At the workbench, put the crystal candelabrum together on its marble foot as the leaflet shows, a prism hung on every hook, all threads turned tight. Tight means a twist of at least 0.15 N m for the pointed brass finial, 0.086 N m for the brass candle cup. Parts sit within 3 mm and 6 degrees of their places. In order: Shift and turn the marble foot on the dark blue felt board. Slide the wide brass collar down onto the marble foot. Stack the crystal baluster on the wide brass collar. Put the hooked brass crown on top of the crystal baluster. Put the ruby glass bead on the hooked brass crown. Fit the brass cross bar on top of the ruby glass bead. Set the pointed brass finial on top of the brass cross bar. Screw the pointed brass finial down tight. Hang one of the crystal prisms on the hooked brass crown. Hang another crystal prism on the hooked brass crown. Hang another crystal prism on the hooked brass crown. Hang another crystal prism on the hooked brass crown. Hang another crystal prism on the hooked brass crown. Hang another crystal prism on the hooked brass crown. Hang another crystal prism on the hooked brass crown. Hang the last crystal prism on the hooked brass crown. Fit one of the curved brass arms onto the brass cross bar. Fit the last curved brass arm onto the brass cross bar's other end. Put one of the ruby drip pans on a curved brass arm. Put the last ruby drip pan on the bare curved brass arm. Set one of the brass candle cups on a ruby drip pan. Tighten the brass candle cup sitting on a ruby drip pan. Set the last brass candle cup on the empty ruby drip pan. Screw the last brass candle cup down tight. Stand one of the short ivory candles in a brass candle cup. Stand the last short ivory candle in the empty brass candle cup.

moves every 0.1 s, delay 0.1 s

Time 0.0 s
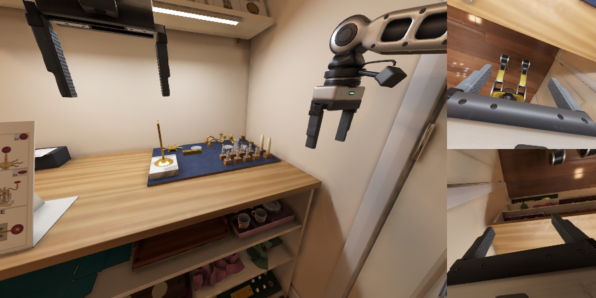C520 R563530337500600500410500456110e597489275 L461501310500600500590500544110e441481250 E473521

hold
R500498500 L500498500
R500494500e500494500 L500494500e500494500
R500488500e500487500 L500488500e499486499
R500482500e500481500 L500481500e499481499
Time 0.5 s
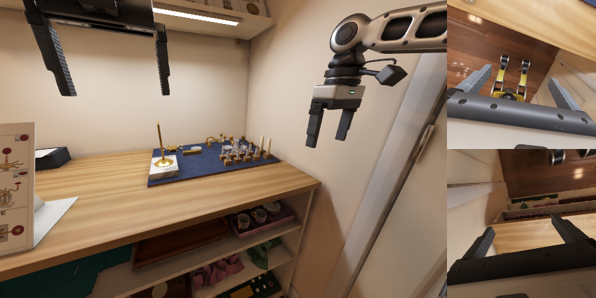C520 R563530337500600500410500456110e596489275 L461501310500600500590500544110e441481250 E473521

R500477500e500479500 L500477500e502480501
R500474500e499478500 L500474500e508478500
R500475500e499478500 L500475500e508477499
R500478500e499478500 L501478500e503478499
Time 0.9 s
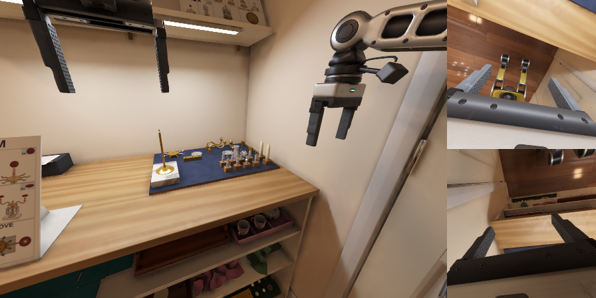C520 R563528337500600500410500456110e596489275 L461500310500600500590500544110e444481250 E473521

R500480500e500479500 L500480500e499479500
R500480500e500479500 L499480500e500479500
R500479500e500480500 L500479500e501479500
R500479500e500479500 L500479500e501479500
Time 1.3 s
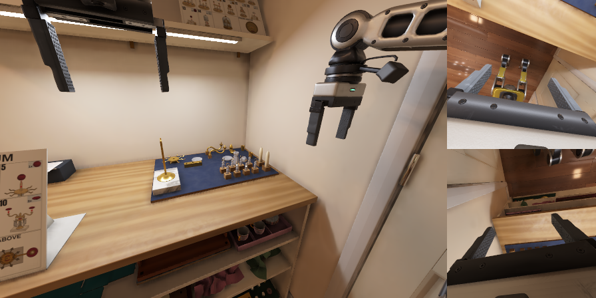C520 R563528337500600500410500456110e596489275 L461500310500600500590500544110e444481250 E473521

R500480500e500479500 L500479500e500479500
R500480500e500479500 L500480500e498480500
R500479500e500480500 L500480500e500480500
R500481500e500481500 L500481501e498481501
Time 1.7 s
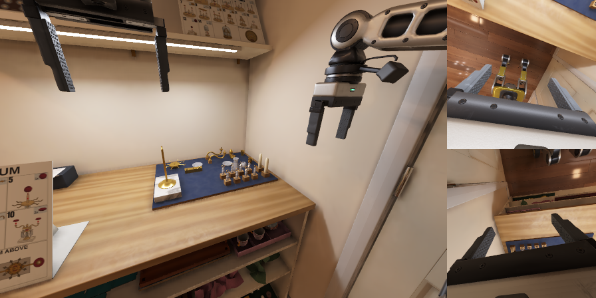C520 R563528337500600500410500456110e596488275 L461500310500600500590500544110e444481250 E473521

R500480500e500480500 L500479500e500479500
R500480500e500479500 L500480500e499479500
R500481500e501480500 L500482500e493481502
R500487500e502482500 L500487500e490481500
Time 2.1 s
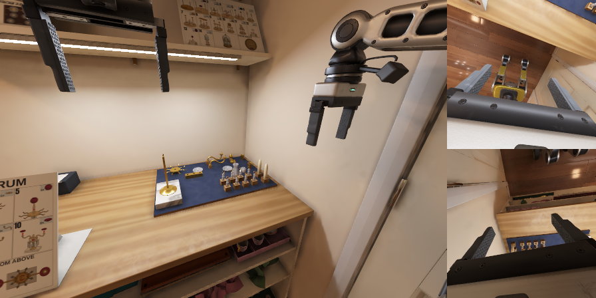C520 R563529337500600500410500456110e596489275 L461500310500600500590500544110e442481250 E473521

R500493500e502490500 L500493500e495487499
L500497500
hold
hold
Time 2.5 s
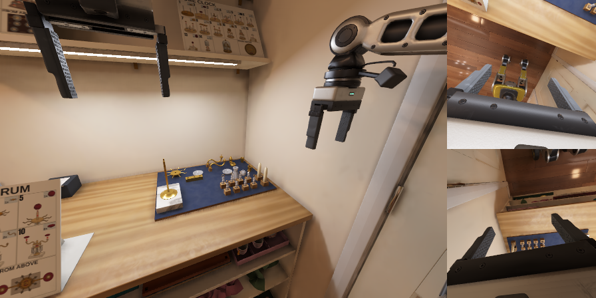C520 R563530337500600500410500456110e597489275 L461501310500600500590500544110e441481250 E473521

L500500500
hold
B504500499
B516500496
B532500493
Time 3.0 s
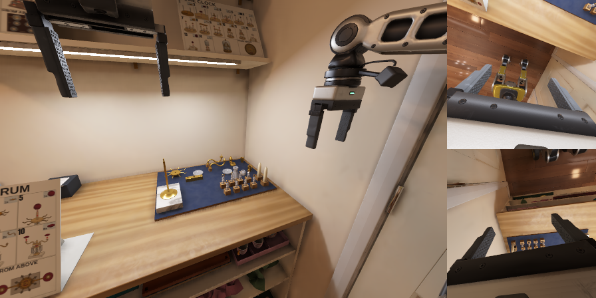C520 R563530337500600500410500456110e596489276 L461501310500600501590500544110e440481252 E473521

B545500490
B552499488
B553499488
B547500490
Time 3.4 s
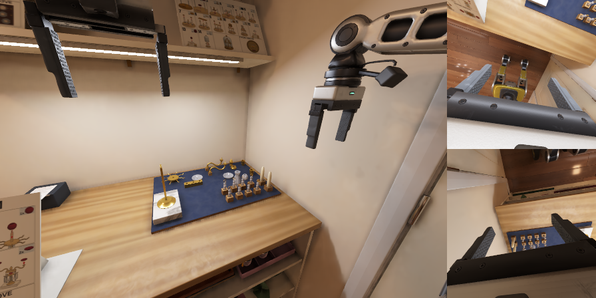C520 R563530337500600500410500456110e596489277 L461502310500600500590500544110e440481252 E473521

B534500492
B517500496
B504500501
B499500507
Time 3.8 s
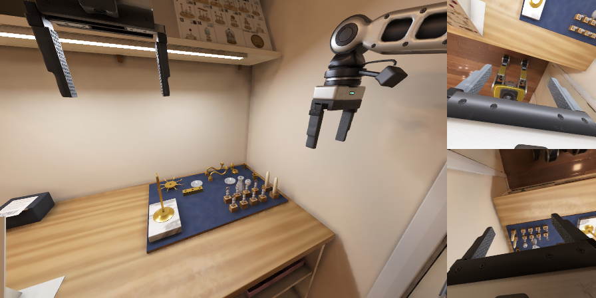C521 R563530337500600499410500456110e597489274 L461502310500600500590500544110e441481249 E473521

B500500513
B502500521
R499501502 B503500528
R499500501 B504500534
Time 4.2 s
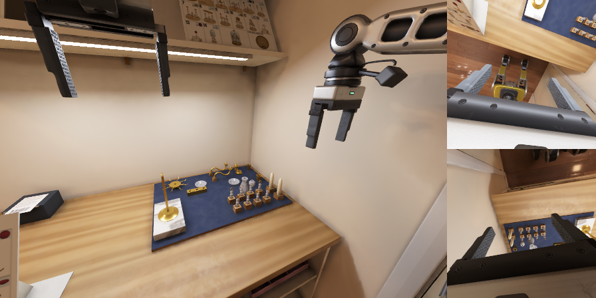C520 R563530337500600500410500456110e596489276 L461501310500600500590500544110e441481249 E473521

R499499500 L499500499 B504500540
L499500500 B505500546
R499500500 B506500552
B506500557
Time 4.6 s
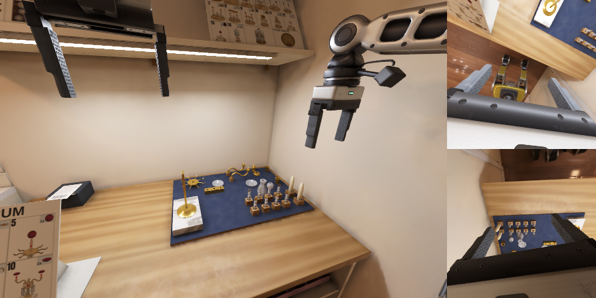C520 R563530337500600500410500456110e595489278 L461501310500600500590500544110e440481249 E473521

B506500562
B507501566
L499500499 B507501571
B507501574
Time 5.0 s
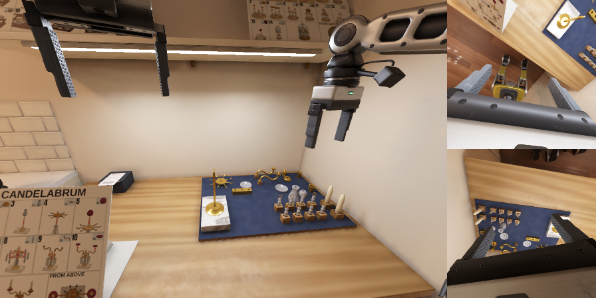C520 R563530337500600500410500456110e594489278 L461501310500600500590500544110e440481248 E473521

R499500500 B508500577
B508500580
B508500582
B508501583
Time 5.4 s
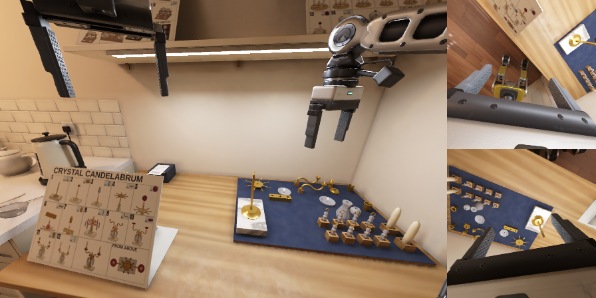C520 R563530337500600500410500456110e594489279 L461501310500600500590500544110e439481248 E473521

B509501584
B509501584
B508501584
B508501583
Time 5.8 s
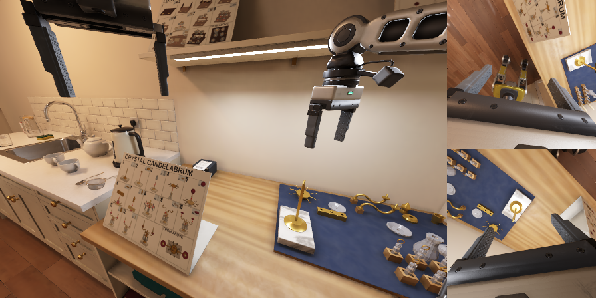C520 R563530337500600500410500456110e594489279 L461501310500600500590500544110e440481248 E473521

B508500581
B508500579
B508500577
B508501574
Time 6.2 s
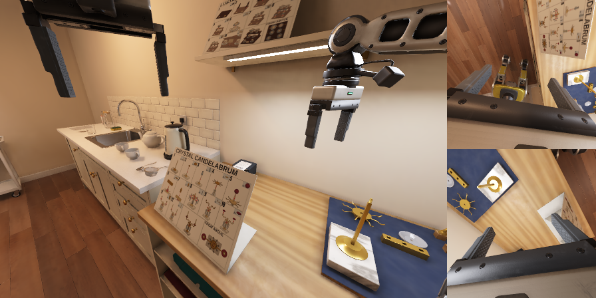C520 R563530337500600500410500456110e594489278 L461501310500600500590500544110e440481248 E473521

B507501570
B506501566
B506500562
B506500557
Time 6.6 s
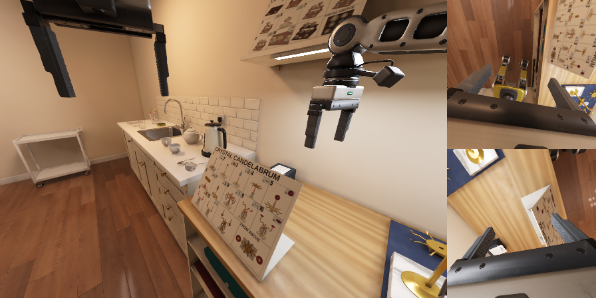C520 R563530337500600500410500456110e595489278 L461501310500600500590500544110e440481248 E473521

R501500500 B505500551
B504500546
B504500540
L501500500 B504500533
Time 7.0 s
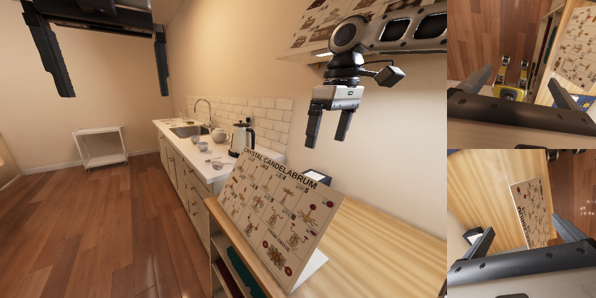C520 R563530337500600500410500456110e596489277 L461501310500600500590500544110e440481249 E473521

L501500501 B503500526
R501500500 B502500520
B501500514
R501500499 L501500500
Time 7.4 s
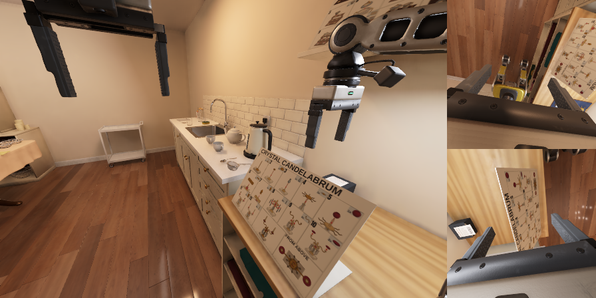C520 R563530337500600500410500456110e596489276 L461501310500600500590500544110e441481249 E473521

B495500501
B483500500
B468500500
B455500500
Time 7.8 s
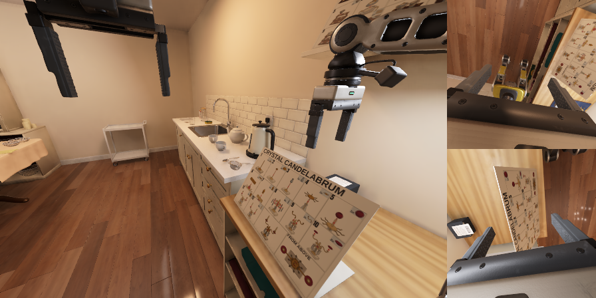C521 R563530337500600499410500456110e598489272 L461502310500600500590500544110e443481247 E473521

B446500500
B442500500
B442500500
B448500501
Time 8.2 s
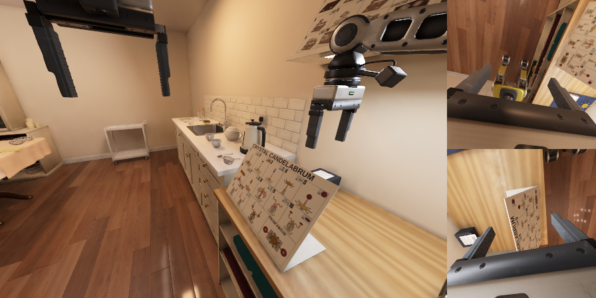C520 R563530337500600500410500456110e598489272 L461501310500600500590500544110e443481247 E473521

B457500501
B470500500
B484500500
B496500494
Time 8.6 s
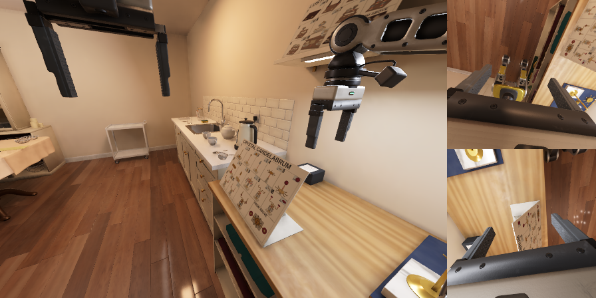C520 R563530337500600500410500456110e597489275 L461501310500600501590500544110e441481250 E473521

B500500480
B500500465
R503499499 B498500461
B498500470
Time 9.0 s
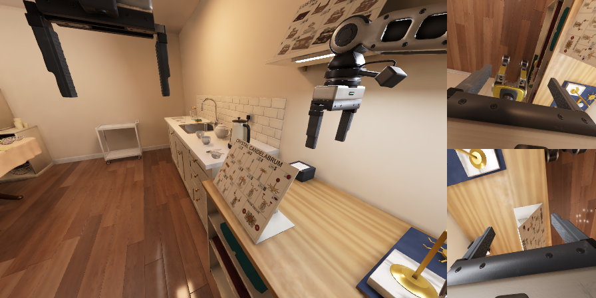C520 R563530337500600500410500456110e598489273 L461501310500600500590500544110e442481250 E473521

R499500500
B499500498
B499500499
B499500496
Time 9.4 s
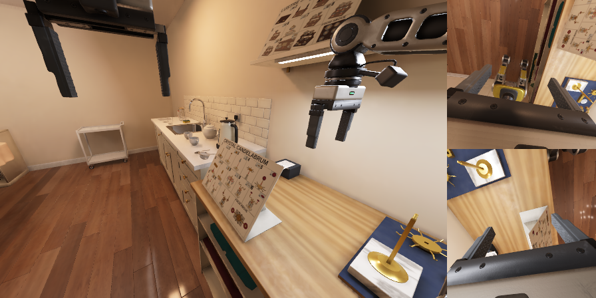C520 R563530337500600500410500456110e597489275 L461502310500600500590500544110e442481250 E473521

B500500494
B500500492
B500500491
R500500500 B499500489
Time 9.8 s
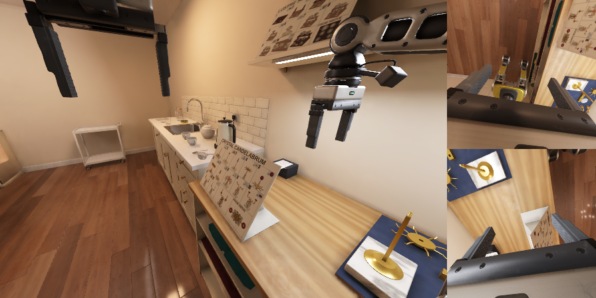C520 R563530337500600500410500456110e597489275 L461501310500600500590500544110e442481250 E473521

B499500488
B499500487
B499500486
B499500485
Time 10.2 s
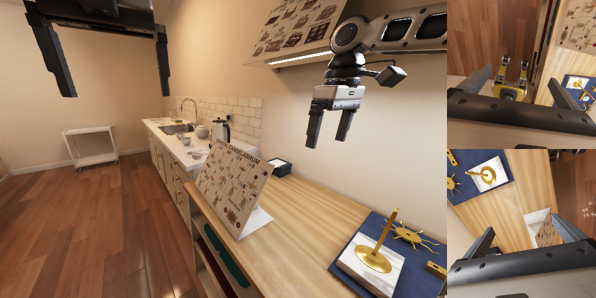C520 R563530337500600500410500456110e597489274 L461501310500600500590500544110e442481250 E473521

B499500484
B499500483
B499500483
B499500483
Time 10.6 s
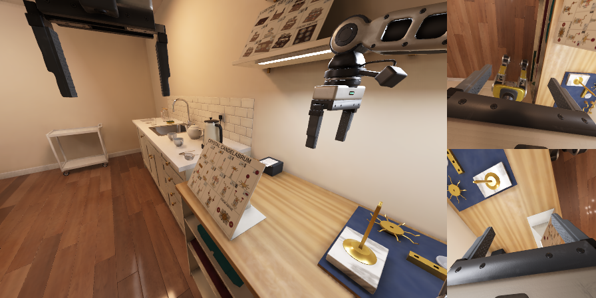C520 R563530337500600500410500456110e597489274 L461501310500600500590500544110e442481250 E473521

B499500483
B499500482
B499500482
B499500483
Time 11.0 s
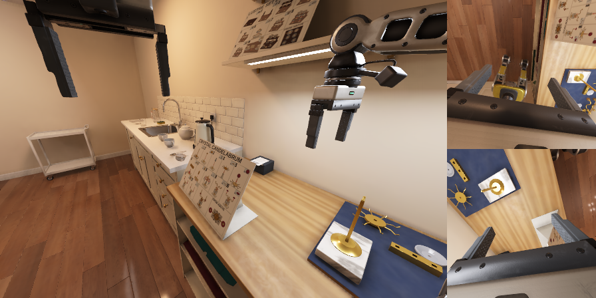C520 R563530337500600500410500456110e597489274 L461501310500600500590500544110e442481250 E473521

B499500484
B499500485
B499500485
B500500486
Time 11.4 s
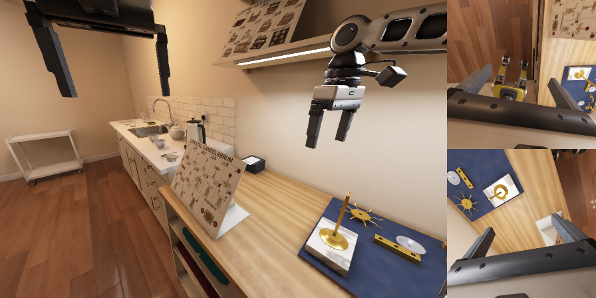C520 R563530337500600500410500456110e597489274 L461501310500600500590500544110e442481250 E473521

B500500487
B499500489
B499500490
B500500491
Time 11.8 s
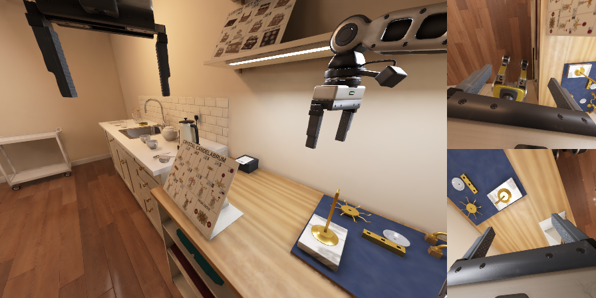C520 R563530337500600500410500456110e597489275 L461501310500600500590500544110e441481250 E473521

B500500493
B499500495
B499500496
hold
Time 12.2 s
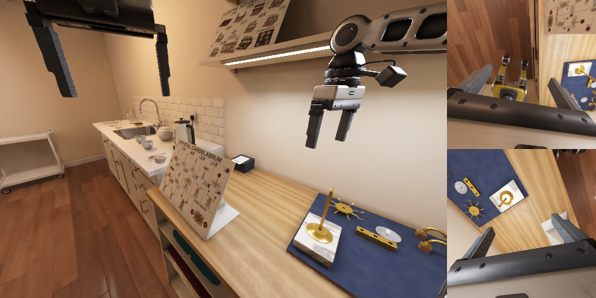C520 R563530337500600500410500456110e597489275 L461501310500600500590500544110e441481250 E473521

hold
hold
B500500499
B500500498
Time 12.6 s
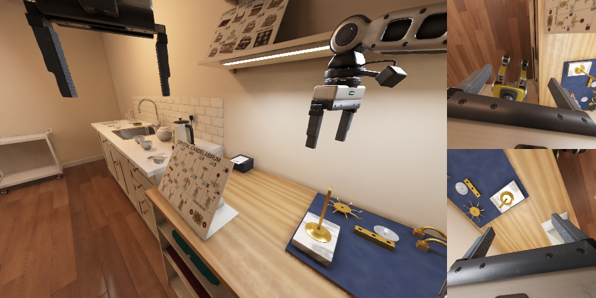C520 R563530337500600500410500456110e597489275 L461501310500600500590500544110e441481250 E473521

B500500497
B500500497
B500500497
B500500496
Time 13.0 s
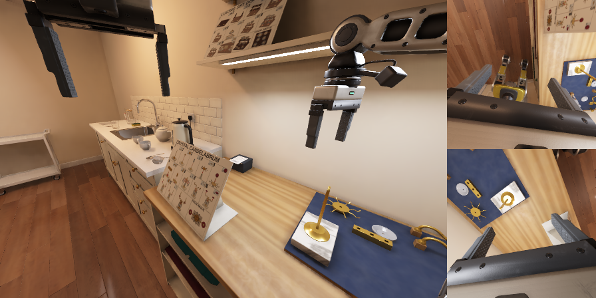C520 R563530337500600500410500456110e597489275 L461501310500600500590500544110e441481250 E473521

B500500495
B500500495
B500500495
B499500494
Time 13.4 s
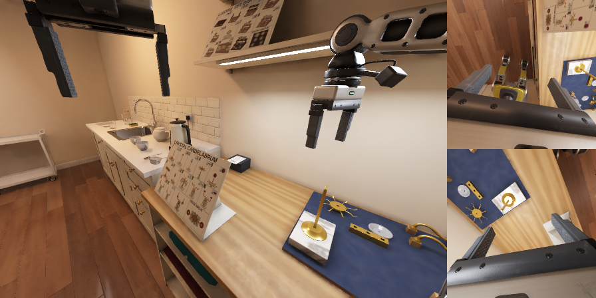C520 R563530337500600500410500456110e597489275 L461501310500600500590500544110e441481250 E473521

B499500493
B500500493
B500500493
B499500492
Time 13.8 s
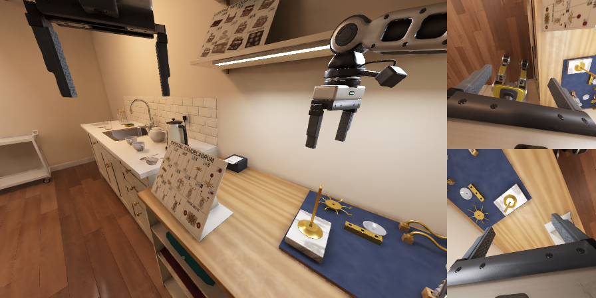C520 R563530337500600500410500456110e597489275 L461501310500600500590500544110e441481250 E473521

B499500492
B500500492
B500500492
B500500491
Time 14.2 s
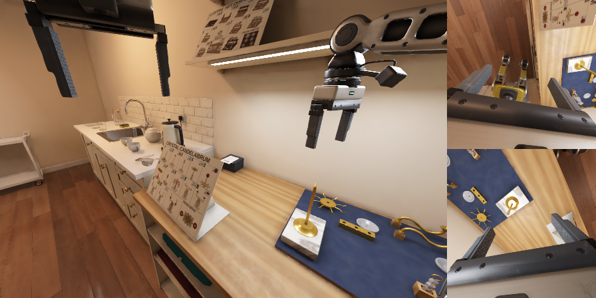C520 R563530337500600500410500456110e597489275 L461501310500600500590500544110e441481250 E473521

B499500491
B499500491
B499500491
B500500491
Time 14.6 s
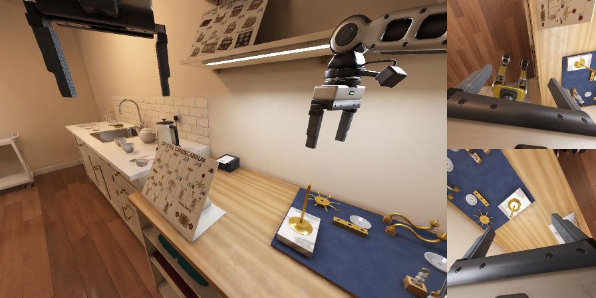C520 R563530337500600500410500456110e597489275 L461501310500600500590500544110e441481250 E473521

B500500491
B500500492
B499500492
B499500491
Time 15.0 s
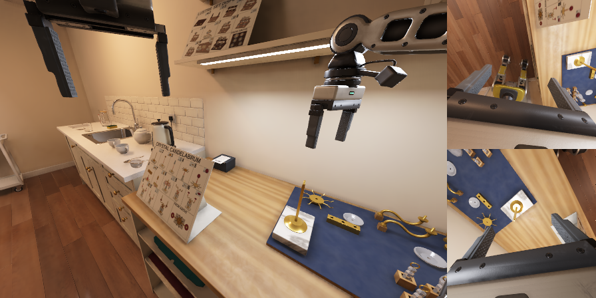C520 R563530337500600500410500456110e597489275 L461501310500600500590500544110e441481250 E473521

B499500491
B500500492
B500500492
B500500492
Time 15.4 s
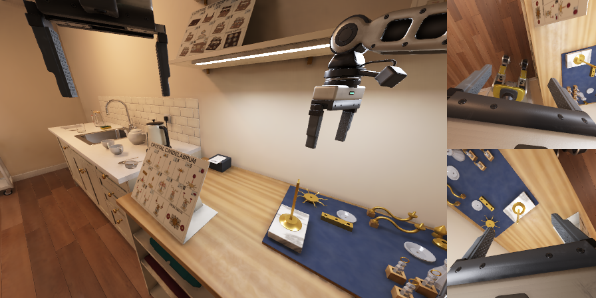C520 R563530337500600500410500456110e597489275 L461501310500600500590500544110e441481250 E473521

B499500493
B499500493
B500500493
B500500494
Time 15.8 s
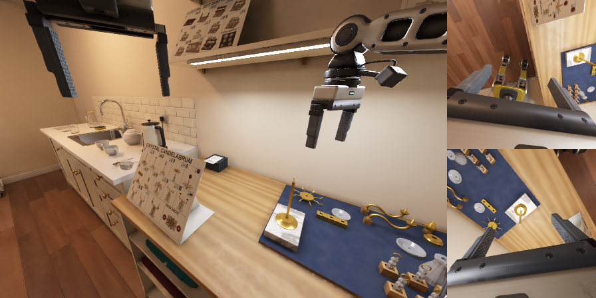C520 R563530337500600500410500456110e597489275 L461501310500600500590500544110e441481250 E473521

B500500495
B499500495
B500500495
B500500495
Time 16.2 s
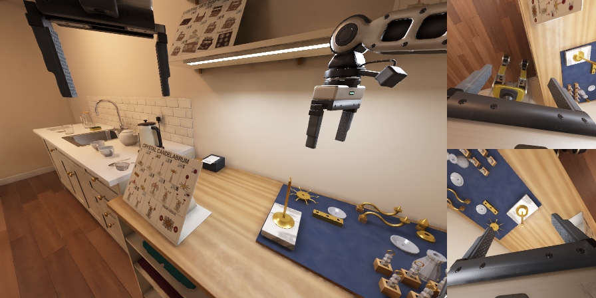C520 R563530337500600500410500456110e597489275 L461501310500600500590500544110e441481250 E473521

B500500496
B500500497
B500500498
B500500498
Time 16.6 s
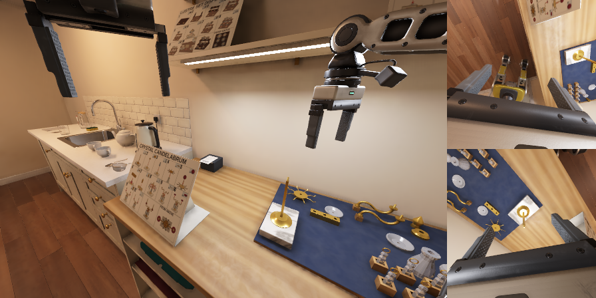C520 R563530337500600500410500456110e597489275 L461501310500600500590500544110e441481250 E473521

hold
hold
B499500497
B499500490
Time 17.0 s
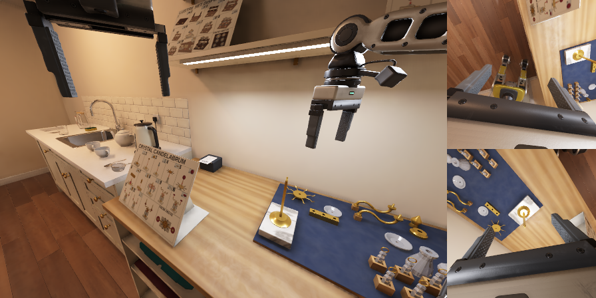C520 R563530337500600500410500456110e597489275 L461501310500600500590500544110e441481250 E473521

B499500485
B500500489
hold
hold
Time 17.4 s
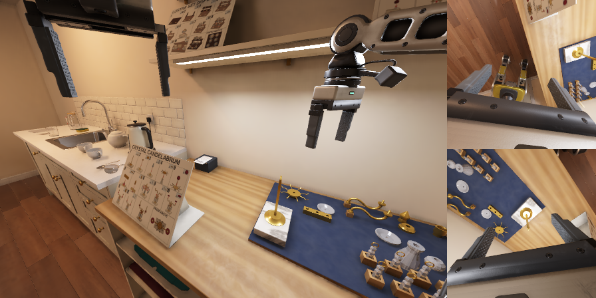C520 R563530337500600500410500456110e596489275 L461501310500600500590500544110e441481250 E473521

hold
hold
hold
E488503
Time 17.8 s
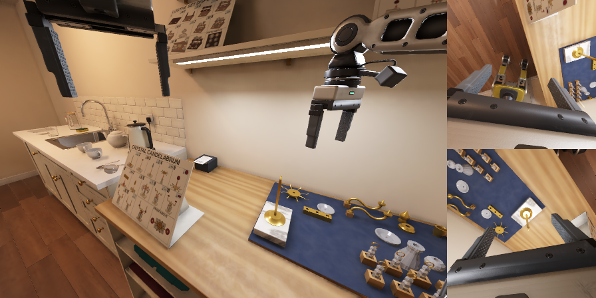C520 R563530337500600500410500456110e597489275 L461501310500600500590500544110e441481250 E473521

E462509
E428517
E399524
E383528
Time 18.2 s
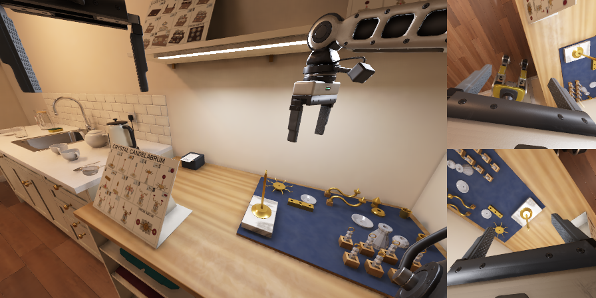C523 R542529347500600500420500440110e586488293 L447500302500600500580500560110e438480239 E463523

E387527
E408522
E443513
hold
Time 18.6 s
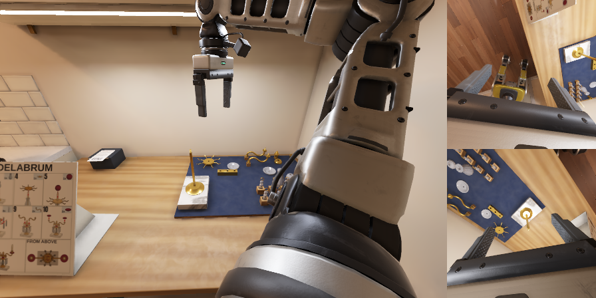C529 R483526355500600500455500411110e548486325 L419498271500600500545500589110e439478211 E436529

hold
hold
hold
hold
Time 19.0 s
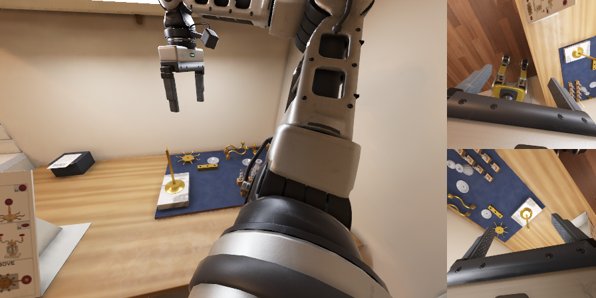C530 R476526354500600500460500408110e542485328 L416498267500600500539500592110e440477208 E433530

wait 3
R500502500500501500500
R499504499501502500500
R498507499502503501500
R497509499502504501500
R496511500503505502500
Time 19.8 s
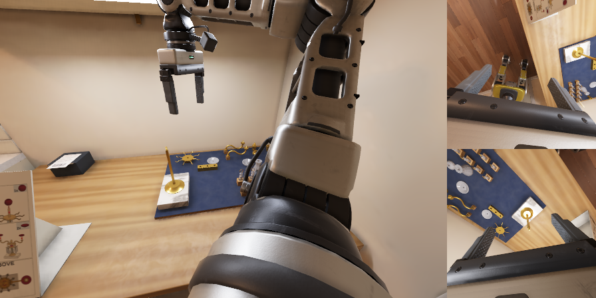C530 R475528353499600502457502410110e542486328 L416498267500600500539500592110e440477208 E433530

R494514502504506504500e505506503
R491515505506507505500e505507505
R487515508507506507500
R484515510508505509500
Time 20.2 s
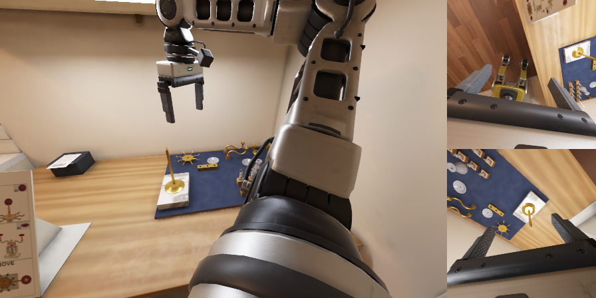C530 R472534355494599510449505414110e544488330 L416498267500600500540500592110e440477208 E433530

R482514512508504510500
R480512513509504512500
R477512512509503514500
R474510509509501515500
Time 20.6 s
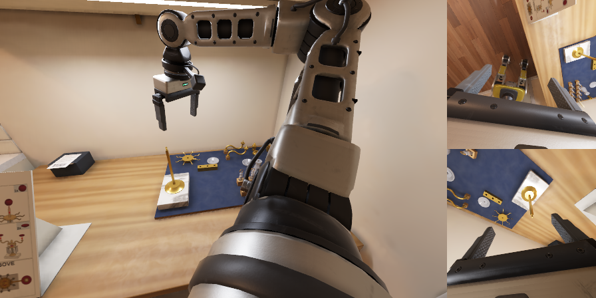C530 R464541360479595523442507419110e545491331 L416498267500600500539500592110e440477208 E433530

R472508506508500517500
R470506502507498518500
R468504497506496520500e504510505
R466502491505494521500e504509505
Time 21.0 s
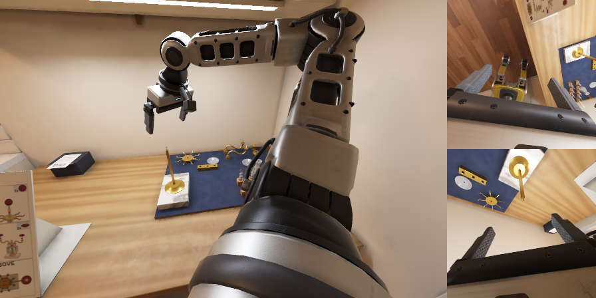C530 R451544362456584533442502418110e547495334 L416498267500600500539500592110e440477208 E433530

R466497484504491523500e504512506
R466490480504488524500e506513506
R468479479506485526500e508514505
R474468481511483525500e510516505
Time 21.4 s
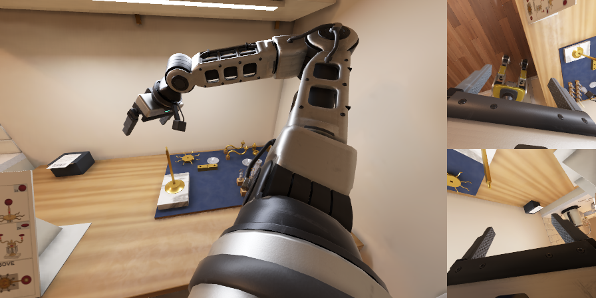C530 R436541355426561529456490411110e549500336 L416497267500600500539500592110e440477208 E433530

R481460485516483524500e511518505
R487456488520483523500e510518504
R492455487522483521500e510519504
R496456483524483519500e508519504
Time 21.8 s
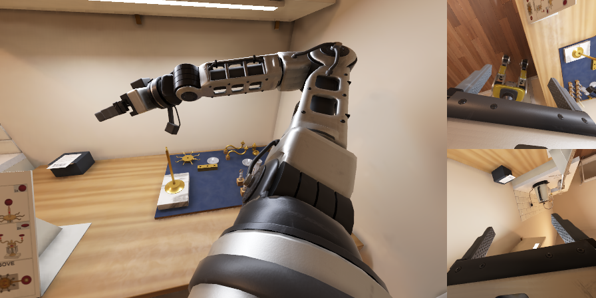C530 R428524349405525517483503401110e553507338 L416498267500600500539500592110e440477208 E433530

R500460479526483518500e507518504
R503467474526483517500
R506474469527482515500e503521506
R509481465528482513500e501521506
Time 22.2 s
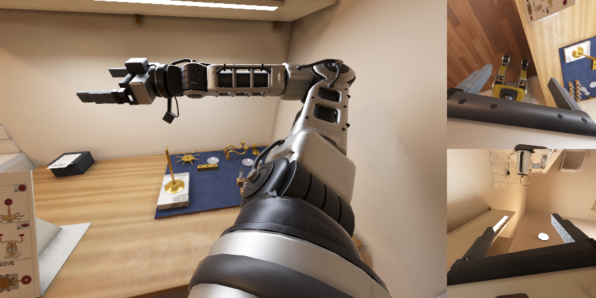C530 R429508338400496495503539408110e556515340 L416498267500600500539500592110e440478208 E433530

R510490464529482511500e500519506
R511499464530482509500e498517506
R512507466531483507500e497517506
R512514469531485505500e496517506
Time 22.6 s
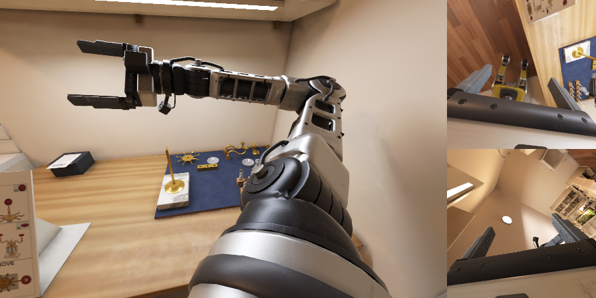C530 R433505323407491465516576438110e555523342 L416498267500600500540500592110e440477208 E433530

R510522474532486502500e495514506
R509527479532487500500e493512506
R508531486532488499500e491514507
R507536492532490497500e492511506
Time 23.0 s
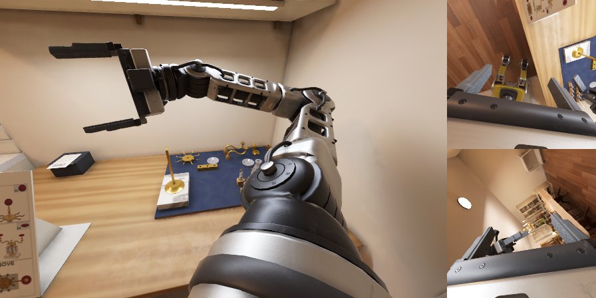C530 R438514312417511446523596484110e552529345 L416498267500600500539500592110e440477208 E433530

R506542497531492494500e491509506
R507547502530494490500e491508505
R510551509528496487500e492506505
R513554515527498483500
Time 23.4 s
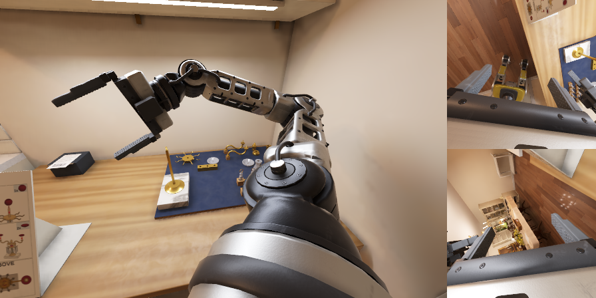C530 R441533312426545449533589531110e549532347 L416497267500600500539500592110e440477208 E433530

R516553519526500482500
R518551524525503481500
R520544528524505481500
R520536531523506483500
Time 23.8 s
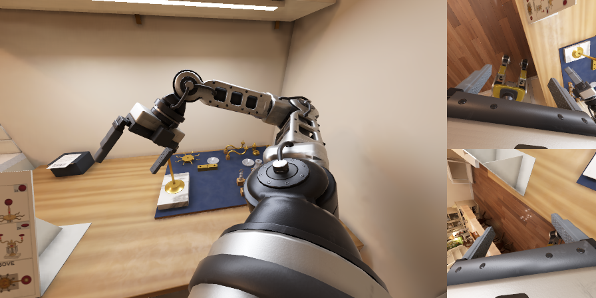C530 R448556321443578474554560559110e547533348 L416498267500600500539500592110e440477208 E433530

R520529533522507485500
R520522533522508486500
R519516532521509488500
R517510530519509490500
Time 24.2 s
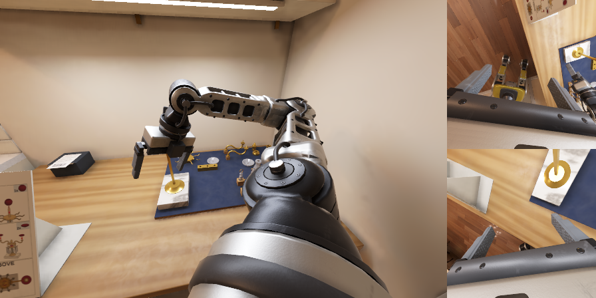C530 R457567335461592508571524566110e546533348 L416498267500600500539500592110e440477208 E433530

R516505528518509492500
R515501526517509494500
R514499524516509495500
R513497521514509495500
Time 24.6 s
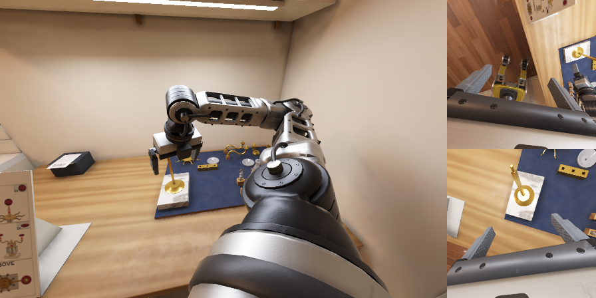C530 R464569347475590536581499559110e545534349 L416498267500600500539500592110e440477208 E433530

R511495517513508496500
R509494515511506498500
R508495512509506499500
R508495510508505499500
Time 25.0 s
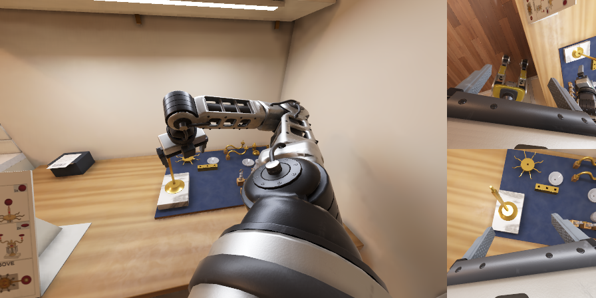C530 R468567354484582554587486548110e544535349 L416498267500600500539500592110e440477208 E433530

R506496508507504499500
R504497506505503499500
R502498503503502499500
hold
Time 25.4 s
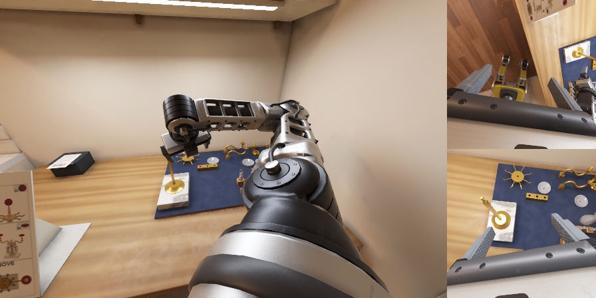C530 R471566357488577562589480541110e543535349 L416498267500600500539500592110e440477208 E433530

hold
R495492504500491502500
R490485508499482504500
R490483509498479505500
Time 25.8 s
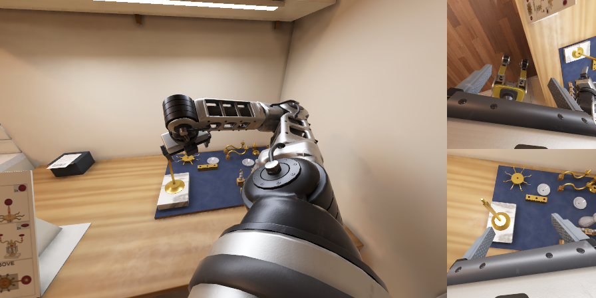C530 R470563358482577561585481549110e549532347 L416498267500600500539500592110e440477208 E433530

R490485507498479505460
R491487505499480505460
R492489504499481505460
R493491502499481505460
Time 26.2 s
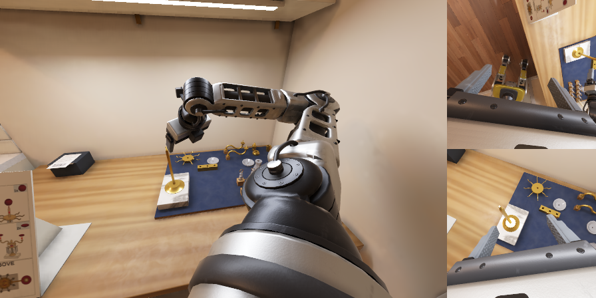C530 R465557361459576550568488573069e560526340 L416498267500600500539500592110e440477208 E433530

R492492502499481505467
R490494501498480505500
R488495501498480504500
R487496501499482504500
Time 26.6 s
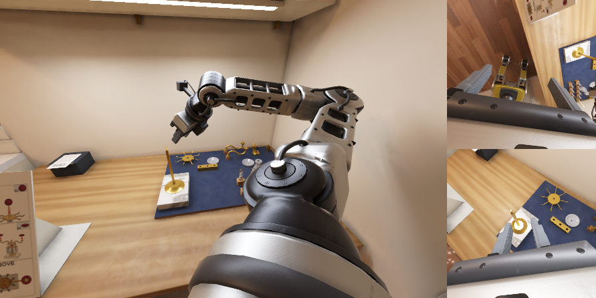C530 R461554362441574534544494589036e565525336 L416498267500600500539500592110e440477208 E433530

R485497501499482504500
R483497502499481504500
R482497502499480505500
R482499502499480505500
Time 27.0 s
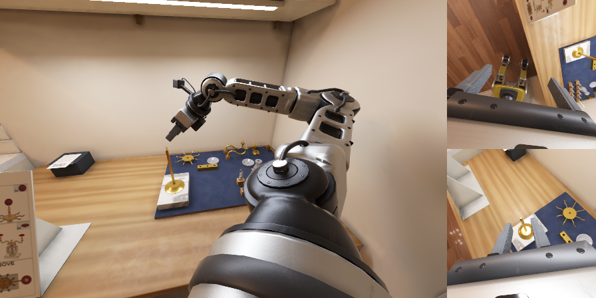C530 R455553363430570514518498598036e561528339 L416498267500600500539500592110e440477208 E433530

R482501502499481504500
R484505501499482504500
R488509500500484504500
R493517500500490503500
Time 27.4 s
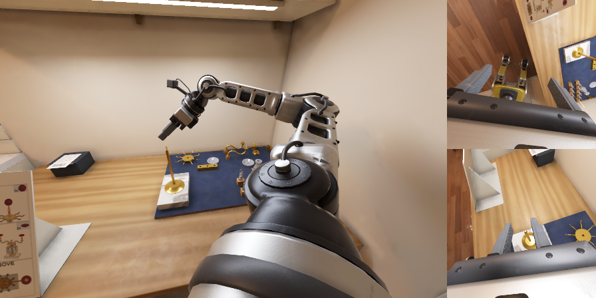C530 R447554363425565492490500600036e555531344 L416498267500600500539500592110e440477208 E433530

R497522500500495501500
R499516500
hold
hold
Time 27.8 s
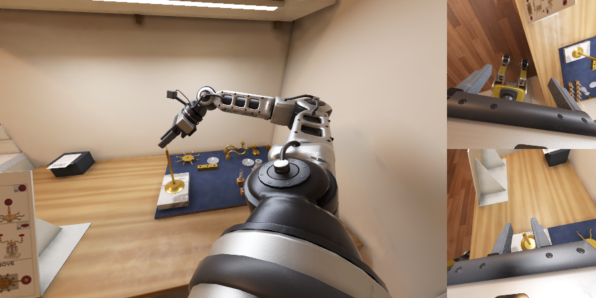C530 R446561363424564487483500599036e554531344 L416498267500600500539500592110e440477208 E433530

hold
R500514499
R500527499
R500528499
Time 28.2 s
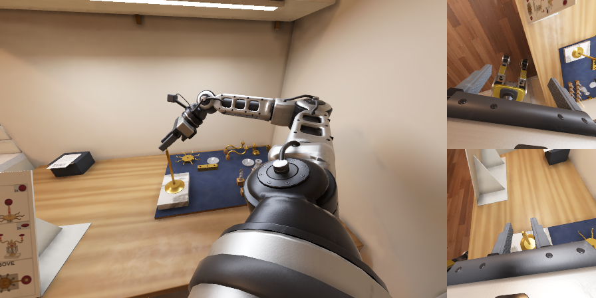C530 R446567363425564487483500599036e555531344 L416498267500600500539500592110e440477208 E433530

R500522500
R500517500
R500513500
R500508500
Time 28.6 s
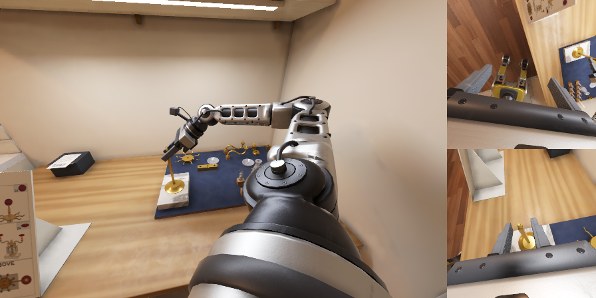C530 R446574363424564487483500599036e554531344 L416498267500600500539500592110e440477208 E433530

hold
hold
R500499499500499500464
hold
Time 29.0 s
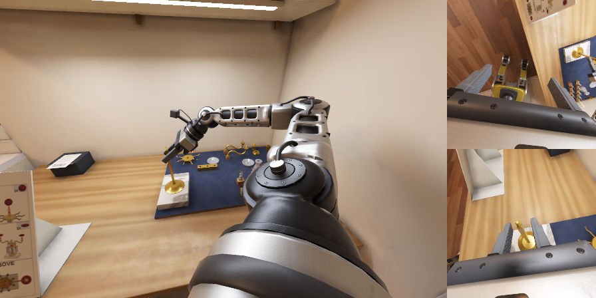C530 R446575363424564487483500598035e554531344 L416498267500600500539500592110e440477208 E433530

R500500500500500500500
hold
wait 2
R500494499
R500487499
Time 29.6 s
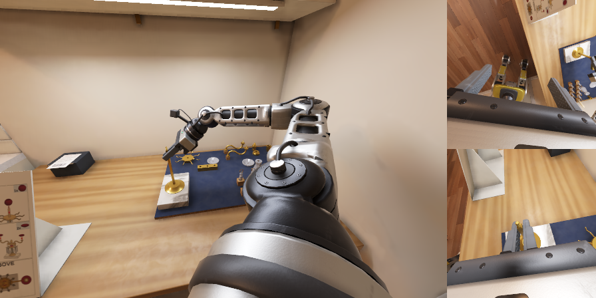C530 R446575363424564487483500599008e554531344 L416498267500600500539500592110e440477208 E433530

R500480499500501500500
R500473500500504501500
R501474502501511503500e511497494
R505475503501518502500e515495491
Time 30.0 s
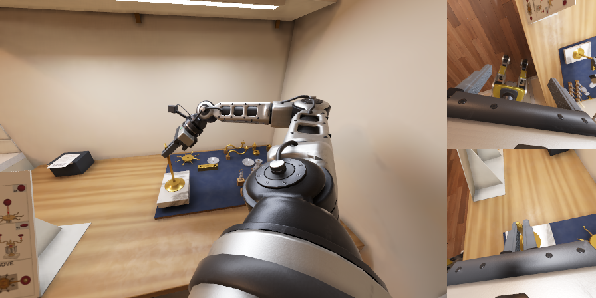C530 R446570363425566490487501599008e556531343 L416498267500600500539500592110e440477208 E433530

R509480503500522502500
R512485502500522502500
R515492501500522501500
R518494503499523501500
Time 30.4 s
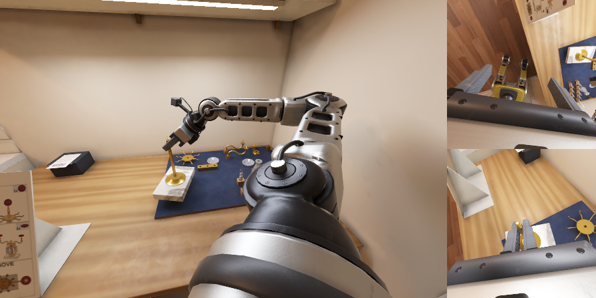C530 R450565364425565515520499598008e562526338 L416498267500600500539500592110e440477207 E433530

R520499503500522502500
R519504502500521502500
R514509501499517501500
R508511501499512500500
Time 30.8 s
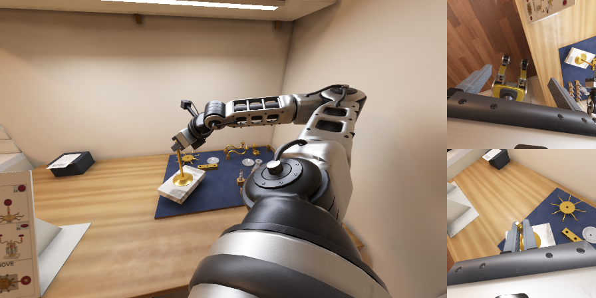C530 R458568366434564539550500586008e565524335 L416498267500600500539500592110e440477207 E433530

R504509500500506501500
R502507499
R502505498
R502503498
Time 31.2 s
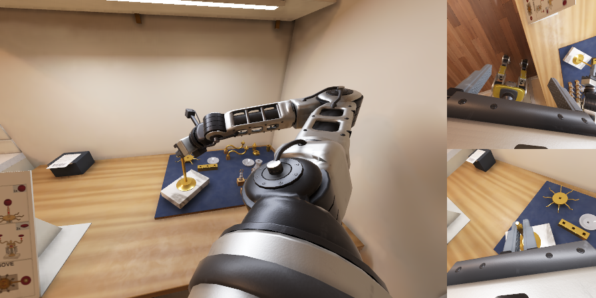C530 R459574366436564543557501582008e564525336 L416498267500600500539500592110e440477207 E433530

hold
R502498498500501500500
R502497499
hold
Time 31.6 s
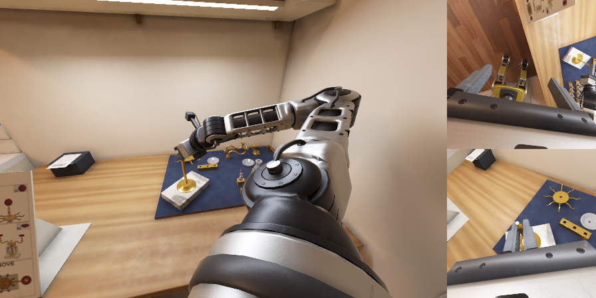C530 R459575366437564544557500582008e564525337 L416498267500600500539500592110e440477207 E433530

R501501500500501500524
hold
hold
R501503499
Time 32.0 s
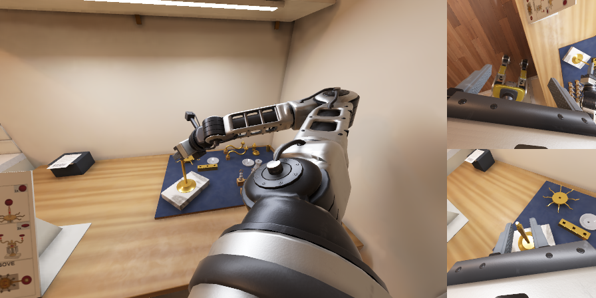C530 R459575367437564545558500582032e564525337 L416498267500600500539500592110e440477208 E433530

hold
hold
hold
hold
R502487499
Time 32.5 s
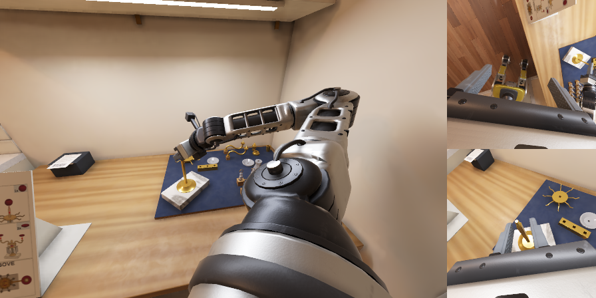C530 R459575367437564544558500582032e564525337 L416498267500600500539500592110e440477208 E433530

R504473498
R505467497
R506469498
R509475502500501500500e508499492
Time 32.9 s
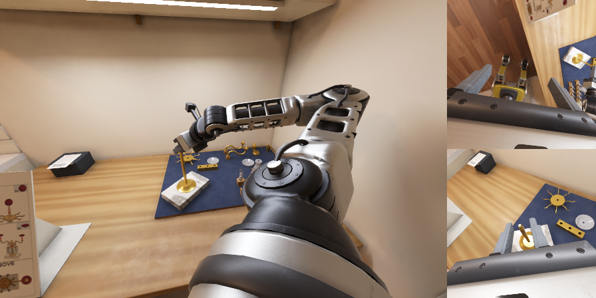C530 R460564366437564544558500582032e567523334 L416498267500600500539500592110e440477208 E433530

R514483509500504500500
R524494519499507499500
R533503529499509499526
R538510534498510499500
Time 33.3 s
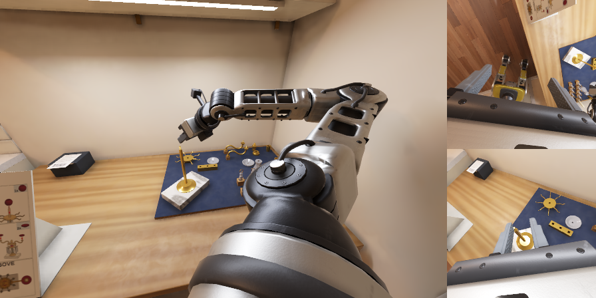C530 R469559371441565548564500577033e572521328 L416498267500600500539500592110e440477208 E433530

R540514536498511499500
R541516537499511499500
R541516536499511499500
R541516536498511499500
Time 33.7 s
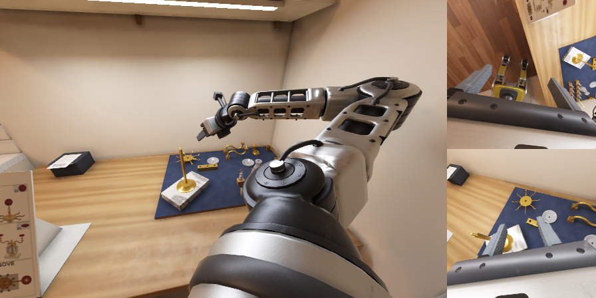C530 R486565387450567555575501566058e577518322 L416498267500600500539500592110e440477208 E433530

R541517536498512499500e504503496
R541517535499512499500
R541517535499512499500
R542517534498512499500
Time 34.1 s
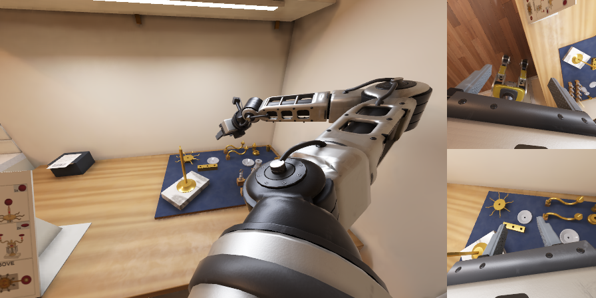C530 R504572402461569561585502552058e577519321 L416498267500600500540500592110e440477208 E433530

R542518534498512499500
R542518534499512498500
R541520533499512498500
R540522533498512499500
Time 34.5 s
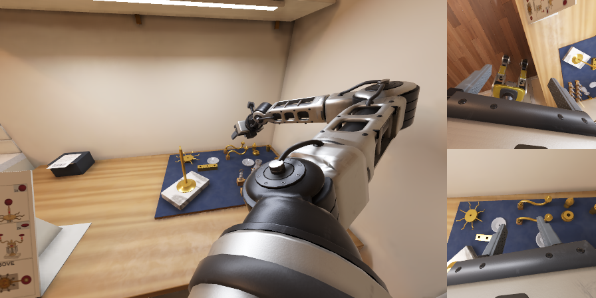C530 R523580417474571565593501536058e575520324 L416498267500600500539500592110e440477208 E433530

R539524533498512499500e491513514
R537527532499512499500
R534531531499511499500
R530535529499511499500
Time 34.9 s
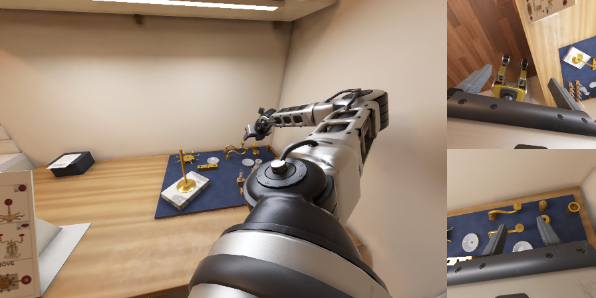C530 R540591431486573567598501519058e569527332 L416498267500600500539500592110e440477208 E433530

R525537525499510499500
R516535516499506499500
R507529508500503499500
R502517503
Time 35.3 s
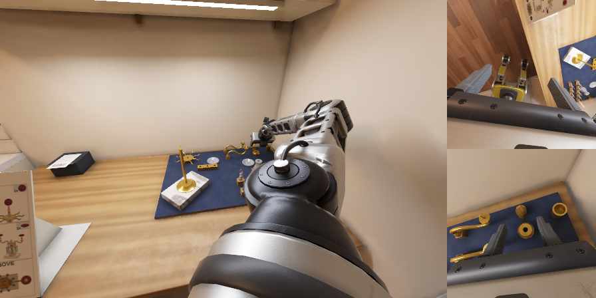C530 R549607440495574567600500507058e561533340 L416498267500600500539500592110e440477208 E433530

hold
hold
hold
R498508500
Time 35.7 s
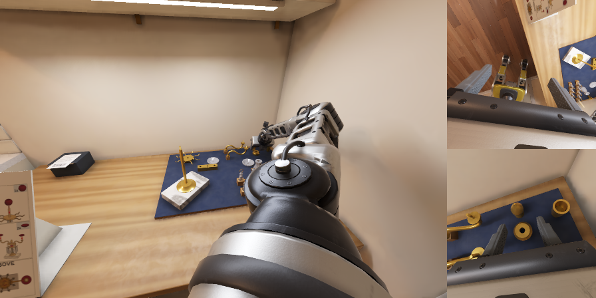C530 R549609440496574567600500507058e560534341 L416498267500600500539500592110e440477208 E433530

R497515500
R498517500
R500513500
R500507500
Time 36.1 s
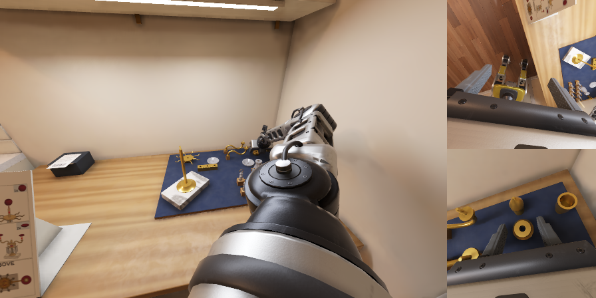C530 R548615440496574567600500507058e557536343 L416498267500600500539500592110e440477208 E433530

hold
hold
R500500500500500500460
R500500500500500500460
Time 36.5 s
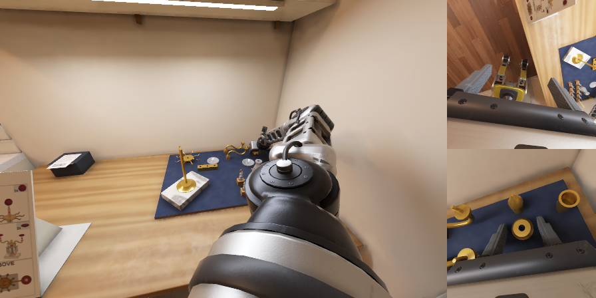C530 R548616440496574567600500507041e556536343 L416498267500600500539500592110e440477208 E433530

R500500500500500500460
hold
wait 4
R499490500
R498478498499498500500
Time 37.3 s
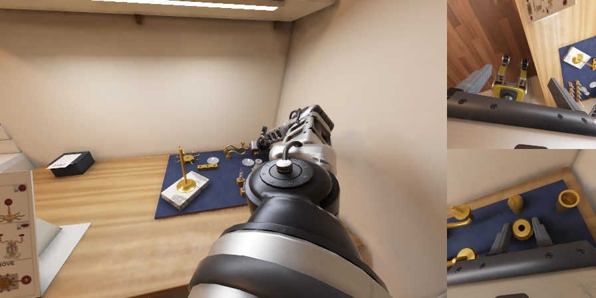C530 R548616440496574567600500507041e557535343 L416498267500600500539500592110e440477208 E433530

R493469493499494500500e522492485
R486464489500489501500e525493482
R479461484501484501500
R473461480501481500500
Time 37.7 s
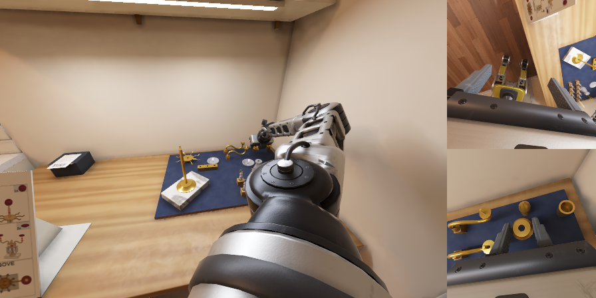C530 R544602437488574566598500518041e567531335 L416497267500600500539500592110e440478208 E433530

R468464476500479500500
R464469473500478500500
R461473470500478500500
R460477468500478500500e510504490
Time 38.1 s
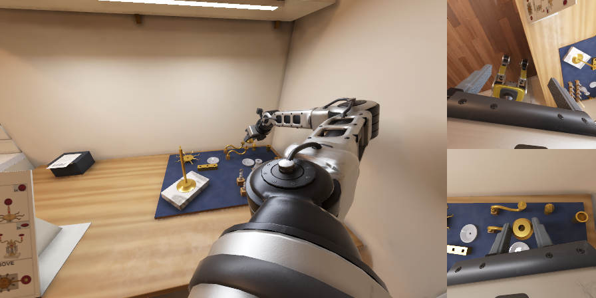C530 R530587426469574559588499547041e574529328 L416497267500600500539500592110e440478208 E433530

R459481467500477501500
R458484466499478501500
R458485465499478500500
R458486465500478500500
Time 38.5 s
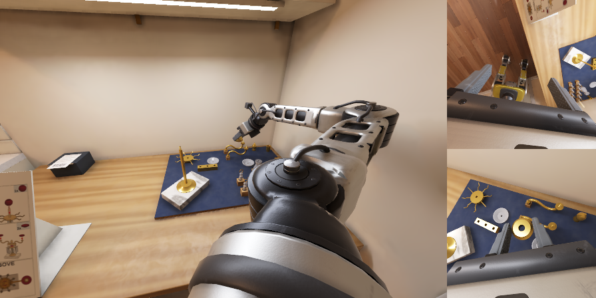C530 R512579412452574546568499573041e576531325 L416498267500600500539500592110e440477208 E433530

R459486465500479501500e498506503
R459485464499479501500e497506504
R460484465500479500500e494505508
R461484465500480500500
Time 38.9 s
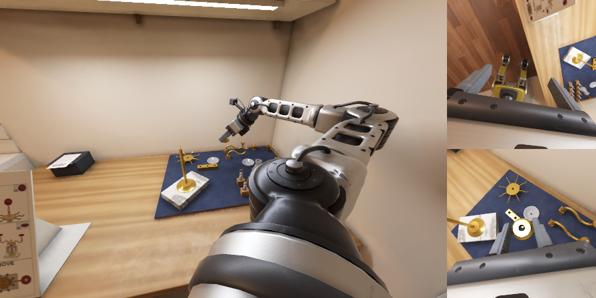C530 R495572397439574528542500591041e575532327 L416497267500600500540500592110e440477208 E433530

R461484464500480500500
R462484464499480500500
R463483465499481500500
R465483465500482501500
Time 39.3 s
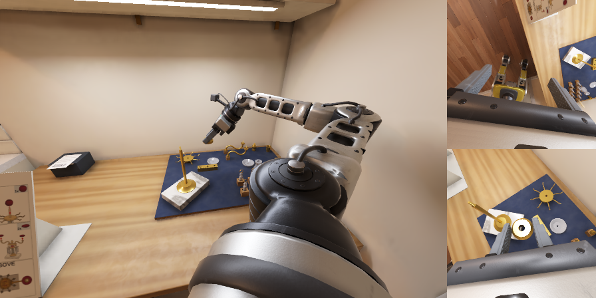C530 R478566382434574509513500599041e570533333 L416498267500600500539500592110e440477207 E433530

R471486470500485501500e484505514
R478489477500489500500
R488493488500494500500
hold
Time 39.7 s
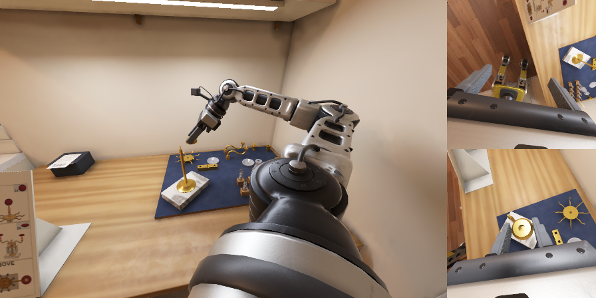C530 R466560370433574496493499600041e564534337 L416498267500600500540500592110e440477208 E433530

hold
hold
hold
hold
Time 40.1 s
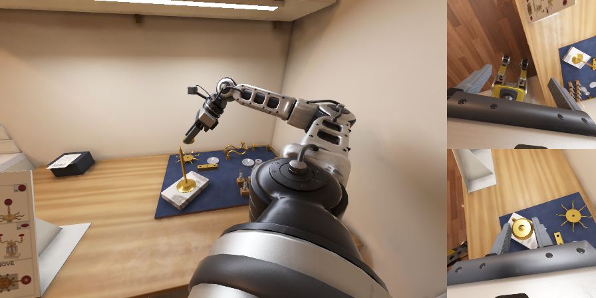C530 R466560370433574495493500600041e564534338 L416498267500600500539500592110e440477208 E433530

R492500494
R484501489
R483503487
R487504490
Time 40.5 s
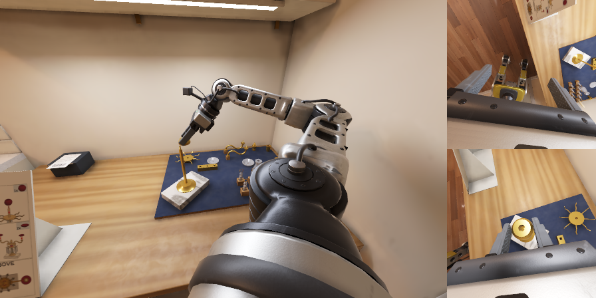C530 R461560366433574496493500600041e562533339 L416498267500600500539500592110e440477208 E433530

R493507494
R498510498
R500509500
R500507500
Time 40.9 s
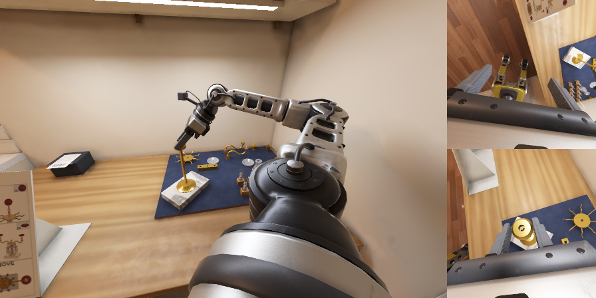C530 R459564365433574496493500600041e562533339 L416498267500600500539500592110e440477208 E433530

R500506500
R500505500
hold
R501501500
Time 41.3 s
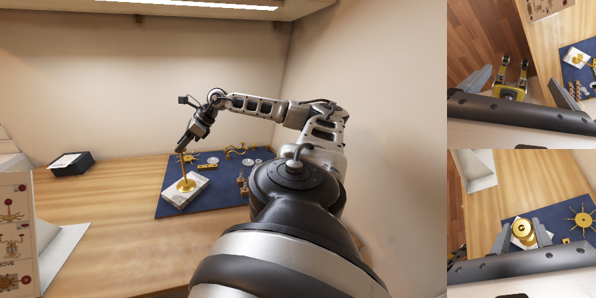C530 R459566365433574496493500600041e562533339 L416498267500600500539500592110e440477208 E433530

hold
hold
R500512500
R500526500
R500532500
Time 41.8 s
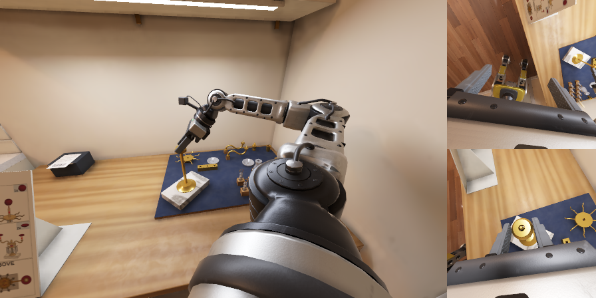C530 R459570365433574495493500600041e562533339 L416498267500600500539500592110e440477208 E433530

R500533500
R500534500
R500535500
R500535500
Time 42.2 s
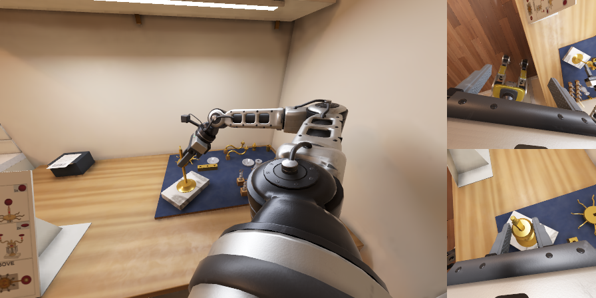C530 R459585365433574495493500600041e561533340 L416498267500600500539500592110e440477208 E433530

R500534500
R500533500
R501530500
R501522500
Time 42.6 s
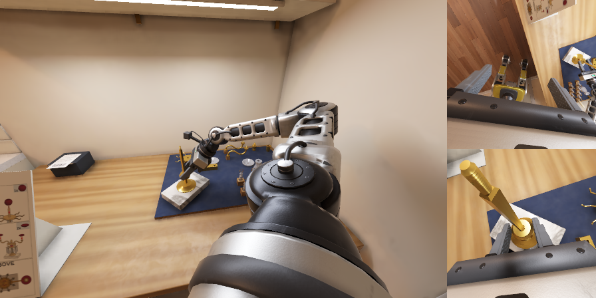C530 R459600365433574495493500600041e558533342 L416498267500600500539500592110e440477208 E433530

R500512500
R500505500
R500502500500500500511
R500500500
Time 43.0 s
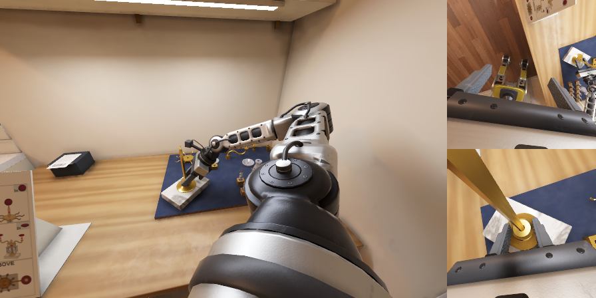C530 R459605365433574495493500600041e557534343 L416498267500600500539500592110e440477208 E433530

hold
hold
hold
hold
R508490501e511501494
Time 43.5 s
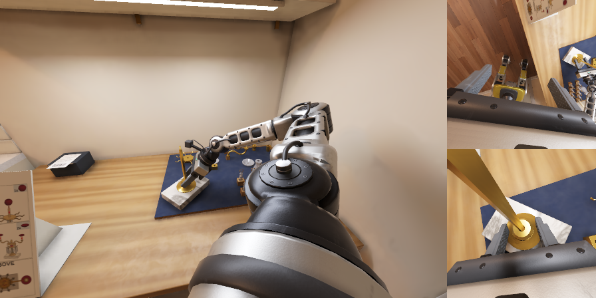C530 R459605365433574495493500600052e557534343 L416498267500600500539500592110e440477208 E433530

R517481502
R524478503500501500500
R529480505500503499500
R537483510500506499500
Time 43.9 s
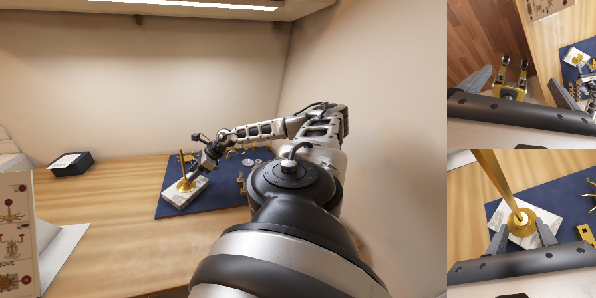C530 R469596367433574497495499600052e566532336 L416498267500600500539500592110e440477208 E433530

R545488513499508499500
R549493516499510499500
R549496518499511499500e523500473
R548498519500510499500
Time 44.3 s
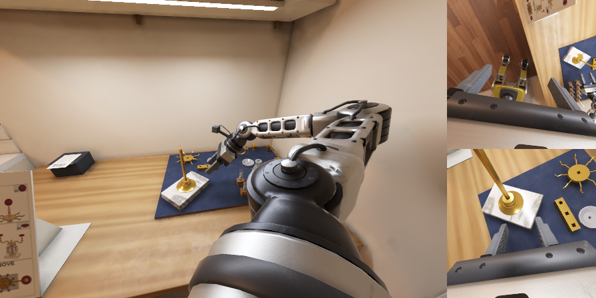C530 R489593373435575506510500600052e577531324 L416498267500600500539500592110e440477208 E433530

R549498519500510498500
R549498519499510498500
R549496518500510499500
R549494518500510499500
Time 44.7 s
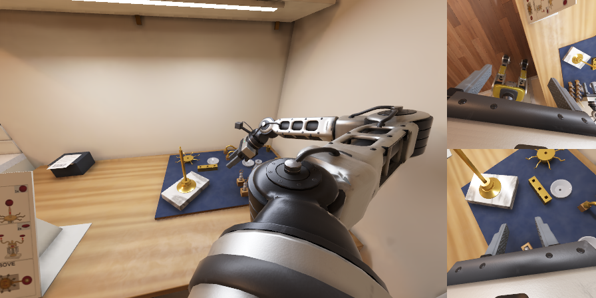C530 R511592381438577515525500597052e584531314 L416498267500600500539500592110e440477207 E433530

R548492517500509498500
R547492517500509498500e506501487
R544494516499509499500e505503489
R535499512499509499500
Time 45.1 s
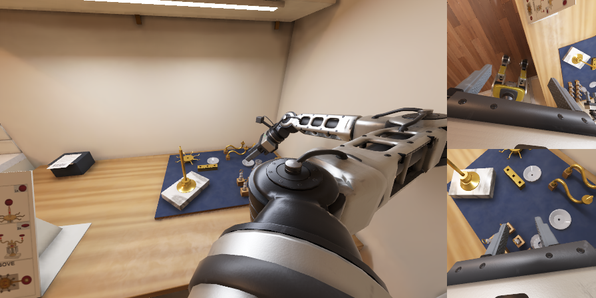C530 R531588388442578523538501593052e586530308 L416498267500600500540500592110e440477208 E433530

R524505508500507499500
R513515505500505499500
R505521502
R500515501
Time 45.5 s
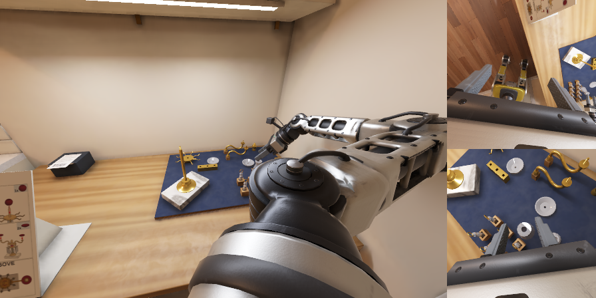C530 R538593390444579527545500589052e587532308 L416498267500600500539500592110e440477208 E433530

hold
hold
hold
R500508500
R499516500
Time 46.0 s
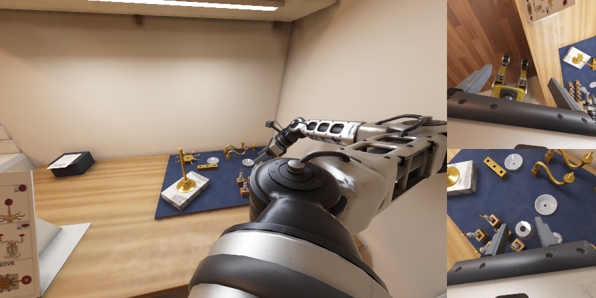C530 R538595390445579527545500589052e587533308 L416498267500600500539500592110e440477208 E433530

R498517501
R499513501
R500511500
R500509500
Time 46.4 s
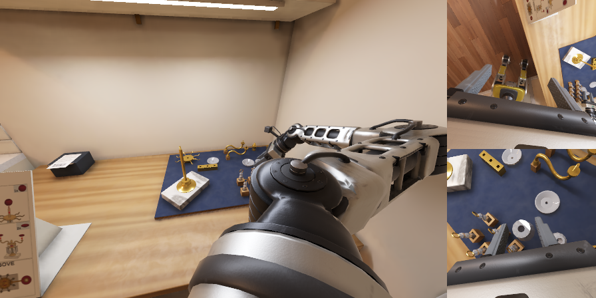C530 R538602391445579527545500589052e586536309 L416498267500600500539500592110e440477208 E433530

R500506500
R500502500
hold
R500500500500500499460
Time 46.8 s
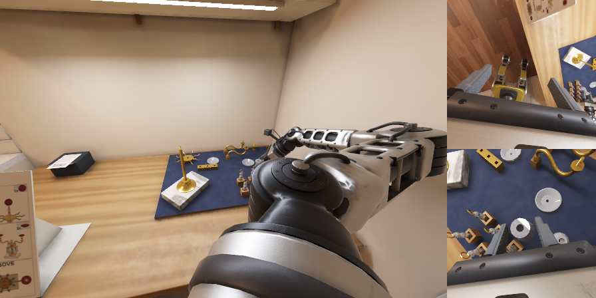C530 R538604391445579527545500589052e586537310 L416498267500600500539500592110e440477208 E433530

R500500500500500500460
R500500500500500500465
hold
hold
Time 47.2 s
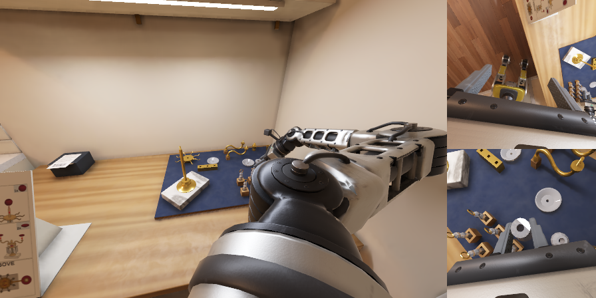C530 R538604391445579527545500589032e586536310 L416498267500600500539500592110e440477208 E433530

hold
R499489500
R497477499500498500500
R487469498500492500500
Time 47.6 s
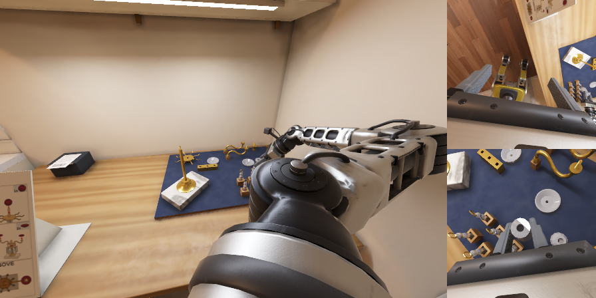C530 R537599390445579527544500590032e586534309 L416498267500600500539500592110e440477208 E433530

R475467496500486500500e496496508
R463468494500482500500e493495513
R456470492500481501500e489494520
R452474490500482501500e487494522
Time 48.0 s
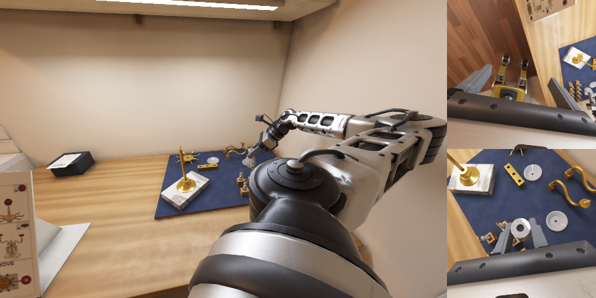C530 R523585388440579512521500598032e583531315 L416498267500600500540500592110e440477208 E433530

R450477489500483500500e486497522
R450479489500484500500
R451478489500484501500
R453474488500484501500
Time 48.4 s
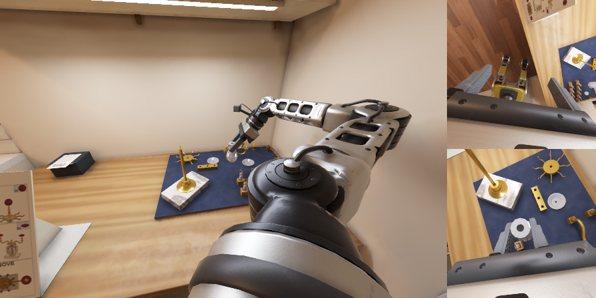C530 R501576383439579497496500600032e576530326 L416498267500600500539500592110e440477208 E433530

R456470487500485500500
R460467484500488500500
R463464482500490501500
R466463479500491501500
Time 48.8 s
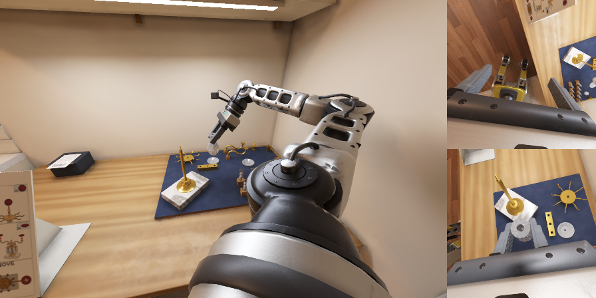C530 R483562377440579485476500597032e567529335 L416498267500600500539500592110e440477208 E433530

R468464477500493500500
R472469478500495500500
R477475482500496501500
R487485490
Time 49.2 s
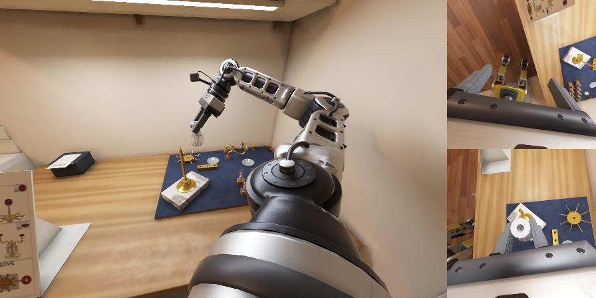C530 R471549368442579480468500595032e559530341 L416498267500600500539500592110e440477208 E433530

hold
hold
hold
R490500497
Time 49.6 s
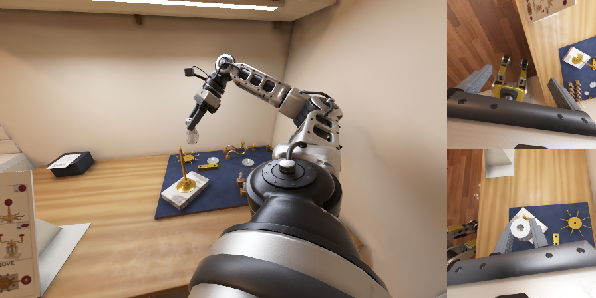C530 R470547367442579480468500595032e558531342 L416498267500600500539500592110e440477208 E433530

R479501494
R475502493
R478503494
R486506496
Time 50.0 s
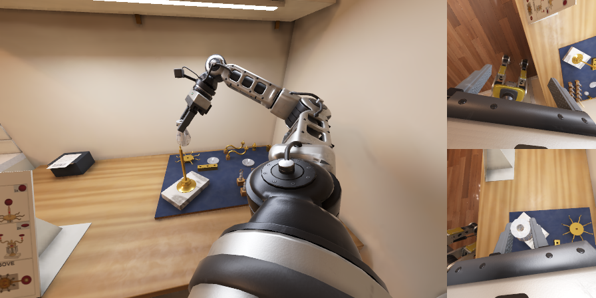C530 R461548365442579480468500595032e552532345 L416498267500600500539500592110e440477208 E433530

R495509498
R499510499
R500509500
R501507500
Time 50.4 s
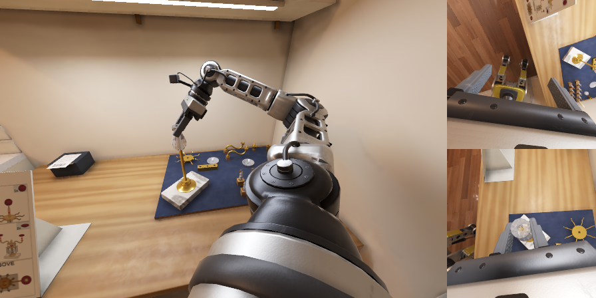C530 R459553364442579480468500595032e553532345 L416498267500600500539500592110e440477208 E433530

R501505500
hold
hold
hold
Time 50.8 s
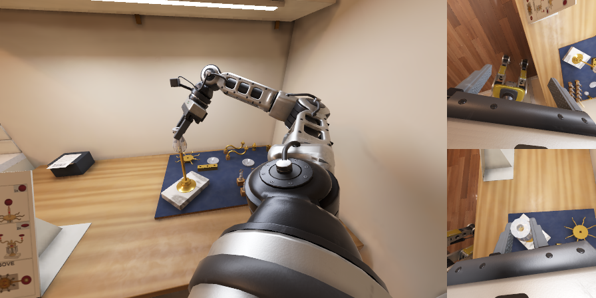C530 R459554364442579480468500595032e553532345 L416498267500600500539500592110e440477208 E433530

R500514500
R500528500
R500535500e507503497
R500537500e504503498
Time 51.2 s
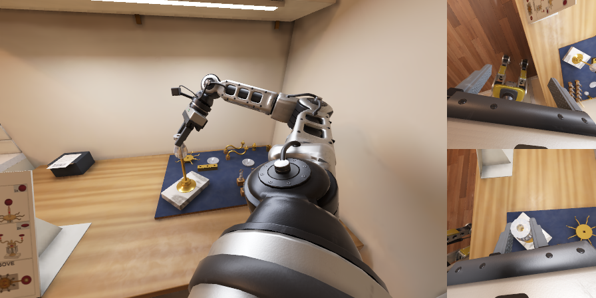C530 R459564364442579480468500595032e555532344 L416498267500600500539500592110e440477208 E433530

R500537500
R501538500
R501536500
R501534500
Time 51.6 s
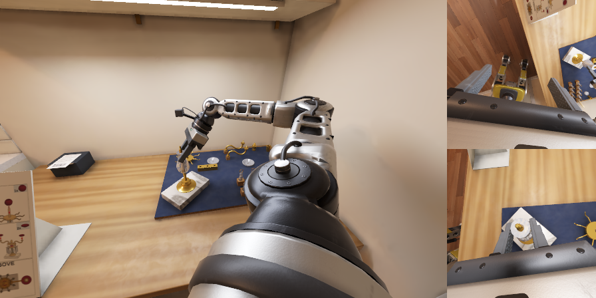C530 R459581364441579480468500595032e556532343 L416498267500600500539500592110e440477208 E433530

R500525500
R500515500
R500506500
R500502500500500500511
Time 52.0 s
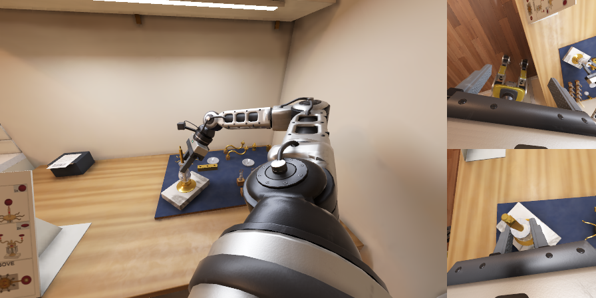C530 R459588364442579480468500595032e555532344 L416498267500600500539500592110e440477208 E433530

hold
hold
hold
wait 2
R508489502
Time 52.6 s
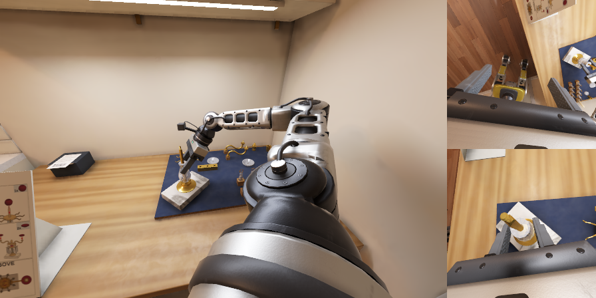C530 R459589364442579480468500595043e555532344 L416498267500600500539500592110e440477208 E433530

R515480506
R518478509500502499500
R516481512500503499500
R511490519500505499500
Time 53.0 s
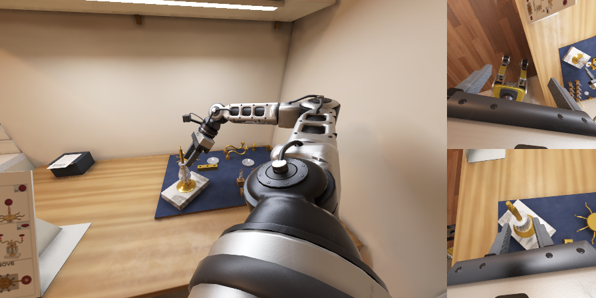C530 R466580368442579482470500595043e559530341 L416498267500600500539500592110e440477208 E433530

R505500527500508498531
R497512537499512497500
R491519544499515497500
R486522547500518497500
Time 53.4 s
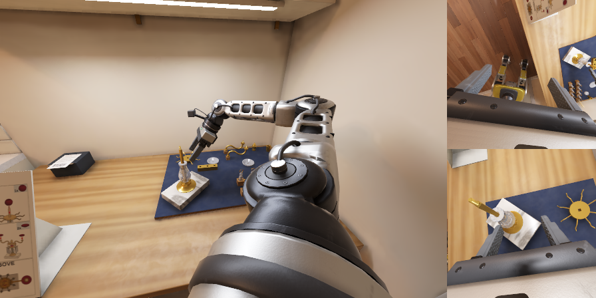C530 R465584383442581490486502599074e554532344 L416498267500600500539500592110e440477208 E433530

R484522548500519497500
R481520548500521496500
R480519548500524495500
R480518546500526495500
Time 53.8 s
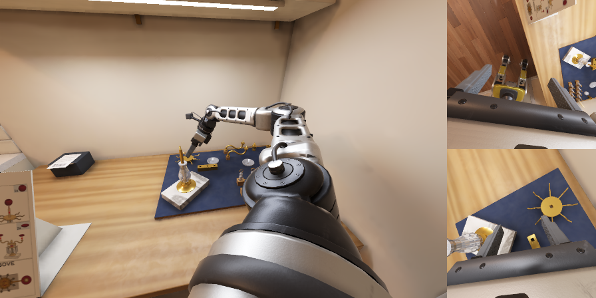C530 R458593404447584507518503598074e539539351 L416498267500600500539500592110e440477208 E433530

R481517543501527495500
R484517536501526495500
R487518528500523496500
R493521516500515497500
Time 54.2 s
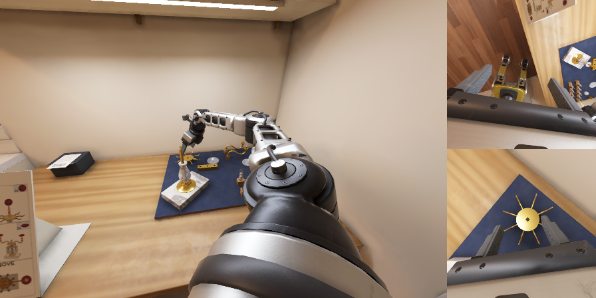C530 R451600419459588524552501585074e522545353 L416498267500600500539500592110e440477208 E433530

R497523507501507498500
R500516502
hold
R500500500
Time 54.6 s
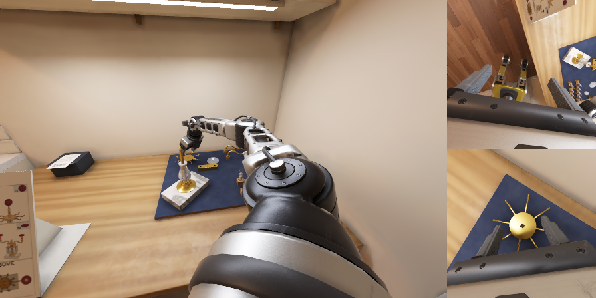C530 R451607421462588527557500582074e519547353 L416498267500600500539500592110e440477208 E433530

hold
R499501500
R499508500
R499516500
R499517500500501500500
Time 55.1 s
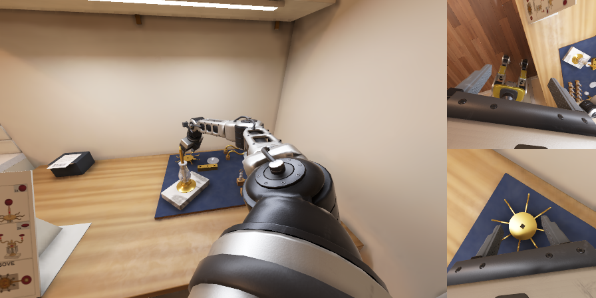C530 R450610421462588527557500582074e518548353 L416498267500600500539500592110e440477208 E433530

R499513500
R500507500
hold
hold
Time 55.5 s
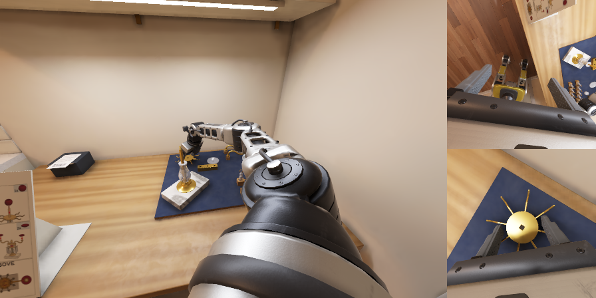C530 R450614421462588527558500581074e517550353 L416498267500600500539500592110e440477208 E433530

R500500500500500500460
R500500500500500500460
R500500500500500500460
R500500500500500500490
R500500500500500500490
R500500500500500500490
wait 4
R500490500e503492501
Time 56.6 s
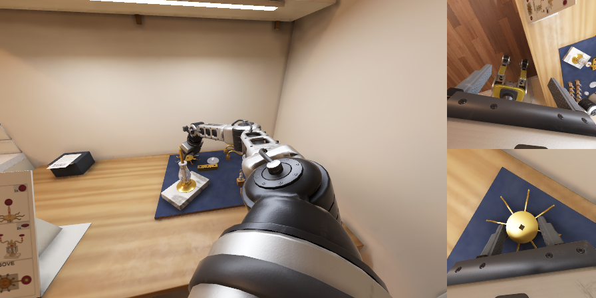C530 R450614421462588527558500581062e517550353 L416498267500600500539500592110e440477208 E433530

R500478499500498500500
R501467494500494501500
R501462487500490500500
R503458481500486500500
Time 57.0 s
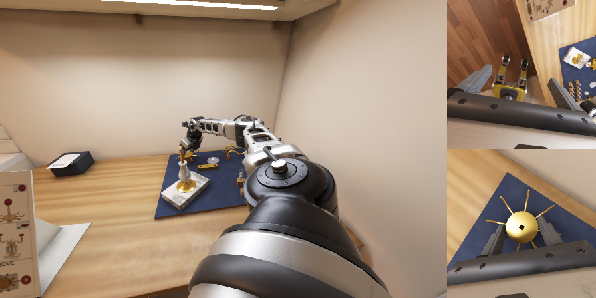C530 R451604419460588525553500585062e522544353 L416498267500600500540500592110e440477208 E433530

R504456476500483500500
R505457470500482500500
R507460466500483500500
R508462464500484501500
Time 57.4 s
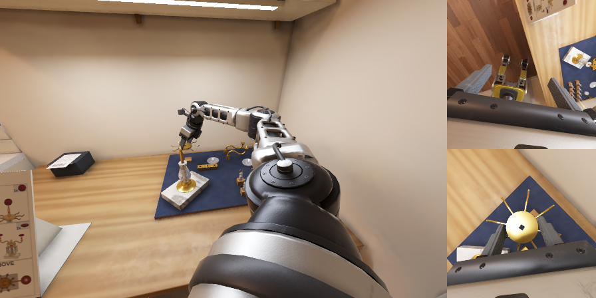C530 R452586408456588515531499595062e533539352 L416498267500600500539500592110e440477208 E433530

R509463463499484500500
R510463462499484500500
R511464463499484500500
R512468463500484500500
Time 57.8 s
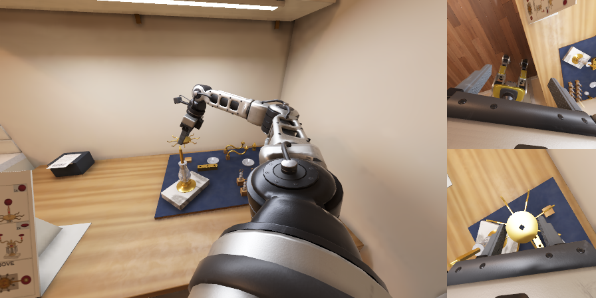C530 R457570392453588504508499600062e542535350 L416498267500600500539500592110e440477208 E433530

R514474464500485500500
R515484468499486500500
R515494474499488500500
R509500485499493500500
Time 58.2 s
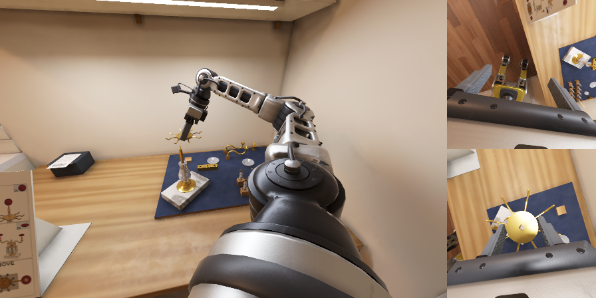C530 R463561378454588494487499599062e549534347 L416498267500600500539500592110e440478208 E433530

hold
hold
hold
R496499489500500501500
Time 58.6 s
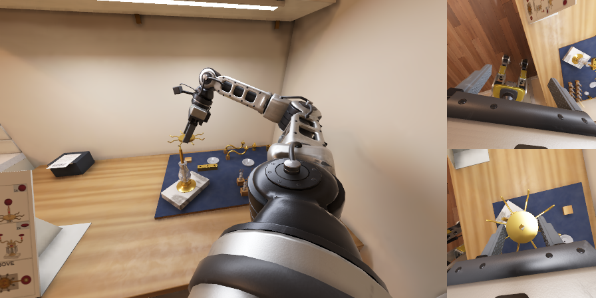C530 R464561375454588492483500598062e550534347 L416498267500600500539500592110e440477208 E433530

R492499479
R491500477
R492502479500500501500
R495506487
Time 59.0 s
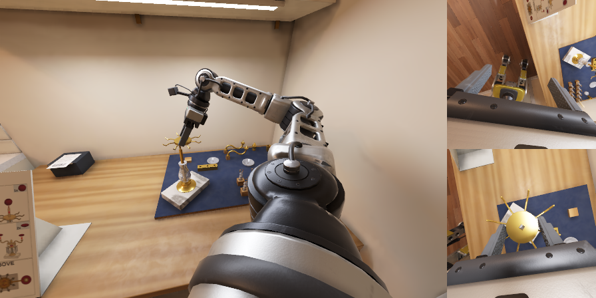C530 R461561367453588492483500599062e551533346 L416498267500600500539500592110e440477208 E433530

R498510495
R499510499
R500509500
R500507500
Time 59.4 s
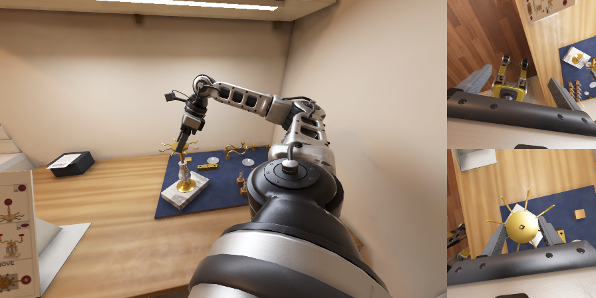C530 R460565365453588492483500599062e552533345 L416498267500600500539500592110e440477208 E433530

R500505500
hold
hold
hold
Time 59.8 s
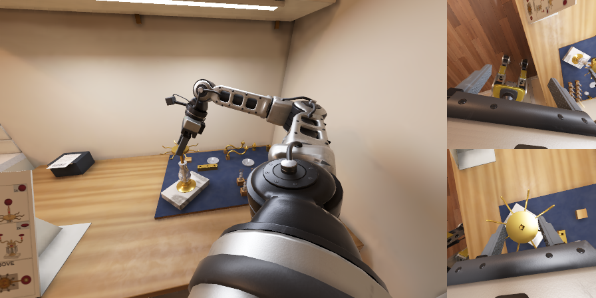C530 R460567365453588492483500599062e552533345 L416498267500600500539500592110e440477208 E433530

R500510500
R500522500
R500527500
R500525500
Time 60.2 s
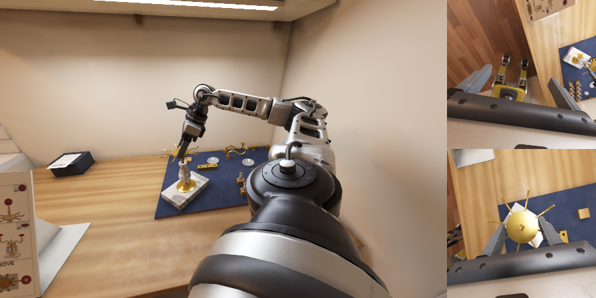C530 R460574365453588492483500598062e553533345 L416498267500600500539500592110e440477208 E433530

R500518500
R500510500
R500503500
R500501500500500500510
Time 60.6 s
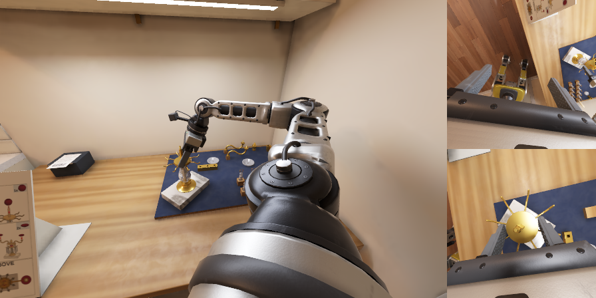C530 R460580365453588492483500598062e554533345 L416498267500600500539500592110e440477208 E433530

R500500500500500500509
hold
hold
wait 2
R504488501
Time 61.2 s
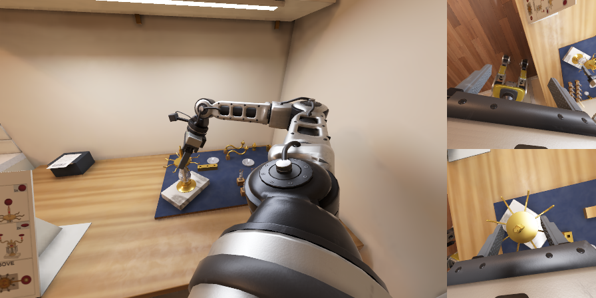C530 R460580365453588492483500598071e554533345 L416498267500600500539500592110e440477208 E433530

R509478502e506503498
R514479504500501499500e509502495
R519487507500502498500
R528498512500503497500
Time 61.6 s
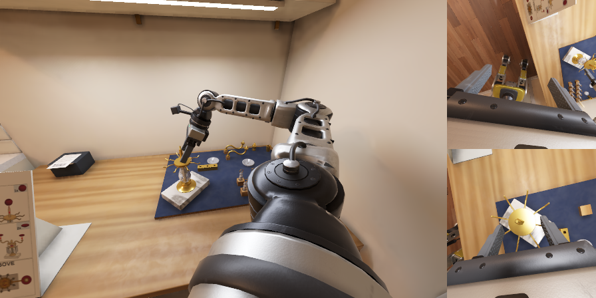C530 R464573366453588492484500599071e557533343 L416498267500600500539500592110e440477208 E433530

R537507517500504498483
R544513519500503498500
R546515520500503498500
R547515520500503498500
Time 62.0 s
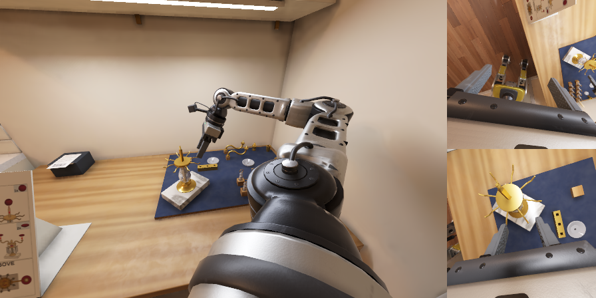C530 R481576373456590495488500599054e566531335 L416498267500600500539500592110e440477208 E433530

R547515520500503498500e517499484
R547514520501502498500e515501485
R548513519500502498500e512502488
R549512519500503498500e510502490
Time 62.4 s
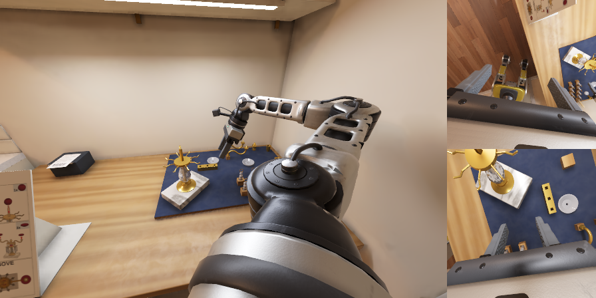C530 R502582382458591497492500600054e573530329 L416497267500600500540500592110e440477208 E433530

R549511518500503498500
R549510518500503497500
R549510518500503497500
R549511518501503498500
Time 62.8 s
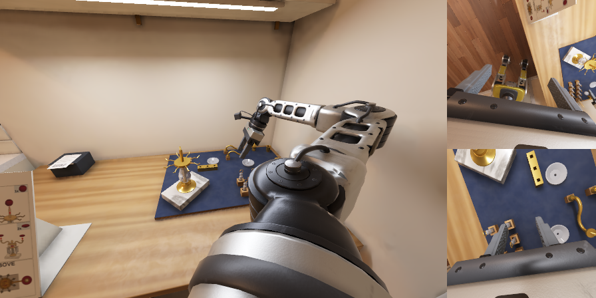C530 R523588390461592498497501600054e576531326 L416498267500600500539500592110e440477208 E433530

R548513517501503498500
R546518518500503497500
R544522518500503497500e494512509
R537526516500503498500
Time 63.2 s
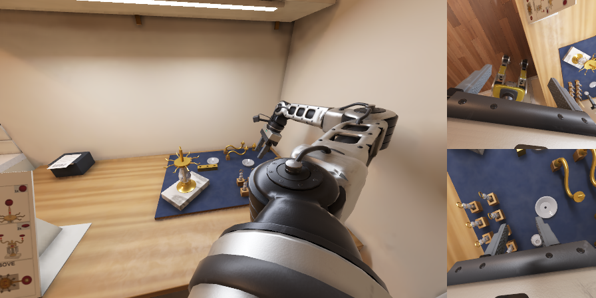C530 R544594397464593500501500600054e575534327 L416498267500600500539500592110e440477208 E433530

R529529513501502498500
R518530508501501498500
R508527504
R502516502
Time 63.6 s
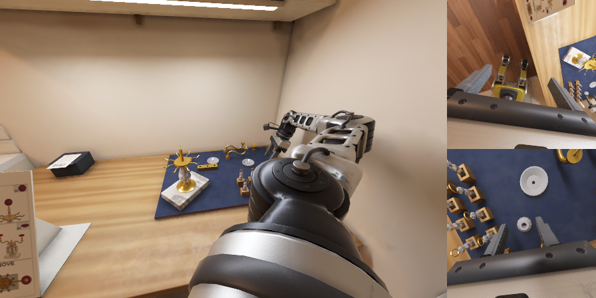C530 R555607401465594501504500600054e572539331 L416498267500600500540500592110e440477208 E433530

hold
hold
hold
R501509500
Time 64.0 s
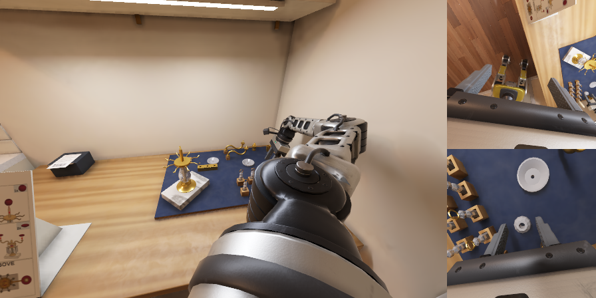C530 R555609402466594502504500600054e571539331 L416498267500600500539500592110e440477208 E433530

R501517500
R500517500
R500512500
R500507500
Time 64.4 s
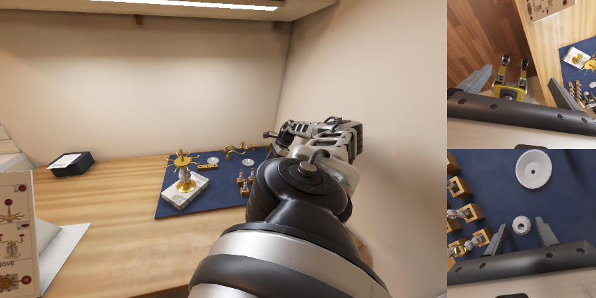C530 R555615402466594502504500600054e570542332 L416498267500600500539500592110e440477208 E433530

hold
hold
R500500500500501500460
R500500500500501500460
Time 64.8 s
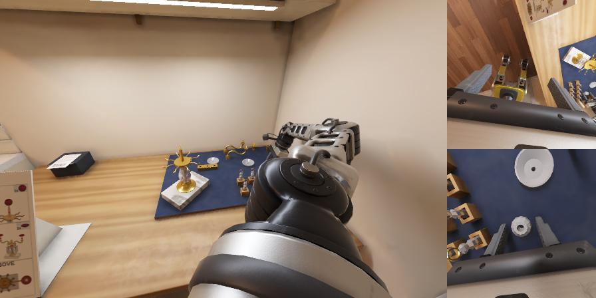C530 R555616402466594502504500600052e570542333 L416498267500600500539500592110e440477208 E433530

R500500500500500500463
hold
hold
hold
R500489500
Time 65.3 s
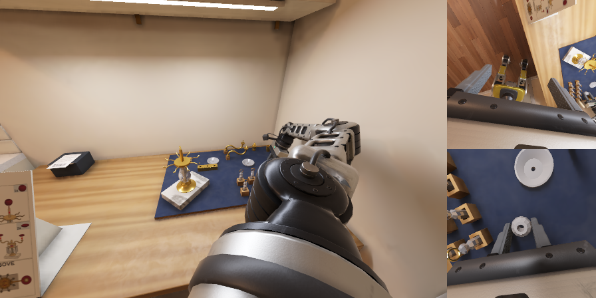C530 R555616402466594502504500600037e570542333 L416498267500600500539500592110e440477208 E433530

R498478499
R490475496500497500500
R479477493500494500500
R467477489500491500500
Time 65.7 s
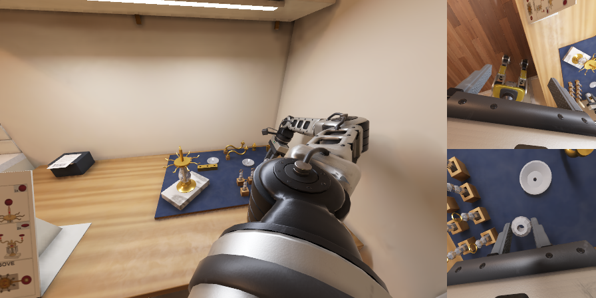C530 R551607400466594500500499600037e572537330 L416498267500600500539500592110e440477208 E433530

R458477486500489500500e504493496
R454477485500488500500
R453477485499487501500
R453478484499487501500
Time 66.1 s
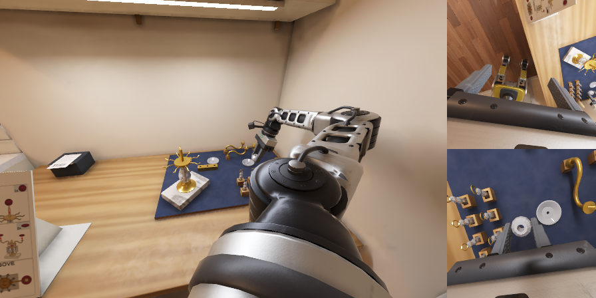C530 R532597394467594494482500598037e573534330 L416498267500600500539500592110e440477208 E433530

R453479484500488500500
R454479484500488500500
R454478484500487500500
R454478484500488501500e485503514
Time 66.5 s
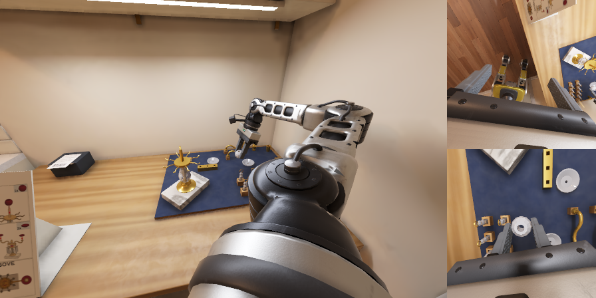C530 R511587387468594488464499593037e569532334 L416498267500600500539500592110e440477208 E433530

R454477484499489501500e482506516
R455476484499489500500
R456475483500489500500
R457475481500490500500
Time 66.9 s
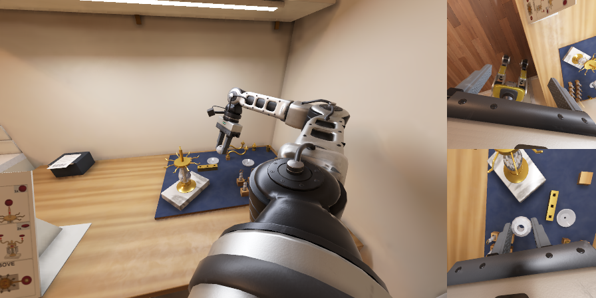C530 R492577380471594483449500586037e560534341 L416498267500600500539500592110e440477208 E433530

R458474479500490500500
R459473478500490500500
R461473478500490501500
R467476480500492501500
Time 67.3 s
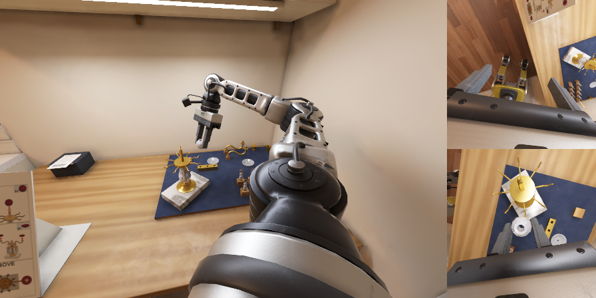C530 R474566371474594479436500577037e548535348 L416498267500600500539500592110e440477208 E433530

R474481484500493500500
R486489491
R495497497
hold
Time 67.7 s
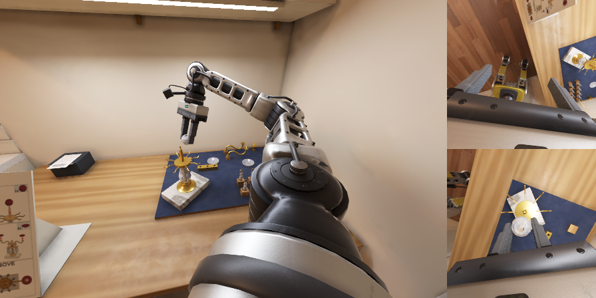C530 R467560367475594477432500573037e541535350 L416498267500600500539500592110e440477208 E433530

hold
R490501496
R481502493
R484506494
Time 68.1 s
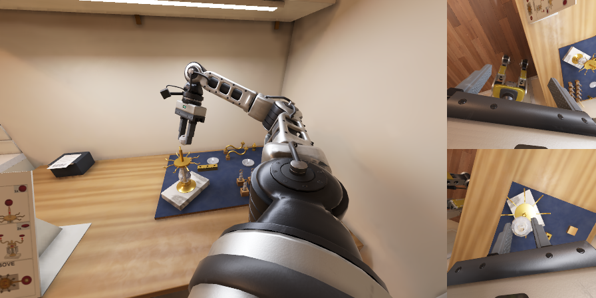C530 R462561365475594477432500573037e538535351 L416498267500600500539500592110e440477208 E433530

R493510497
R499511499
R500509500
R500508500
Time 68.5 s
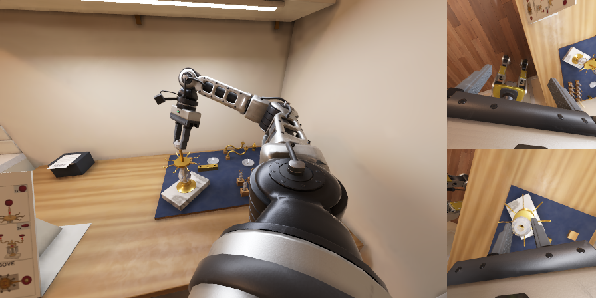C530 R461565364475594477432500573037e538535351 L416498267500600500539500592110e440477208 E433530

R500506500
R500503500
hold
hold
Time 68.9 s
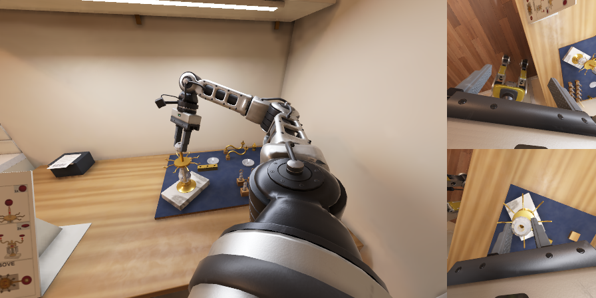C530 R461567364475594477432500573037e538536351 L416498267500600500539500592110e440477208 E433530

R500510500
R500520500
R500523500
R500520500
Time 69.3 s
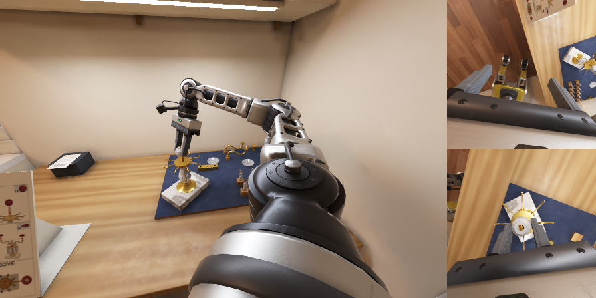C530 R460574364475594477432500573037e540536351 L416498267500600500539500592110e440477208 E433530

R500515500
R500508501
R500503501
R500501500500500500511
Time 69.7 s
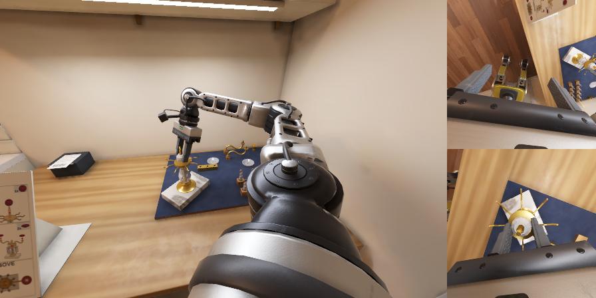C530 R460578365475594477432500573037e540536350 L416498267500600500539500592110e440477208 E433530

hold
hold
hold
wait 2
R503488503
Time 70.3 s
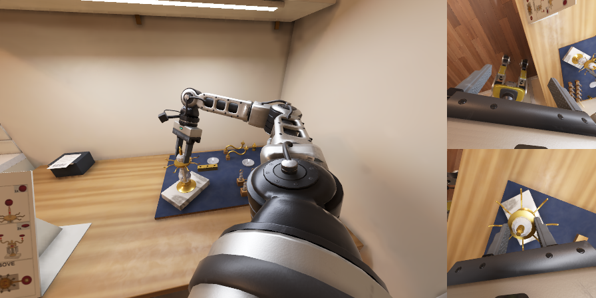C530 R460578365475594477432500573048e540536350 L416498267500600500539500592110e440477208 E433530

R506478506500501500500
R508477510500504500500
R509484514500508500494
R512495522500511500500
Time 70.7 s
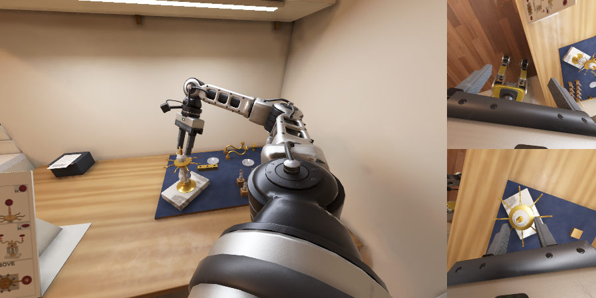C530 R464569369473594479437500577044e541535350 L416498267500600500539500592110e440477208 E433530

R515507529500513500500
R518518535500515500500
R519526538500515500500
R518531538500515500500
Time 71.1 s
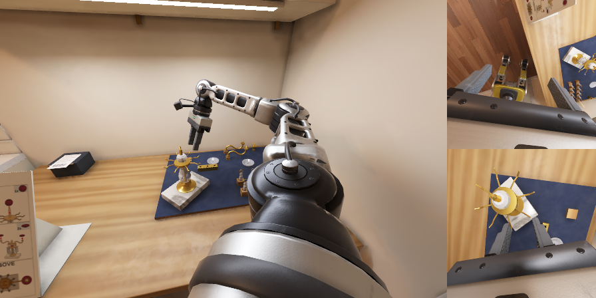C530 R471576383470594484454500589042e545535349 L416498267500600500539500592110e440477208 E433530

R516534535500515500500
R514537532500515500500
R512540528501514500500
R508543522501513500500
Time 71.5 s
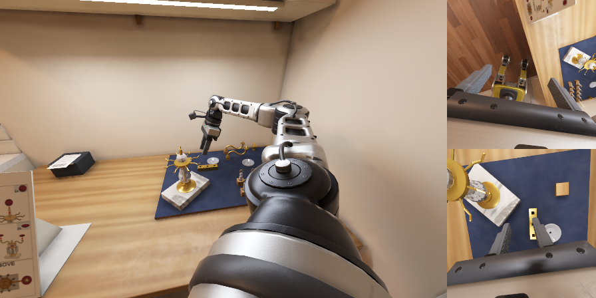C530 R478592397467594491475500597042e544536349 L416498267500600500539500592110e440477208 E433530

R506544516500511500500
R503538509500507500500
R501529504501503500500
R500516501
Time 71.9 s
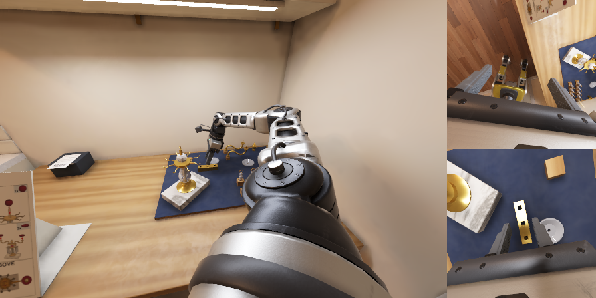C530 R479608402466594495486500599042e541539350 L416498267500600500539500592110e440477208 E433530

hold
hold
hold
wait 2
R499508500
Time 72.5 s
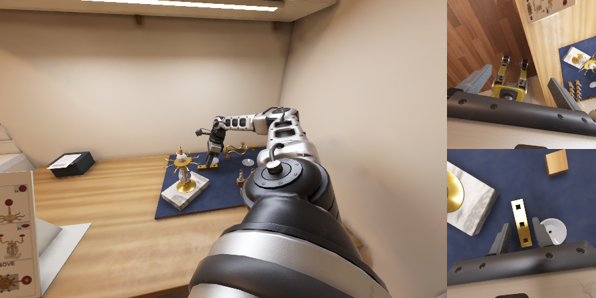C530 R479610402466594496486500599042e541539350 L416498267500600500539500592110e440477208 E433530

R499516500
R499517499
R500513500
R500508500
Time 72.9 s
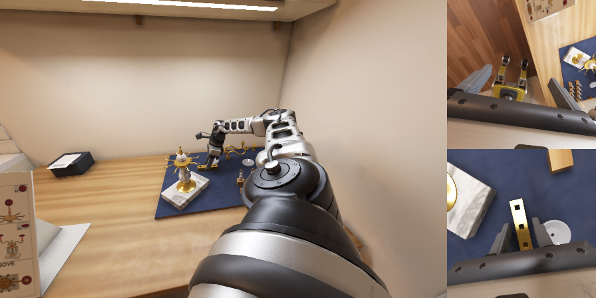C530 R479615402466594495486500599042e539540350 L416498267500600500539500592110e440477208 E433530

hold
hold
R500500500500500500460
R500499500500500500460
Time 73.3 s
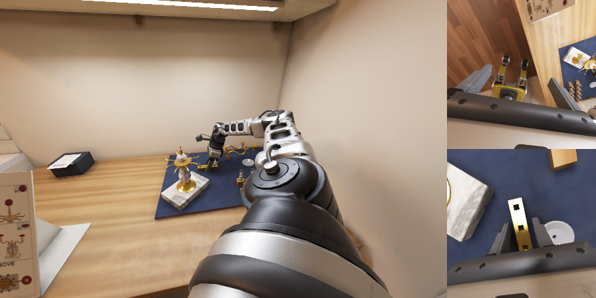C530 R479617402466594496486500599040e539541351 L416498267500600500539500592110e440477208 E433530

R500500500500500500475
hold
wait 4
R500489500
R499477500500499500500
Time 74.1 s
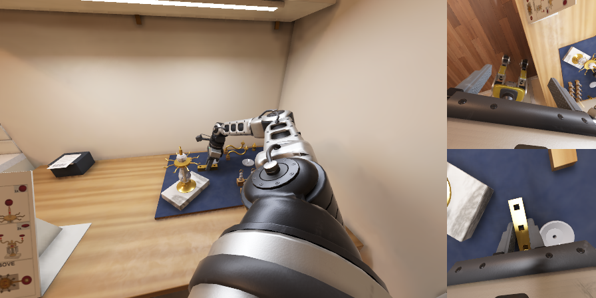C530 R479617402466594495486500599024e540540350 L416498267500600500539500592110e440477208 E433530

R495465499500496500500
R491458497500493500500
R487453495500491500500
R486451493500489500500
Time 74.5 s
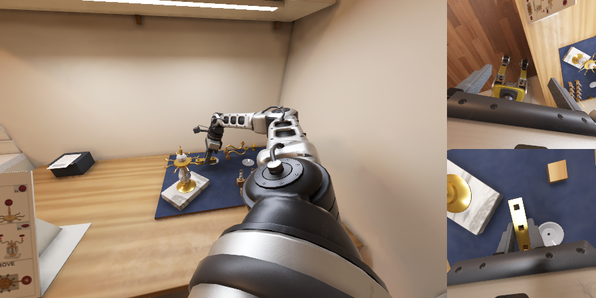C530 R476601401467594493479500598024e540538350 L416498267500600500539500592110e440477208 E433530

R487450489500487501500
R489450485500487501500
R490452479500486500500
R492454474499485500500
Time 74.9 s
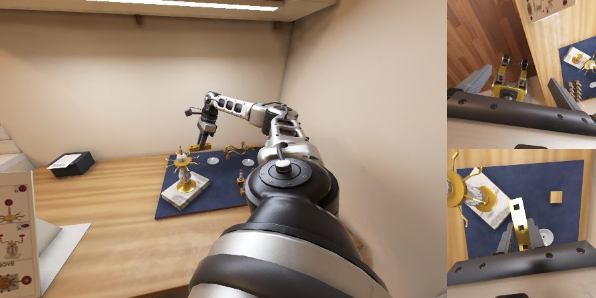C530 R471580396468594487461499592024e538537351 L416498267500600500539500592110e440477208 E433530

R494456470499484500500
R496460467500483500500
R498471466500481500500
R501483467500480500500
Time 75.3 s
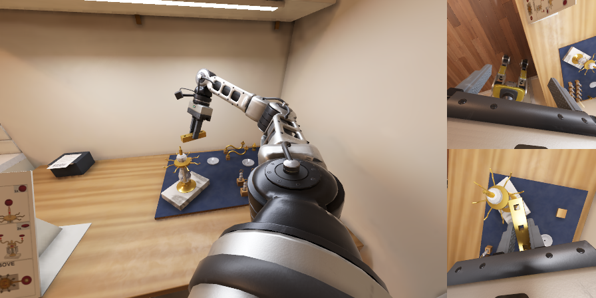C530 R469562382473594480439499579024e537535351 L416498267500600500539500592110e440477208 E433530

R503495470499479500500
R505502475499480500500
R504504485499488500500
hold
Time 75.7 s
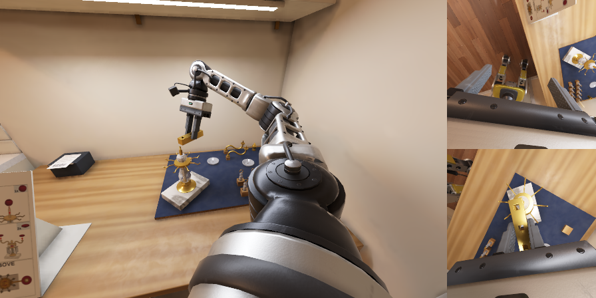C530 R470560371480594473419500559024e539535351 L416498267500600500539500592110e440477208 E433530

hold
hold
R490499494
R481499488500499501500
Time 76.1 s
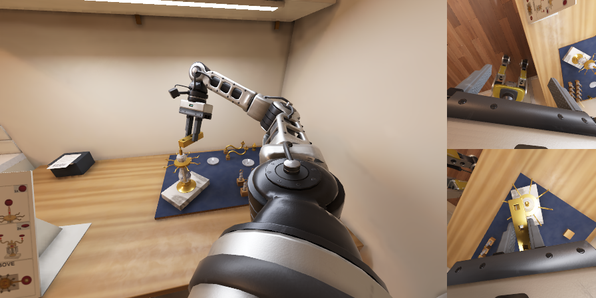C530 R470561370480594472419500558024e538535351 L416498267500600500539500592110e440477208 E433530

R478500486
R481502488500500500500
R489506492
R495509497
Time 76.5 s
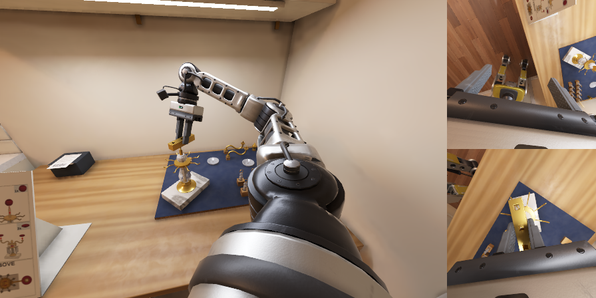C530 R461562365480594472418500557024e533536352 L416498267500600500539500592110e440477208 E433530

R499510500
R500509500
R500506500
R500504500
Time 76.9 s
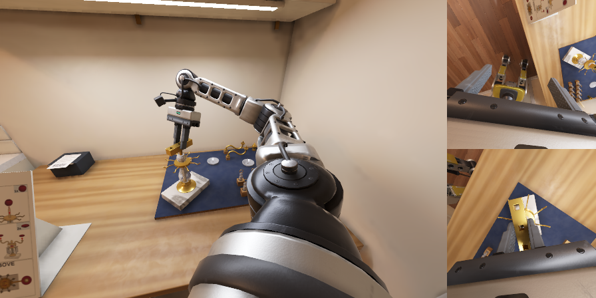C530 R460566364480594472418500557024e534537352 L416498267500600500539500592110e440477208 E433530

hold
hold
hold
R501504500
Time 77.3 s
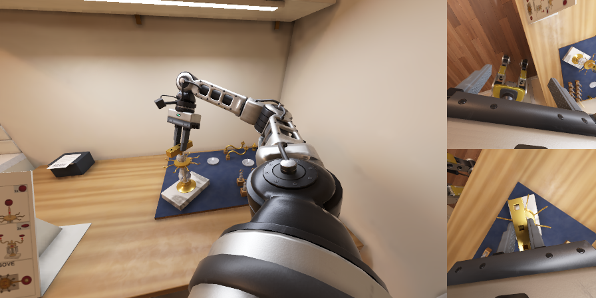C530 R460567364480594472418500557024e534537352 L416498267500600500539500592110e440477208 E433530

R501509500
R500509500
R500505500
R500502500
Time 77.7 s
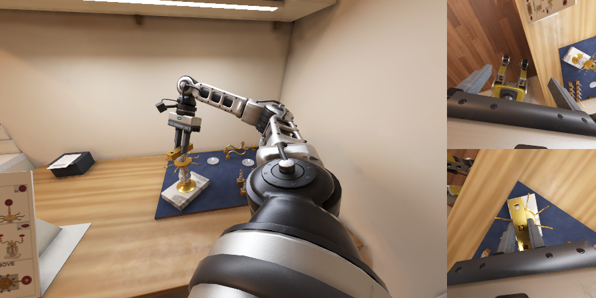C530 R460570364480594472418500557024e535537352 L416498267500600500539500592110e440477207 E433530

R500501500500500500511
hold
hold
hold
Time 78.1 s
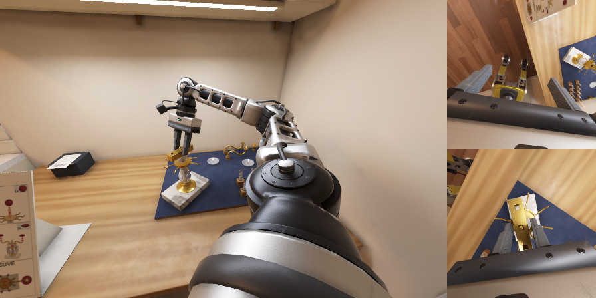C530 R460571364480594472418500557035e535537352 L416498267500600500539500592110e440477208 E433530

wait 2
R503487503
R506476507500502501500
R510474513501508502500
R514479518501514503500
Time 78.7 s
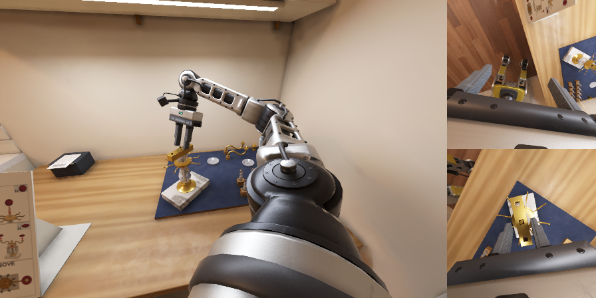C530 R463563367477594474421498561035e536536352 L416498267500600500539500592110e440477208 E433530

R520487525501520504500
R526494530501524506509
R530501533501526506500
R532506534502527506500
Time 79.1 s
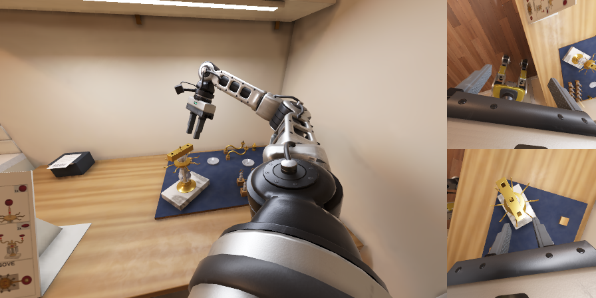C530 R474560380463592485447492584044e548533347 L416498267500600500539500592110e440477208 E433530

R533509535502527506500e534493482
R534511535502527506500e530495482
R535511536502527506500e525498484
R536512537502527506500e522497484
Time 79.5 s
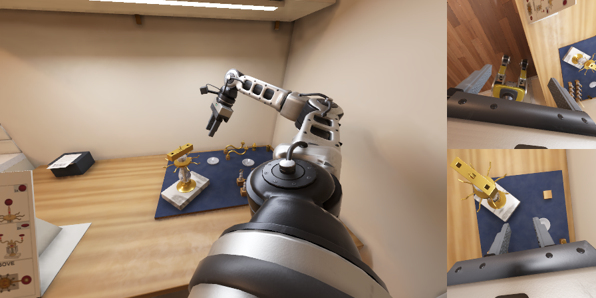C530 R489564395453588505486486598044e561531340 L416498267500600500540500592110e440477208 E433530

R536512538502527506500
R537512538501527506500
R537512537501527506500
R537513537502527506500
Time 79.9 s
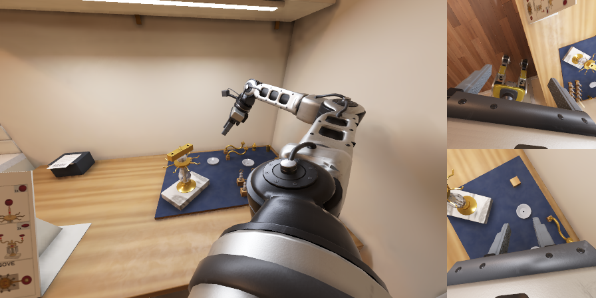C530 R505569411451583527527485595044e567530335 L416498267500600500539500592110e440477208 E433530

R537513537502527506500
R537513537502527506500e503503497
R537514537502527506500e500505500
R536516536502527506500
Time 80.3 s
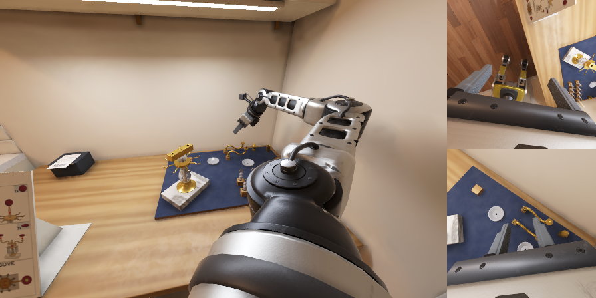C530 R521575427459578547564488576044e569531334 L416498267500600500539500592110e440477208 E433530

R535518534502527506500
R533521533502527506500
R531524531502527505500
R530528529502527505500
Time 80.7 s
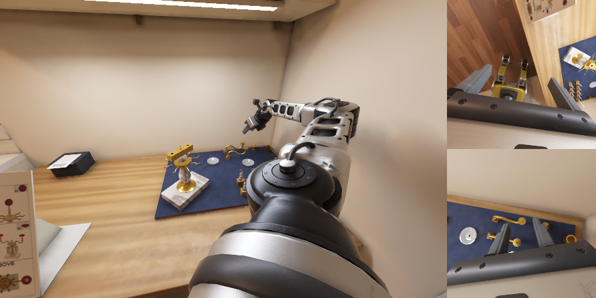C530 R536584442475573563590493544044e564531337 L416498267500600500539500592110e440477208 E433530

R528533526501526506500
R524536522501524506500
R515534515501517503500
R506529508501509501500
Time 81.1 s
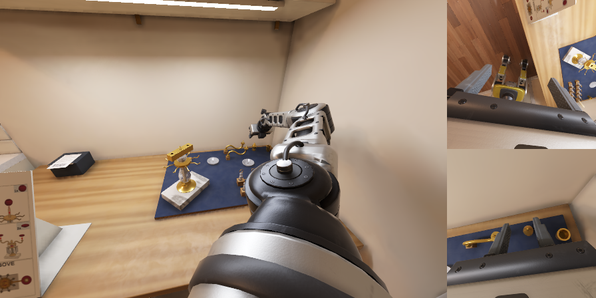C530 R547598451492571570599500512044e555535344 L416498267500600500539500592110e440477208 E433530

R501517503
R500506501
hold
hold
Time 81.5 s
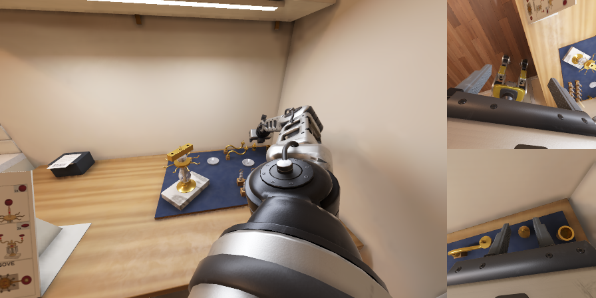C530 R547603452494570571600500509044e552537346 L416498267500600500539500592110e440477208 E433530

hold
hold
R499508500
R499516500
R499516500
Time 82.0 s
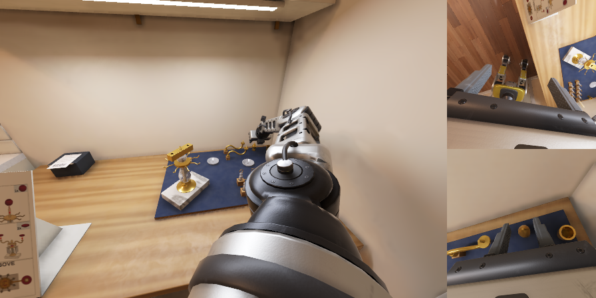C530 R547606451494571570600500509044e550538347 L416498267500600500539500592110e440477208 E433530

R500512500
R500510500
R500509500
hold
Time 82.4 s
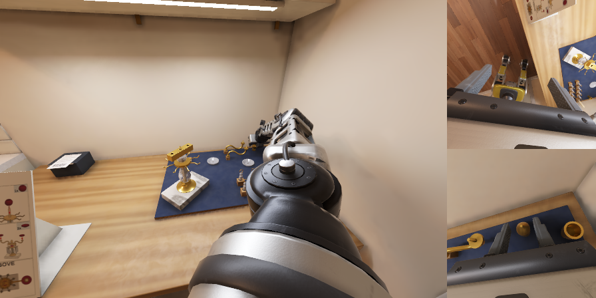C530 R547611451494570571600500509044e546540348 L416498267500600500539500592110e440477208 E433530

R501502500
hold
R500500500500500500460
R500500500500500500460
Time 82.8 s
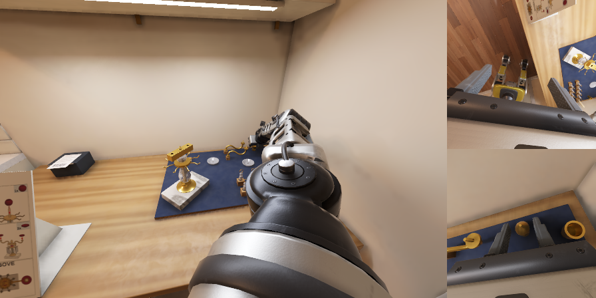C530 R547611452494571571600500509037e546540348 L416498267500600500539500592110e440477208 E433530

R500500500500500500463
hold
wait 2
R499492499
R499482499499499500500
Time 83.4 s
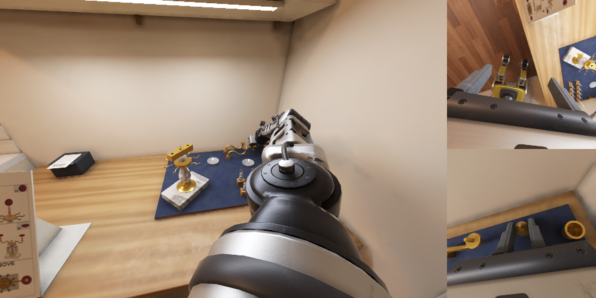C530 R547610451494571570600500509026e547540348 L416498267500600500539500592110e440477208 E433530

R494473496500494501500
R485468490500488500500
R476465483501482500500
R470466476501477500500
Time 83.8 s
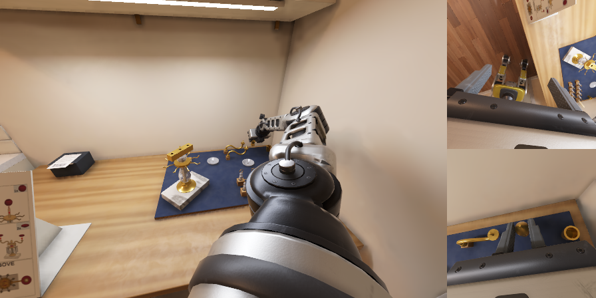C530 R541598447483571568597500525026e558535342 L416498267500600500539500592110e440477208 E433530

R465471470501475500500
R462475466500474500500
R461479463500475501500
R461482462500475501500
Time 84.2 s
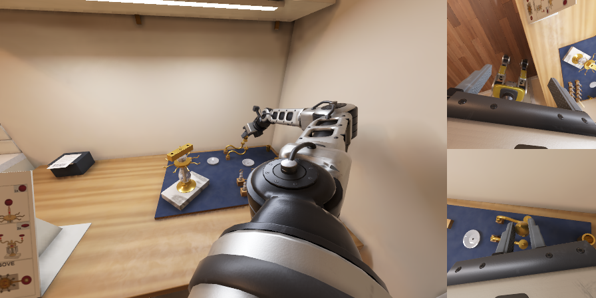C530 R526586433459570558582499558026e568532334 L416498267500600500539500592110e440477208 E433530

R461483462499475500500
R461483461499475500500
R461483461500476501500
R461482461500476501500
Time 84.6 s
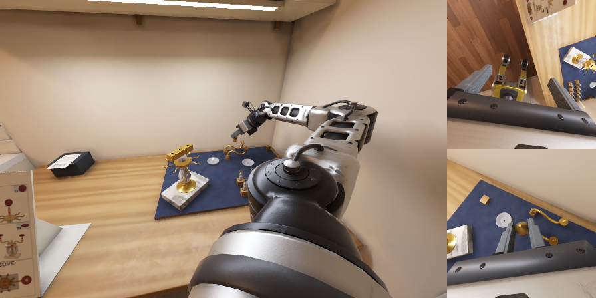C530 R509578417442571540556499583026e572532330 L416498267500600500539500592110e440477208 E433530

R462481462499475501500e498506503
R462479462499475500500e496506504
R462478462500475500500
R463478462500475501500
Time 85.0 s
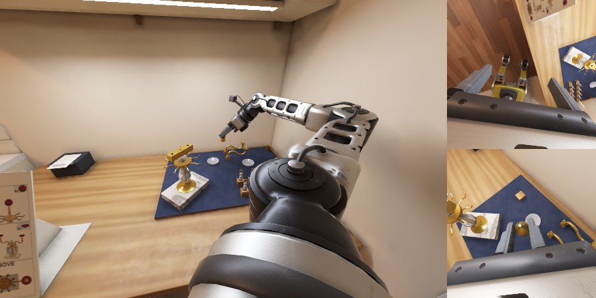C530 R493569401432571517523499597026e571533332 L416498267500600500539500592110e440477208 E433530

R465477463499476501500
R465478462499477500500
R466480461500477500500
R467481461500478501500
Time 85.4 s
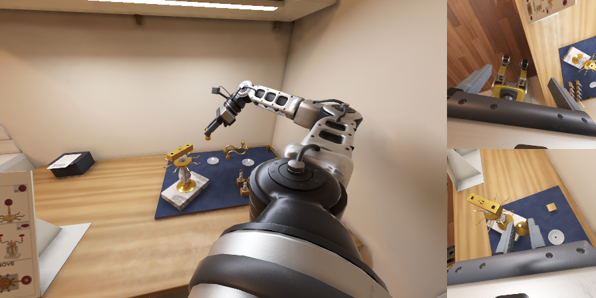C530 R478560385430571492488500599026e565533337 L416498267500600500539500592110e440477208 E433530

R471484465499481500500
R476488470499484500500
R485493480500490500500
R494497492
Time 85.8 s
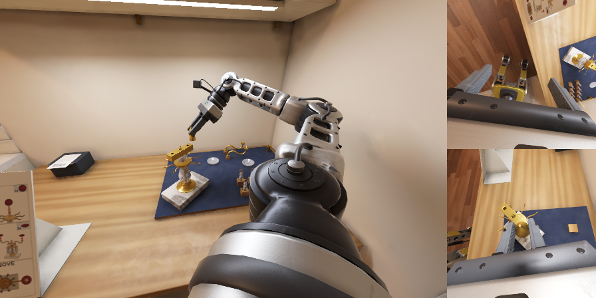C530 R468555372434571475465500594026e559533342 L416498267500600500539500592110e440477208 E433530

hold
hold
R492500493
R485500486
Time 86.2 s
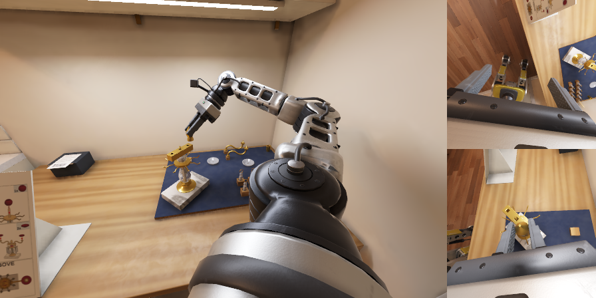C530 R466555371434571475465500594026e558533342 L416498267500600500539500592110e440477208 E433530

R482501483500500501500
R483501485
R489504490
R496506496
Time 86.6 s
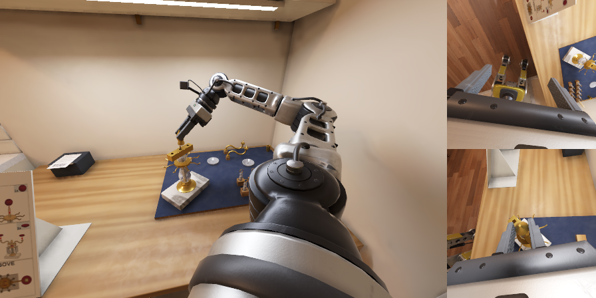C530 R459556365433570475465500594026e557533343 L416498267500600500539500592110e440477208 E433530

R500507499
R500505500
hold
R500501500
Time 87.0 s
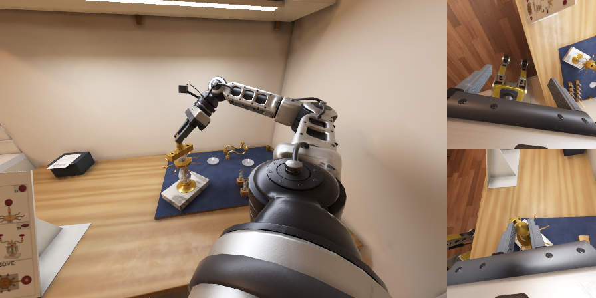C530 R459558364433570475465500594026e557533343 L416498267500600500539500592110e440477208 E433530

hold
hold
R500501500
R500502500
R500502500
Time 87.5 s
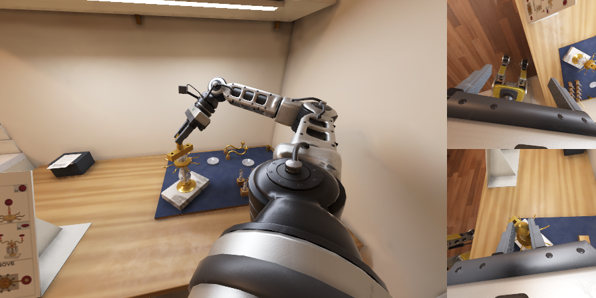C530 R459559364433570475465500594026e557533343 L416498267500600500539500592110e440477208 E433530

R500502500500500500516
hold
hold
hold
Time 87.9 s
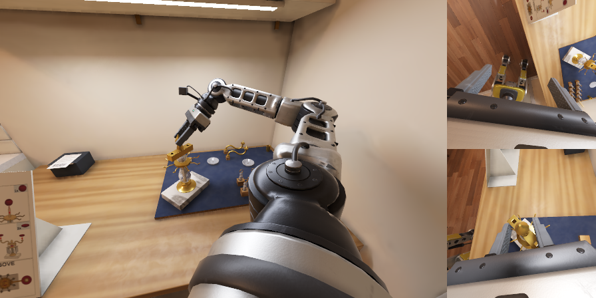C530 R459559364433570475465500594042e557533342 L416498267500600500539500592110e440477208 E433530

R500500500500500499500
R500501500502500493500
R500502500505500487500
R501503500507500481500
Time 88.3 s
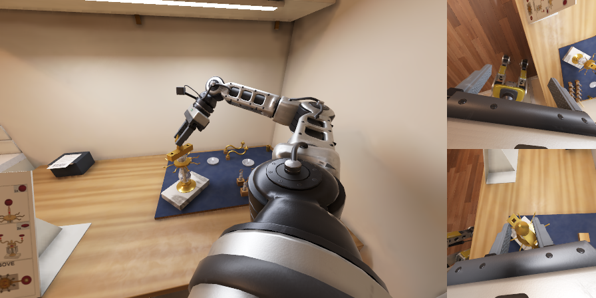C530 R459560364441577478465500594042e554533344 L416498267500600500539500592110e440477208 E433530

R502503501509500478500
R502503501509500477500
R502502501509500476500
R502501501509500477500e460501512
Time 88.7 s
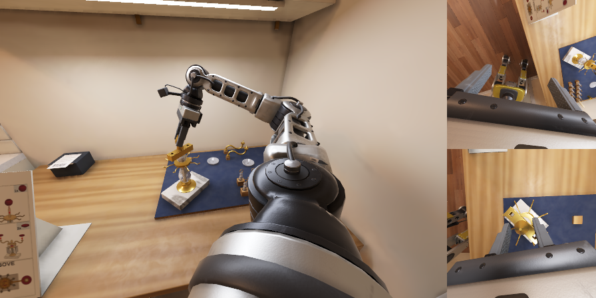C530 R460561365471595489465500594042e540535350 L416498267500600500539500592110e440477208 E433530

R501500501509500478500
R502500501507500482500
R502501500506496486500e478497503 Le500501500
R501500500504478492500
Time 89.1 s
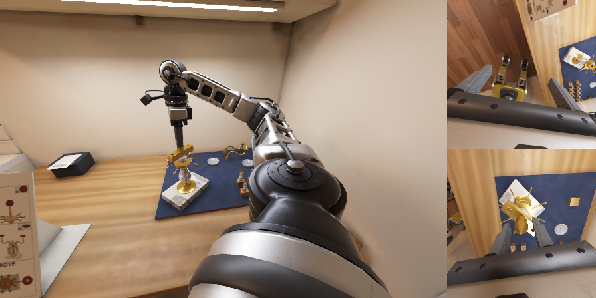C530 R461562365498600499463500593042e527535353 L416498267500600500539500592110e440477207 E433530

R500499500502457498500
R500501500500447500500
R500501500500446500500
R500500500500446500500
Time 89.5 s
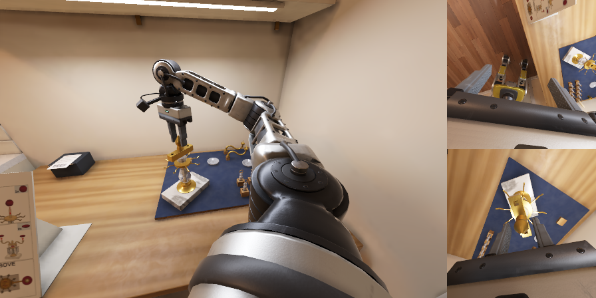C530 R461561365500600500411500546042e526535353 L416498267500600500539500592110e440477207 E433530

R500500500500446500500
R500500500500446500500
R500500500500446500500
R500500500500446500500
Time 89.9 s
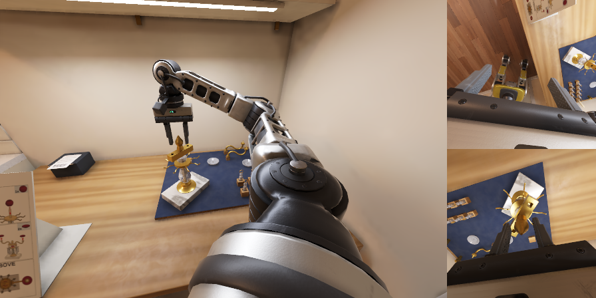C530 R461561365500600500406500467042e526536353 L416498267500600500539500592110e440477207 E433530

R500500500500446500500
R500500500500446500500e500498499
R500500500500449500500
R500500500501468500500
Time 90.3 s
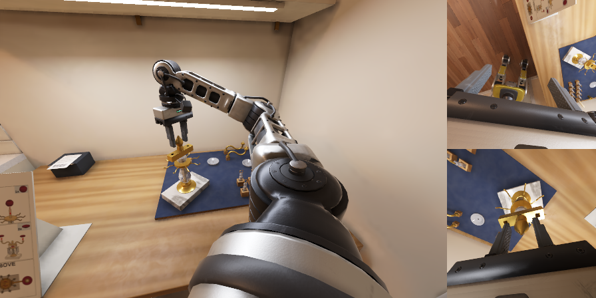C530 R461562365500600500457500410042e526535353 L416499267500600500539500592110e440477207 E433530

R500500500
R500500500500498500500
hold
hold
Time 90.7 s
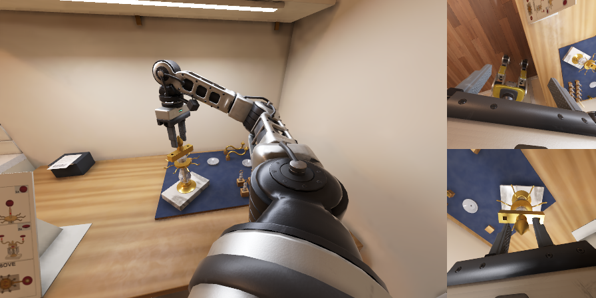C530 R461562365500600500467500406042e526536353 L416499267500600500539500592110e440477207 E433530

hold
R500500500500501500474
hold
hold
hold
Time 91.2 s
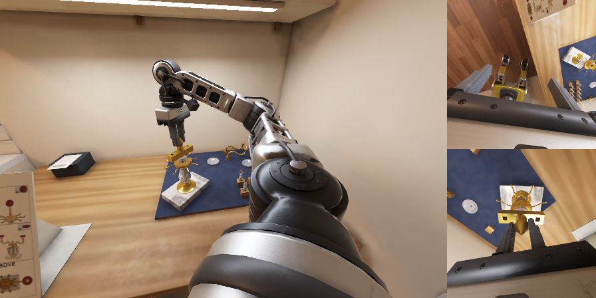C530 R461562365500600500466500406026e526536353 L416499267500600500539500592110e440477207 E433530

R500500500500504500500
R500500500500523500500
R500500500500543500500
R500500500500553500500
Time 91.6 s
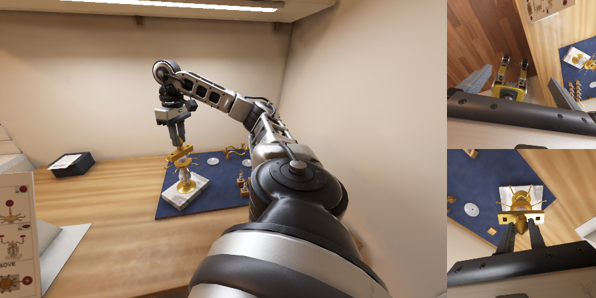C530 R461562365500600500445500416026e526536353 L416499267500600500539500592110e440477207 E433530

R500500500500555500500
R500500500500555500500
R500500500500555500500e502497500 Le500501500
R500500500500555500500
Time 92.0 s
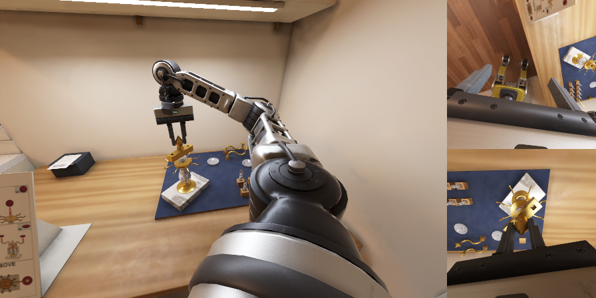C530 R461562365500600500401500483026e526535353 L416499267500600500539500592110e440477207 E433530

R500500500500555500500
R500500500500556500500
R500500500500556500500
R500500500500555500500
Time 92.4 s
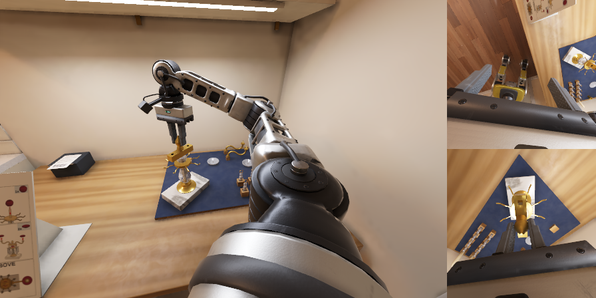C530 R461562365500600500421500561026e526535353 L416498267500600500539500592110e440477207 E433530

R500500500500555500500
R500500500500555500500
R500501500500555500500
R500501500500555500500
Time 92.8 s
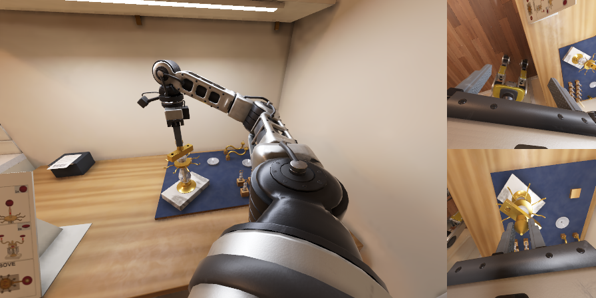C530 R461562365500600500491500600026e526536353 L416498267500600500539500592110e440477207 E433530

R500501500500556500500
R500501500500556500500e502497500 Le500501500
R500501500500555500500
R500501500500555500500
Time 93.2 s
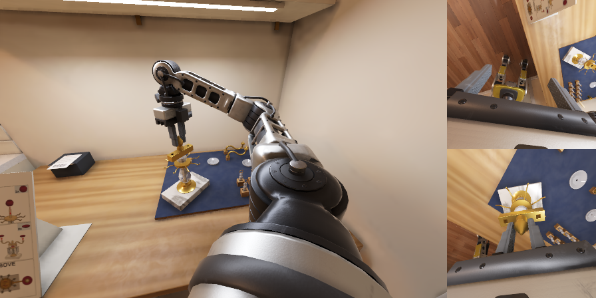C530 R461561365500600500568500573026e526535353 L416498267500600500539500592110e440477207 E433530

R500501500500555500500
R500501500500555500500
R500501500500555500500
R500501500500555500500
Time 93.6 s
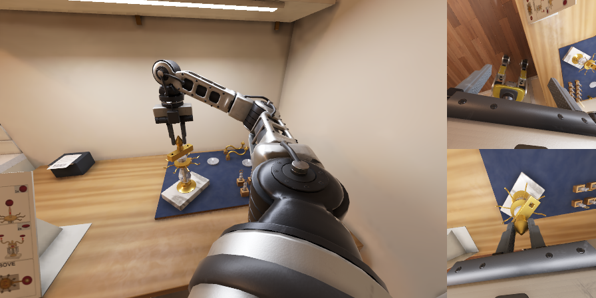C530 R461561365500600500600500500026e526535353 L416498267500600500539500592110e440477207 E433530

R500501500500556500500
R500501500500556500500
R500501500500555500500
R500501500500555500500
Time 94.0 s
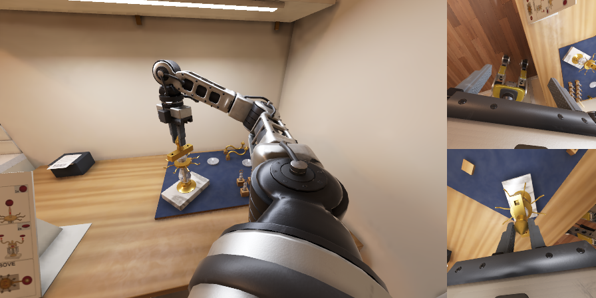C530 R461562365500600500567500426026e526535353 L416498267500600500539500592110e440477207 E433530

R500501500500551500510e501497499
R500501500500532500500 Le501501501
R500501500500512500500
hold
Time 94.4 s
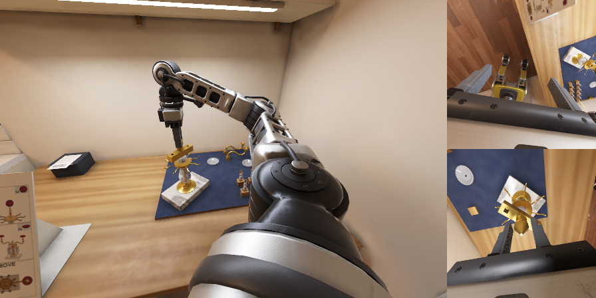C530 R461562365500600500514500401036e526535353 L416498267500600500539500592110e440477208 E433530

R500499500500496500500
R500499500500477500500
R500500500500456500500
R500500500500447500500
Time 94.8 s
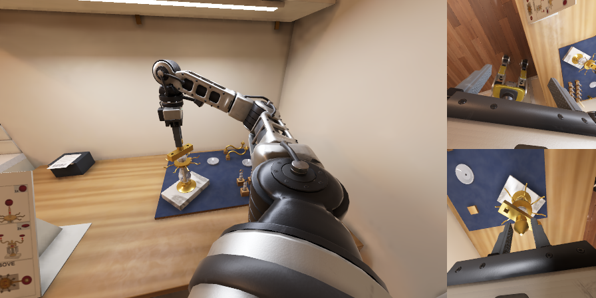C530 R461561365500600500536500407036e526535353 L416498267500600500540500592110e440477208 E433530

R500500500500445500500e502498499
R500500500500445500500
R500500500500445500500
R500500500500445500500
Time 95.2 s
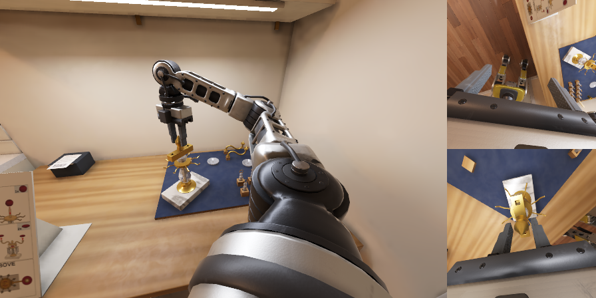C530 R461562365500600500593500463036e526535353 L416498267500600500539500592110e440477207 E433530

R500500500500445500500
R500500500500445500500
R500500500500444501500
R500500501500444501500
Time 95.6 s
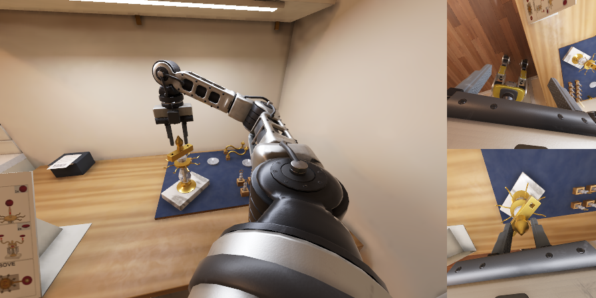C530 R461562365500600500590500544036e526535353 L416498267500600500539500592110e440477207 E433530

R500500500500445500500
R500500500501445500500
R500500500501445500500e502497500 Le500501500
R500500500500445500500
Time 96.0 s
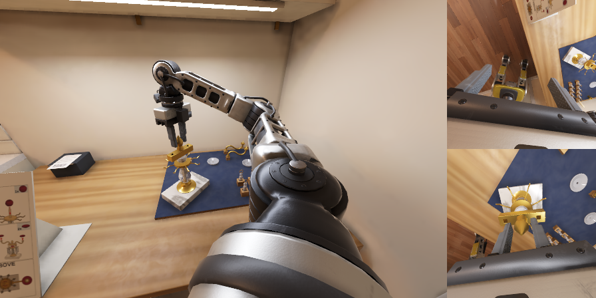C530 R461562365500600500528500596036e526535353 L416498267500600500539500592110e440477207 E433530

R500500500500445500500
R500500500500445500500
R500500500500445500500
R500500500500445500500
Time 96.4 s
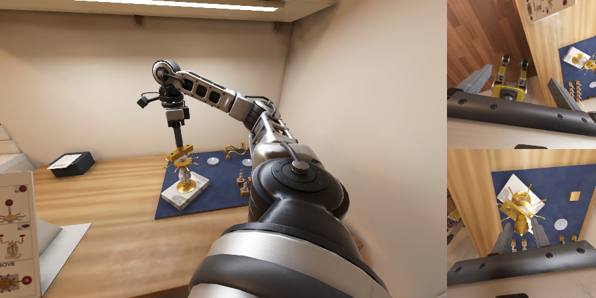C530 R461562365500600500449500586036e526535353 L416498267500600500539500592110e440477207 E433530

R500500500500445500500
R500500500500445500500
R500500500500445500500
R500500500500445500500
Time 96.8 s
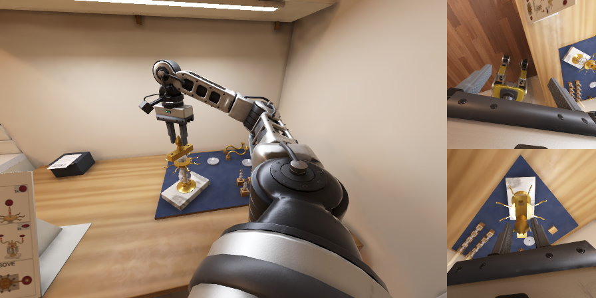C530 R461562365500600500402500521036e526535353 L416498267500600500539500592110e440477207 E433530

R500500500500445500500e501498499
R500500500500445500500
R500500500500445500500
R500500500501445500500
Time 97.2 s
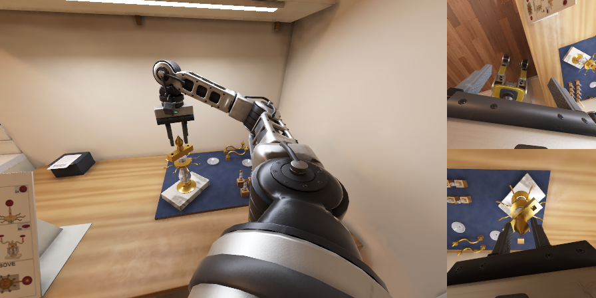C530 R461562365500600500419499442036e526535353 L416498267500600500539500592110e440477207 E433530

R500500500501448500480
R501500500500468500500
R500500500500489500500
hold
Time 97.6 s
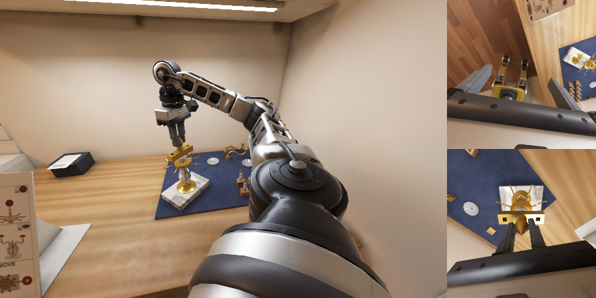C530 R461562365499600500465500406026e526536353 L416498267500600500539500592110e440477207 E433530

hold
hold
R500500500500524500500
R500500500500549500500
R500500500500559500500
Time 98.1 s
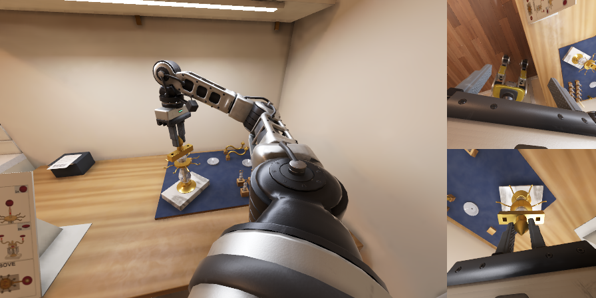C530 R461562365500600500444500417026e526536353 L416498267500600500539500592110e440477207 E433530

R500500500499559500500e500498499
R500500500499559500500 Le501502502
R500500500500560500500e501499499
R500500500500560500500
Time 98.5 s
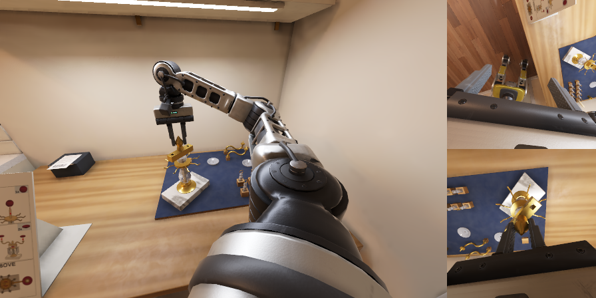C530 R461561365500600500400500492026e526535353 L416498267500600500539500592110e440477208 E433530

R500500500500559500500
R500500500500559500500
R500500500500559500500
R500500500500559500500
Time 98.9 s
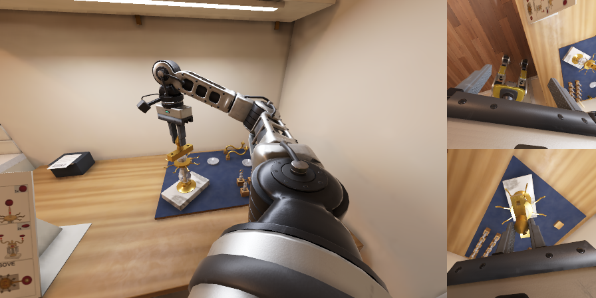C530 R461562365500600500431500572026e526535353 L416498267500600500539500592110e440477207 E433530

R500500500500560500500
R500500500500560500500
R500500500500559500500e501497499
R500500500500559500500
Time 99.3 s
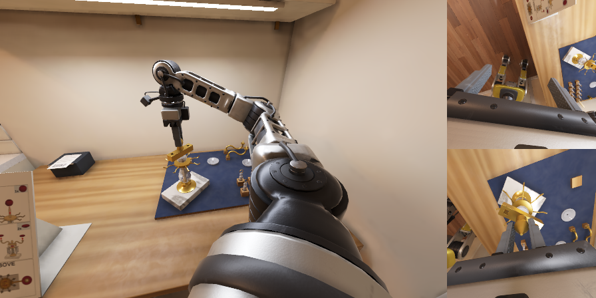C530 R461562365500600500513500599026e526535353 L416498267500600500539500592110e440477207 E433530

R500501500500560500500
R500501500500560500500
R500501500500559500500
R500501500500559500500
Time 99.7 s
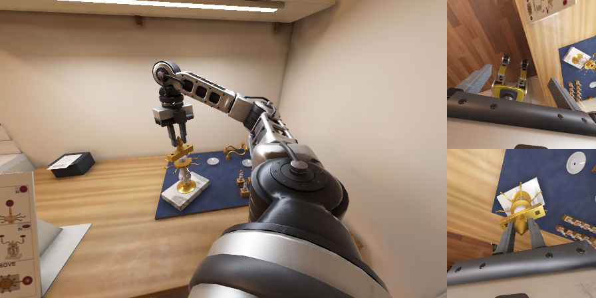C530 R461562365500600500585500553026e526535353 L416499267500600500539500592110e440477207 E433530

R500501500500559500500
R500501500500559500500
R500501500500560500500
R500501500500560500500e502497500 Le500501500
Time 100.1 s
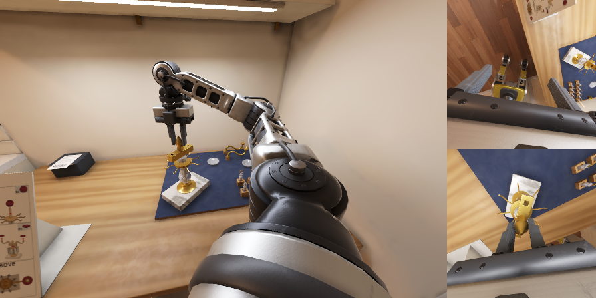C530 R461562365500600500595500467026e526536353 L416499267500600500539500592110e440477207 E433530

R500501500500559500500
R500501500500559500500
R500501500500555500510
R500501500500535500500
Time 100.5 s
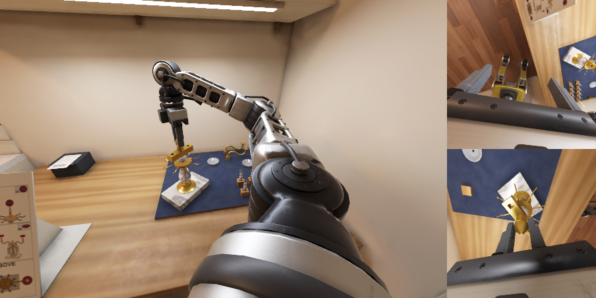C530 R461562365500600500535500406026e526535353 L416498267500600500539500592110e440477207 E433530

R500500500500513500500
hold
R500500500500496500500
R500500500500477500500
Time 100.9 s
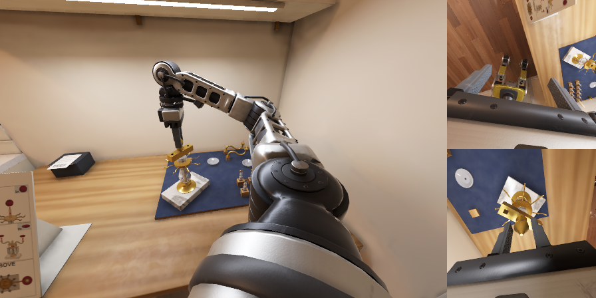C530 R461562365500600500515500401036e526535353 L416498267500600500539500592110e440477207 E433530

R500500500500456500500
R500500500500446500500
R500500500500445500500
R500500500500445500500
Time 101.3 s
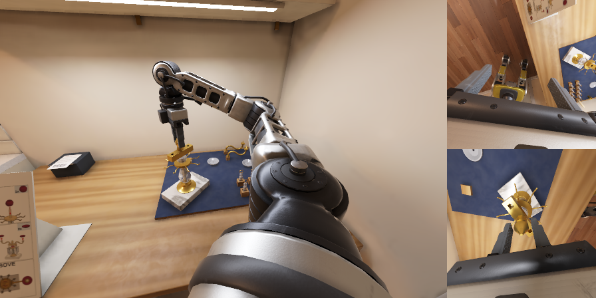C530 R461562365500600500571500430036e526535353 L416498267500600500539500592110e440477207 E433530

R500500500500445500500
R500500500500445501500
R500500500500445501500e502497500 Le500501500
R500500500500445500500
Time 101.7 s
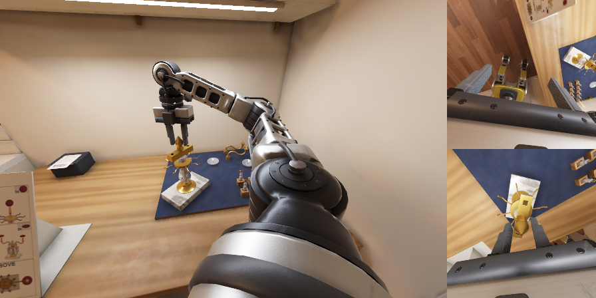C530 R461562365500600500600500505036e526535353 L416498267500600500539500592110e440477207 E433530

R500500500500445500500
R500500500500445500500
R500500500500445500500
R500500500500445500500
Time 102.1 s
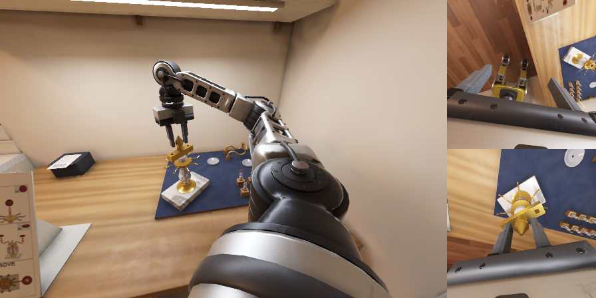C530 R461562365500600500564500577036e526535353 L416498267500600500539500592110e440477207 E433530

R500500500500445500500
R500500500500445500500
R500500500500445501500
R500500500500445501500
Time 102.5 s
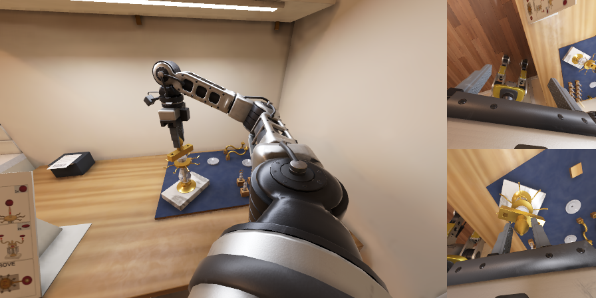C530 R461562365500600500487500599036e526536353 L416498267500600500539500592110e440477207 E433530

R500500500500445500500e501498499
R500500500501444500500
R500500501500445500500
R500500501500445500500
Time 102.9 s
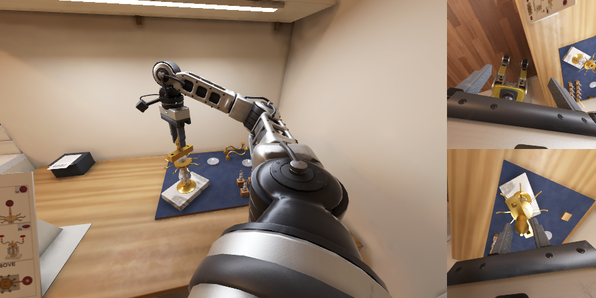C530 R461562365500600500418500557036e526536353 L416499267500600500539500592110e439477207 E433530

R500500500500445500500
R500500499500445500500
R500500500500445500500
R500500500500445500500
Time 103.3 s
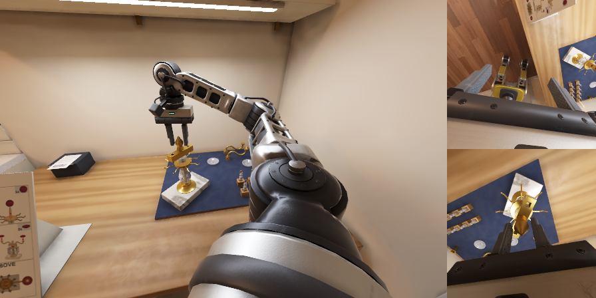C530 R461562365500600500402500479036e526536353 L416499267500600500539500592110e439477207 E433530

R500500500500445500500
R500500500500445500500e501497500 Le500501500
R500500500501448500480
R500500500501468500500
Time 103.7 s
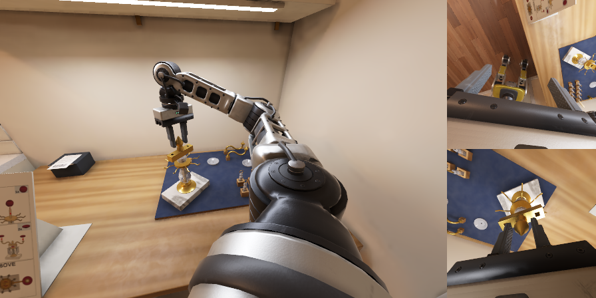C530 R461562365500600500449500414036e526535353 L416498267500600500539500592110e439477207 E433530

R500500500500489500500
hold
hold
R500500500500500500500
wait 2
R500500500500523500500
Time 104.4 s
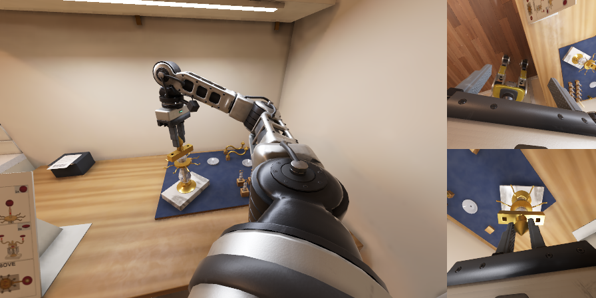C530 R461562365500600500466500406026e526535353 L416498267500600500539500592110e439477207 E433530

R500500500500546500500
R500500500500554500500
R500500500500555500500
R500500500500555500500
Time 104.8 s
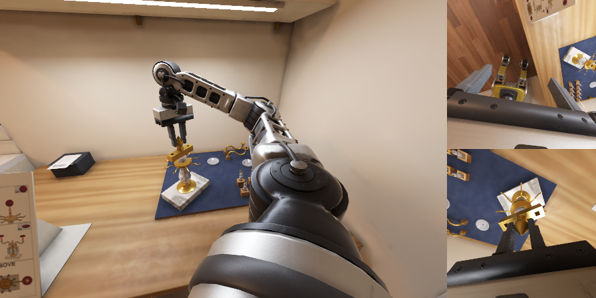C530 R461562365500600500417500445026e526536353 L416498267500600500539500592110e439477207 E433530

R500500500499555500500
R500500500500555500500
R500500500500555500500
R500500500500555500500
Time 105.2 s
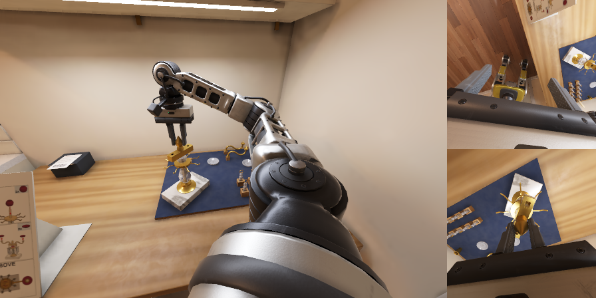C530 R461562365500600500403500524026e526536353 L416498267500600500539500592110e439477207 E433530

R500500500500556500500e502497500 Le500501500
R500500500500556500500
R500500500500555500500
R500500500500555500500
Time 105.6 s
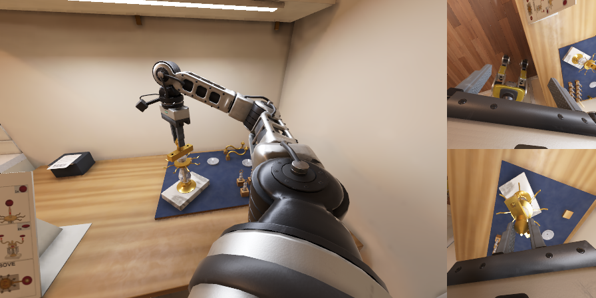C530 R461562365500600500452500588026e526535353 L416498267500600500539500592110e439477207 E433530

R500500500500555500500
R500500500500555500500
R500500500500555500500
R500500500500555500500
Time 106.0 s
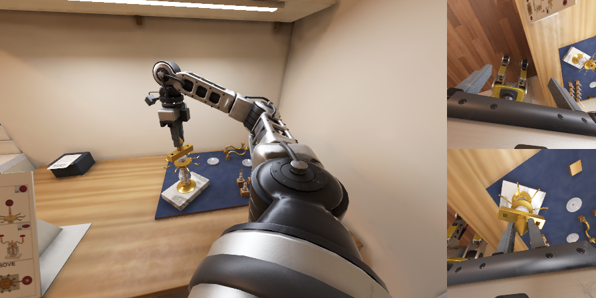C530 R461562365500600500532500595026e526535353 L416498267500600500539500592110e439477207 E433530

R500500500500555500500
R500500500500555500500
R500501500500555500500e501498499
R500501500500556500500
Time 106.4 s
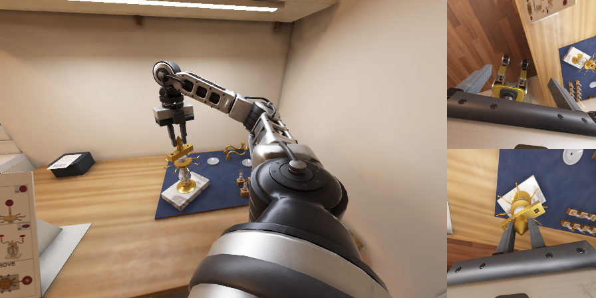C530 R461562365500600500591500541026e526535353 L416498267500600500540500592110e439477207 E433530

R500501500500556500500
R500501500500555500500
R500501500500555500500
R500501500500555500500
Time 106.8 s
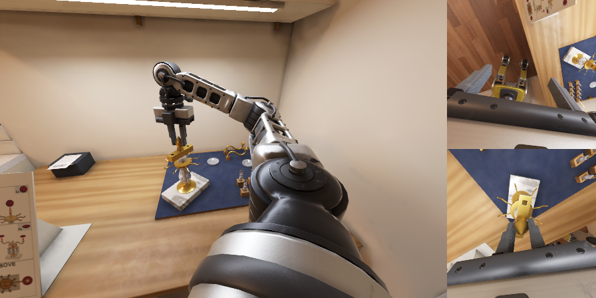C530 R461563365500600500592500460026e526536353 L416499267500600500539500592110e439477207 E433530

R500501500500555500500
R500501500500555500500
R500501500500551500510e502497500 Le500501500
R500501500500532500500
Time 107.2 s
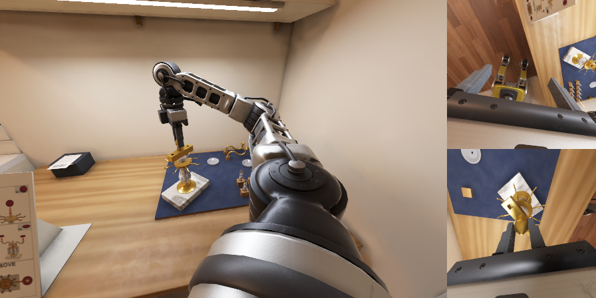C530 R461563365500600500533500406030e526535353 L416499267500600500539500592110e439477207 E433530

R500499500500508500500
R500500500500479500500
R500500500500457500500
R500500500500447500500
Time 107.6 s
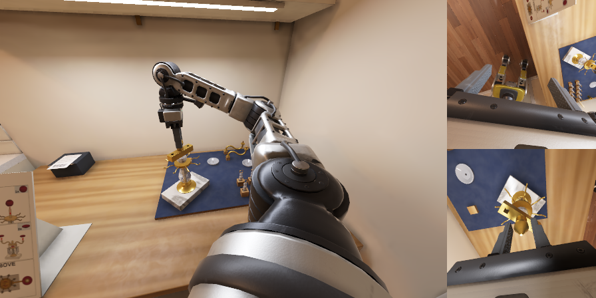C530 R461563365500600500537500407036e527535353 L416498267500600500539500592110e439477207 E433530

R500500500500445500500
R500500500500444500500
R500500500500445500500
R500500500500445500500
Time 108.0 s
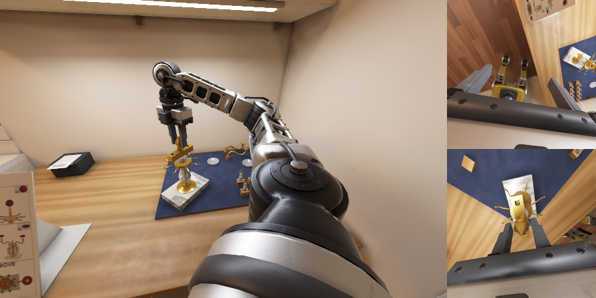C530 R461563365500600500593500464036e526536353 L416498267500600500539500592110e439477207 E433530

R500500500500445500500
R500500500500445500500
R500500501500445500500
R500500501500445500500
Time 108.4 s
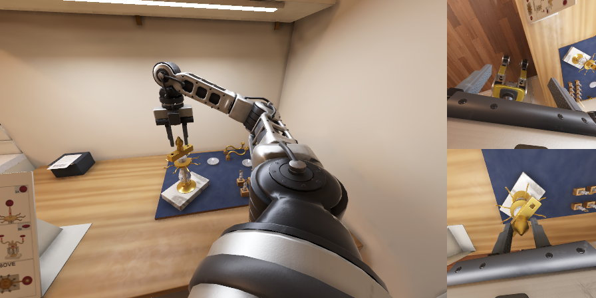C530 R461563365500600500590500544036e526536353 L416498267500600500539500592110e439477207 E433530

R500500500500445500500e502497500 Le500501500
R500500499500445500500
R500499500500445500500
R500500500500444500500
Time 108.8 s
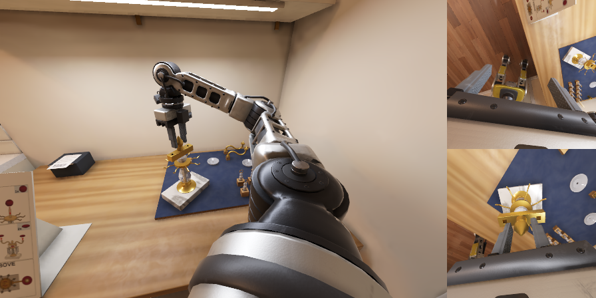C530 R461562365500600500528500596036e526535353 L416498267500600500539500592110e439478207 E433530

R500500500500445500500
R500500500500445500500
R500500500500445500500
R500500500500445500500
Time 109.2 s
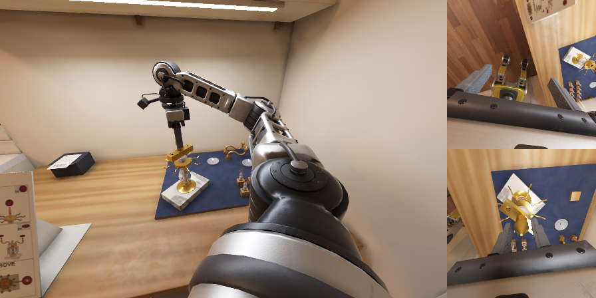C530 R461562365500600500448500586036e526535353 L416498267500600500539500592110e439478207 E433530

R500500500500445500500
R500500500500445500500
R500500500500445500500
R500500500500445500500e501498499
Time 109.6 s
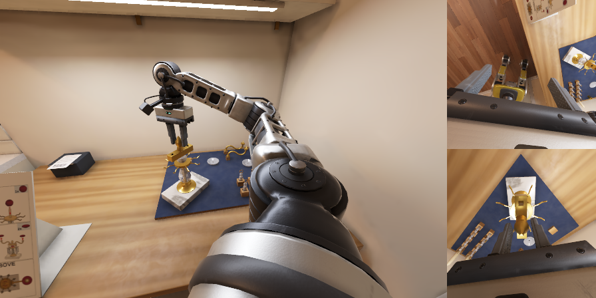C530 R461562365500600500402500520036e526536353 L416498267500600500539500592110e439478207 E433530

R500500500500445500500 Le503501501
R500500500500445500500e501499499
R500500500500444500500
R500500500500445500500
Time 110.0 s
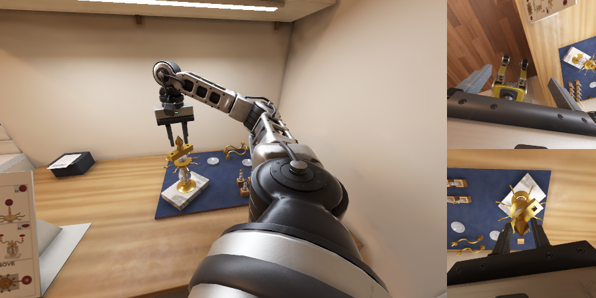C530 R461562365500600500419500441036e527535353 L416498267500600500540500592110e440477207 E433530

R500500500500449500480
R500500500500468500500
R500500500500488500500
hold
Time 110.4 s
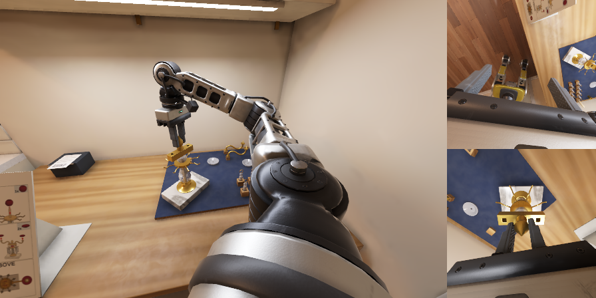C530 R461562365500600500466500406026e526535353 L416498267500600500539500592110e440477207 E433530

hold
hold
R500500500500523500500
R500500500500546500500
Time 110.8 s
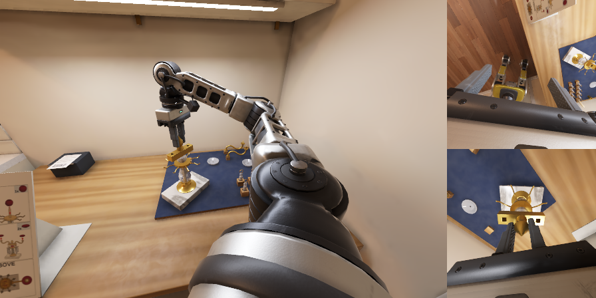C530 R461562365500600500454500411026e526535353 L416498267500600500539500592110e440477207 E433530

R500500500500555500500
R500500500500555500500
R500500500500555500500
R500500500500555500500e500497499
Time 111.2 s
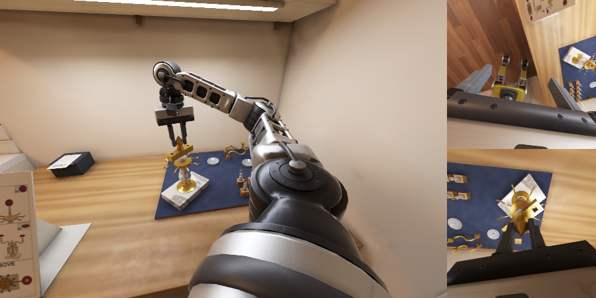C530 R461562365500600500404500473026e526536353 L416498267500600500539500592110e440477207 E433530

R500500500500556500500
R500500500500556500500
R500500500500555500500
R500500500500555500500
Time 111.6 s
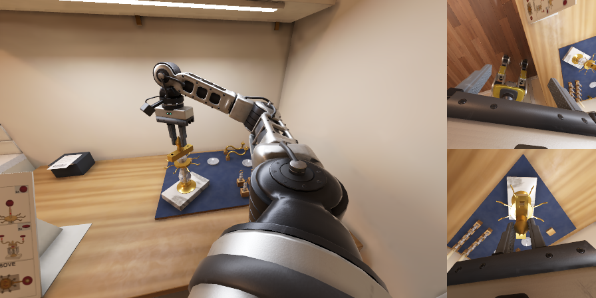C530 R461563365500600500415500553026e526536353 L416499267500600500539500592110e440477207 E433530

R500500500500555500500
R500500500500555500500
R500500500500555500500
R500500500500556500500
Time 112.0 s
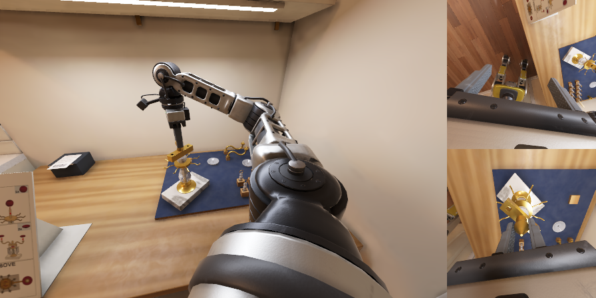C530 R461563365500600500481500598026e526536353 L416499267500600500539500592110e440477207 E433530

R500500500500556500500e502497500 Le500501500
R500500500500555501500
R500500500500555501500
R500500500500555500500
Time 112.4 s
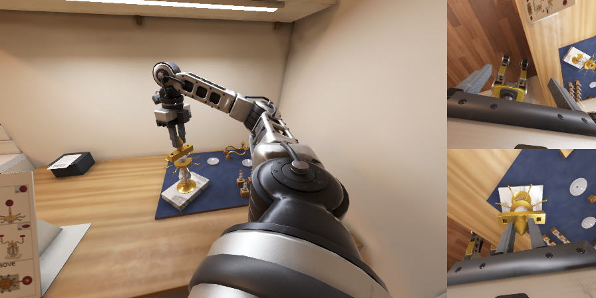C530 R461563365500600500560500580026e527535353 L416498267500600500540500592110e440477207 E433530

R500500500499555500500
R500500500499555500500
R500500500500555500500
R500500500500556500500
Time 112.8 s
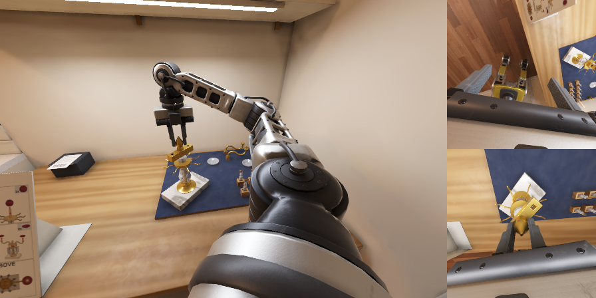C530 R461563365500600500599500510026e526536353 L416498267500600500539500592110e440477207 E433530

R500500500500556500500
R500500500500555500500
R500500500500555500500
R500500500500555500500e502497500 Le500501500
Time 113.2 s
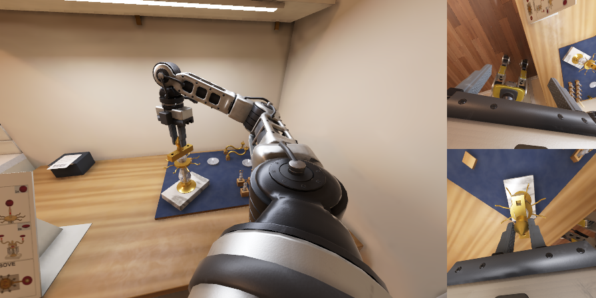C530 R461563365500600500575500433026e526536353 L416498267500600500539500592110e440477207 E433530

R500500500500555500500
R500500500500552500510
R500500500500532500500
R500500500500511500500
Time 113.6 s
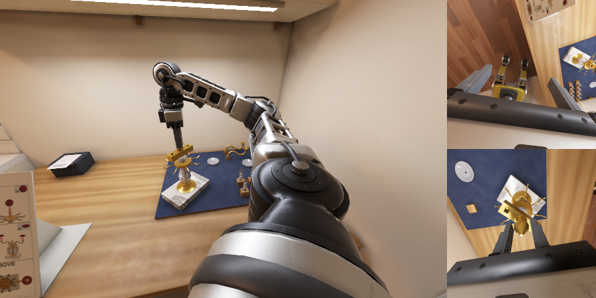C530 R461563365500600500515500401036e527535353 L416498267500600500539500592110e440477207 E433530

R500500500500502500500
R500500500500496500500
R500500500500476500500
R500500500500454500500
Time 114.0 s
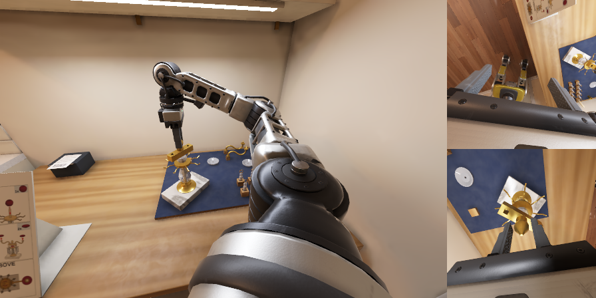C530 R461563365500600500528500404036e527535353 L416498267500600500539500592110e440477207 E433530

R500501500500444500500
R500501500500443500500
R500500500500443500500
R500499500500442500500
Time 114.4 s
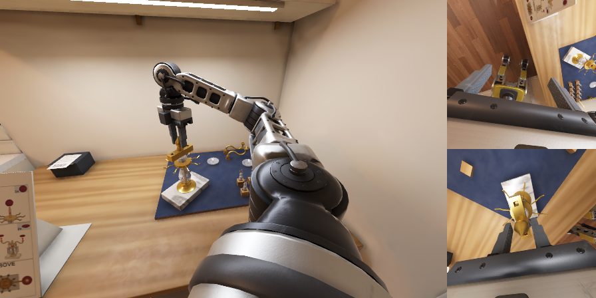C530 R461563365500600500591500457036e526536353 L416498267500600500539500592110e440477207 E433530

R500500500500442500500
R500500500500442500500e501498499
R500500500500442500500
R500500500500443501500
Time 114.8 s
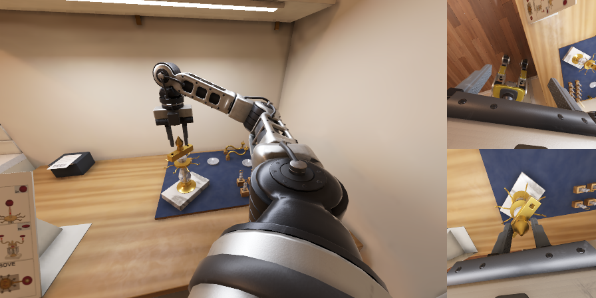C530 R461563365500600500591500542036e526535353 L416499267500600500539500592110e440477207 E433530

R500500500500443501500
R500500500500442500500
R500500500501442500500
R500500500500443500500
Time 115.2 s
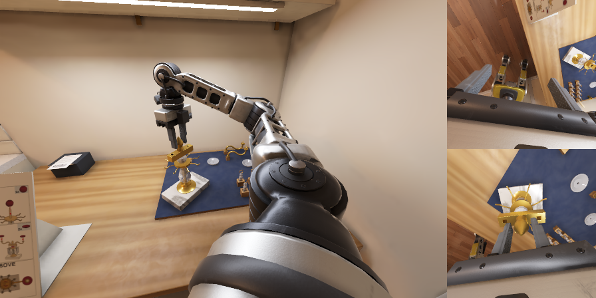C530 R461563365500600500527500596036e526536353 L416499267500600500539500592110e440477207 E433530

R500500500500443500500
R500500500500442500500
R500500500500442500500e501497500 Le500501500
R500500500500443500500
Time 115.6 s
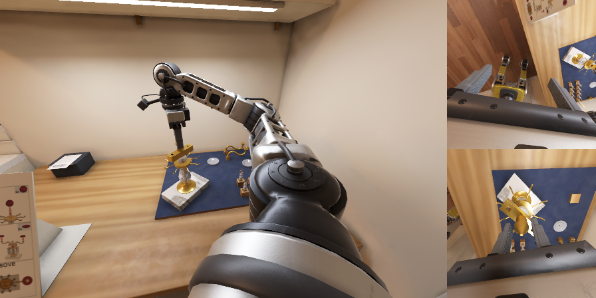C530 R461563365500600500444500583036e526536353 L416498267500600500539500592110e440477207 E433530

R500500501500443500500
R500500500500446500480
R500500500500466500500
R500500500500488500500
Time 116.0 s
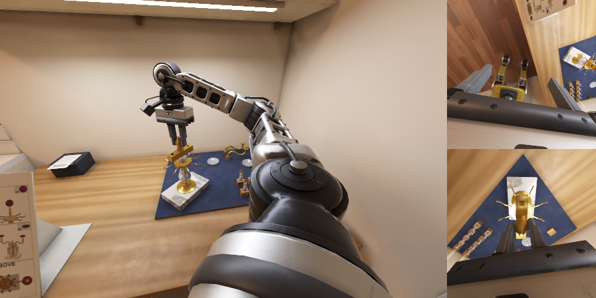C530 R461563365500600500404500526026e527536353 L416498267500600500539500592110e440477207 E433530

hold
hold
hold
R500500500500524500500
R500500500500549500500
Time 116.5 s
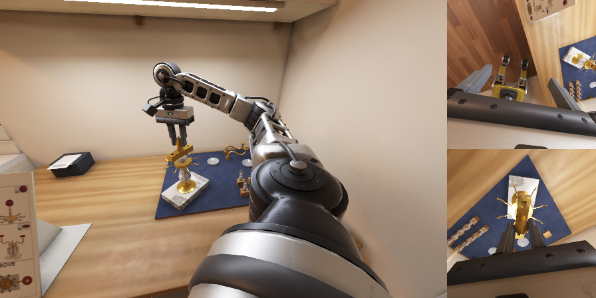C530 R461563365500600500407500538026e527536353 L416498267500600500539500592110e440477207 E433530

R500500500500558500500
R500500500500559500500
R500500500500559500500
R500500500500559500500
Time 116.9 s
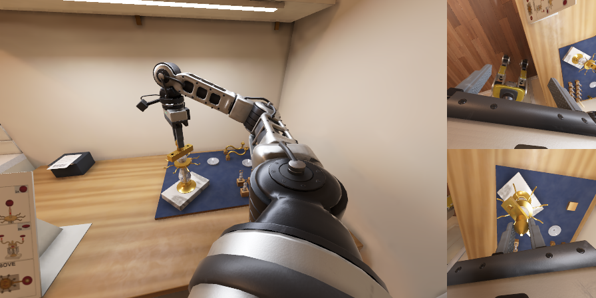C530 R461563365500600500470500595026e526536353 L416498267500600500539500592110e440477207 E433530

R500500500500559500500e501497500 Le500501500
R500500500500559500500
R500500500500559500500
R500500500500559500500
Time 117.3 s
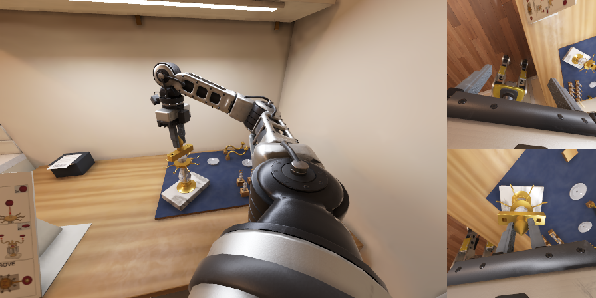C530 R461563365500600500555500584026e527535353 L416498267500600500539500592110e440477207 E433530

R500500500500559500500
R500500500500557500500
R500500500500552500500
R500500501500546500500
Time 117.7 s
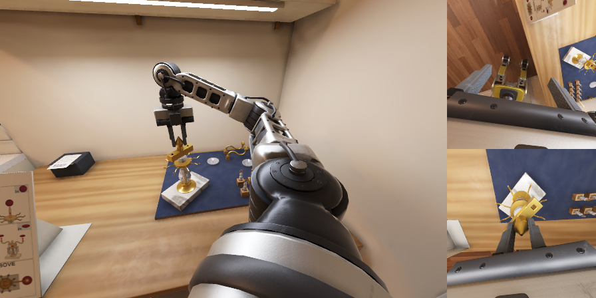C530 R461563365500600500599500515026e526536353 L416498267500600500539500592110e440477207 E433530

R500500501500542500500
R500500501500539500500
R500500501500525500500
hold
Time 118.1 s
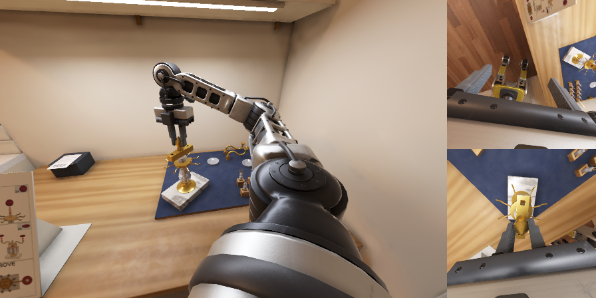C530 R461563365500600500593500464026e526536353 L416498267500600500539500592110e440477207 E433530

hold
hold
R500500500500514500500
R500500500500525500500e502497500 Le500501500
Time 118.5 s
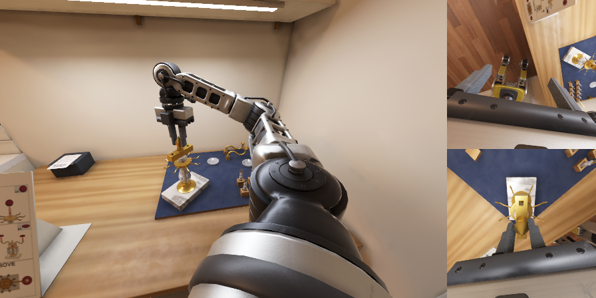C530 R461563365500600500590500456026e526536353 L416498267500600500539500592110e439477207 E433530

R500500500500519500500
hold
R500500500500502500500
hold
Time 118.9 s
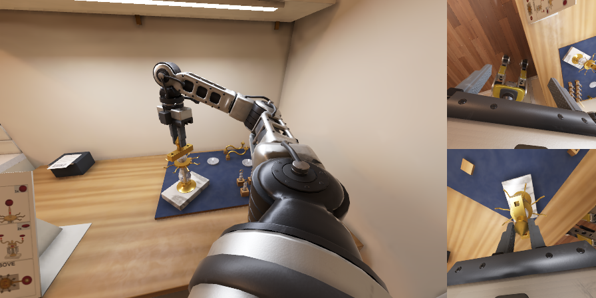C530 R461563365500600500581500442026e527535353 L416498267500600500539500592110e439477207 E433530

hold
R500500500500514500500
R500500500500525500500
R500500500500519500500
R500500500500508500500
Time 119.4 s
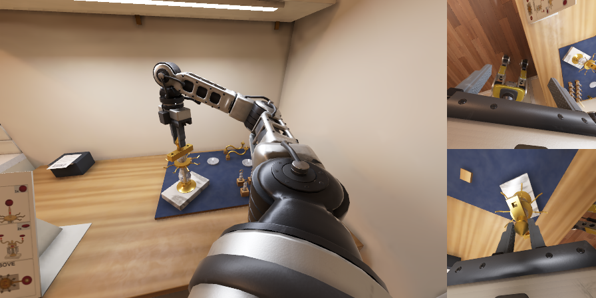C530 R461563365500600500567500426026e527535353 L416498267500600500539500592110e439477207 E433530

hold
hold
R500500500500514500500
R500500500500526500500
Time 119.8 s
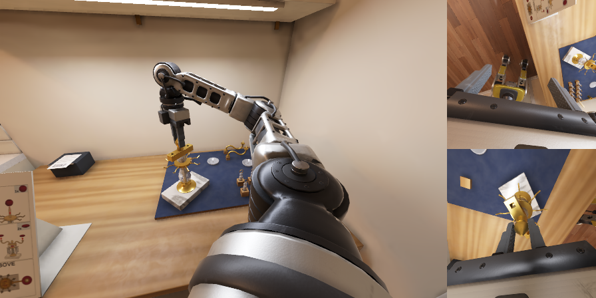C530 R461563365500600500563500422026e527535353 L416498267500600500539500592110e439477207 E433530

R500500500500520500500
hold
hold
R499500500500501500511
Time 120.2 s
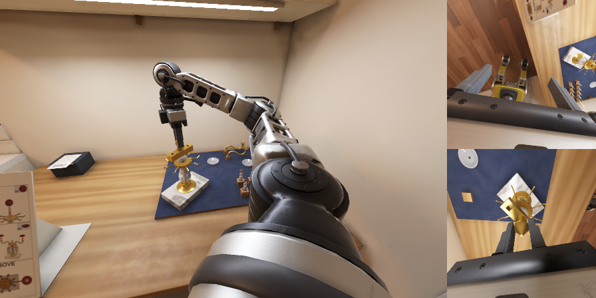C530 R461563365500600500545500410026e527535353 L416498267500600500539500592110e439477207 E433530

hold
hold
hold
hold
hold
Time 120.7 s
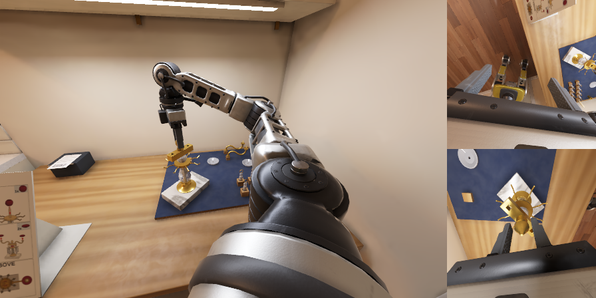C530 R461563365500600500544500410037e526535353 L416498267500600500539500592110e439477207 E433530

R500488501
R500476504500499500500e495490500 Le500501500
R500476512500497500500e495483499
R500482523499495501500e495483499
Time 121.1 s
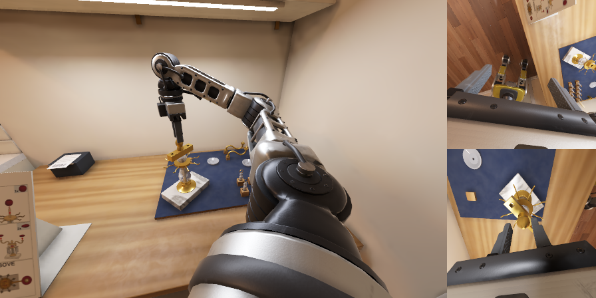C530 R461555368500600500546500411037e525531353 L416498267500600500539500592110e439478208 E433530

R501488534498491501500e493488499
R504492540498488501500e491491499
R510499536498486501500
R517507528498484501493
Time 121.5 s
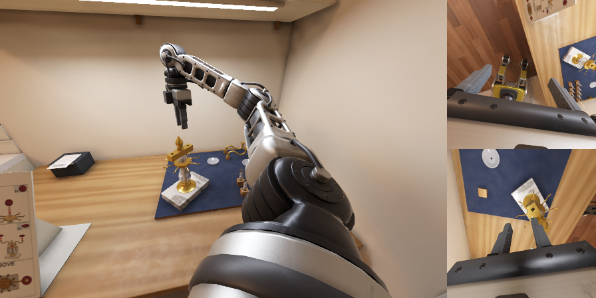C530 R463551383498600496560498420037e521527353 L416498267500600500539500592110e440478208 E433530

R526517517497482502500
R533523508497480502500
R538528500497479502500
R541530493496478502500
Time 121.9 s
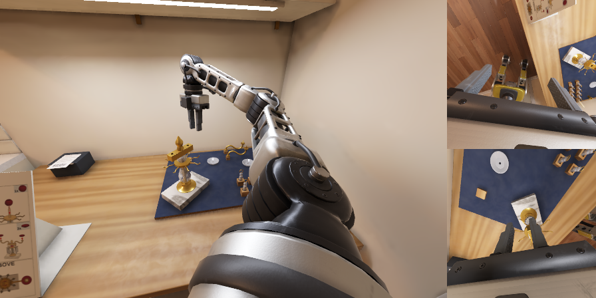C530 R476561387498600491580496441030e532531352 L416498267500600500539500592110e439478208 E433530

R543530488496478502500
R544528486496479502500
R545525484496478502500
R546523484496477502500
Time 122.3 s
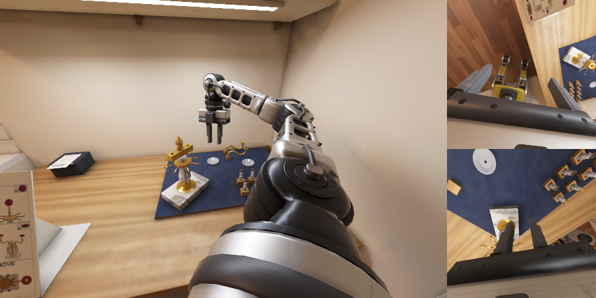C530 R495573381499599484595496470030e551537346 L416498267500600500539500592110e439478208 E433530

R547523486495476502500e535508479
R545525488495476502500e531505480
R537530491496478502500
R528533494496481501500
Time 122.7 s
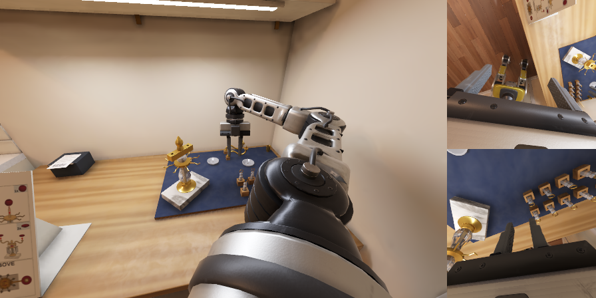C530 R514584375502598478600499505030e564539337 L416498267500600500539500592110e439478208 E433530

R516532497498488501500
R507529499499495501500
R502517499
R500505500
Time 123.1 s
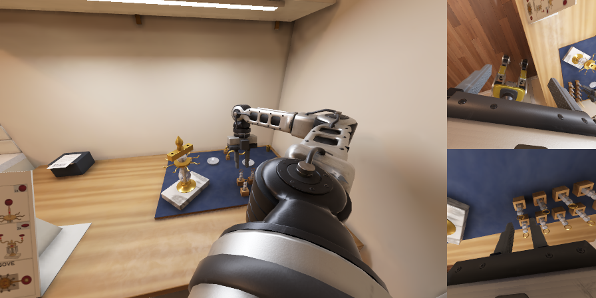C530 R519596374504597476599500516030e567538336 L416498267500600500539500592110e440478208 E433530

hold
hold
hold
R499506500
R499513500500499499500
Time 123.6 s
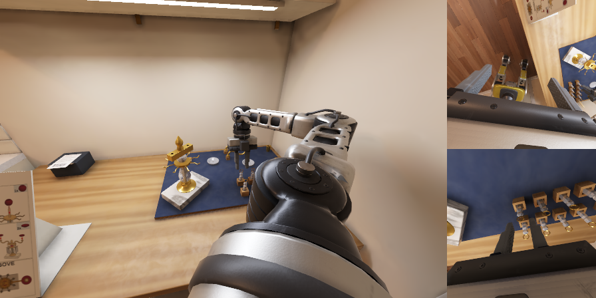C530 R519597374503597476599500516030e567538336 L416498267500600500539500592110e440478208 E433530

R499514500
R500511500
hold
hold
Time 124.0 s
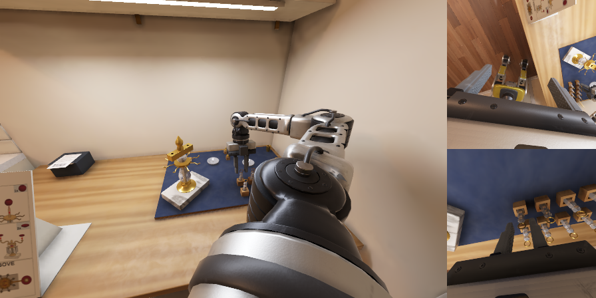C530 R518602374505597476599500517030e566538336 L416498267500600500539500592110e440478208 E433530

R500500500
R500500500501500500482
hold
R500500500
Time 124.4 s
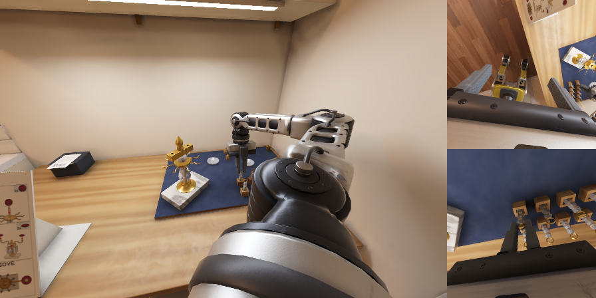C530 R518602374505597477599499517015e566538336 L416498267500600500539500592110e440478208 E433530

hold
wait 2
R500490500
R500479500
R499475500e500502500
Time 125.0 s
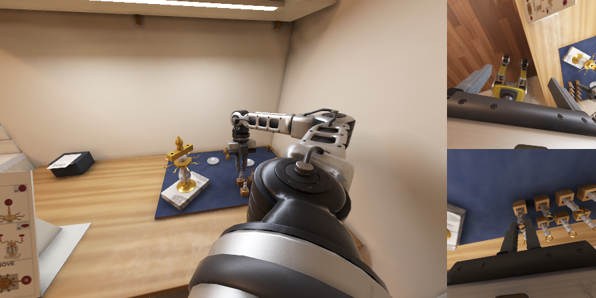C530 R518597374505597477599499517016e566538336 L416498267500600500539500592110e440478208 E433530

R496476502499501500500e497503502
R486479505499503500500
R476483507500505500500
R465487509500508500500
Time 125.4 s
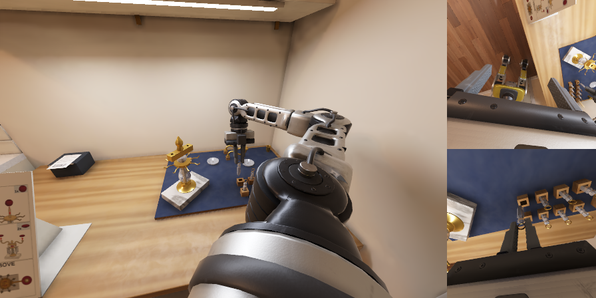C530 R513588376503597476599500513016e562538339 L416498267500600500540500592110e439478207 E433530

R457489511500510500500
R453488512501510500500
R452486512501510500500
R452484511500509500500
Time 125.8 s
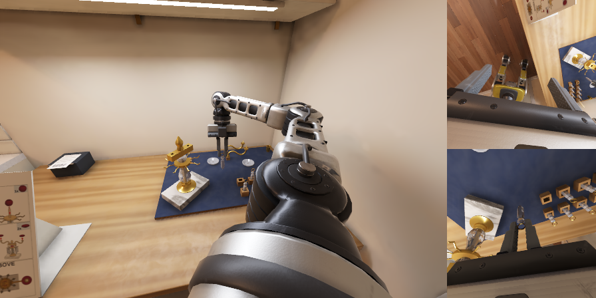C530 R493583381500597476600499498016e548536348 L416498267500600500539500592110e439478207 E433530

R453485510500509500500
R454490509501509500500
R456496506501508500500
R463503502501507500500
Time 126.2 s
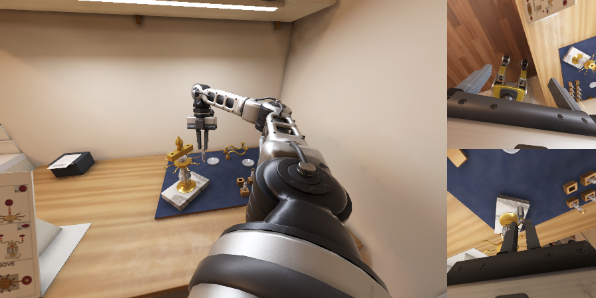C530 R473578385497597476599499485016e530535353 L416498267500600500539500592110e439478207 E433530

R471508499501507500500
R484507499
hold
hold
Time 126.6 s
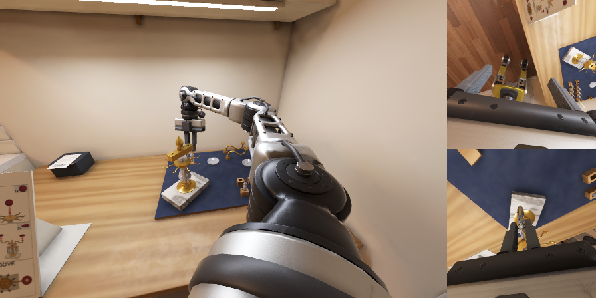C530 R465581385496597477598499479016e524535354 L416498267500600500539500592110e439478207 E433530

hold
R498501494
R497502489
R498503489499500500500
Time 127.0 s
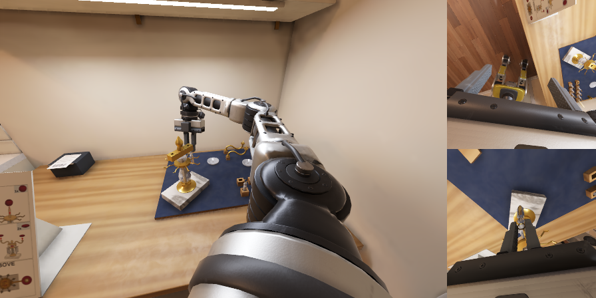C530 R464581383496597478598499479016e525535353 L416498267500600500539500592110e439478207 E433530

R499504492
R499505494
R499504495
R499504497
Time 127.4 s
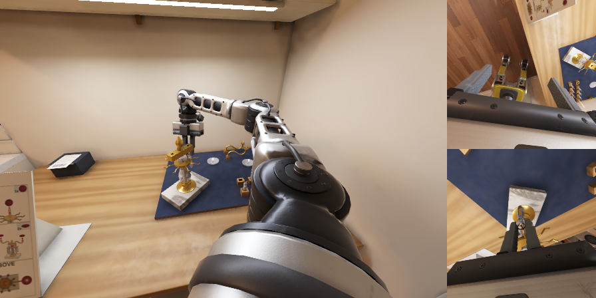C530 R464583380496597477598499479016e526536353 L416498267500600500539500592110e439478207 E433530

R499504499
hold
R500501500500500500513
hold
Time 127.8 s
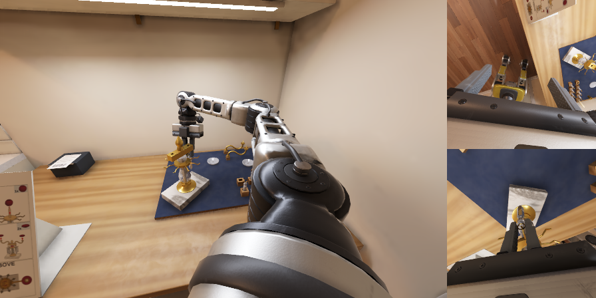C530 R464584380496597477598499479026e526536353 L416498267500600500539500592110e439478207 E433530

hold
hold
hold
hold
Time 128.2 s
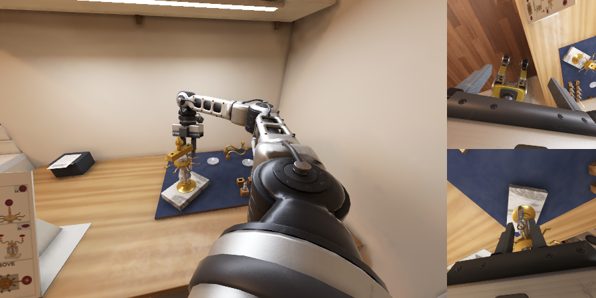C530 R464584380496597477598499479029e527536353 L416498267500600500539500592110e439478207 E433530

R501487503e499494499
R503476507 Le502500501
R507475508502499500500
R515482506503498500500
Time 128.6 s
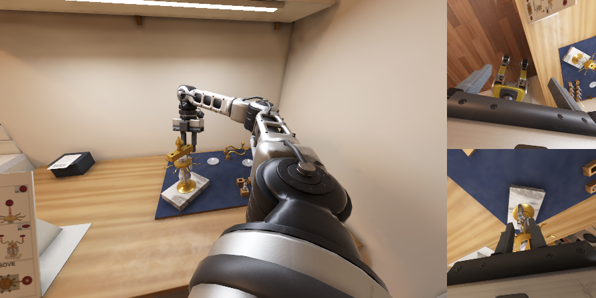C530 R465576382496597478598499479029e526534353 L416498267500600500539500592110e440477208 E433530

R525489501505496500500
R535497494507494500500
R543503488509493500500
R547508484510492500500
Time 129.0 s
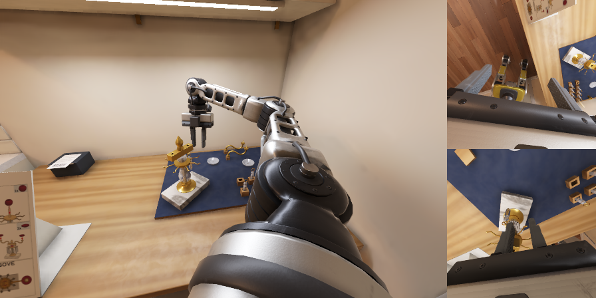C530 R480574380497599488599501487029e542535350 L416498267500600500539500592110e440477208 E433530

R547511481510492500500e553510477 Le500499500
R547512479510492500500e551512472
R546513479509492500500e549511467
R546514479509492499500e545511463
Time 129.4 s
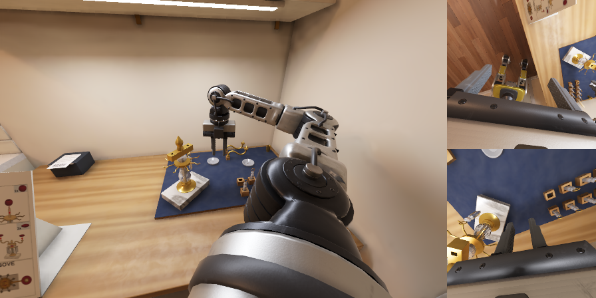C530 R500579371498600503600502499029e564540337 L416498267500600500539500592110e440477208 E433530

R544515479510492499500e545512456
R542516480511492500500e541512451
R534518483510492500500
R524520488508493500500
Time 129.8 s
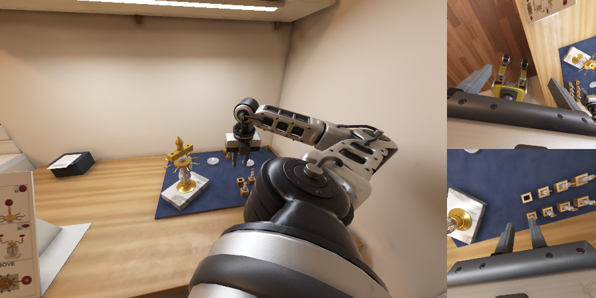C530 R518586362497598519599501512029e581544317 L416498267500600500539500592110e440477208 E433530

R513524494505495500500
R505525498503497500500
R501516499
hold
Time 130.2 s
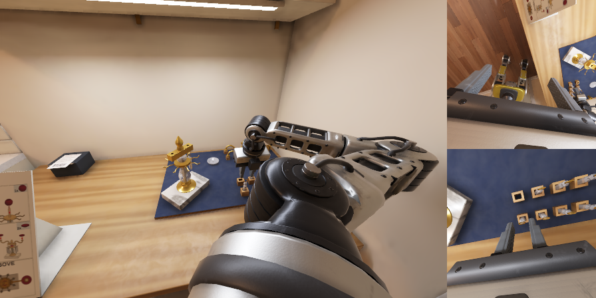C530 R521595361495597524598500517029e585545310 L416498267500600500540500592110e440477208 E433530

hold
hold
R500507501e498504501
R501514501
R500515500
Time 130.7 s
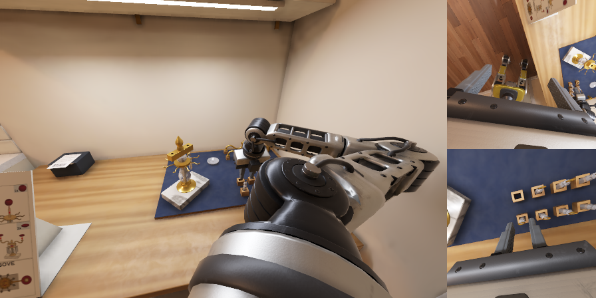C530 R521598361496597524599500517029e585546310 L416498267500600500539500592110e440477208 E433530

R500511499
R500506500
hold
hold
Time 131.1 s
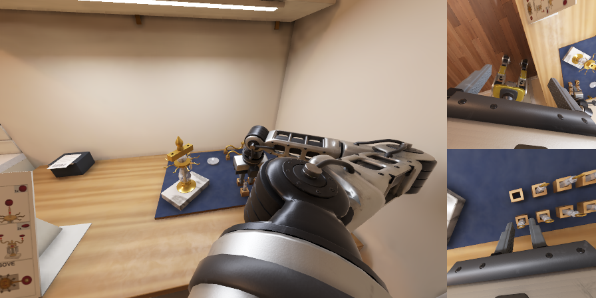C530 R521602361496597524599500517029e585546310 L416498267500600500539500592110e440477208 E433530

R500500499500501500484
hold
R500500500
hold
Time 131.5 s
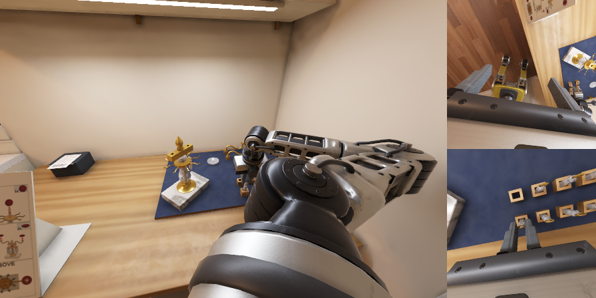C530 R521602361496597524599500516016e585546310 L416498267500600500539500592110e440477208 E433530

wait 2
R500489500
R499478500500499500500
R498474499500498499500e499499503
R494474498500496499500e497499507
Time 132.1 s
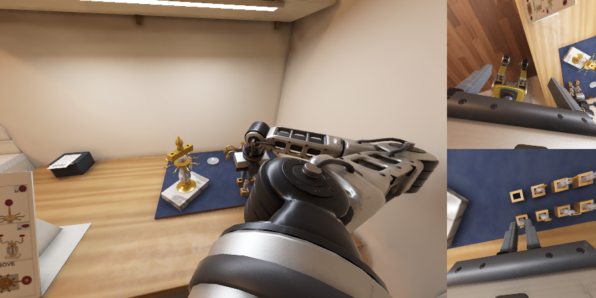C530 R521596361496597524598500517016e585546310 L416498267500600500539500592110e440477208 E433530

R483475496500493500500e492499515
R471478493500492500500
R460481490500491500500
R453486487499491500500
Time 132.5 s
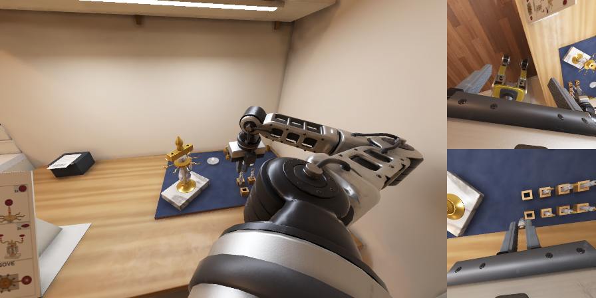C530 R512585358494597524596500527016e580544320 L416498267500600500540500592110e440477208 E433530

R450490485499491500500
R449494484500491501500
R449497484500490501500
R450498485500489500500
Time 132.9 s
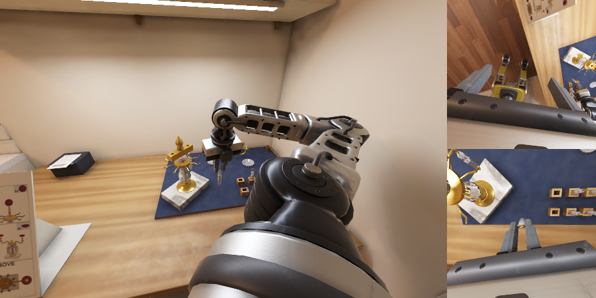C530 R490581352490597522592500540016e564539338 L416498267500600500539500592110e440477208 E433530

R456497489500490500500
R464497494500491501500
R480498497
R493499499
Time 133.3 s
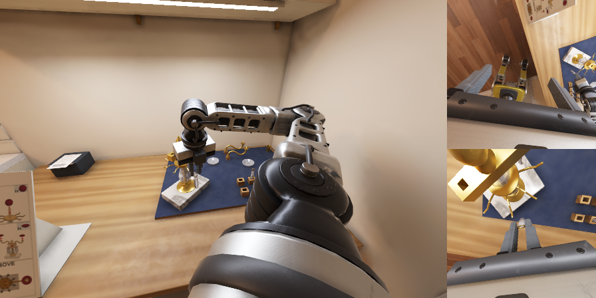C530 R473580348487597521585500553016e550537347 L416498267500600500539500592110e440477208 E433530

hold
hold
R497502506
R494504510
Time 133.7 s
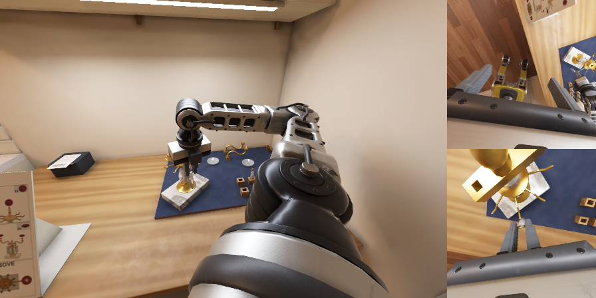C530 R471580349487597521585500553016e549537347 L416498267500600500539500592110e440477208 E433530

R494505510
R495504508
R497504505
R498505504
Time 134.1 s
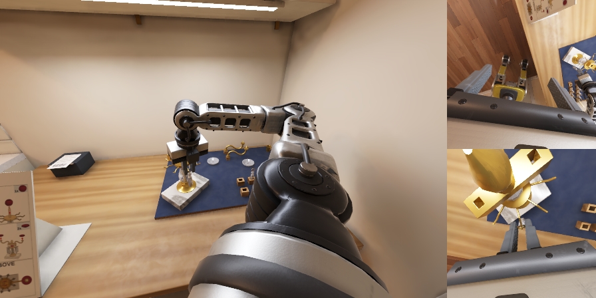C530 R469582352487597521585500553016e548536348 L416498267500600500539500592110e440477208 E433530

R498505503
R499504501
hold
R500500500500500500513
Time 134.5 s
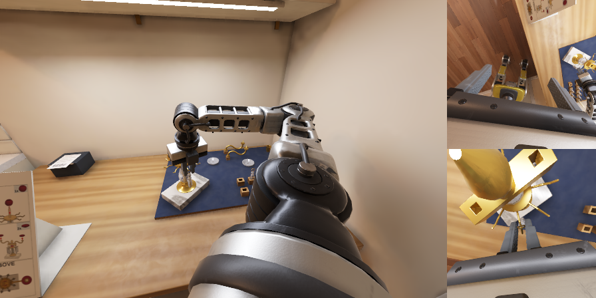C530 R469584353487597521585500553016e548536348 L416498267500600500539500592110e440477208 E433530

hold
hold
hold
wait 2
R502488497
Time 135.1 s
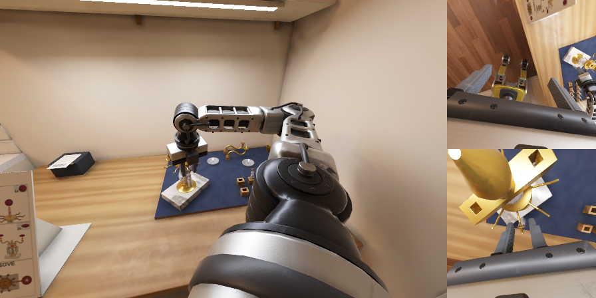C530 R469584353487597520585500553029e547536348 L416498267500600500539500592110e440477208 E433530

R505477494
R511476493497502499500
R517483496495504498500
R527493502493506497500e518505490
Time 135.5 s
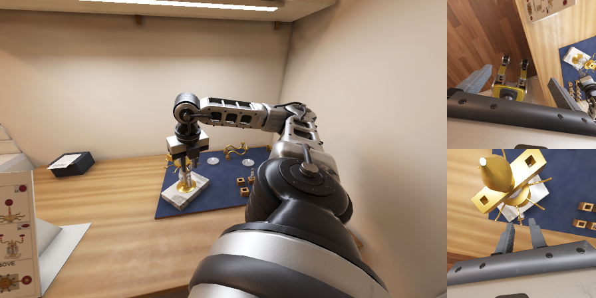C530 R472576351488598518586501551029e550536347 L416498267500600500539500592110e440477208 E433530

R538503506491507496500e527510484
R546509510491507496500
R550512512491507496500
R551513512491508496500
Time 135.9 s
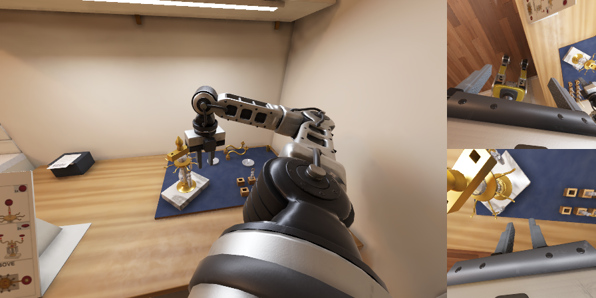C530 R489577354494600507591502542029e563540338 L416498267500600500539500592110e440477208 E433530

R551513511491508496500
R551513511491508496500e526492475
R551512511490508496500e524483476
R551511511490509496500e517480479
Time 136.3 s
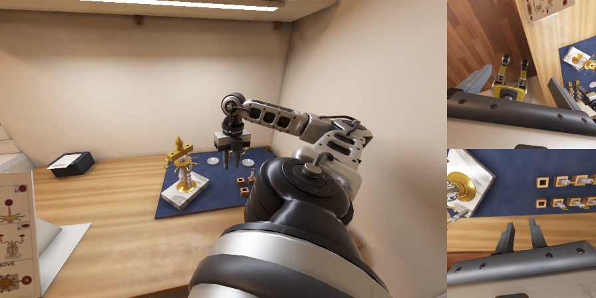C530 R512583358500600493595503531029e575538327 L416498267500600500539500592110e440477208 E433530

R549512510490509495500
R542513507491507496500
R531515504493505497500
R517520502497503498500
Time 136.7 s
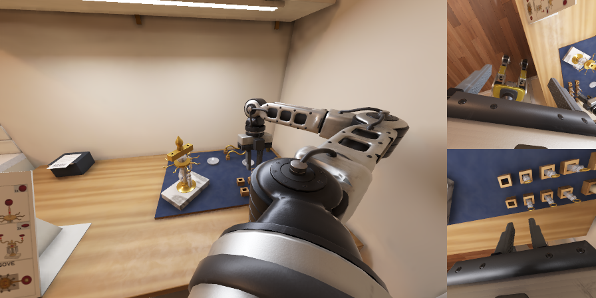C530 R531588362503598478598501519029e579534321 L416498267500600500539500592110e440477208 E433530

R506523501
R501516501500501499500
hold
hold
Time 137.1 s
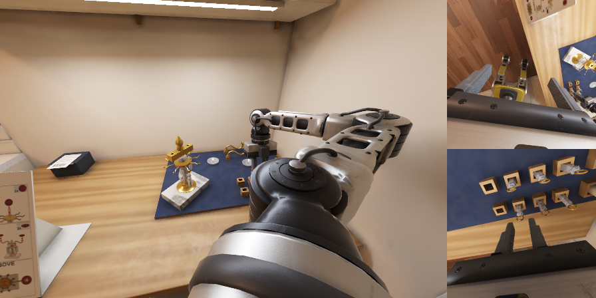C530 R534596362504597476599500516029e579534322 L416498267500600500539500592110e440477208 E433530

hold
hold
R499507499
R499513499
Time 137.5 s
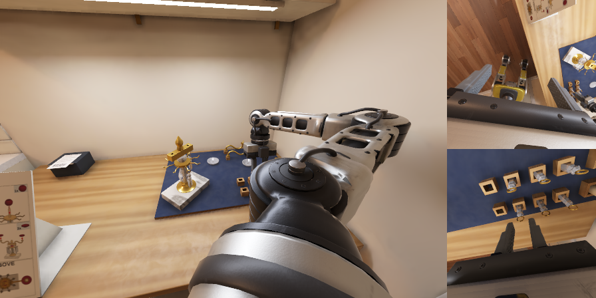C530 R534597362504597476599500516029e579534322 L416498267500600500539500592110e440477208 E433530

R500514499e500506501
R500512500e500505500
R500507500
hold
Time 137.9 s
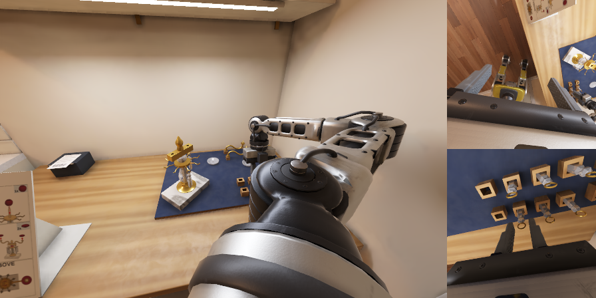C530 R534602362504597476599500516029e579535322 L416498267500600500539500592110e440477208 E433530

hold
R500500500500499500484
hold
hold
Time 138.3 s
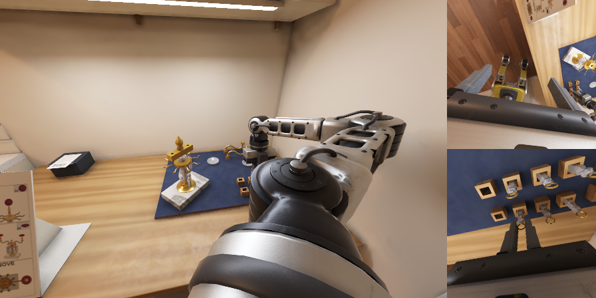C530 R534602362505597476598500517016e579535322 L416498267500600500539500592110e440477208 E433530

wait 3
R500489500
R500479500500501500500
R498474500500505500500
R494475502500509500500
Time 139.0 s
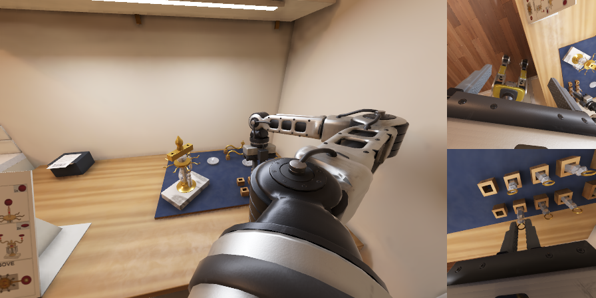C530 R534596362504597476599500516016e579533322 L416498267500600500539500592110e440477208 E433530

R485478505500515500500e496502506
R475482508500521500500
R464488511500525500500
R456492513500525500500
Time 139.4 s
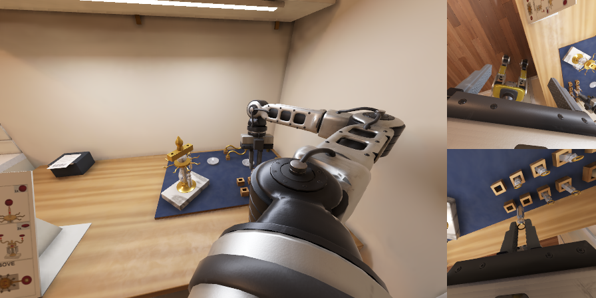C530 R525587365498597476599500490016e575534327 L416498267500600500539500592110e440477208 E433530

R451494514500525500500
R450495514500525501500e474503525
R451495512500526501500e475505522
R453493510500526500500e475504520
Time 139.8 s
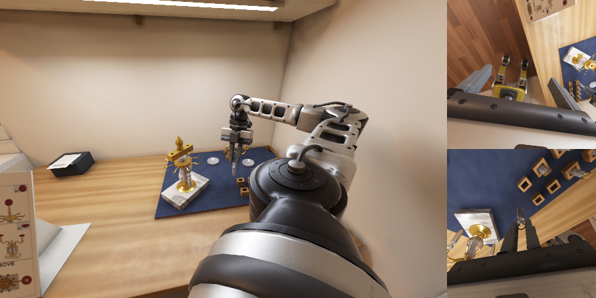C530 R504584371489597479589500454016e565534337 L416498267500600500539500592110e440477208 E433530

R454492509500526500500
R455493509500526500500
R460494507500523500500
R468495506500518500500
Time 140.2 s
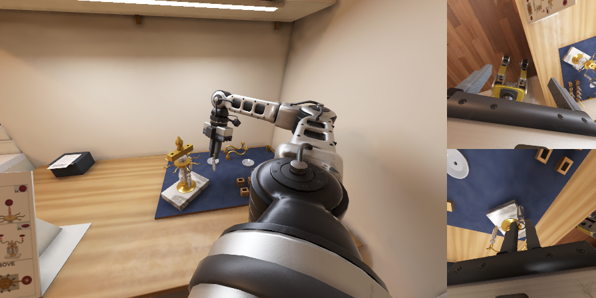C530 R485581375482597484565499424016e553535345 L416498267500600500539500592110e440477208 E433530

R482497503500510501500
hold
R500500500500501500500
hold
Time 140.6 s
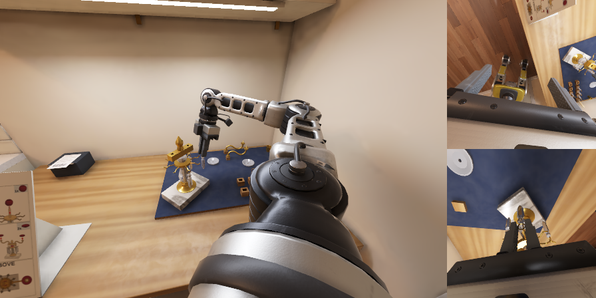C530 R478580376479597486554500416016e551535346 L416498267500600500539500592110e440477208 E433530

hold
R495501497
R491503495
R490504495
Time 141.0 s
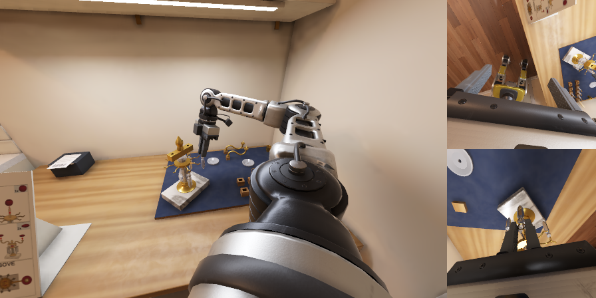C530 R476581375480597486554500416016e549535347 L416498267500600500539500592110e440477208 E433530

R492504496
R495504496
R497505497
R498505498
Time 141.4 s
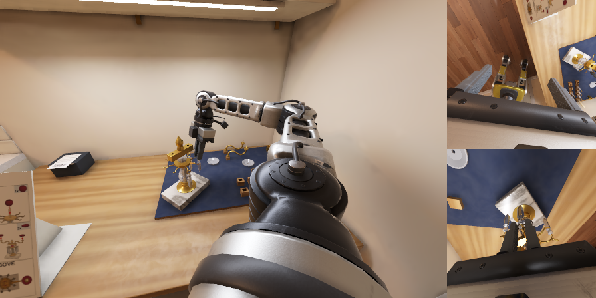C530 R474583373480597486554500416016e548535347 L416498267500600500539500592110e440477208 E433530

R498504499
hold
R500500500500500500513
hold
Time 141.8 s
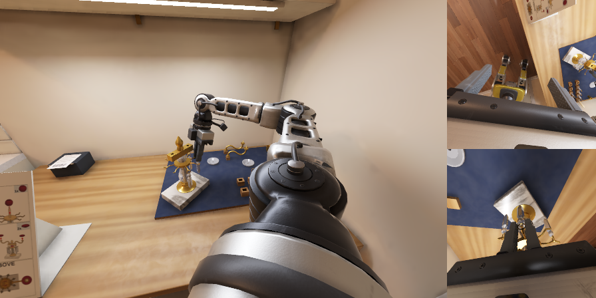C530 R473584373480597486554499416016e548536347 L416498267500600500539500592110e440477208 E433530

hold
R500500500
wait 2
R503489502
R507477504501499500500
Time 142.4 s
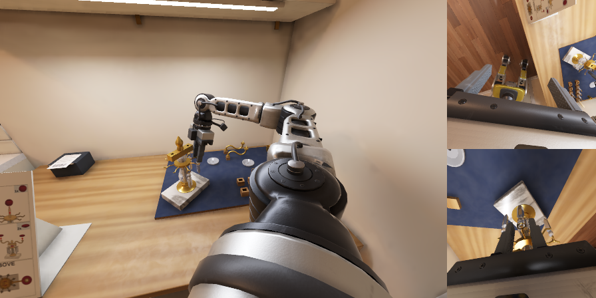C530 R473584373480597486554499416029e548535347 L416498267500600500539500592110e440477208 E433530

R511476505502496500500
R517481506503492499500
R526490506506486497500
R535498506508481496500
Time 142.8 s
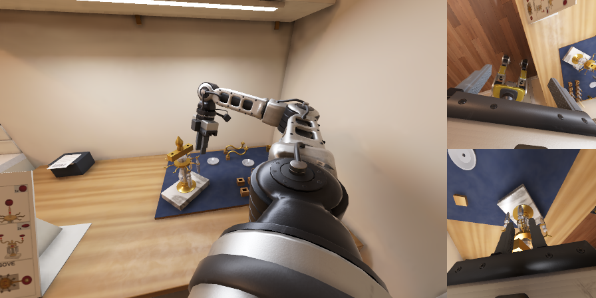C530 R479574375482598488561502421029e552535346 L416498267500600500539500592110e440477208 E433530

R542504505509478496500e526502487
R546507504510477496500
R547510502510476495500
R548511501510476495500
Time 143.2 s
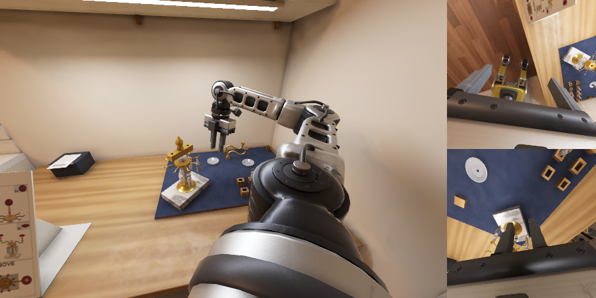C530 R498576377490599498584507446029e564535338 L416498267500600500539500592110e440477208 E433530

R547513500510476496500
R547514499510477496500e531501468
R544515499510477495500e529505467
R539516500510476495500
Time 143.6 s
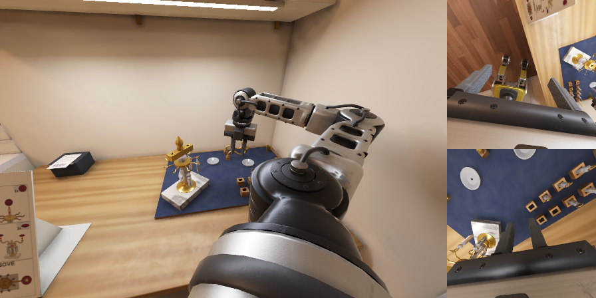C530 R518582377495599511598507480029e578535324 L416498267500600500539500592110e440477208 E433530

R531519501509476496500
R523521501509479496500
R513523501506486497500
R506524501503493499500
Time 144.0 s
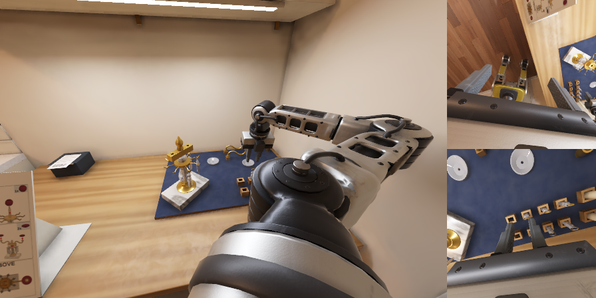C530 R531590377496597523599501513029e584536313 L416498267500600500539500592110e440477208 E433530

R501516501
hold
R500500500500500500500
R500499500
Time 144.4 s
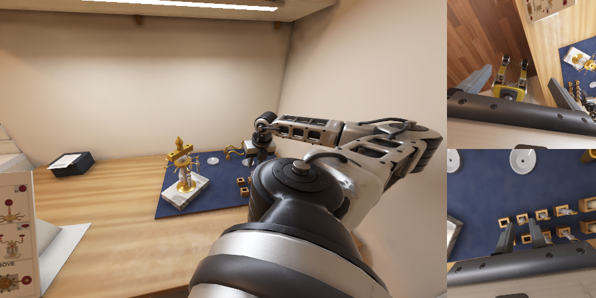C530 R531596377496597524599500517029e584536313 L416498267500600500539500592110e440477208 E433530

R500501500e499503501
R499507500e499505501
R499512500
R500513500
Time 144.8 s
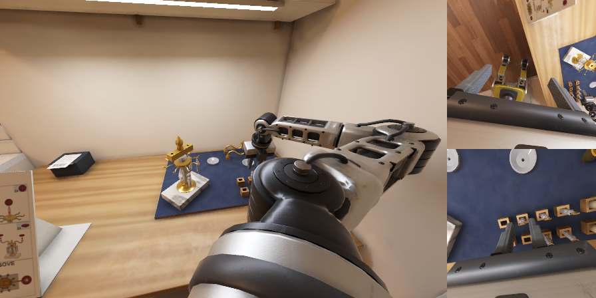C530 R531598377496597524599500517029e584537313 L416498267500600500539500592110e440477208 E433530

R500511500
R500507500
hold
hold
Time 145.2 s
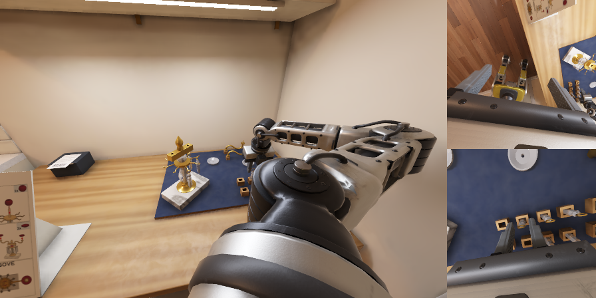C530 R531602377496597524599500517029e584538314 L416498267500600500539500592110e440477208 E433530

R500500500500500500484
hold
hold
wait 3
R500489500
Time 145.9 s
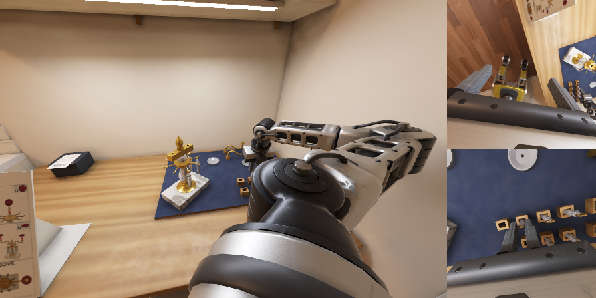C530 R531602378496597524599500517016e584538314 L416498267500600500539500592110e440477208 E433530

R500478500
R498474498e501497499
R493476495500501500500e499499502
R482480490500503500500e496497506
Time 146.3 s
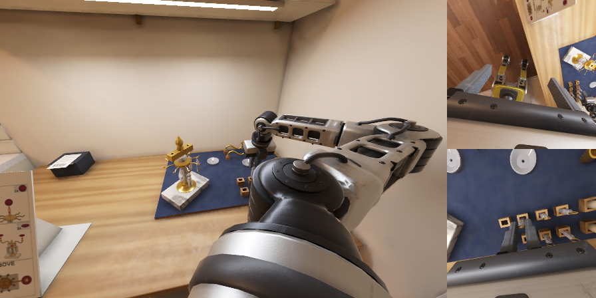C530 R531593377496597524599500517016e584536313 L416498267500600500539500592110e440477208 E433530

R471483485500504499500e492497514
R462487479500506499500e488498520
R458490476500506500500e483499525
R457492473500506501500
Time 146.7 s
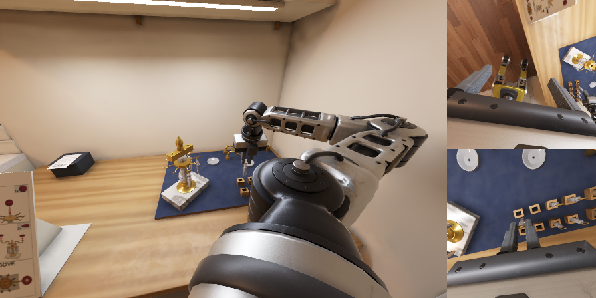C530 R517586370498597525600500510016e580535321 L416498267500600500539500592110e440477208 E433530

R456494471500506501500
R457496469499506500500
R458497469499506500500
R458498469500506500500
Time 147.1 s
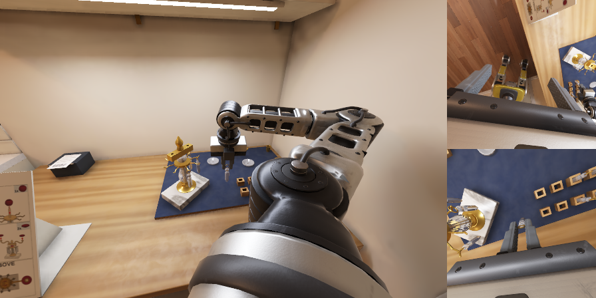C530 R498584357500597525600500501016e567534335 L416498267500600500539500592110e440477208 E433530

R457498470500506500500
R455498474499506501500
R453497479499507501500
R451496487500508500500
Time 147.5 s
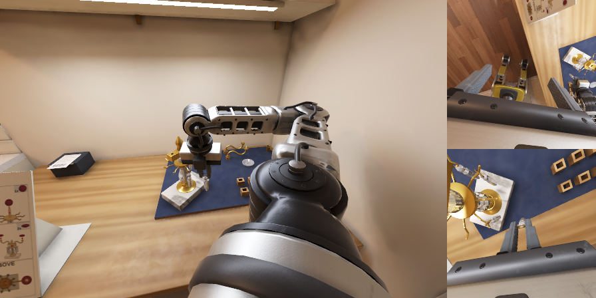C530 R479583345502597524600500492016e545536349 L416498267500600500539500592110e440477208 E433530

R451496495500508500500
R457496502500507500500e452499509 Le500500500
R466496507500506501500
R481497506
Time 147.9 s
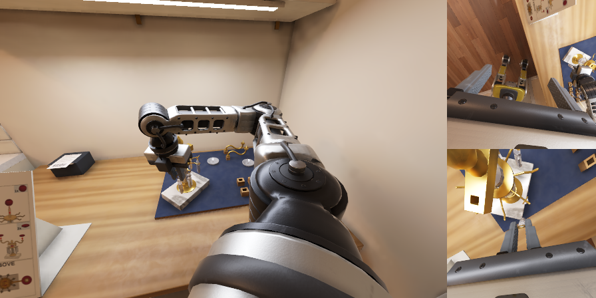C530 R459581344505597524598500480016e523536354 L416498267500600500539500592110e440477208 E433530

R494499502
hold
hold
R502502506
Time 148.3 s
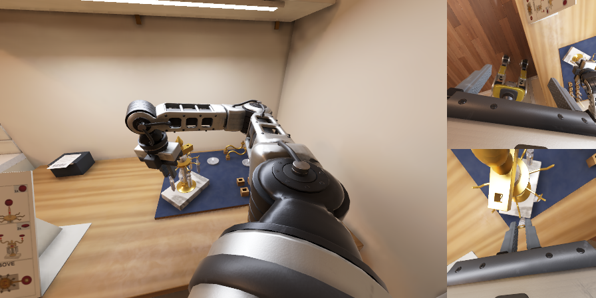C530 R456580345505597524598501479016e522536354 L416498267500600500539500592110e440477208 E433530

R503504512
R503505512
R503505508
R502505506
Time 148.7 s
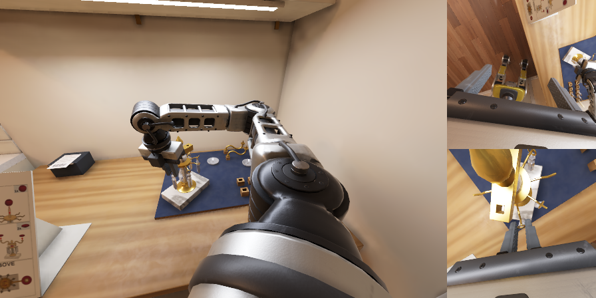C530 R457582349505597524598501479016e524536354 L416498267500600500539500592110e440477208 E433530

R501504505
R500504503
R500504502
hold
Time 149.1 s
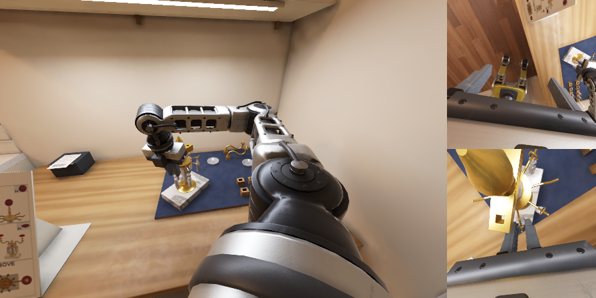C530 R458584351505597524598501479016e525537353 L416498267500600500539500592110e440477208 E433530

R500501500500500499513
hold
R500500499500500500500
hold
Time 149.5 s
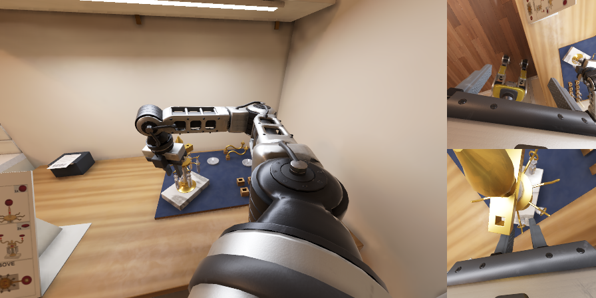C530 R458584351505597524598500479029e525537354 L416498267500600500539500592110e440477208 E433530

R500500500
hold
hold
R500487496
R500475493499499500500
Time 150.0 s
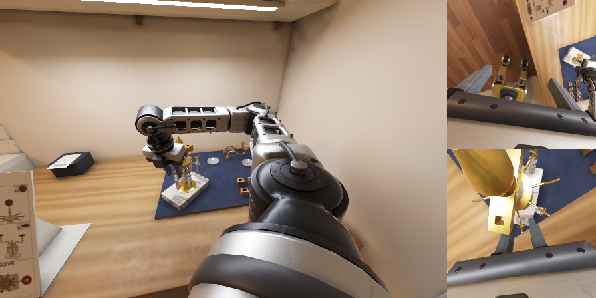C530 R458582350505597524598500479029e525537353 L416498267500600500539500592110e440477208 E433530

R504475493496497500500
R512482495493495500500
R526490499492494500500
R538498503493494500500
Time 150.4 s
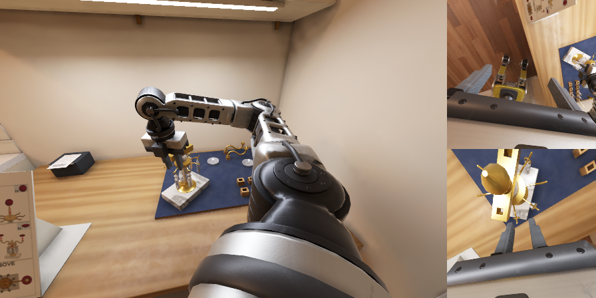C530 R463574348503599516599499485029e531535353 L416498267500600500539500592110e440477208 E433530

R547505506494496500500
R551508508496497500500
R553508510496497500500
R553506511496497499500e552502472
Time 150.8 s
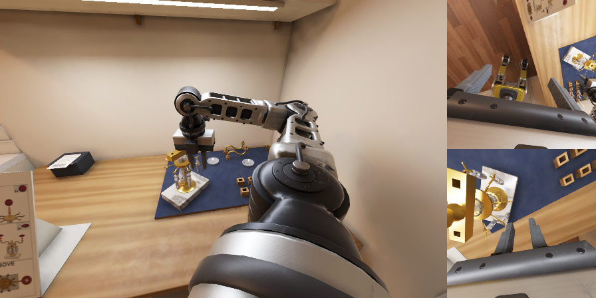C530 R485577351502600509600499491029e555535344 L416498267500600500539500592110e440477208 E433530

R553505512496497499500e547504469
R553504513496497500500e542504466
R553504513495497500500
R553504513494496499500e531494466
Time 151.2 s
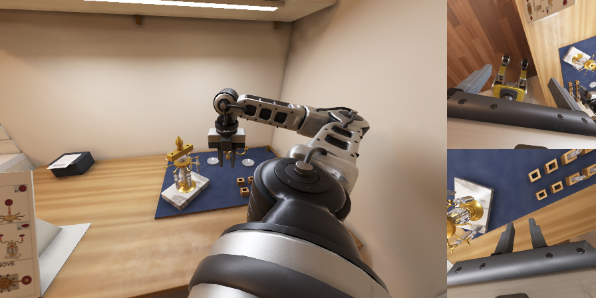C530 R508578356502600503600498496029e573536329 L416498267500600500539500592110e440477208 E433530

R553504513493495499500e526489468
R552505514493494500500e519484472
R551510513492493500500
R550514512490492500500
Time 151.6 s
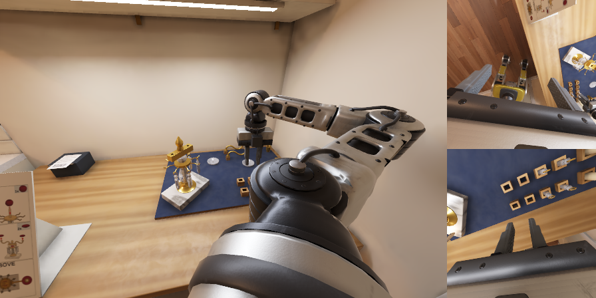C530 R531581362502600491600498505029e582531317 L416498267500600500539500592110e440477208 E433530

R544520509489491500500
R535525506490492499500
R522528504493494499500
R510527502e499507503
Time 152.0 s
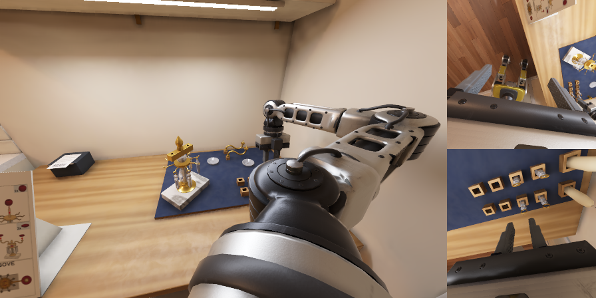C530 R546592365504597477599500516029e582531316 L416498267500600500539500592110e440477208 E433530

R503516501499499500500
R501505500500499500500
hold
hold
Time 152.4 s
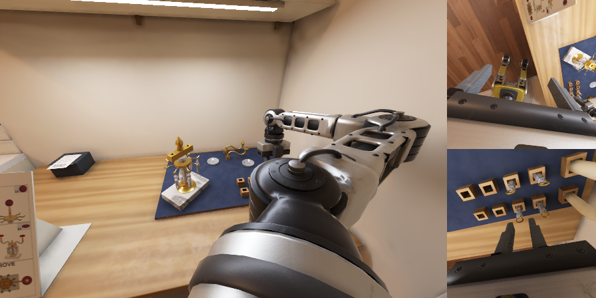C530 R547596365504597476598500517029e582533317 L416498267500600500539500592110e440477207 E433530

R498507498
R497513497
R498514498
R499511499
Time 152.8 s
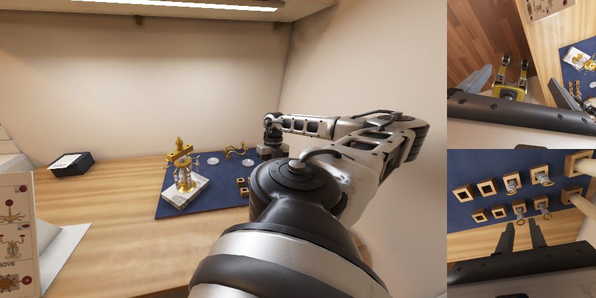C530 R547601364504597476599500517029e582534317 L416498267500600500539500592110e440477207 E433530

R500507500
hold
hold
R500499500500500500484
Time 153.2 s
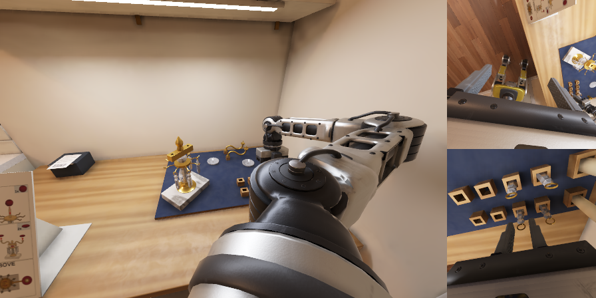C530 R547602364504597476599500517029e582534317 L416498267500600500539500592110e440477207 E433530

hold
hold
hold
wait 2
R500489500
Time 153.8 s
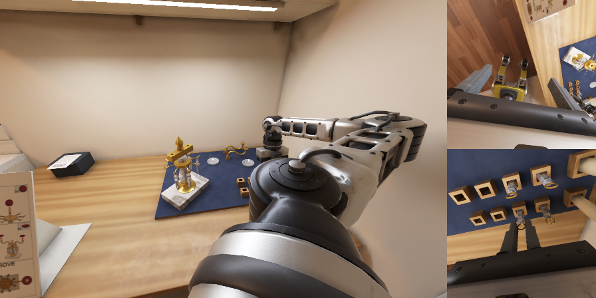C530 R547602364504597476599500517016e582534317 L416498267500600500539500592110e440477207 E433530

R499478500e501498498
R497475501500499500500e499498501
R493478503500498500500e498497503
R482484508500497500500e491498514
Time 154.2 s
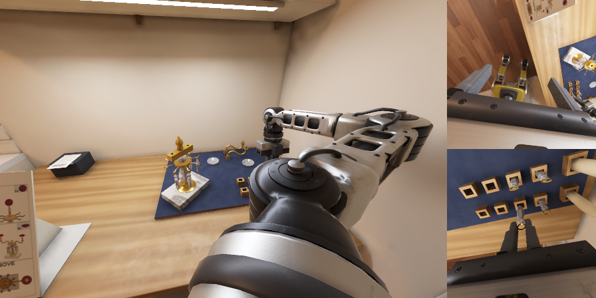C530 R545592365504597477598500519016e582532317 L416498267500600500540500592110e440477208 E433530

R471491514500497500500e484500524
R461497520500496500500e476504533
R456501522500496500500
R454504523500497500500
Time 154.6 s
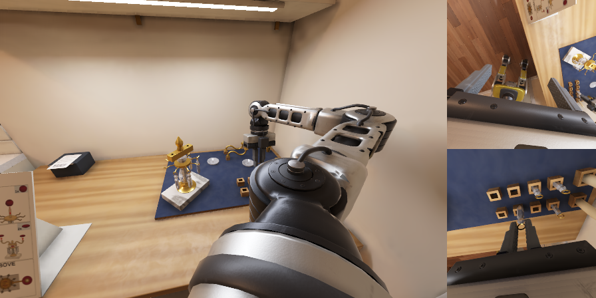C530 R530591373506597477597500524016e573534330 L416498267500600500539500592110e440477207 E433530

R453505524500497500500
R453505525500497500500
R454506525501497500500
R454505524501496500500
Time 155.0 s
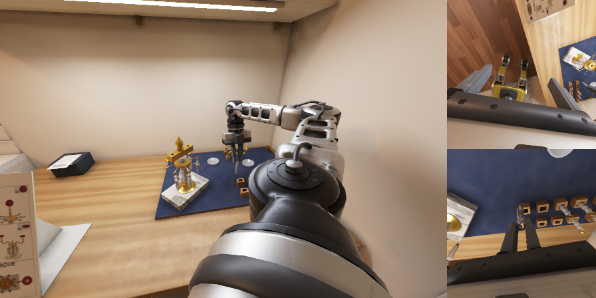C530 R510593383507597476596500528016e555535344 L416498267500600500539500592110e440477207 E433530

R453504524501494500500
R452501521501493500500
R452498517501493500500
R451493510501493500500
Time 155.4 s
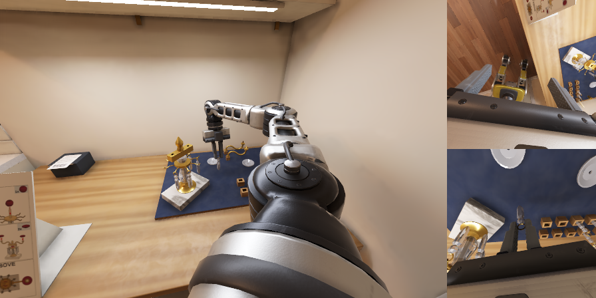C530 R489593392509597477593500537016e533538352 L416498267500600500539500592110e440477207 E433530

R450490502500492500500
R450486493500492500500
R452484487501493500500
R454483483501494501500
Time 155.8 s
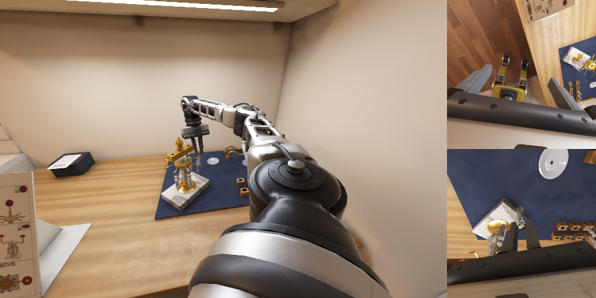C530 R467588391512597479588499547016e514538354 L416498267500600500539500592110e440477207 E433530

R457483481500495500500e468491496 Le500501500
R463485481500495500500
R471488484500496500500
R484493491
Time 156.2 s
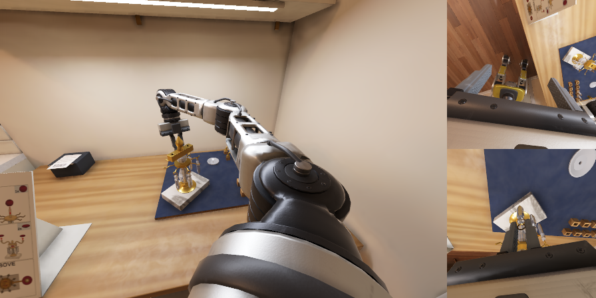C530 R451581383513597480584499554016e502535352 L416498267500600500539500592110e440477207 E433530

hold
hold
hold
R504502495
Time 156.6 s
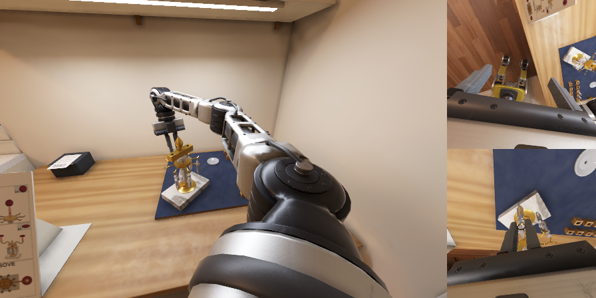C530 R450581382513597480584500554016e501535352 L416498267500600500539500592110e440477207 E433530

R507504491
R507504491
R505504493
R504505494
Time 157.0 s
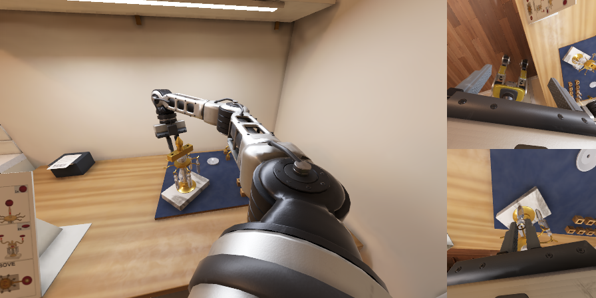C530 R452582379513597480584500554016e507536353 L416498267500600500539500592110e440477207 E433530

R503505495
R502505497
R501504499
hold
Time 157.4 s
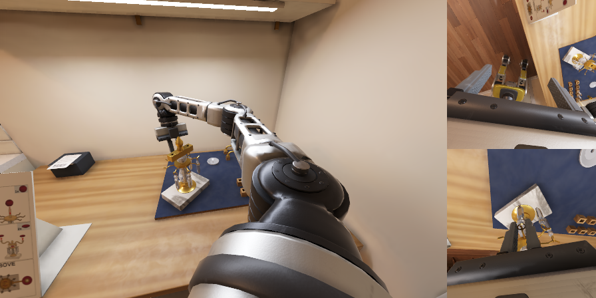C530 R453584377513597480584500554016e509537353 L416498267500600500539500592110e440477207 E433530

R500501500500500500513
hold
R500500500
hold
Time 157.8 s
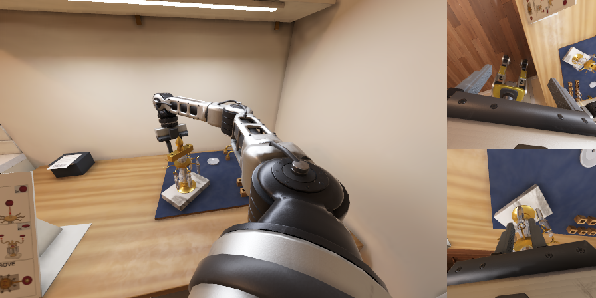C530 R453585377513597480584500554029e509537353 L416498267500600500539500592110e440477207 E433530

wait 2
R498488503
R497477507
R501475511502502501500
R509480514505505502500
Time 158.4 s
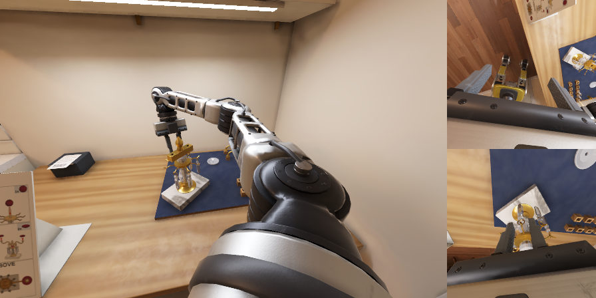C530 R453577380513597481585500553029e507534353 L416498267500600500539500592110e440477207 E433530

R519487516507506503500
R527495514508507504500
R537503510509507503500
R545508505508507503500
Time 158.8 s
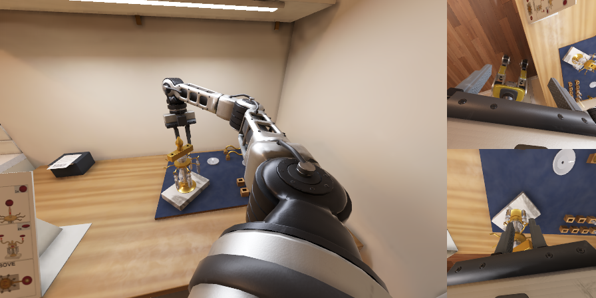C530 R464574386506599492590498544029e521534354 L416498267500600500539500592110e440477207 E433530

R549511501507506503500
R551511498505505502500
R551510496504504502500
R551507496504504502500e550503481
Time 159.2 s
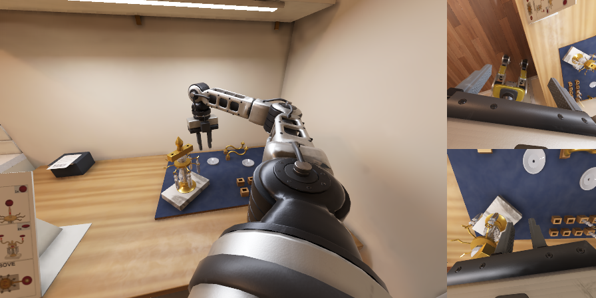C530 R486579385502600501593498536029e546536348 L416498267500600500539500592110e440477207 E433530

R551505496504504501500e546504478
R551505497504504501500e545504474
R551504497504504502500e541504469
R552503496504504502500e539504467
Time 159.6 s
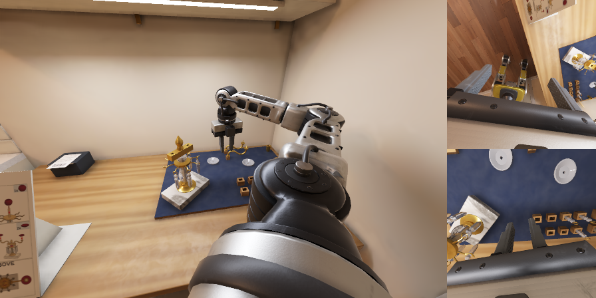C530 R508580383500600507595498531029e566537337 L416498267500600500539500592110e440477208 E433530

R552504496504504501500e535505466
R551506496505504501500e532505464
R550509496505504502500e529507462
R548512496506505502500e526508460
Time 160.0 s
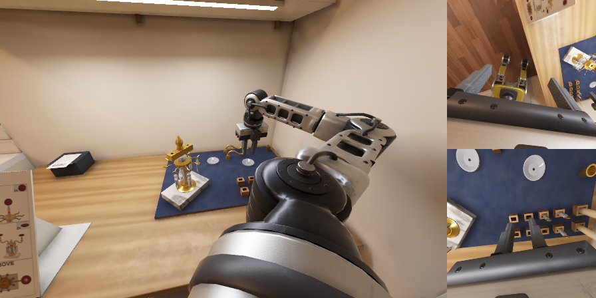C530 R531583381498599515597498525029e580539320 L416497267500600500540500592110e440477208 E433530

R539516496506506503500e520509464
R528520496506505502500e514508471
R516525497504503501500e508509481
R507525499502502501500e504509489
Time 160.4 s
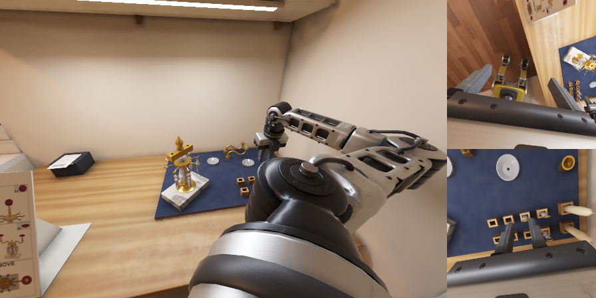C530 R544592380496597523598500518029e586543308 L416498267500600500539500592110e440477208 E433530

R502516500
hold
hold
hold
R500507500
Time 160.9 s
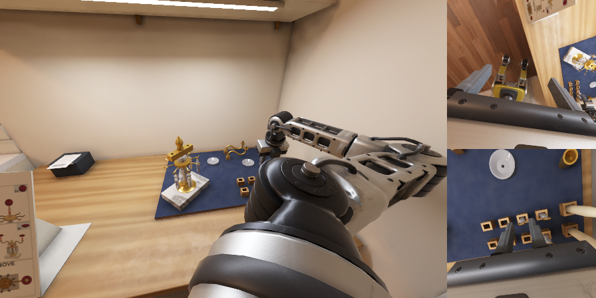C530 R544596380496597524599500517029e587545307 L416498267500600500539500592110e440477208 E433530

R500513500
R500514500
R500511500
R500506500
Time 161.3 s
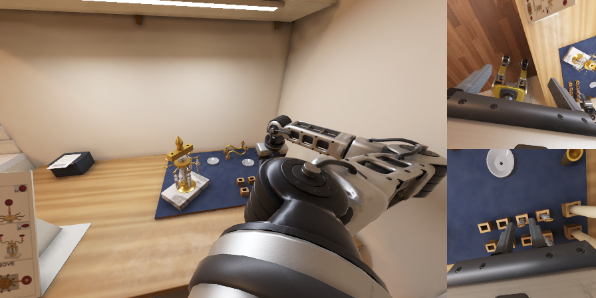C530 R544601380496597524599500517029e587545307 L416498267500600500539500592110e440477208 E433530

hold
hold
R500500500500500500484
hold
hold
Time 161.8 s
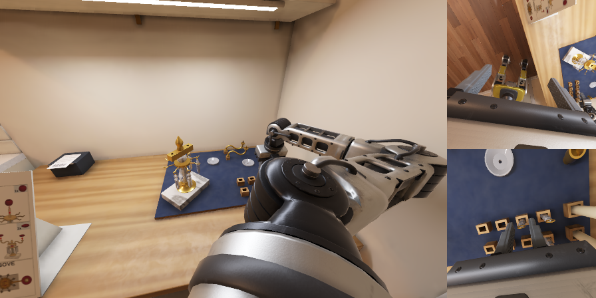C530 R544602380496597524599500517017e587546307 L416498267500600500539500592110e440477208 E433530

hold
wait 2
R500488500
R499477500e500496501
R497473499500497500500e500496501
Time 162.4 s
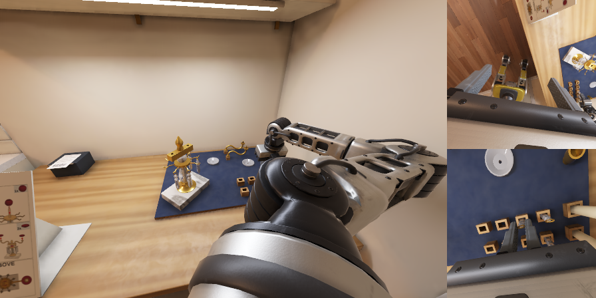C530 R544598380496597524599500517016e587544307 L416498267500600500539500592110e440477208 E433530

R492474498500493500500e500495502
R479477495500487500500e497495508
R466480492500481500500e494496514
R455484490500476500500e492496518
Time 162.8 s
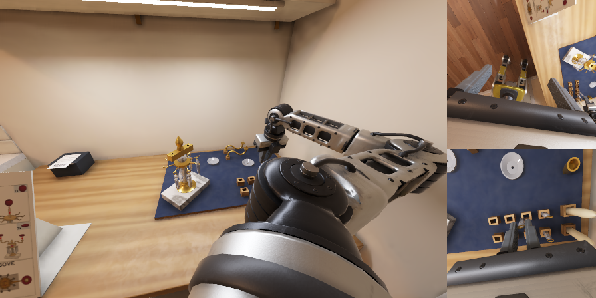C530 R537588378492597523595500531016e585542310 L416498267500600500539500592110e440478208 E433530

R449487488500474500500e488498523
R447489486500474500500
R447492483500474500500
R448494481500474500500
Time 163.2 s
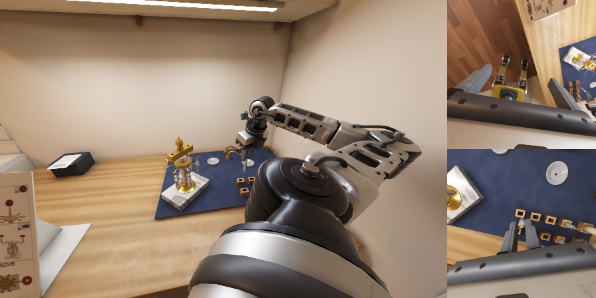C530 R516583373485597519576499565016e580541321 L416498267500600500539500592110e440477207 E433530

R449496480500473500500e480499527
R449497481500472500500e475500529
R450498483499473501500e472498529
R456499486499476501500
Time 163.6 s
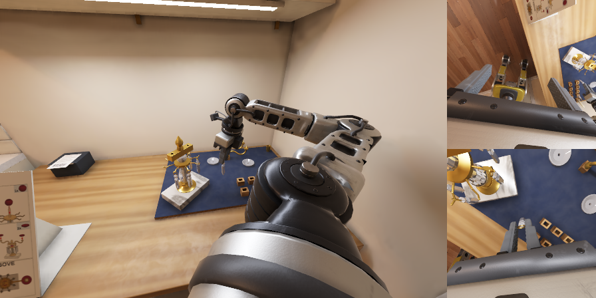C530 R493581364479597511544499590016e569540333 L416498267500600500540500592110e440477207 E433530

R465500488500481500500
R480500493500489500500
hold
hold
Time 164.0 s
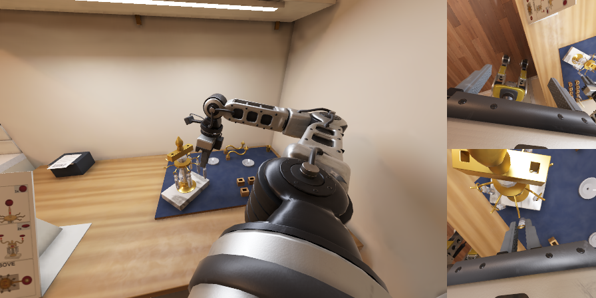C530 R481581360477597505522500598016e562538339 L416498267500600500539500592110e440477207 E433530

hold
R494501502
R488503503
R488504503501500500500
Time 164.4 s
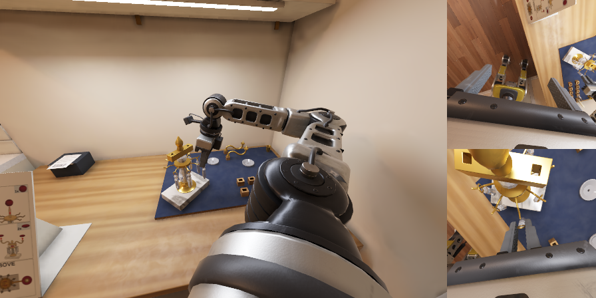C530 R479581361477597505522500598016e560538341 L416498267500600500539500592110e440477207 E433530

R492504502
R494504501
R495505501
R497505501
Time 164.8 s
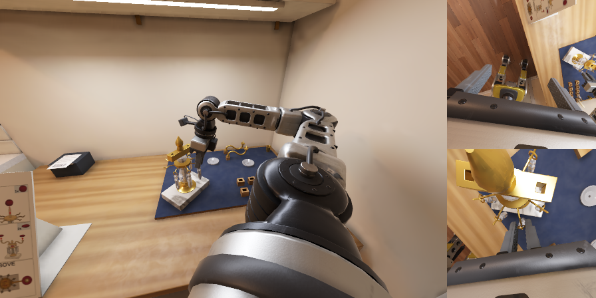C530 R475583362477597506522499598016e558538342 L416498267500600500539500592110e440477207 E433530

R498504501
hold
R500501500500500500513
R500500500
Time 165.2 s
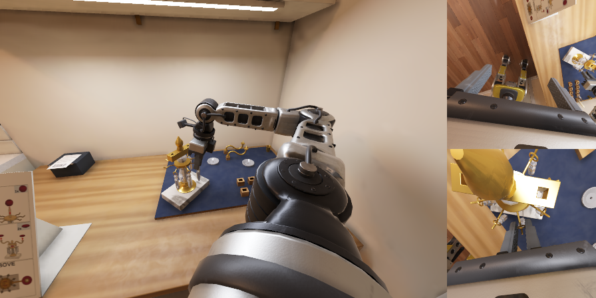C530 R475584362477597506522499598016e558537342 L416498267500600500539500592110e440477207 E433530

hold
hold
hold
hold
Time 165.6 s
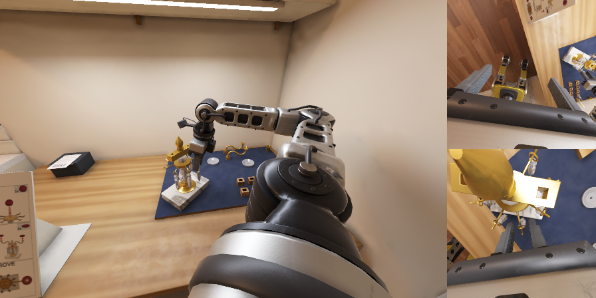C530 R475584362477597506522499598029e558537342 L416498267500600500539500592110e440477207 E433530

R504487499
R509476499499501500500
R515476500498505499500
R521483503497510497500
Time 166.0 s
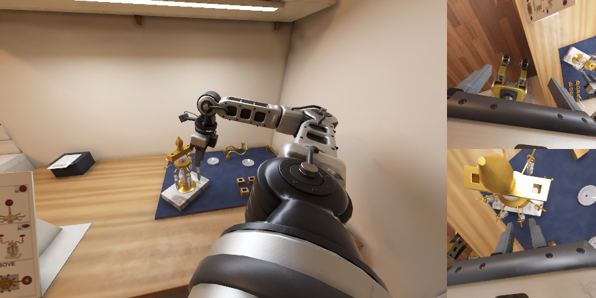C530 R478577362477597505525500597029e559538341 L416498267500600500539500592110e440477207 E433530

R532493508495515495500e513504491
R544502512494518494500e518507486
R551508514493519494500
R552510515494519494500
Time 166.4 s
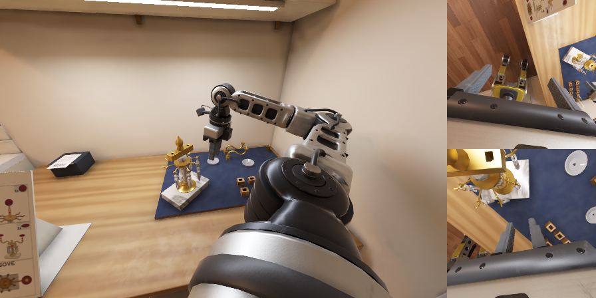C530 R496576366486599502548506587029e567540335 L416498267500600500540500592110e440477208 E433530

R553512515494519493500
R553511514494520493500
R553511514494520494500
R553511513494520494500
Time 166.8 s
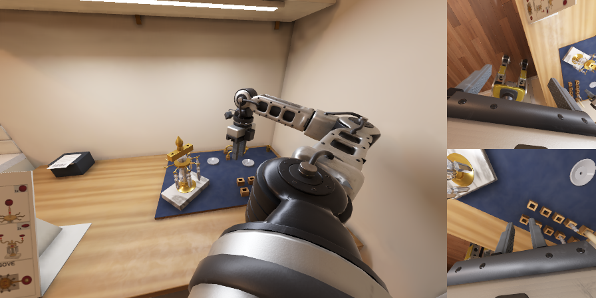C530 R519581372494600495573508568029e575539327 L416498267500600500539500592110e440477208 E433530

R553511513493521493500
R553510513493522493500e505485493
R553510513493523492500e503480495
R551510512493523492500e500488499
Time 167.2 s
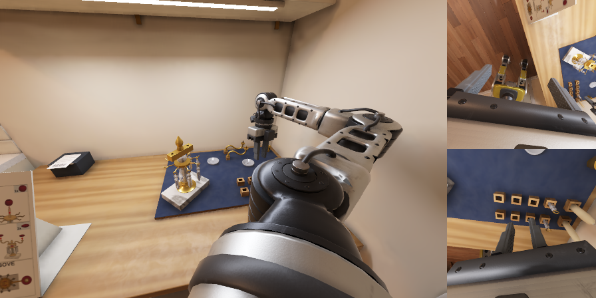C530 R543586378501599485592505540029e578533324 L416498267500600500539500592110e440477208 E433530

R543511510494519494500
R532513508495515495500
R518519504497509497500
R507523502499504498500
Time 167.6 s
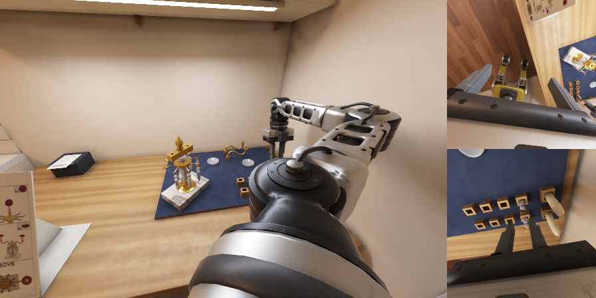C530 R557592381503597476598501517029e576532325 L416498267500600500539500592110e440477207 E433530

R501515501
R500505500
hold
R500500500
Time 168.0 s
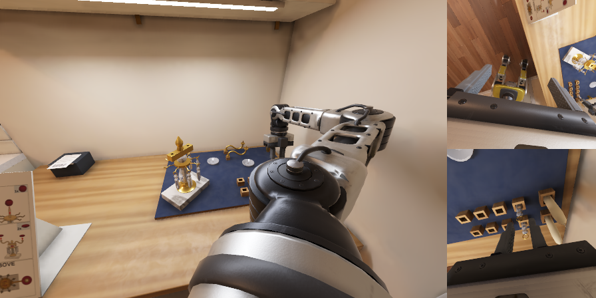C530 R558596381504597476599500516029e576533326 L416498267500600500539500592110e440477208 E433530

R499501500
R499507500
R498513499
R499514500
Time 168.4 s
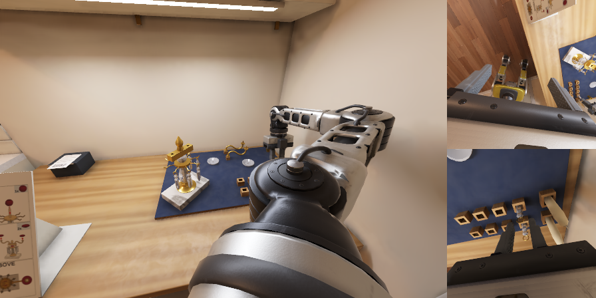C530 R557599381504597476599500517029e576533326 L416498267500600500539500592110e440477208 E433530

R500511500
R500506500
hold
hold
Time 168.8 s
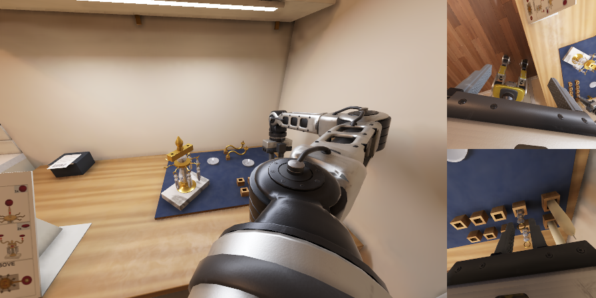C530 R557602381504597476599500517029e576534327 L416498267500600500539500592110e440477208 E433530

R500500500500500500484
hold
hold
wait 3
R500489500e502501497
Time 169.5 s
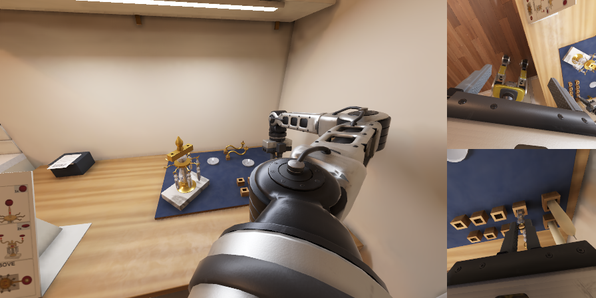C530 R557602381504597476599500517016e576534327 L416498267500600500539500592110e440477208 E433530

R499478500500499500500
R494475501500497500500
R487478502500495500500
R472483504500492500500
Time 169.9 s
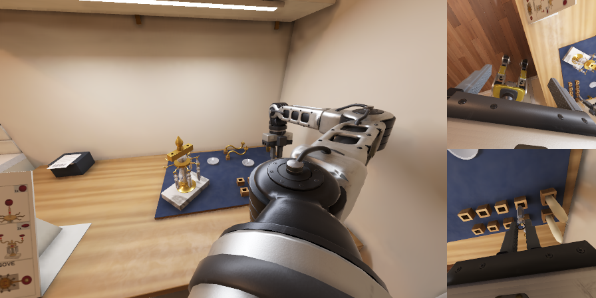C530 R554592381505597477598500521016e575532327 L416498267500600500539500592110e440477208 E433530

R460489504500490500500
R451495501500490500500e483505519
R447501499500491500500
R446505499500492500500
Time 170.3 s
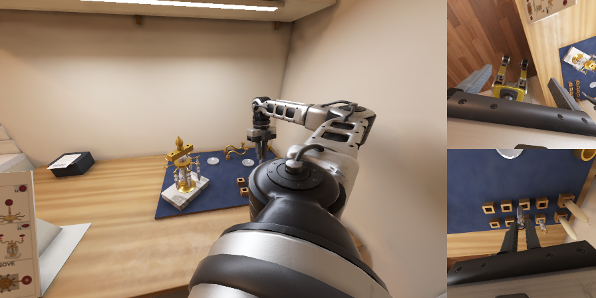C530 R534590382508597478594500534016e569533334 L416498267500600500540500592110e440477208 E433530

R446507499500493500500
R445507500500494501500
R445507501500494501500
R446506503500494500500
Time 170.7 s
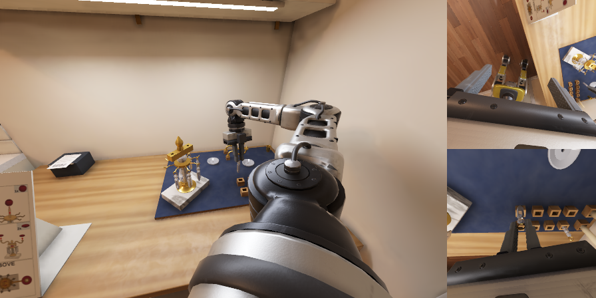C530 R510593382510597479590500544016e556534343 L416498267500600500539500592110e440477208 E433530

R447505505500494500500
R447501509500493500500
R448497513500492500500
R449493517500491500500
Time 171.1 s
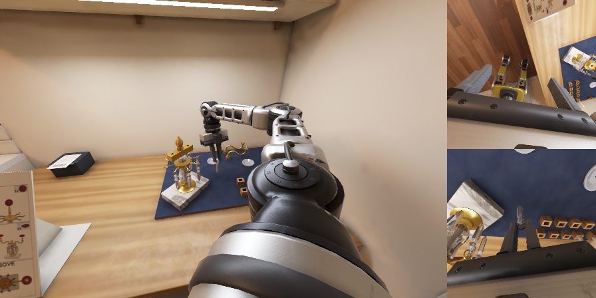C530 R487593386513597479585500553016e536538352 L416498267500600500539500592110e440477207 E433530

R450489520501490500500e441501508
R451485519501488501500e437495504
R453482516501485500500
R456482507501482500500
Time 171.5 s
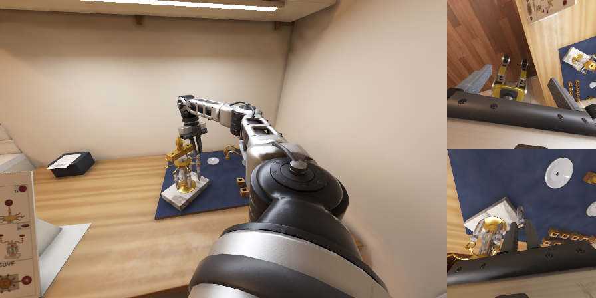C530 R466587394516597482574500567016e508537353 L416498267500600500539500592110e440477208 E433530

R460482496501480500500
R465485484501479500500
R469490473500478500500
R473495462500478500500
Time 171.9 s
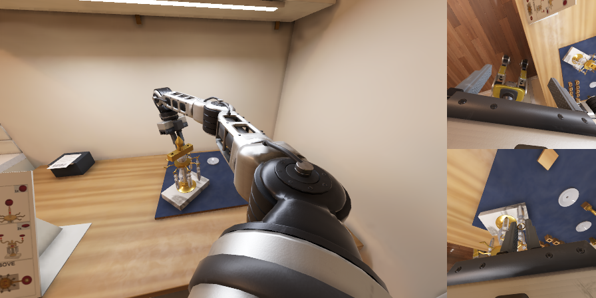C530 R450581388521597488549500587016e495534350 L416498267500600500539500592110e440477208 E433530

R477497456500479500500
R482499459500482500500
R485500467500486500500
R491500481500492500500
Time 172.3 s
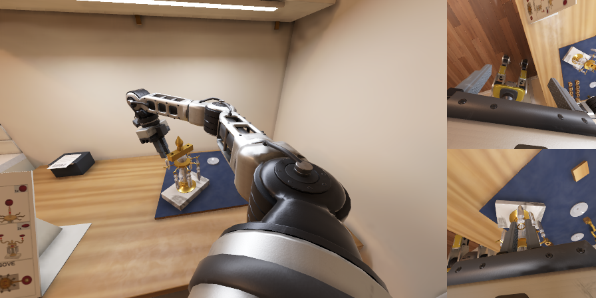C530 R441580371524597496524499597016e496535351 L416498267500600500539500592110e440477208 E433530

R497500493
hold
R501500500499501500500
R501500500
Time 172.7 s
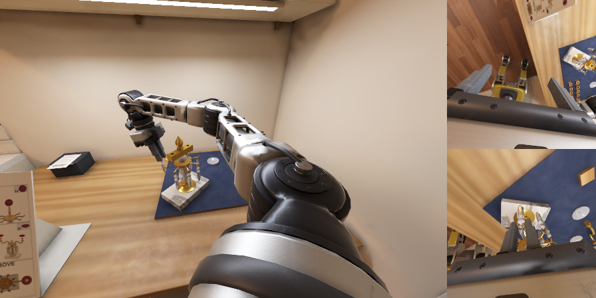C530 R441580369524597496522499598016e496535351 L416498267500600500539500592110e440477208 E433530

R506501498
R512503497499500500500
R512504497
R509504498
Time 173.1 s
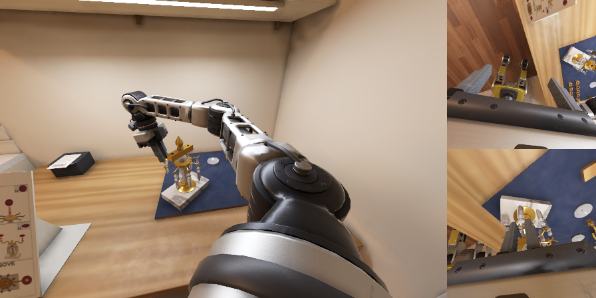C530 R444581368524597495522500598016e500536352 L416498267500600500539500592110e440477208 E433530

R507505498
R506505498
R504504499
R502504500
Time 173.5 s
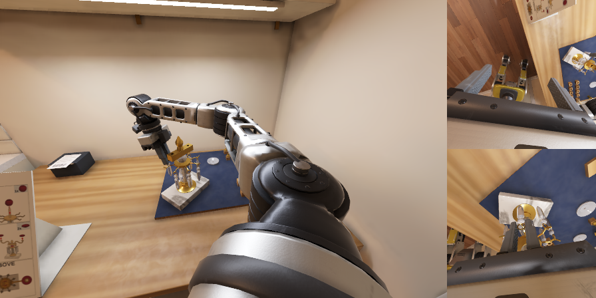C530 R447583368524597494522500598016e503536352 L416498267500600500539500592110e440477208 E433530

hold
R500501500500500500513
hold
hold
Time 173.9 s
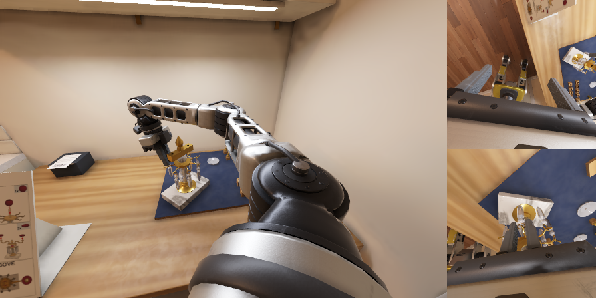C530 R447584368524597494522500598029e503537352 L416498267500600500539500592110e440477208 E433530

hold
hold
hold
hold
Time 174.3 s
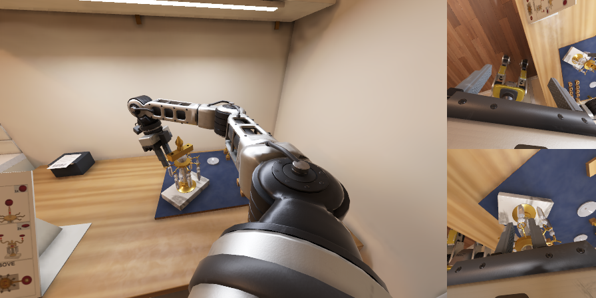C530 R447584368524597494522500598029e504537352 L416498267500600500539500592110e440477208 E433530

R497489501
R495478503e492487498
R500479509500502500500e496485499
R509486516500505500500e504489500
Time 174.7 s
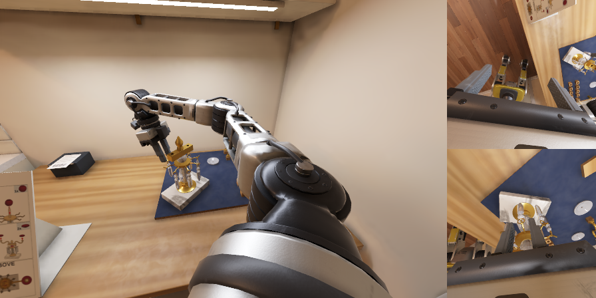C530 R446578370524597494523500597029e502533352 L416498267500600500539500592110e440477207 E433530

R521493526500508500500
R529496534500511500500
R536498534500514500500
R541500529500515500500
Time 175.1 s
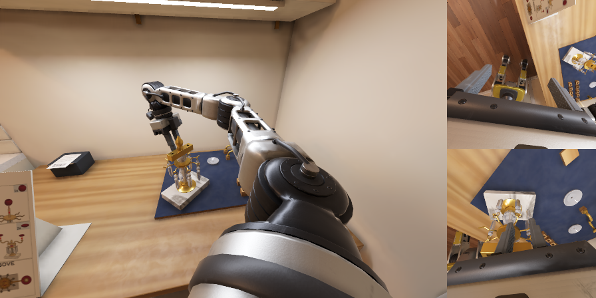C530 R458575382522597490538501592029e508531353 L416498267500600500540500592110e440477208 E433530

R545503521501516500500
R548505512501517500500
R550506501500517500500
R550507493500517500500
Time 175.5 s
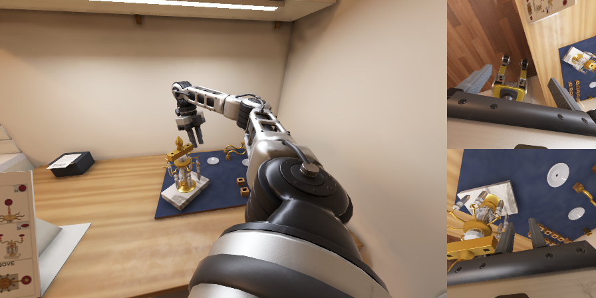C530 R479577387519597485560500580029e526534353 L416498267500600500539500592110e440477208 E433530

R550506489500516499500
R550505487499516499500
R550505487499515500500
R550505488499515500500
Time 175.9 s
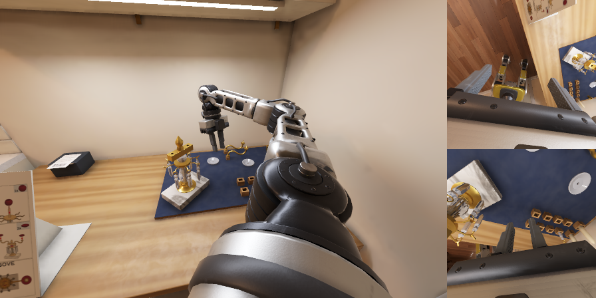C530 R500579382515597481577500563029e548536348 L416498267500600500539500592110e440477208 E433530

R551505489500514500500
R551505489500514500500
R551505489499514500500e537489473 Le500499500
R550505490499513500500e533479472
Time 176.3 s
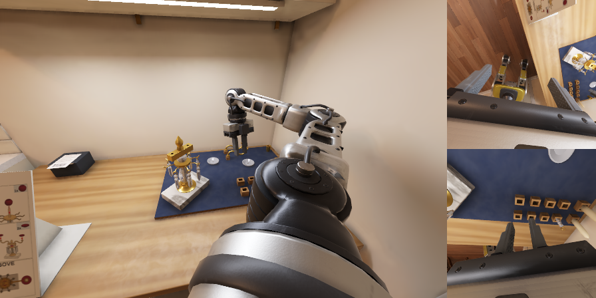C530 R523582377510597478589501545029e566535336 L416498267500600500539500592110e440477208 E433530

R550506489500513499500e530473469
R550507488500513500500e526477469
R549508488500512500500e523488470
R547511487500511500500
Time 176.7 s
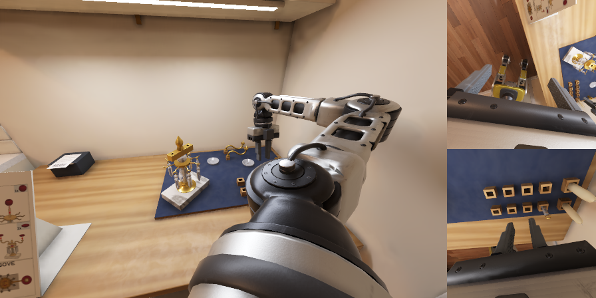C530 R544585372506597476596500527029e578527323 L416498267500600500540500592110e440477208 E433530

R542515485500509500500
R534518486500507500500
R521521491
R510522495e503506496
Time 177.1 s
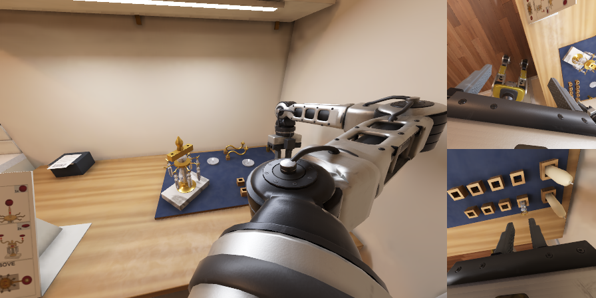C530 R559593366503597476599501517029e583526314 L416498267500600500539500592110e440477208 E433530

R503514498500501499500e501507500
R501504500
R500500500500500500500
hold
R500501500
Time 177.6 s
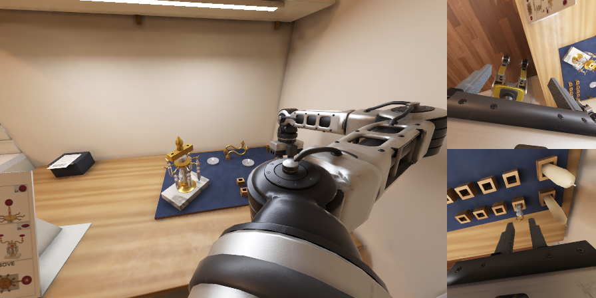C530 R560596366504597476599500516029e584528313 L416498267500600500539500592110e440477208 E433530

R499507501
R499513501
R499514501
R500511500
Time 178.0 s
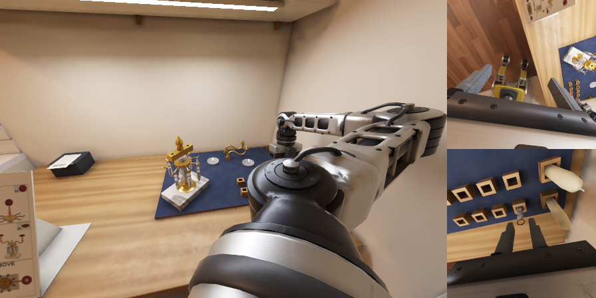C530 R560600366504597476599500516029e583529314 L416498267500600500539500592110e440477208 E433530

R500506500
hold
hold
R500500500500499500484
hold
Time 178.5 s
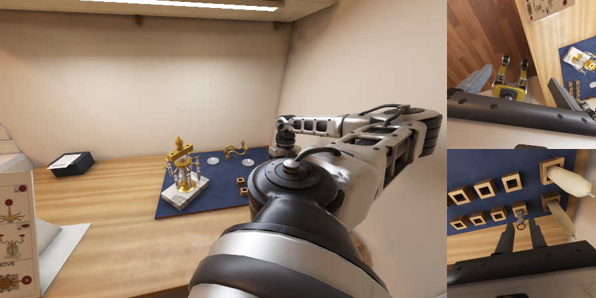C530 R560602366504597476599500517029e583529315 L416498267500600500539500592110e440477208 E433530

hold
hold
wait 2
R500489500
R499478500500499500500
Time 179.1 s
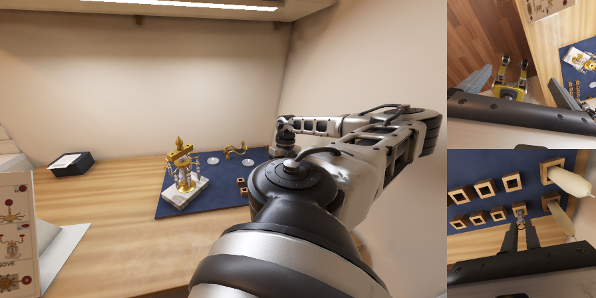C530 R560602366504597476598500517016e583529314 L416498267500600500539500592110e440477208 E433530

R495476496500494500500
R489481492500486500500e501496497
R482487489500479500500e502498496
R476492486500475500500e499498501
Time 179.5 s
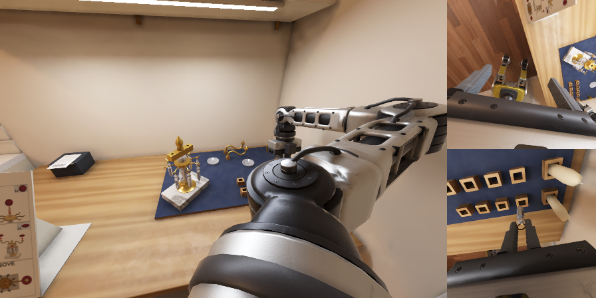C530 R556592364508597477595500531016e584526313 L416498267500600500539500592110e440477208 E433530

R467497482500473500500e497499505
R458499479500474500500
R453501479500477500500
R450503479499480500500
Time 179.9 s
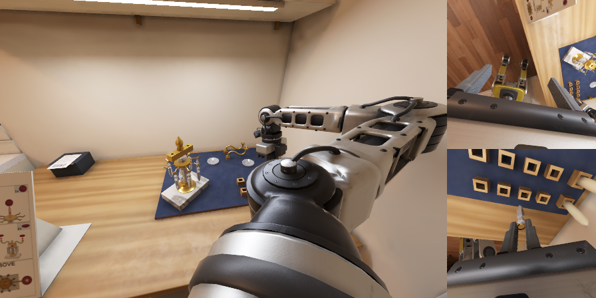C530 R541591356516597482576499565016e581526317 L416498267500600500539500592110e440477208 E433530

R450505479499483500500
R450505479500486501500e479508529
R450505479500487501500e474512532
R449505479499486500500
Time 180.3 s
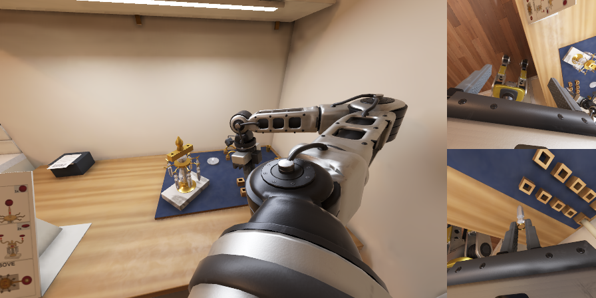C530 R519593347520597487557500582016e572529330 L416498267500600500539500592110e440477208 E433530

R449504479499485500500
R450503478500485501500
R451502478500483501500
R450501479500480500500
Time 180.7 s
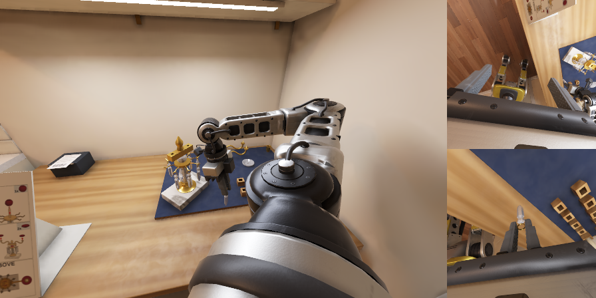C530 R497595338523597491537500593016e553534345 L416498267500600500539500592110e440477208 E433530

R449499482500478500500
R448496485500475500500
R449492493500473501500
R450489502500472501500e446506505
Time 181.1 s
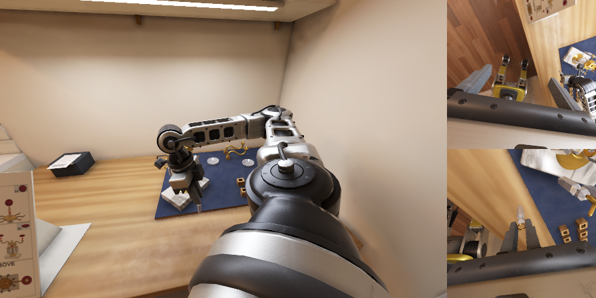C530 R474594331525597500502500600016e526541353 L416498267500600500539500592110e440477207 E433530

R454486513500473500500e454501501
R457483523500475500500e463497499
R463482533500479500500e473494498
R468482539500482501500e480487499
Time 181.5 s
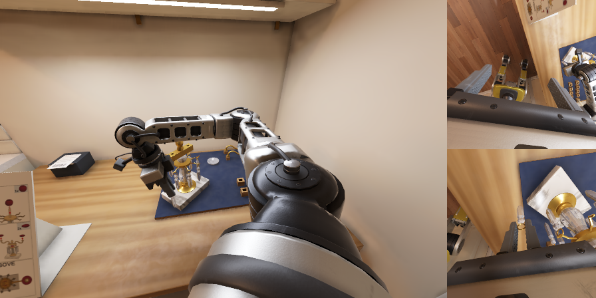C530 R454587338523597509464500593016e510540353 L416498267500600500539500592110e440477208 E433530

R474484538500485501500e485487498
R480487532500489501500e487489497
R490493519500494500500e494493499
hold
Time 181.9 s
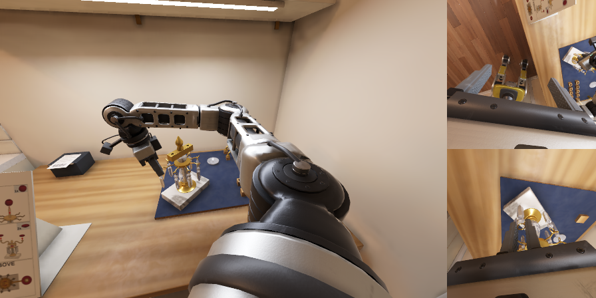C530 R444580352521597512446501584016e504535353 L416498267500600500539500592110e440477208 E433530

hold
hold
R504502505501500500500
R508503509
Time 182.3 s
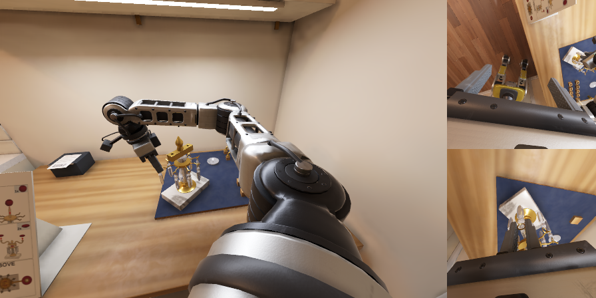C530 R444581353521597513446500584016e505535353 L416498267500600500539500592110e440477207 E433530

R510504509
R508505506
R506505504
R504505503
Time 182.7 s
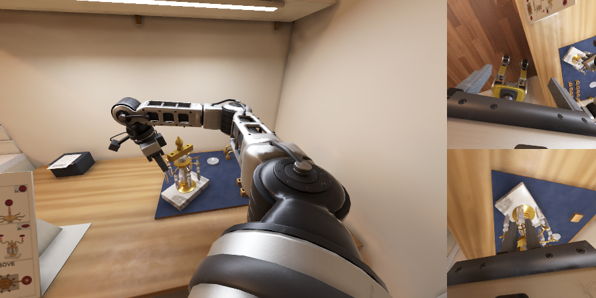C530 R448583357521597514446500584016e509536353 L416498267500600500539500592110e440477207 E433530

R503505502
R502504501
hold
R500501500500500501513
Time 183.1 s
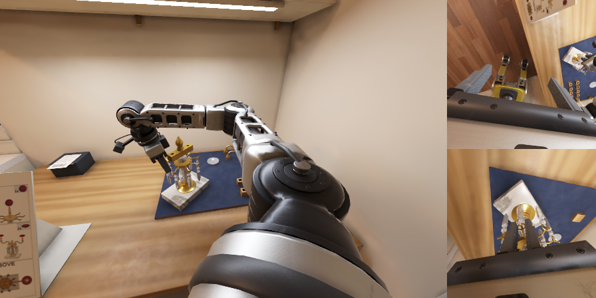C530 R449584357521597514446500584016e510536353 L416498267500600500539500592110e440477207 E433530

hold
hold
hold
hold
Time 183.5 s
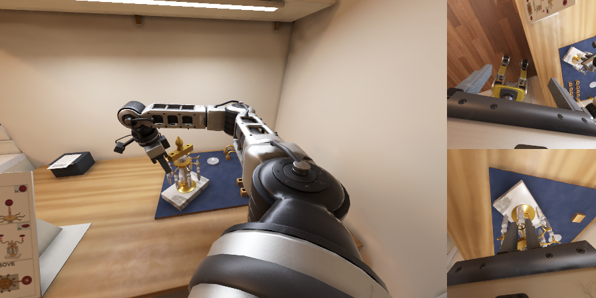C530 R449585357520597514446500584023e510536353 L416498267500600500539500592110e440477207 E433530

hold
hold
hold
R496488499
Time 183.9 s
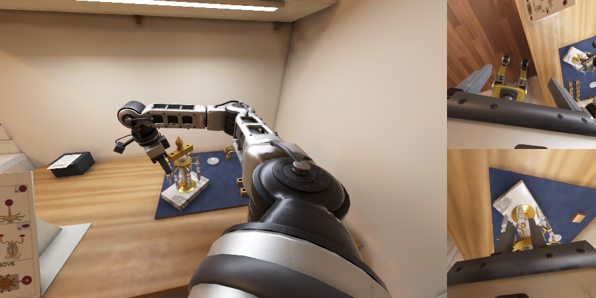C530 R449585357520597514446500584029e510536353 L416498267500600500539500592110e440477208 E433530

R493477499
R490476507501502501500
R488481519502503502500
R486484534503504503500
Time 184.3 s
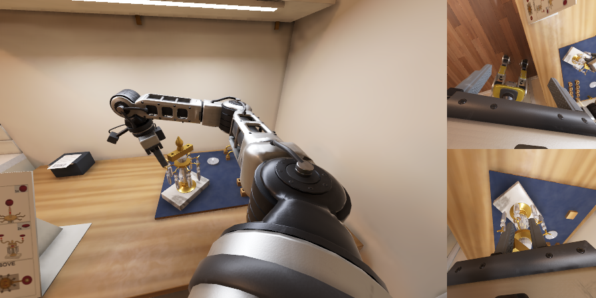C530 R445575361519597514448498585029e506534353 L416498267500600500539500592110e440477208 E433530

R485486545504506505500
R490490550505507506500
R496493551505508506500
R507498548505508506500
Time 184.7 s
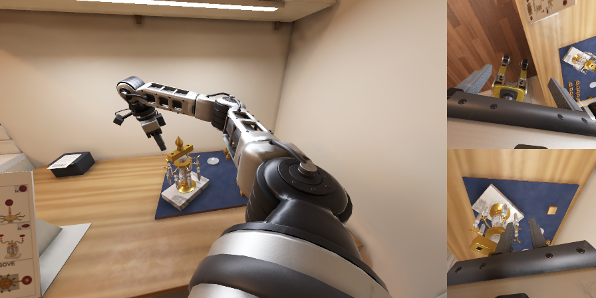C530 R441570381513597518457489590029e502531352 L416498267500600500539500592110e440477208 E433530

R517504542505507506500
R529510536505507506500
R537514531505507506500
R542515527505506505500
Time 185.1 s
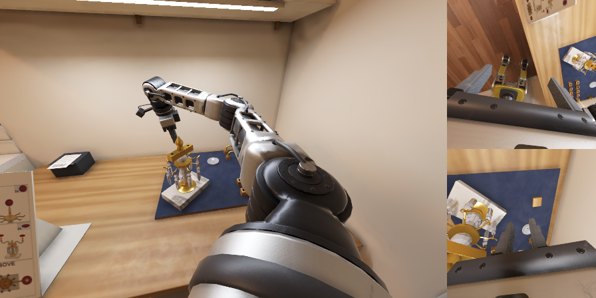C530 R452574397507597524469479593029e513534354 L416498267500600500539500592110e440477207 E433530

R545516524504506505500
R545515524504506505500
R545514525503506505500
R545512527503506505500
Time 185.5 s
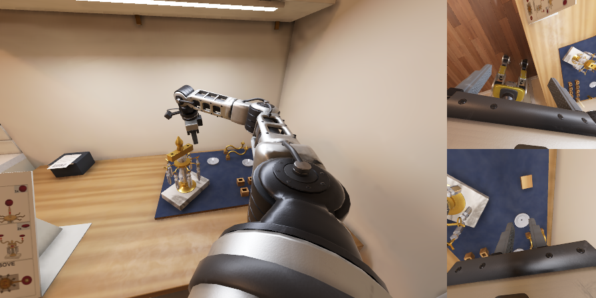C530 R472581408502596529479472594029e531536353 L416498267500600500539500592110e440477207 E433530

R544511529504507505500
R542510531504507505500
R541509533504507505500
R540509536504507505500
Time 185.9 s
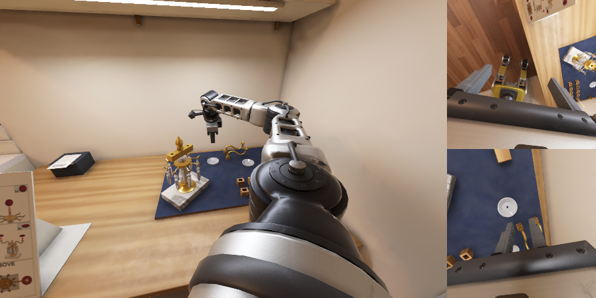C530 R491585421498594534491466593029e541536350 L416498267500600500539500592110e440477207 E433530

R539510537505507505500
R537513537505507506500
R534516536505507506500
R527519531505507505500
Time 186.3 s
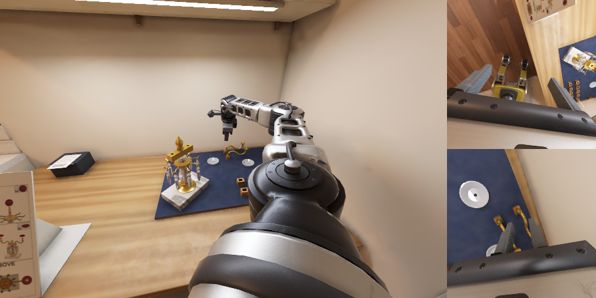C530 R507591437495591541504459591029e542537350 L416498267500600500539500592110e440477207 E433530

R520523523504506505500
R512526514503504503500
R505526506
R500517501
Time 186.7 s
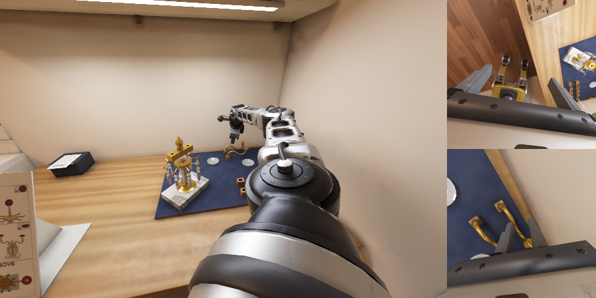C530 R513601444493589545512456589029e537540351 L416498267500600500539500592110e440477207 E433530

hold
R500500500
hold
hold
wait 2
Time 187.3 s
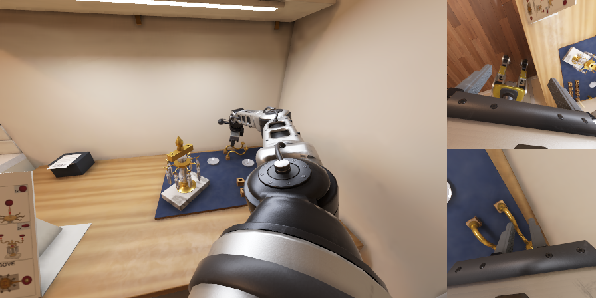C530 R513603444493589545512455589029e537540351 L416498267500600500539500592110e440477207 E433530

R499508497500500501500
R499515495
R500515497499500501500
R500512500
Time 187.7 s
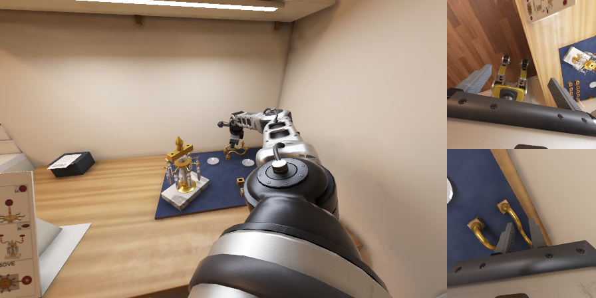C530 R513607443492589545512456589029e537541351 L416498267500600500539500592110e440477208 E433530

R500510503
R500508504
R501505502
hold
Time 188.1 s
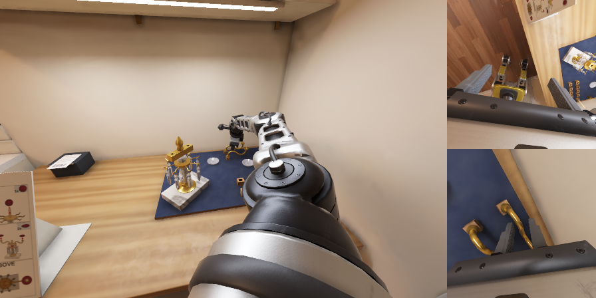C530 R513611444492589545512456589029e534543352 L416498267500600500539500592110e440477207 E433530

hold
R500500500500500500472
hold
hold
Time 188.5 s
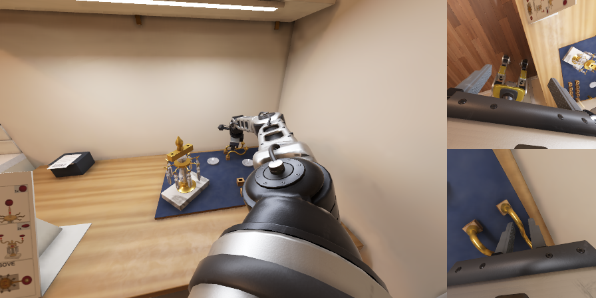C530 R513611444492589545512456589009e534543352 L416498267500600500539500592110e440477207 E433530

hold
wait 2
R500488500
R500476500
R496468496501498500500
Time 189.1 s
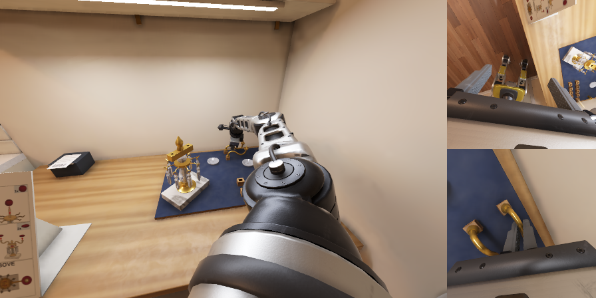C530 R513608444492589545512456589008e536541351 L416498267500600500539500592110e440477207 E433530

R491466491501495500500
R483463482500491500500
R477463473500488499500
R473465467501486499500
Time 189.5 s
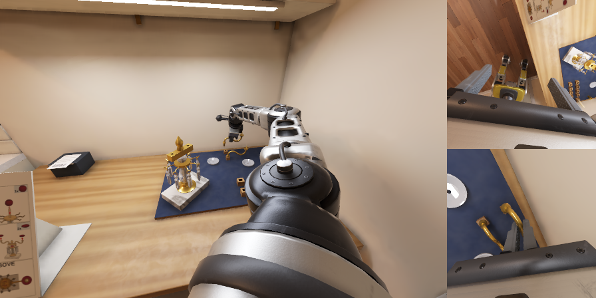C530 R508593438488589544503456590008e546536348 L416498267500600500539500592110e440477207 E433530

R472468464501485499500
R471471462500485499500
R471473460500485499500
R472473459500485499500
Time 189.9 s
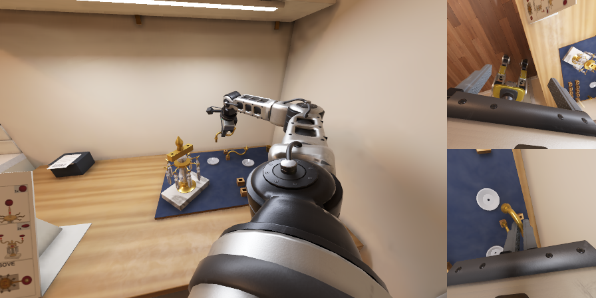C530 R496579423480588543483454587008e554533344 L416498267500600500539500592110e440477208 E433530

R473473458500486499500e508501496
R473474457500486499500e504503498
R474475457500485499500
R475475456500484499500
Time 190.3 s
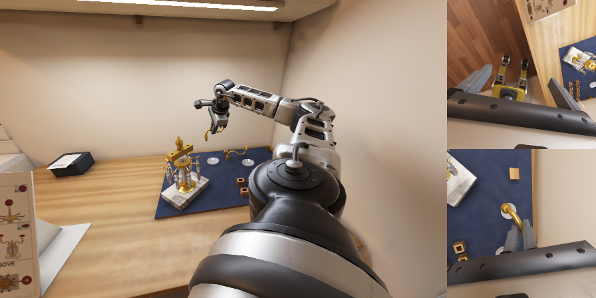C530 R484567405473588539464454581008e557534343 L416498267500600500539500592110e440477208 E433530

R476477455499484499500
R478482460499485499500
R482487469500487499500
R489493482500492500500
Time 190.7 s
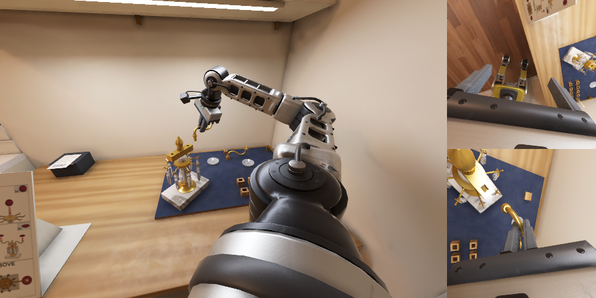C530 R475558387467589533447454571008e556534344 L416498267500600500539500592110e440477208 E433530

hold
hold
hold
R495501493
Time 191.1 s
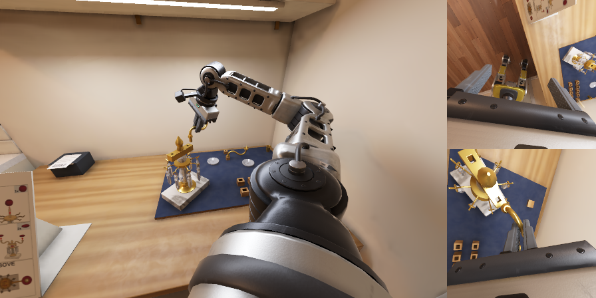C530 R473557384465589531444454569008e555534344 L416498267500600500539500592110e440477207 E433530

R490503487
R492505490
R497506496
R501506500
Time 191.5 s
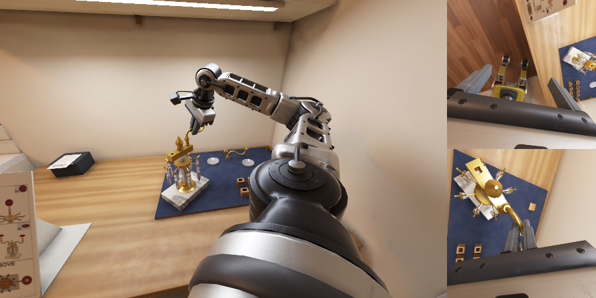C530 R470559381465589531444454569008e555534344 L416498267500600500539500592110e440477207 E433530

R501505500
hold
hold
R500500500
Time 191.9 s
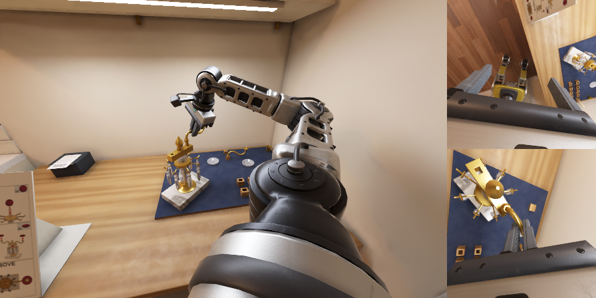C530 R470559381464588531444453569008e555533344 L416498267500600500539500592110e440477208 E433530

R501497500
R501496501
hold
R500501500
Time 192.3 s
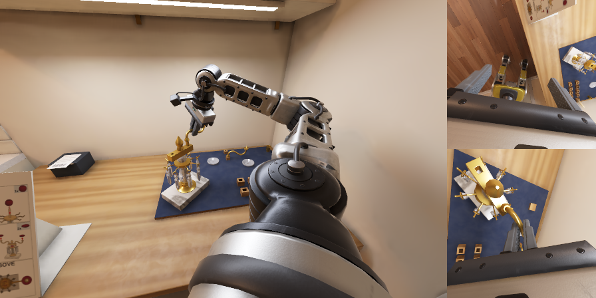C530 R470559381465589531444454569008e555533344 L416498267500600500539500592110e440477207 E433530

R500503500
R500504500
R500504500
R500503500
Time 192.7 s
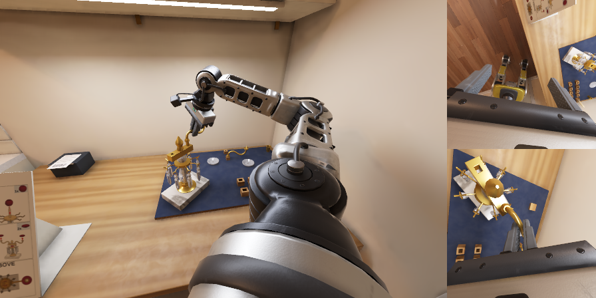C530 R470560381465589531444454569008e555533344 L416498267500600500539500592110e440477207 E433530

hold
hold
hold
R500504499
R500509499
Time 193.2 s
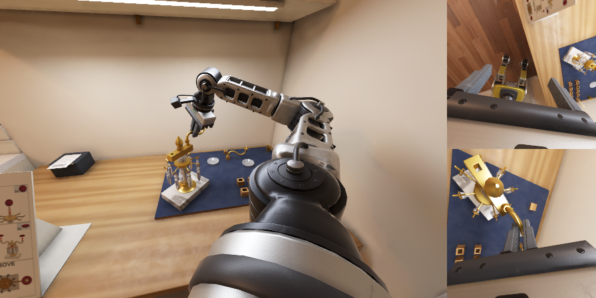C530 R470561381465589531444454569008e555533344 L416498267500600500539500592110e440477207 E433530

R500510499
R500507499
R500504499
hold
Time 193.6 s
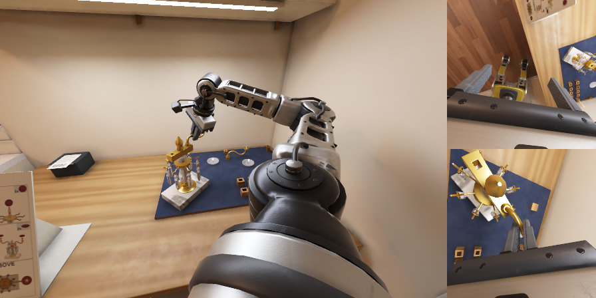C530 R470564381465588531444454569008e556533343 L416498267500600500539500592110e440477207 E433530

hold
R500501499499499499516
hold
hold
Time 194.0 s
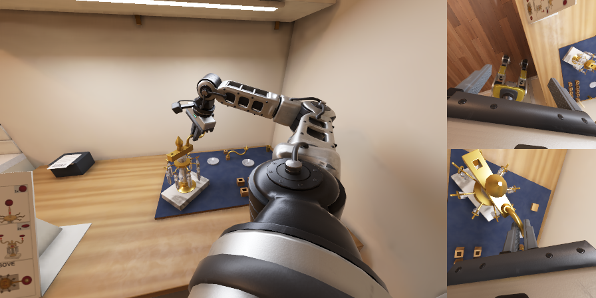C530 R470565381465589530443454568024e556533343 L416498267500600500539500592110e440477207 E433530

R500500501500500500500
hold
R500500500
hold
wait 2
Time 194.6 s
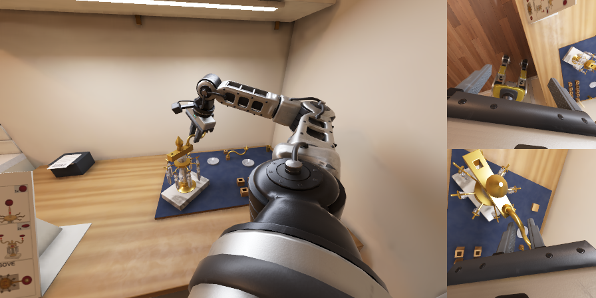C530 R470565381465589530443454568024e556533343 L416498267500600500539500592110e440477207 E433530

R504488498
R509477496500501500500
R513474496499502499500e501503500
R517479499498504498500e501504500
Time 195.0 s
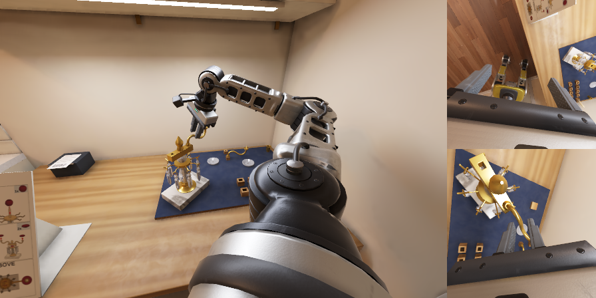C530 R474557380466589531444455570024e557533343 L416498267500600500539500592110e440477208 E433530

R521489505498506497500
R526500512497508496504
R531512520496509495500
R534521526496510494500
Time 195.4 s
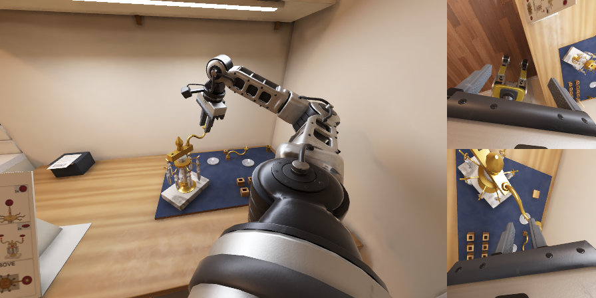C530 R485556385475592530450461577028e559534341 L416498267500600500539500592110e440477208 E433530

R532527531496510494500
R529530533496509495500
R524531535497509495500
R520531537498509495500
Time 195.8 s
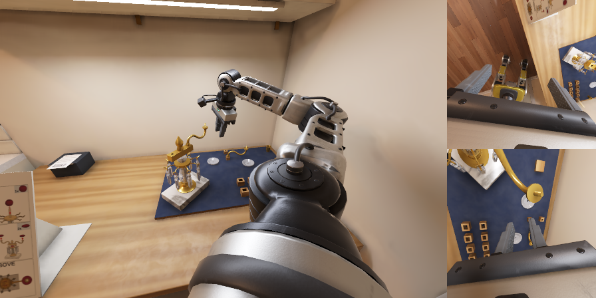C530 R498569399486595527459470586028e560533340 L416498267500600500539500592110e440477207 E433530

R516532538497509495500
R513533538497509495500
R510535536497509495500
R509538534496510494500
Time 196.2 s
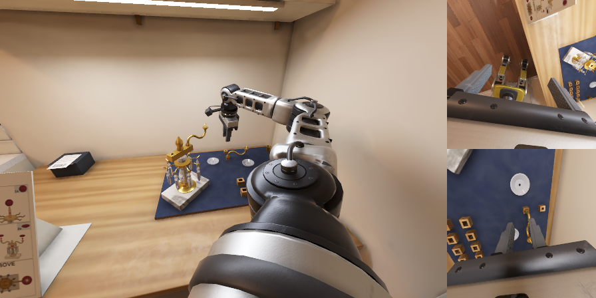C530 R504583415497597522469478592028e551534346 L416498267500600500539500592110e440477207 E433530

R508540530496512494500
R506541524496513493500
R503536514498509495500
R500529506499504498500
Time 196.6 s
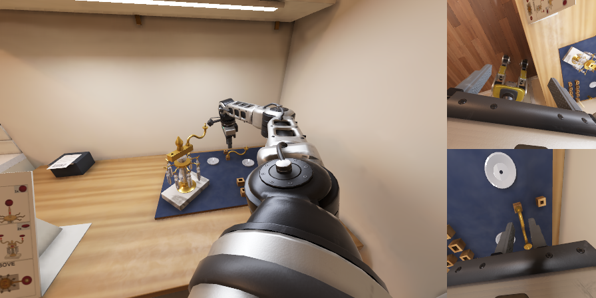C530 R508600425509598516483486598028e535540352 L416498267500600500539500592110e440477207 E433530

R500516502
hold
R499500500
hold
hold
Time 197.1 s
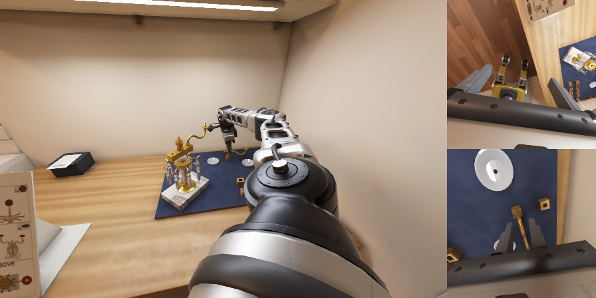C530 R507604425509598516484486598028e533541352 L416498267500600500539500592110e440477207 E433530

hold
R500508499
R500516499
R500518500
R500514501
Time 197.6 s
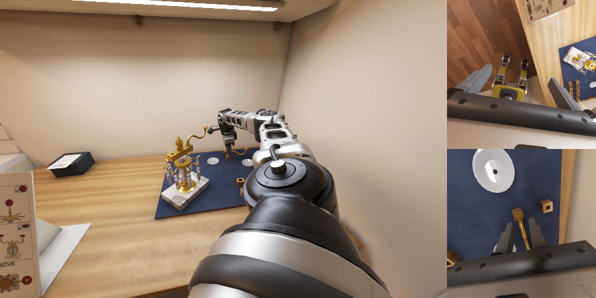C530 R508610425509598516484486598028e532542352 L416498267500600500539500592110e440477207 E433530

hold
R500502500
hold
R500500500500500500472
hold
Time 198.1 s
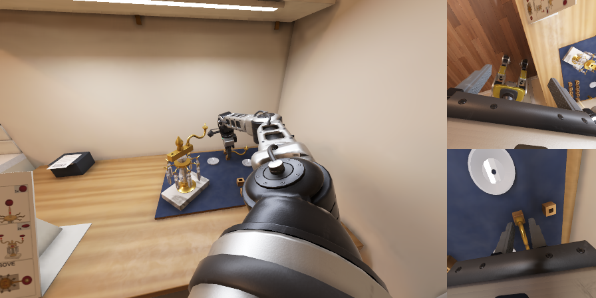C530 R507611425509598516484486598028e531543352 L416498267500600500539500592110e440477207 E433530

hold
hold
hold
hold
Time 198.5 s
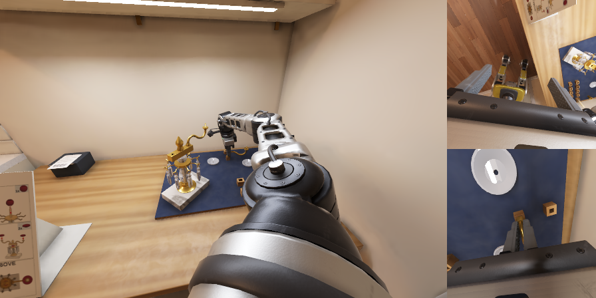C530 R507611425509599515484487598009e531543353 L416498267500600500539500592110e440477208 E433530

R501491502501501500500
R500478502501503500500
R499465500501511501500
R497463497501519501500
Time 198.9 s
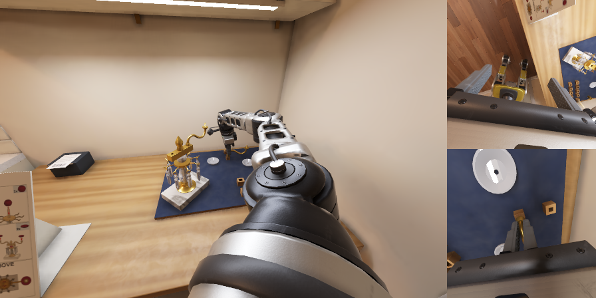C530 R507605425509599513487488598009e532541352 L416498267500600500540500592110e440477207 E433530

R496467492499525501500
R496468488498528501500
R496468481498528501500
R496471475498528501500
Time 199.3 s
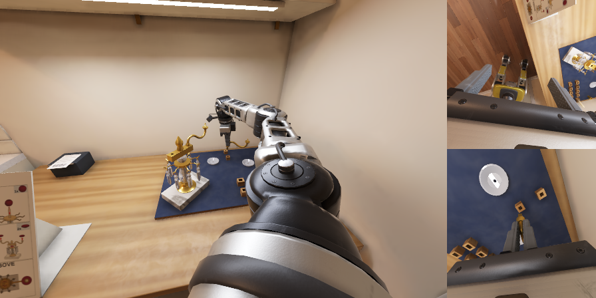C530 R506591421511599508525489596008e534538352 L416498267500600500539500592110e440477207 E433530

R497475466498528501500
R497478458497528502500
R498482450497527502500
R498485445497526501500e533496487
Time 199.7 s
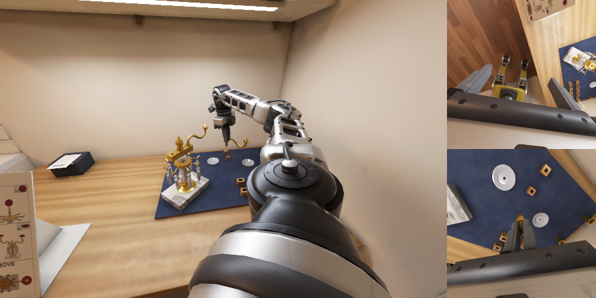C530 R504580405511599501563492578008e545535349 L416498267500600500539500592110e440477207 E433530

R499489443497524501500e531499487
R499491443497522501500e529500486
R499492442497520501500e526499485
R498493442497520501500e523500486
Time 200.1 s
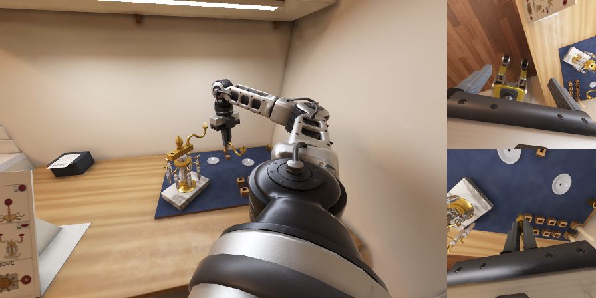C530 R503575381509600496586495551008e558534342 L416498267500600500539500592110e440477208 E433530

R493492444497523502500e517499488
R486490446496525502500e510494492
R479488453496526501500e499497501
R471487463497526501500
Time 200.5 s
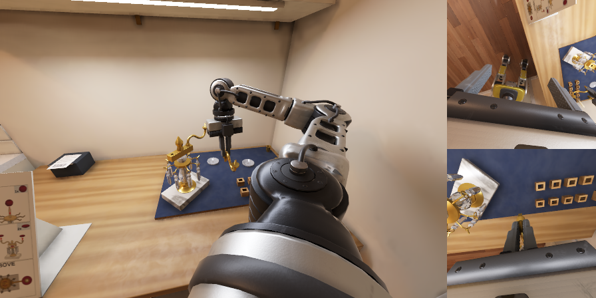C530 R499571358504600491598498518008e563533339 L416498267500600500539500592110e440477208 E433530

R462486477497525502500
R455486489497525502500
R449486500497525502500
R446486508497523502500
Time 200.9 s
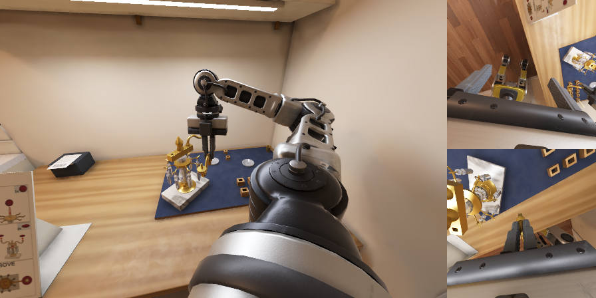C530 R482565350497599487598500480008e549534347 L416498267500600500539500592110e440477207 E433530

R447486514498521502500
R449487517499519501500
R455488517499517501500e456499507
R464491515499513501500e465497504
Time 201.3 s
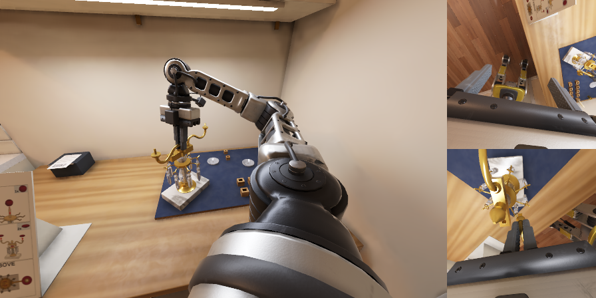C530 R460559356492599486587500451008e527535353 L416498267500600500539500592110e440477207 E433530

R479495509500507501500e482496501
R493498503e496498500
hold
R501500500500500501500
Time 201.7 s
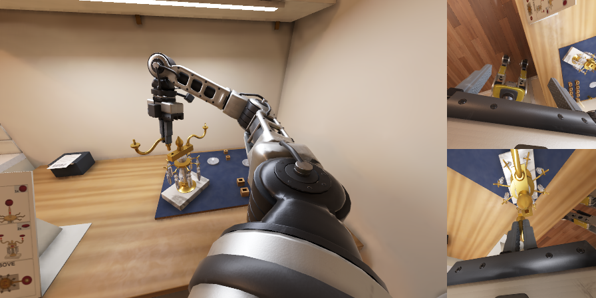C530 R452557359490599487582501443008e522534354 L416498267500600500539500592110e440477207 E433530

R500500500
R501500499
R505501496500500497500
R509504494500501495500
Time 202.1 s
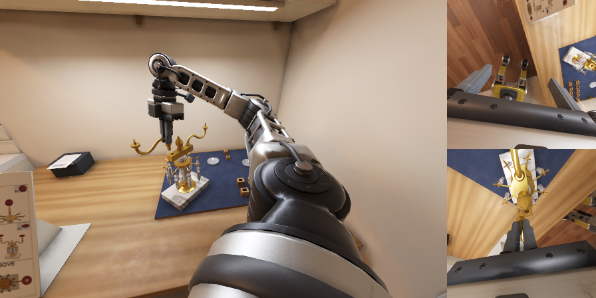C530 R453558359490599487582501443008e523534354 L416498267500600500539500592110e440477207 E433530

R507505495
R503505498
R501505500
R500504500
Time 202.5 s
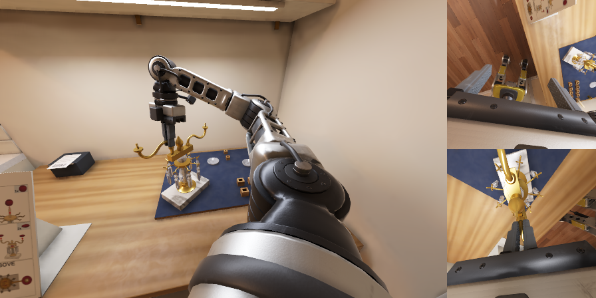C530 R455560357494599487582498443008e524534354 L416498267500600500539500592110e440477207 E433530

R501503501
hold
hold
hold
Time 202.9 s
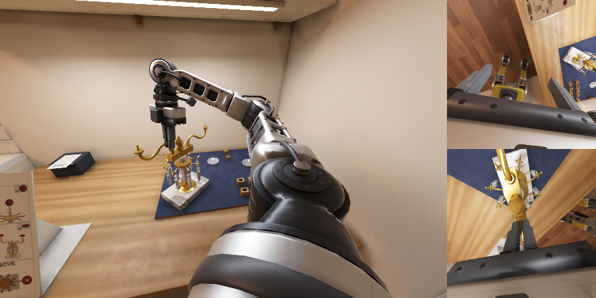C530 R455561357493599486582498443008e525535354 L416498267500600500539500592110e440477208 E433530

R501504501
R501509501
R501510501
R500508501
hold
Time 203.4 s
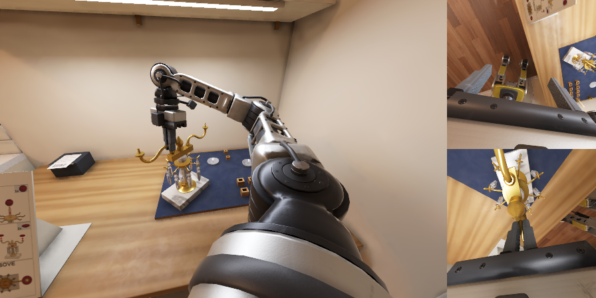C530 R455564357493599486582498443008e526535354 L416498267500600500539500592110e440477208 E433530

R501501501
hold
hold
R501501501500500499516
hold
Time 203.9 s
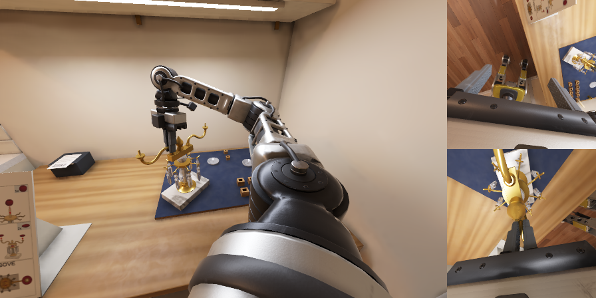C530 R455565357494599487582497443019e526535354 L416498267500600500539500592110e440477208 E433530

hold
hold
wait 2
R501488501
R503478501501499500500
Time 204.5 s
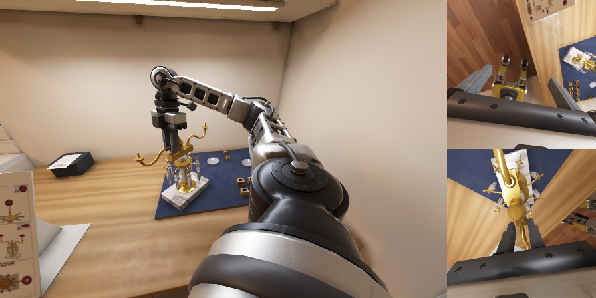C530 R456564357494599487582497443024e525535353 L416498267500600500539500592110e440477207 E433530

R511481498503494501500
R520490495506489501500
R532499494510483501500
R540504494512479501500
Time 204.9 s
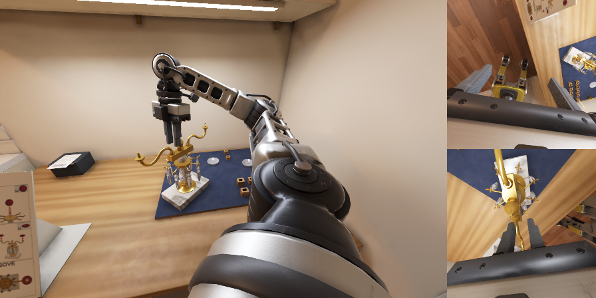C530 R462558356494600493588502453024e532534352 L416498267500600500539500592110e440477207 E433530

R542509497511478501500
R538512504510480501540
R531516516508484501540
R525520526506488500539
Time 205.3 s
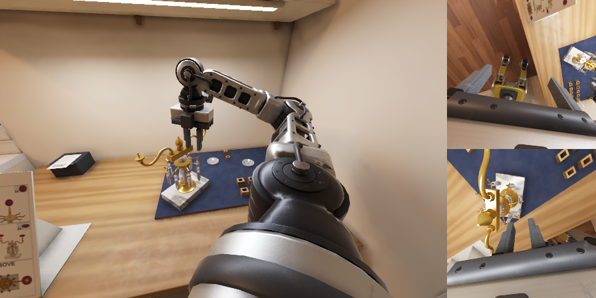C530 R479562357492599508598509483057e552534346 L416498267500600500539500592110e440477208 E433530

R520523535506490500500
R518525541506490501500e519501489
R519527543507487501500
R520527544509483501500
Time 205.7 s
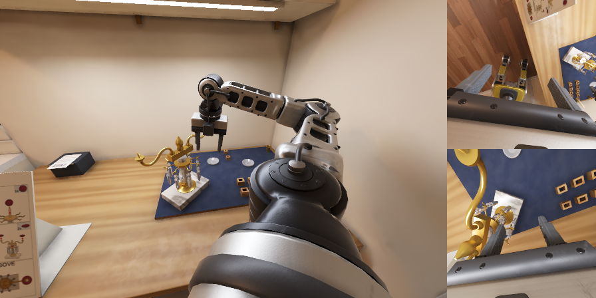C530 R488572372490598515599511500064e561534340 L416498267500600500539500592110e440477207 E433530

R518528544512480501500
R512529544513479502500
R504531544513478502500
R497532545512478502500
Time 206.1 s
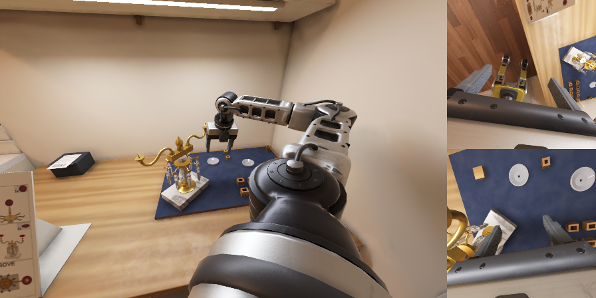C530 R495585391482595527594510531080e565533337 L416498267500600500539500592110e440477207 E433530

R490531544511480501500
R484530542511482501500
R480530539510483502500
R480529534508486502500
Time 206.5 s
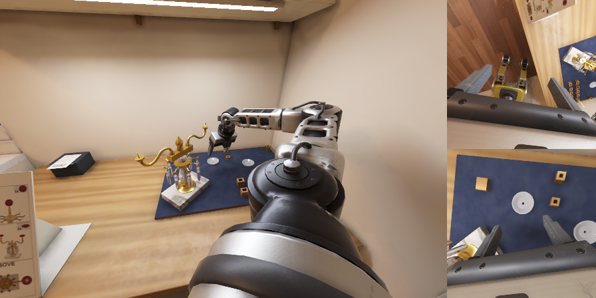C530 R490599409471589534581503559080e556535343 L416498267500600500539500592110e440477207 E433530

R485527523506491501500
R491525512
R496515504501499501500
hold
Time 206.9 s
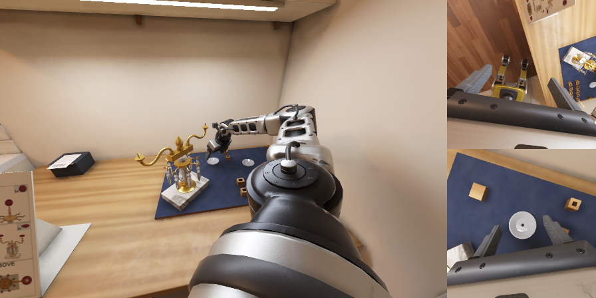C530 R486610418466587536573500568080e549537347 L416498267500600500539500592110e440477207 E433530

hold
hold
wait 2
R499500500
R498500500
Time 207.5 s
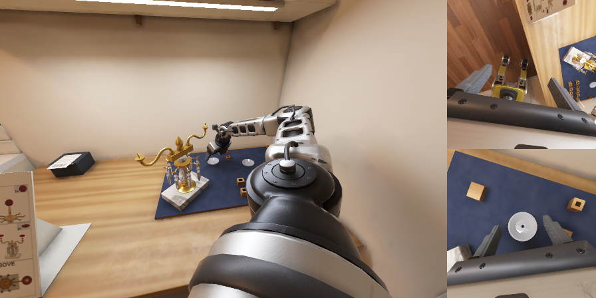C530 R485610418466587537573500568080e549537347 L416498267500600500539500592110e440477207 E433530

hold
hold
hold
R500508500
R500516500
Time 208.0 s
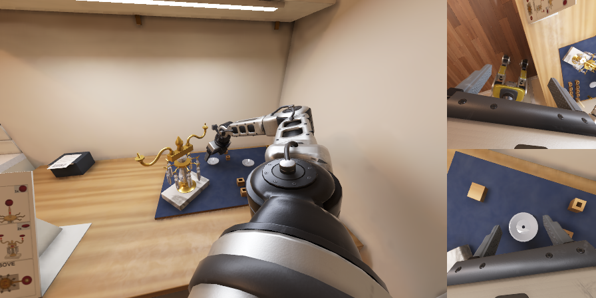C530 R485610418466586537573500568080e548537348 L416498267500600500539500592110e440477208 E433530

R500518500
R500514499
R500507499
R500502500
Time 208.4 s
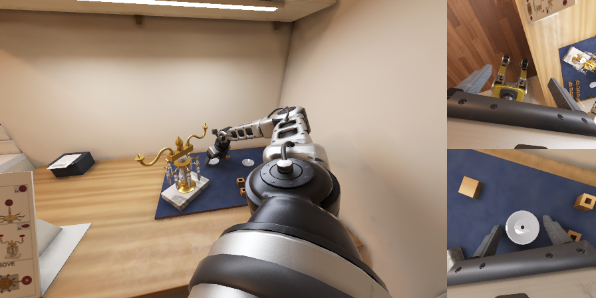C530 R485617418466587536573500568080e546538348 L416498267500600500539500592110e440477207 E433530

hold
R500500500500499499460
R500500500500499500460
R500500500500500500460
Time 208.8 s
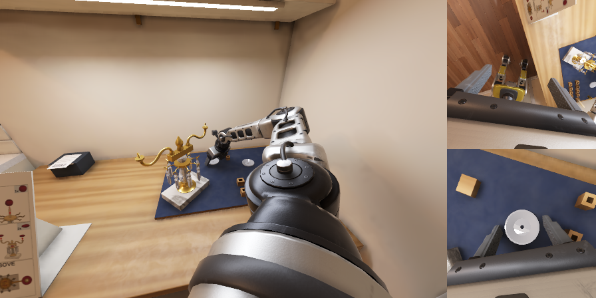C530 R485617418466587536573500569064e546538348 L416498267500600500539500592110e440477207 E433530

R501500500500500500490
R500500500500500500490
R500500500500500500490
hold
hold
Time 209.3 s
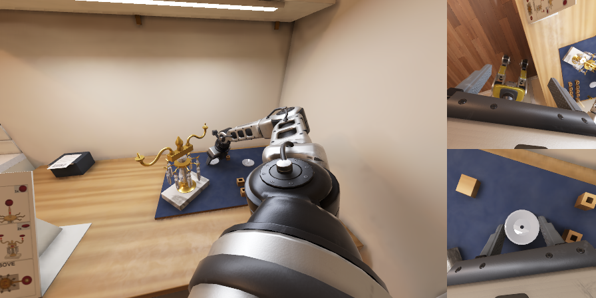C530 R485617418466587536573500568064e546538348 L416498267500600500539500592110e440477207 E433530

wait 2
R500489500
R500478500
R502469501
R503463502
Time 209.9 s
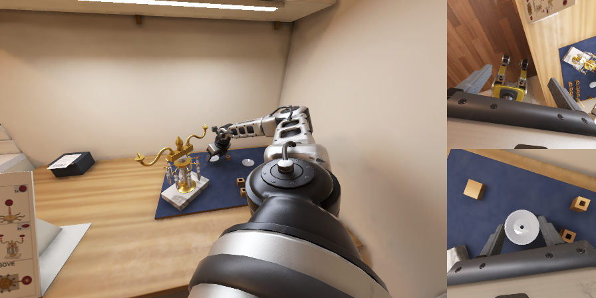C530 R485609418466587536573500569064e549537347 L416498267500600500539500592110e440477207 E433530

R505457502e513498495
R505453502e511500495
R505450502e508500497
R504450500e505499499
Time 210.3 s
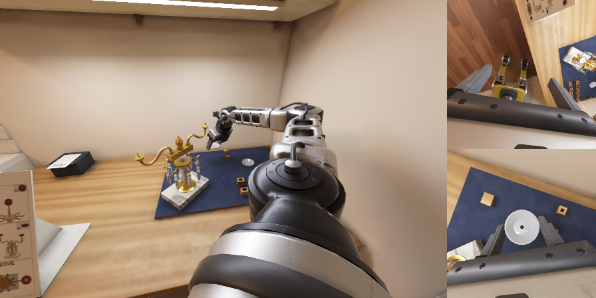C530 R487588419466587536573500568064e554536345 L416498267500600500540500592110e440477208 E433530

R502450498e502500499
R500451496499500501500
R497453491
R493457486
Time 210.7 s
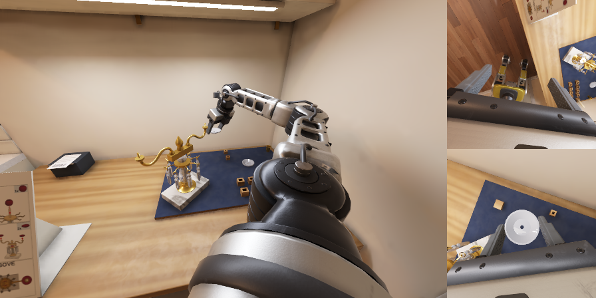C530 R488567417465587536573501568064e554536345 L416498267500600500539500592110e440477207 E433530

R488462480499499501500
R484468476498499501500
R481474478497499501500
R480479484497499501500
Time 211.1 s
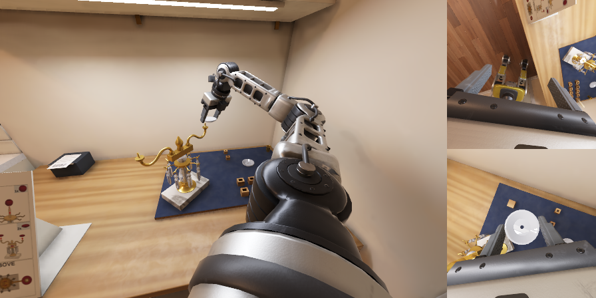C530 R481553408463587533572504569064e551535346 L416498267500600500539500592110e440477208 E433530

R487488492498500501500
R496496497
hold
hold
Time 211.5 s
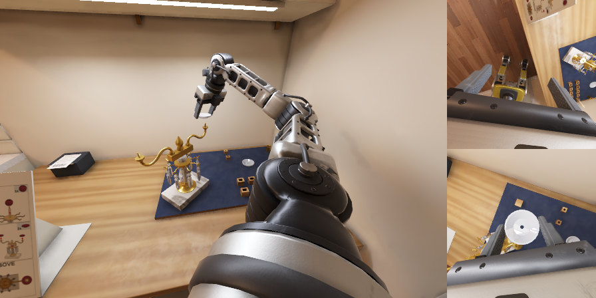C530 R478550405463587532572506569064e548535347 L416498267500600500539500592110e440477208 E433530

hold
hold
hold
R501500501
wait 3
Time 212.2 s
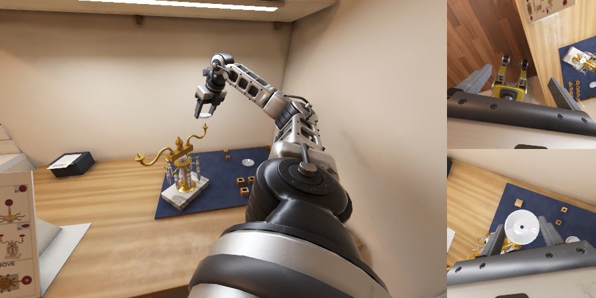C530 R478550406463587532572506569064e548535347 L416498267500600500539500592110e440477208 E433530

R502501490
R505502480
R506502476
R505502478
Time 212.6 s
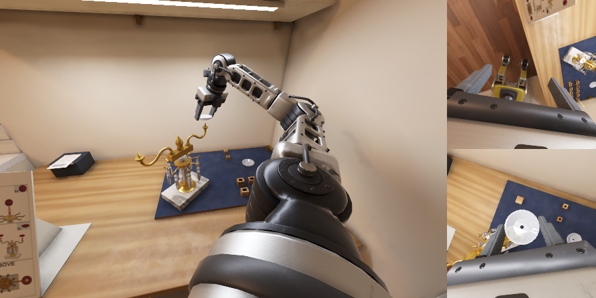C530 R480550399463587532572506569064e553535345 L416498267500600500539500592110e440477208 E433530

R503504486
R501505494
R500505498
R500505500
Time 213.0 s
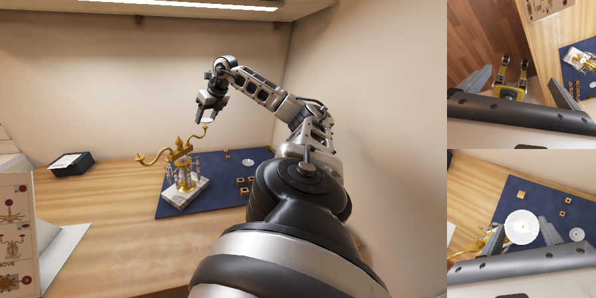C530 R480552395463587532572506569064e556535343 L416498267500600500539500592110e440477208 E433530

R500503500
hold
hold
R500503500
R500507500
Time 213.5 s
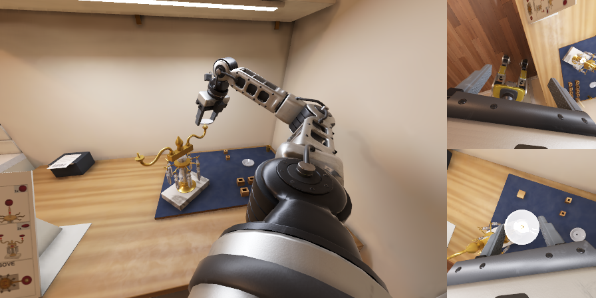C530 R480553395463587532572506569064e557535343 L416498267500600500539500592110e440477208 E433530

R500507500e502503500
R500505500e502503499
Re502501500
R500501500500500500511
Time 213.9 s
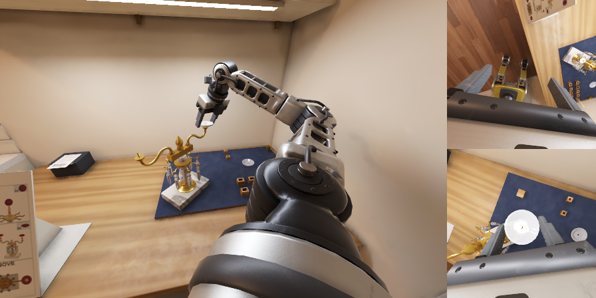C530 R480556395463587532572506569064e558536342 L416498267500600500540500592110e440477208 E433530

hold
hold
hold
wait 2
R504488498
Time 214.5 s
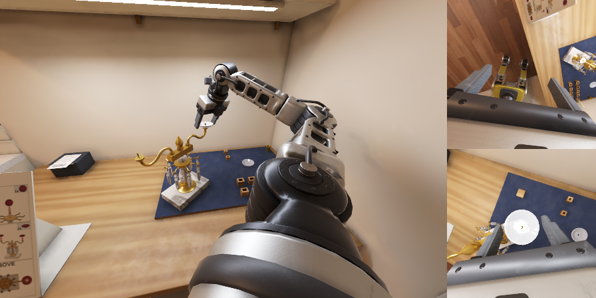C530 R480556395463587532572506569075e558536342 L416498267500600500539500592110e440477207 E433530

R509477495
R515476495
R520484496
R525496500
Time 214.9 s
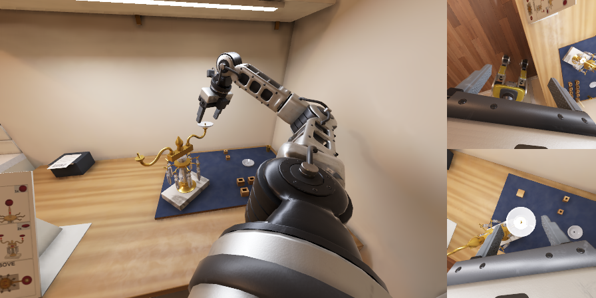C530 R485548393463587532572506569075e559536342 L416498267500600500539500592110e440477208 E433530

R530508503500500500505e519507485
R534522508501501500500e524509481
R535533512e523509480
R534539515501502499500
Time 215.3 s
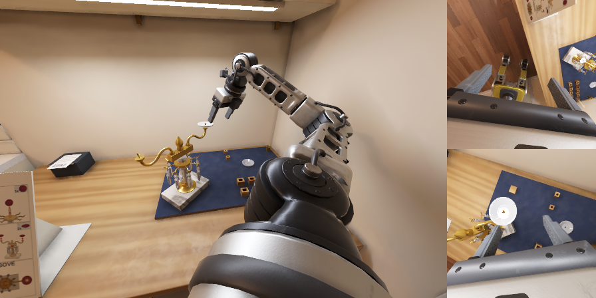C530 R499554395463587533573505568080e569539334 L416498267500600500540500592110e440477207 E433530

R531540517501502499500
R530541519501502499500
R529541520501503499500
R529541520501503499500e506509492
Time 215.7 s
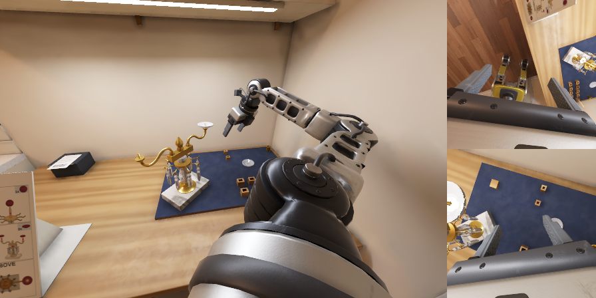C530 R512572403465587535575504566080e574542328 L416498267500600500539500592110e440477207 E433530

R528542519502502499500
R527543517502502499500
R526544514501502499500
R524544512501502499500e500510498
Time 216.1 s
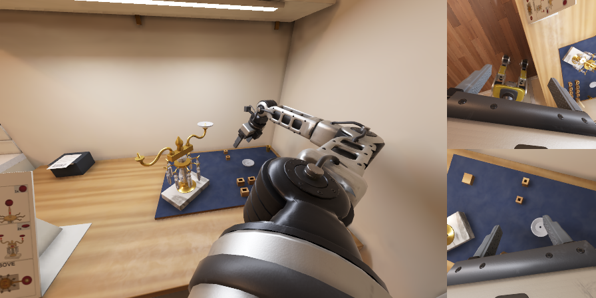C530 R524590410467587538577501564080e576545326 L416498267500600500540500592110e440477207 E433530

R522543509501502499500e499512499
R515538505e498511500
R507530503
R502516501
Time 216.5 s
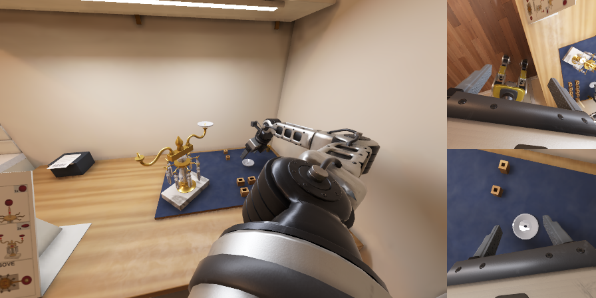C530 R532608414469587539578500563080e575549326 L416498267500600500540500592110e440477207 E433530

R500505500
hold
hold
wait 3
R500499500
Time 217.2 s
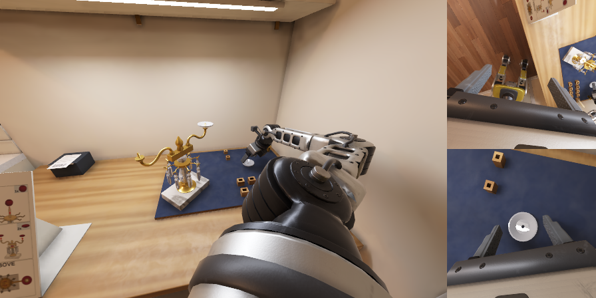C530 R532610414469587539578500562080e574549326 L416498267500600500539500592110e440477207 E433530

hold
hold
hold
R499508500
R499516500
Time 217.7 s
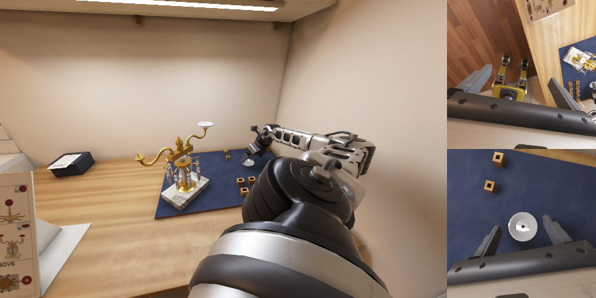C530 R532610414469587539578500562080e574549326 L416498267500600500539500592110e440477208 E433530

R499517500
R500513500
R501507499
hold
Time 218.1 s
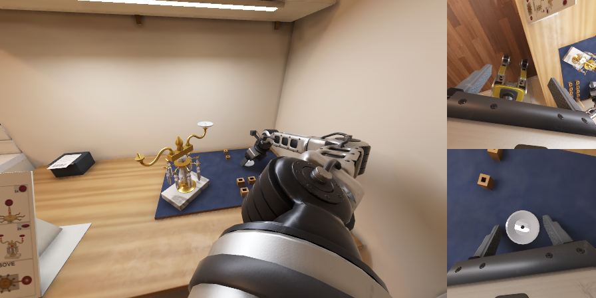C530 R532617414469587539578500562080e573551327 L416498267500600500539500592110e440477207 E433530

hold
R500500500500500500460
R500500500500500500460
R500500500500500500460
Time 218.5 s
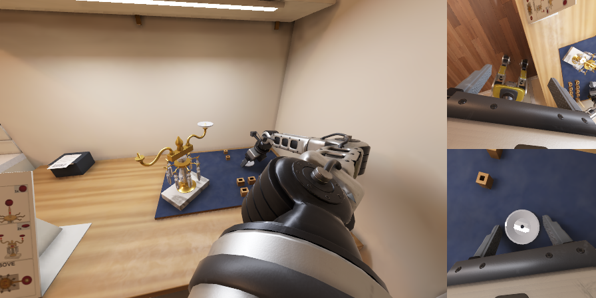C530 R532617414469587539578500562064e573551327 L416498267500600500539500592110e440477207 E433530

R500500500500500500490
R500500500500500500490
R500500500500500500490
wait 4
R499489500
R497478498e505495495
R490470492501498500500e507494493
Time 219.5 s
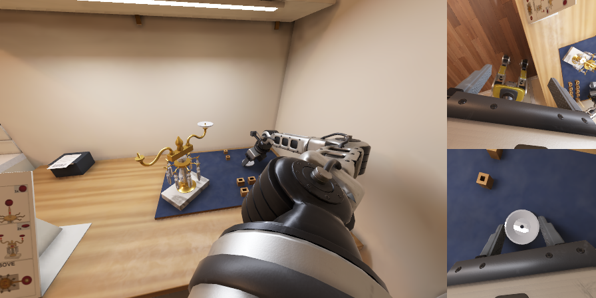C530 R532614414469587539578500563063e574549326 L416498267500600500539500592110e440477207 E433530

R483466485501496500500e508493492
R476464480501495499500e507489494
R472463476500495499500e506492494
R469464474500495499500
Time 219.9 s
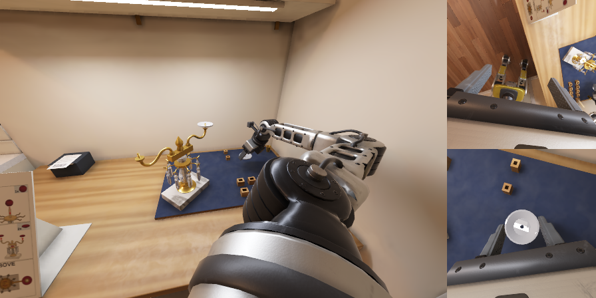C530 R524599407468586539574498567063e578546323 L416498267500600500539500592110e440477207 E433530

R469467472500495500500
R467470470500496500500
R466472468500497500500e500496501
R466475466500497500500e498498504
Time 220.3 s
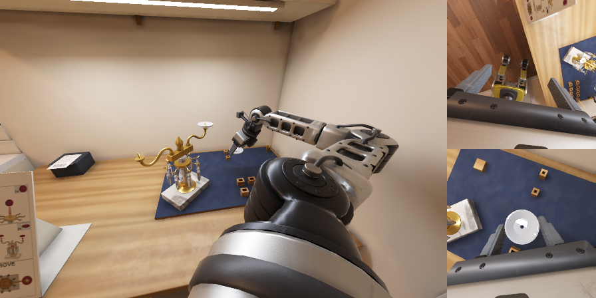C530 R510585394466586537570497571063e578543322 L416498267500600500539500592110e440477207 E433530

R466477466500498500500e495497507
R465478465500498500500e493496510
R465478464500498500500e489496514
R466478465e486496517
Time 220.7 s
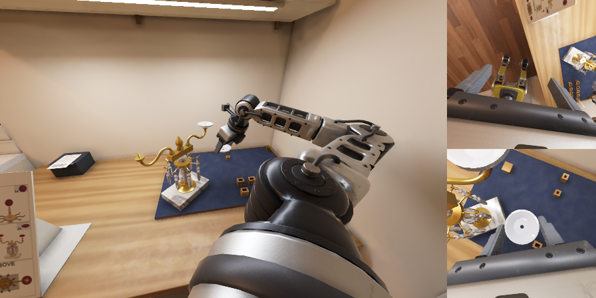C530 R495574379465586536568497573063e576541326 L416498267500600500539500592110e440477208 E433530

R466477466500498500500e481496521
R465475467500497500500
R465475467500497499500
R464475469500497499500
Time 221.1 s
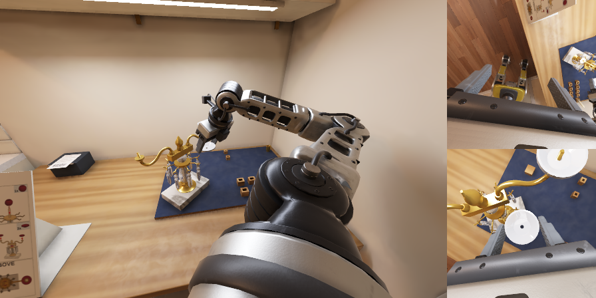C530 R480564364464586536566496575063e565538337 L416498267500600500539500592110e440477208 E433530

R462475471500497500500
R460477472500496500500
R459480474501495499500
R463484479501496499500
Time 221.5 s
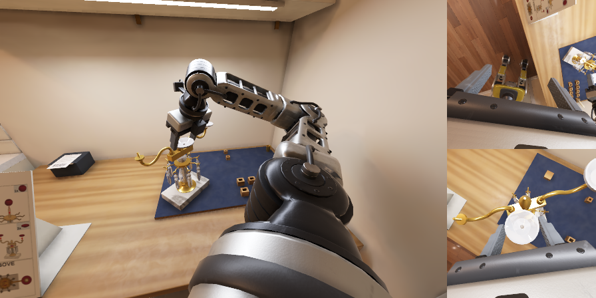C530 R463553352463587534562495579063e544534349 L416498267500600500539500592110e440477208 E433530

R470488484501497500500
R483494491
R494498497
R500500500
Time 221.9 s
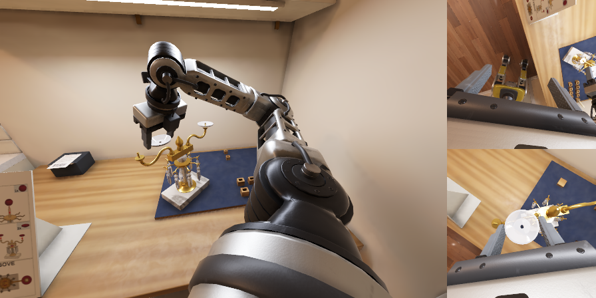C530 R452549346463586534559494581063e533532352 L416498267500600500539500592110e440477208 E433530

hold
hold
hold
R492500494
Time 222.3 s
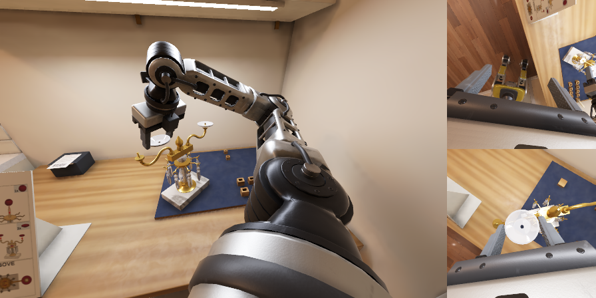C530 R452549346463586534559494581063e533532352 L416498267500600500539500592110e440477208 E433530

R484500488e481494503
R481501486500499500500e477492502
R482500486
R483501486
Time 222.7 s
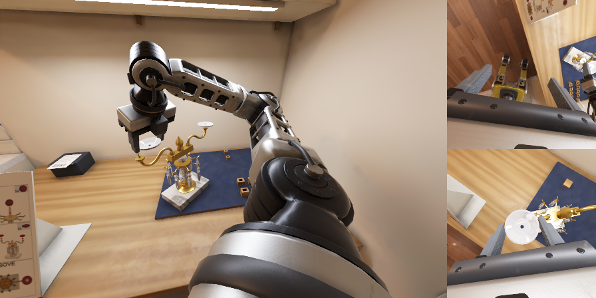C530 R445550341462586534558494581063e524530353 L416498267500600500539500592110e440477207 E433530

R484502487
R489503492
R496504497
R500505500
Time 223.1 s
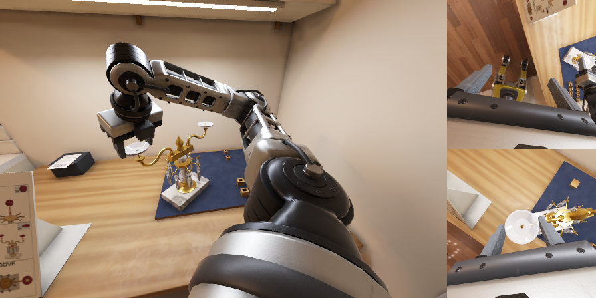C530 R440551337462586534558494581063e518530354 L416498267500600500539500592110e440477207 E433530

R500505501
R500503500
hold
hold
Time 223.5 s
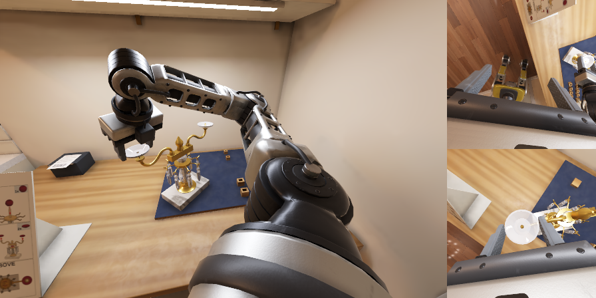C530 R440552337462586534558494581063e519530354 L416498267500600500539500592110e440477207 E433530

hold
R500503501
R500507501
R500507500
R500505500
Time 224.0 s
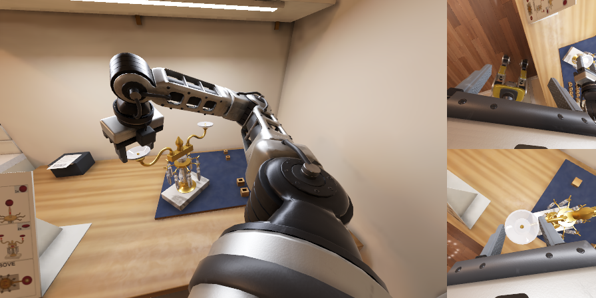C530 R440555337462586534558494581063e519531354 L416498267500600500539500592110e440477207 E433530

hold
R501501500500500500511
hold
R500500500
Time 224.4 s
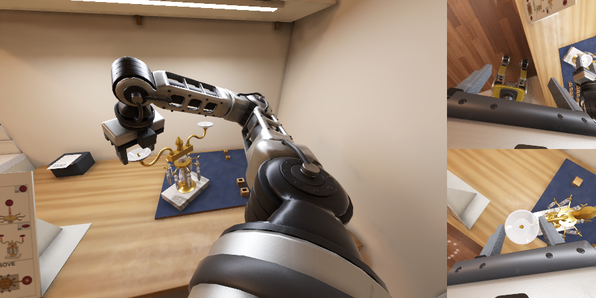C530 R440555337462586534558494581074e520531354 L416498267500600500539500592110e440477207 E433530

hold
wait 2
R503488497
R508477495
R513477500500502500500
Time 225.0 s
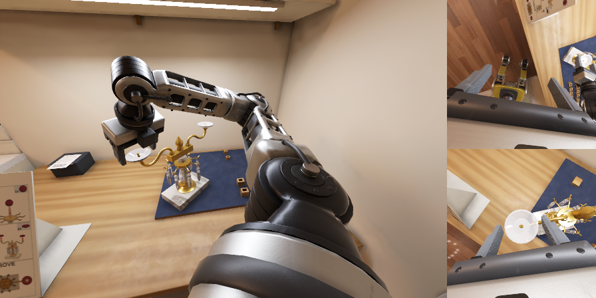C530 R441552336462586534558494581074e519530353 L416498267500600500539500592110e440477207 E433530

R518483509500504500500
R527491521501508501500
R534498530502511501470
R538505536503513501500
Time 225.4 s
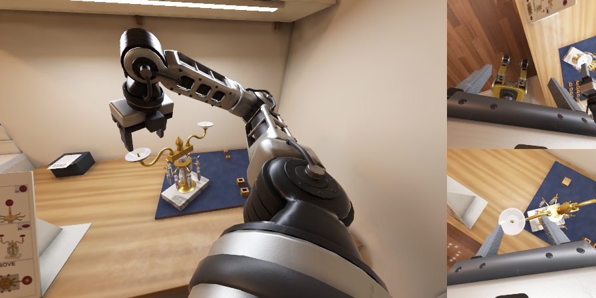C530 R451546342464586538565494576074e530531353 L416498267500600500539500592110e440477207 E433530

R538511538503514502500
R537515538503515502500
R537517539503516501500
R536518539503515501500e538509484
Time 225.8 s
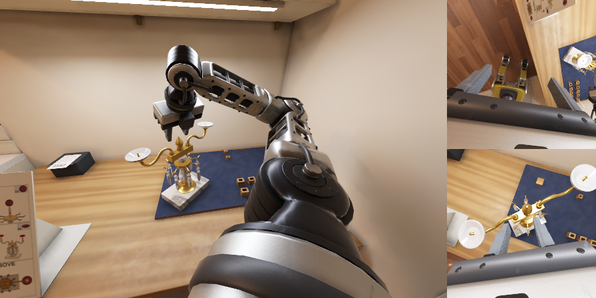C530 R467551358471583548580493560044e549535347 L416498267500600500539500592110e440477207 E433530

R535519538503515502500e536509481
R535520538503515502500e531508481 Le500499500
R535520539503514502500
R534519539503513502500
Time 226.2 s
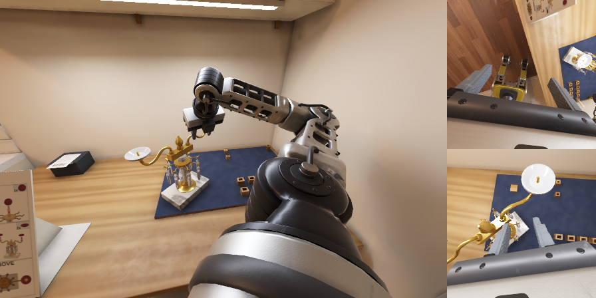C530 R483559375481580557591493540044e563538338 L416498267500600500540500592110e440477207 E433530

R534519538503513501500
R534519539503513501500
R534518539503512501500e513503488
R534517539503511501500e510503491
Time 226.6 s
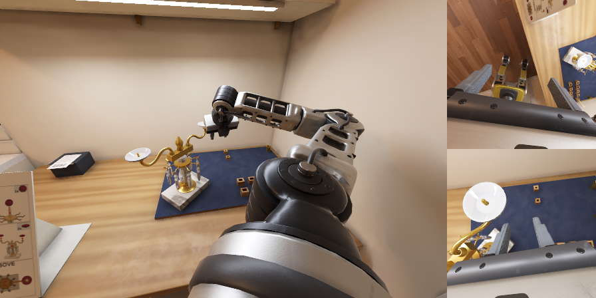C530 R498568392491577563597493521044e570538333 L416498267500600500539500592110e440477207 E433530

R534516539502510502500e507502493
R535516539502509501500e505502495
R535514540502509501500e502501498
R535513539502509501500e499500501
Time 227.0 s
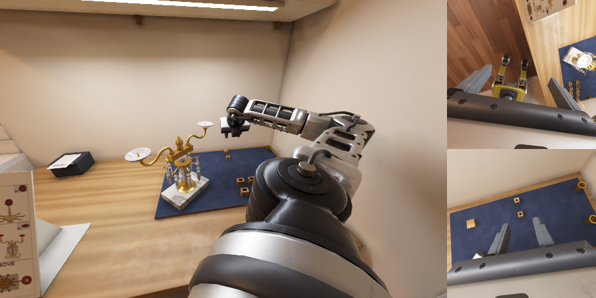C530 R514575409500575566600495507044e572539331 L416498267500600500539500592110e440477208 E433530

R535513538502508501500e497500503
R536513538502507501500e495502505
R537513537502507501500e493502507
R538513535502507501500e492501508
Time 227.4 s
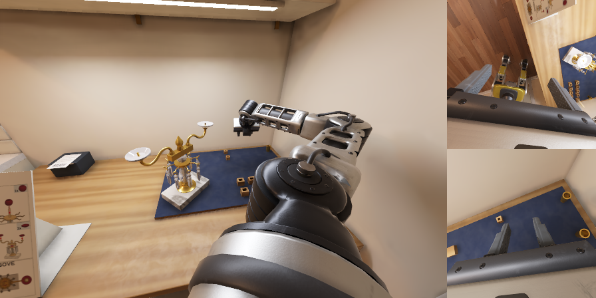C530 R530581426507574567600496494044e570539332 L416498267500600500539500592110e440477208 E433530

R539513533502507501500e492501507
R541513531502507501500e490502509
R543514528501507501500e489502509
R544515525501508501500e487502510
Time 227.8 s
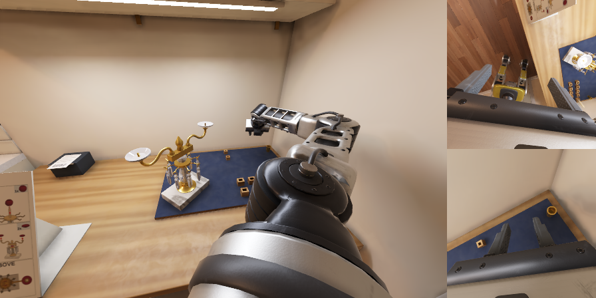C530 R548587440513572568599498483044e566540336 L416498267500600500539500592110e440477207 E433530

R544516522502508501500
R539514517502507501500
R532511511502506501500
R517506506
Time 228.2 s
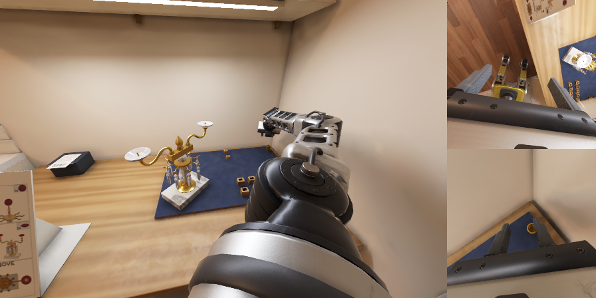C530 R567593448520571567596499472044e560541340 L416498267500600500540500592110e440477208 E433530

R505501502
hold
hold
R499501500 L500501500
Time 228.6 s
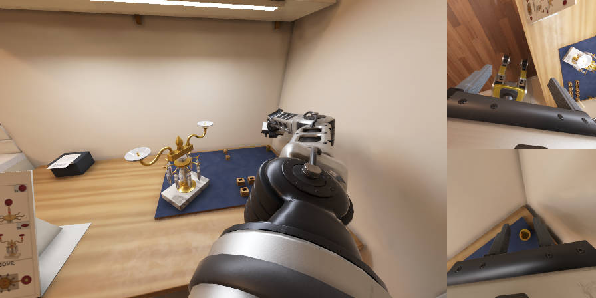C530 R570594449521571568596500471044e560541341 L416498267500600500539500592110e440477208 E433530

R499506500e499506500 L500505500e499504499
R499514500e499515500 L500513500e500512499
R500520501e499521500 L500520500e500519499
R501522501e499522500 L500522500e500521499
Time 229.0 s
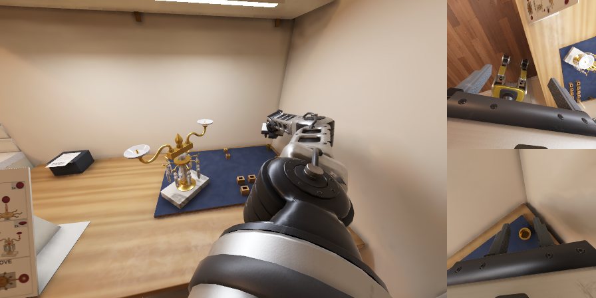C530 R570595449521571568596500471044e560542341 L416499267500600500539500592110e440477207 E433530

R500519500e500521500 L500520500e500521501
R499513500e501515500 L500513500e501516502
hold
hold
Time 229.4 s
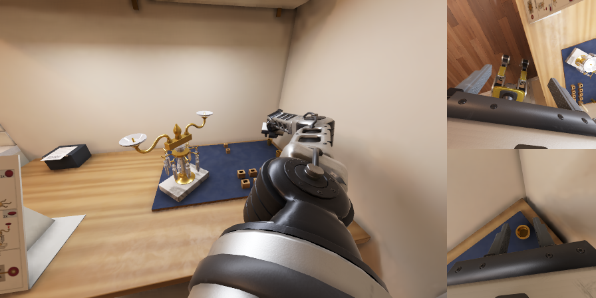C530 R570594449521571568596500471044e560541341 L416498267500600500540500592110e440477208 E433530

hold
L500501500
hold
R500503499
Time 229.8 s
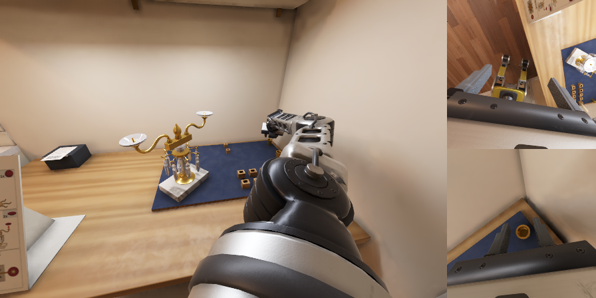C530 R570594449521571568596500471044e560541341 L416498267500600500539500592110e440477208 E433530

R499511498500501501500
R499517498
R498516499
R499511500
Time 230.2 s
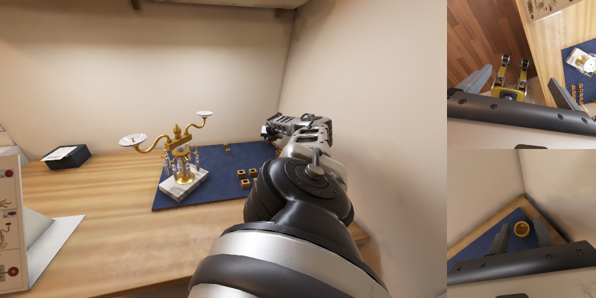C530 R569600448521571568595501470044e559542341 L416498267500600500539500592110e440477207 E433530

R500505500
hold
hold
R500500500500500500460
R500501500500500500460
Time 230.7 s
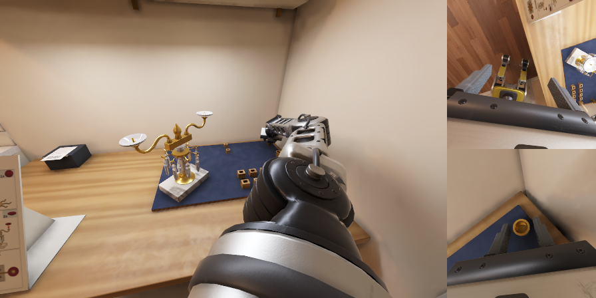C530 R569601448521571568595501470044e558542342 L416498267500600500539500592110e440477208 E433530

R500500500500500500460
R500500500500500500490
R500500500500500500490
R500500500500500500490
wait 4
R500499500 L500499500
R500494500e500495500 L500494500e500494500
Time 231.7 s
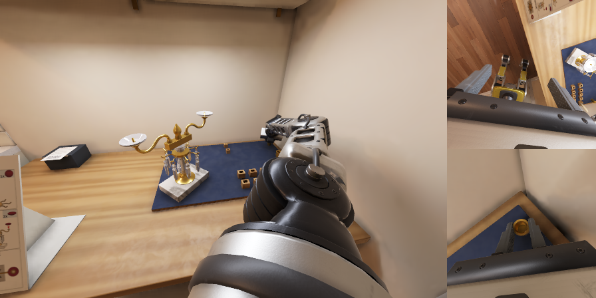C530 R569601448521571568595501470027e558542342 L416498267500600500539500592110e440477208 E433530

R500486500e500486500 L500486500e500486500
R501479499e501480499 L500479500e500481501
R500474499e502478498 L500474500e502480504
R500473500e502478499 L500474500e505478505
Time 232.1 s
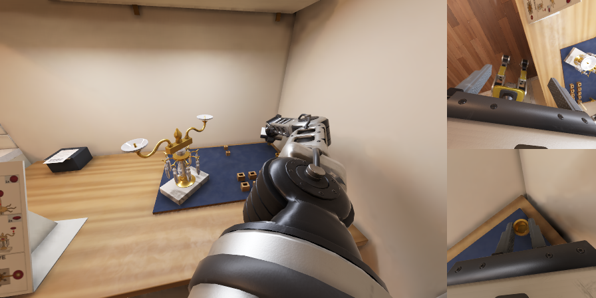C530 R569601448521571568595501470027e559541342 L416497267500600500540500592110e440476209 E433530

R500477500e500478500 L500478500e501479501
R500480500e500479500 L500480500e500479499
R500480500e500480500 L499480500e499480499
R500479500e500479500 L500479500e501479500
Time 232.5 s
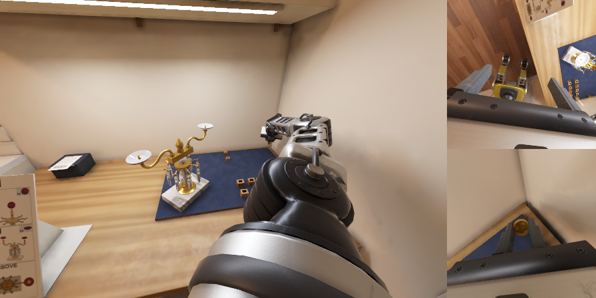C530 R569600448521571568595501470027e559541341 L416496267500600500539500592110e441476209 E433530

R500480500e500479500 L500480500e499480499
R499484500e498480501 L500484500e496479495
R500491500e497486501 L499492500e496484494
hold
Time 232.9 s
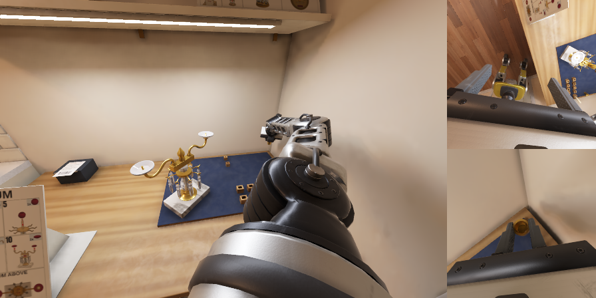C530 R569601448521571568595501470027e558542342 L416498267500600500540500592110e440477208 E433530

hold
hold
R500500500
hold
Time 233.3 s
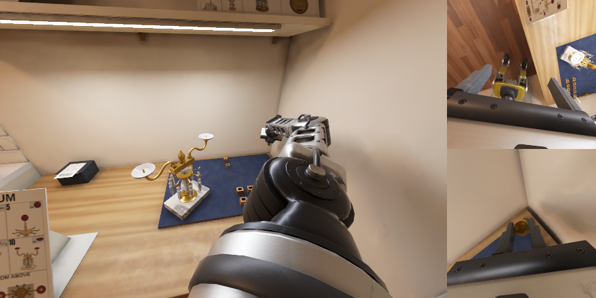C530 R569602448521571568595501470027e558542342 L416498267500600500539500592110e440477208 E433530

R490496495
R478489489500499500500
R469482483499498500500
R463478480499497500500 L500500499
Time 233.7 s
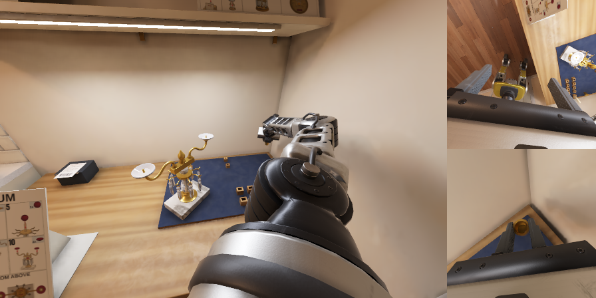C530 R561598444520571567596501472027e563540338 L416498267500600500539500592110e440477208 E433530

R460477478500497500500e516499487
R460477477500497501500
R460477476499497501500
R460478475499496501500
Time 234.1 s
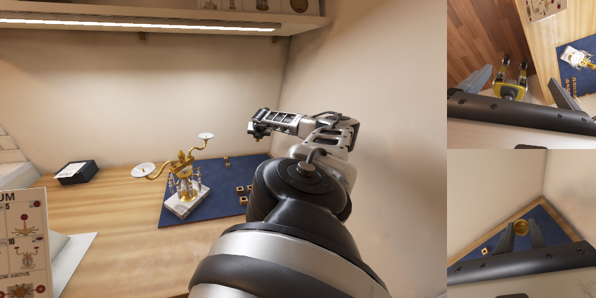C530 R544587434516571568597501476027e569539334 L416498267500600500540500592110e440477208 E433530

R460478475499496501500
R461477475499497500500e500502499
R461477475499497500500
R460476475499496501500
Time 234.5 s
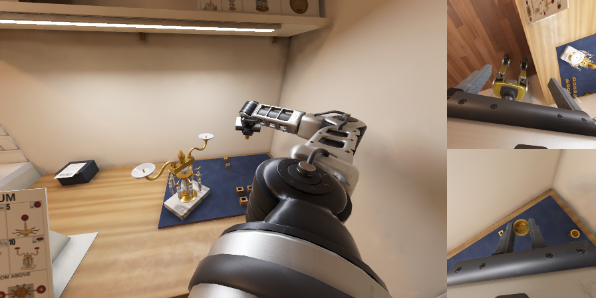C530 R527577423512572569598502481027e569539333 L416499267500600500539500592110e440477207 E433530

R460477475498496501500
R460477476499496501500
R460478476499496500500
R460478475499496500500
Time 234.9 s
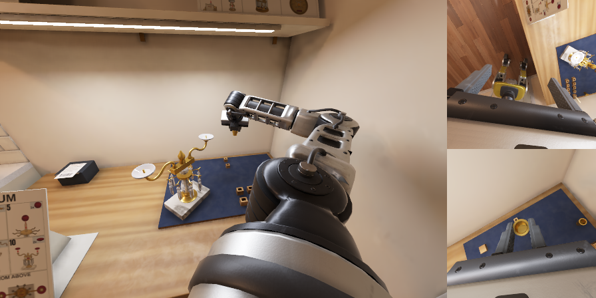C530 R510567413508573568599502487027e565538337 L416499267500600500539500592110e440477207 E433530

R459480474499495501500
R459483474499495501500
R462488477499495501500
R467494480499495501500
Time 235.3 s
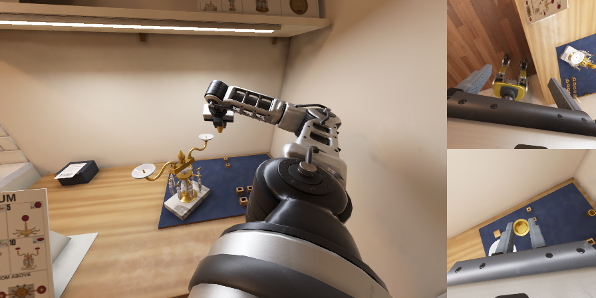C530 R492560402502573568600503494027e558537342 L416499267500600500539500592110e440477207 E433530

R479499487
R491500495
hold
hold
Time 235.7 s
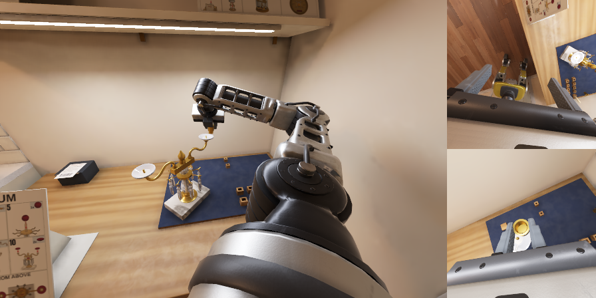C530 R486560399500574567600504496027e554536344 L416499267500600500539500592110e440477207 E433530

hold
hold
R492500495
R484501491
R486504492
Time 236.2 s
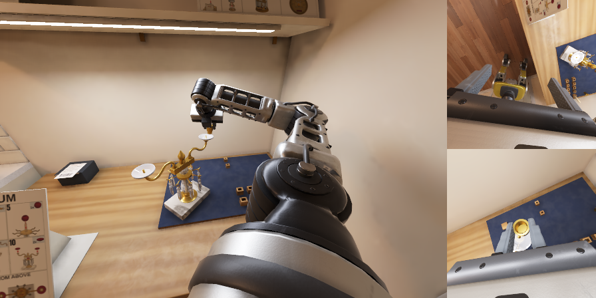C530 R483560397500574567600504496027e552536346 L416499267500600500539500592110e440477207 E433530

R494507497
R499507499
R500505499
hold
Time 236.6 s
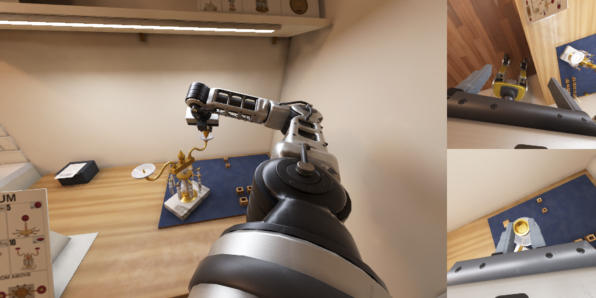C530 R481562396500574567600504496027e551536346 L416499267500600500539500592110e440477207 E433530

R500501500
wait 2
R500501500
R500503500
R500503500
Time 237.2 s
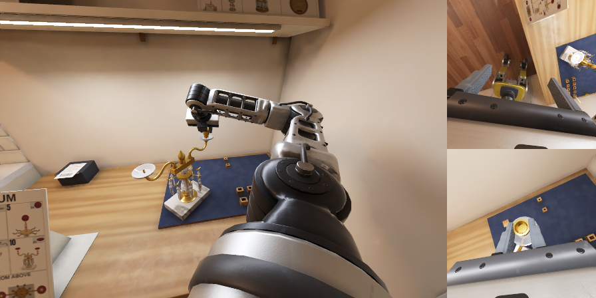C530 R481563396500574567600504496027e551536346 L416499267500600500539500592110e440477207 E433530

R500502500500500500516
hold
hold
hold
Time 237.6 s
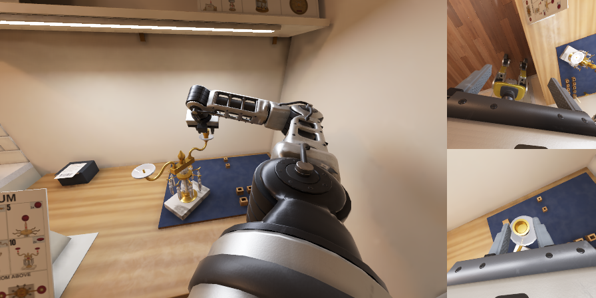C530 R481564396500574567600504496043e551536346 L416499267500600500539500592110e440477207 E433530

R500500500499500500500
R500501500493500500500
R500502500486499500500
R500502499480499500500
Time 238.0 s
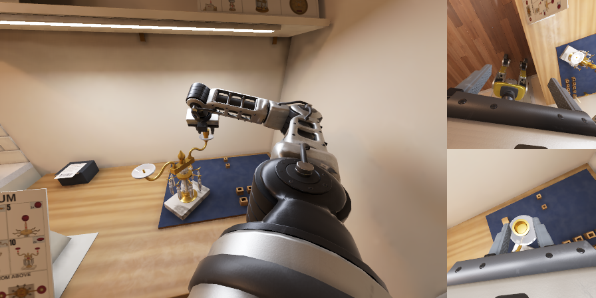C530 R481565396499581559600503497043e550536347 L416499267500600500539500592110e440477207 E433530

R500501498477499500500
R500501498475499501500
R500501498475499501500
R500501498476499501500
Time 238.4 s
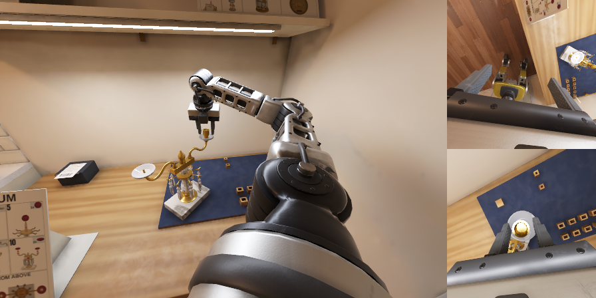C530 R481565395498596526600503497043e544535349 L416499267500600500539500592110e440477207 E433530

R500500497477500500500
R500500498481500500500
R499500499486496500500
R500500499493478500500
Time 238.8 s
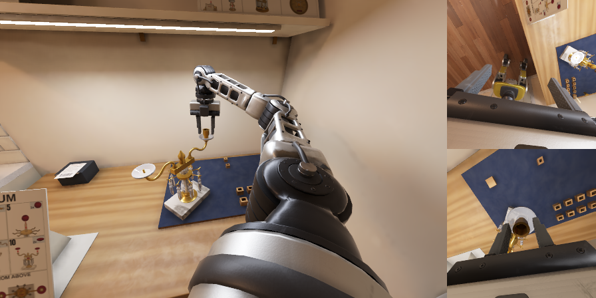C530 R481565394497600497600503499043e535534352 L416499267500600500539500592110e440477207 E433530

R500500499499459501500
R501500500502451502500
R500500500502449503500
R500500500502448503500
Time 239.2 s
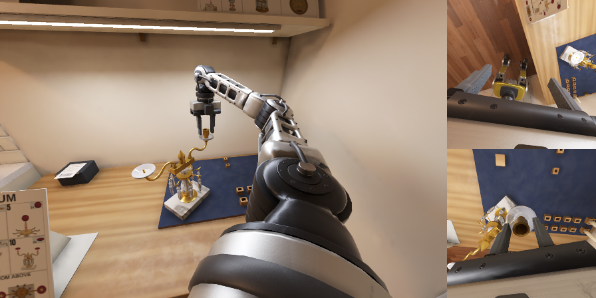C530 R481565394497600495579505561043e534534352 L416498267500600500539500592110e440477207 E433530

R500500500502448503500
R500500501502448502500
R500500501502448502500
R500500500501449503500
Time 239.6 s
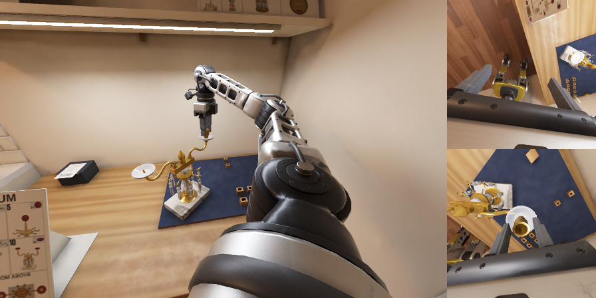C530 R481565394497600495512505599043e534534352 L416499267500600500539500592110e440477207 E433530

R500500500501449503500
R500500500502448502500
R500500500502448502500e501497500 Le500501500
R500500500502449503500
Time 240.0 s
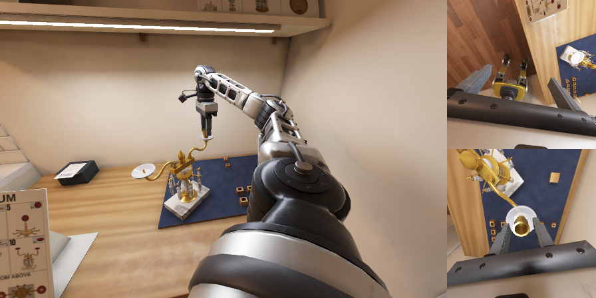C530 R481565394497600495439502579043e534534352 L416498267500600500540500592110e440477207 E433530

R500499500501449503500
R500500500501448502500
R500500500502448502500
R500500500502448503500
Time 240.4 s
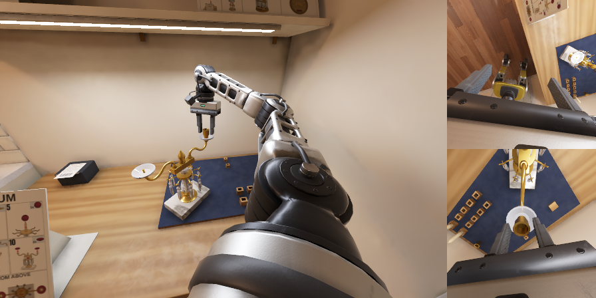C530 R481565394497600495401498514043e534534352 L416498267500600500539500592110e440477207 E433530

R500500500502449503500
R500500500502449502500
R500500500502452502500
R500500500501470501500
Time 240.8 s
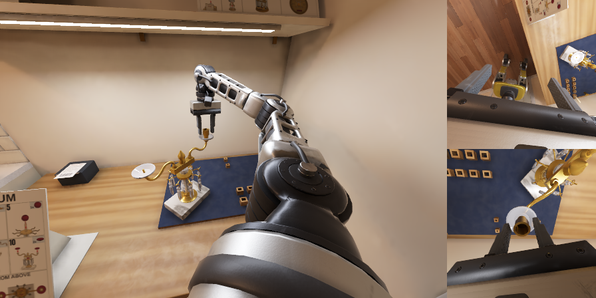C530 R481565394497600496418495443043e535534352 L416498267500600500539500592110e440477207 E433530

R500500500500489500500
hold
hold
R500501500
R500501500500500501474
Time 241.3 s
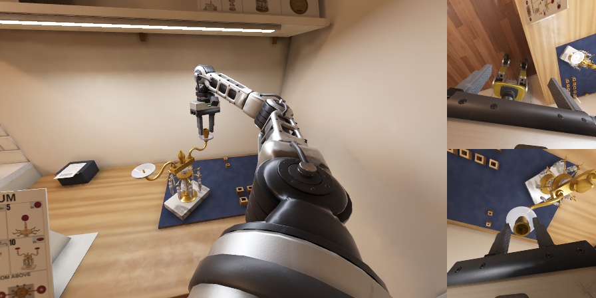C530 R481565394497600495424495435043e534534352 L416498267500600500539500592110e440477207 E433530

hold
hold
R500500500
R500500500500504500500
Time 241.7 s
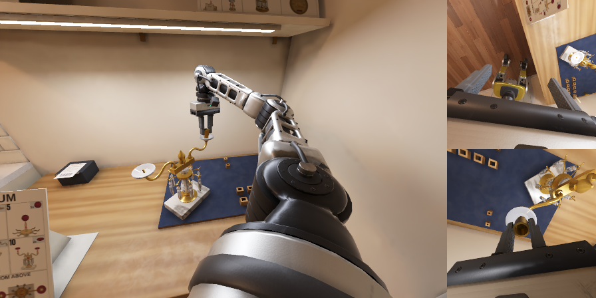C530 R481565394496600495424494435027e535534352 L416498267500600500539500592110e440477207 E433530

R500500500499523499500
R500500500498544498500
R500500500498553497500
R500500500498555497500
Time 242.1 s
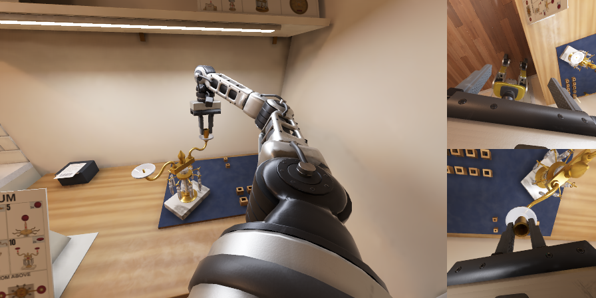C530 R481565394497600495404495474027e534534352 L416498267500600500539500592110e440477207 E433530

R500500500498555497500
R500500500498555497500
R500500500498555497500e502497499 Le500501500
R500500500498555498500
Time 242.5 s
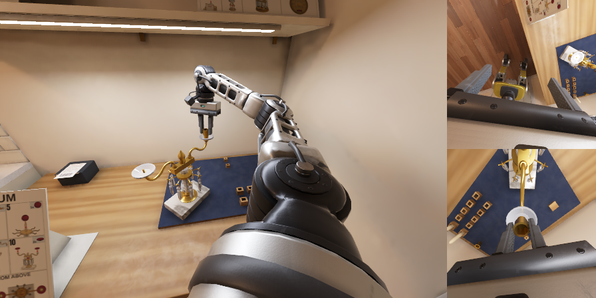C530 R481565394497600495415500553027e534534352 L416498267500600500539500592110e440477207 E433530

R500500500499555497500
R500501500498555497500
R500501500498555497500
R500500500498555497500
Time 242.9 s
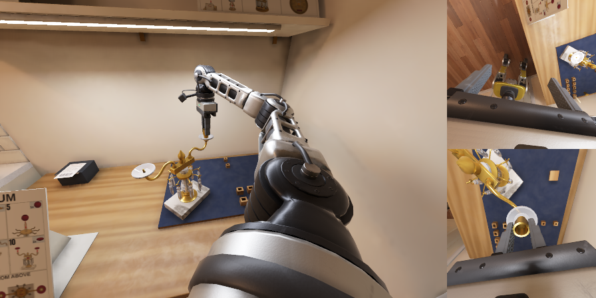C530 R481565394496600495481505598027e534533352 L416498267500600500539500592110e440477207 E433530

R500500500499555497500
R500501500499556497500
R500501500498556497500
R500501500498555497500
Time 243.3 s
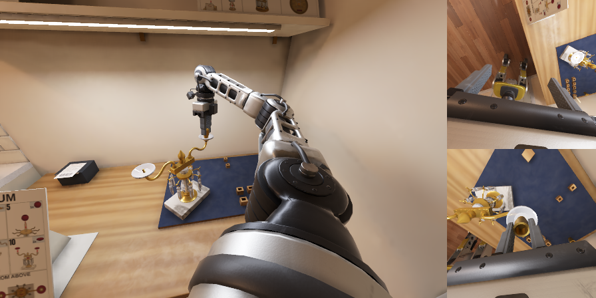C530 R481565394496600495560506579027e535534352 L416498267500600500539500592110e440477207 E433530

R500500500499555497500
R500500500499555497500
R500501501498555497500
R500501501498555497500
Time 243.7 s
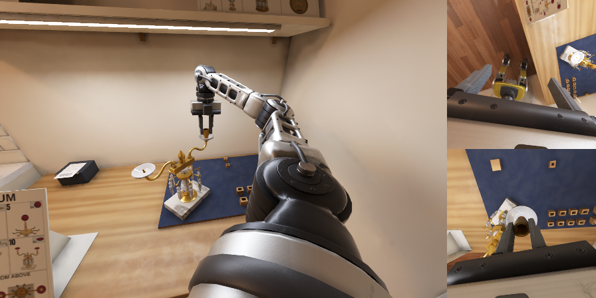C530 R481565394496600495599504510027e535534352 L416498267500600500539500592110e440477207 E433530

R500501500498555496500
R500500500498555496500e501497500 Le501500500
R500501500498555497500
R500501500498555497500
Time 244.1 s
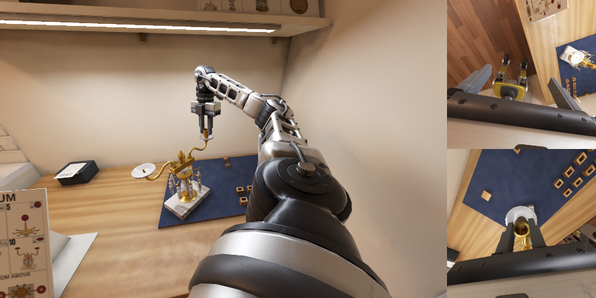C530 R481565394496600495574499433027e535533352 L416498267500600500539500592110e440477207 E433530

R500501500498555497500
R500500500498555497500
R500500500498555497500
R500501500498552497510
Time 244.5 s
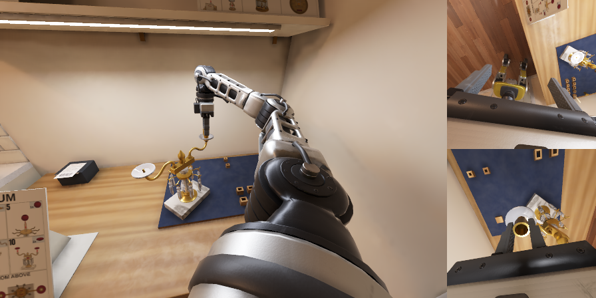C530 R481565394496600495501495400027e535534352 L416498267500600500539500592110e440477207 E433530

R500501500499533498500
hold
hold
R500499500500496500500
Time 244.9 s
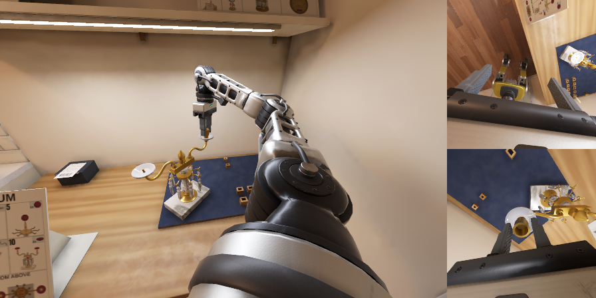C530 R481565394497600495463494407037e535534352 L416498267500600500539500592110e440477207 E433530

R500500500501477501500
R500500500502456503500
R500500500502447503500
R500500500502445503500
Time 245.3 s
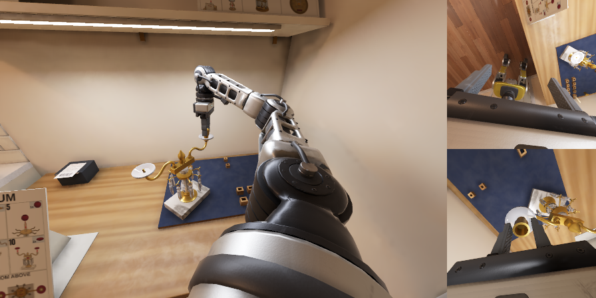C530 R481565394496600495506495400037e535534352 L416498267500600500539500592110e440477207 E433530

R500500500502445502500
R500500500502445502500
R500500500502445503500
R500500500502445503500
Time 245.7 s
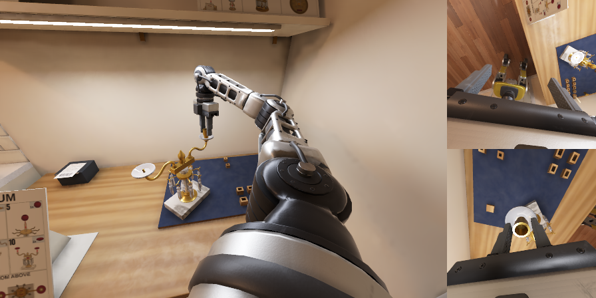C530 R481565394497600495577499436037e535534352 L416498267500600500539500592110e440477207 E433530

R500500500502445503500e500498500
R499500500502445503500
R500500500502445503500
R501500500502445503500
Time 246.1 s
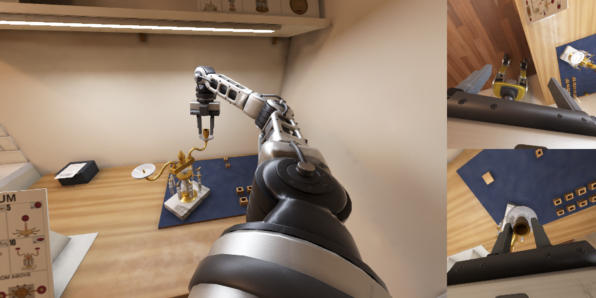C530 R481566394496600495599504514037e535534352 L416499267500600500539500592110e440477207 E433530

R500500501502445503500
R500500500502445503500
R500500500502445502500
R500500500502445502500
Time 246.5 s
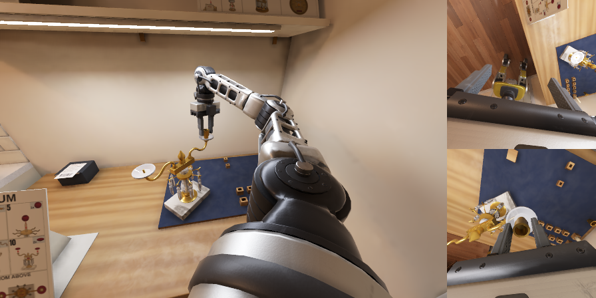C530 R481566394496600495557506582037e535534352 L416499267500600500539500592110e440477207 E433530

R500500500502445503500
R500500500502445503500
R500500500502445503500e501497500 Le500501500
R499500500502445503500
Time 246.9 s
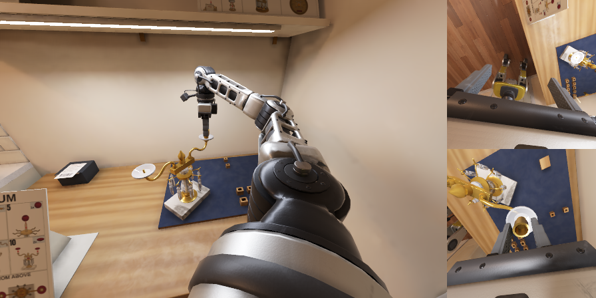C530 R481566394497600495478504597037e535534352 L416499267500600500539500592110e440477207 E433530

R500499500502445503500
R501500500502445502500
R501500500502445502500
R500500500501445503500
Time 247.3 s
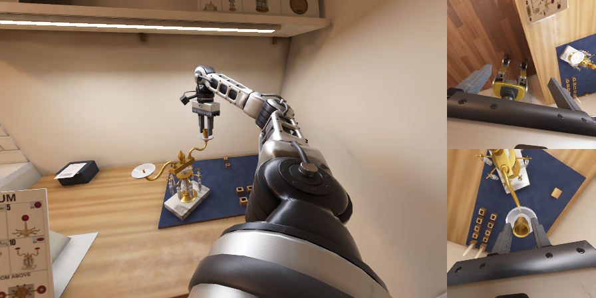C530 R481565394497600496413499550037e535534352 L416498267500600500539500592110e440477207 E433530

R500500500501445503500
R500500500502445503500
R500500500502445503500
R500500500502449502480
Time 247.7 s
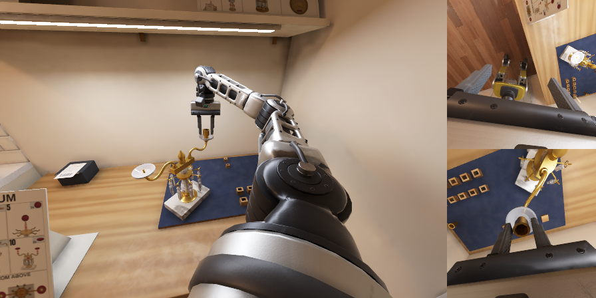C530 R481565394496600495405495470037e535534352 L416498267500600500539500592110e440477207 E433530

R500501500501468501500
hold
R500500500500498500500
hold
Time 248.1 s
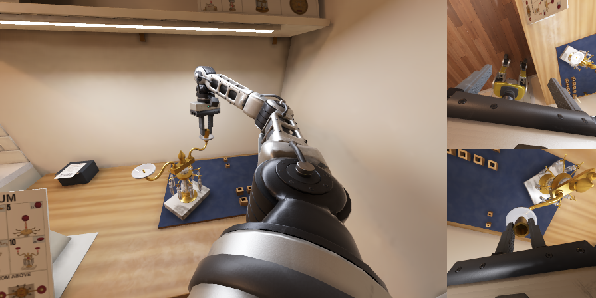C530 R481566394497600495423494436027e534534352 L416498267500600500539500592110e440477207 E433530

hold
R500500500499524499500
R500500500499547498500
R500500500498554497500
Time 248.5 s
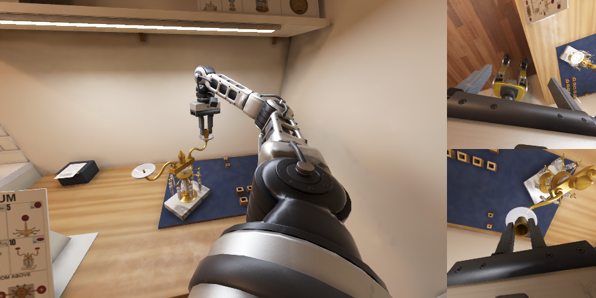C530 R481565394497600495410495456027e535534352 L416498267500600500539500592110e440477207 E433530

R500501500498554497500
R500501500498555497500
R500500500498555497500
R499500500499555497500
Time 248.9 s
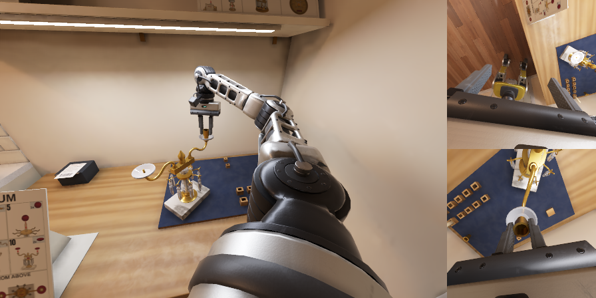C530 R481566394497600495406499535027e534535352 L416498267500600500539500592110e440477207 E433530

R499500500499555497500
R500501500498555498500
R500501500498555498500
R500500500498555497500
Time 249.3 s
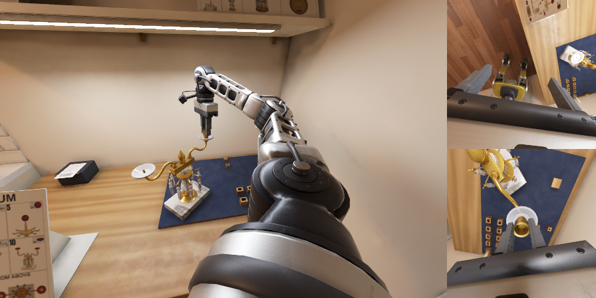C530 R481566394496600495462504593027e534535352 L416498267500600500539500592110e440477207 E433530

R499500500498555497500
R500501500498555497500
R500501500499555497500
R500501500499555497500
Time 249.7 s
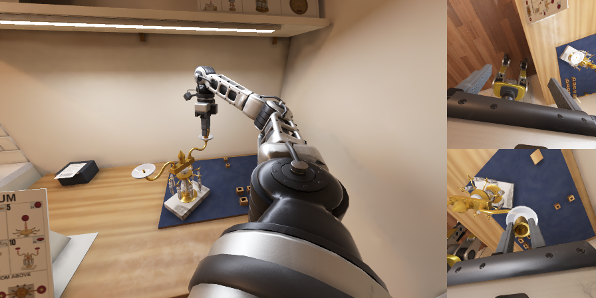C530 R481566394496600494543507590027e534535352 L416498267500600500539500592110e440477207 E433530

R500501500498555497500
R500501500498555497500e500498500
R500500500498555497500
R500501500498555497500
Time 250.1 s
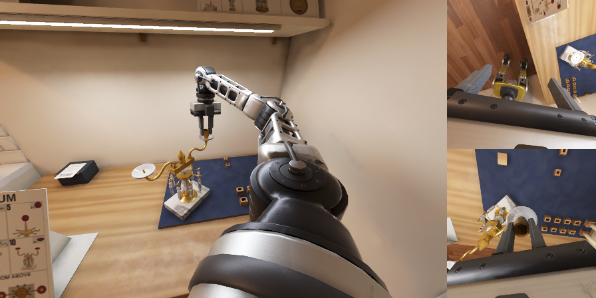C530 R481566394496600495595505530027e535535352 L416499267500600500539500592110e440477207 E433530

R500501500498555497500
R500501500498555497500
R500501500498555496500
R500501500498555496500
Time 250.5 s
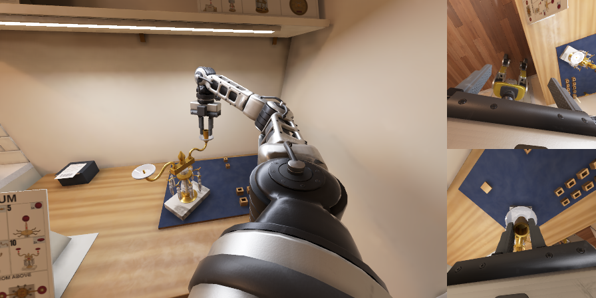C530 R481566394496600495587501450027e534535352 L416499267500600500539500592110e440477207 E433530

R499500500498555497500
R499500500498555497500
R500501500498555497500
R500501500498555497500e502497499 Le500501500
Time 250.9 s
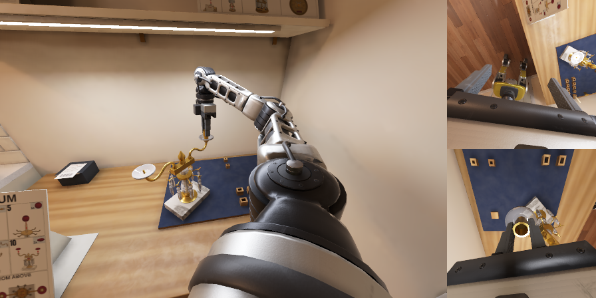C530 R481566394497600495522496402027e534536352 L416499267500600500539500592110e440477207 E433530

R500501500499552497510
R500501500499533499500
hold
R500499501500502500500
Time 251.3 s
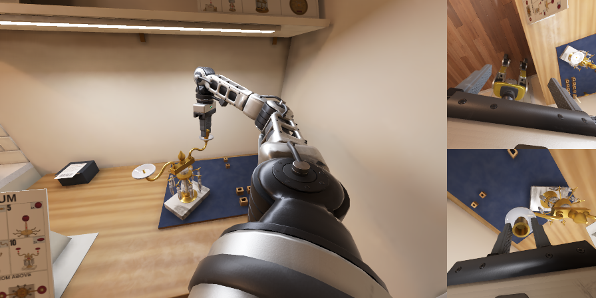C530 R481566394496600495463494407037e535535352 L416499267500600500539500592110e440477207 E433530

R500499500501496500500
R500500500501477501500
R500500500501456502500
R500500500502447502500
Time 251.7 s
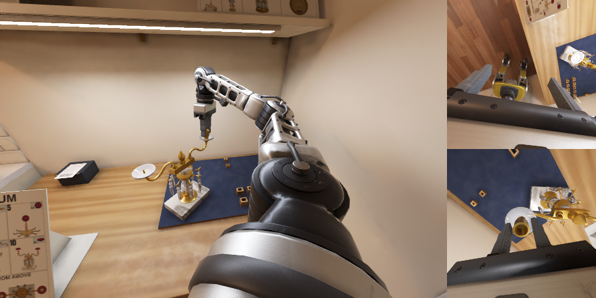C530 R481566394496600495485495401037e535535352 L416499267500600500539500592110e440477207 E433530

R500500500502445503500
R500500500502445503500
R500500500502445503500
R500500500502445503500
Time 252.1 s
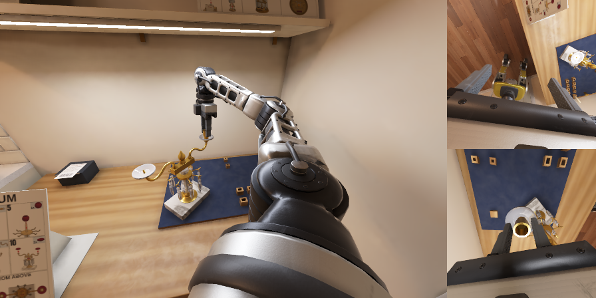C530 R481566394496600495562498422037e535535352 L416499267500600500539500592110e440477207 E433530

R500500500502445503500
R500500500502445503500
R500500500502445502500
R500500500502445503500
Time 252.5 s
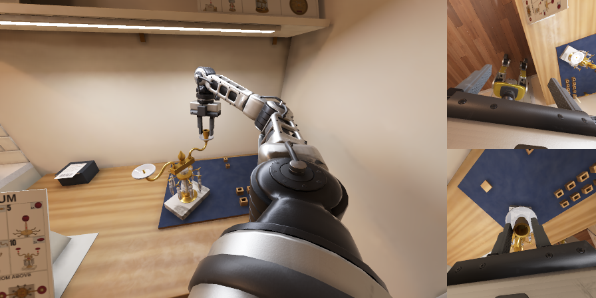C530 R481566394496600495600503493037e534535352 L416499267500600500539500592110e440477207 E433530

R500500500502445503500
R500500500502445503500
R500500500502445503500
R500500500502445503500
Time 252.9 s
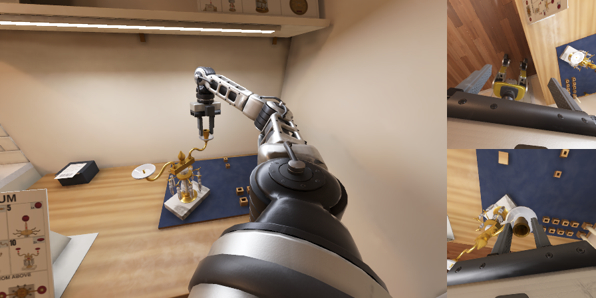C530 R481566394497600495573506568037e534535352 L416499267500600500539500592110e440477207 E433530

R500500500502445503500
R500500500502445503500
R500500500502445503500e501497500 Le500501500
R500500500502445503500
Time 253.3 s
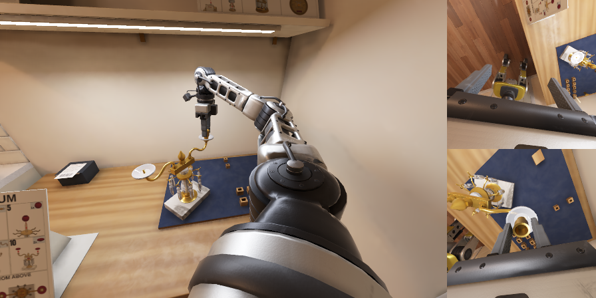C530 R481566394497600495498505600037e534535352 L416499267500600500539500592110e440477207 E433530

R500500500502445503500
R500501500502445503500
R500500500502445503500
R500499500502445503500
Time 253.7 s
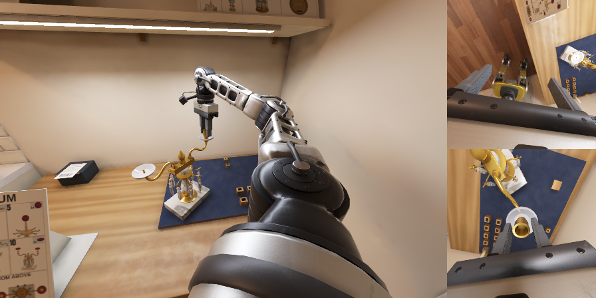C530 R481566394496600495425500567037e535535352 L416499267500600500539500592110e440477207 E433530

R500500500502445502500
R500500500502445502500
R500500500502445503500
R500500500502445503500
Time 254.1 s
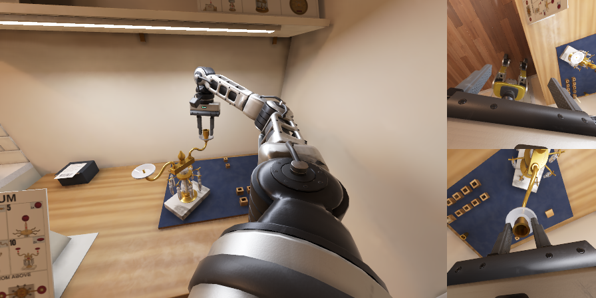C530 R481566394497600495401496490037e535535352 L416499267500600500539500592110e440477207 E433530

R500500500502449502480
R500500500501468501500
hold
R500500500500498500500
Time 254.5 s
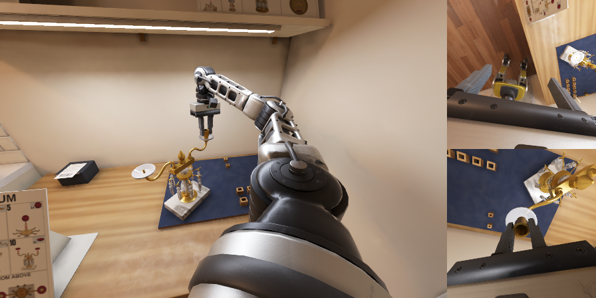C530 R481566394497600495423494436027e534535352 L416499267500600500539500592110e440477207 E433530

hold
hold
R500500500499523499500
R500500500498546498500
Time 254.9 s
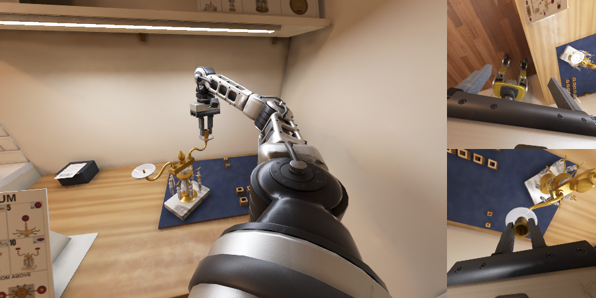C530 R481566394497600495421494439027e534535352 L416499267500600500539500592110e440477207 E433530

R500500500498555497500
R500500500498555497500
R500501500498555497500
R500501500498555497500
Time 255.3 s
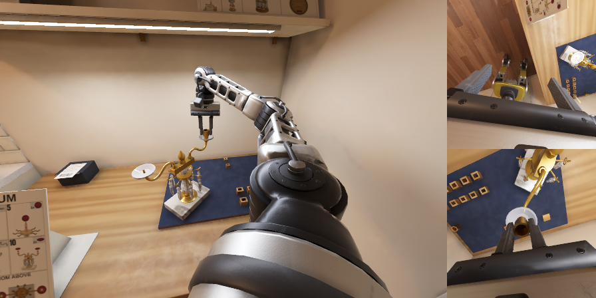C530 R481566394497600495401498515027e534535352 L416499267500600500539500592110e440477207 E433530

R500501500499555497500
R500500500499555497500
R500501500499555497500
R500501500498555497500
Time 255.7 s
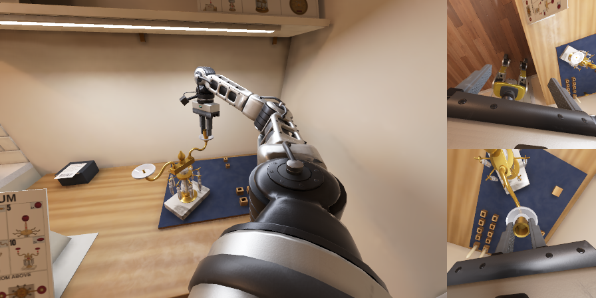C530 R481566394497600495444502583027e534536352 L416499267500600500539500592110e440477207 E433530

R500501500498555497500
R499500500499555497500
R499500500499555497500
R500501500498555497500
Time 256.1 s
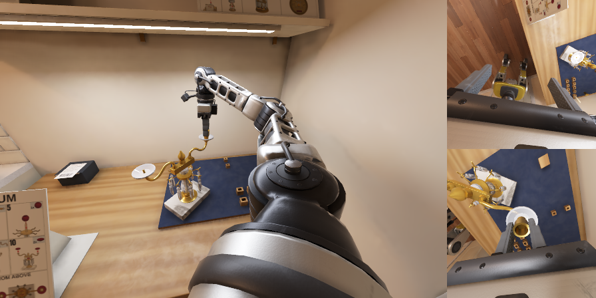C530 R481566394497600495523506597027e534536352 L416499267500600500539500592110e440477207 E433530

R500501500498555497500
R500501500499555497500
R500501500499555497500
R500501501498555497500e500498500
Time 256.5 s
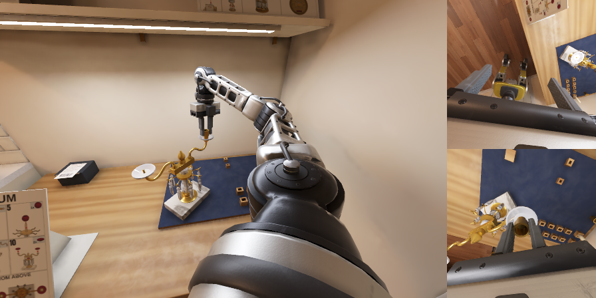C530 R481566394496600495587506548027e534536352 L416499267500600500539500592110e440477207 E433530

R500501501498555497500
R500501500498555497500
R500501500498555497500
R500501500498555496500
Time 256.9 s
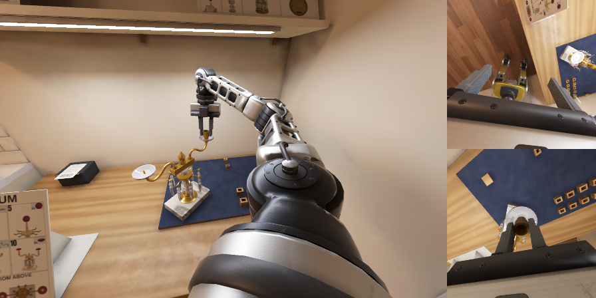C530 R481567394496600495595502468027e534536352 L416499267500600500540500592110e439477207 E433530

R500501500499555496500
R500501500499555497500
R500501500498555497500
R499501500498555497500
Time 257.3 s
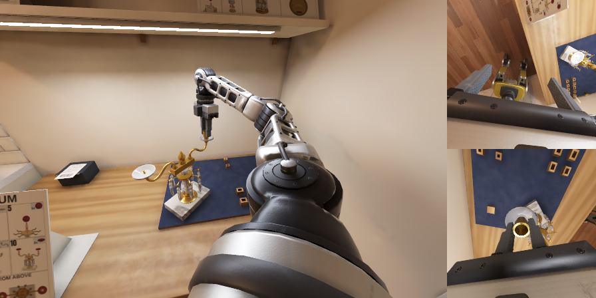C530 R481567394496600495541497409027e534537352 L416499267500600500539500592110e439477207 E433530

R499501500498555497500
R500501500498551497510
R500501500499532498500
hold
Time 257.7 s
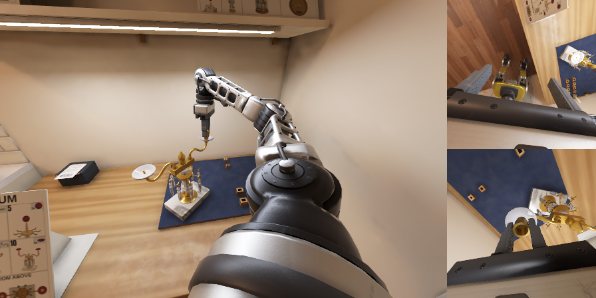C530 R481567394497600495467494406037e534537352 L416499267500600500539500592110e439477207 E433530

hold
R500499500500496501500
R500500500501476502500
R500500500502455502500
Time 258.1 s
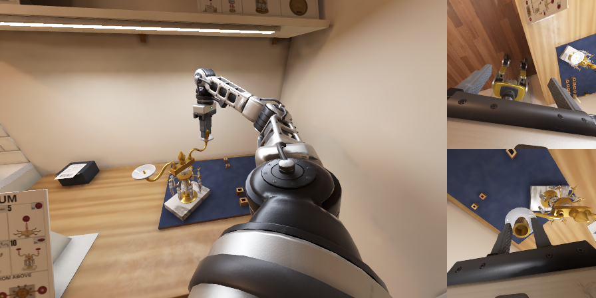C530 R481567394496600495469494405037e534537352 L416499267500600500539500592110e439477207 E433530

R500500500502445502500e500497500 Le500501500
R500500500502444503500
R500499501502444503500
R500500500502443503500
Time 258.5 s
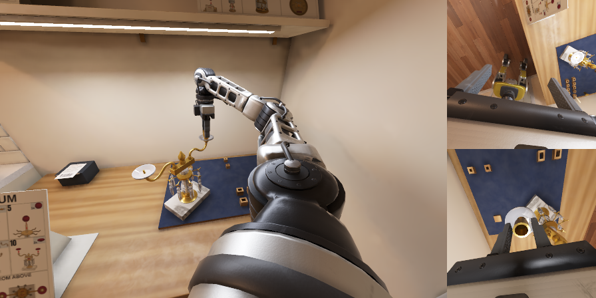C530 R481567394496600495548497412037e534536352 L416499267500600500539500592110e439477207 E433530

R500501500502443503500
R500500500502443503500
R500500500502443503500
R500500500502443503500
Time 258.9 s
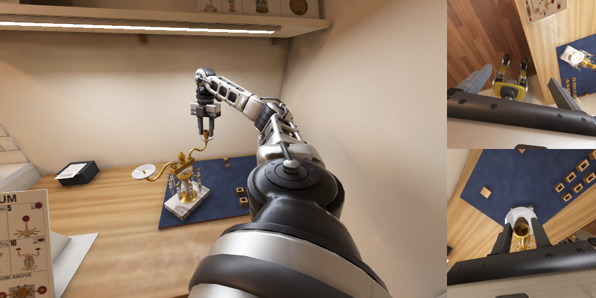C530 R481567394496600495598502478037e534536352 L416499267500600500539500592110e439477207 E433530

R500500500502443503500
R500500500502443503500
R500500500502443503500
R500500500502443503500
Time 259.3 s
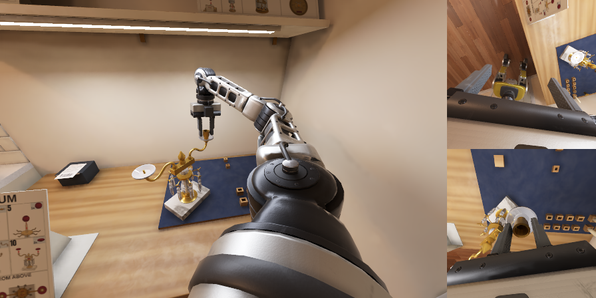C530 R481567394497600495580506559037e534536352 L416499267500600500539500592110e439477207 E433530

R500500500502443503500
R500500500502447503480
R500500500502467502500
hold
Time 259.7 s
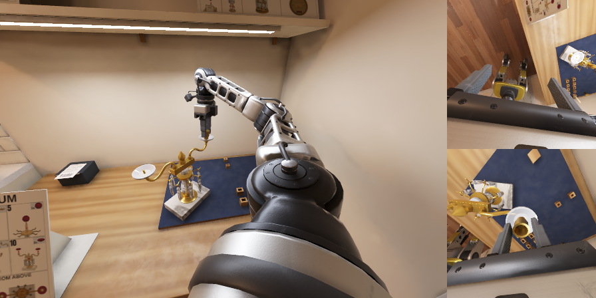C530 R481567394497600495514506599027e534536352 L416499267500600500539500592110e439477207 E433530

R500500500500499500500
hold
R500500500500500500500
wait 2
R500500500499524499500
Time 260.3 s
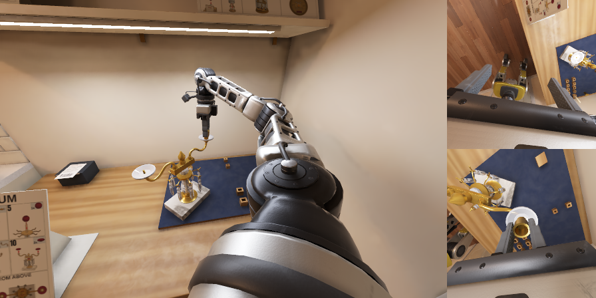C530 R481567394497600495510505599027e534536352 L416499267500600500539500592110e439477207 E433530

R500500500498548497500
R500500500498557497500
R500500500498558497500
R500500500498558497500
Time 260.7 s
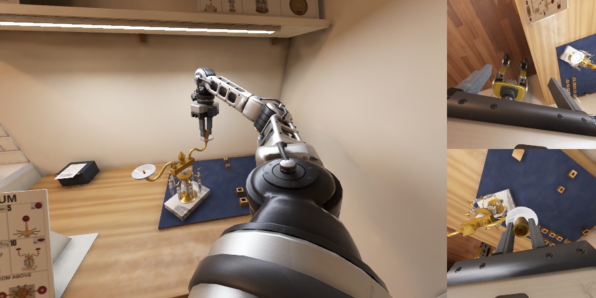C530 R481567394496600495577506563027e534537352 L416499267500600500539500592110e439477207 E433530

R500500501498558497500
R500500501498558497500
R500500500499557496500
R500500500499551497500
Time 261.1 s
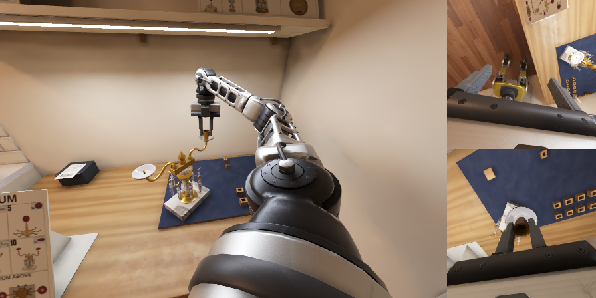C530 R481567394496600495598503482027e534537352 L416499267500600500539500592110e439477207 E433530

R500500500499545497500
R500500501499542497500
R500501501499539498500
R500500500499525499500
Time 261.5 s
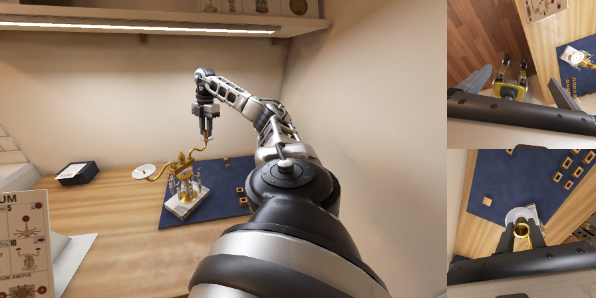C530 R481567394497600495568499427027e534537352 L416499267500600500539500592110e439477207 E433530

R500500500
hold
R500500500
R500500500500503500500
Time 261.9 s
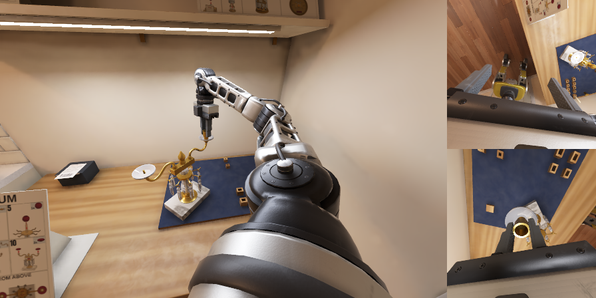C530 R481567394497600495562498422027e534537352 L416499267500600500539500592110e439477207 E433530

R500500500500514499500
R500500500499524499500
R500500500500518499500
R500500501500507500500
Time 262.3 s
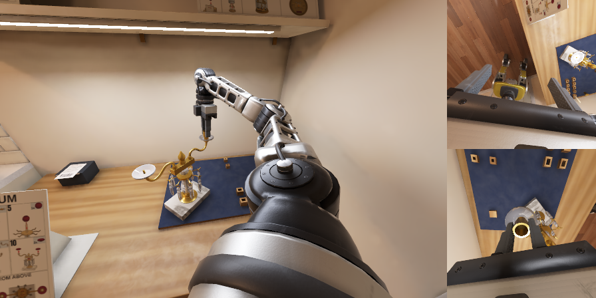C530 R481567394497600495542497410028e534537352 L416499267500600500539500592110e439477207 E433530

hold
hold
R500500500500514499500
R500500500500525499500
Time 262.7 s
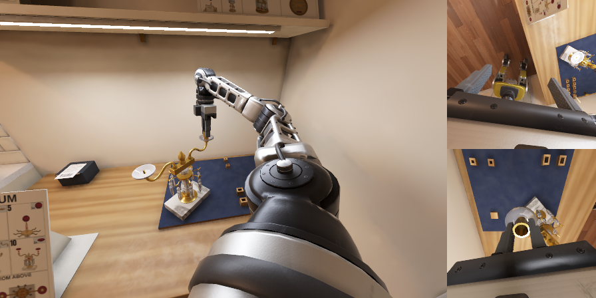C530 R481567394497600495534496406028e534537352 L416499267500600500539500592110e439477207 E433530

R499500500500519499500
R499500500500507500500
R499500501
hold
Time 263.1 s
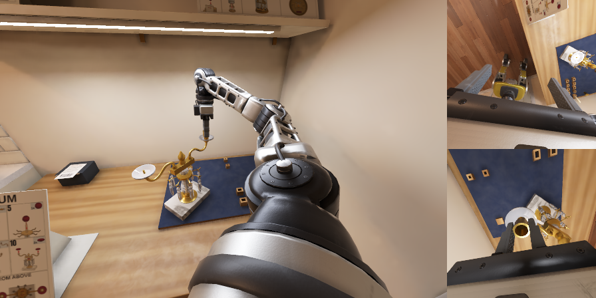C530 R481567394497600495519495402027e534537352 L416499267500600500539500592110e439477207 E433530

R499500501500503501500
R499500501500514500500
R499500501500524499500
R499500501500519499500
R499500501500509500500
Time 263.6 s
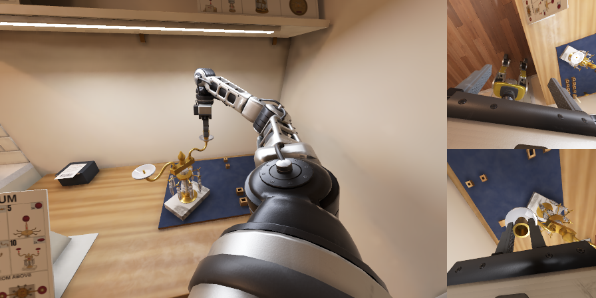C530 R481567394497600495498494400027e533537352 L416499267500600500539500592110e439477207 E433530

R500500501
hold
R500500501501501500511
hold
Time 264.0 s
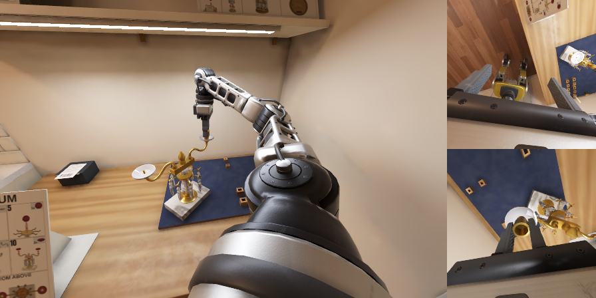C530 R481567394497600494494494400027e534537352 L416499267500600500539500592110e439477207 E433530

hold
hold
hold
hold
R501489501
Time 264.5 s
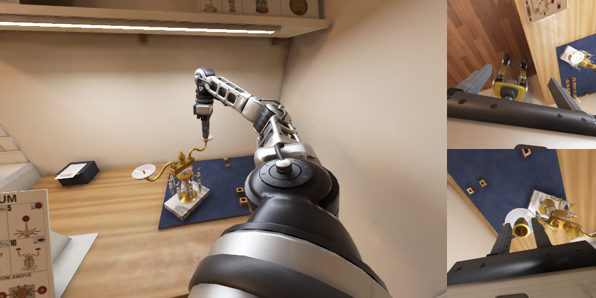C530 R481567394497600495494495400038e534537352 L416499267500600500539500592110e439477207 E433530

R503477503500499500500e494492501 Le500500500
R506478504501494500500e497488500
R512486505502488499500e504488499 Le499498498
R524499507503482498500
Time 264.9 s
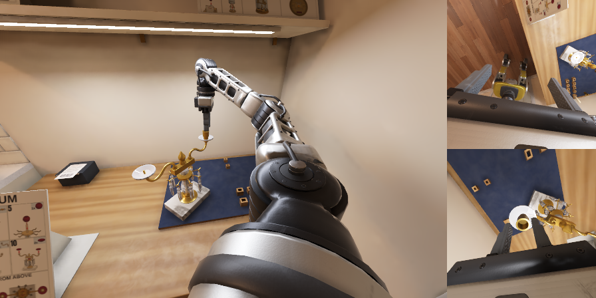C530 R484559396498600496503496400038e533534352 L416500267500600500540500592110e439477206 E433530

R536510510504478498506
R543519511504477497500
R546523512503478497500
R547525511503479498500e535505486
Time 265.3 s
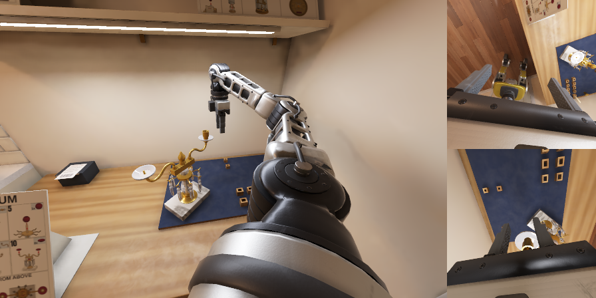C530 R502566400502600502535501406044e546535348 L416500267500600500539500592110e439477206 E433530

R548527510503480498500e534506485
R548527510504479498500e532505484
R547527510504478498500e530502483
R547527509504478498500e527502483
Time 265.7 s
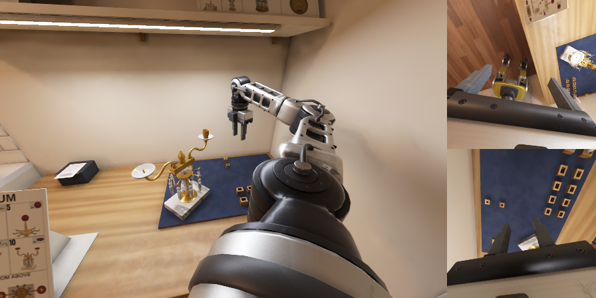C530 R522577404504600508563504422044e560536341 L416499267500600500539500592110e439477207 E433530

R546527509504477497500e525502482
R546528508504475497500e523502482
R546529508504474497500e520504483 Le500499500
R545529508505473497500e517506483
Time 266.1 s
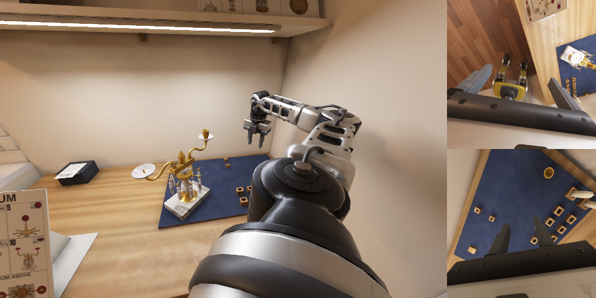C530 R543590408503599515587504450044e569537333 L416499267500600500539500592110e439477207 E433530

R544530507505472497500e515508484
R542533506505473497500
R540536506505473497500
R537537506504475497500
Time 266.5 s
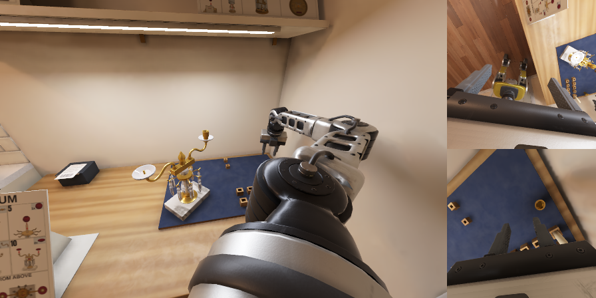C530 R561605410500597522599503489044e574541328 L416499267500600500540500592110e439477206 E433530

R533538505504478498500
R522535503503484499500
R511531502501492499500e494517503
R503519501501497499500
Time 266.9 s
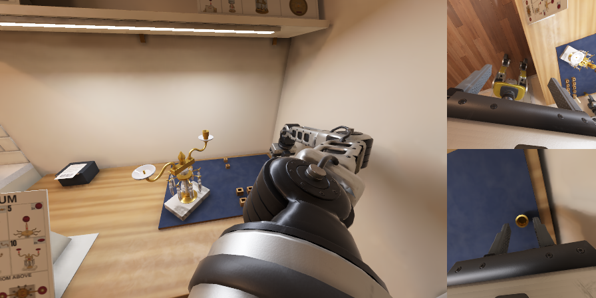C530 R571620412496597525599501513044e573548328 L416499267500600500539500592110e439477207 E433530

hold
hold
R500500500
hold
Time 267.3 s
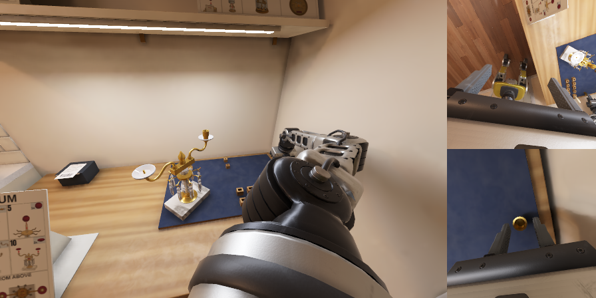C530 R572622412497596526599500514044e573549328 L416499267500600500539500592110e439477207 E433530

hold
R498506500
R497513500
R497516501
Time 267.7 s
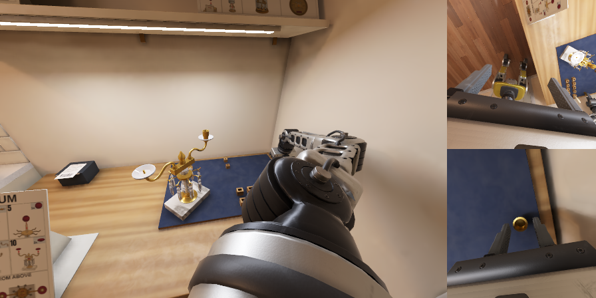C530 R571625412497596526599500514044e572550329 L416499267500600500539500592110e439477207 E433530

R499514501
R500508500
hold
R500500500
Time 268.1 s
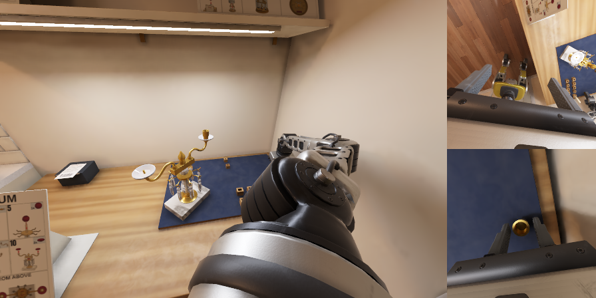C530 R570629412497596526599500514044e571552330 L416499267500600500539500592110e439477207 E433530

R500500500499500500460
R500500500499500500460
R500500500500500500470
hold
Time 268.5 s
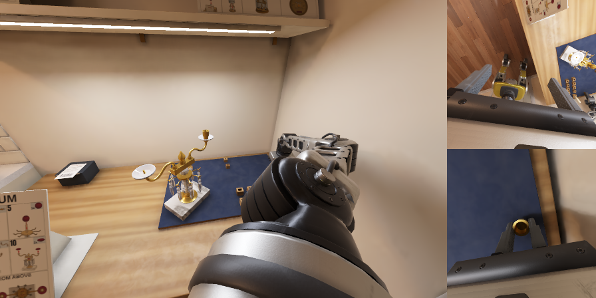C530 R571629412497597525599500514027e570552330 L416499267500600500539500592110e439477207 E433530

hold
hold
R499489500
R497477499500498500500
R488468495500493500500
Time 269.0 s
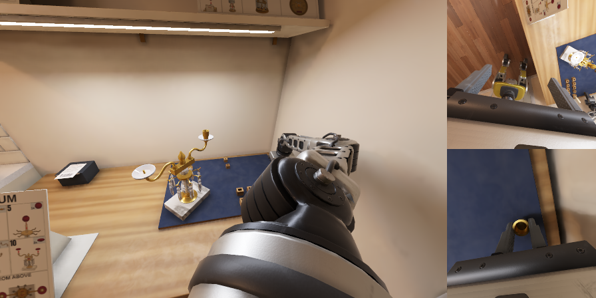C530 R570625412496597526599500514027e572549329 L416499267500600500539500592110e439477206 E433530

R478464491500488500500e513487488
R470463487500484499500e513488486
R464464484500482499500e511487488
R459468481500481499500e508490491
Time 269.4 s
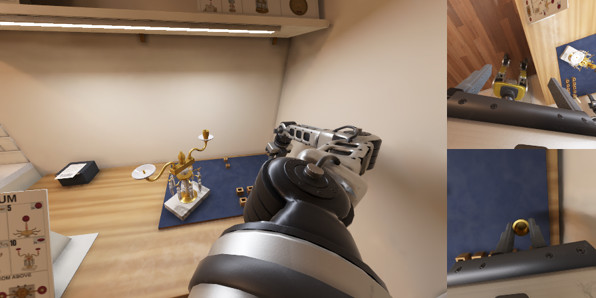C530 R560610408493597525594499533027e577543324 L416499267500600500539500592110e439477207 E433530

R457472479499481500500
R455475478499482500500
R454477478499482500500
R453479477500482500500e499497502
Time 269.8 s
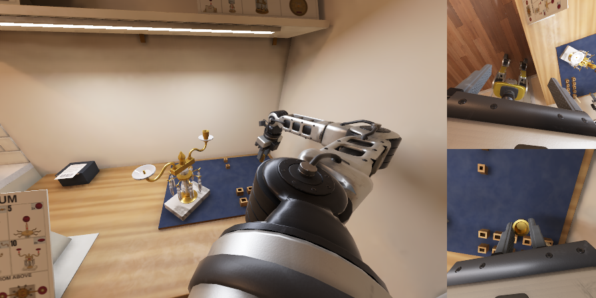C530 R541598399487597522582498557027e579539322 L416499267500600500539500592110e439477206 E433530

R453481476500483500500e497500504
R454482475500483500500
R454481475499483500500
R454482474499483499500
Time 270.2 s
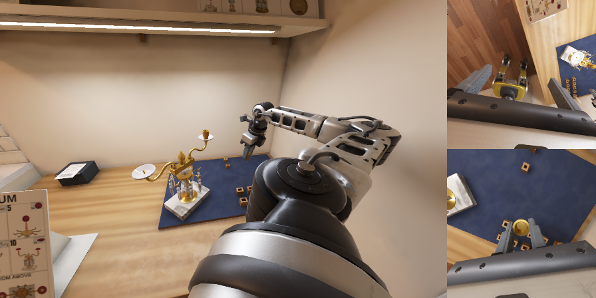C530 R521589388483597518564497577027e577538325 L416499267500600500540500592110e439477207 E433530

R454481474500484499500e488498515
R455481474500484500500e486501516
R456479473499483500500e482500519
R456478473499483500500e479499521
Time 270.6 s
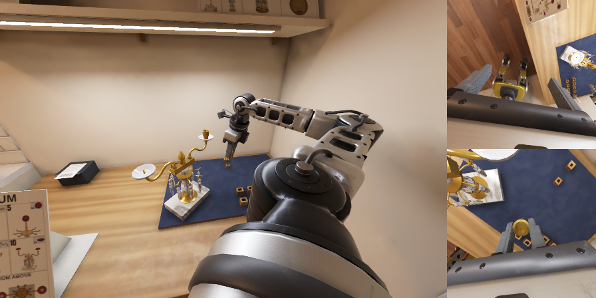C530 R501581377480597513543497590027e571537332 L416499267500600500539500592110e439477207 E433530

R457478473500484500500
R458477472500484499500
R459477472500483499500
R458477472500483500500
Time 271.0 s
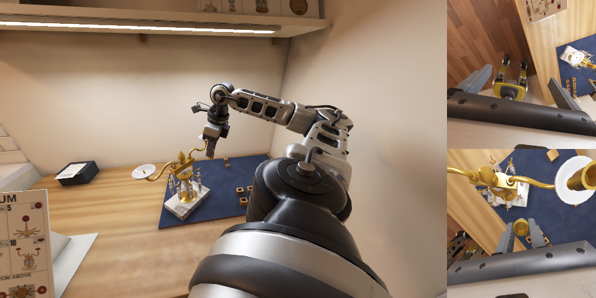C530 R482571365479597508519496598027e559536342 L416499267500600500539500592110e439477207 E433530

R458478471500482500500
R458481470500481499500
R457484470499481499500
R456489469499481500500
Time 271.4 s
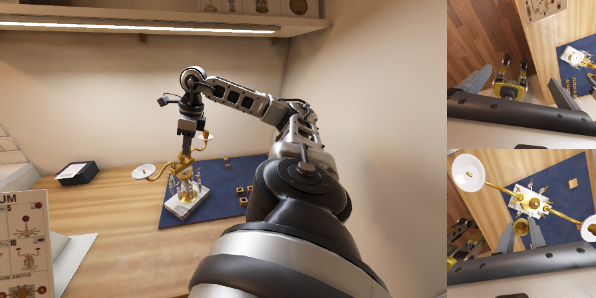C530 R464562352479598502492496600027e540534350 L416499267500600500539500592110e439477207 E433530

R457494469500480500500
R462500472500482500500e460495506
R470504478500486500500e470495503
R483503488500492500500
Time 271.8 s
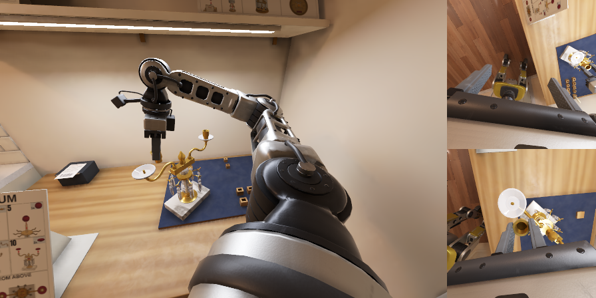C530 R446561340480598495465497594027e523533354 L416499267500600500540500592110e439477206 E433530

hold
hold
hold
hold
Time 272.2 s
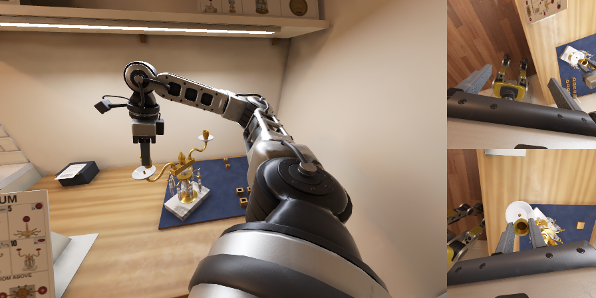C530 R444561338480598495461497592027e521533354 L416500267500600500539500592110e439477206 E433530

hold
R493502495
R488504492
R491505494
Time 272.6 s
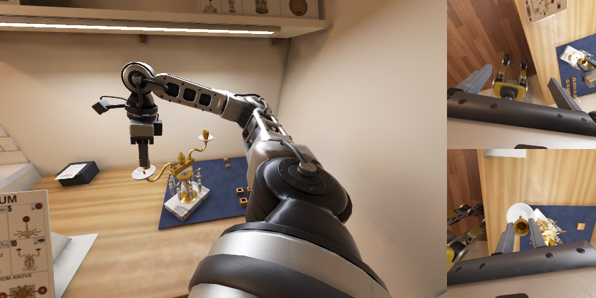C530 R441562336480598495461497592027e518533354 L416500267500600500539500592110e439477206 E433530

R497506498
R500506500
R500505501
R500503500
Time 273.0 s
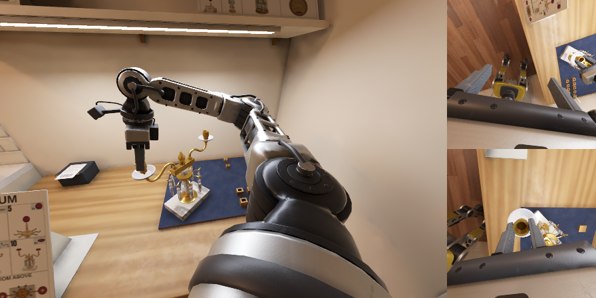C530 R440565336480598495461497592027e518533354 L416500267500600500539500592110e439477206 E433530

hold
hold
hold
R500501500
R500502500
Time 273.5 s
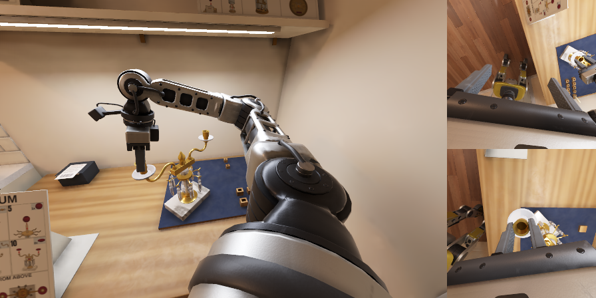C530 R440565336480598495461497592027e518533354 L416500267500600500539500592110e439477206 E433530

R500502500
R500502500500499500516
hold
hold
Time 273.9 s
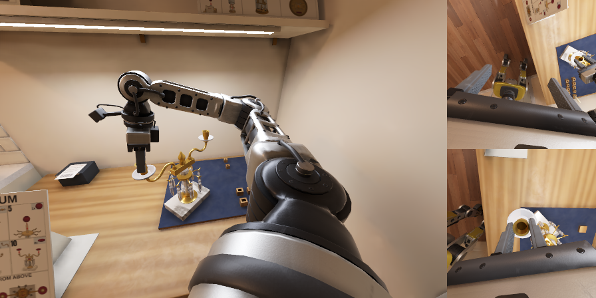C530 R440566336480598495460497592043e518534354 L416500267500600500539500592110e439477206 E433530

hold
hold
R500500500502501496500
R501500500504501491500
R500500500505500489500
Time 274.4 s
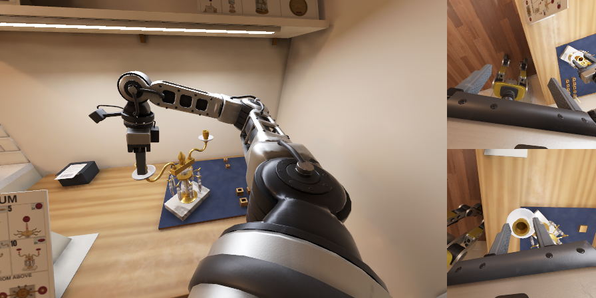C530 R440566336484599497461497592043e515533354 L416500267500600500539500592110e439477206 E433530

R500500500505500489500
R501500500505500490500
R501500500504497491500
R500500500502478493500
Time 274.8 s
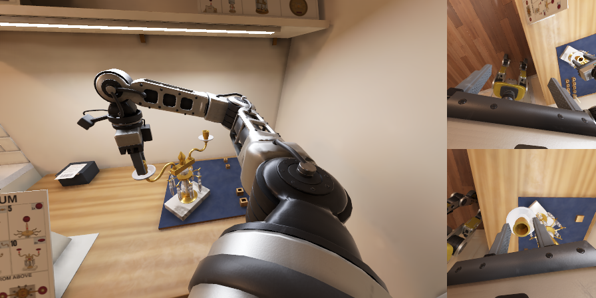C530 R441566336500600504459497591043e506532353 L416500267500600500539500592110e439477206 E433530

R500500501500458496500e497496499
R500501500499448498500
R500500500498446498500
R500500500498446497500
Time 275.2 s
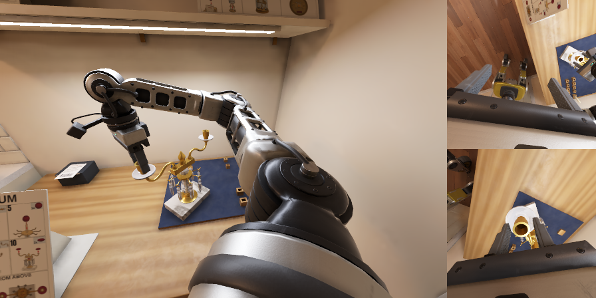C530 R441566336503600505414500551043e506531353 L416499267500600500539500592110e439477207 E433530

R500500500498446497500
R500500500498446497500
R500500500498446497500
R500500500498447498500
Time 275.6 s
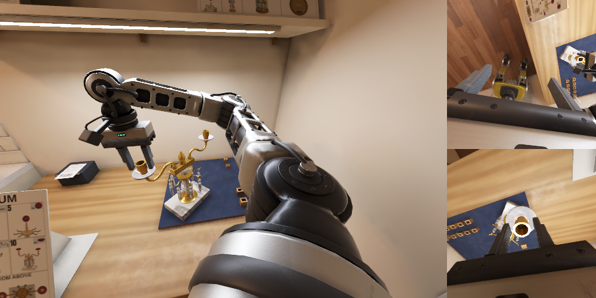C530 R441566336504600505404505473043e505532353 L416499267500600500539500592110e439477207 E433530

R500500500499447498500e501498500
R500500500499446497500
R500500500498446497500
R500501500498446497500
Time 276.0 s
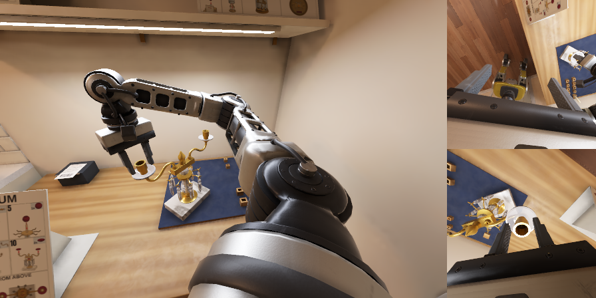C530 R441566336503600505453506412043e505532353 L416499267500600500540500592110e439477207 E433530

R500500500498450497500
R500500500499469498500
R500500500500489500500
hold
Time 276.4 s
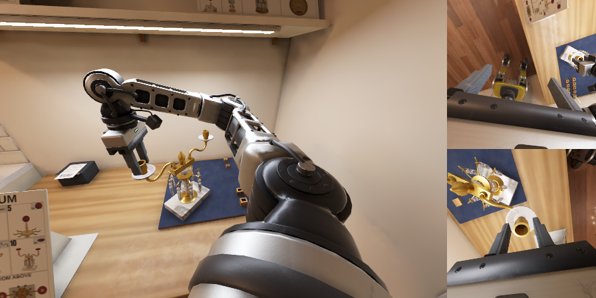C530 R441566336504600505510505401043e505533353 L416499267500600500539500592110e439477207 E433530

R500500500500500500500
R500500500
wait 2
R500500500500500500474
hold
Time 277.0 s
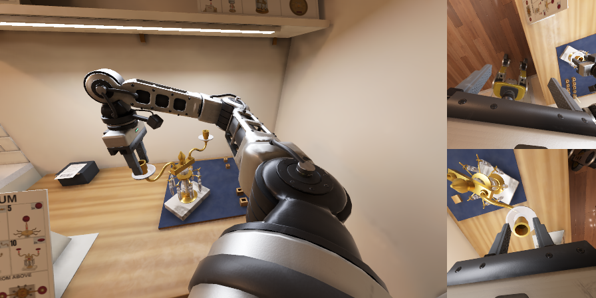C530 R441566336503600505510505401043e505533353 L416499267500600500539500592110e439477207 E433530

hold
hold
R500500500500504500500
R500500500501523501500
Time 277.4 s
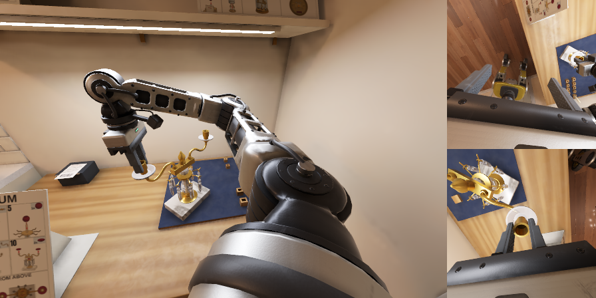C530 R441566336503600505510505401027e505533353 L416499267500600500539500592110e439477207 E433530

R500500500501543502500e502495500
R500500500502553503500e504490500
R500500500502555503500
R500500500502555503500
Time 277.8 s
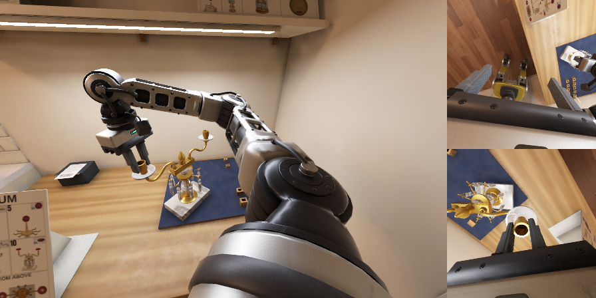C530 R441566336504600506448507415027e506530353 L416499267500600500539500592110e439477207 E433530

R500500500501555503500
R500500500501555503500e502497500
R500500500502555503500
R500500500502555503500
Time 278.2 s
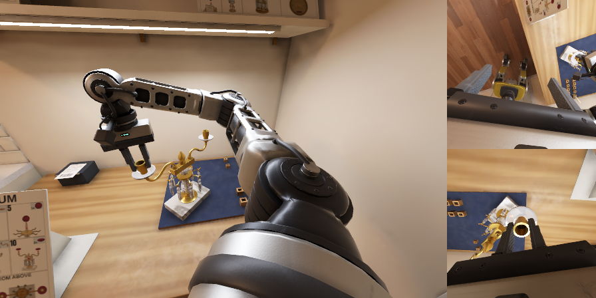C530 R441566336504600505402505480027e506529352 L416499267500600500539500592110e439477207 E433530

R500500500502555503500
R500500500502555503500
R500501500502555503500
R500501500502555503500e502496500
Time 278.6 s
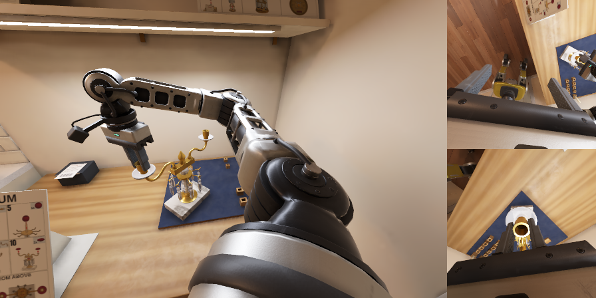C530 R441566336504600505419500559027e506529353 L416499267500600500539500592110e439477207 E433530

R500500500502555503500
R500500500502555503500
R500500500502555503500
R500500500502555503500
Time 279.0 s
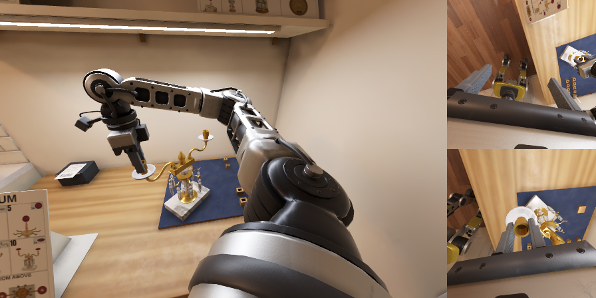C530 R441566336504600505488495599027e506528352 L416499267500600500540500592110e439477207 E433530

R500500500502556503500
R500501500502556503500e502497500
R500501500502555503500
R500500500502555503500
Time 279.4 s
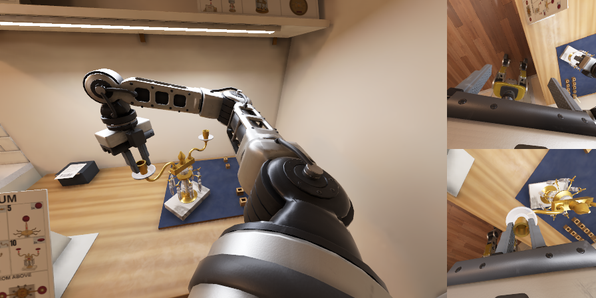C530 R441566336504600505566493575027e506527352 L416499267500600500539500592110e439477207 E433530

R500500500502555503500
R500500500502555503500
R500500500502555503500
R500500500502555503500e502496500
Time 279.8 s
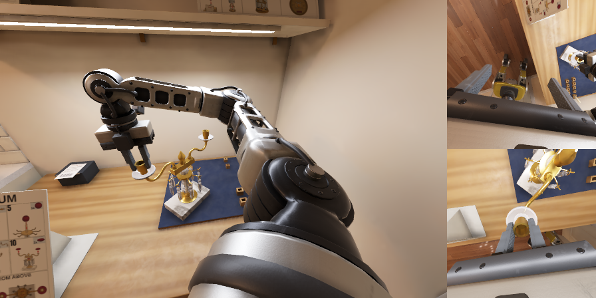C530 R441566336504600505600496502027e506528352 L416499267500600500539500592110e439477207 E433530

R500500500501555503500
R500500500501555503500
R500501500502551503510
R499501500501532502500
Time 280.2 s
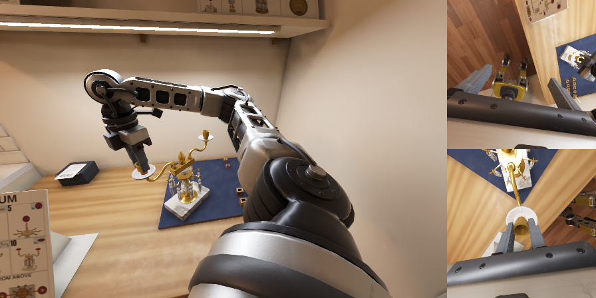C530 R441566336504600505570501429027e507527352 L416499267500600500540500592110e439477207 E433530

hold
R500500500500502500500
R500500500500496499500
R500500500499477498500
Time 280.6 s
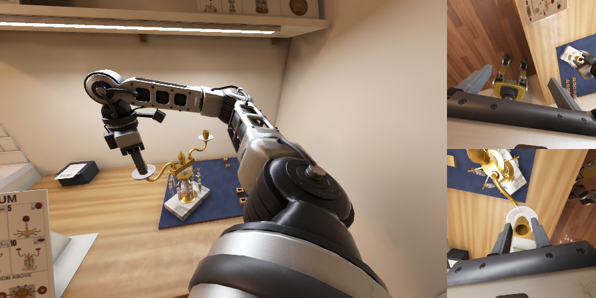C530 R441566336503600505555502417037e506527352 L416499267500600500539500592110e439477207 E433530

R500500500498456498500
R500500500498447498500e501499500
R501500500498445497500
R500499500498445497500
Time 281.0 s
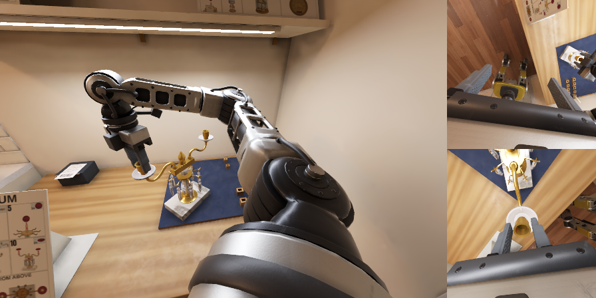C530 R441566336504600505594498466037e506527352 L416499267500600500539500592110e439477206 E433530

R500500500498445498500
R500500500498445498500
R500500500499445497500
R500500500499445497500e500500500
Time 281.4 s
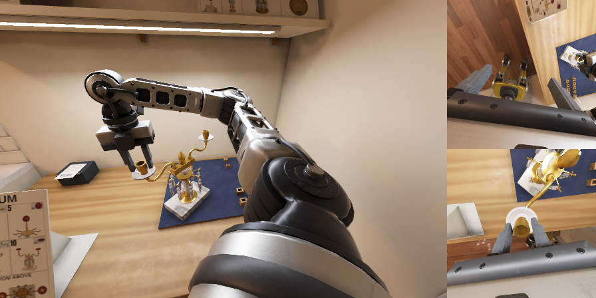C530 R441566336503600505588495547037e506528352 L416499267500600500539500592110e439477206 E433530

R500500500498445497500
R500500500498445497500
R500500500498445497500
R500500500498445497500e501499500
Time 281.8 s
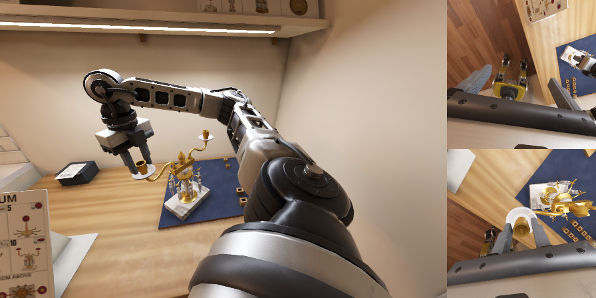C530 R441566336504600505525494597037e506529352 L416499267500600500539500592110e439477207 E433530

R500500500498445498500
R500500500498445498500
R500500500498445497500
R500500500498445497500
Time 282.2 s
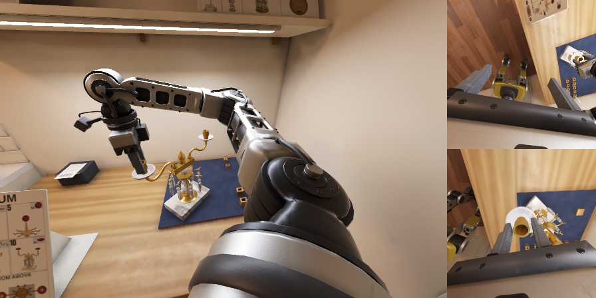C530 R441566336503600505446497584037e506529353 L416499267500600500539500592110e439477207 E433530

R500500500498445497500
R500500500498445497500e500499500
R500500500498445497500
R500500500498445497500
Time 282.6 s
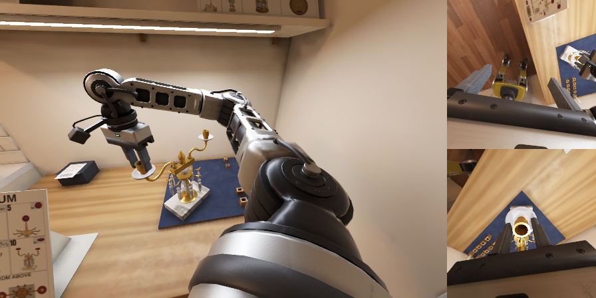C530 R441566336504600505402503517037e506529353 L416499267500600500540500592110e439477207 E433530

R500501500498445497500
R500500500498445497500
R500500500498445497500e501498500
R500500500498445497500
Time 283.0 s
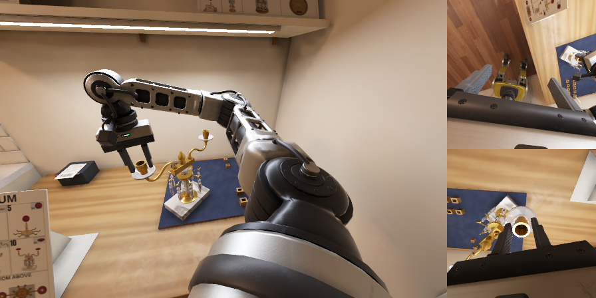C530 R441566336504600505421506439037e506530353 L416499267500600500539500592110e439477207 E433530

R500499500498445497500
R500500500498445497500
R500500500498449498480
R500500500499468499500
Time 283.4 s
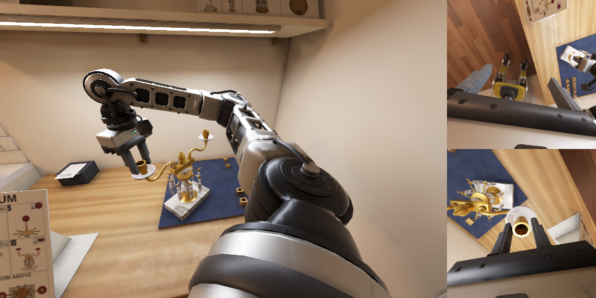C530 R441566336504600505491505401036e506530353 L416499267500600500539500592110e439477207 E433530

hold
R500500500500498500500
hold
hold
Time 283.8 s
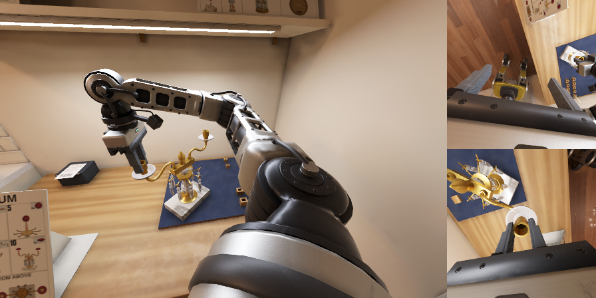C530 R441566336503600505510505401027e506531353 L416499267500600500539500592110e439477207 E433530

R500500500501523501500
R500500500502546502500
R500500500502555502500e501496500
R500500500502555503500
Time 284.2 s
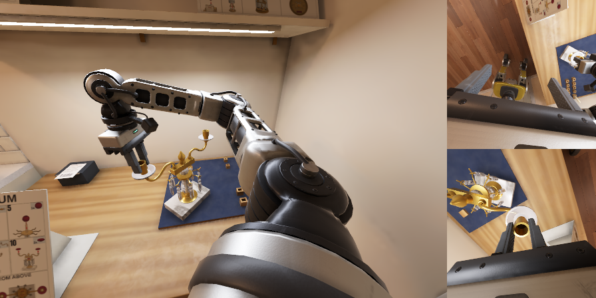C530 R441566336503600505467506406027e506530353 L416499267500600500540500592110e439477207 E433530

R500500500502555503500
R500500500502555503500
R500500500502555503500
R500500500501555503500
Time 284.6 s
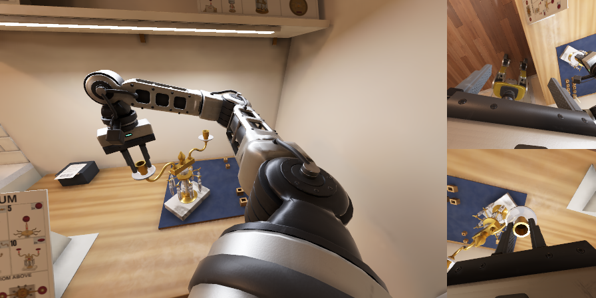C530 R441566336503600505408505461027e506530353 L416499267500600500540500592110e439477206 E433530

R500500500501555503500e502497500
R500500500502555503500
R500500500502555503500
R500501500502555503500
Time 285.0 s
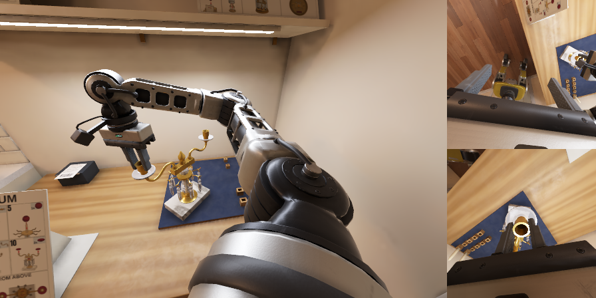C530 R441566336504600505409501541027e506529353 L416499267500600500539500592110e439477207 E433530

R500501500502555503500
R500501500501555503500e502497500
R500500500501556503500
R500500500502556503500
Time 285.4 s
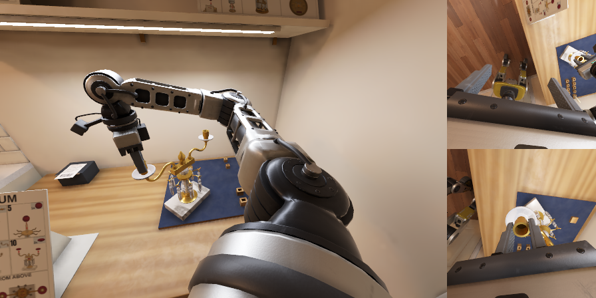C530 R441566336504600505469496595027e506528353 L416499267500600500540500592110e439477207 E433530

R500501500502555503500
R500501500502555503500
R500500500502555503500
R500500500501555503500e502497500
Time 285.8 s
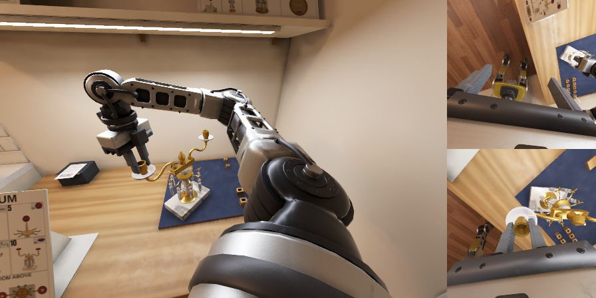C530 R441566336504600505549493587027e506529353 L416499267500600500539500592110e439477207 E433530

R500501500501555503500
R500501500502555503500
R500501500502555503500
R500501500501555503500
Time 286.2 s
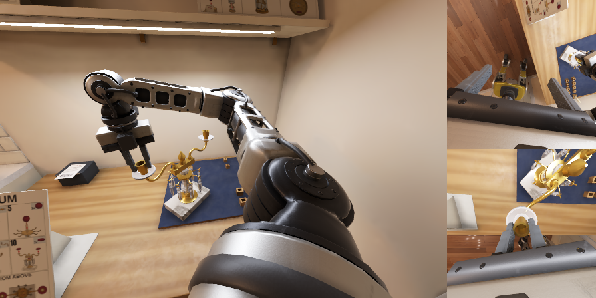C530 R441566336504600506597495523027e506528353 L416499267500600500539500592110e439477207 E433530

R500501501501555503500e502498500
R500501501502555503500
R500501501502555503500
R500501500502552503510
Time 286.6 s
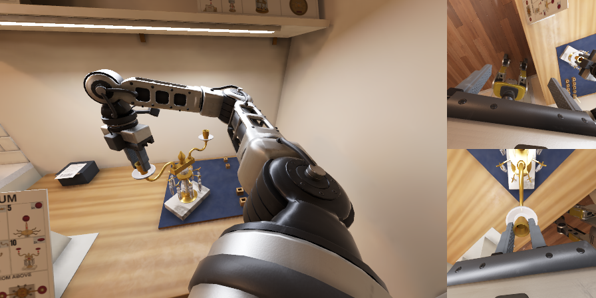C530 R441566336504600505583500444027e507527353 L416499267500600500539500592110e439477207 E433530

R500501500501533502500
hold
hold
R500499500500496500500
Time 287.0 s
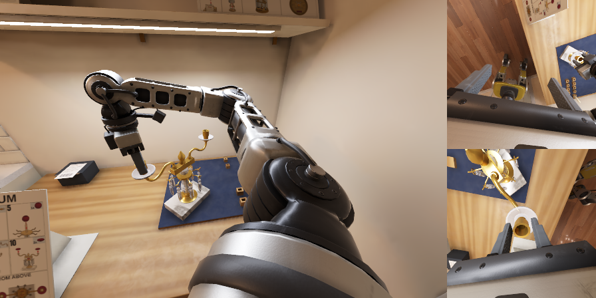C530 R441567336503600505555503416037e507527352 L416499267500600500539500592110e439477207 E433530

R500499500499477499500
R500500500498456498500e501498500
R500500500498447497500
R500500500498445497500
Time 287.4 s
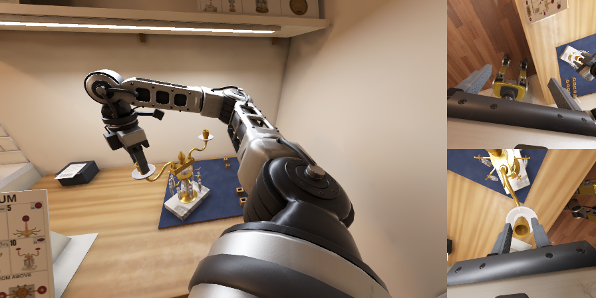C530 R441567336503600505585500447037e507527352 L416499267500600500540500592110e439477207 E433530

R500500500499445497500
R500500500499445497500
R500500500498445497500
R500500500498445497500e501499500
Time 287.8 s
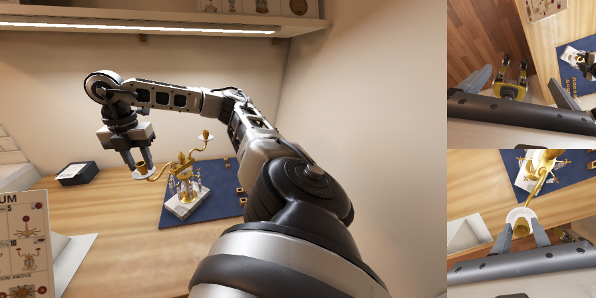C530 R441567336504600505596495527037e506528352 L416499267500600500540500592110e439477207 E433530

R500500500498445498500
R500500500498445498500
R500500500498445497500
R500500500498445497500
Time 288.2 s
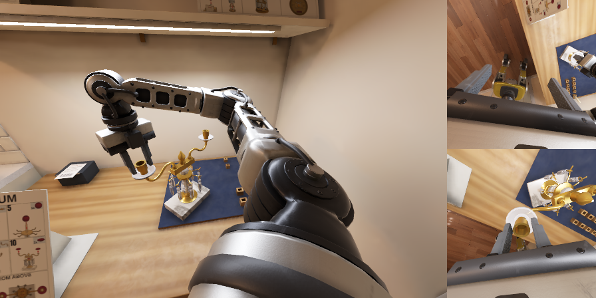C530 R441566336503600505545494589037e506528353 L416499267500600500539500592110e439477207 E433530

R500500500498445497500
R500500500498445497500e500499500
R500500500498445497500
R500500500498445498500
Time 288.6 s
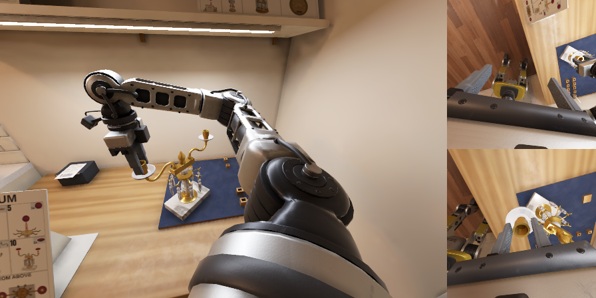C530 R441567336504600505465497594037e506529353 L416499267500600500540500592110e439477207 E433530

R500500500498445498500
R500500500498445497500
R500500500498445497500e500500500
R499500500498445497500
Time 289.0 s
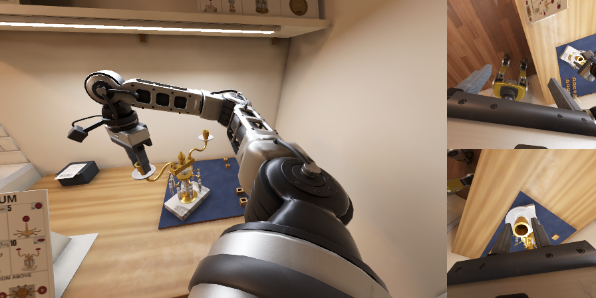C530 R441567336504600505407502538037e506530353 L416499267500600500539500592110e439477206 E433530

R500500500498445497500
R500500500498445497500
R500500500498445498500e501499500
R500500500498445497500
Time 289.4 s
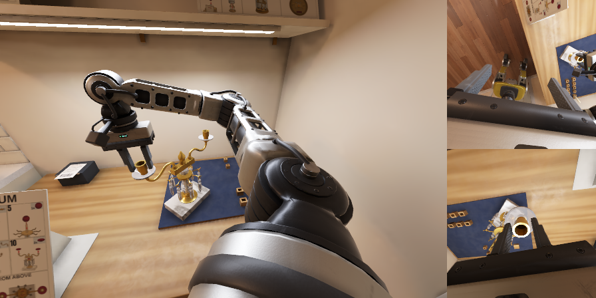C530 R441567336504600505410505457037e506530353 L416499267500600500539500592110e439477207 E433530

R500500500498445497500
R500500500498445497500
R500500500498445497500
R500500500498449498480
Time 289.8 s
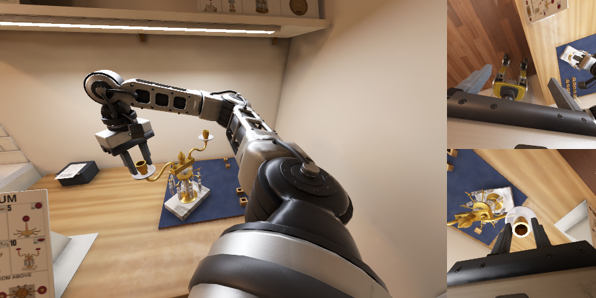C530 R441566336504600505470506405037e505531353 L416499267500600500539500592110e439477207 E433530

R500500500499468499500
hold
R500500501500498500500
hold
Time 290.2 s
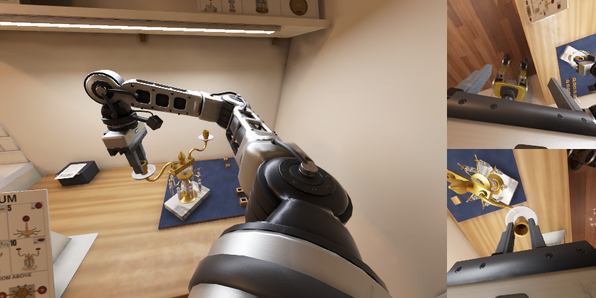C530 R441566336503600505509504401027e505531353 L416499267500600500539500592110e439477207 E433530

hold
hold
hold
R500501500501523501500e502496500
R500501500502546502500
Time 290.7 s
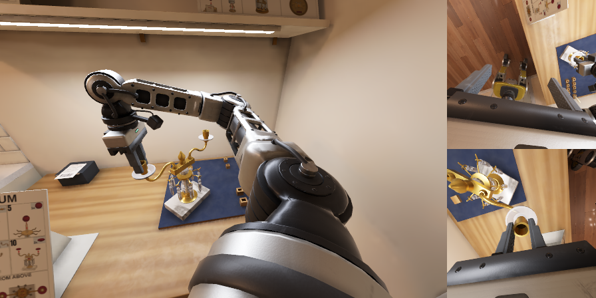C530 R440566336503600505496505400027e506530353 L416499267500600500539500592110e439477207 E433530

R501501500502555502500
R501500500502555503500
R500500500502555503500
R500500500502555502500
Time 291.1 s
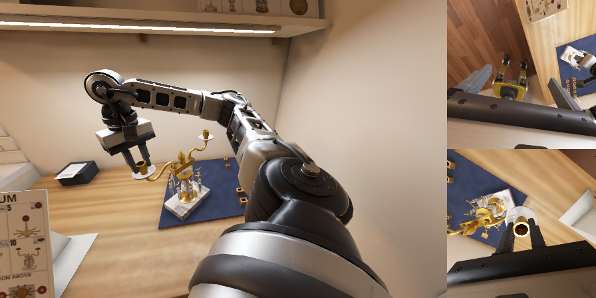C530 R441566336503600505424506435027e506530353 L416499267500600500539500592110e439477207 E433530

R500501500502555502500e501497500
R500500500502555503500
R500500500502555503500
R500500500501555503500
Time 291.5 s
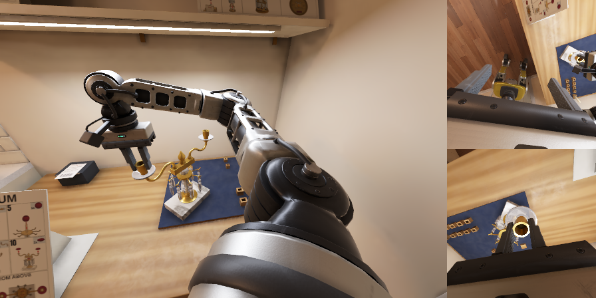C530 R441566336504600505401503512027e506529353 L416499267500600500540500592110e439477207 E433530

R500501500501555503500
R500501499502555503500
R500501500502555503500e502496500
R499500500501555503500
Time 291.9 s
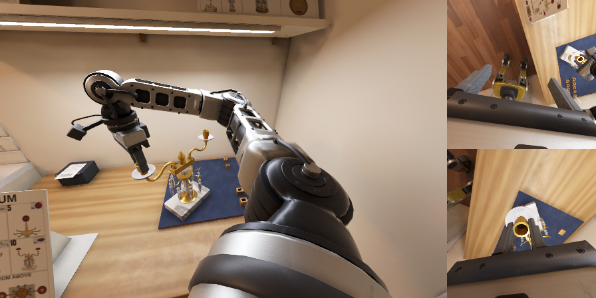C530 R441567336504600506442498581027e506529353 L416499267500600500540500592110e439477207 E433530

R499500500501555503500
R500501500502555503500
R500501500502555503500
R500501500502555504500
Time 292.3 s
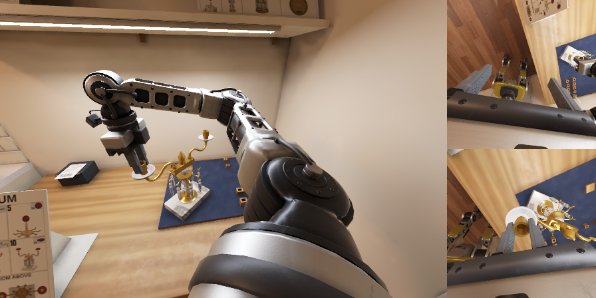C530 R441567336504600505520494598027e506529353 L416499267500600500539500592110e439477207 E433530

R500501500502555504500e502497500
R500501500501555503500
R500501500501555503500
R500501500502555503500
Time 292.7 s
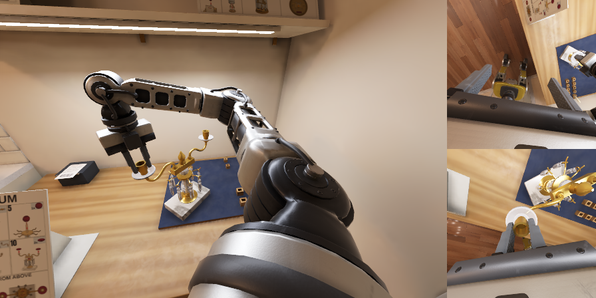C530 R441567336504600505586494551027e506528353 L416499267500600500539500592110e439477207 E433530

R500501500502555503500
R500501501501555504500
R500501501501555504500e503497500
R500501500502555503500
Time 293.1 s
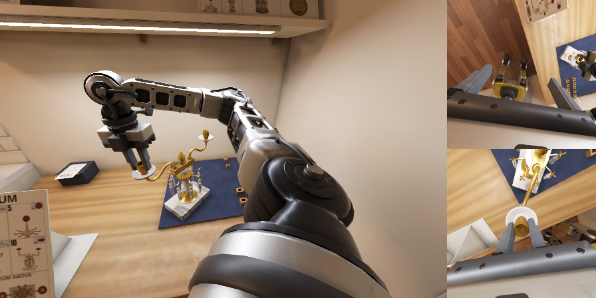C530 R441567336503600505596498472027e507527353 L416499267500600500539500592110e439477207 E433530

R500501500502556503500
R500501501501552503510
R500501501500532502500
R500501500500511501500
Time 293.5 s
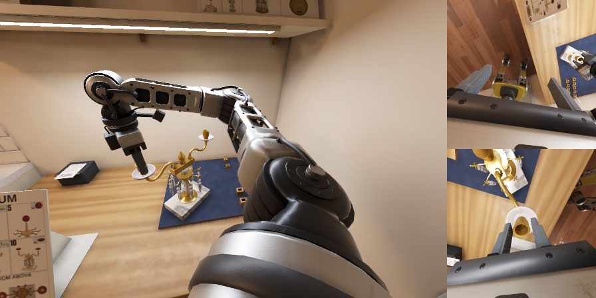C530 R441567337503600505556502417037e507527352 L416499267500600500539500592110e439477207 E433530

hold
R500500500500496500500
R500500500499476498500
R500500500498454497500
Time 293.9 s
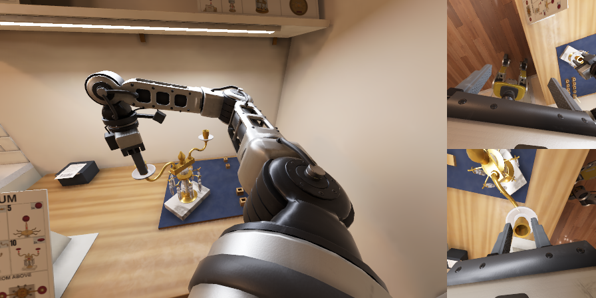C530 R441567336504600505566501425037e507527352 L416499267500600500539500592110e439477207 E433530

R500500500498443497500e501498500
R500499500498442498500
R500499500498442498500
R500500500498442497500
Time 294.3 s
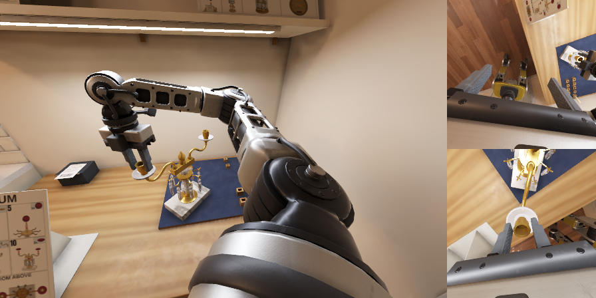C530 R441567336503600505600497501037e507528353 L416499267500600500540500592110e439477207 E433530

R500500500498442497500
R500500500498442497500
R500500500498442497500
R500501500498442497500e500500500
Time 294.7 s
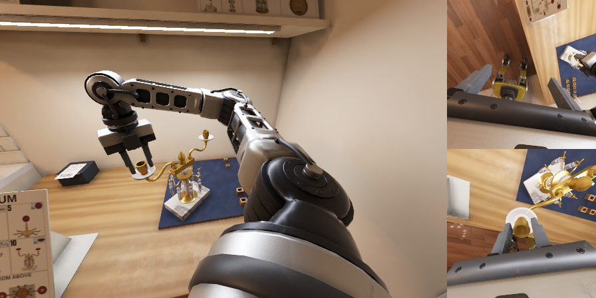C530 R441567336504600505563494577037e506529353 L416499267500600500539500592110e439477207 E433530

R500500500498442498500
R500500500498442498500
R500500500498442497500
R500500500498441497500e500500500
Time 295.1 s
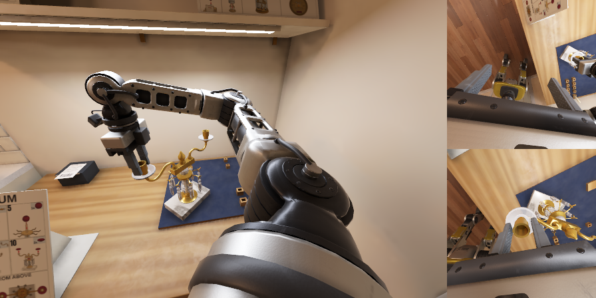C530 R441567336504600505481496598037e506529353 L416499267500600500539500592110e439477207 E433530

R500500500498441497500
R500500500498442497500
R500500500498442497500
R500500500498446498480e501499500
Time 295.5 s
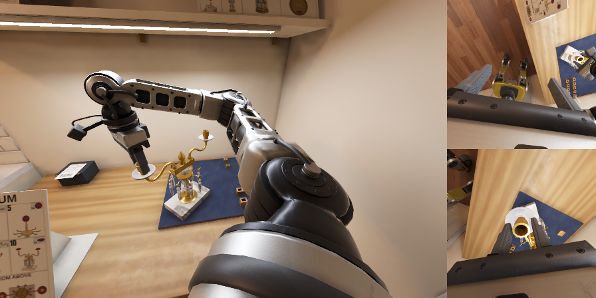C530 R441567336504600505413501548037e506530353 L416499267500600500539500592110e439477207 E433530

R500500500499466499500
hold
hold
R500500500500500500500
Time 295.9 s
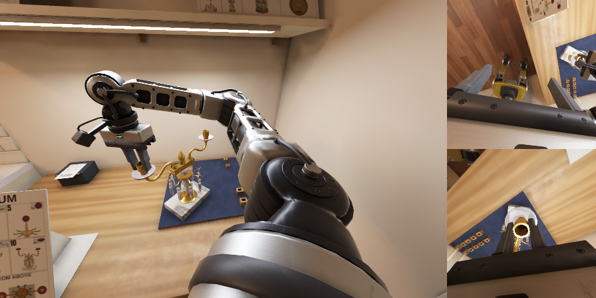C530 R441567336503600505402502520027e506529353 L416499267500600500539500592110e439477207 E433530

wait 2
R500500500501521501500
R500500500501542502500
R500500500502549502500
R500500500502550502500
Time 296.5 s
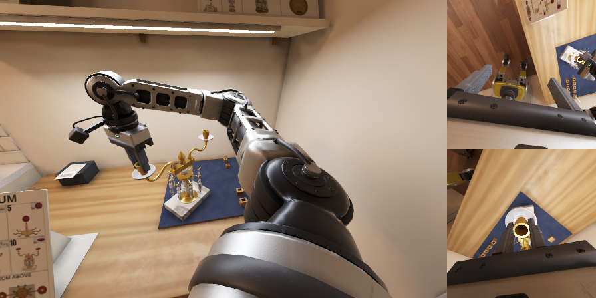C530 R441567336503600505423499564027e506529353 L416499267500600500539500592110e439477207 E433530

R500500500502550502500
R500500500502550503500e502496500
R500500500502550503500
R500500500501550503500
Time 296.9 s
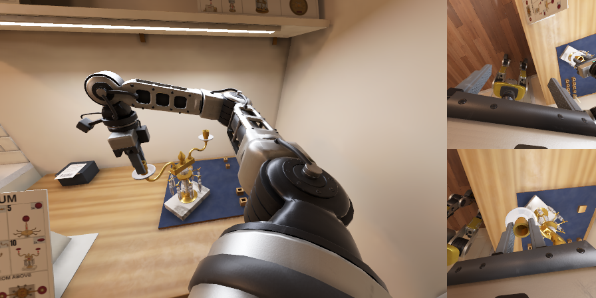C530 R441567336503600505488495599027e506529353 L416499267500600500540500592110e439477207 E433530

R500500500501550502500
R500500500501550502500
R500500500502550503500
R500500500502549503500e502497500
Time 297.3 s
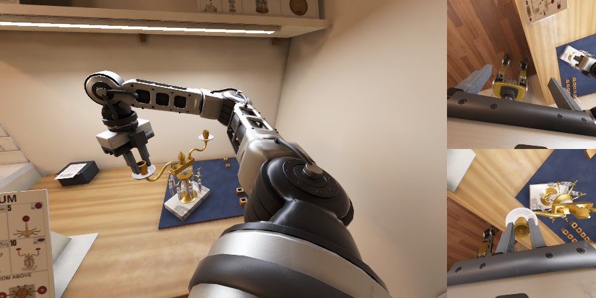C530 R441567336504600505559494581027e506529353 L416499267500600500539500592110e439477207 E433530

R500500500501547503500
R500500500501544502500
R500501500501542502500
R500500500501539502500
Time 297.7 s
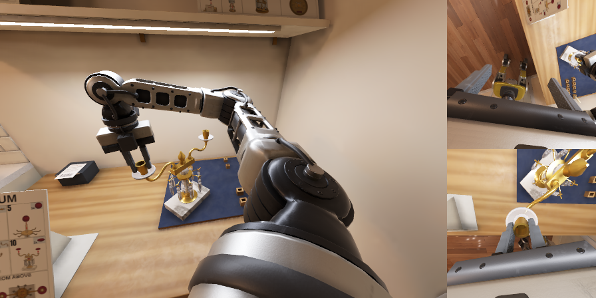C530 R441567336503600505596495527027e507528352 L416499267500600500539500592110e439477207 E433530

R500500500500525501500
R501500500500510500500
hold
hold
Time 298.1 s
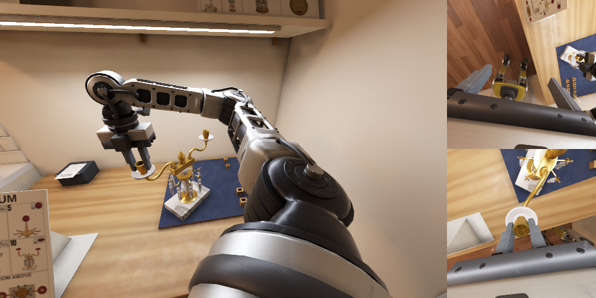C530 R440567336503600505600497506027e507528353 L416499267500600500539500592110e439477207 E433530

R501500500500501499511
hold
hold
hold
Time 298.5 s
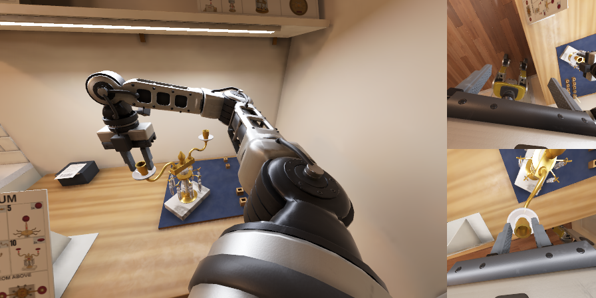C530 R441567336503600505600497505038e507528353 L416499267500600500539500592110e439477207 E433530

hold
hold
R500488500
R501477501500499500500
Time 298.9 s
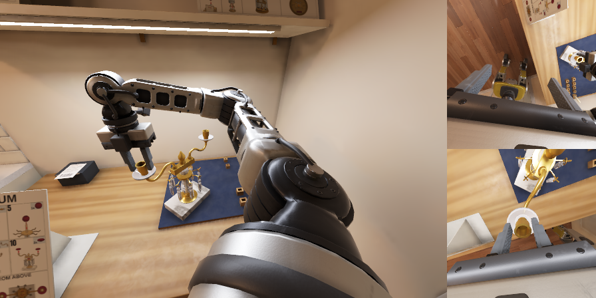C530 R441565336503600505600496505038e506527352 L416499267500600500539500592110e439477207 E433530

R505478508498496501500
R513486518497492502500
R523492529496490503500
R532498536495489503500
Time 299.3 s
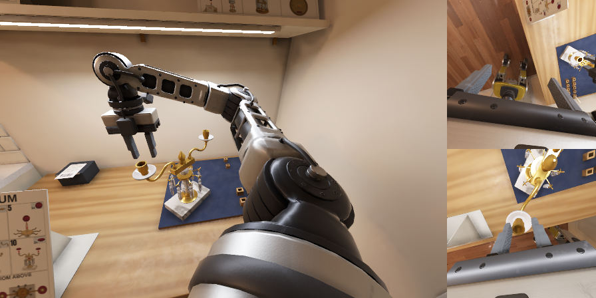C530 R446558344500600501599500516038e513527353 L416499267500600500539500592110e439477207 E433530

R539505537496492502500
R543510534499497501503
R545515529502502499500
R546519526503507498500
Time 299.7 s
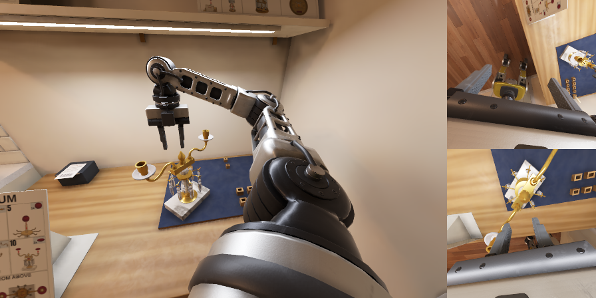C530 R464562358498600498598502521041e532532352 L416499267500600500539500592110e439477207 E433530

R546522523504511497500
R547524522506514496500
R547526521507516495500
R547526521508518494500e532508484
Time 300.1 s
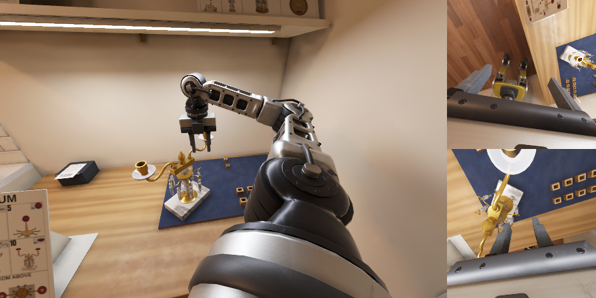C530 R485572368504600506600496501041e550536347 L416499267500600500539500592110e439477207 E433530

R546525523509519494500e528509485 Le501502502
R546525524509520494500
R546524525509521494500
R547523526509521493500
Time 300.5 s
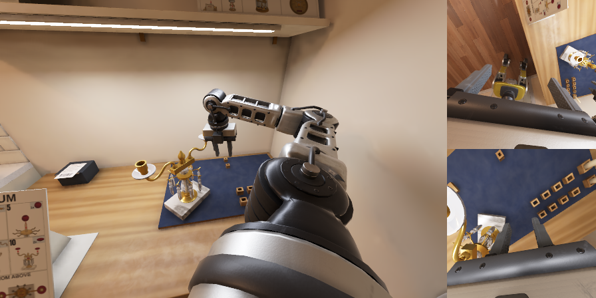C530 R505583378517597516595488470041e561538340 L416499267500600500539500592110e439477207 E433530

R547520526509522493500e515501488
R549519524510523493500e513503489
R552517519511523493500
R554514512511523493500
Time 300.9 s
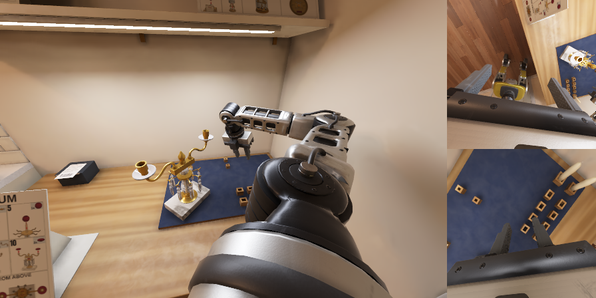C530 R527592388533592521578486439041e568539335 L416499267500600500540500592110e439477206 E433530

R555511503510523493500
R556509494509522493500e519501480
R555507486509521494500e522502475
R554506480509520494500e522499473
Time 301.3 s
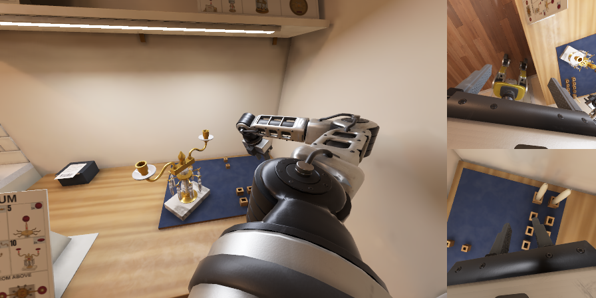C530 R551596386549585520552490415041e576539326 L416499267500600500539500592110e439477206 E433530

R552504475508518494500e522499469
R549503471507517495500e520496469
R543504472506515496500e516486472
R536506475505513496500e512486477
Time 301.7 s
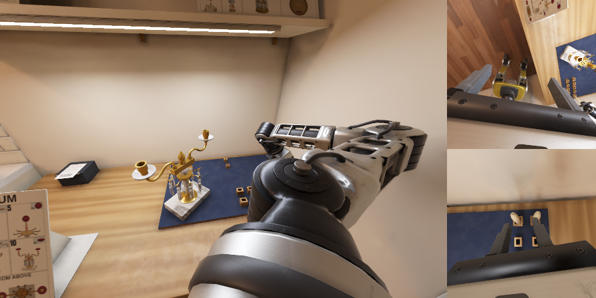C530 R572598374560579515528497404041e584536313 L416499267500600500539500592110e439477207 E433530

R523511483503508497500
R511516492502504499500
R504512497
hold
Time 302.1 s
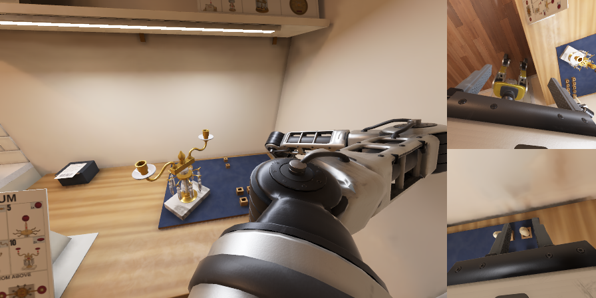C530 R579603369563577513519501402041e586535309 L416499267500600500539500592110e439477207 E433530

hold
hold
R499513502499500499500
R498525503
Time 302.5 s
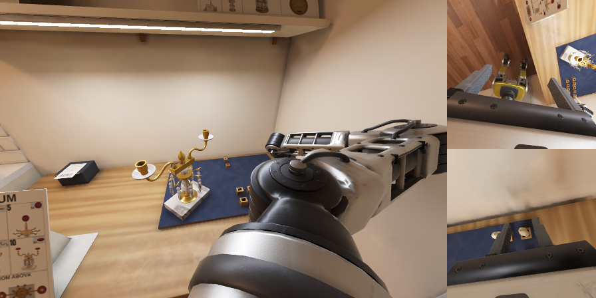C530 R579605370563577513520500402041e586535310 L416499267500600500539500592110e439477207 E433530

R498525502
R498520501
R499515500e498508503
R500512500
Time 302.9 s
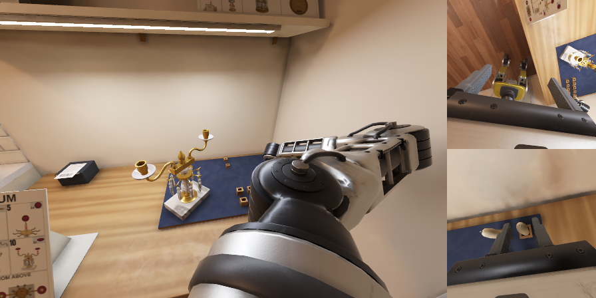C530 R578614370564576512520500402041e584539314 L416499267500600500540500592110e439477207 E433530

R501507500
R500502500
hold
R500500500500500500460
R500500500
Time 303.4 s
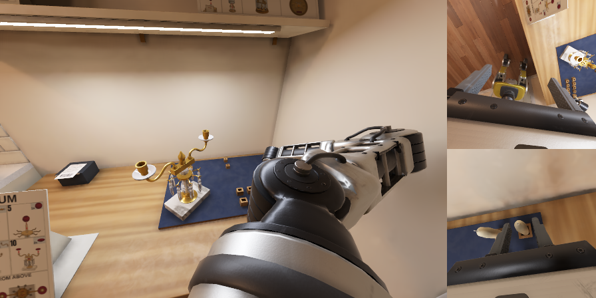C530 R579616370563576512519500402041e584540314 L416499267500600500539500592110e439477207 E433530

hold
hold
hold
hold
R500489500
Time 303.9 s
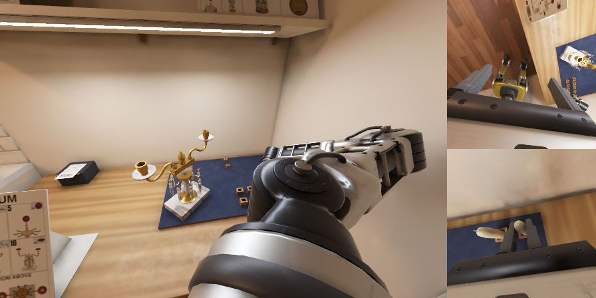C530 R579616370563576512519500402018e584540314 L416499267500600500539500592110e439477207 E433530

R499477500500499500500
R497471500500497500500
R492469502500494500500
R482463504500489500500e504491491
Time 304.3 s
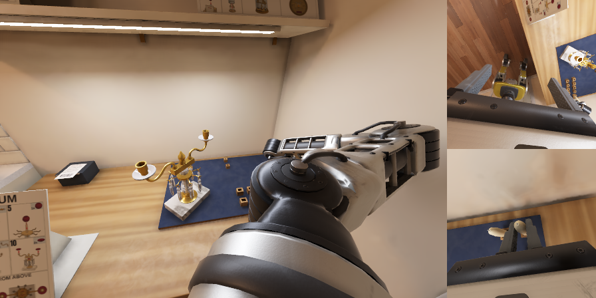C530 R577605370563577515524500403018e585535311 L416499267500600500539500592110e439477207 E433530

R472459506500484501500
R465459506499483501500
R461461506499483500500
R458463506500483500500
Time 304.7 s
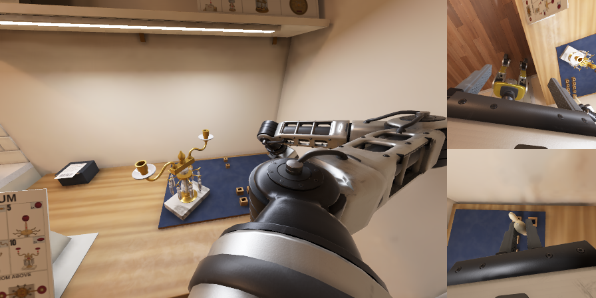C530 R562587373556577530547500412018e585530311 L416499267500600500539500592110e439477207 E433530

R458464506500484501500
R456466506500483501500e491486515
R455467506500483501500e487479517
R454468506500482501500e485478517
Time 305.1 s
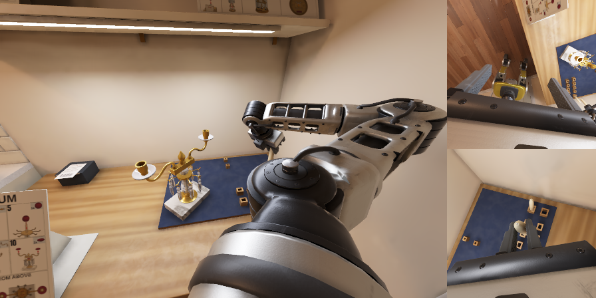C530 R543572376546578543568500427018e581524317 L416499267500600500539500592110e439477207 E433530

R454469506499481501500e485484517
R453469507499480501500e484484517
R452470508500479501500e484491518
R451471510500478501500
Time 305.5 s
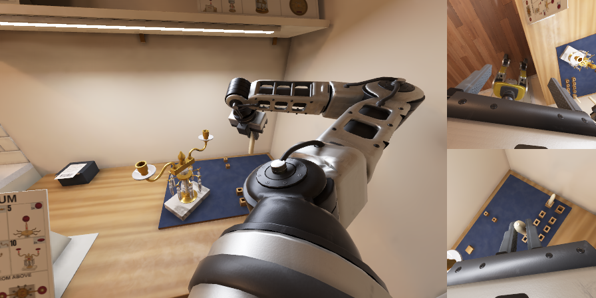C530 R523558379530579553587500450018e574518325 L416499267500600500539500592110e439477207 E433530

R451472511500477501500
R451474512500478501500
R451475512500479501500
R458480511500482501500 L500500500
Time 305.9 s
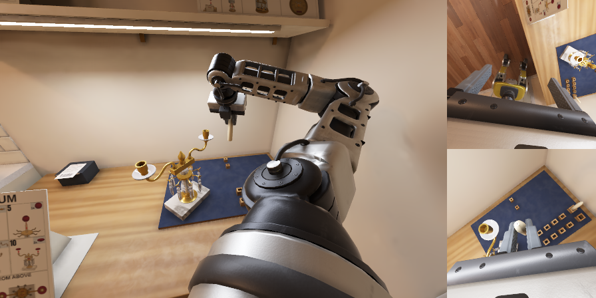C530 R501546384510580560598501481018e563522337 L416499267500600500539500592110e439477207 E433530

R468486509500486501500
R482492505
R494497501501498501500
hold
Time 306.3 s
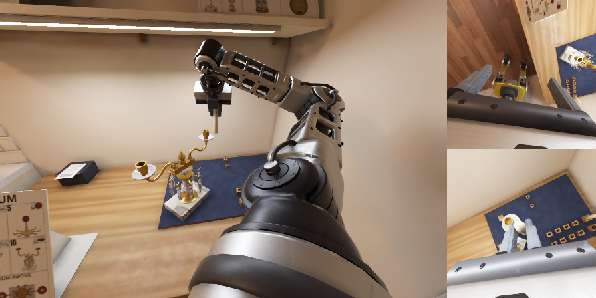C530 R492542386502580560600502494018e557525341 L416499267500600500539500592110e439477207 E433530

hold
R492500508
R484500517
R481501520
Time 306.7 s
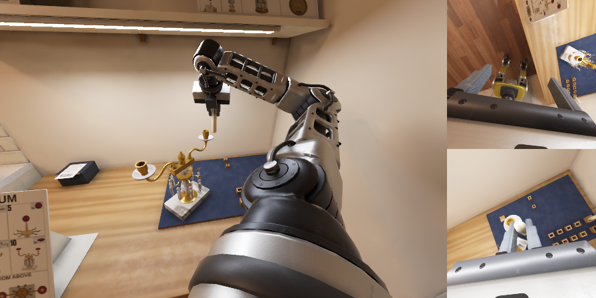C530 R489542390502580560600503494018e553527344 L416499267500600500539500592110e439477207 E433530

R482501519
R485503515
R488505512
R494505507
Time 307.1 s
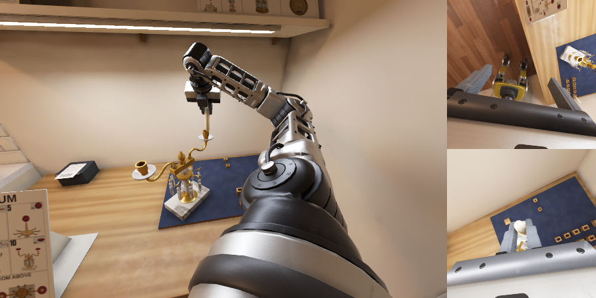C530 R482544396502580560600502494018e544534349 L416499267500600500539500592110e439477207 E433530

R498505502
R500505499
R500505499
hold
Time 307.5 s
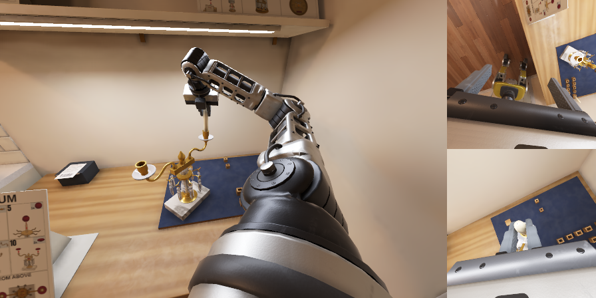C530 R482546397502579561600503494018e544533349 L416499267500600500539500592110e439477207 E433530

R500501500
hold
hold
R500505500
R500509499
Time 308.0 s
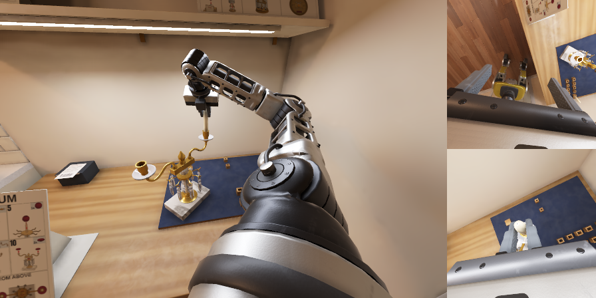C530 R482547397502579561600503494018e545533349 L416499267500600500539500592110e439477207 E433530

R500508499
R500505500
R500503500
R500501500500500500519
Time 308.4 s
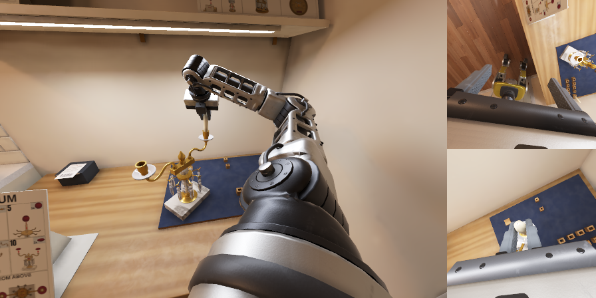C530 R482550397502580561600503494018e546532348 L416499267500600500539500592110e439477207 E433530

hold
R500500500
hold
hold
hold
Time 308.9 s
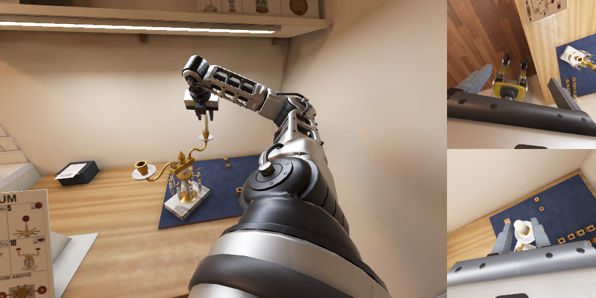C530 R482550397502579561600503494037e547532348 L416499267500600500539500592110e439477207 E433530

R500487497
R501474494
R503471492
R507474493499499499500
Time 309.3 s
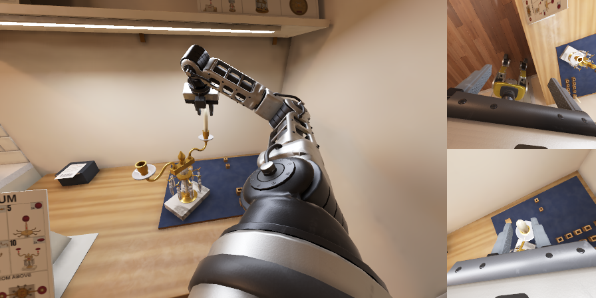C530 R482541395501580561600503494037e542535350 L416499267500600500539500592110e439477207 E433530

R515483495497498499500
R524494498496497499500e527485491
R535507500495496499500e546476478
R542519500493495499503e554473468
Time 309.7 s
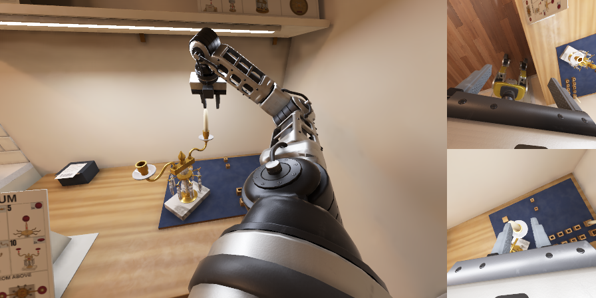C530 R492538393500583556600501499037e552529345 L416499267500600500539500592110e439477207 E433530

R544529500493495499500e550478464
R542534500493496499500e542487465
R540536500493496499500e534494468
R540537500494496499500e528499471
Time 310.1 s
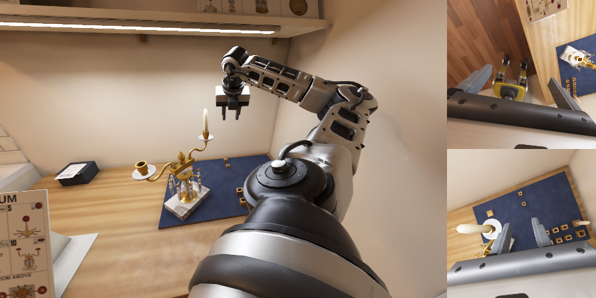C530 R511552393498588547600499505040e571523330 L416499267500600500539500592110e439477207 E433530

R541536499494495499500
R542534498494495499500
R545531497493495499500
R546528496493495499500e515507478
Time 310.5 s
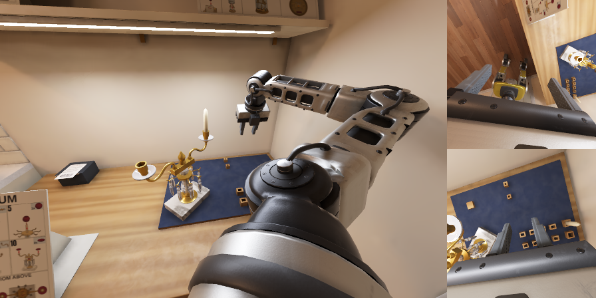C530 R529568392496592538599499513040e580524318 L416499267500600500539500592110e439477206 E433530

R547525495493495499500
R548524494493495498500
R549524493493495498500
R548525492493495499500e508510486
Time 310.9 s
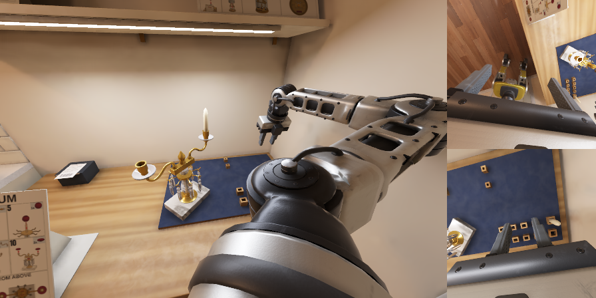C530 R550578390495596528598499520040e585526310 L416499267500600500539500592110e439477207 E433530

R546527492493496499500
R544530492494496498500
R539533492495496498500
R533535493496497499500
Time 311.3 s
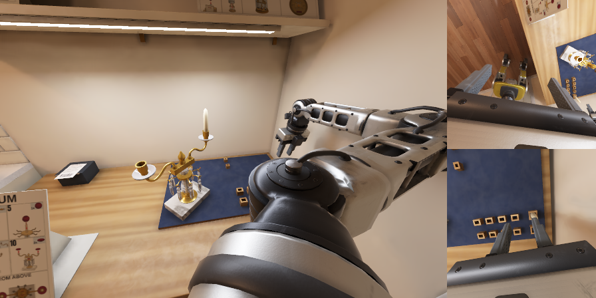C530 R569591386495598519596500527040e587530306 L416499267500600500539500592110e439477207 E433530

R521533496e502515497
R509528498e501514499
R502517499500500499500
hold
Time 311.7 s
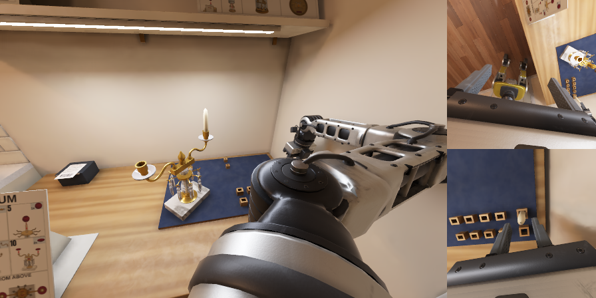C530 R575603384495598517596500528040e588536305 L416499267500600500539500592110e439477207 E433530

R500500500
hold
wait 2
R499513501
R499525501
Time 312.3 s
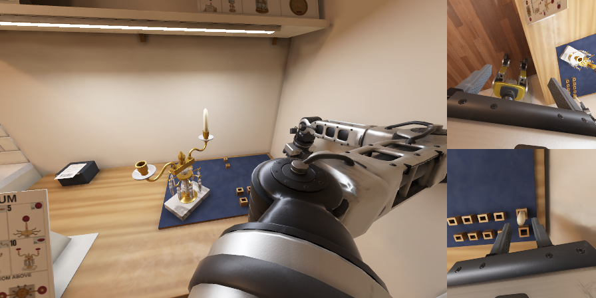C530 R575604385496598517596500528040e588536306 L416499267500600500539500592110e439477207 E433530

R499526501
R499521500
R499516500
R500512500e499509502
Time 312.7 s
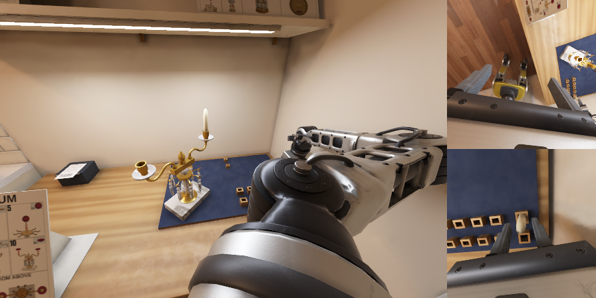C530 R574614385496599517596500528040e587539308 L416499267500600500539500592110e439477207 E433530

R500507500
hold
hold
R500500500500500500460
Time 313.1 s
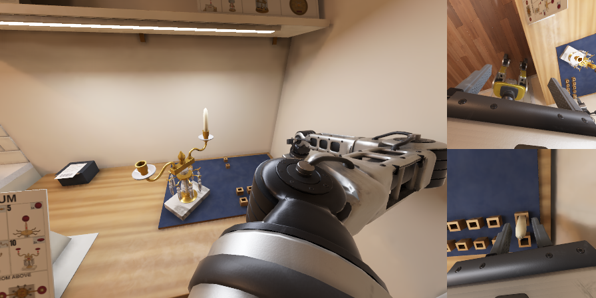C530 R574617385496598517596500528040e587541308 L416499267500600500539500592110e439477207 E433530

hold
R500500500
hold
hold
hold
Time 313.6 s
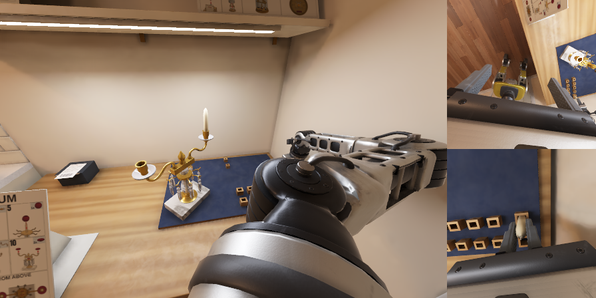C530 R574617385496598517596500528018e587541308 L416499267500600500539500592110e439477207 E433530

R500488500
R499477500500499500500
R496473499500498500500
R489472499500496500500
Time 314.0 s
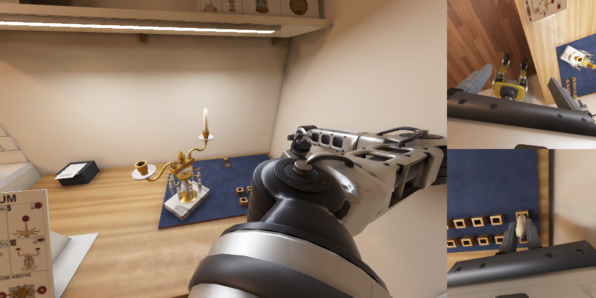C530 R574609385495598517596499529018e587537306 L416499267500600500539500592110e439477207 E433530

R477469499500493500500e500489500
R465467497500489500500e499488501
R458469493500487499500e498488503
R454473490499487499500e497491506
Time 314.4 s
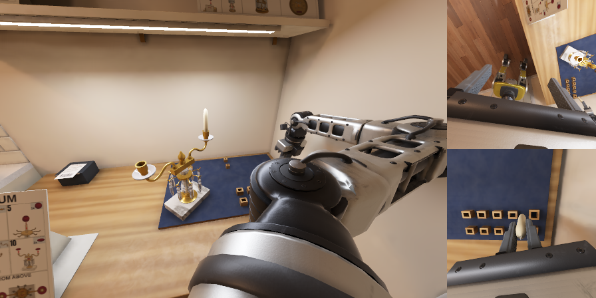C530 R560595383494598516590498543018e587532307 L416499267500600500539500592110e439477207 E433530

R453476489499488500500
R452478488500488500500
R452480486500487500500
R451481485500487500500
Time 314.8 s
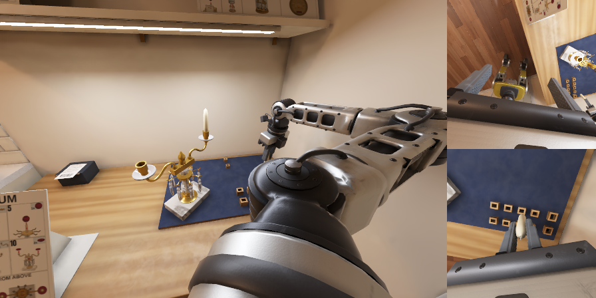C530 R539585378492599515581498559018e585528311 L416499267500600500539500592110e439477207 E433530

R451482484500487500500e491499517
R451482483500487500500e489502520
R452482483500487500500
R452482483500488499500
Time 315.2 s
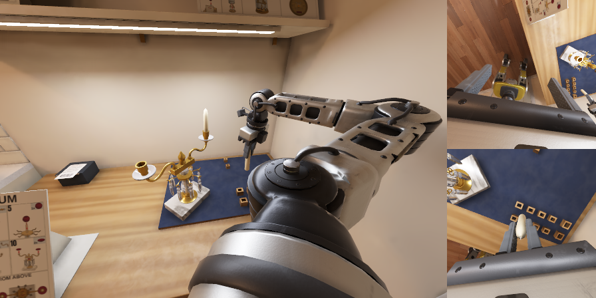C530 R518577371490599513567497574018e580528319 L416499267500600500539500592110e439477206 E433530

R452482482500487499500
R452482481500487500500
R453481481500487500500
R454480481500486500500e467509532
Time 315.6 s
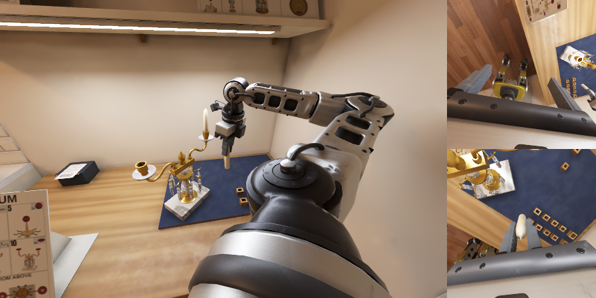C530 R497569363489599512552496585018e570528332 L416499267500600500539500592110e439477206 E433530

R454480480500486500500
R454479480500486499500
R454479479500486499500
R455478478500486500500
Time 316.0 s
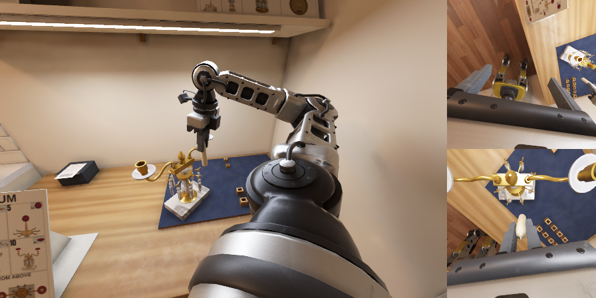C530 R477560354488599509532495595018e551532346 L416499267500600500539500592110e439477207 E433530

R456477478500486500500
R457477478500486499500e437506516
R457477477500486499500e443493509 Le500499500
R458477476500486500500e452482503
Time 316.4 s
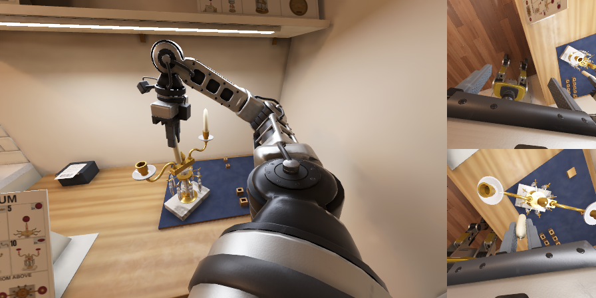C530 R458550345487599506512496599018e525535353 L416499267500600500539500592110e439477206 E433530

R464478479501487500500e460478499
R471483483501490500500e469481497
R484491491500495500500
R495497497
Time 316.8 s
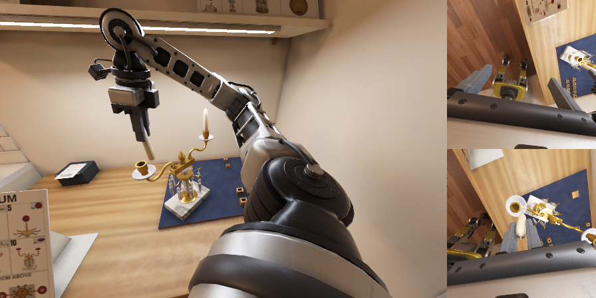C530 R446543338487599505497494600018e511527353 L416499267500600500539500592110e440477207 E433530

hold
hold
hold
hold
R492501496500499501500e496496499
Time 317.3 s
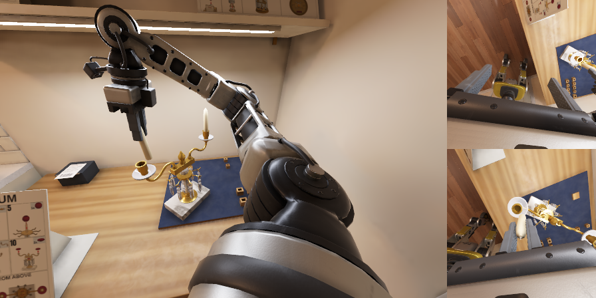C530 R445542338487599505497495600018e511527353 L416499267500600500539500592110e440477207 E433530

R484503492e491493498
R485505493e492493498
R491506496e497496499
R497506499e502498500
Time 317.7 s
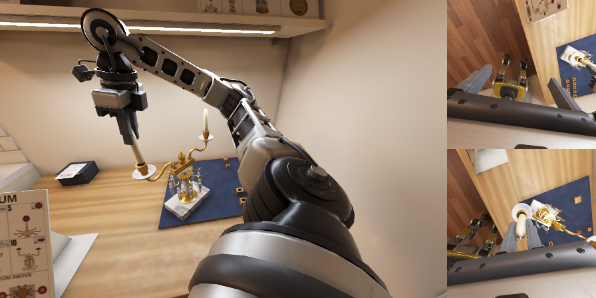C530 R440545335486599505496495600018e508524352 L416499267500600500539500592110e440477207 E433530

R500505500e503498500
R500505500
R500505500
hold
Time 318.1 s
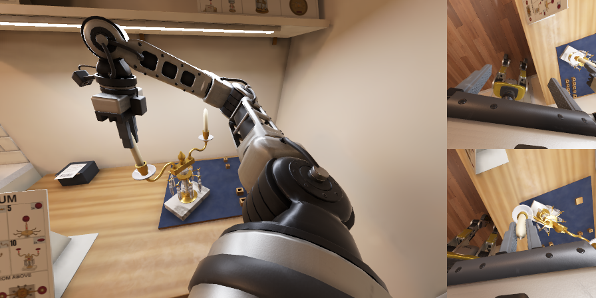C530 R440547335486599505496495600018e509524352 L416499267500600500539500592110e439477207 E433530

hold
hold
R500504500
R501508500
R501509501
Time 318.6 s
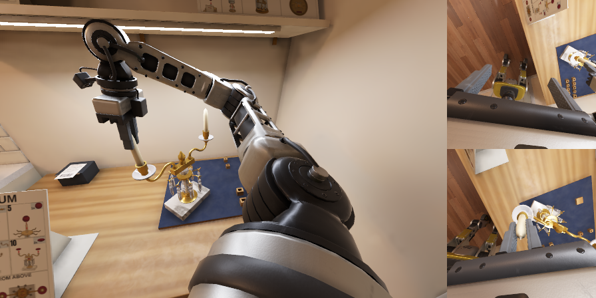C530 R440548335486599505496495600018e510525353 L416499267500600500539500592110e439477207 E433530

R500506501
R500503500
R500501500500500500519
hold
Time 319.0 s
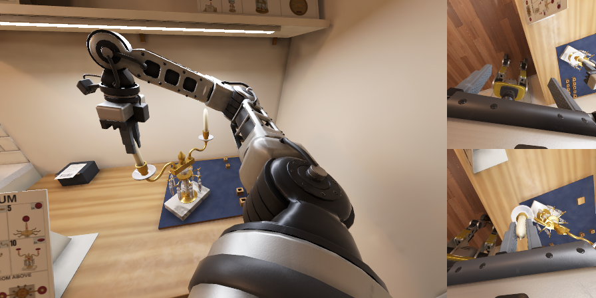C530 R440550335486599505496495600018e510526353 L416499267500600500539500592110e439477207 E433530

R500500500
hold
hold
hold
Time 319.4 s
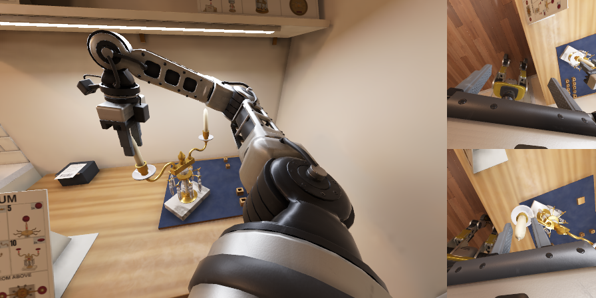C530 R440550335486599505496495600037e510526353 L416499267500600500539500592110e439477207 E433530

hold
R501488499
R502475498e496486497
R502470497500500501500e499480496
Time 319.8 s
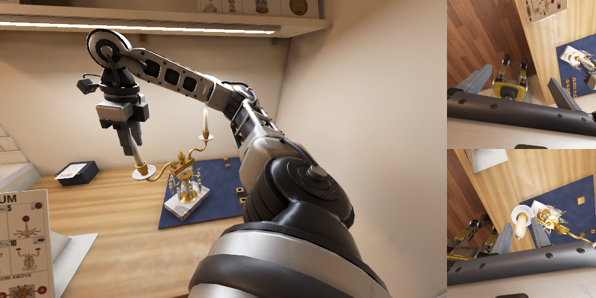C530 R440547335486599504496495600037e510523352 L416499267500600500539500592110e439477207 E433530

R503471499500500503500e504480496
R507479505500500508500e518493500
R512489513499500514540
R519497523498500518540
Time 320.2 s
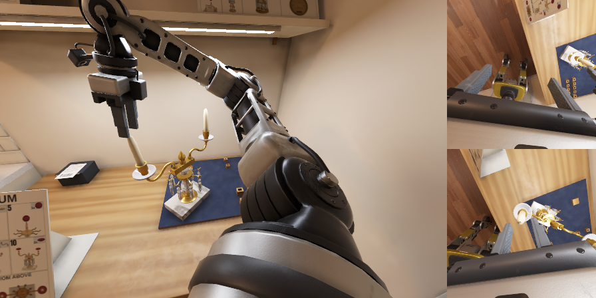C530 R443536336477597504497495600038e517520352 L416499267500600500539500592110e440477207 E433530

R527502531498501519540
R531506534499501519533
R533507534499500517500
R533508535499500516500
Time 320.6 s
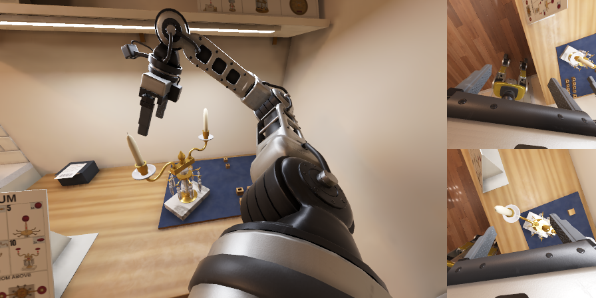C530 R454537349451587503499496600110e543533349 L416499267500600500539500592110e439477207 E433530

R534508535499500515500
R535508535499500515500e543526475
R535507534499500515500e535525475
R535505534499501515500e527524477
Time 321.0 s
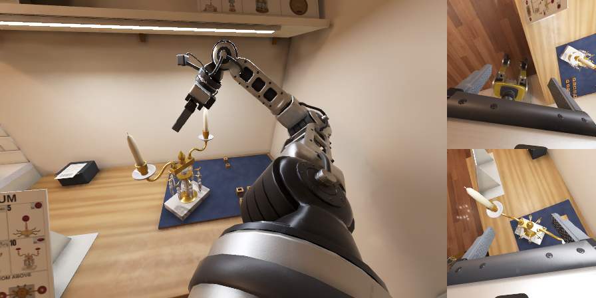C530 R469541364432573501499497600110e562544339 L416499267500600500540500592110e439477207 E433530

R536504533499501514500
R538503532499500513500
R540502531499500512500
R541502530499500510500
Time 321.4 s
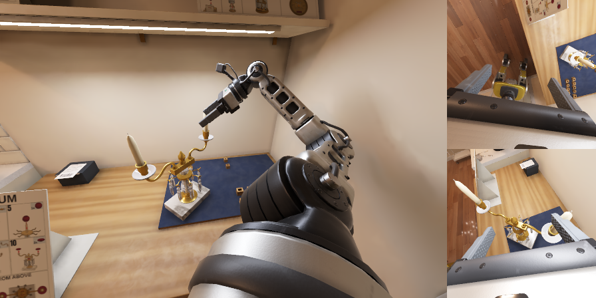C530 R486542378418558501500499600110e569552331 L416499267500600500539500592110e439477207 E433530

R542502529500500508500e501509496
R542501528500500507500e498506500
R541502527499500507500e496502503
R536501523500500505500
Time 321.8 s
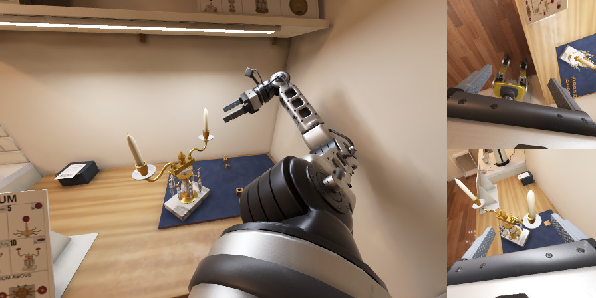C530 R505543391411546500500500600110e569554331 L416499267500600500539500592110e440477207 E433530

R528501517500501503500
R515500509
R504500503500500500500
hold
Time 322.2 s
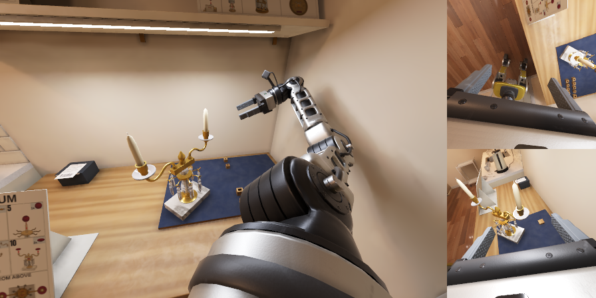C530 R515543397409542501501500600110e568553332 L416499267500600500539500592110e439477207 E433530

hold
hold
hold
hold
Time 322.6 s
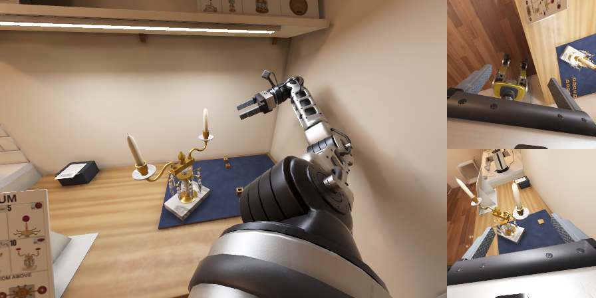C530 R514543397409542501501500600110e568553332 L416499267500600500539500592110e439477207 E433530

hold
hold
hold
hold
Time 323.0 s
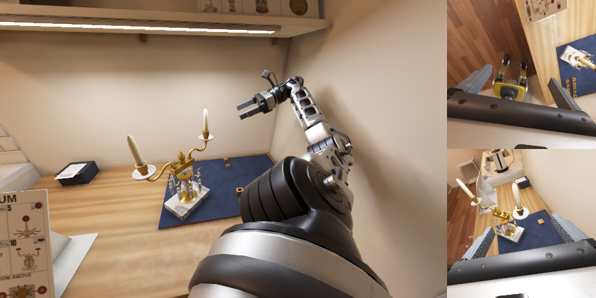C530 R514543397409542501501500600110e568553332 L416499267500600500539500592110e439477207 E433530

done
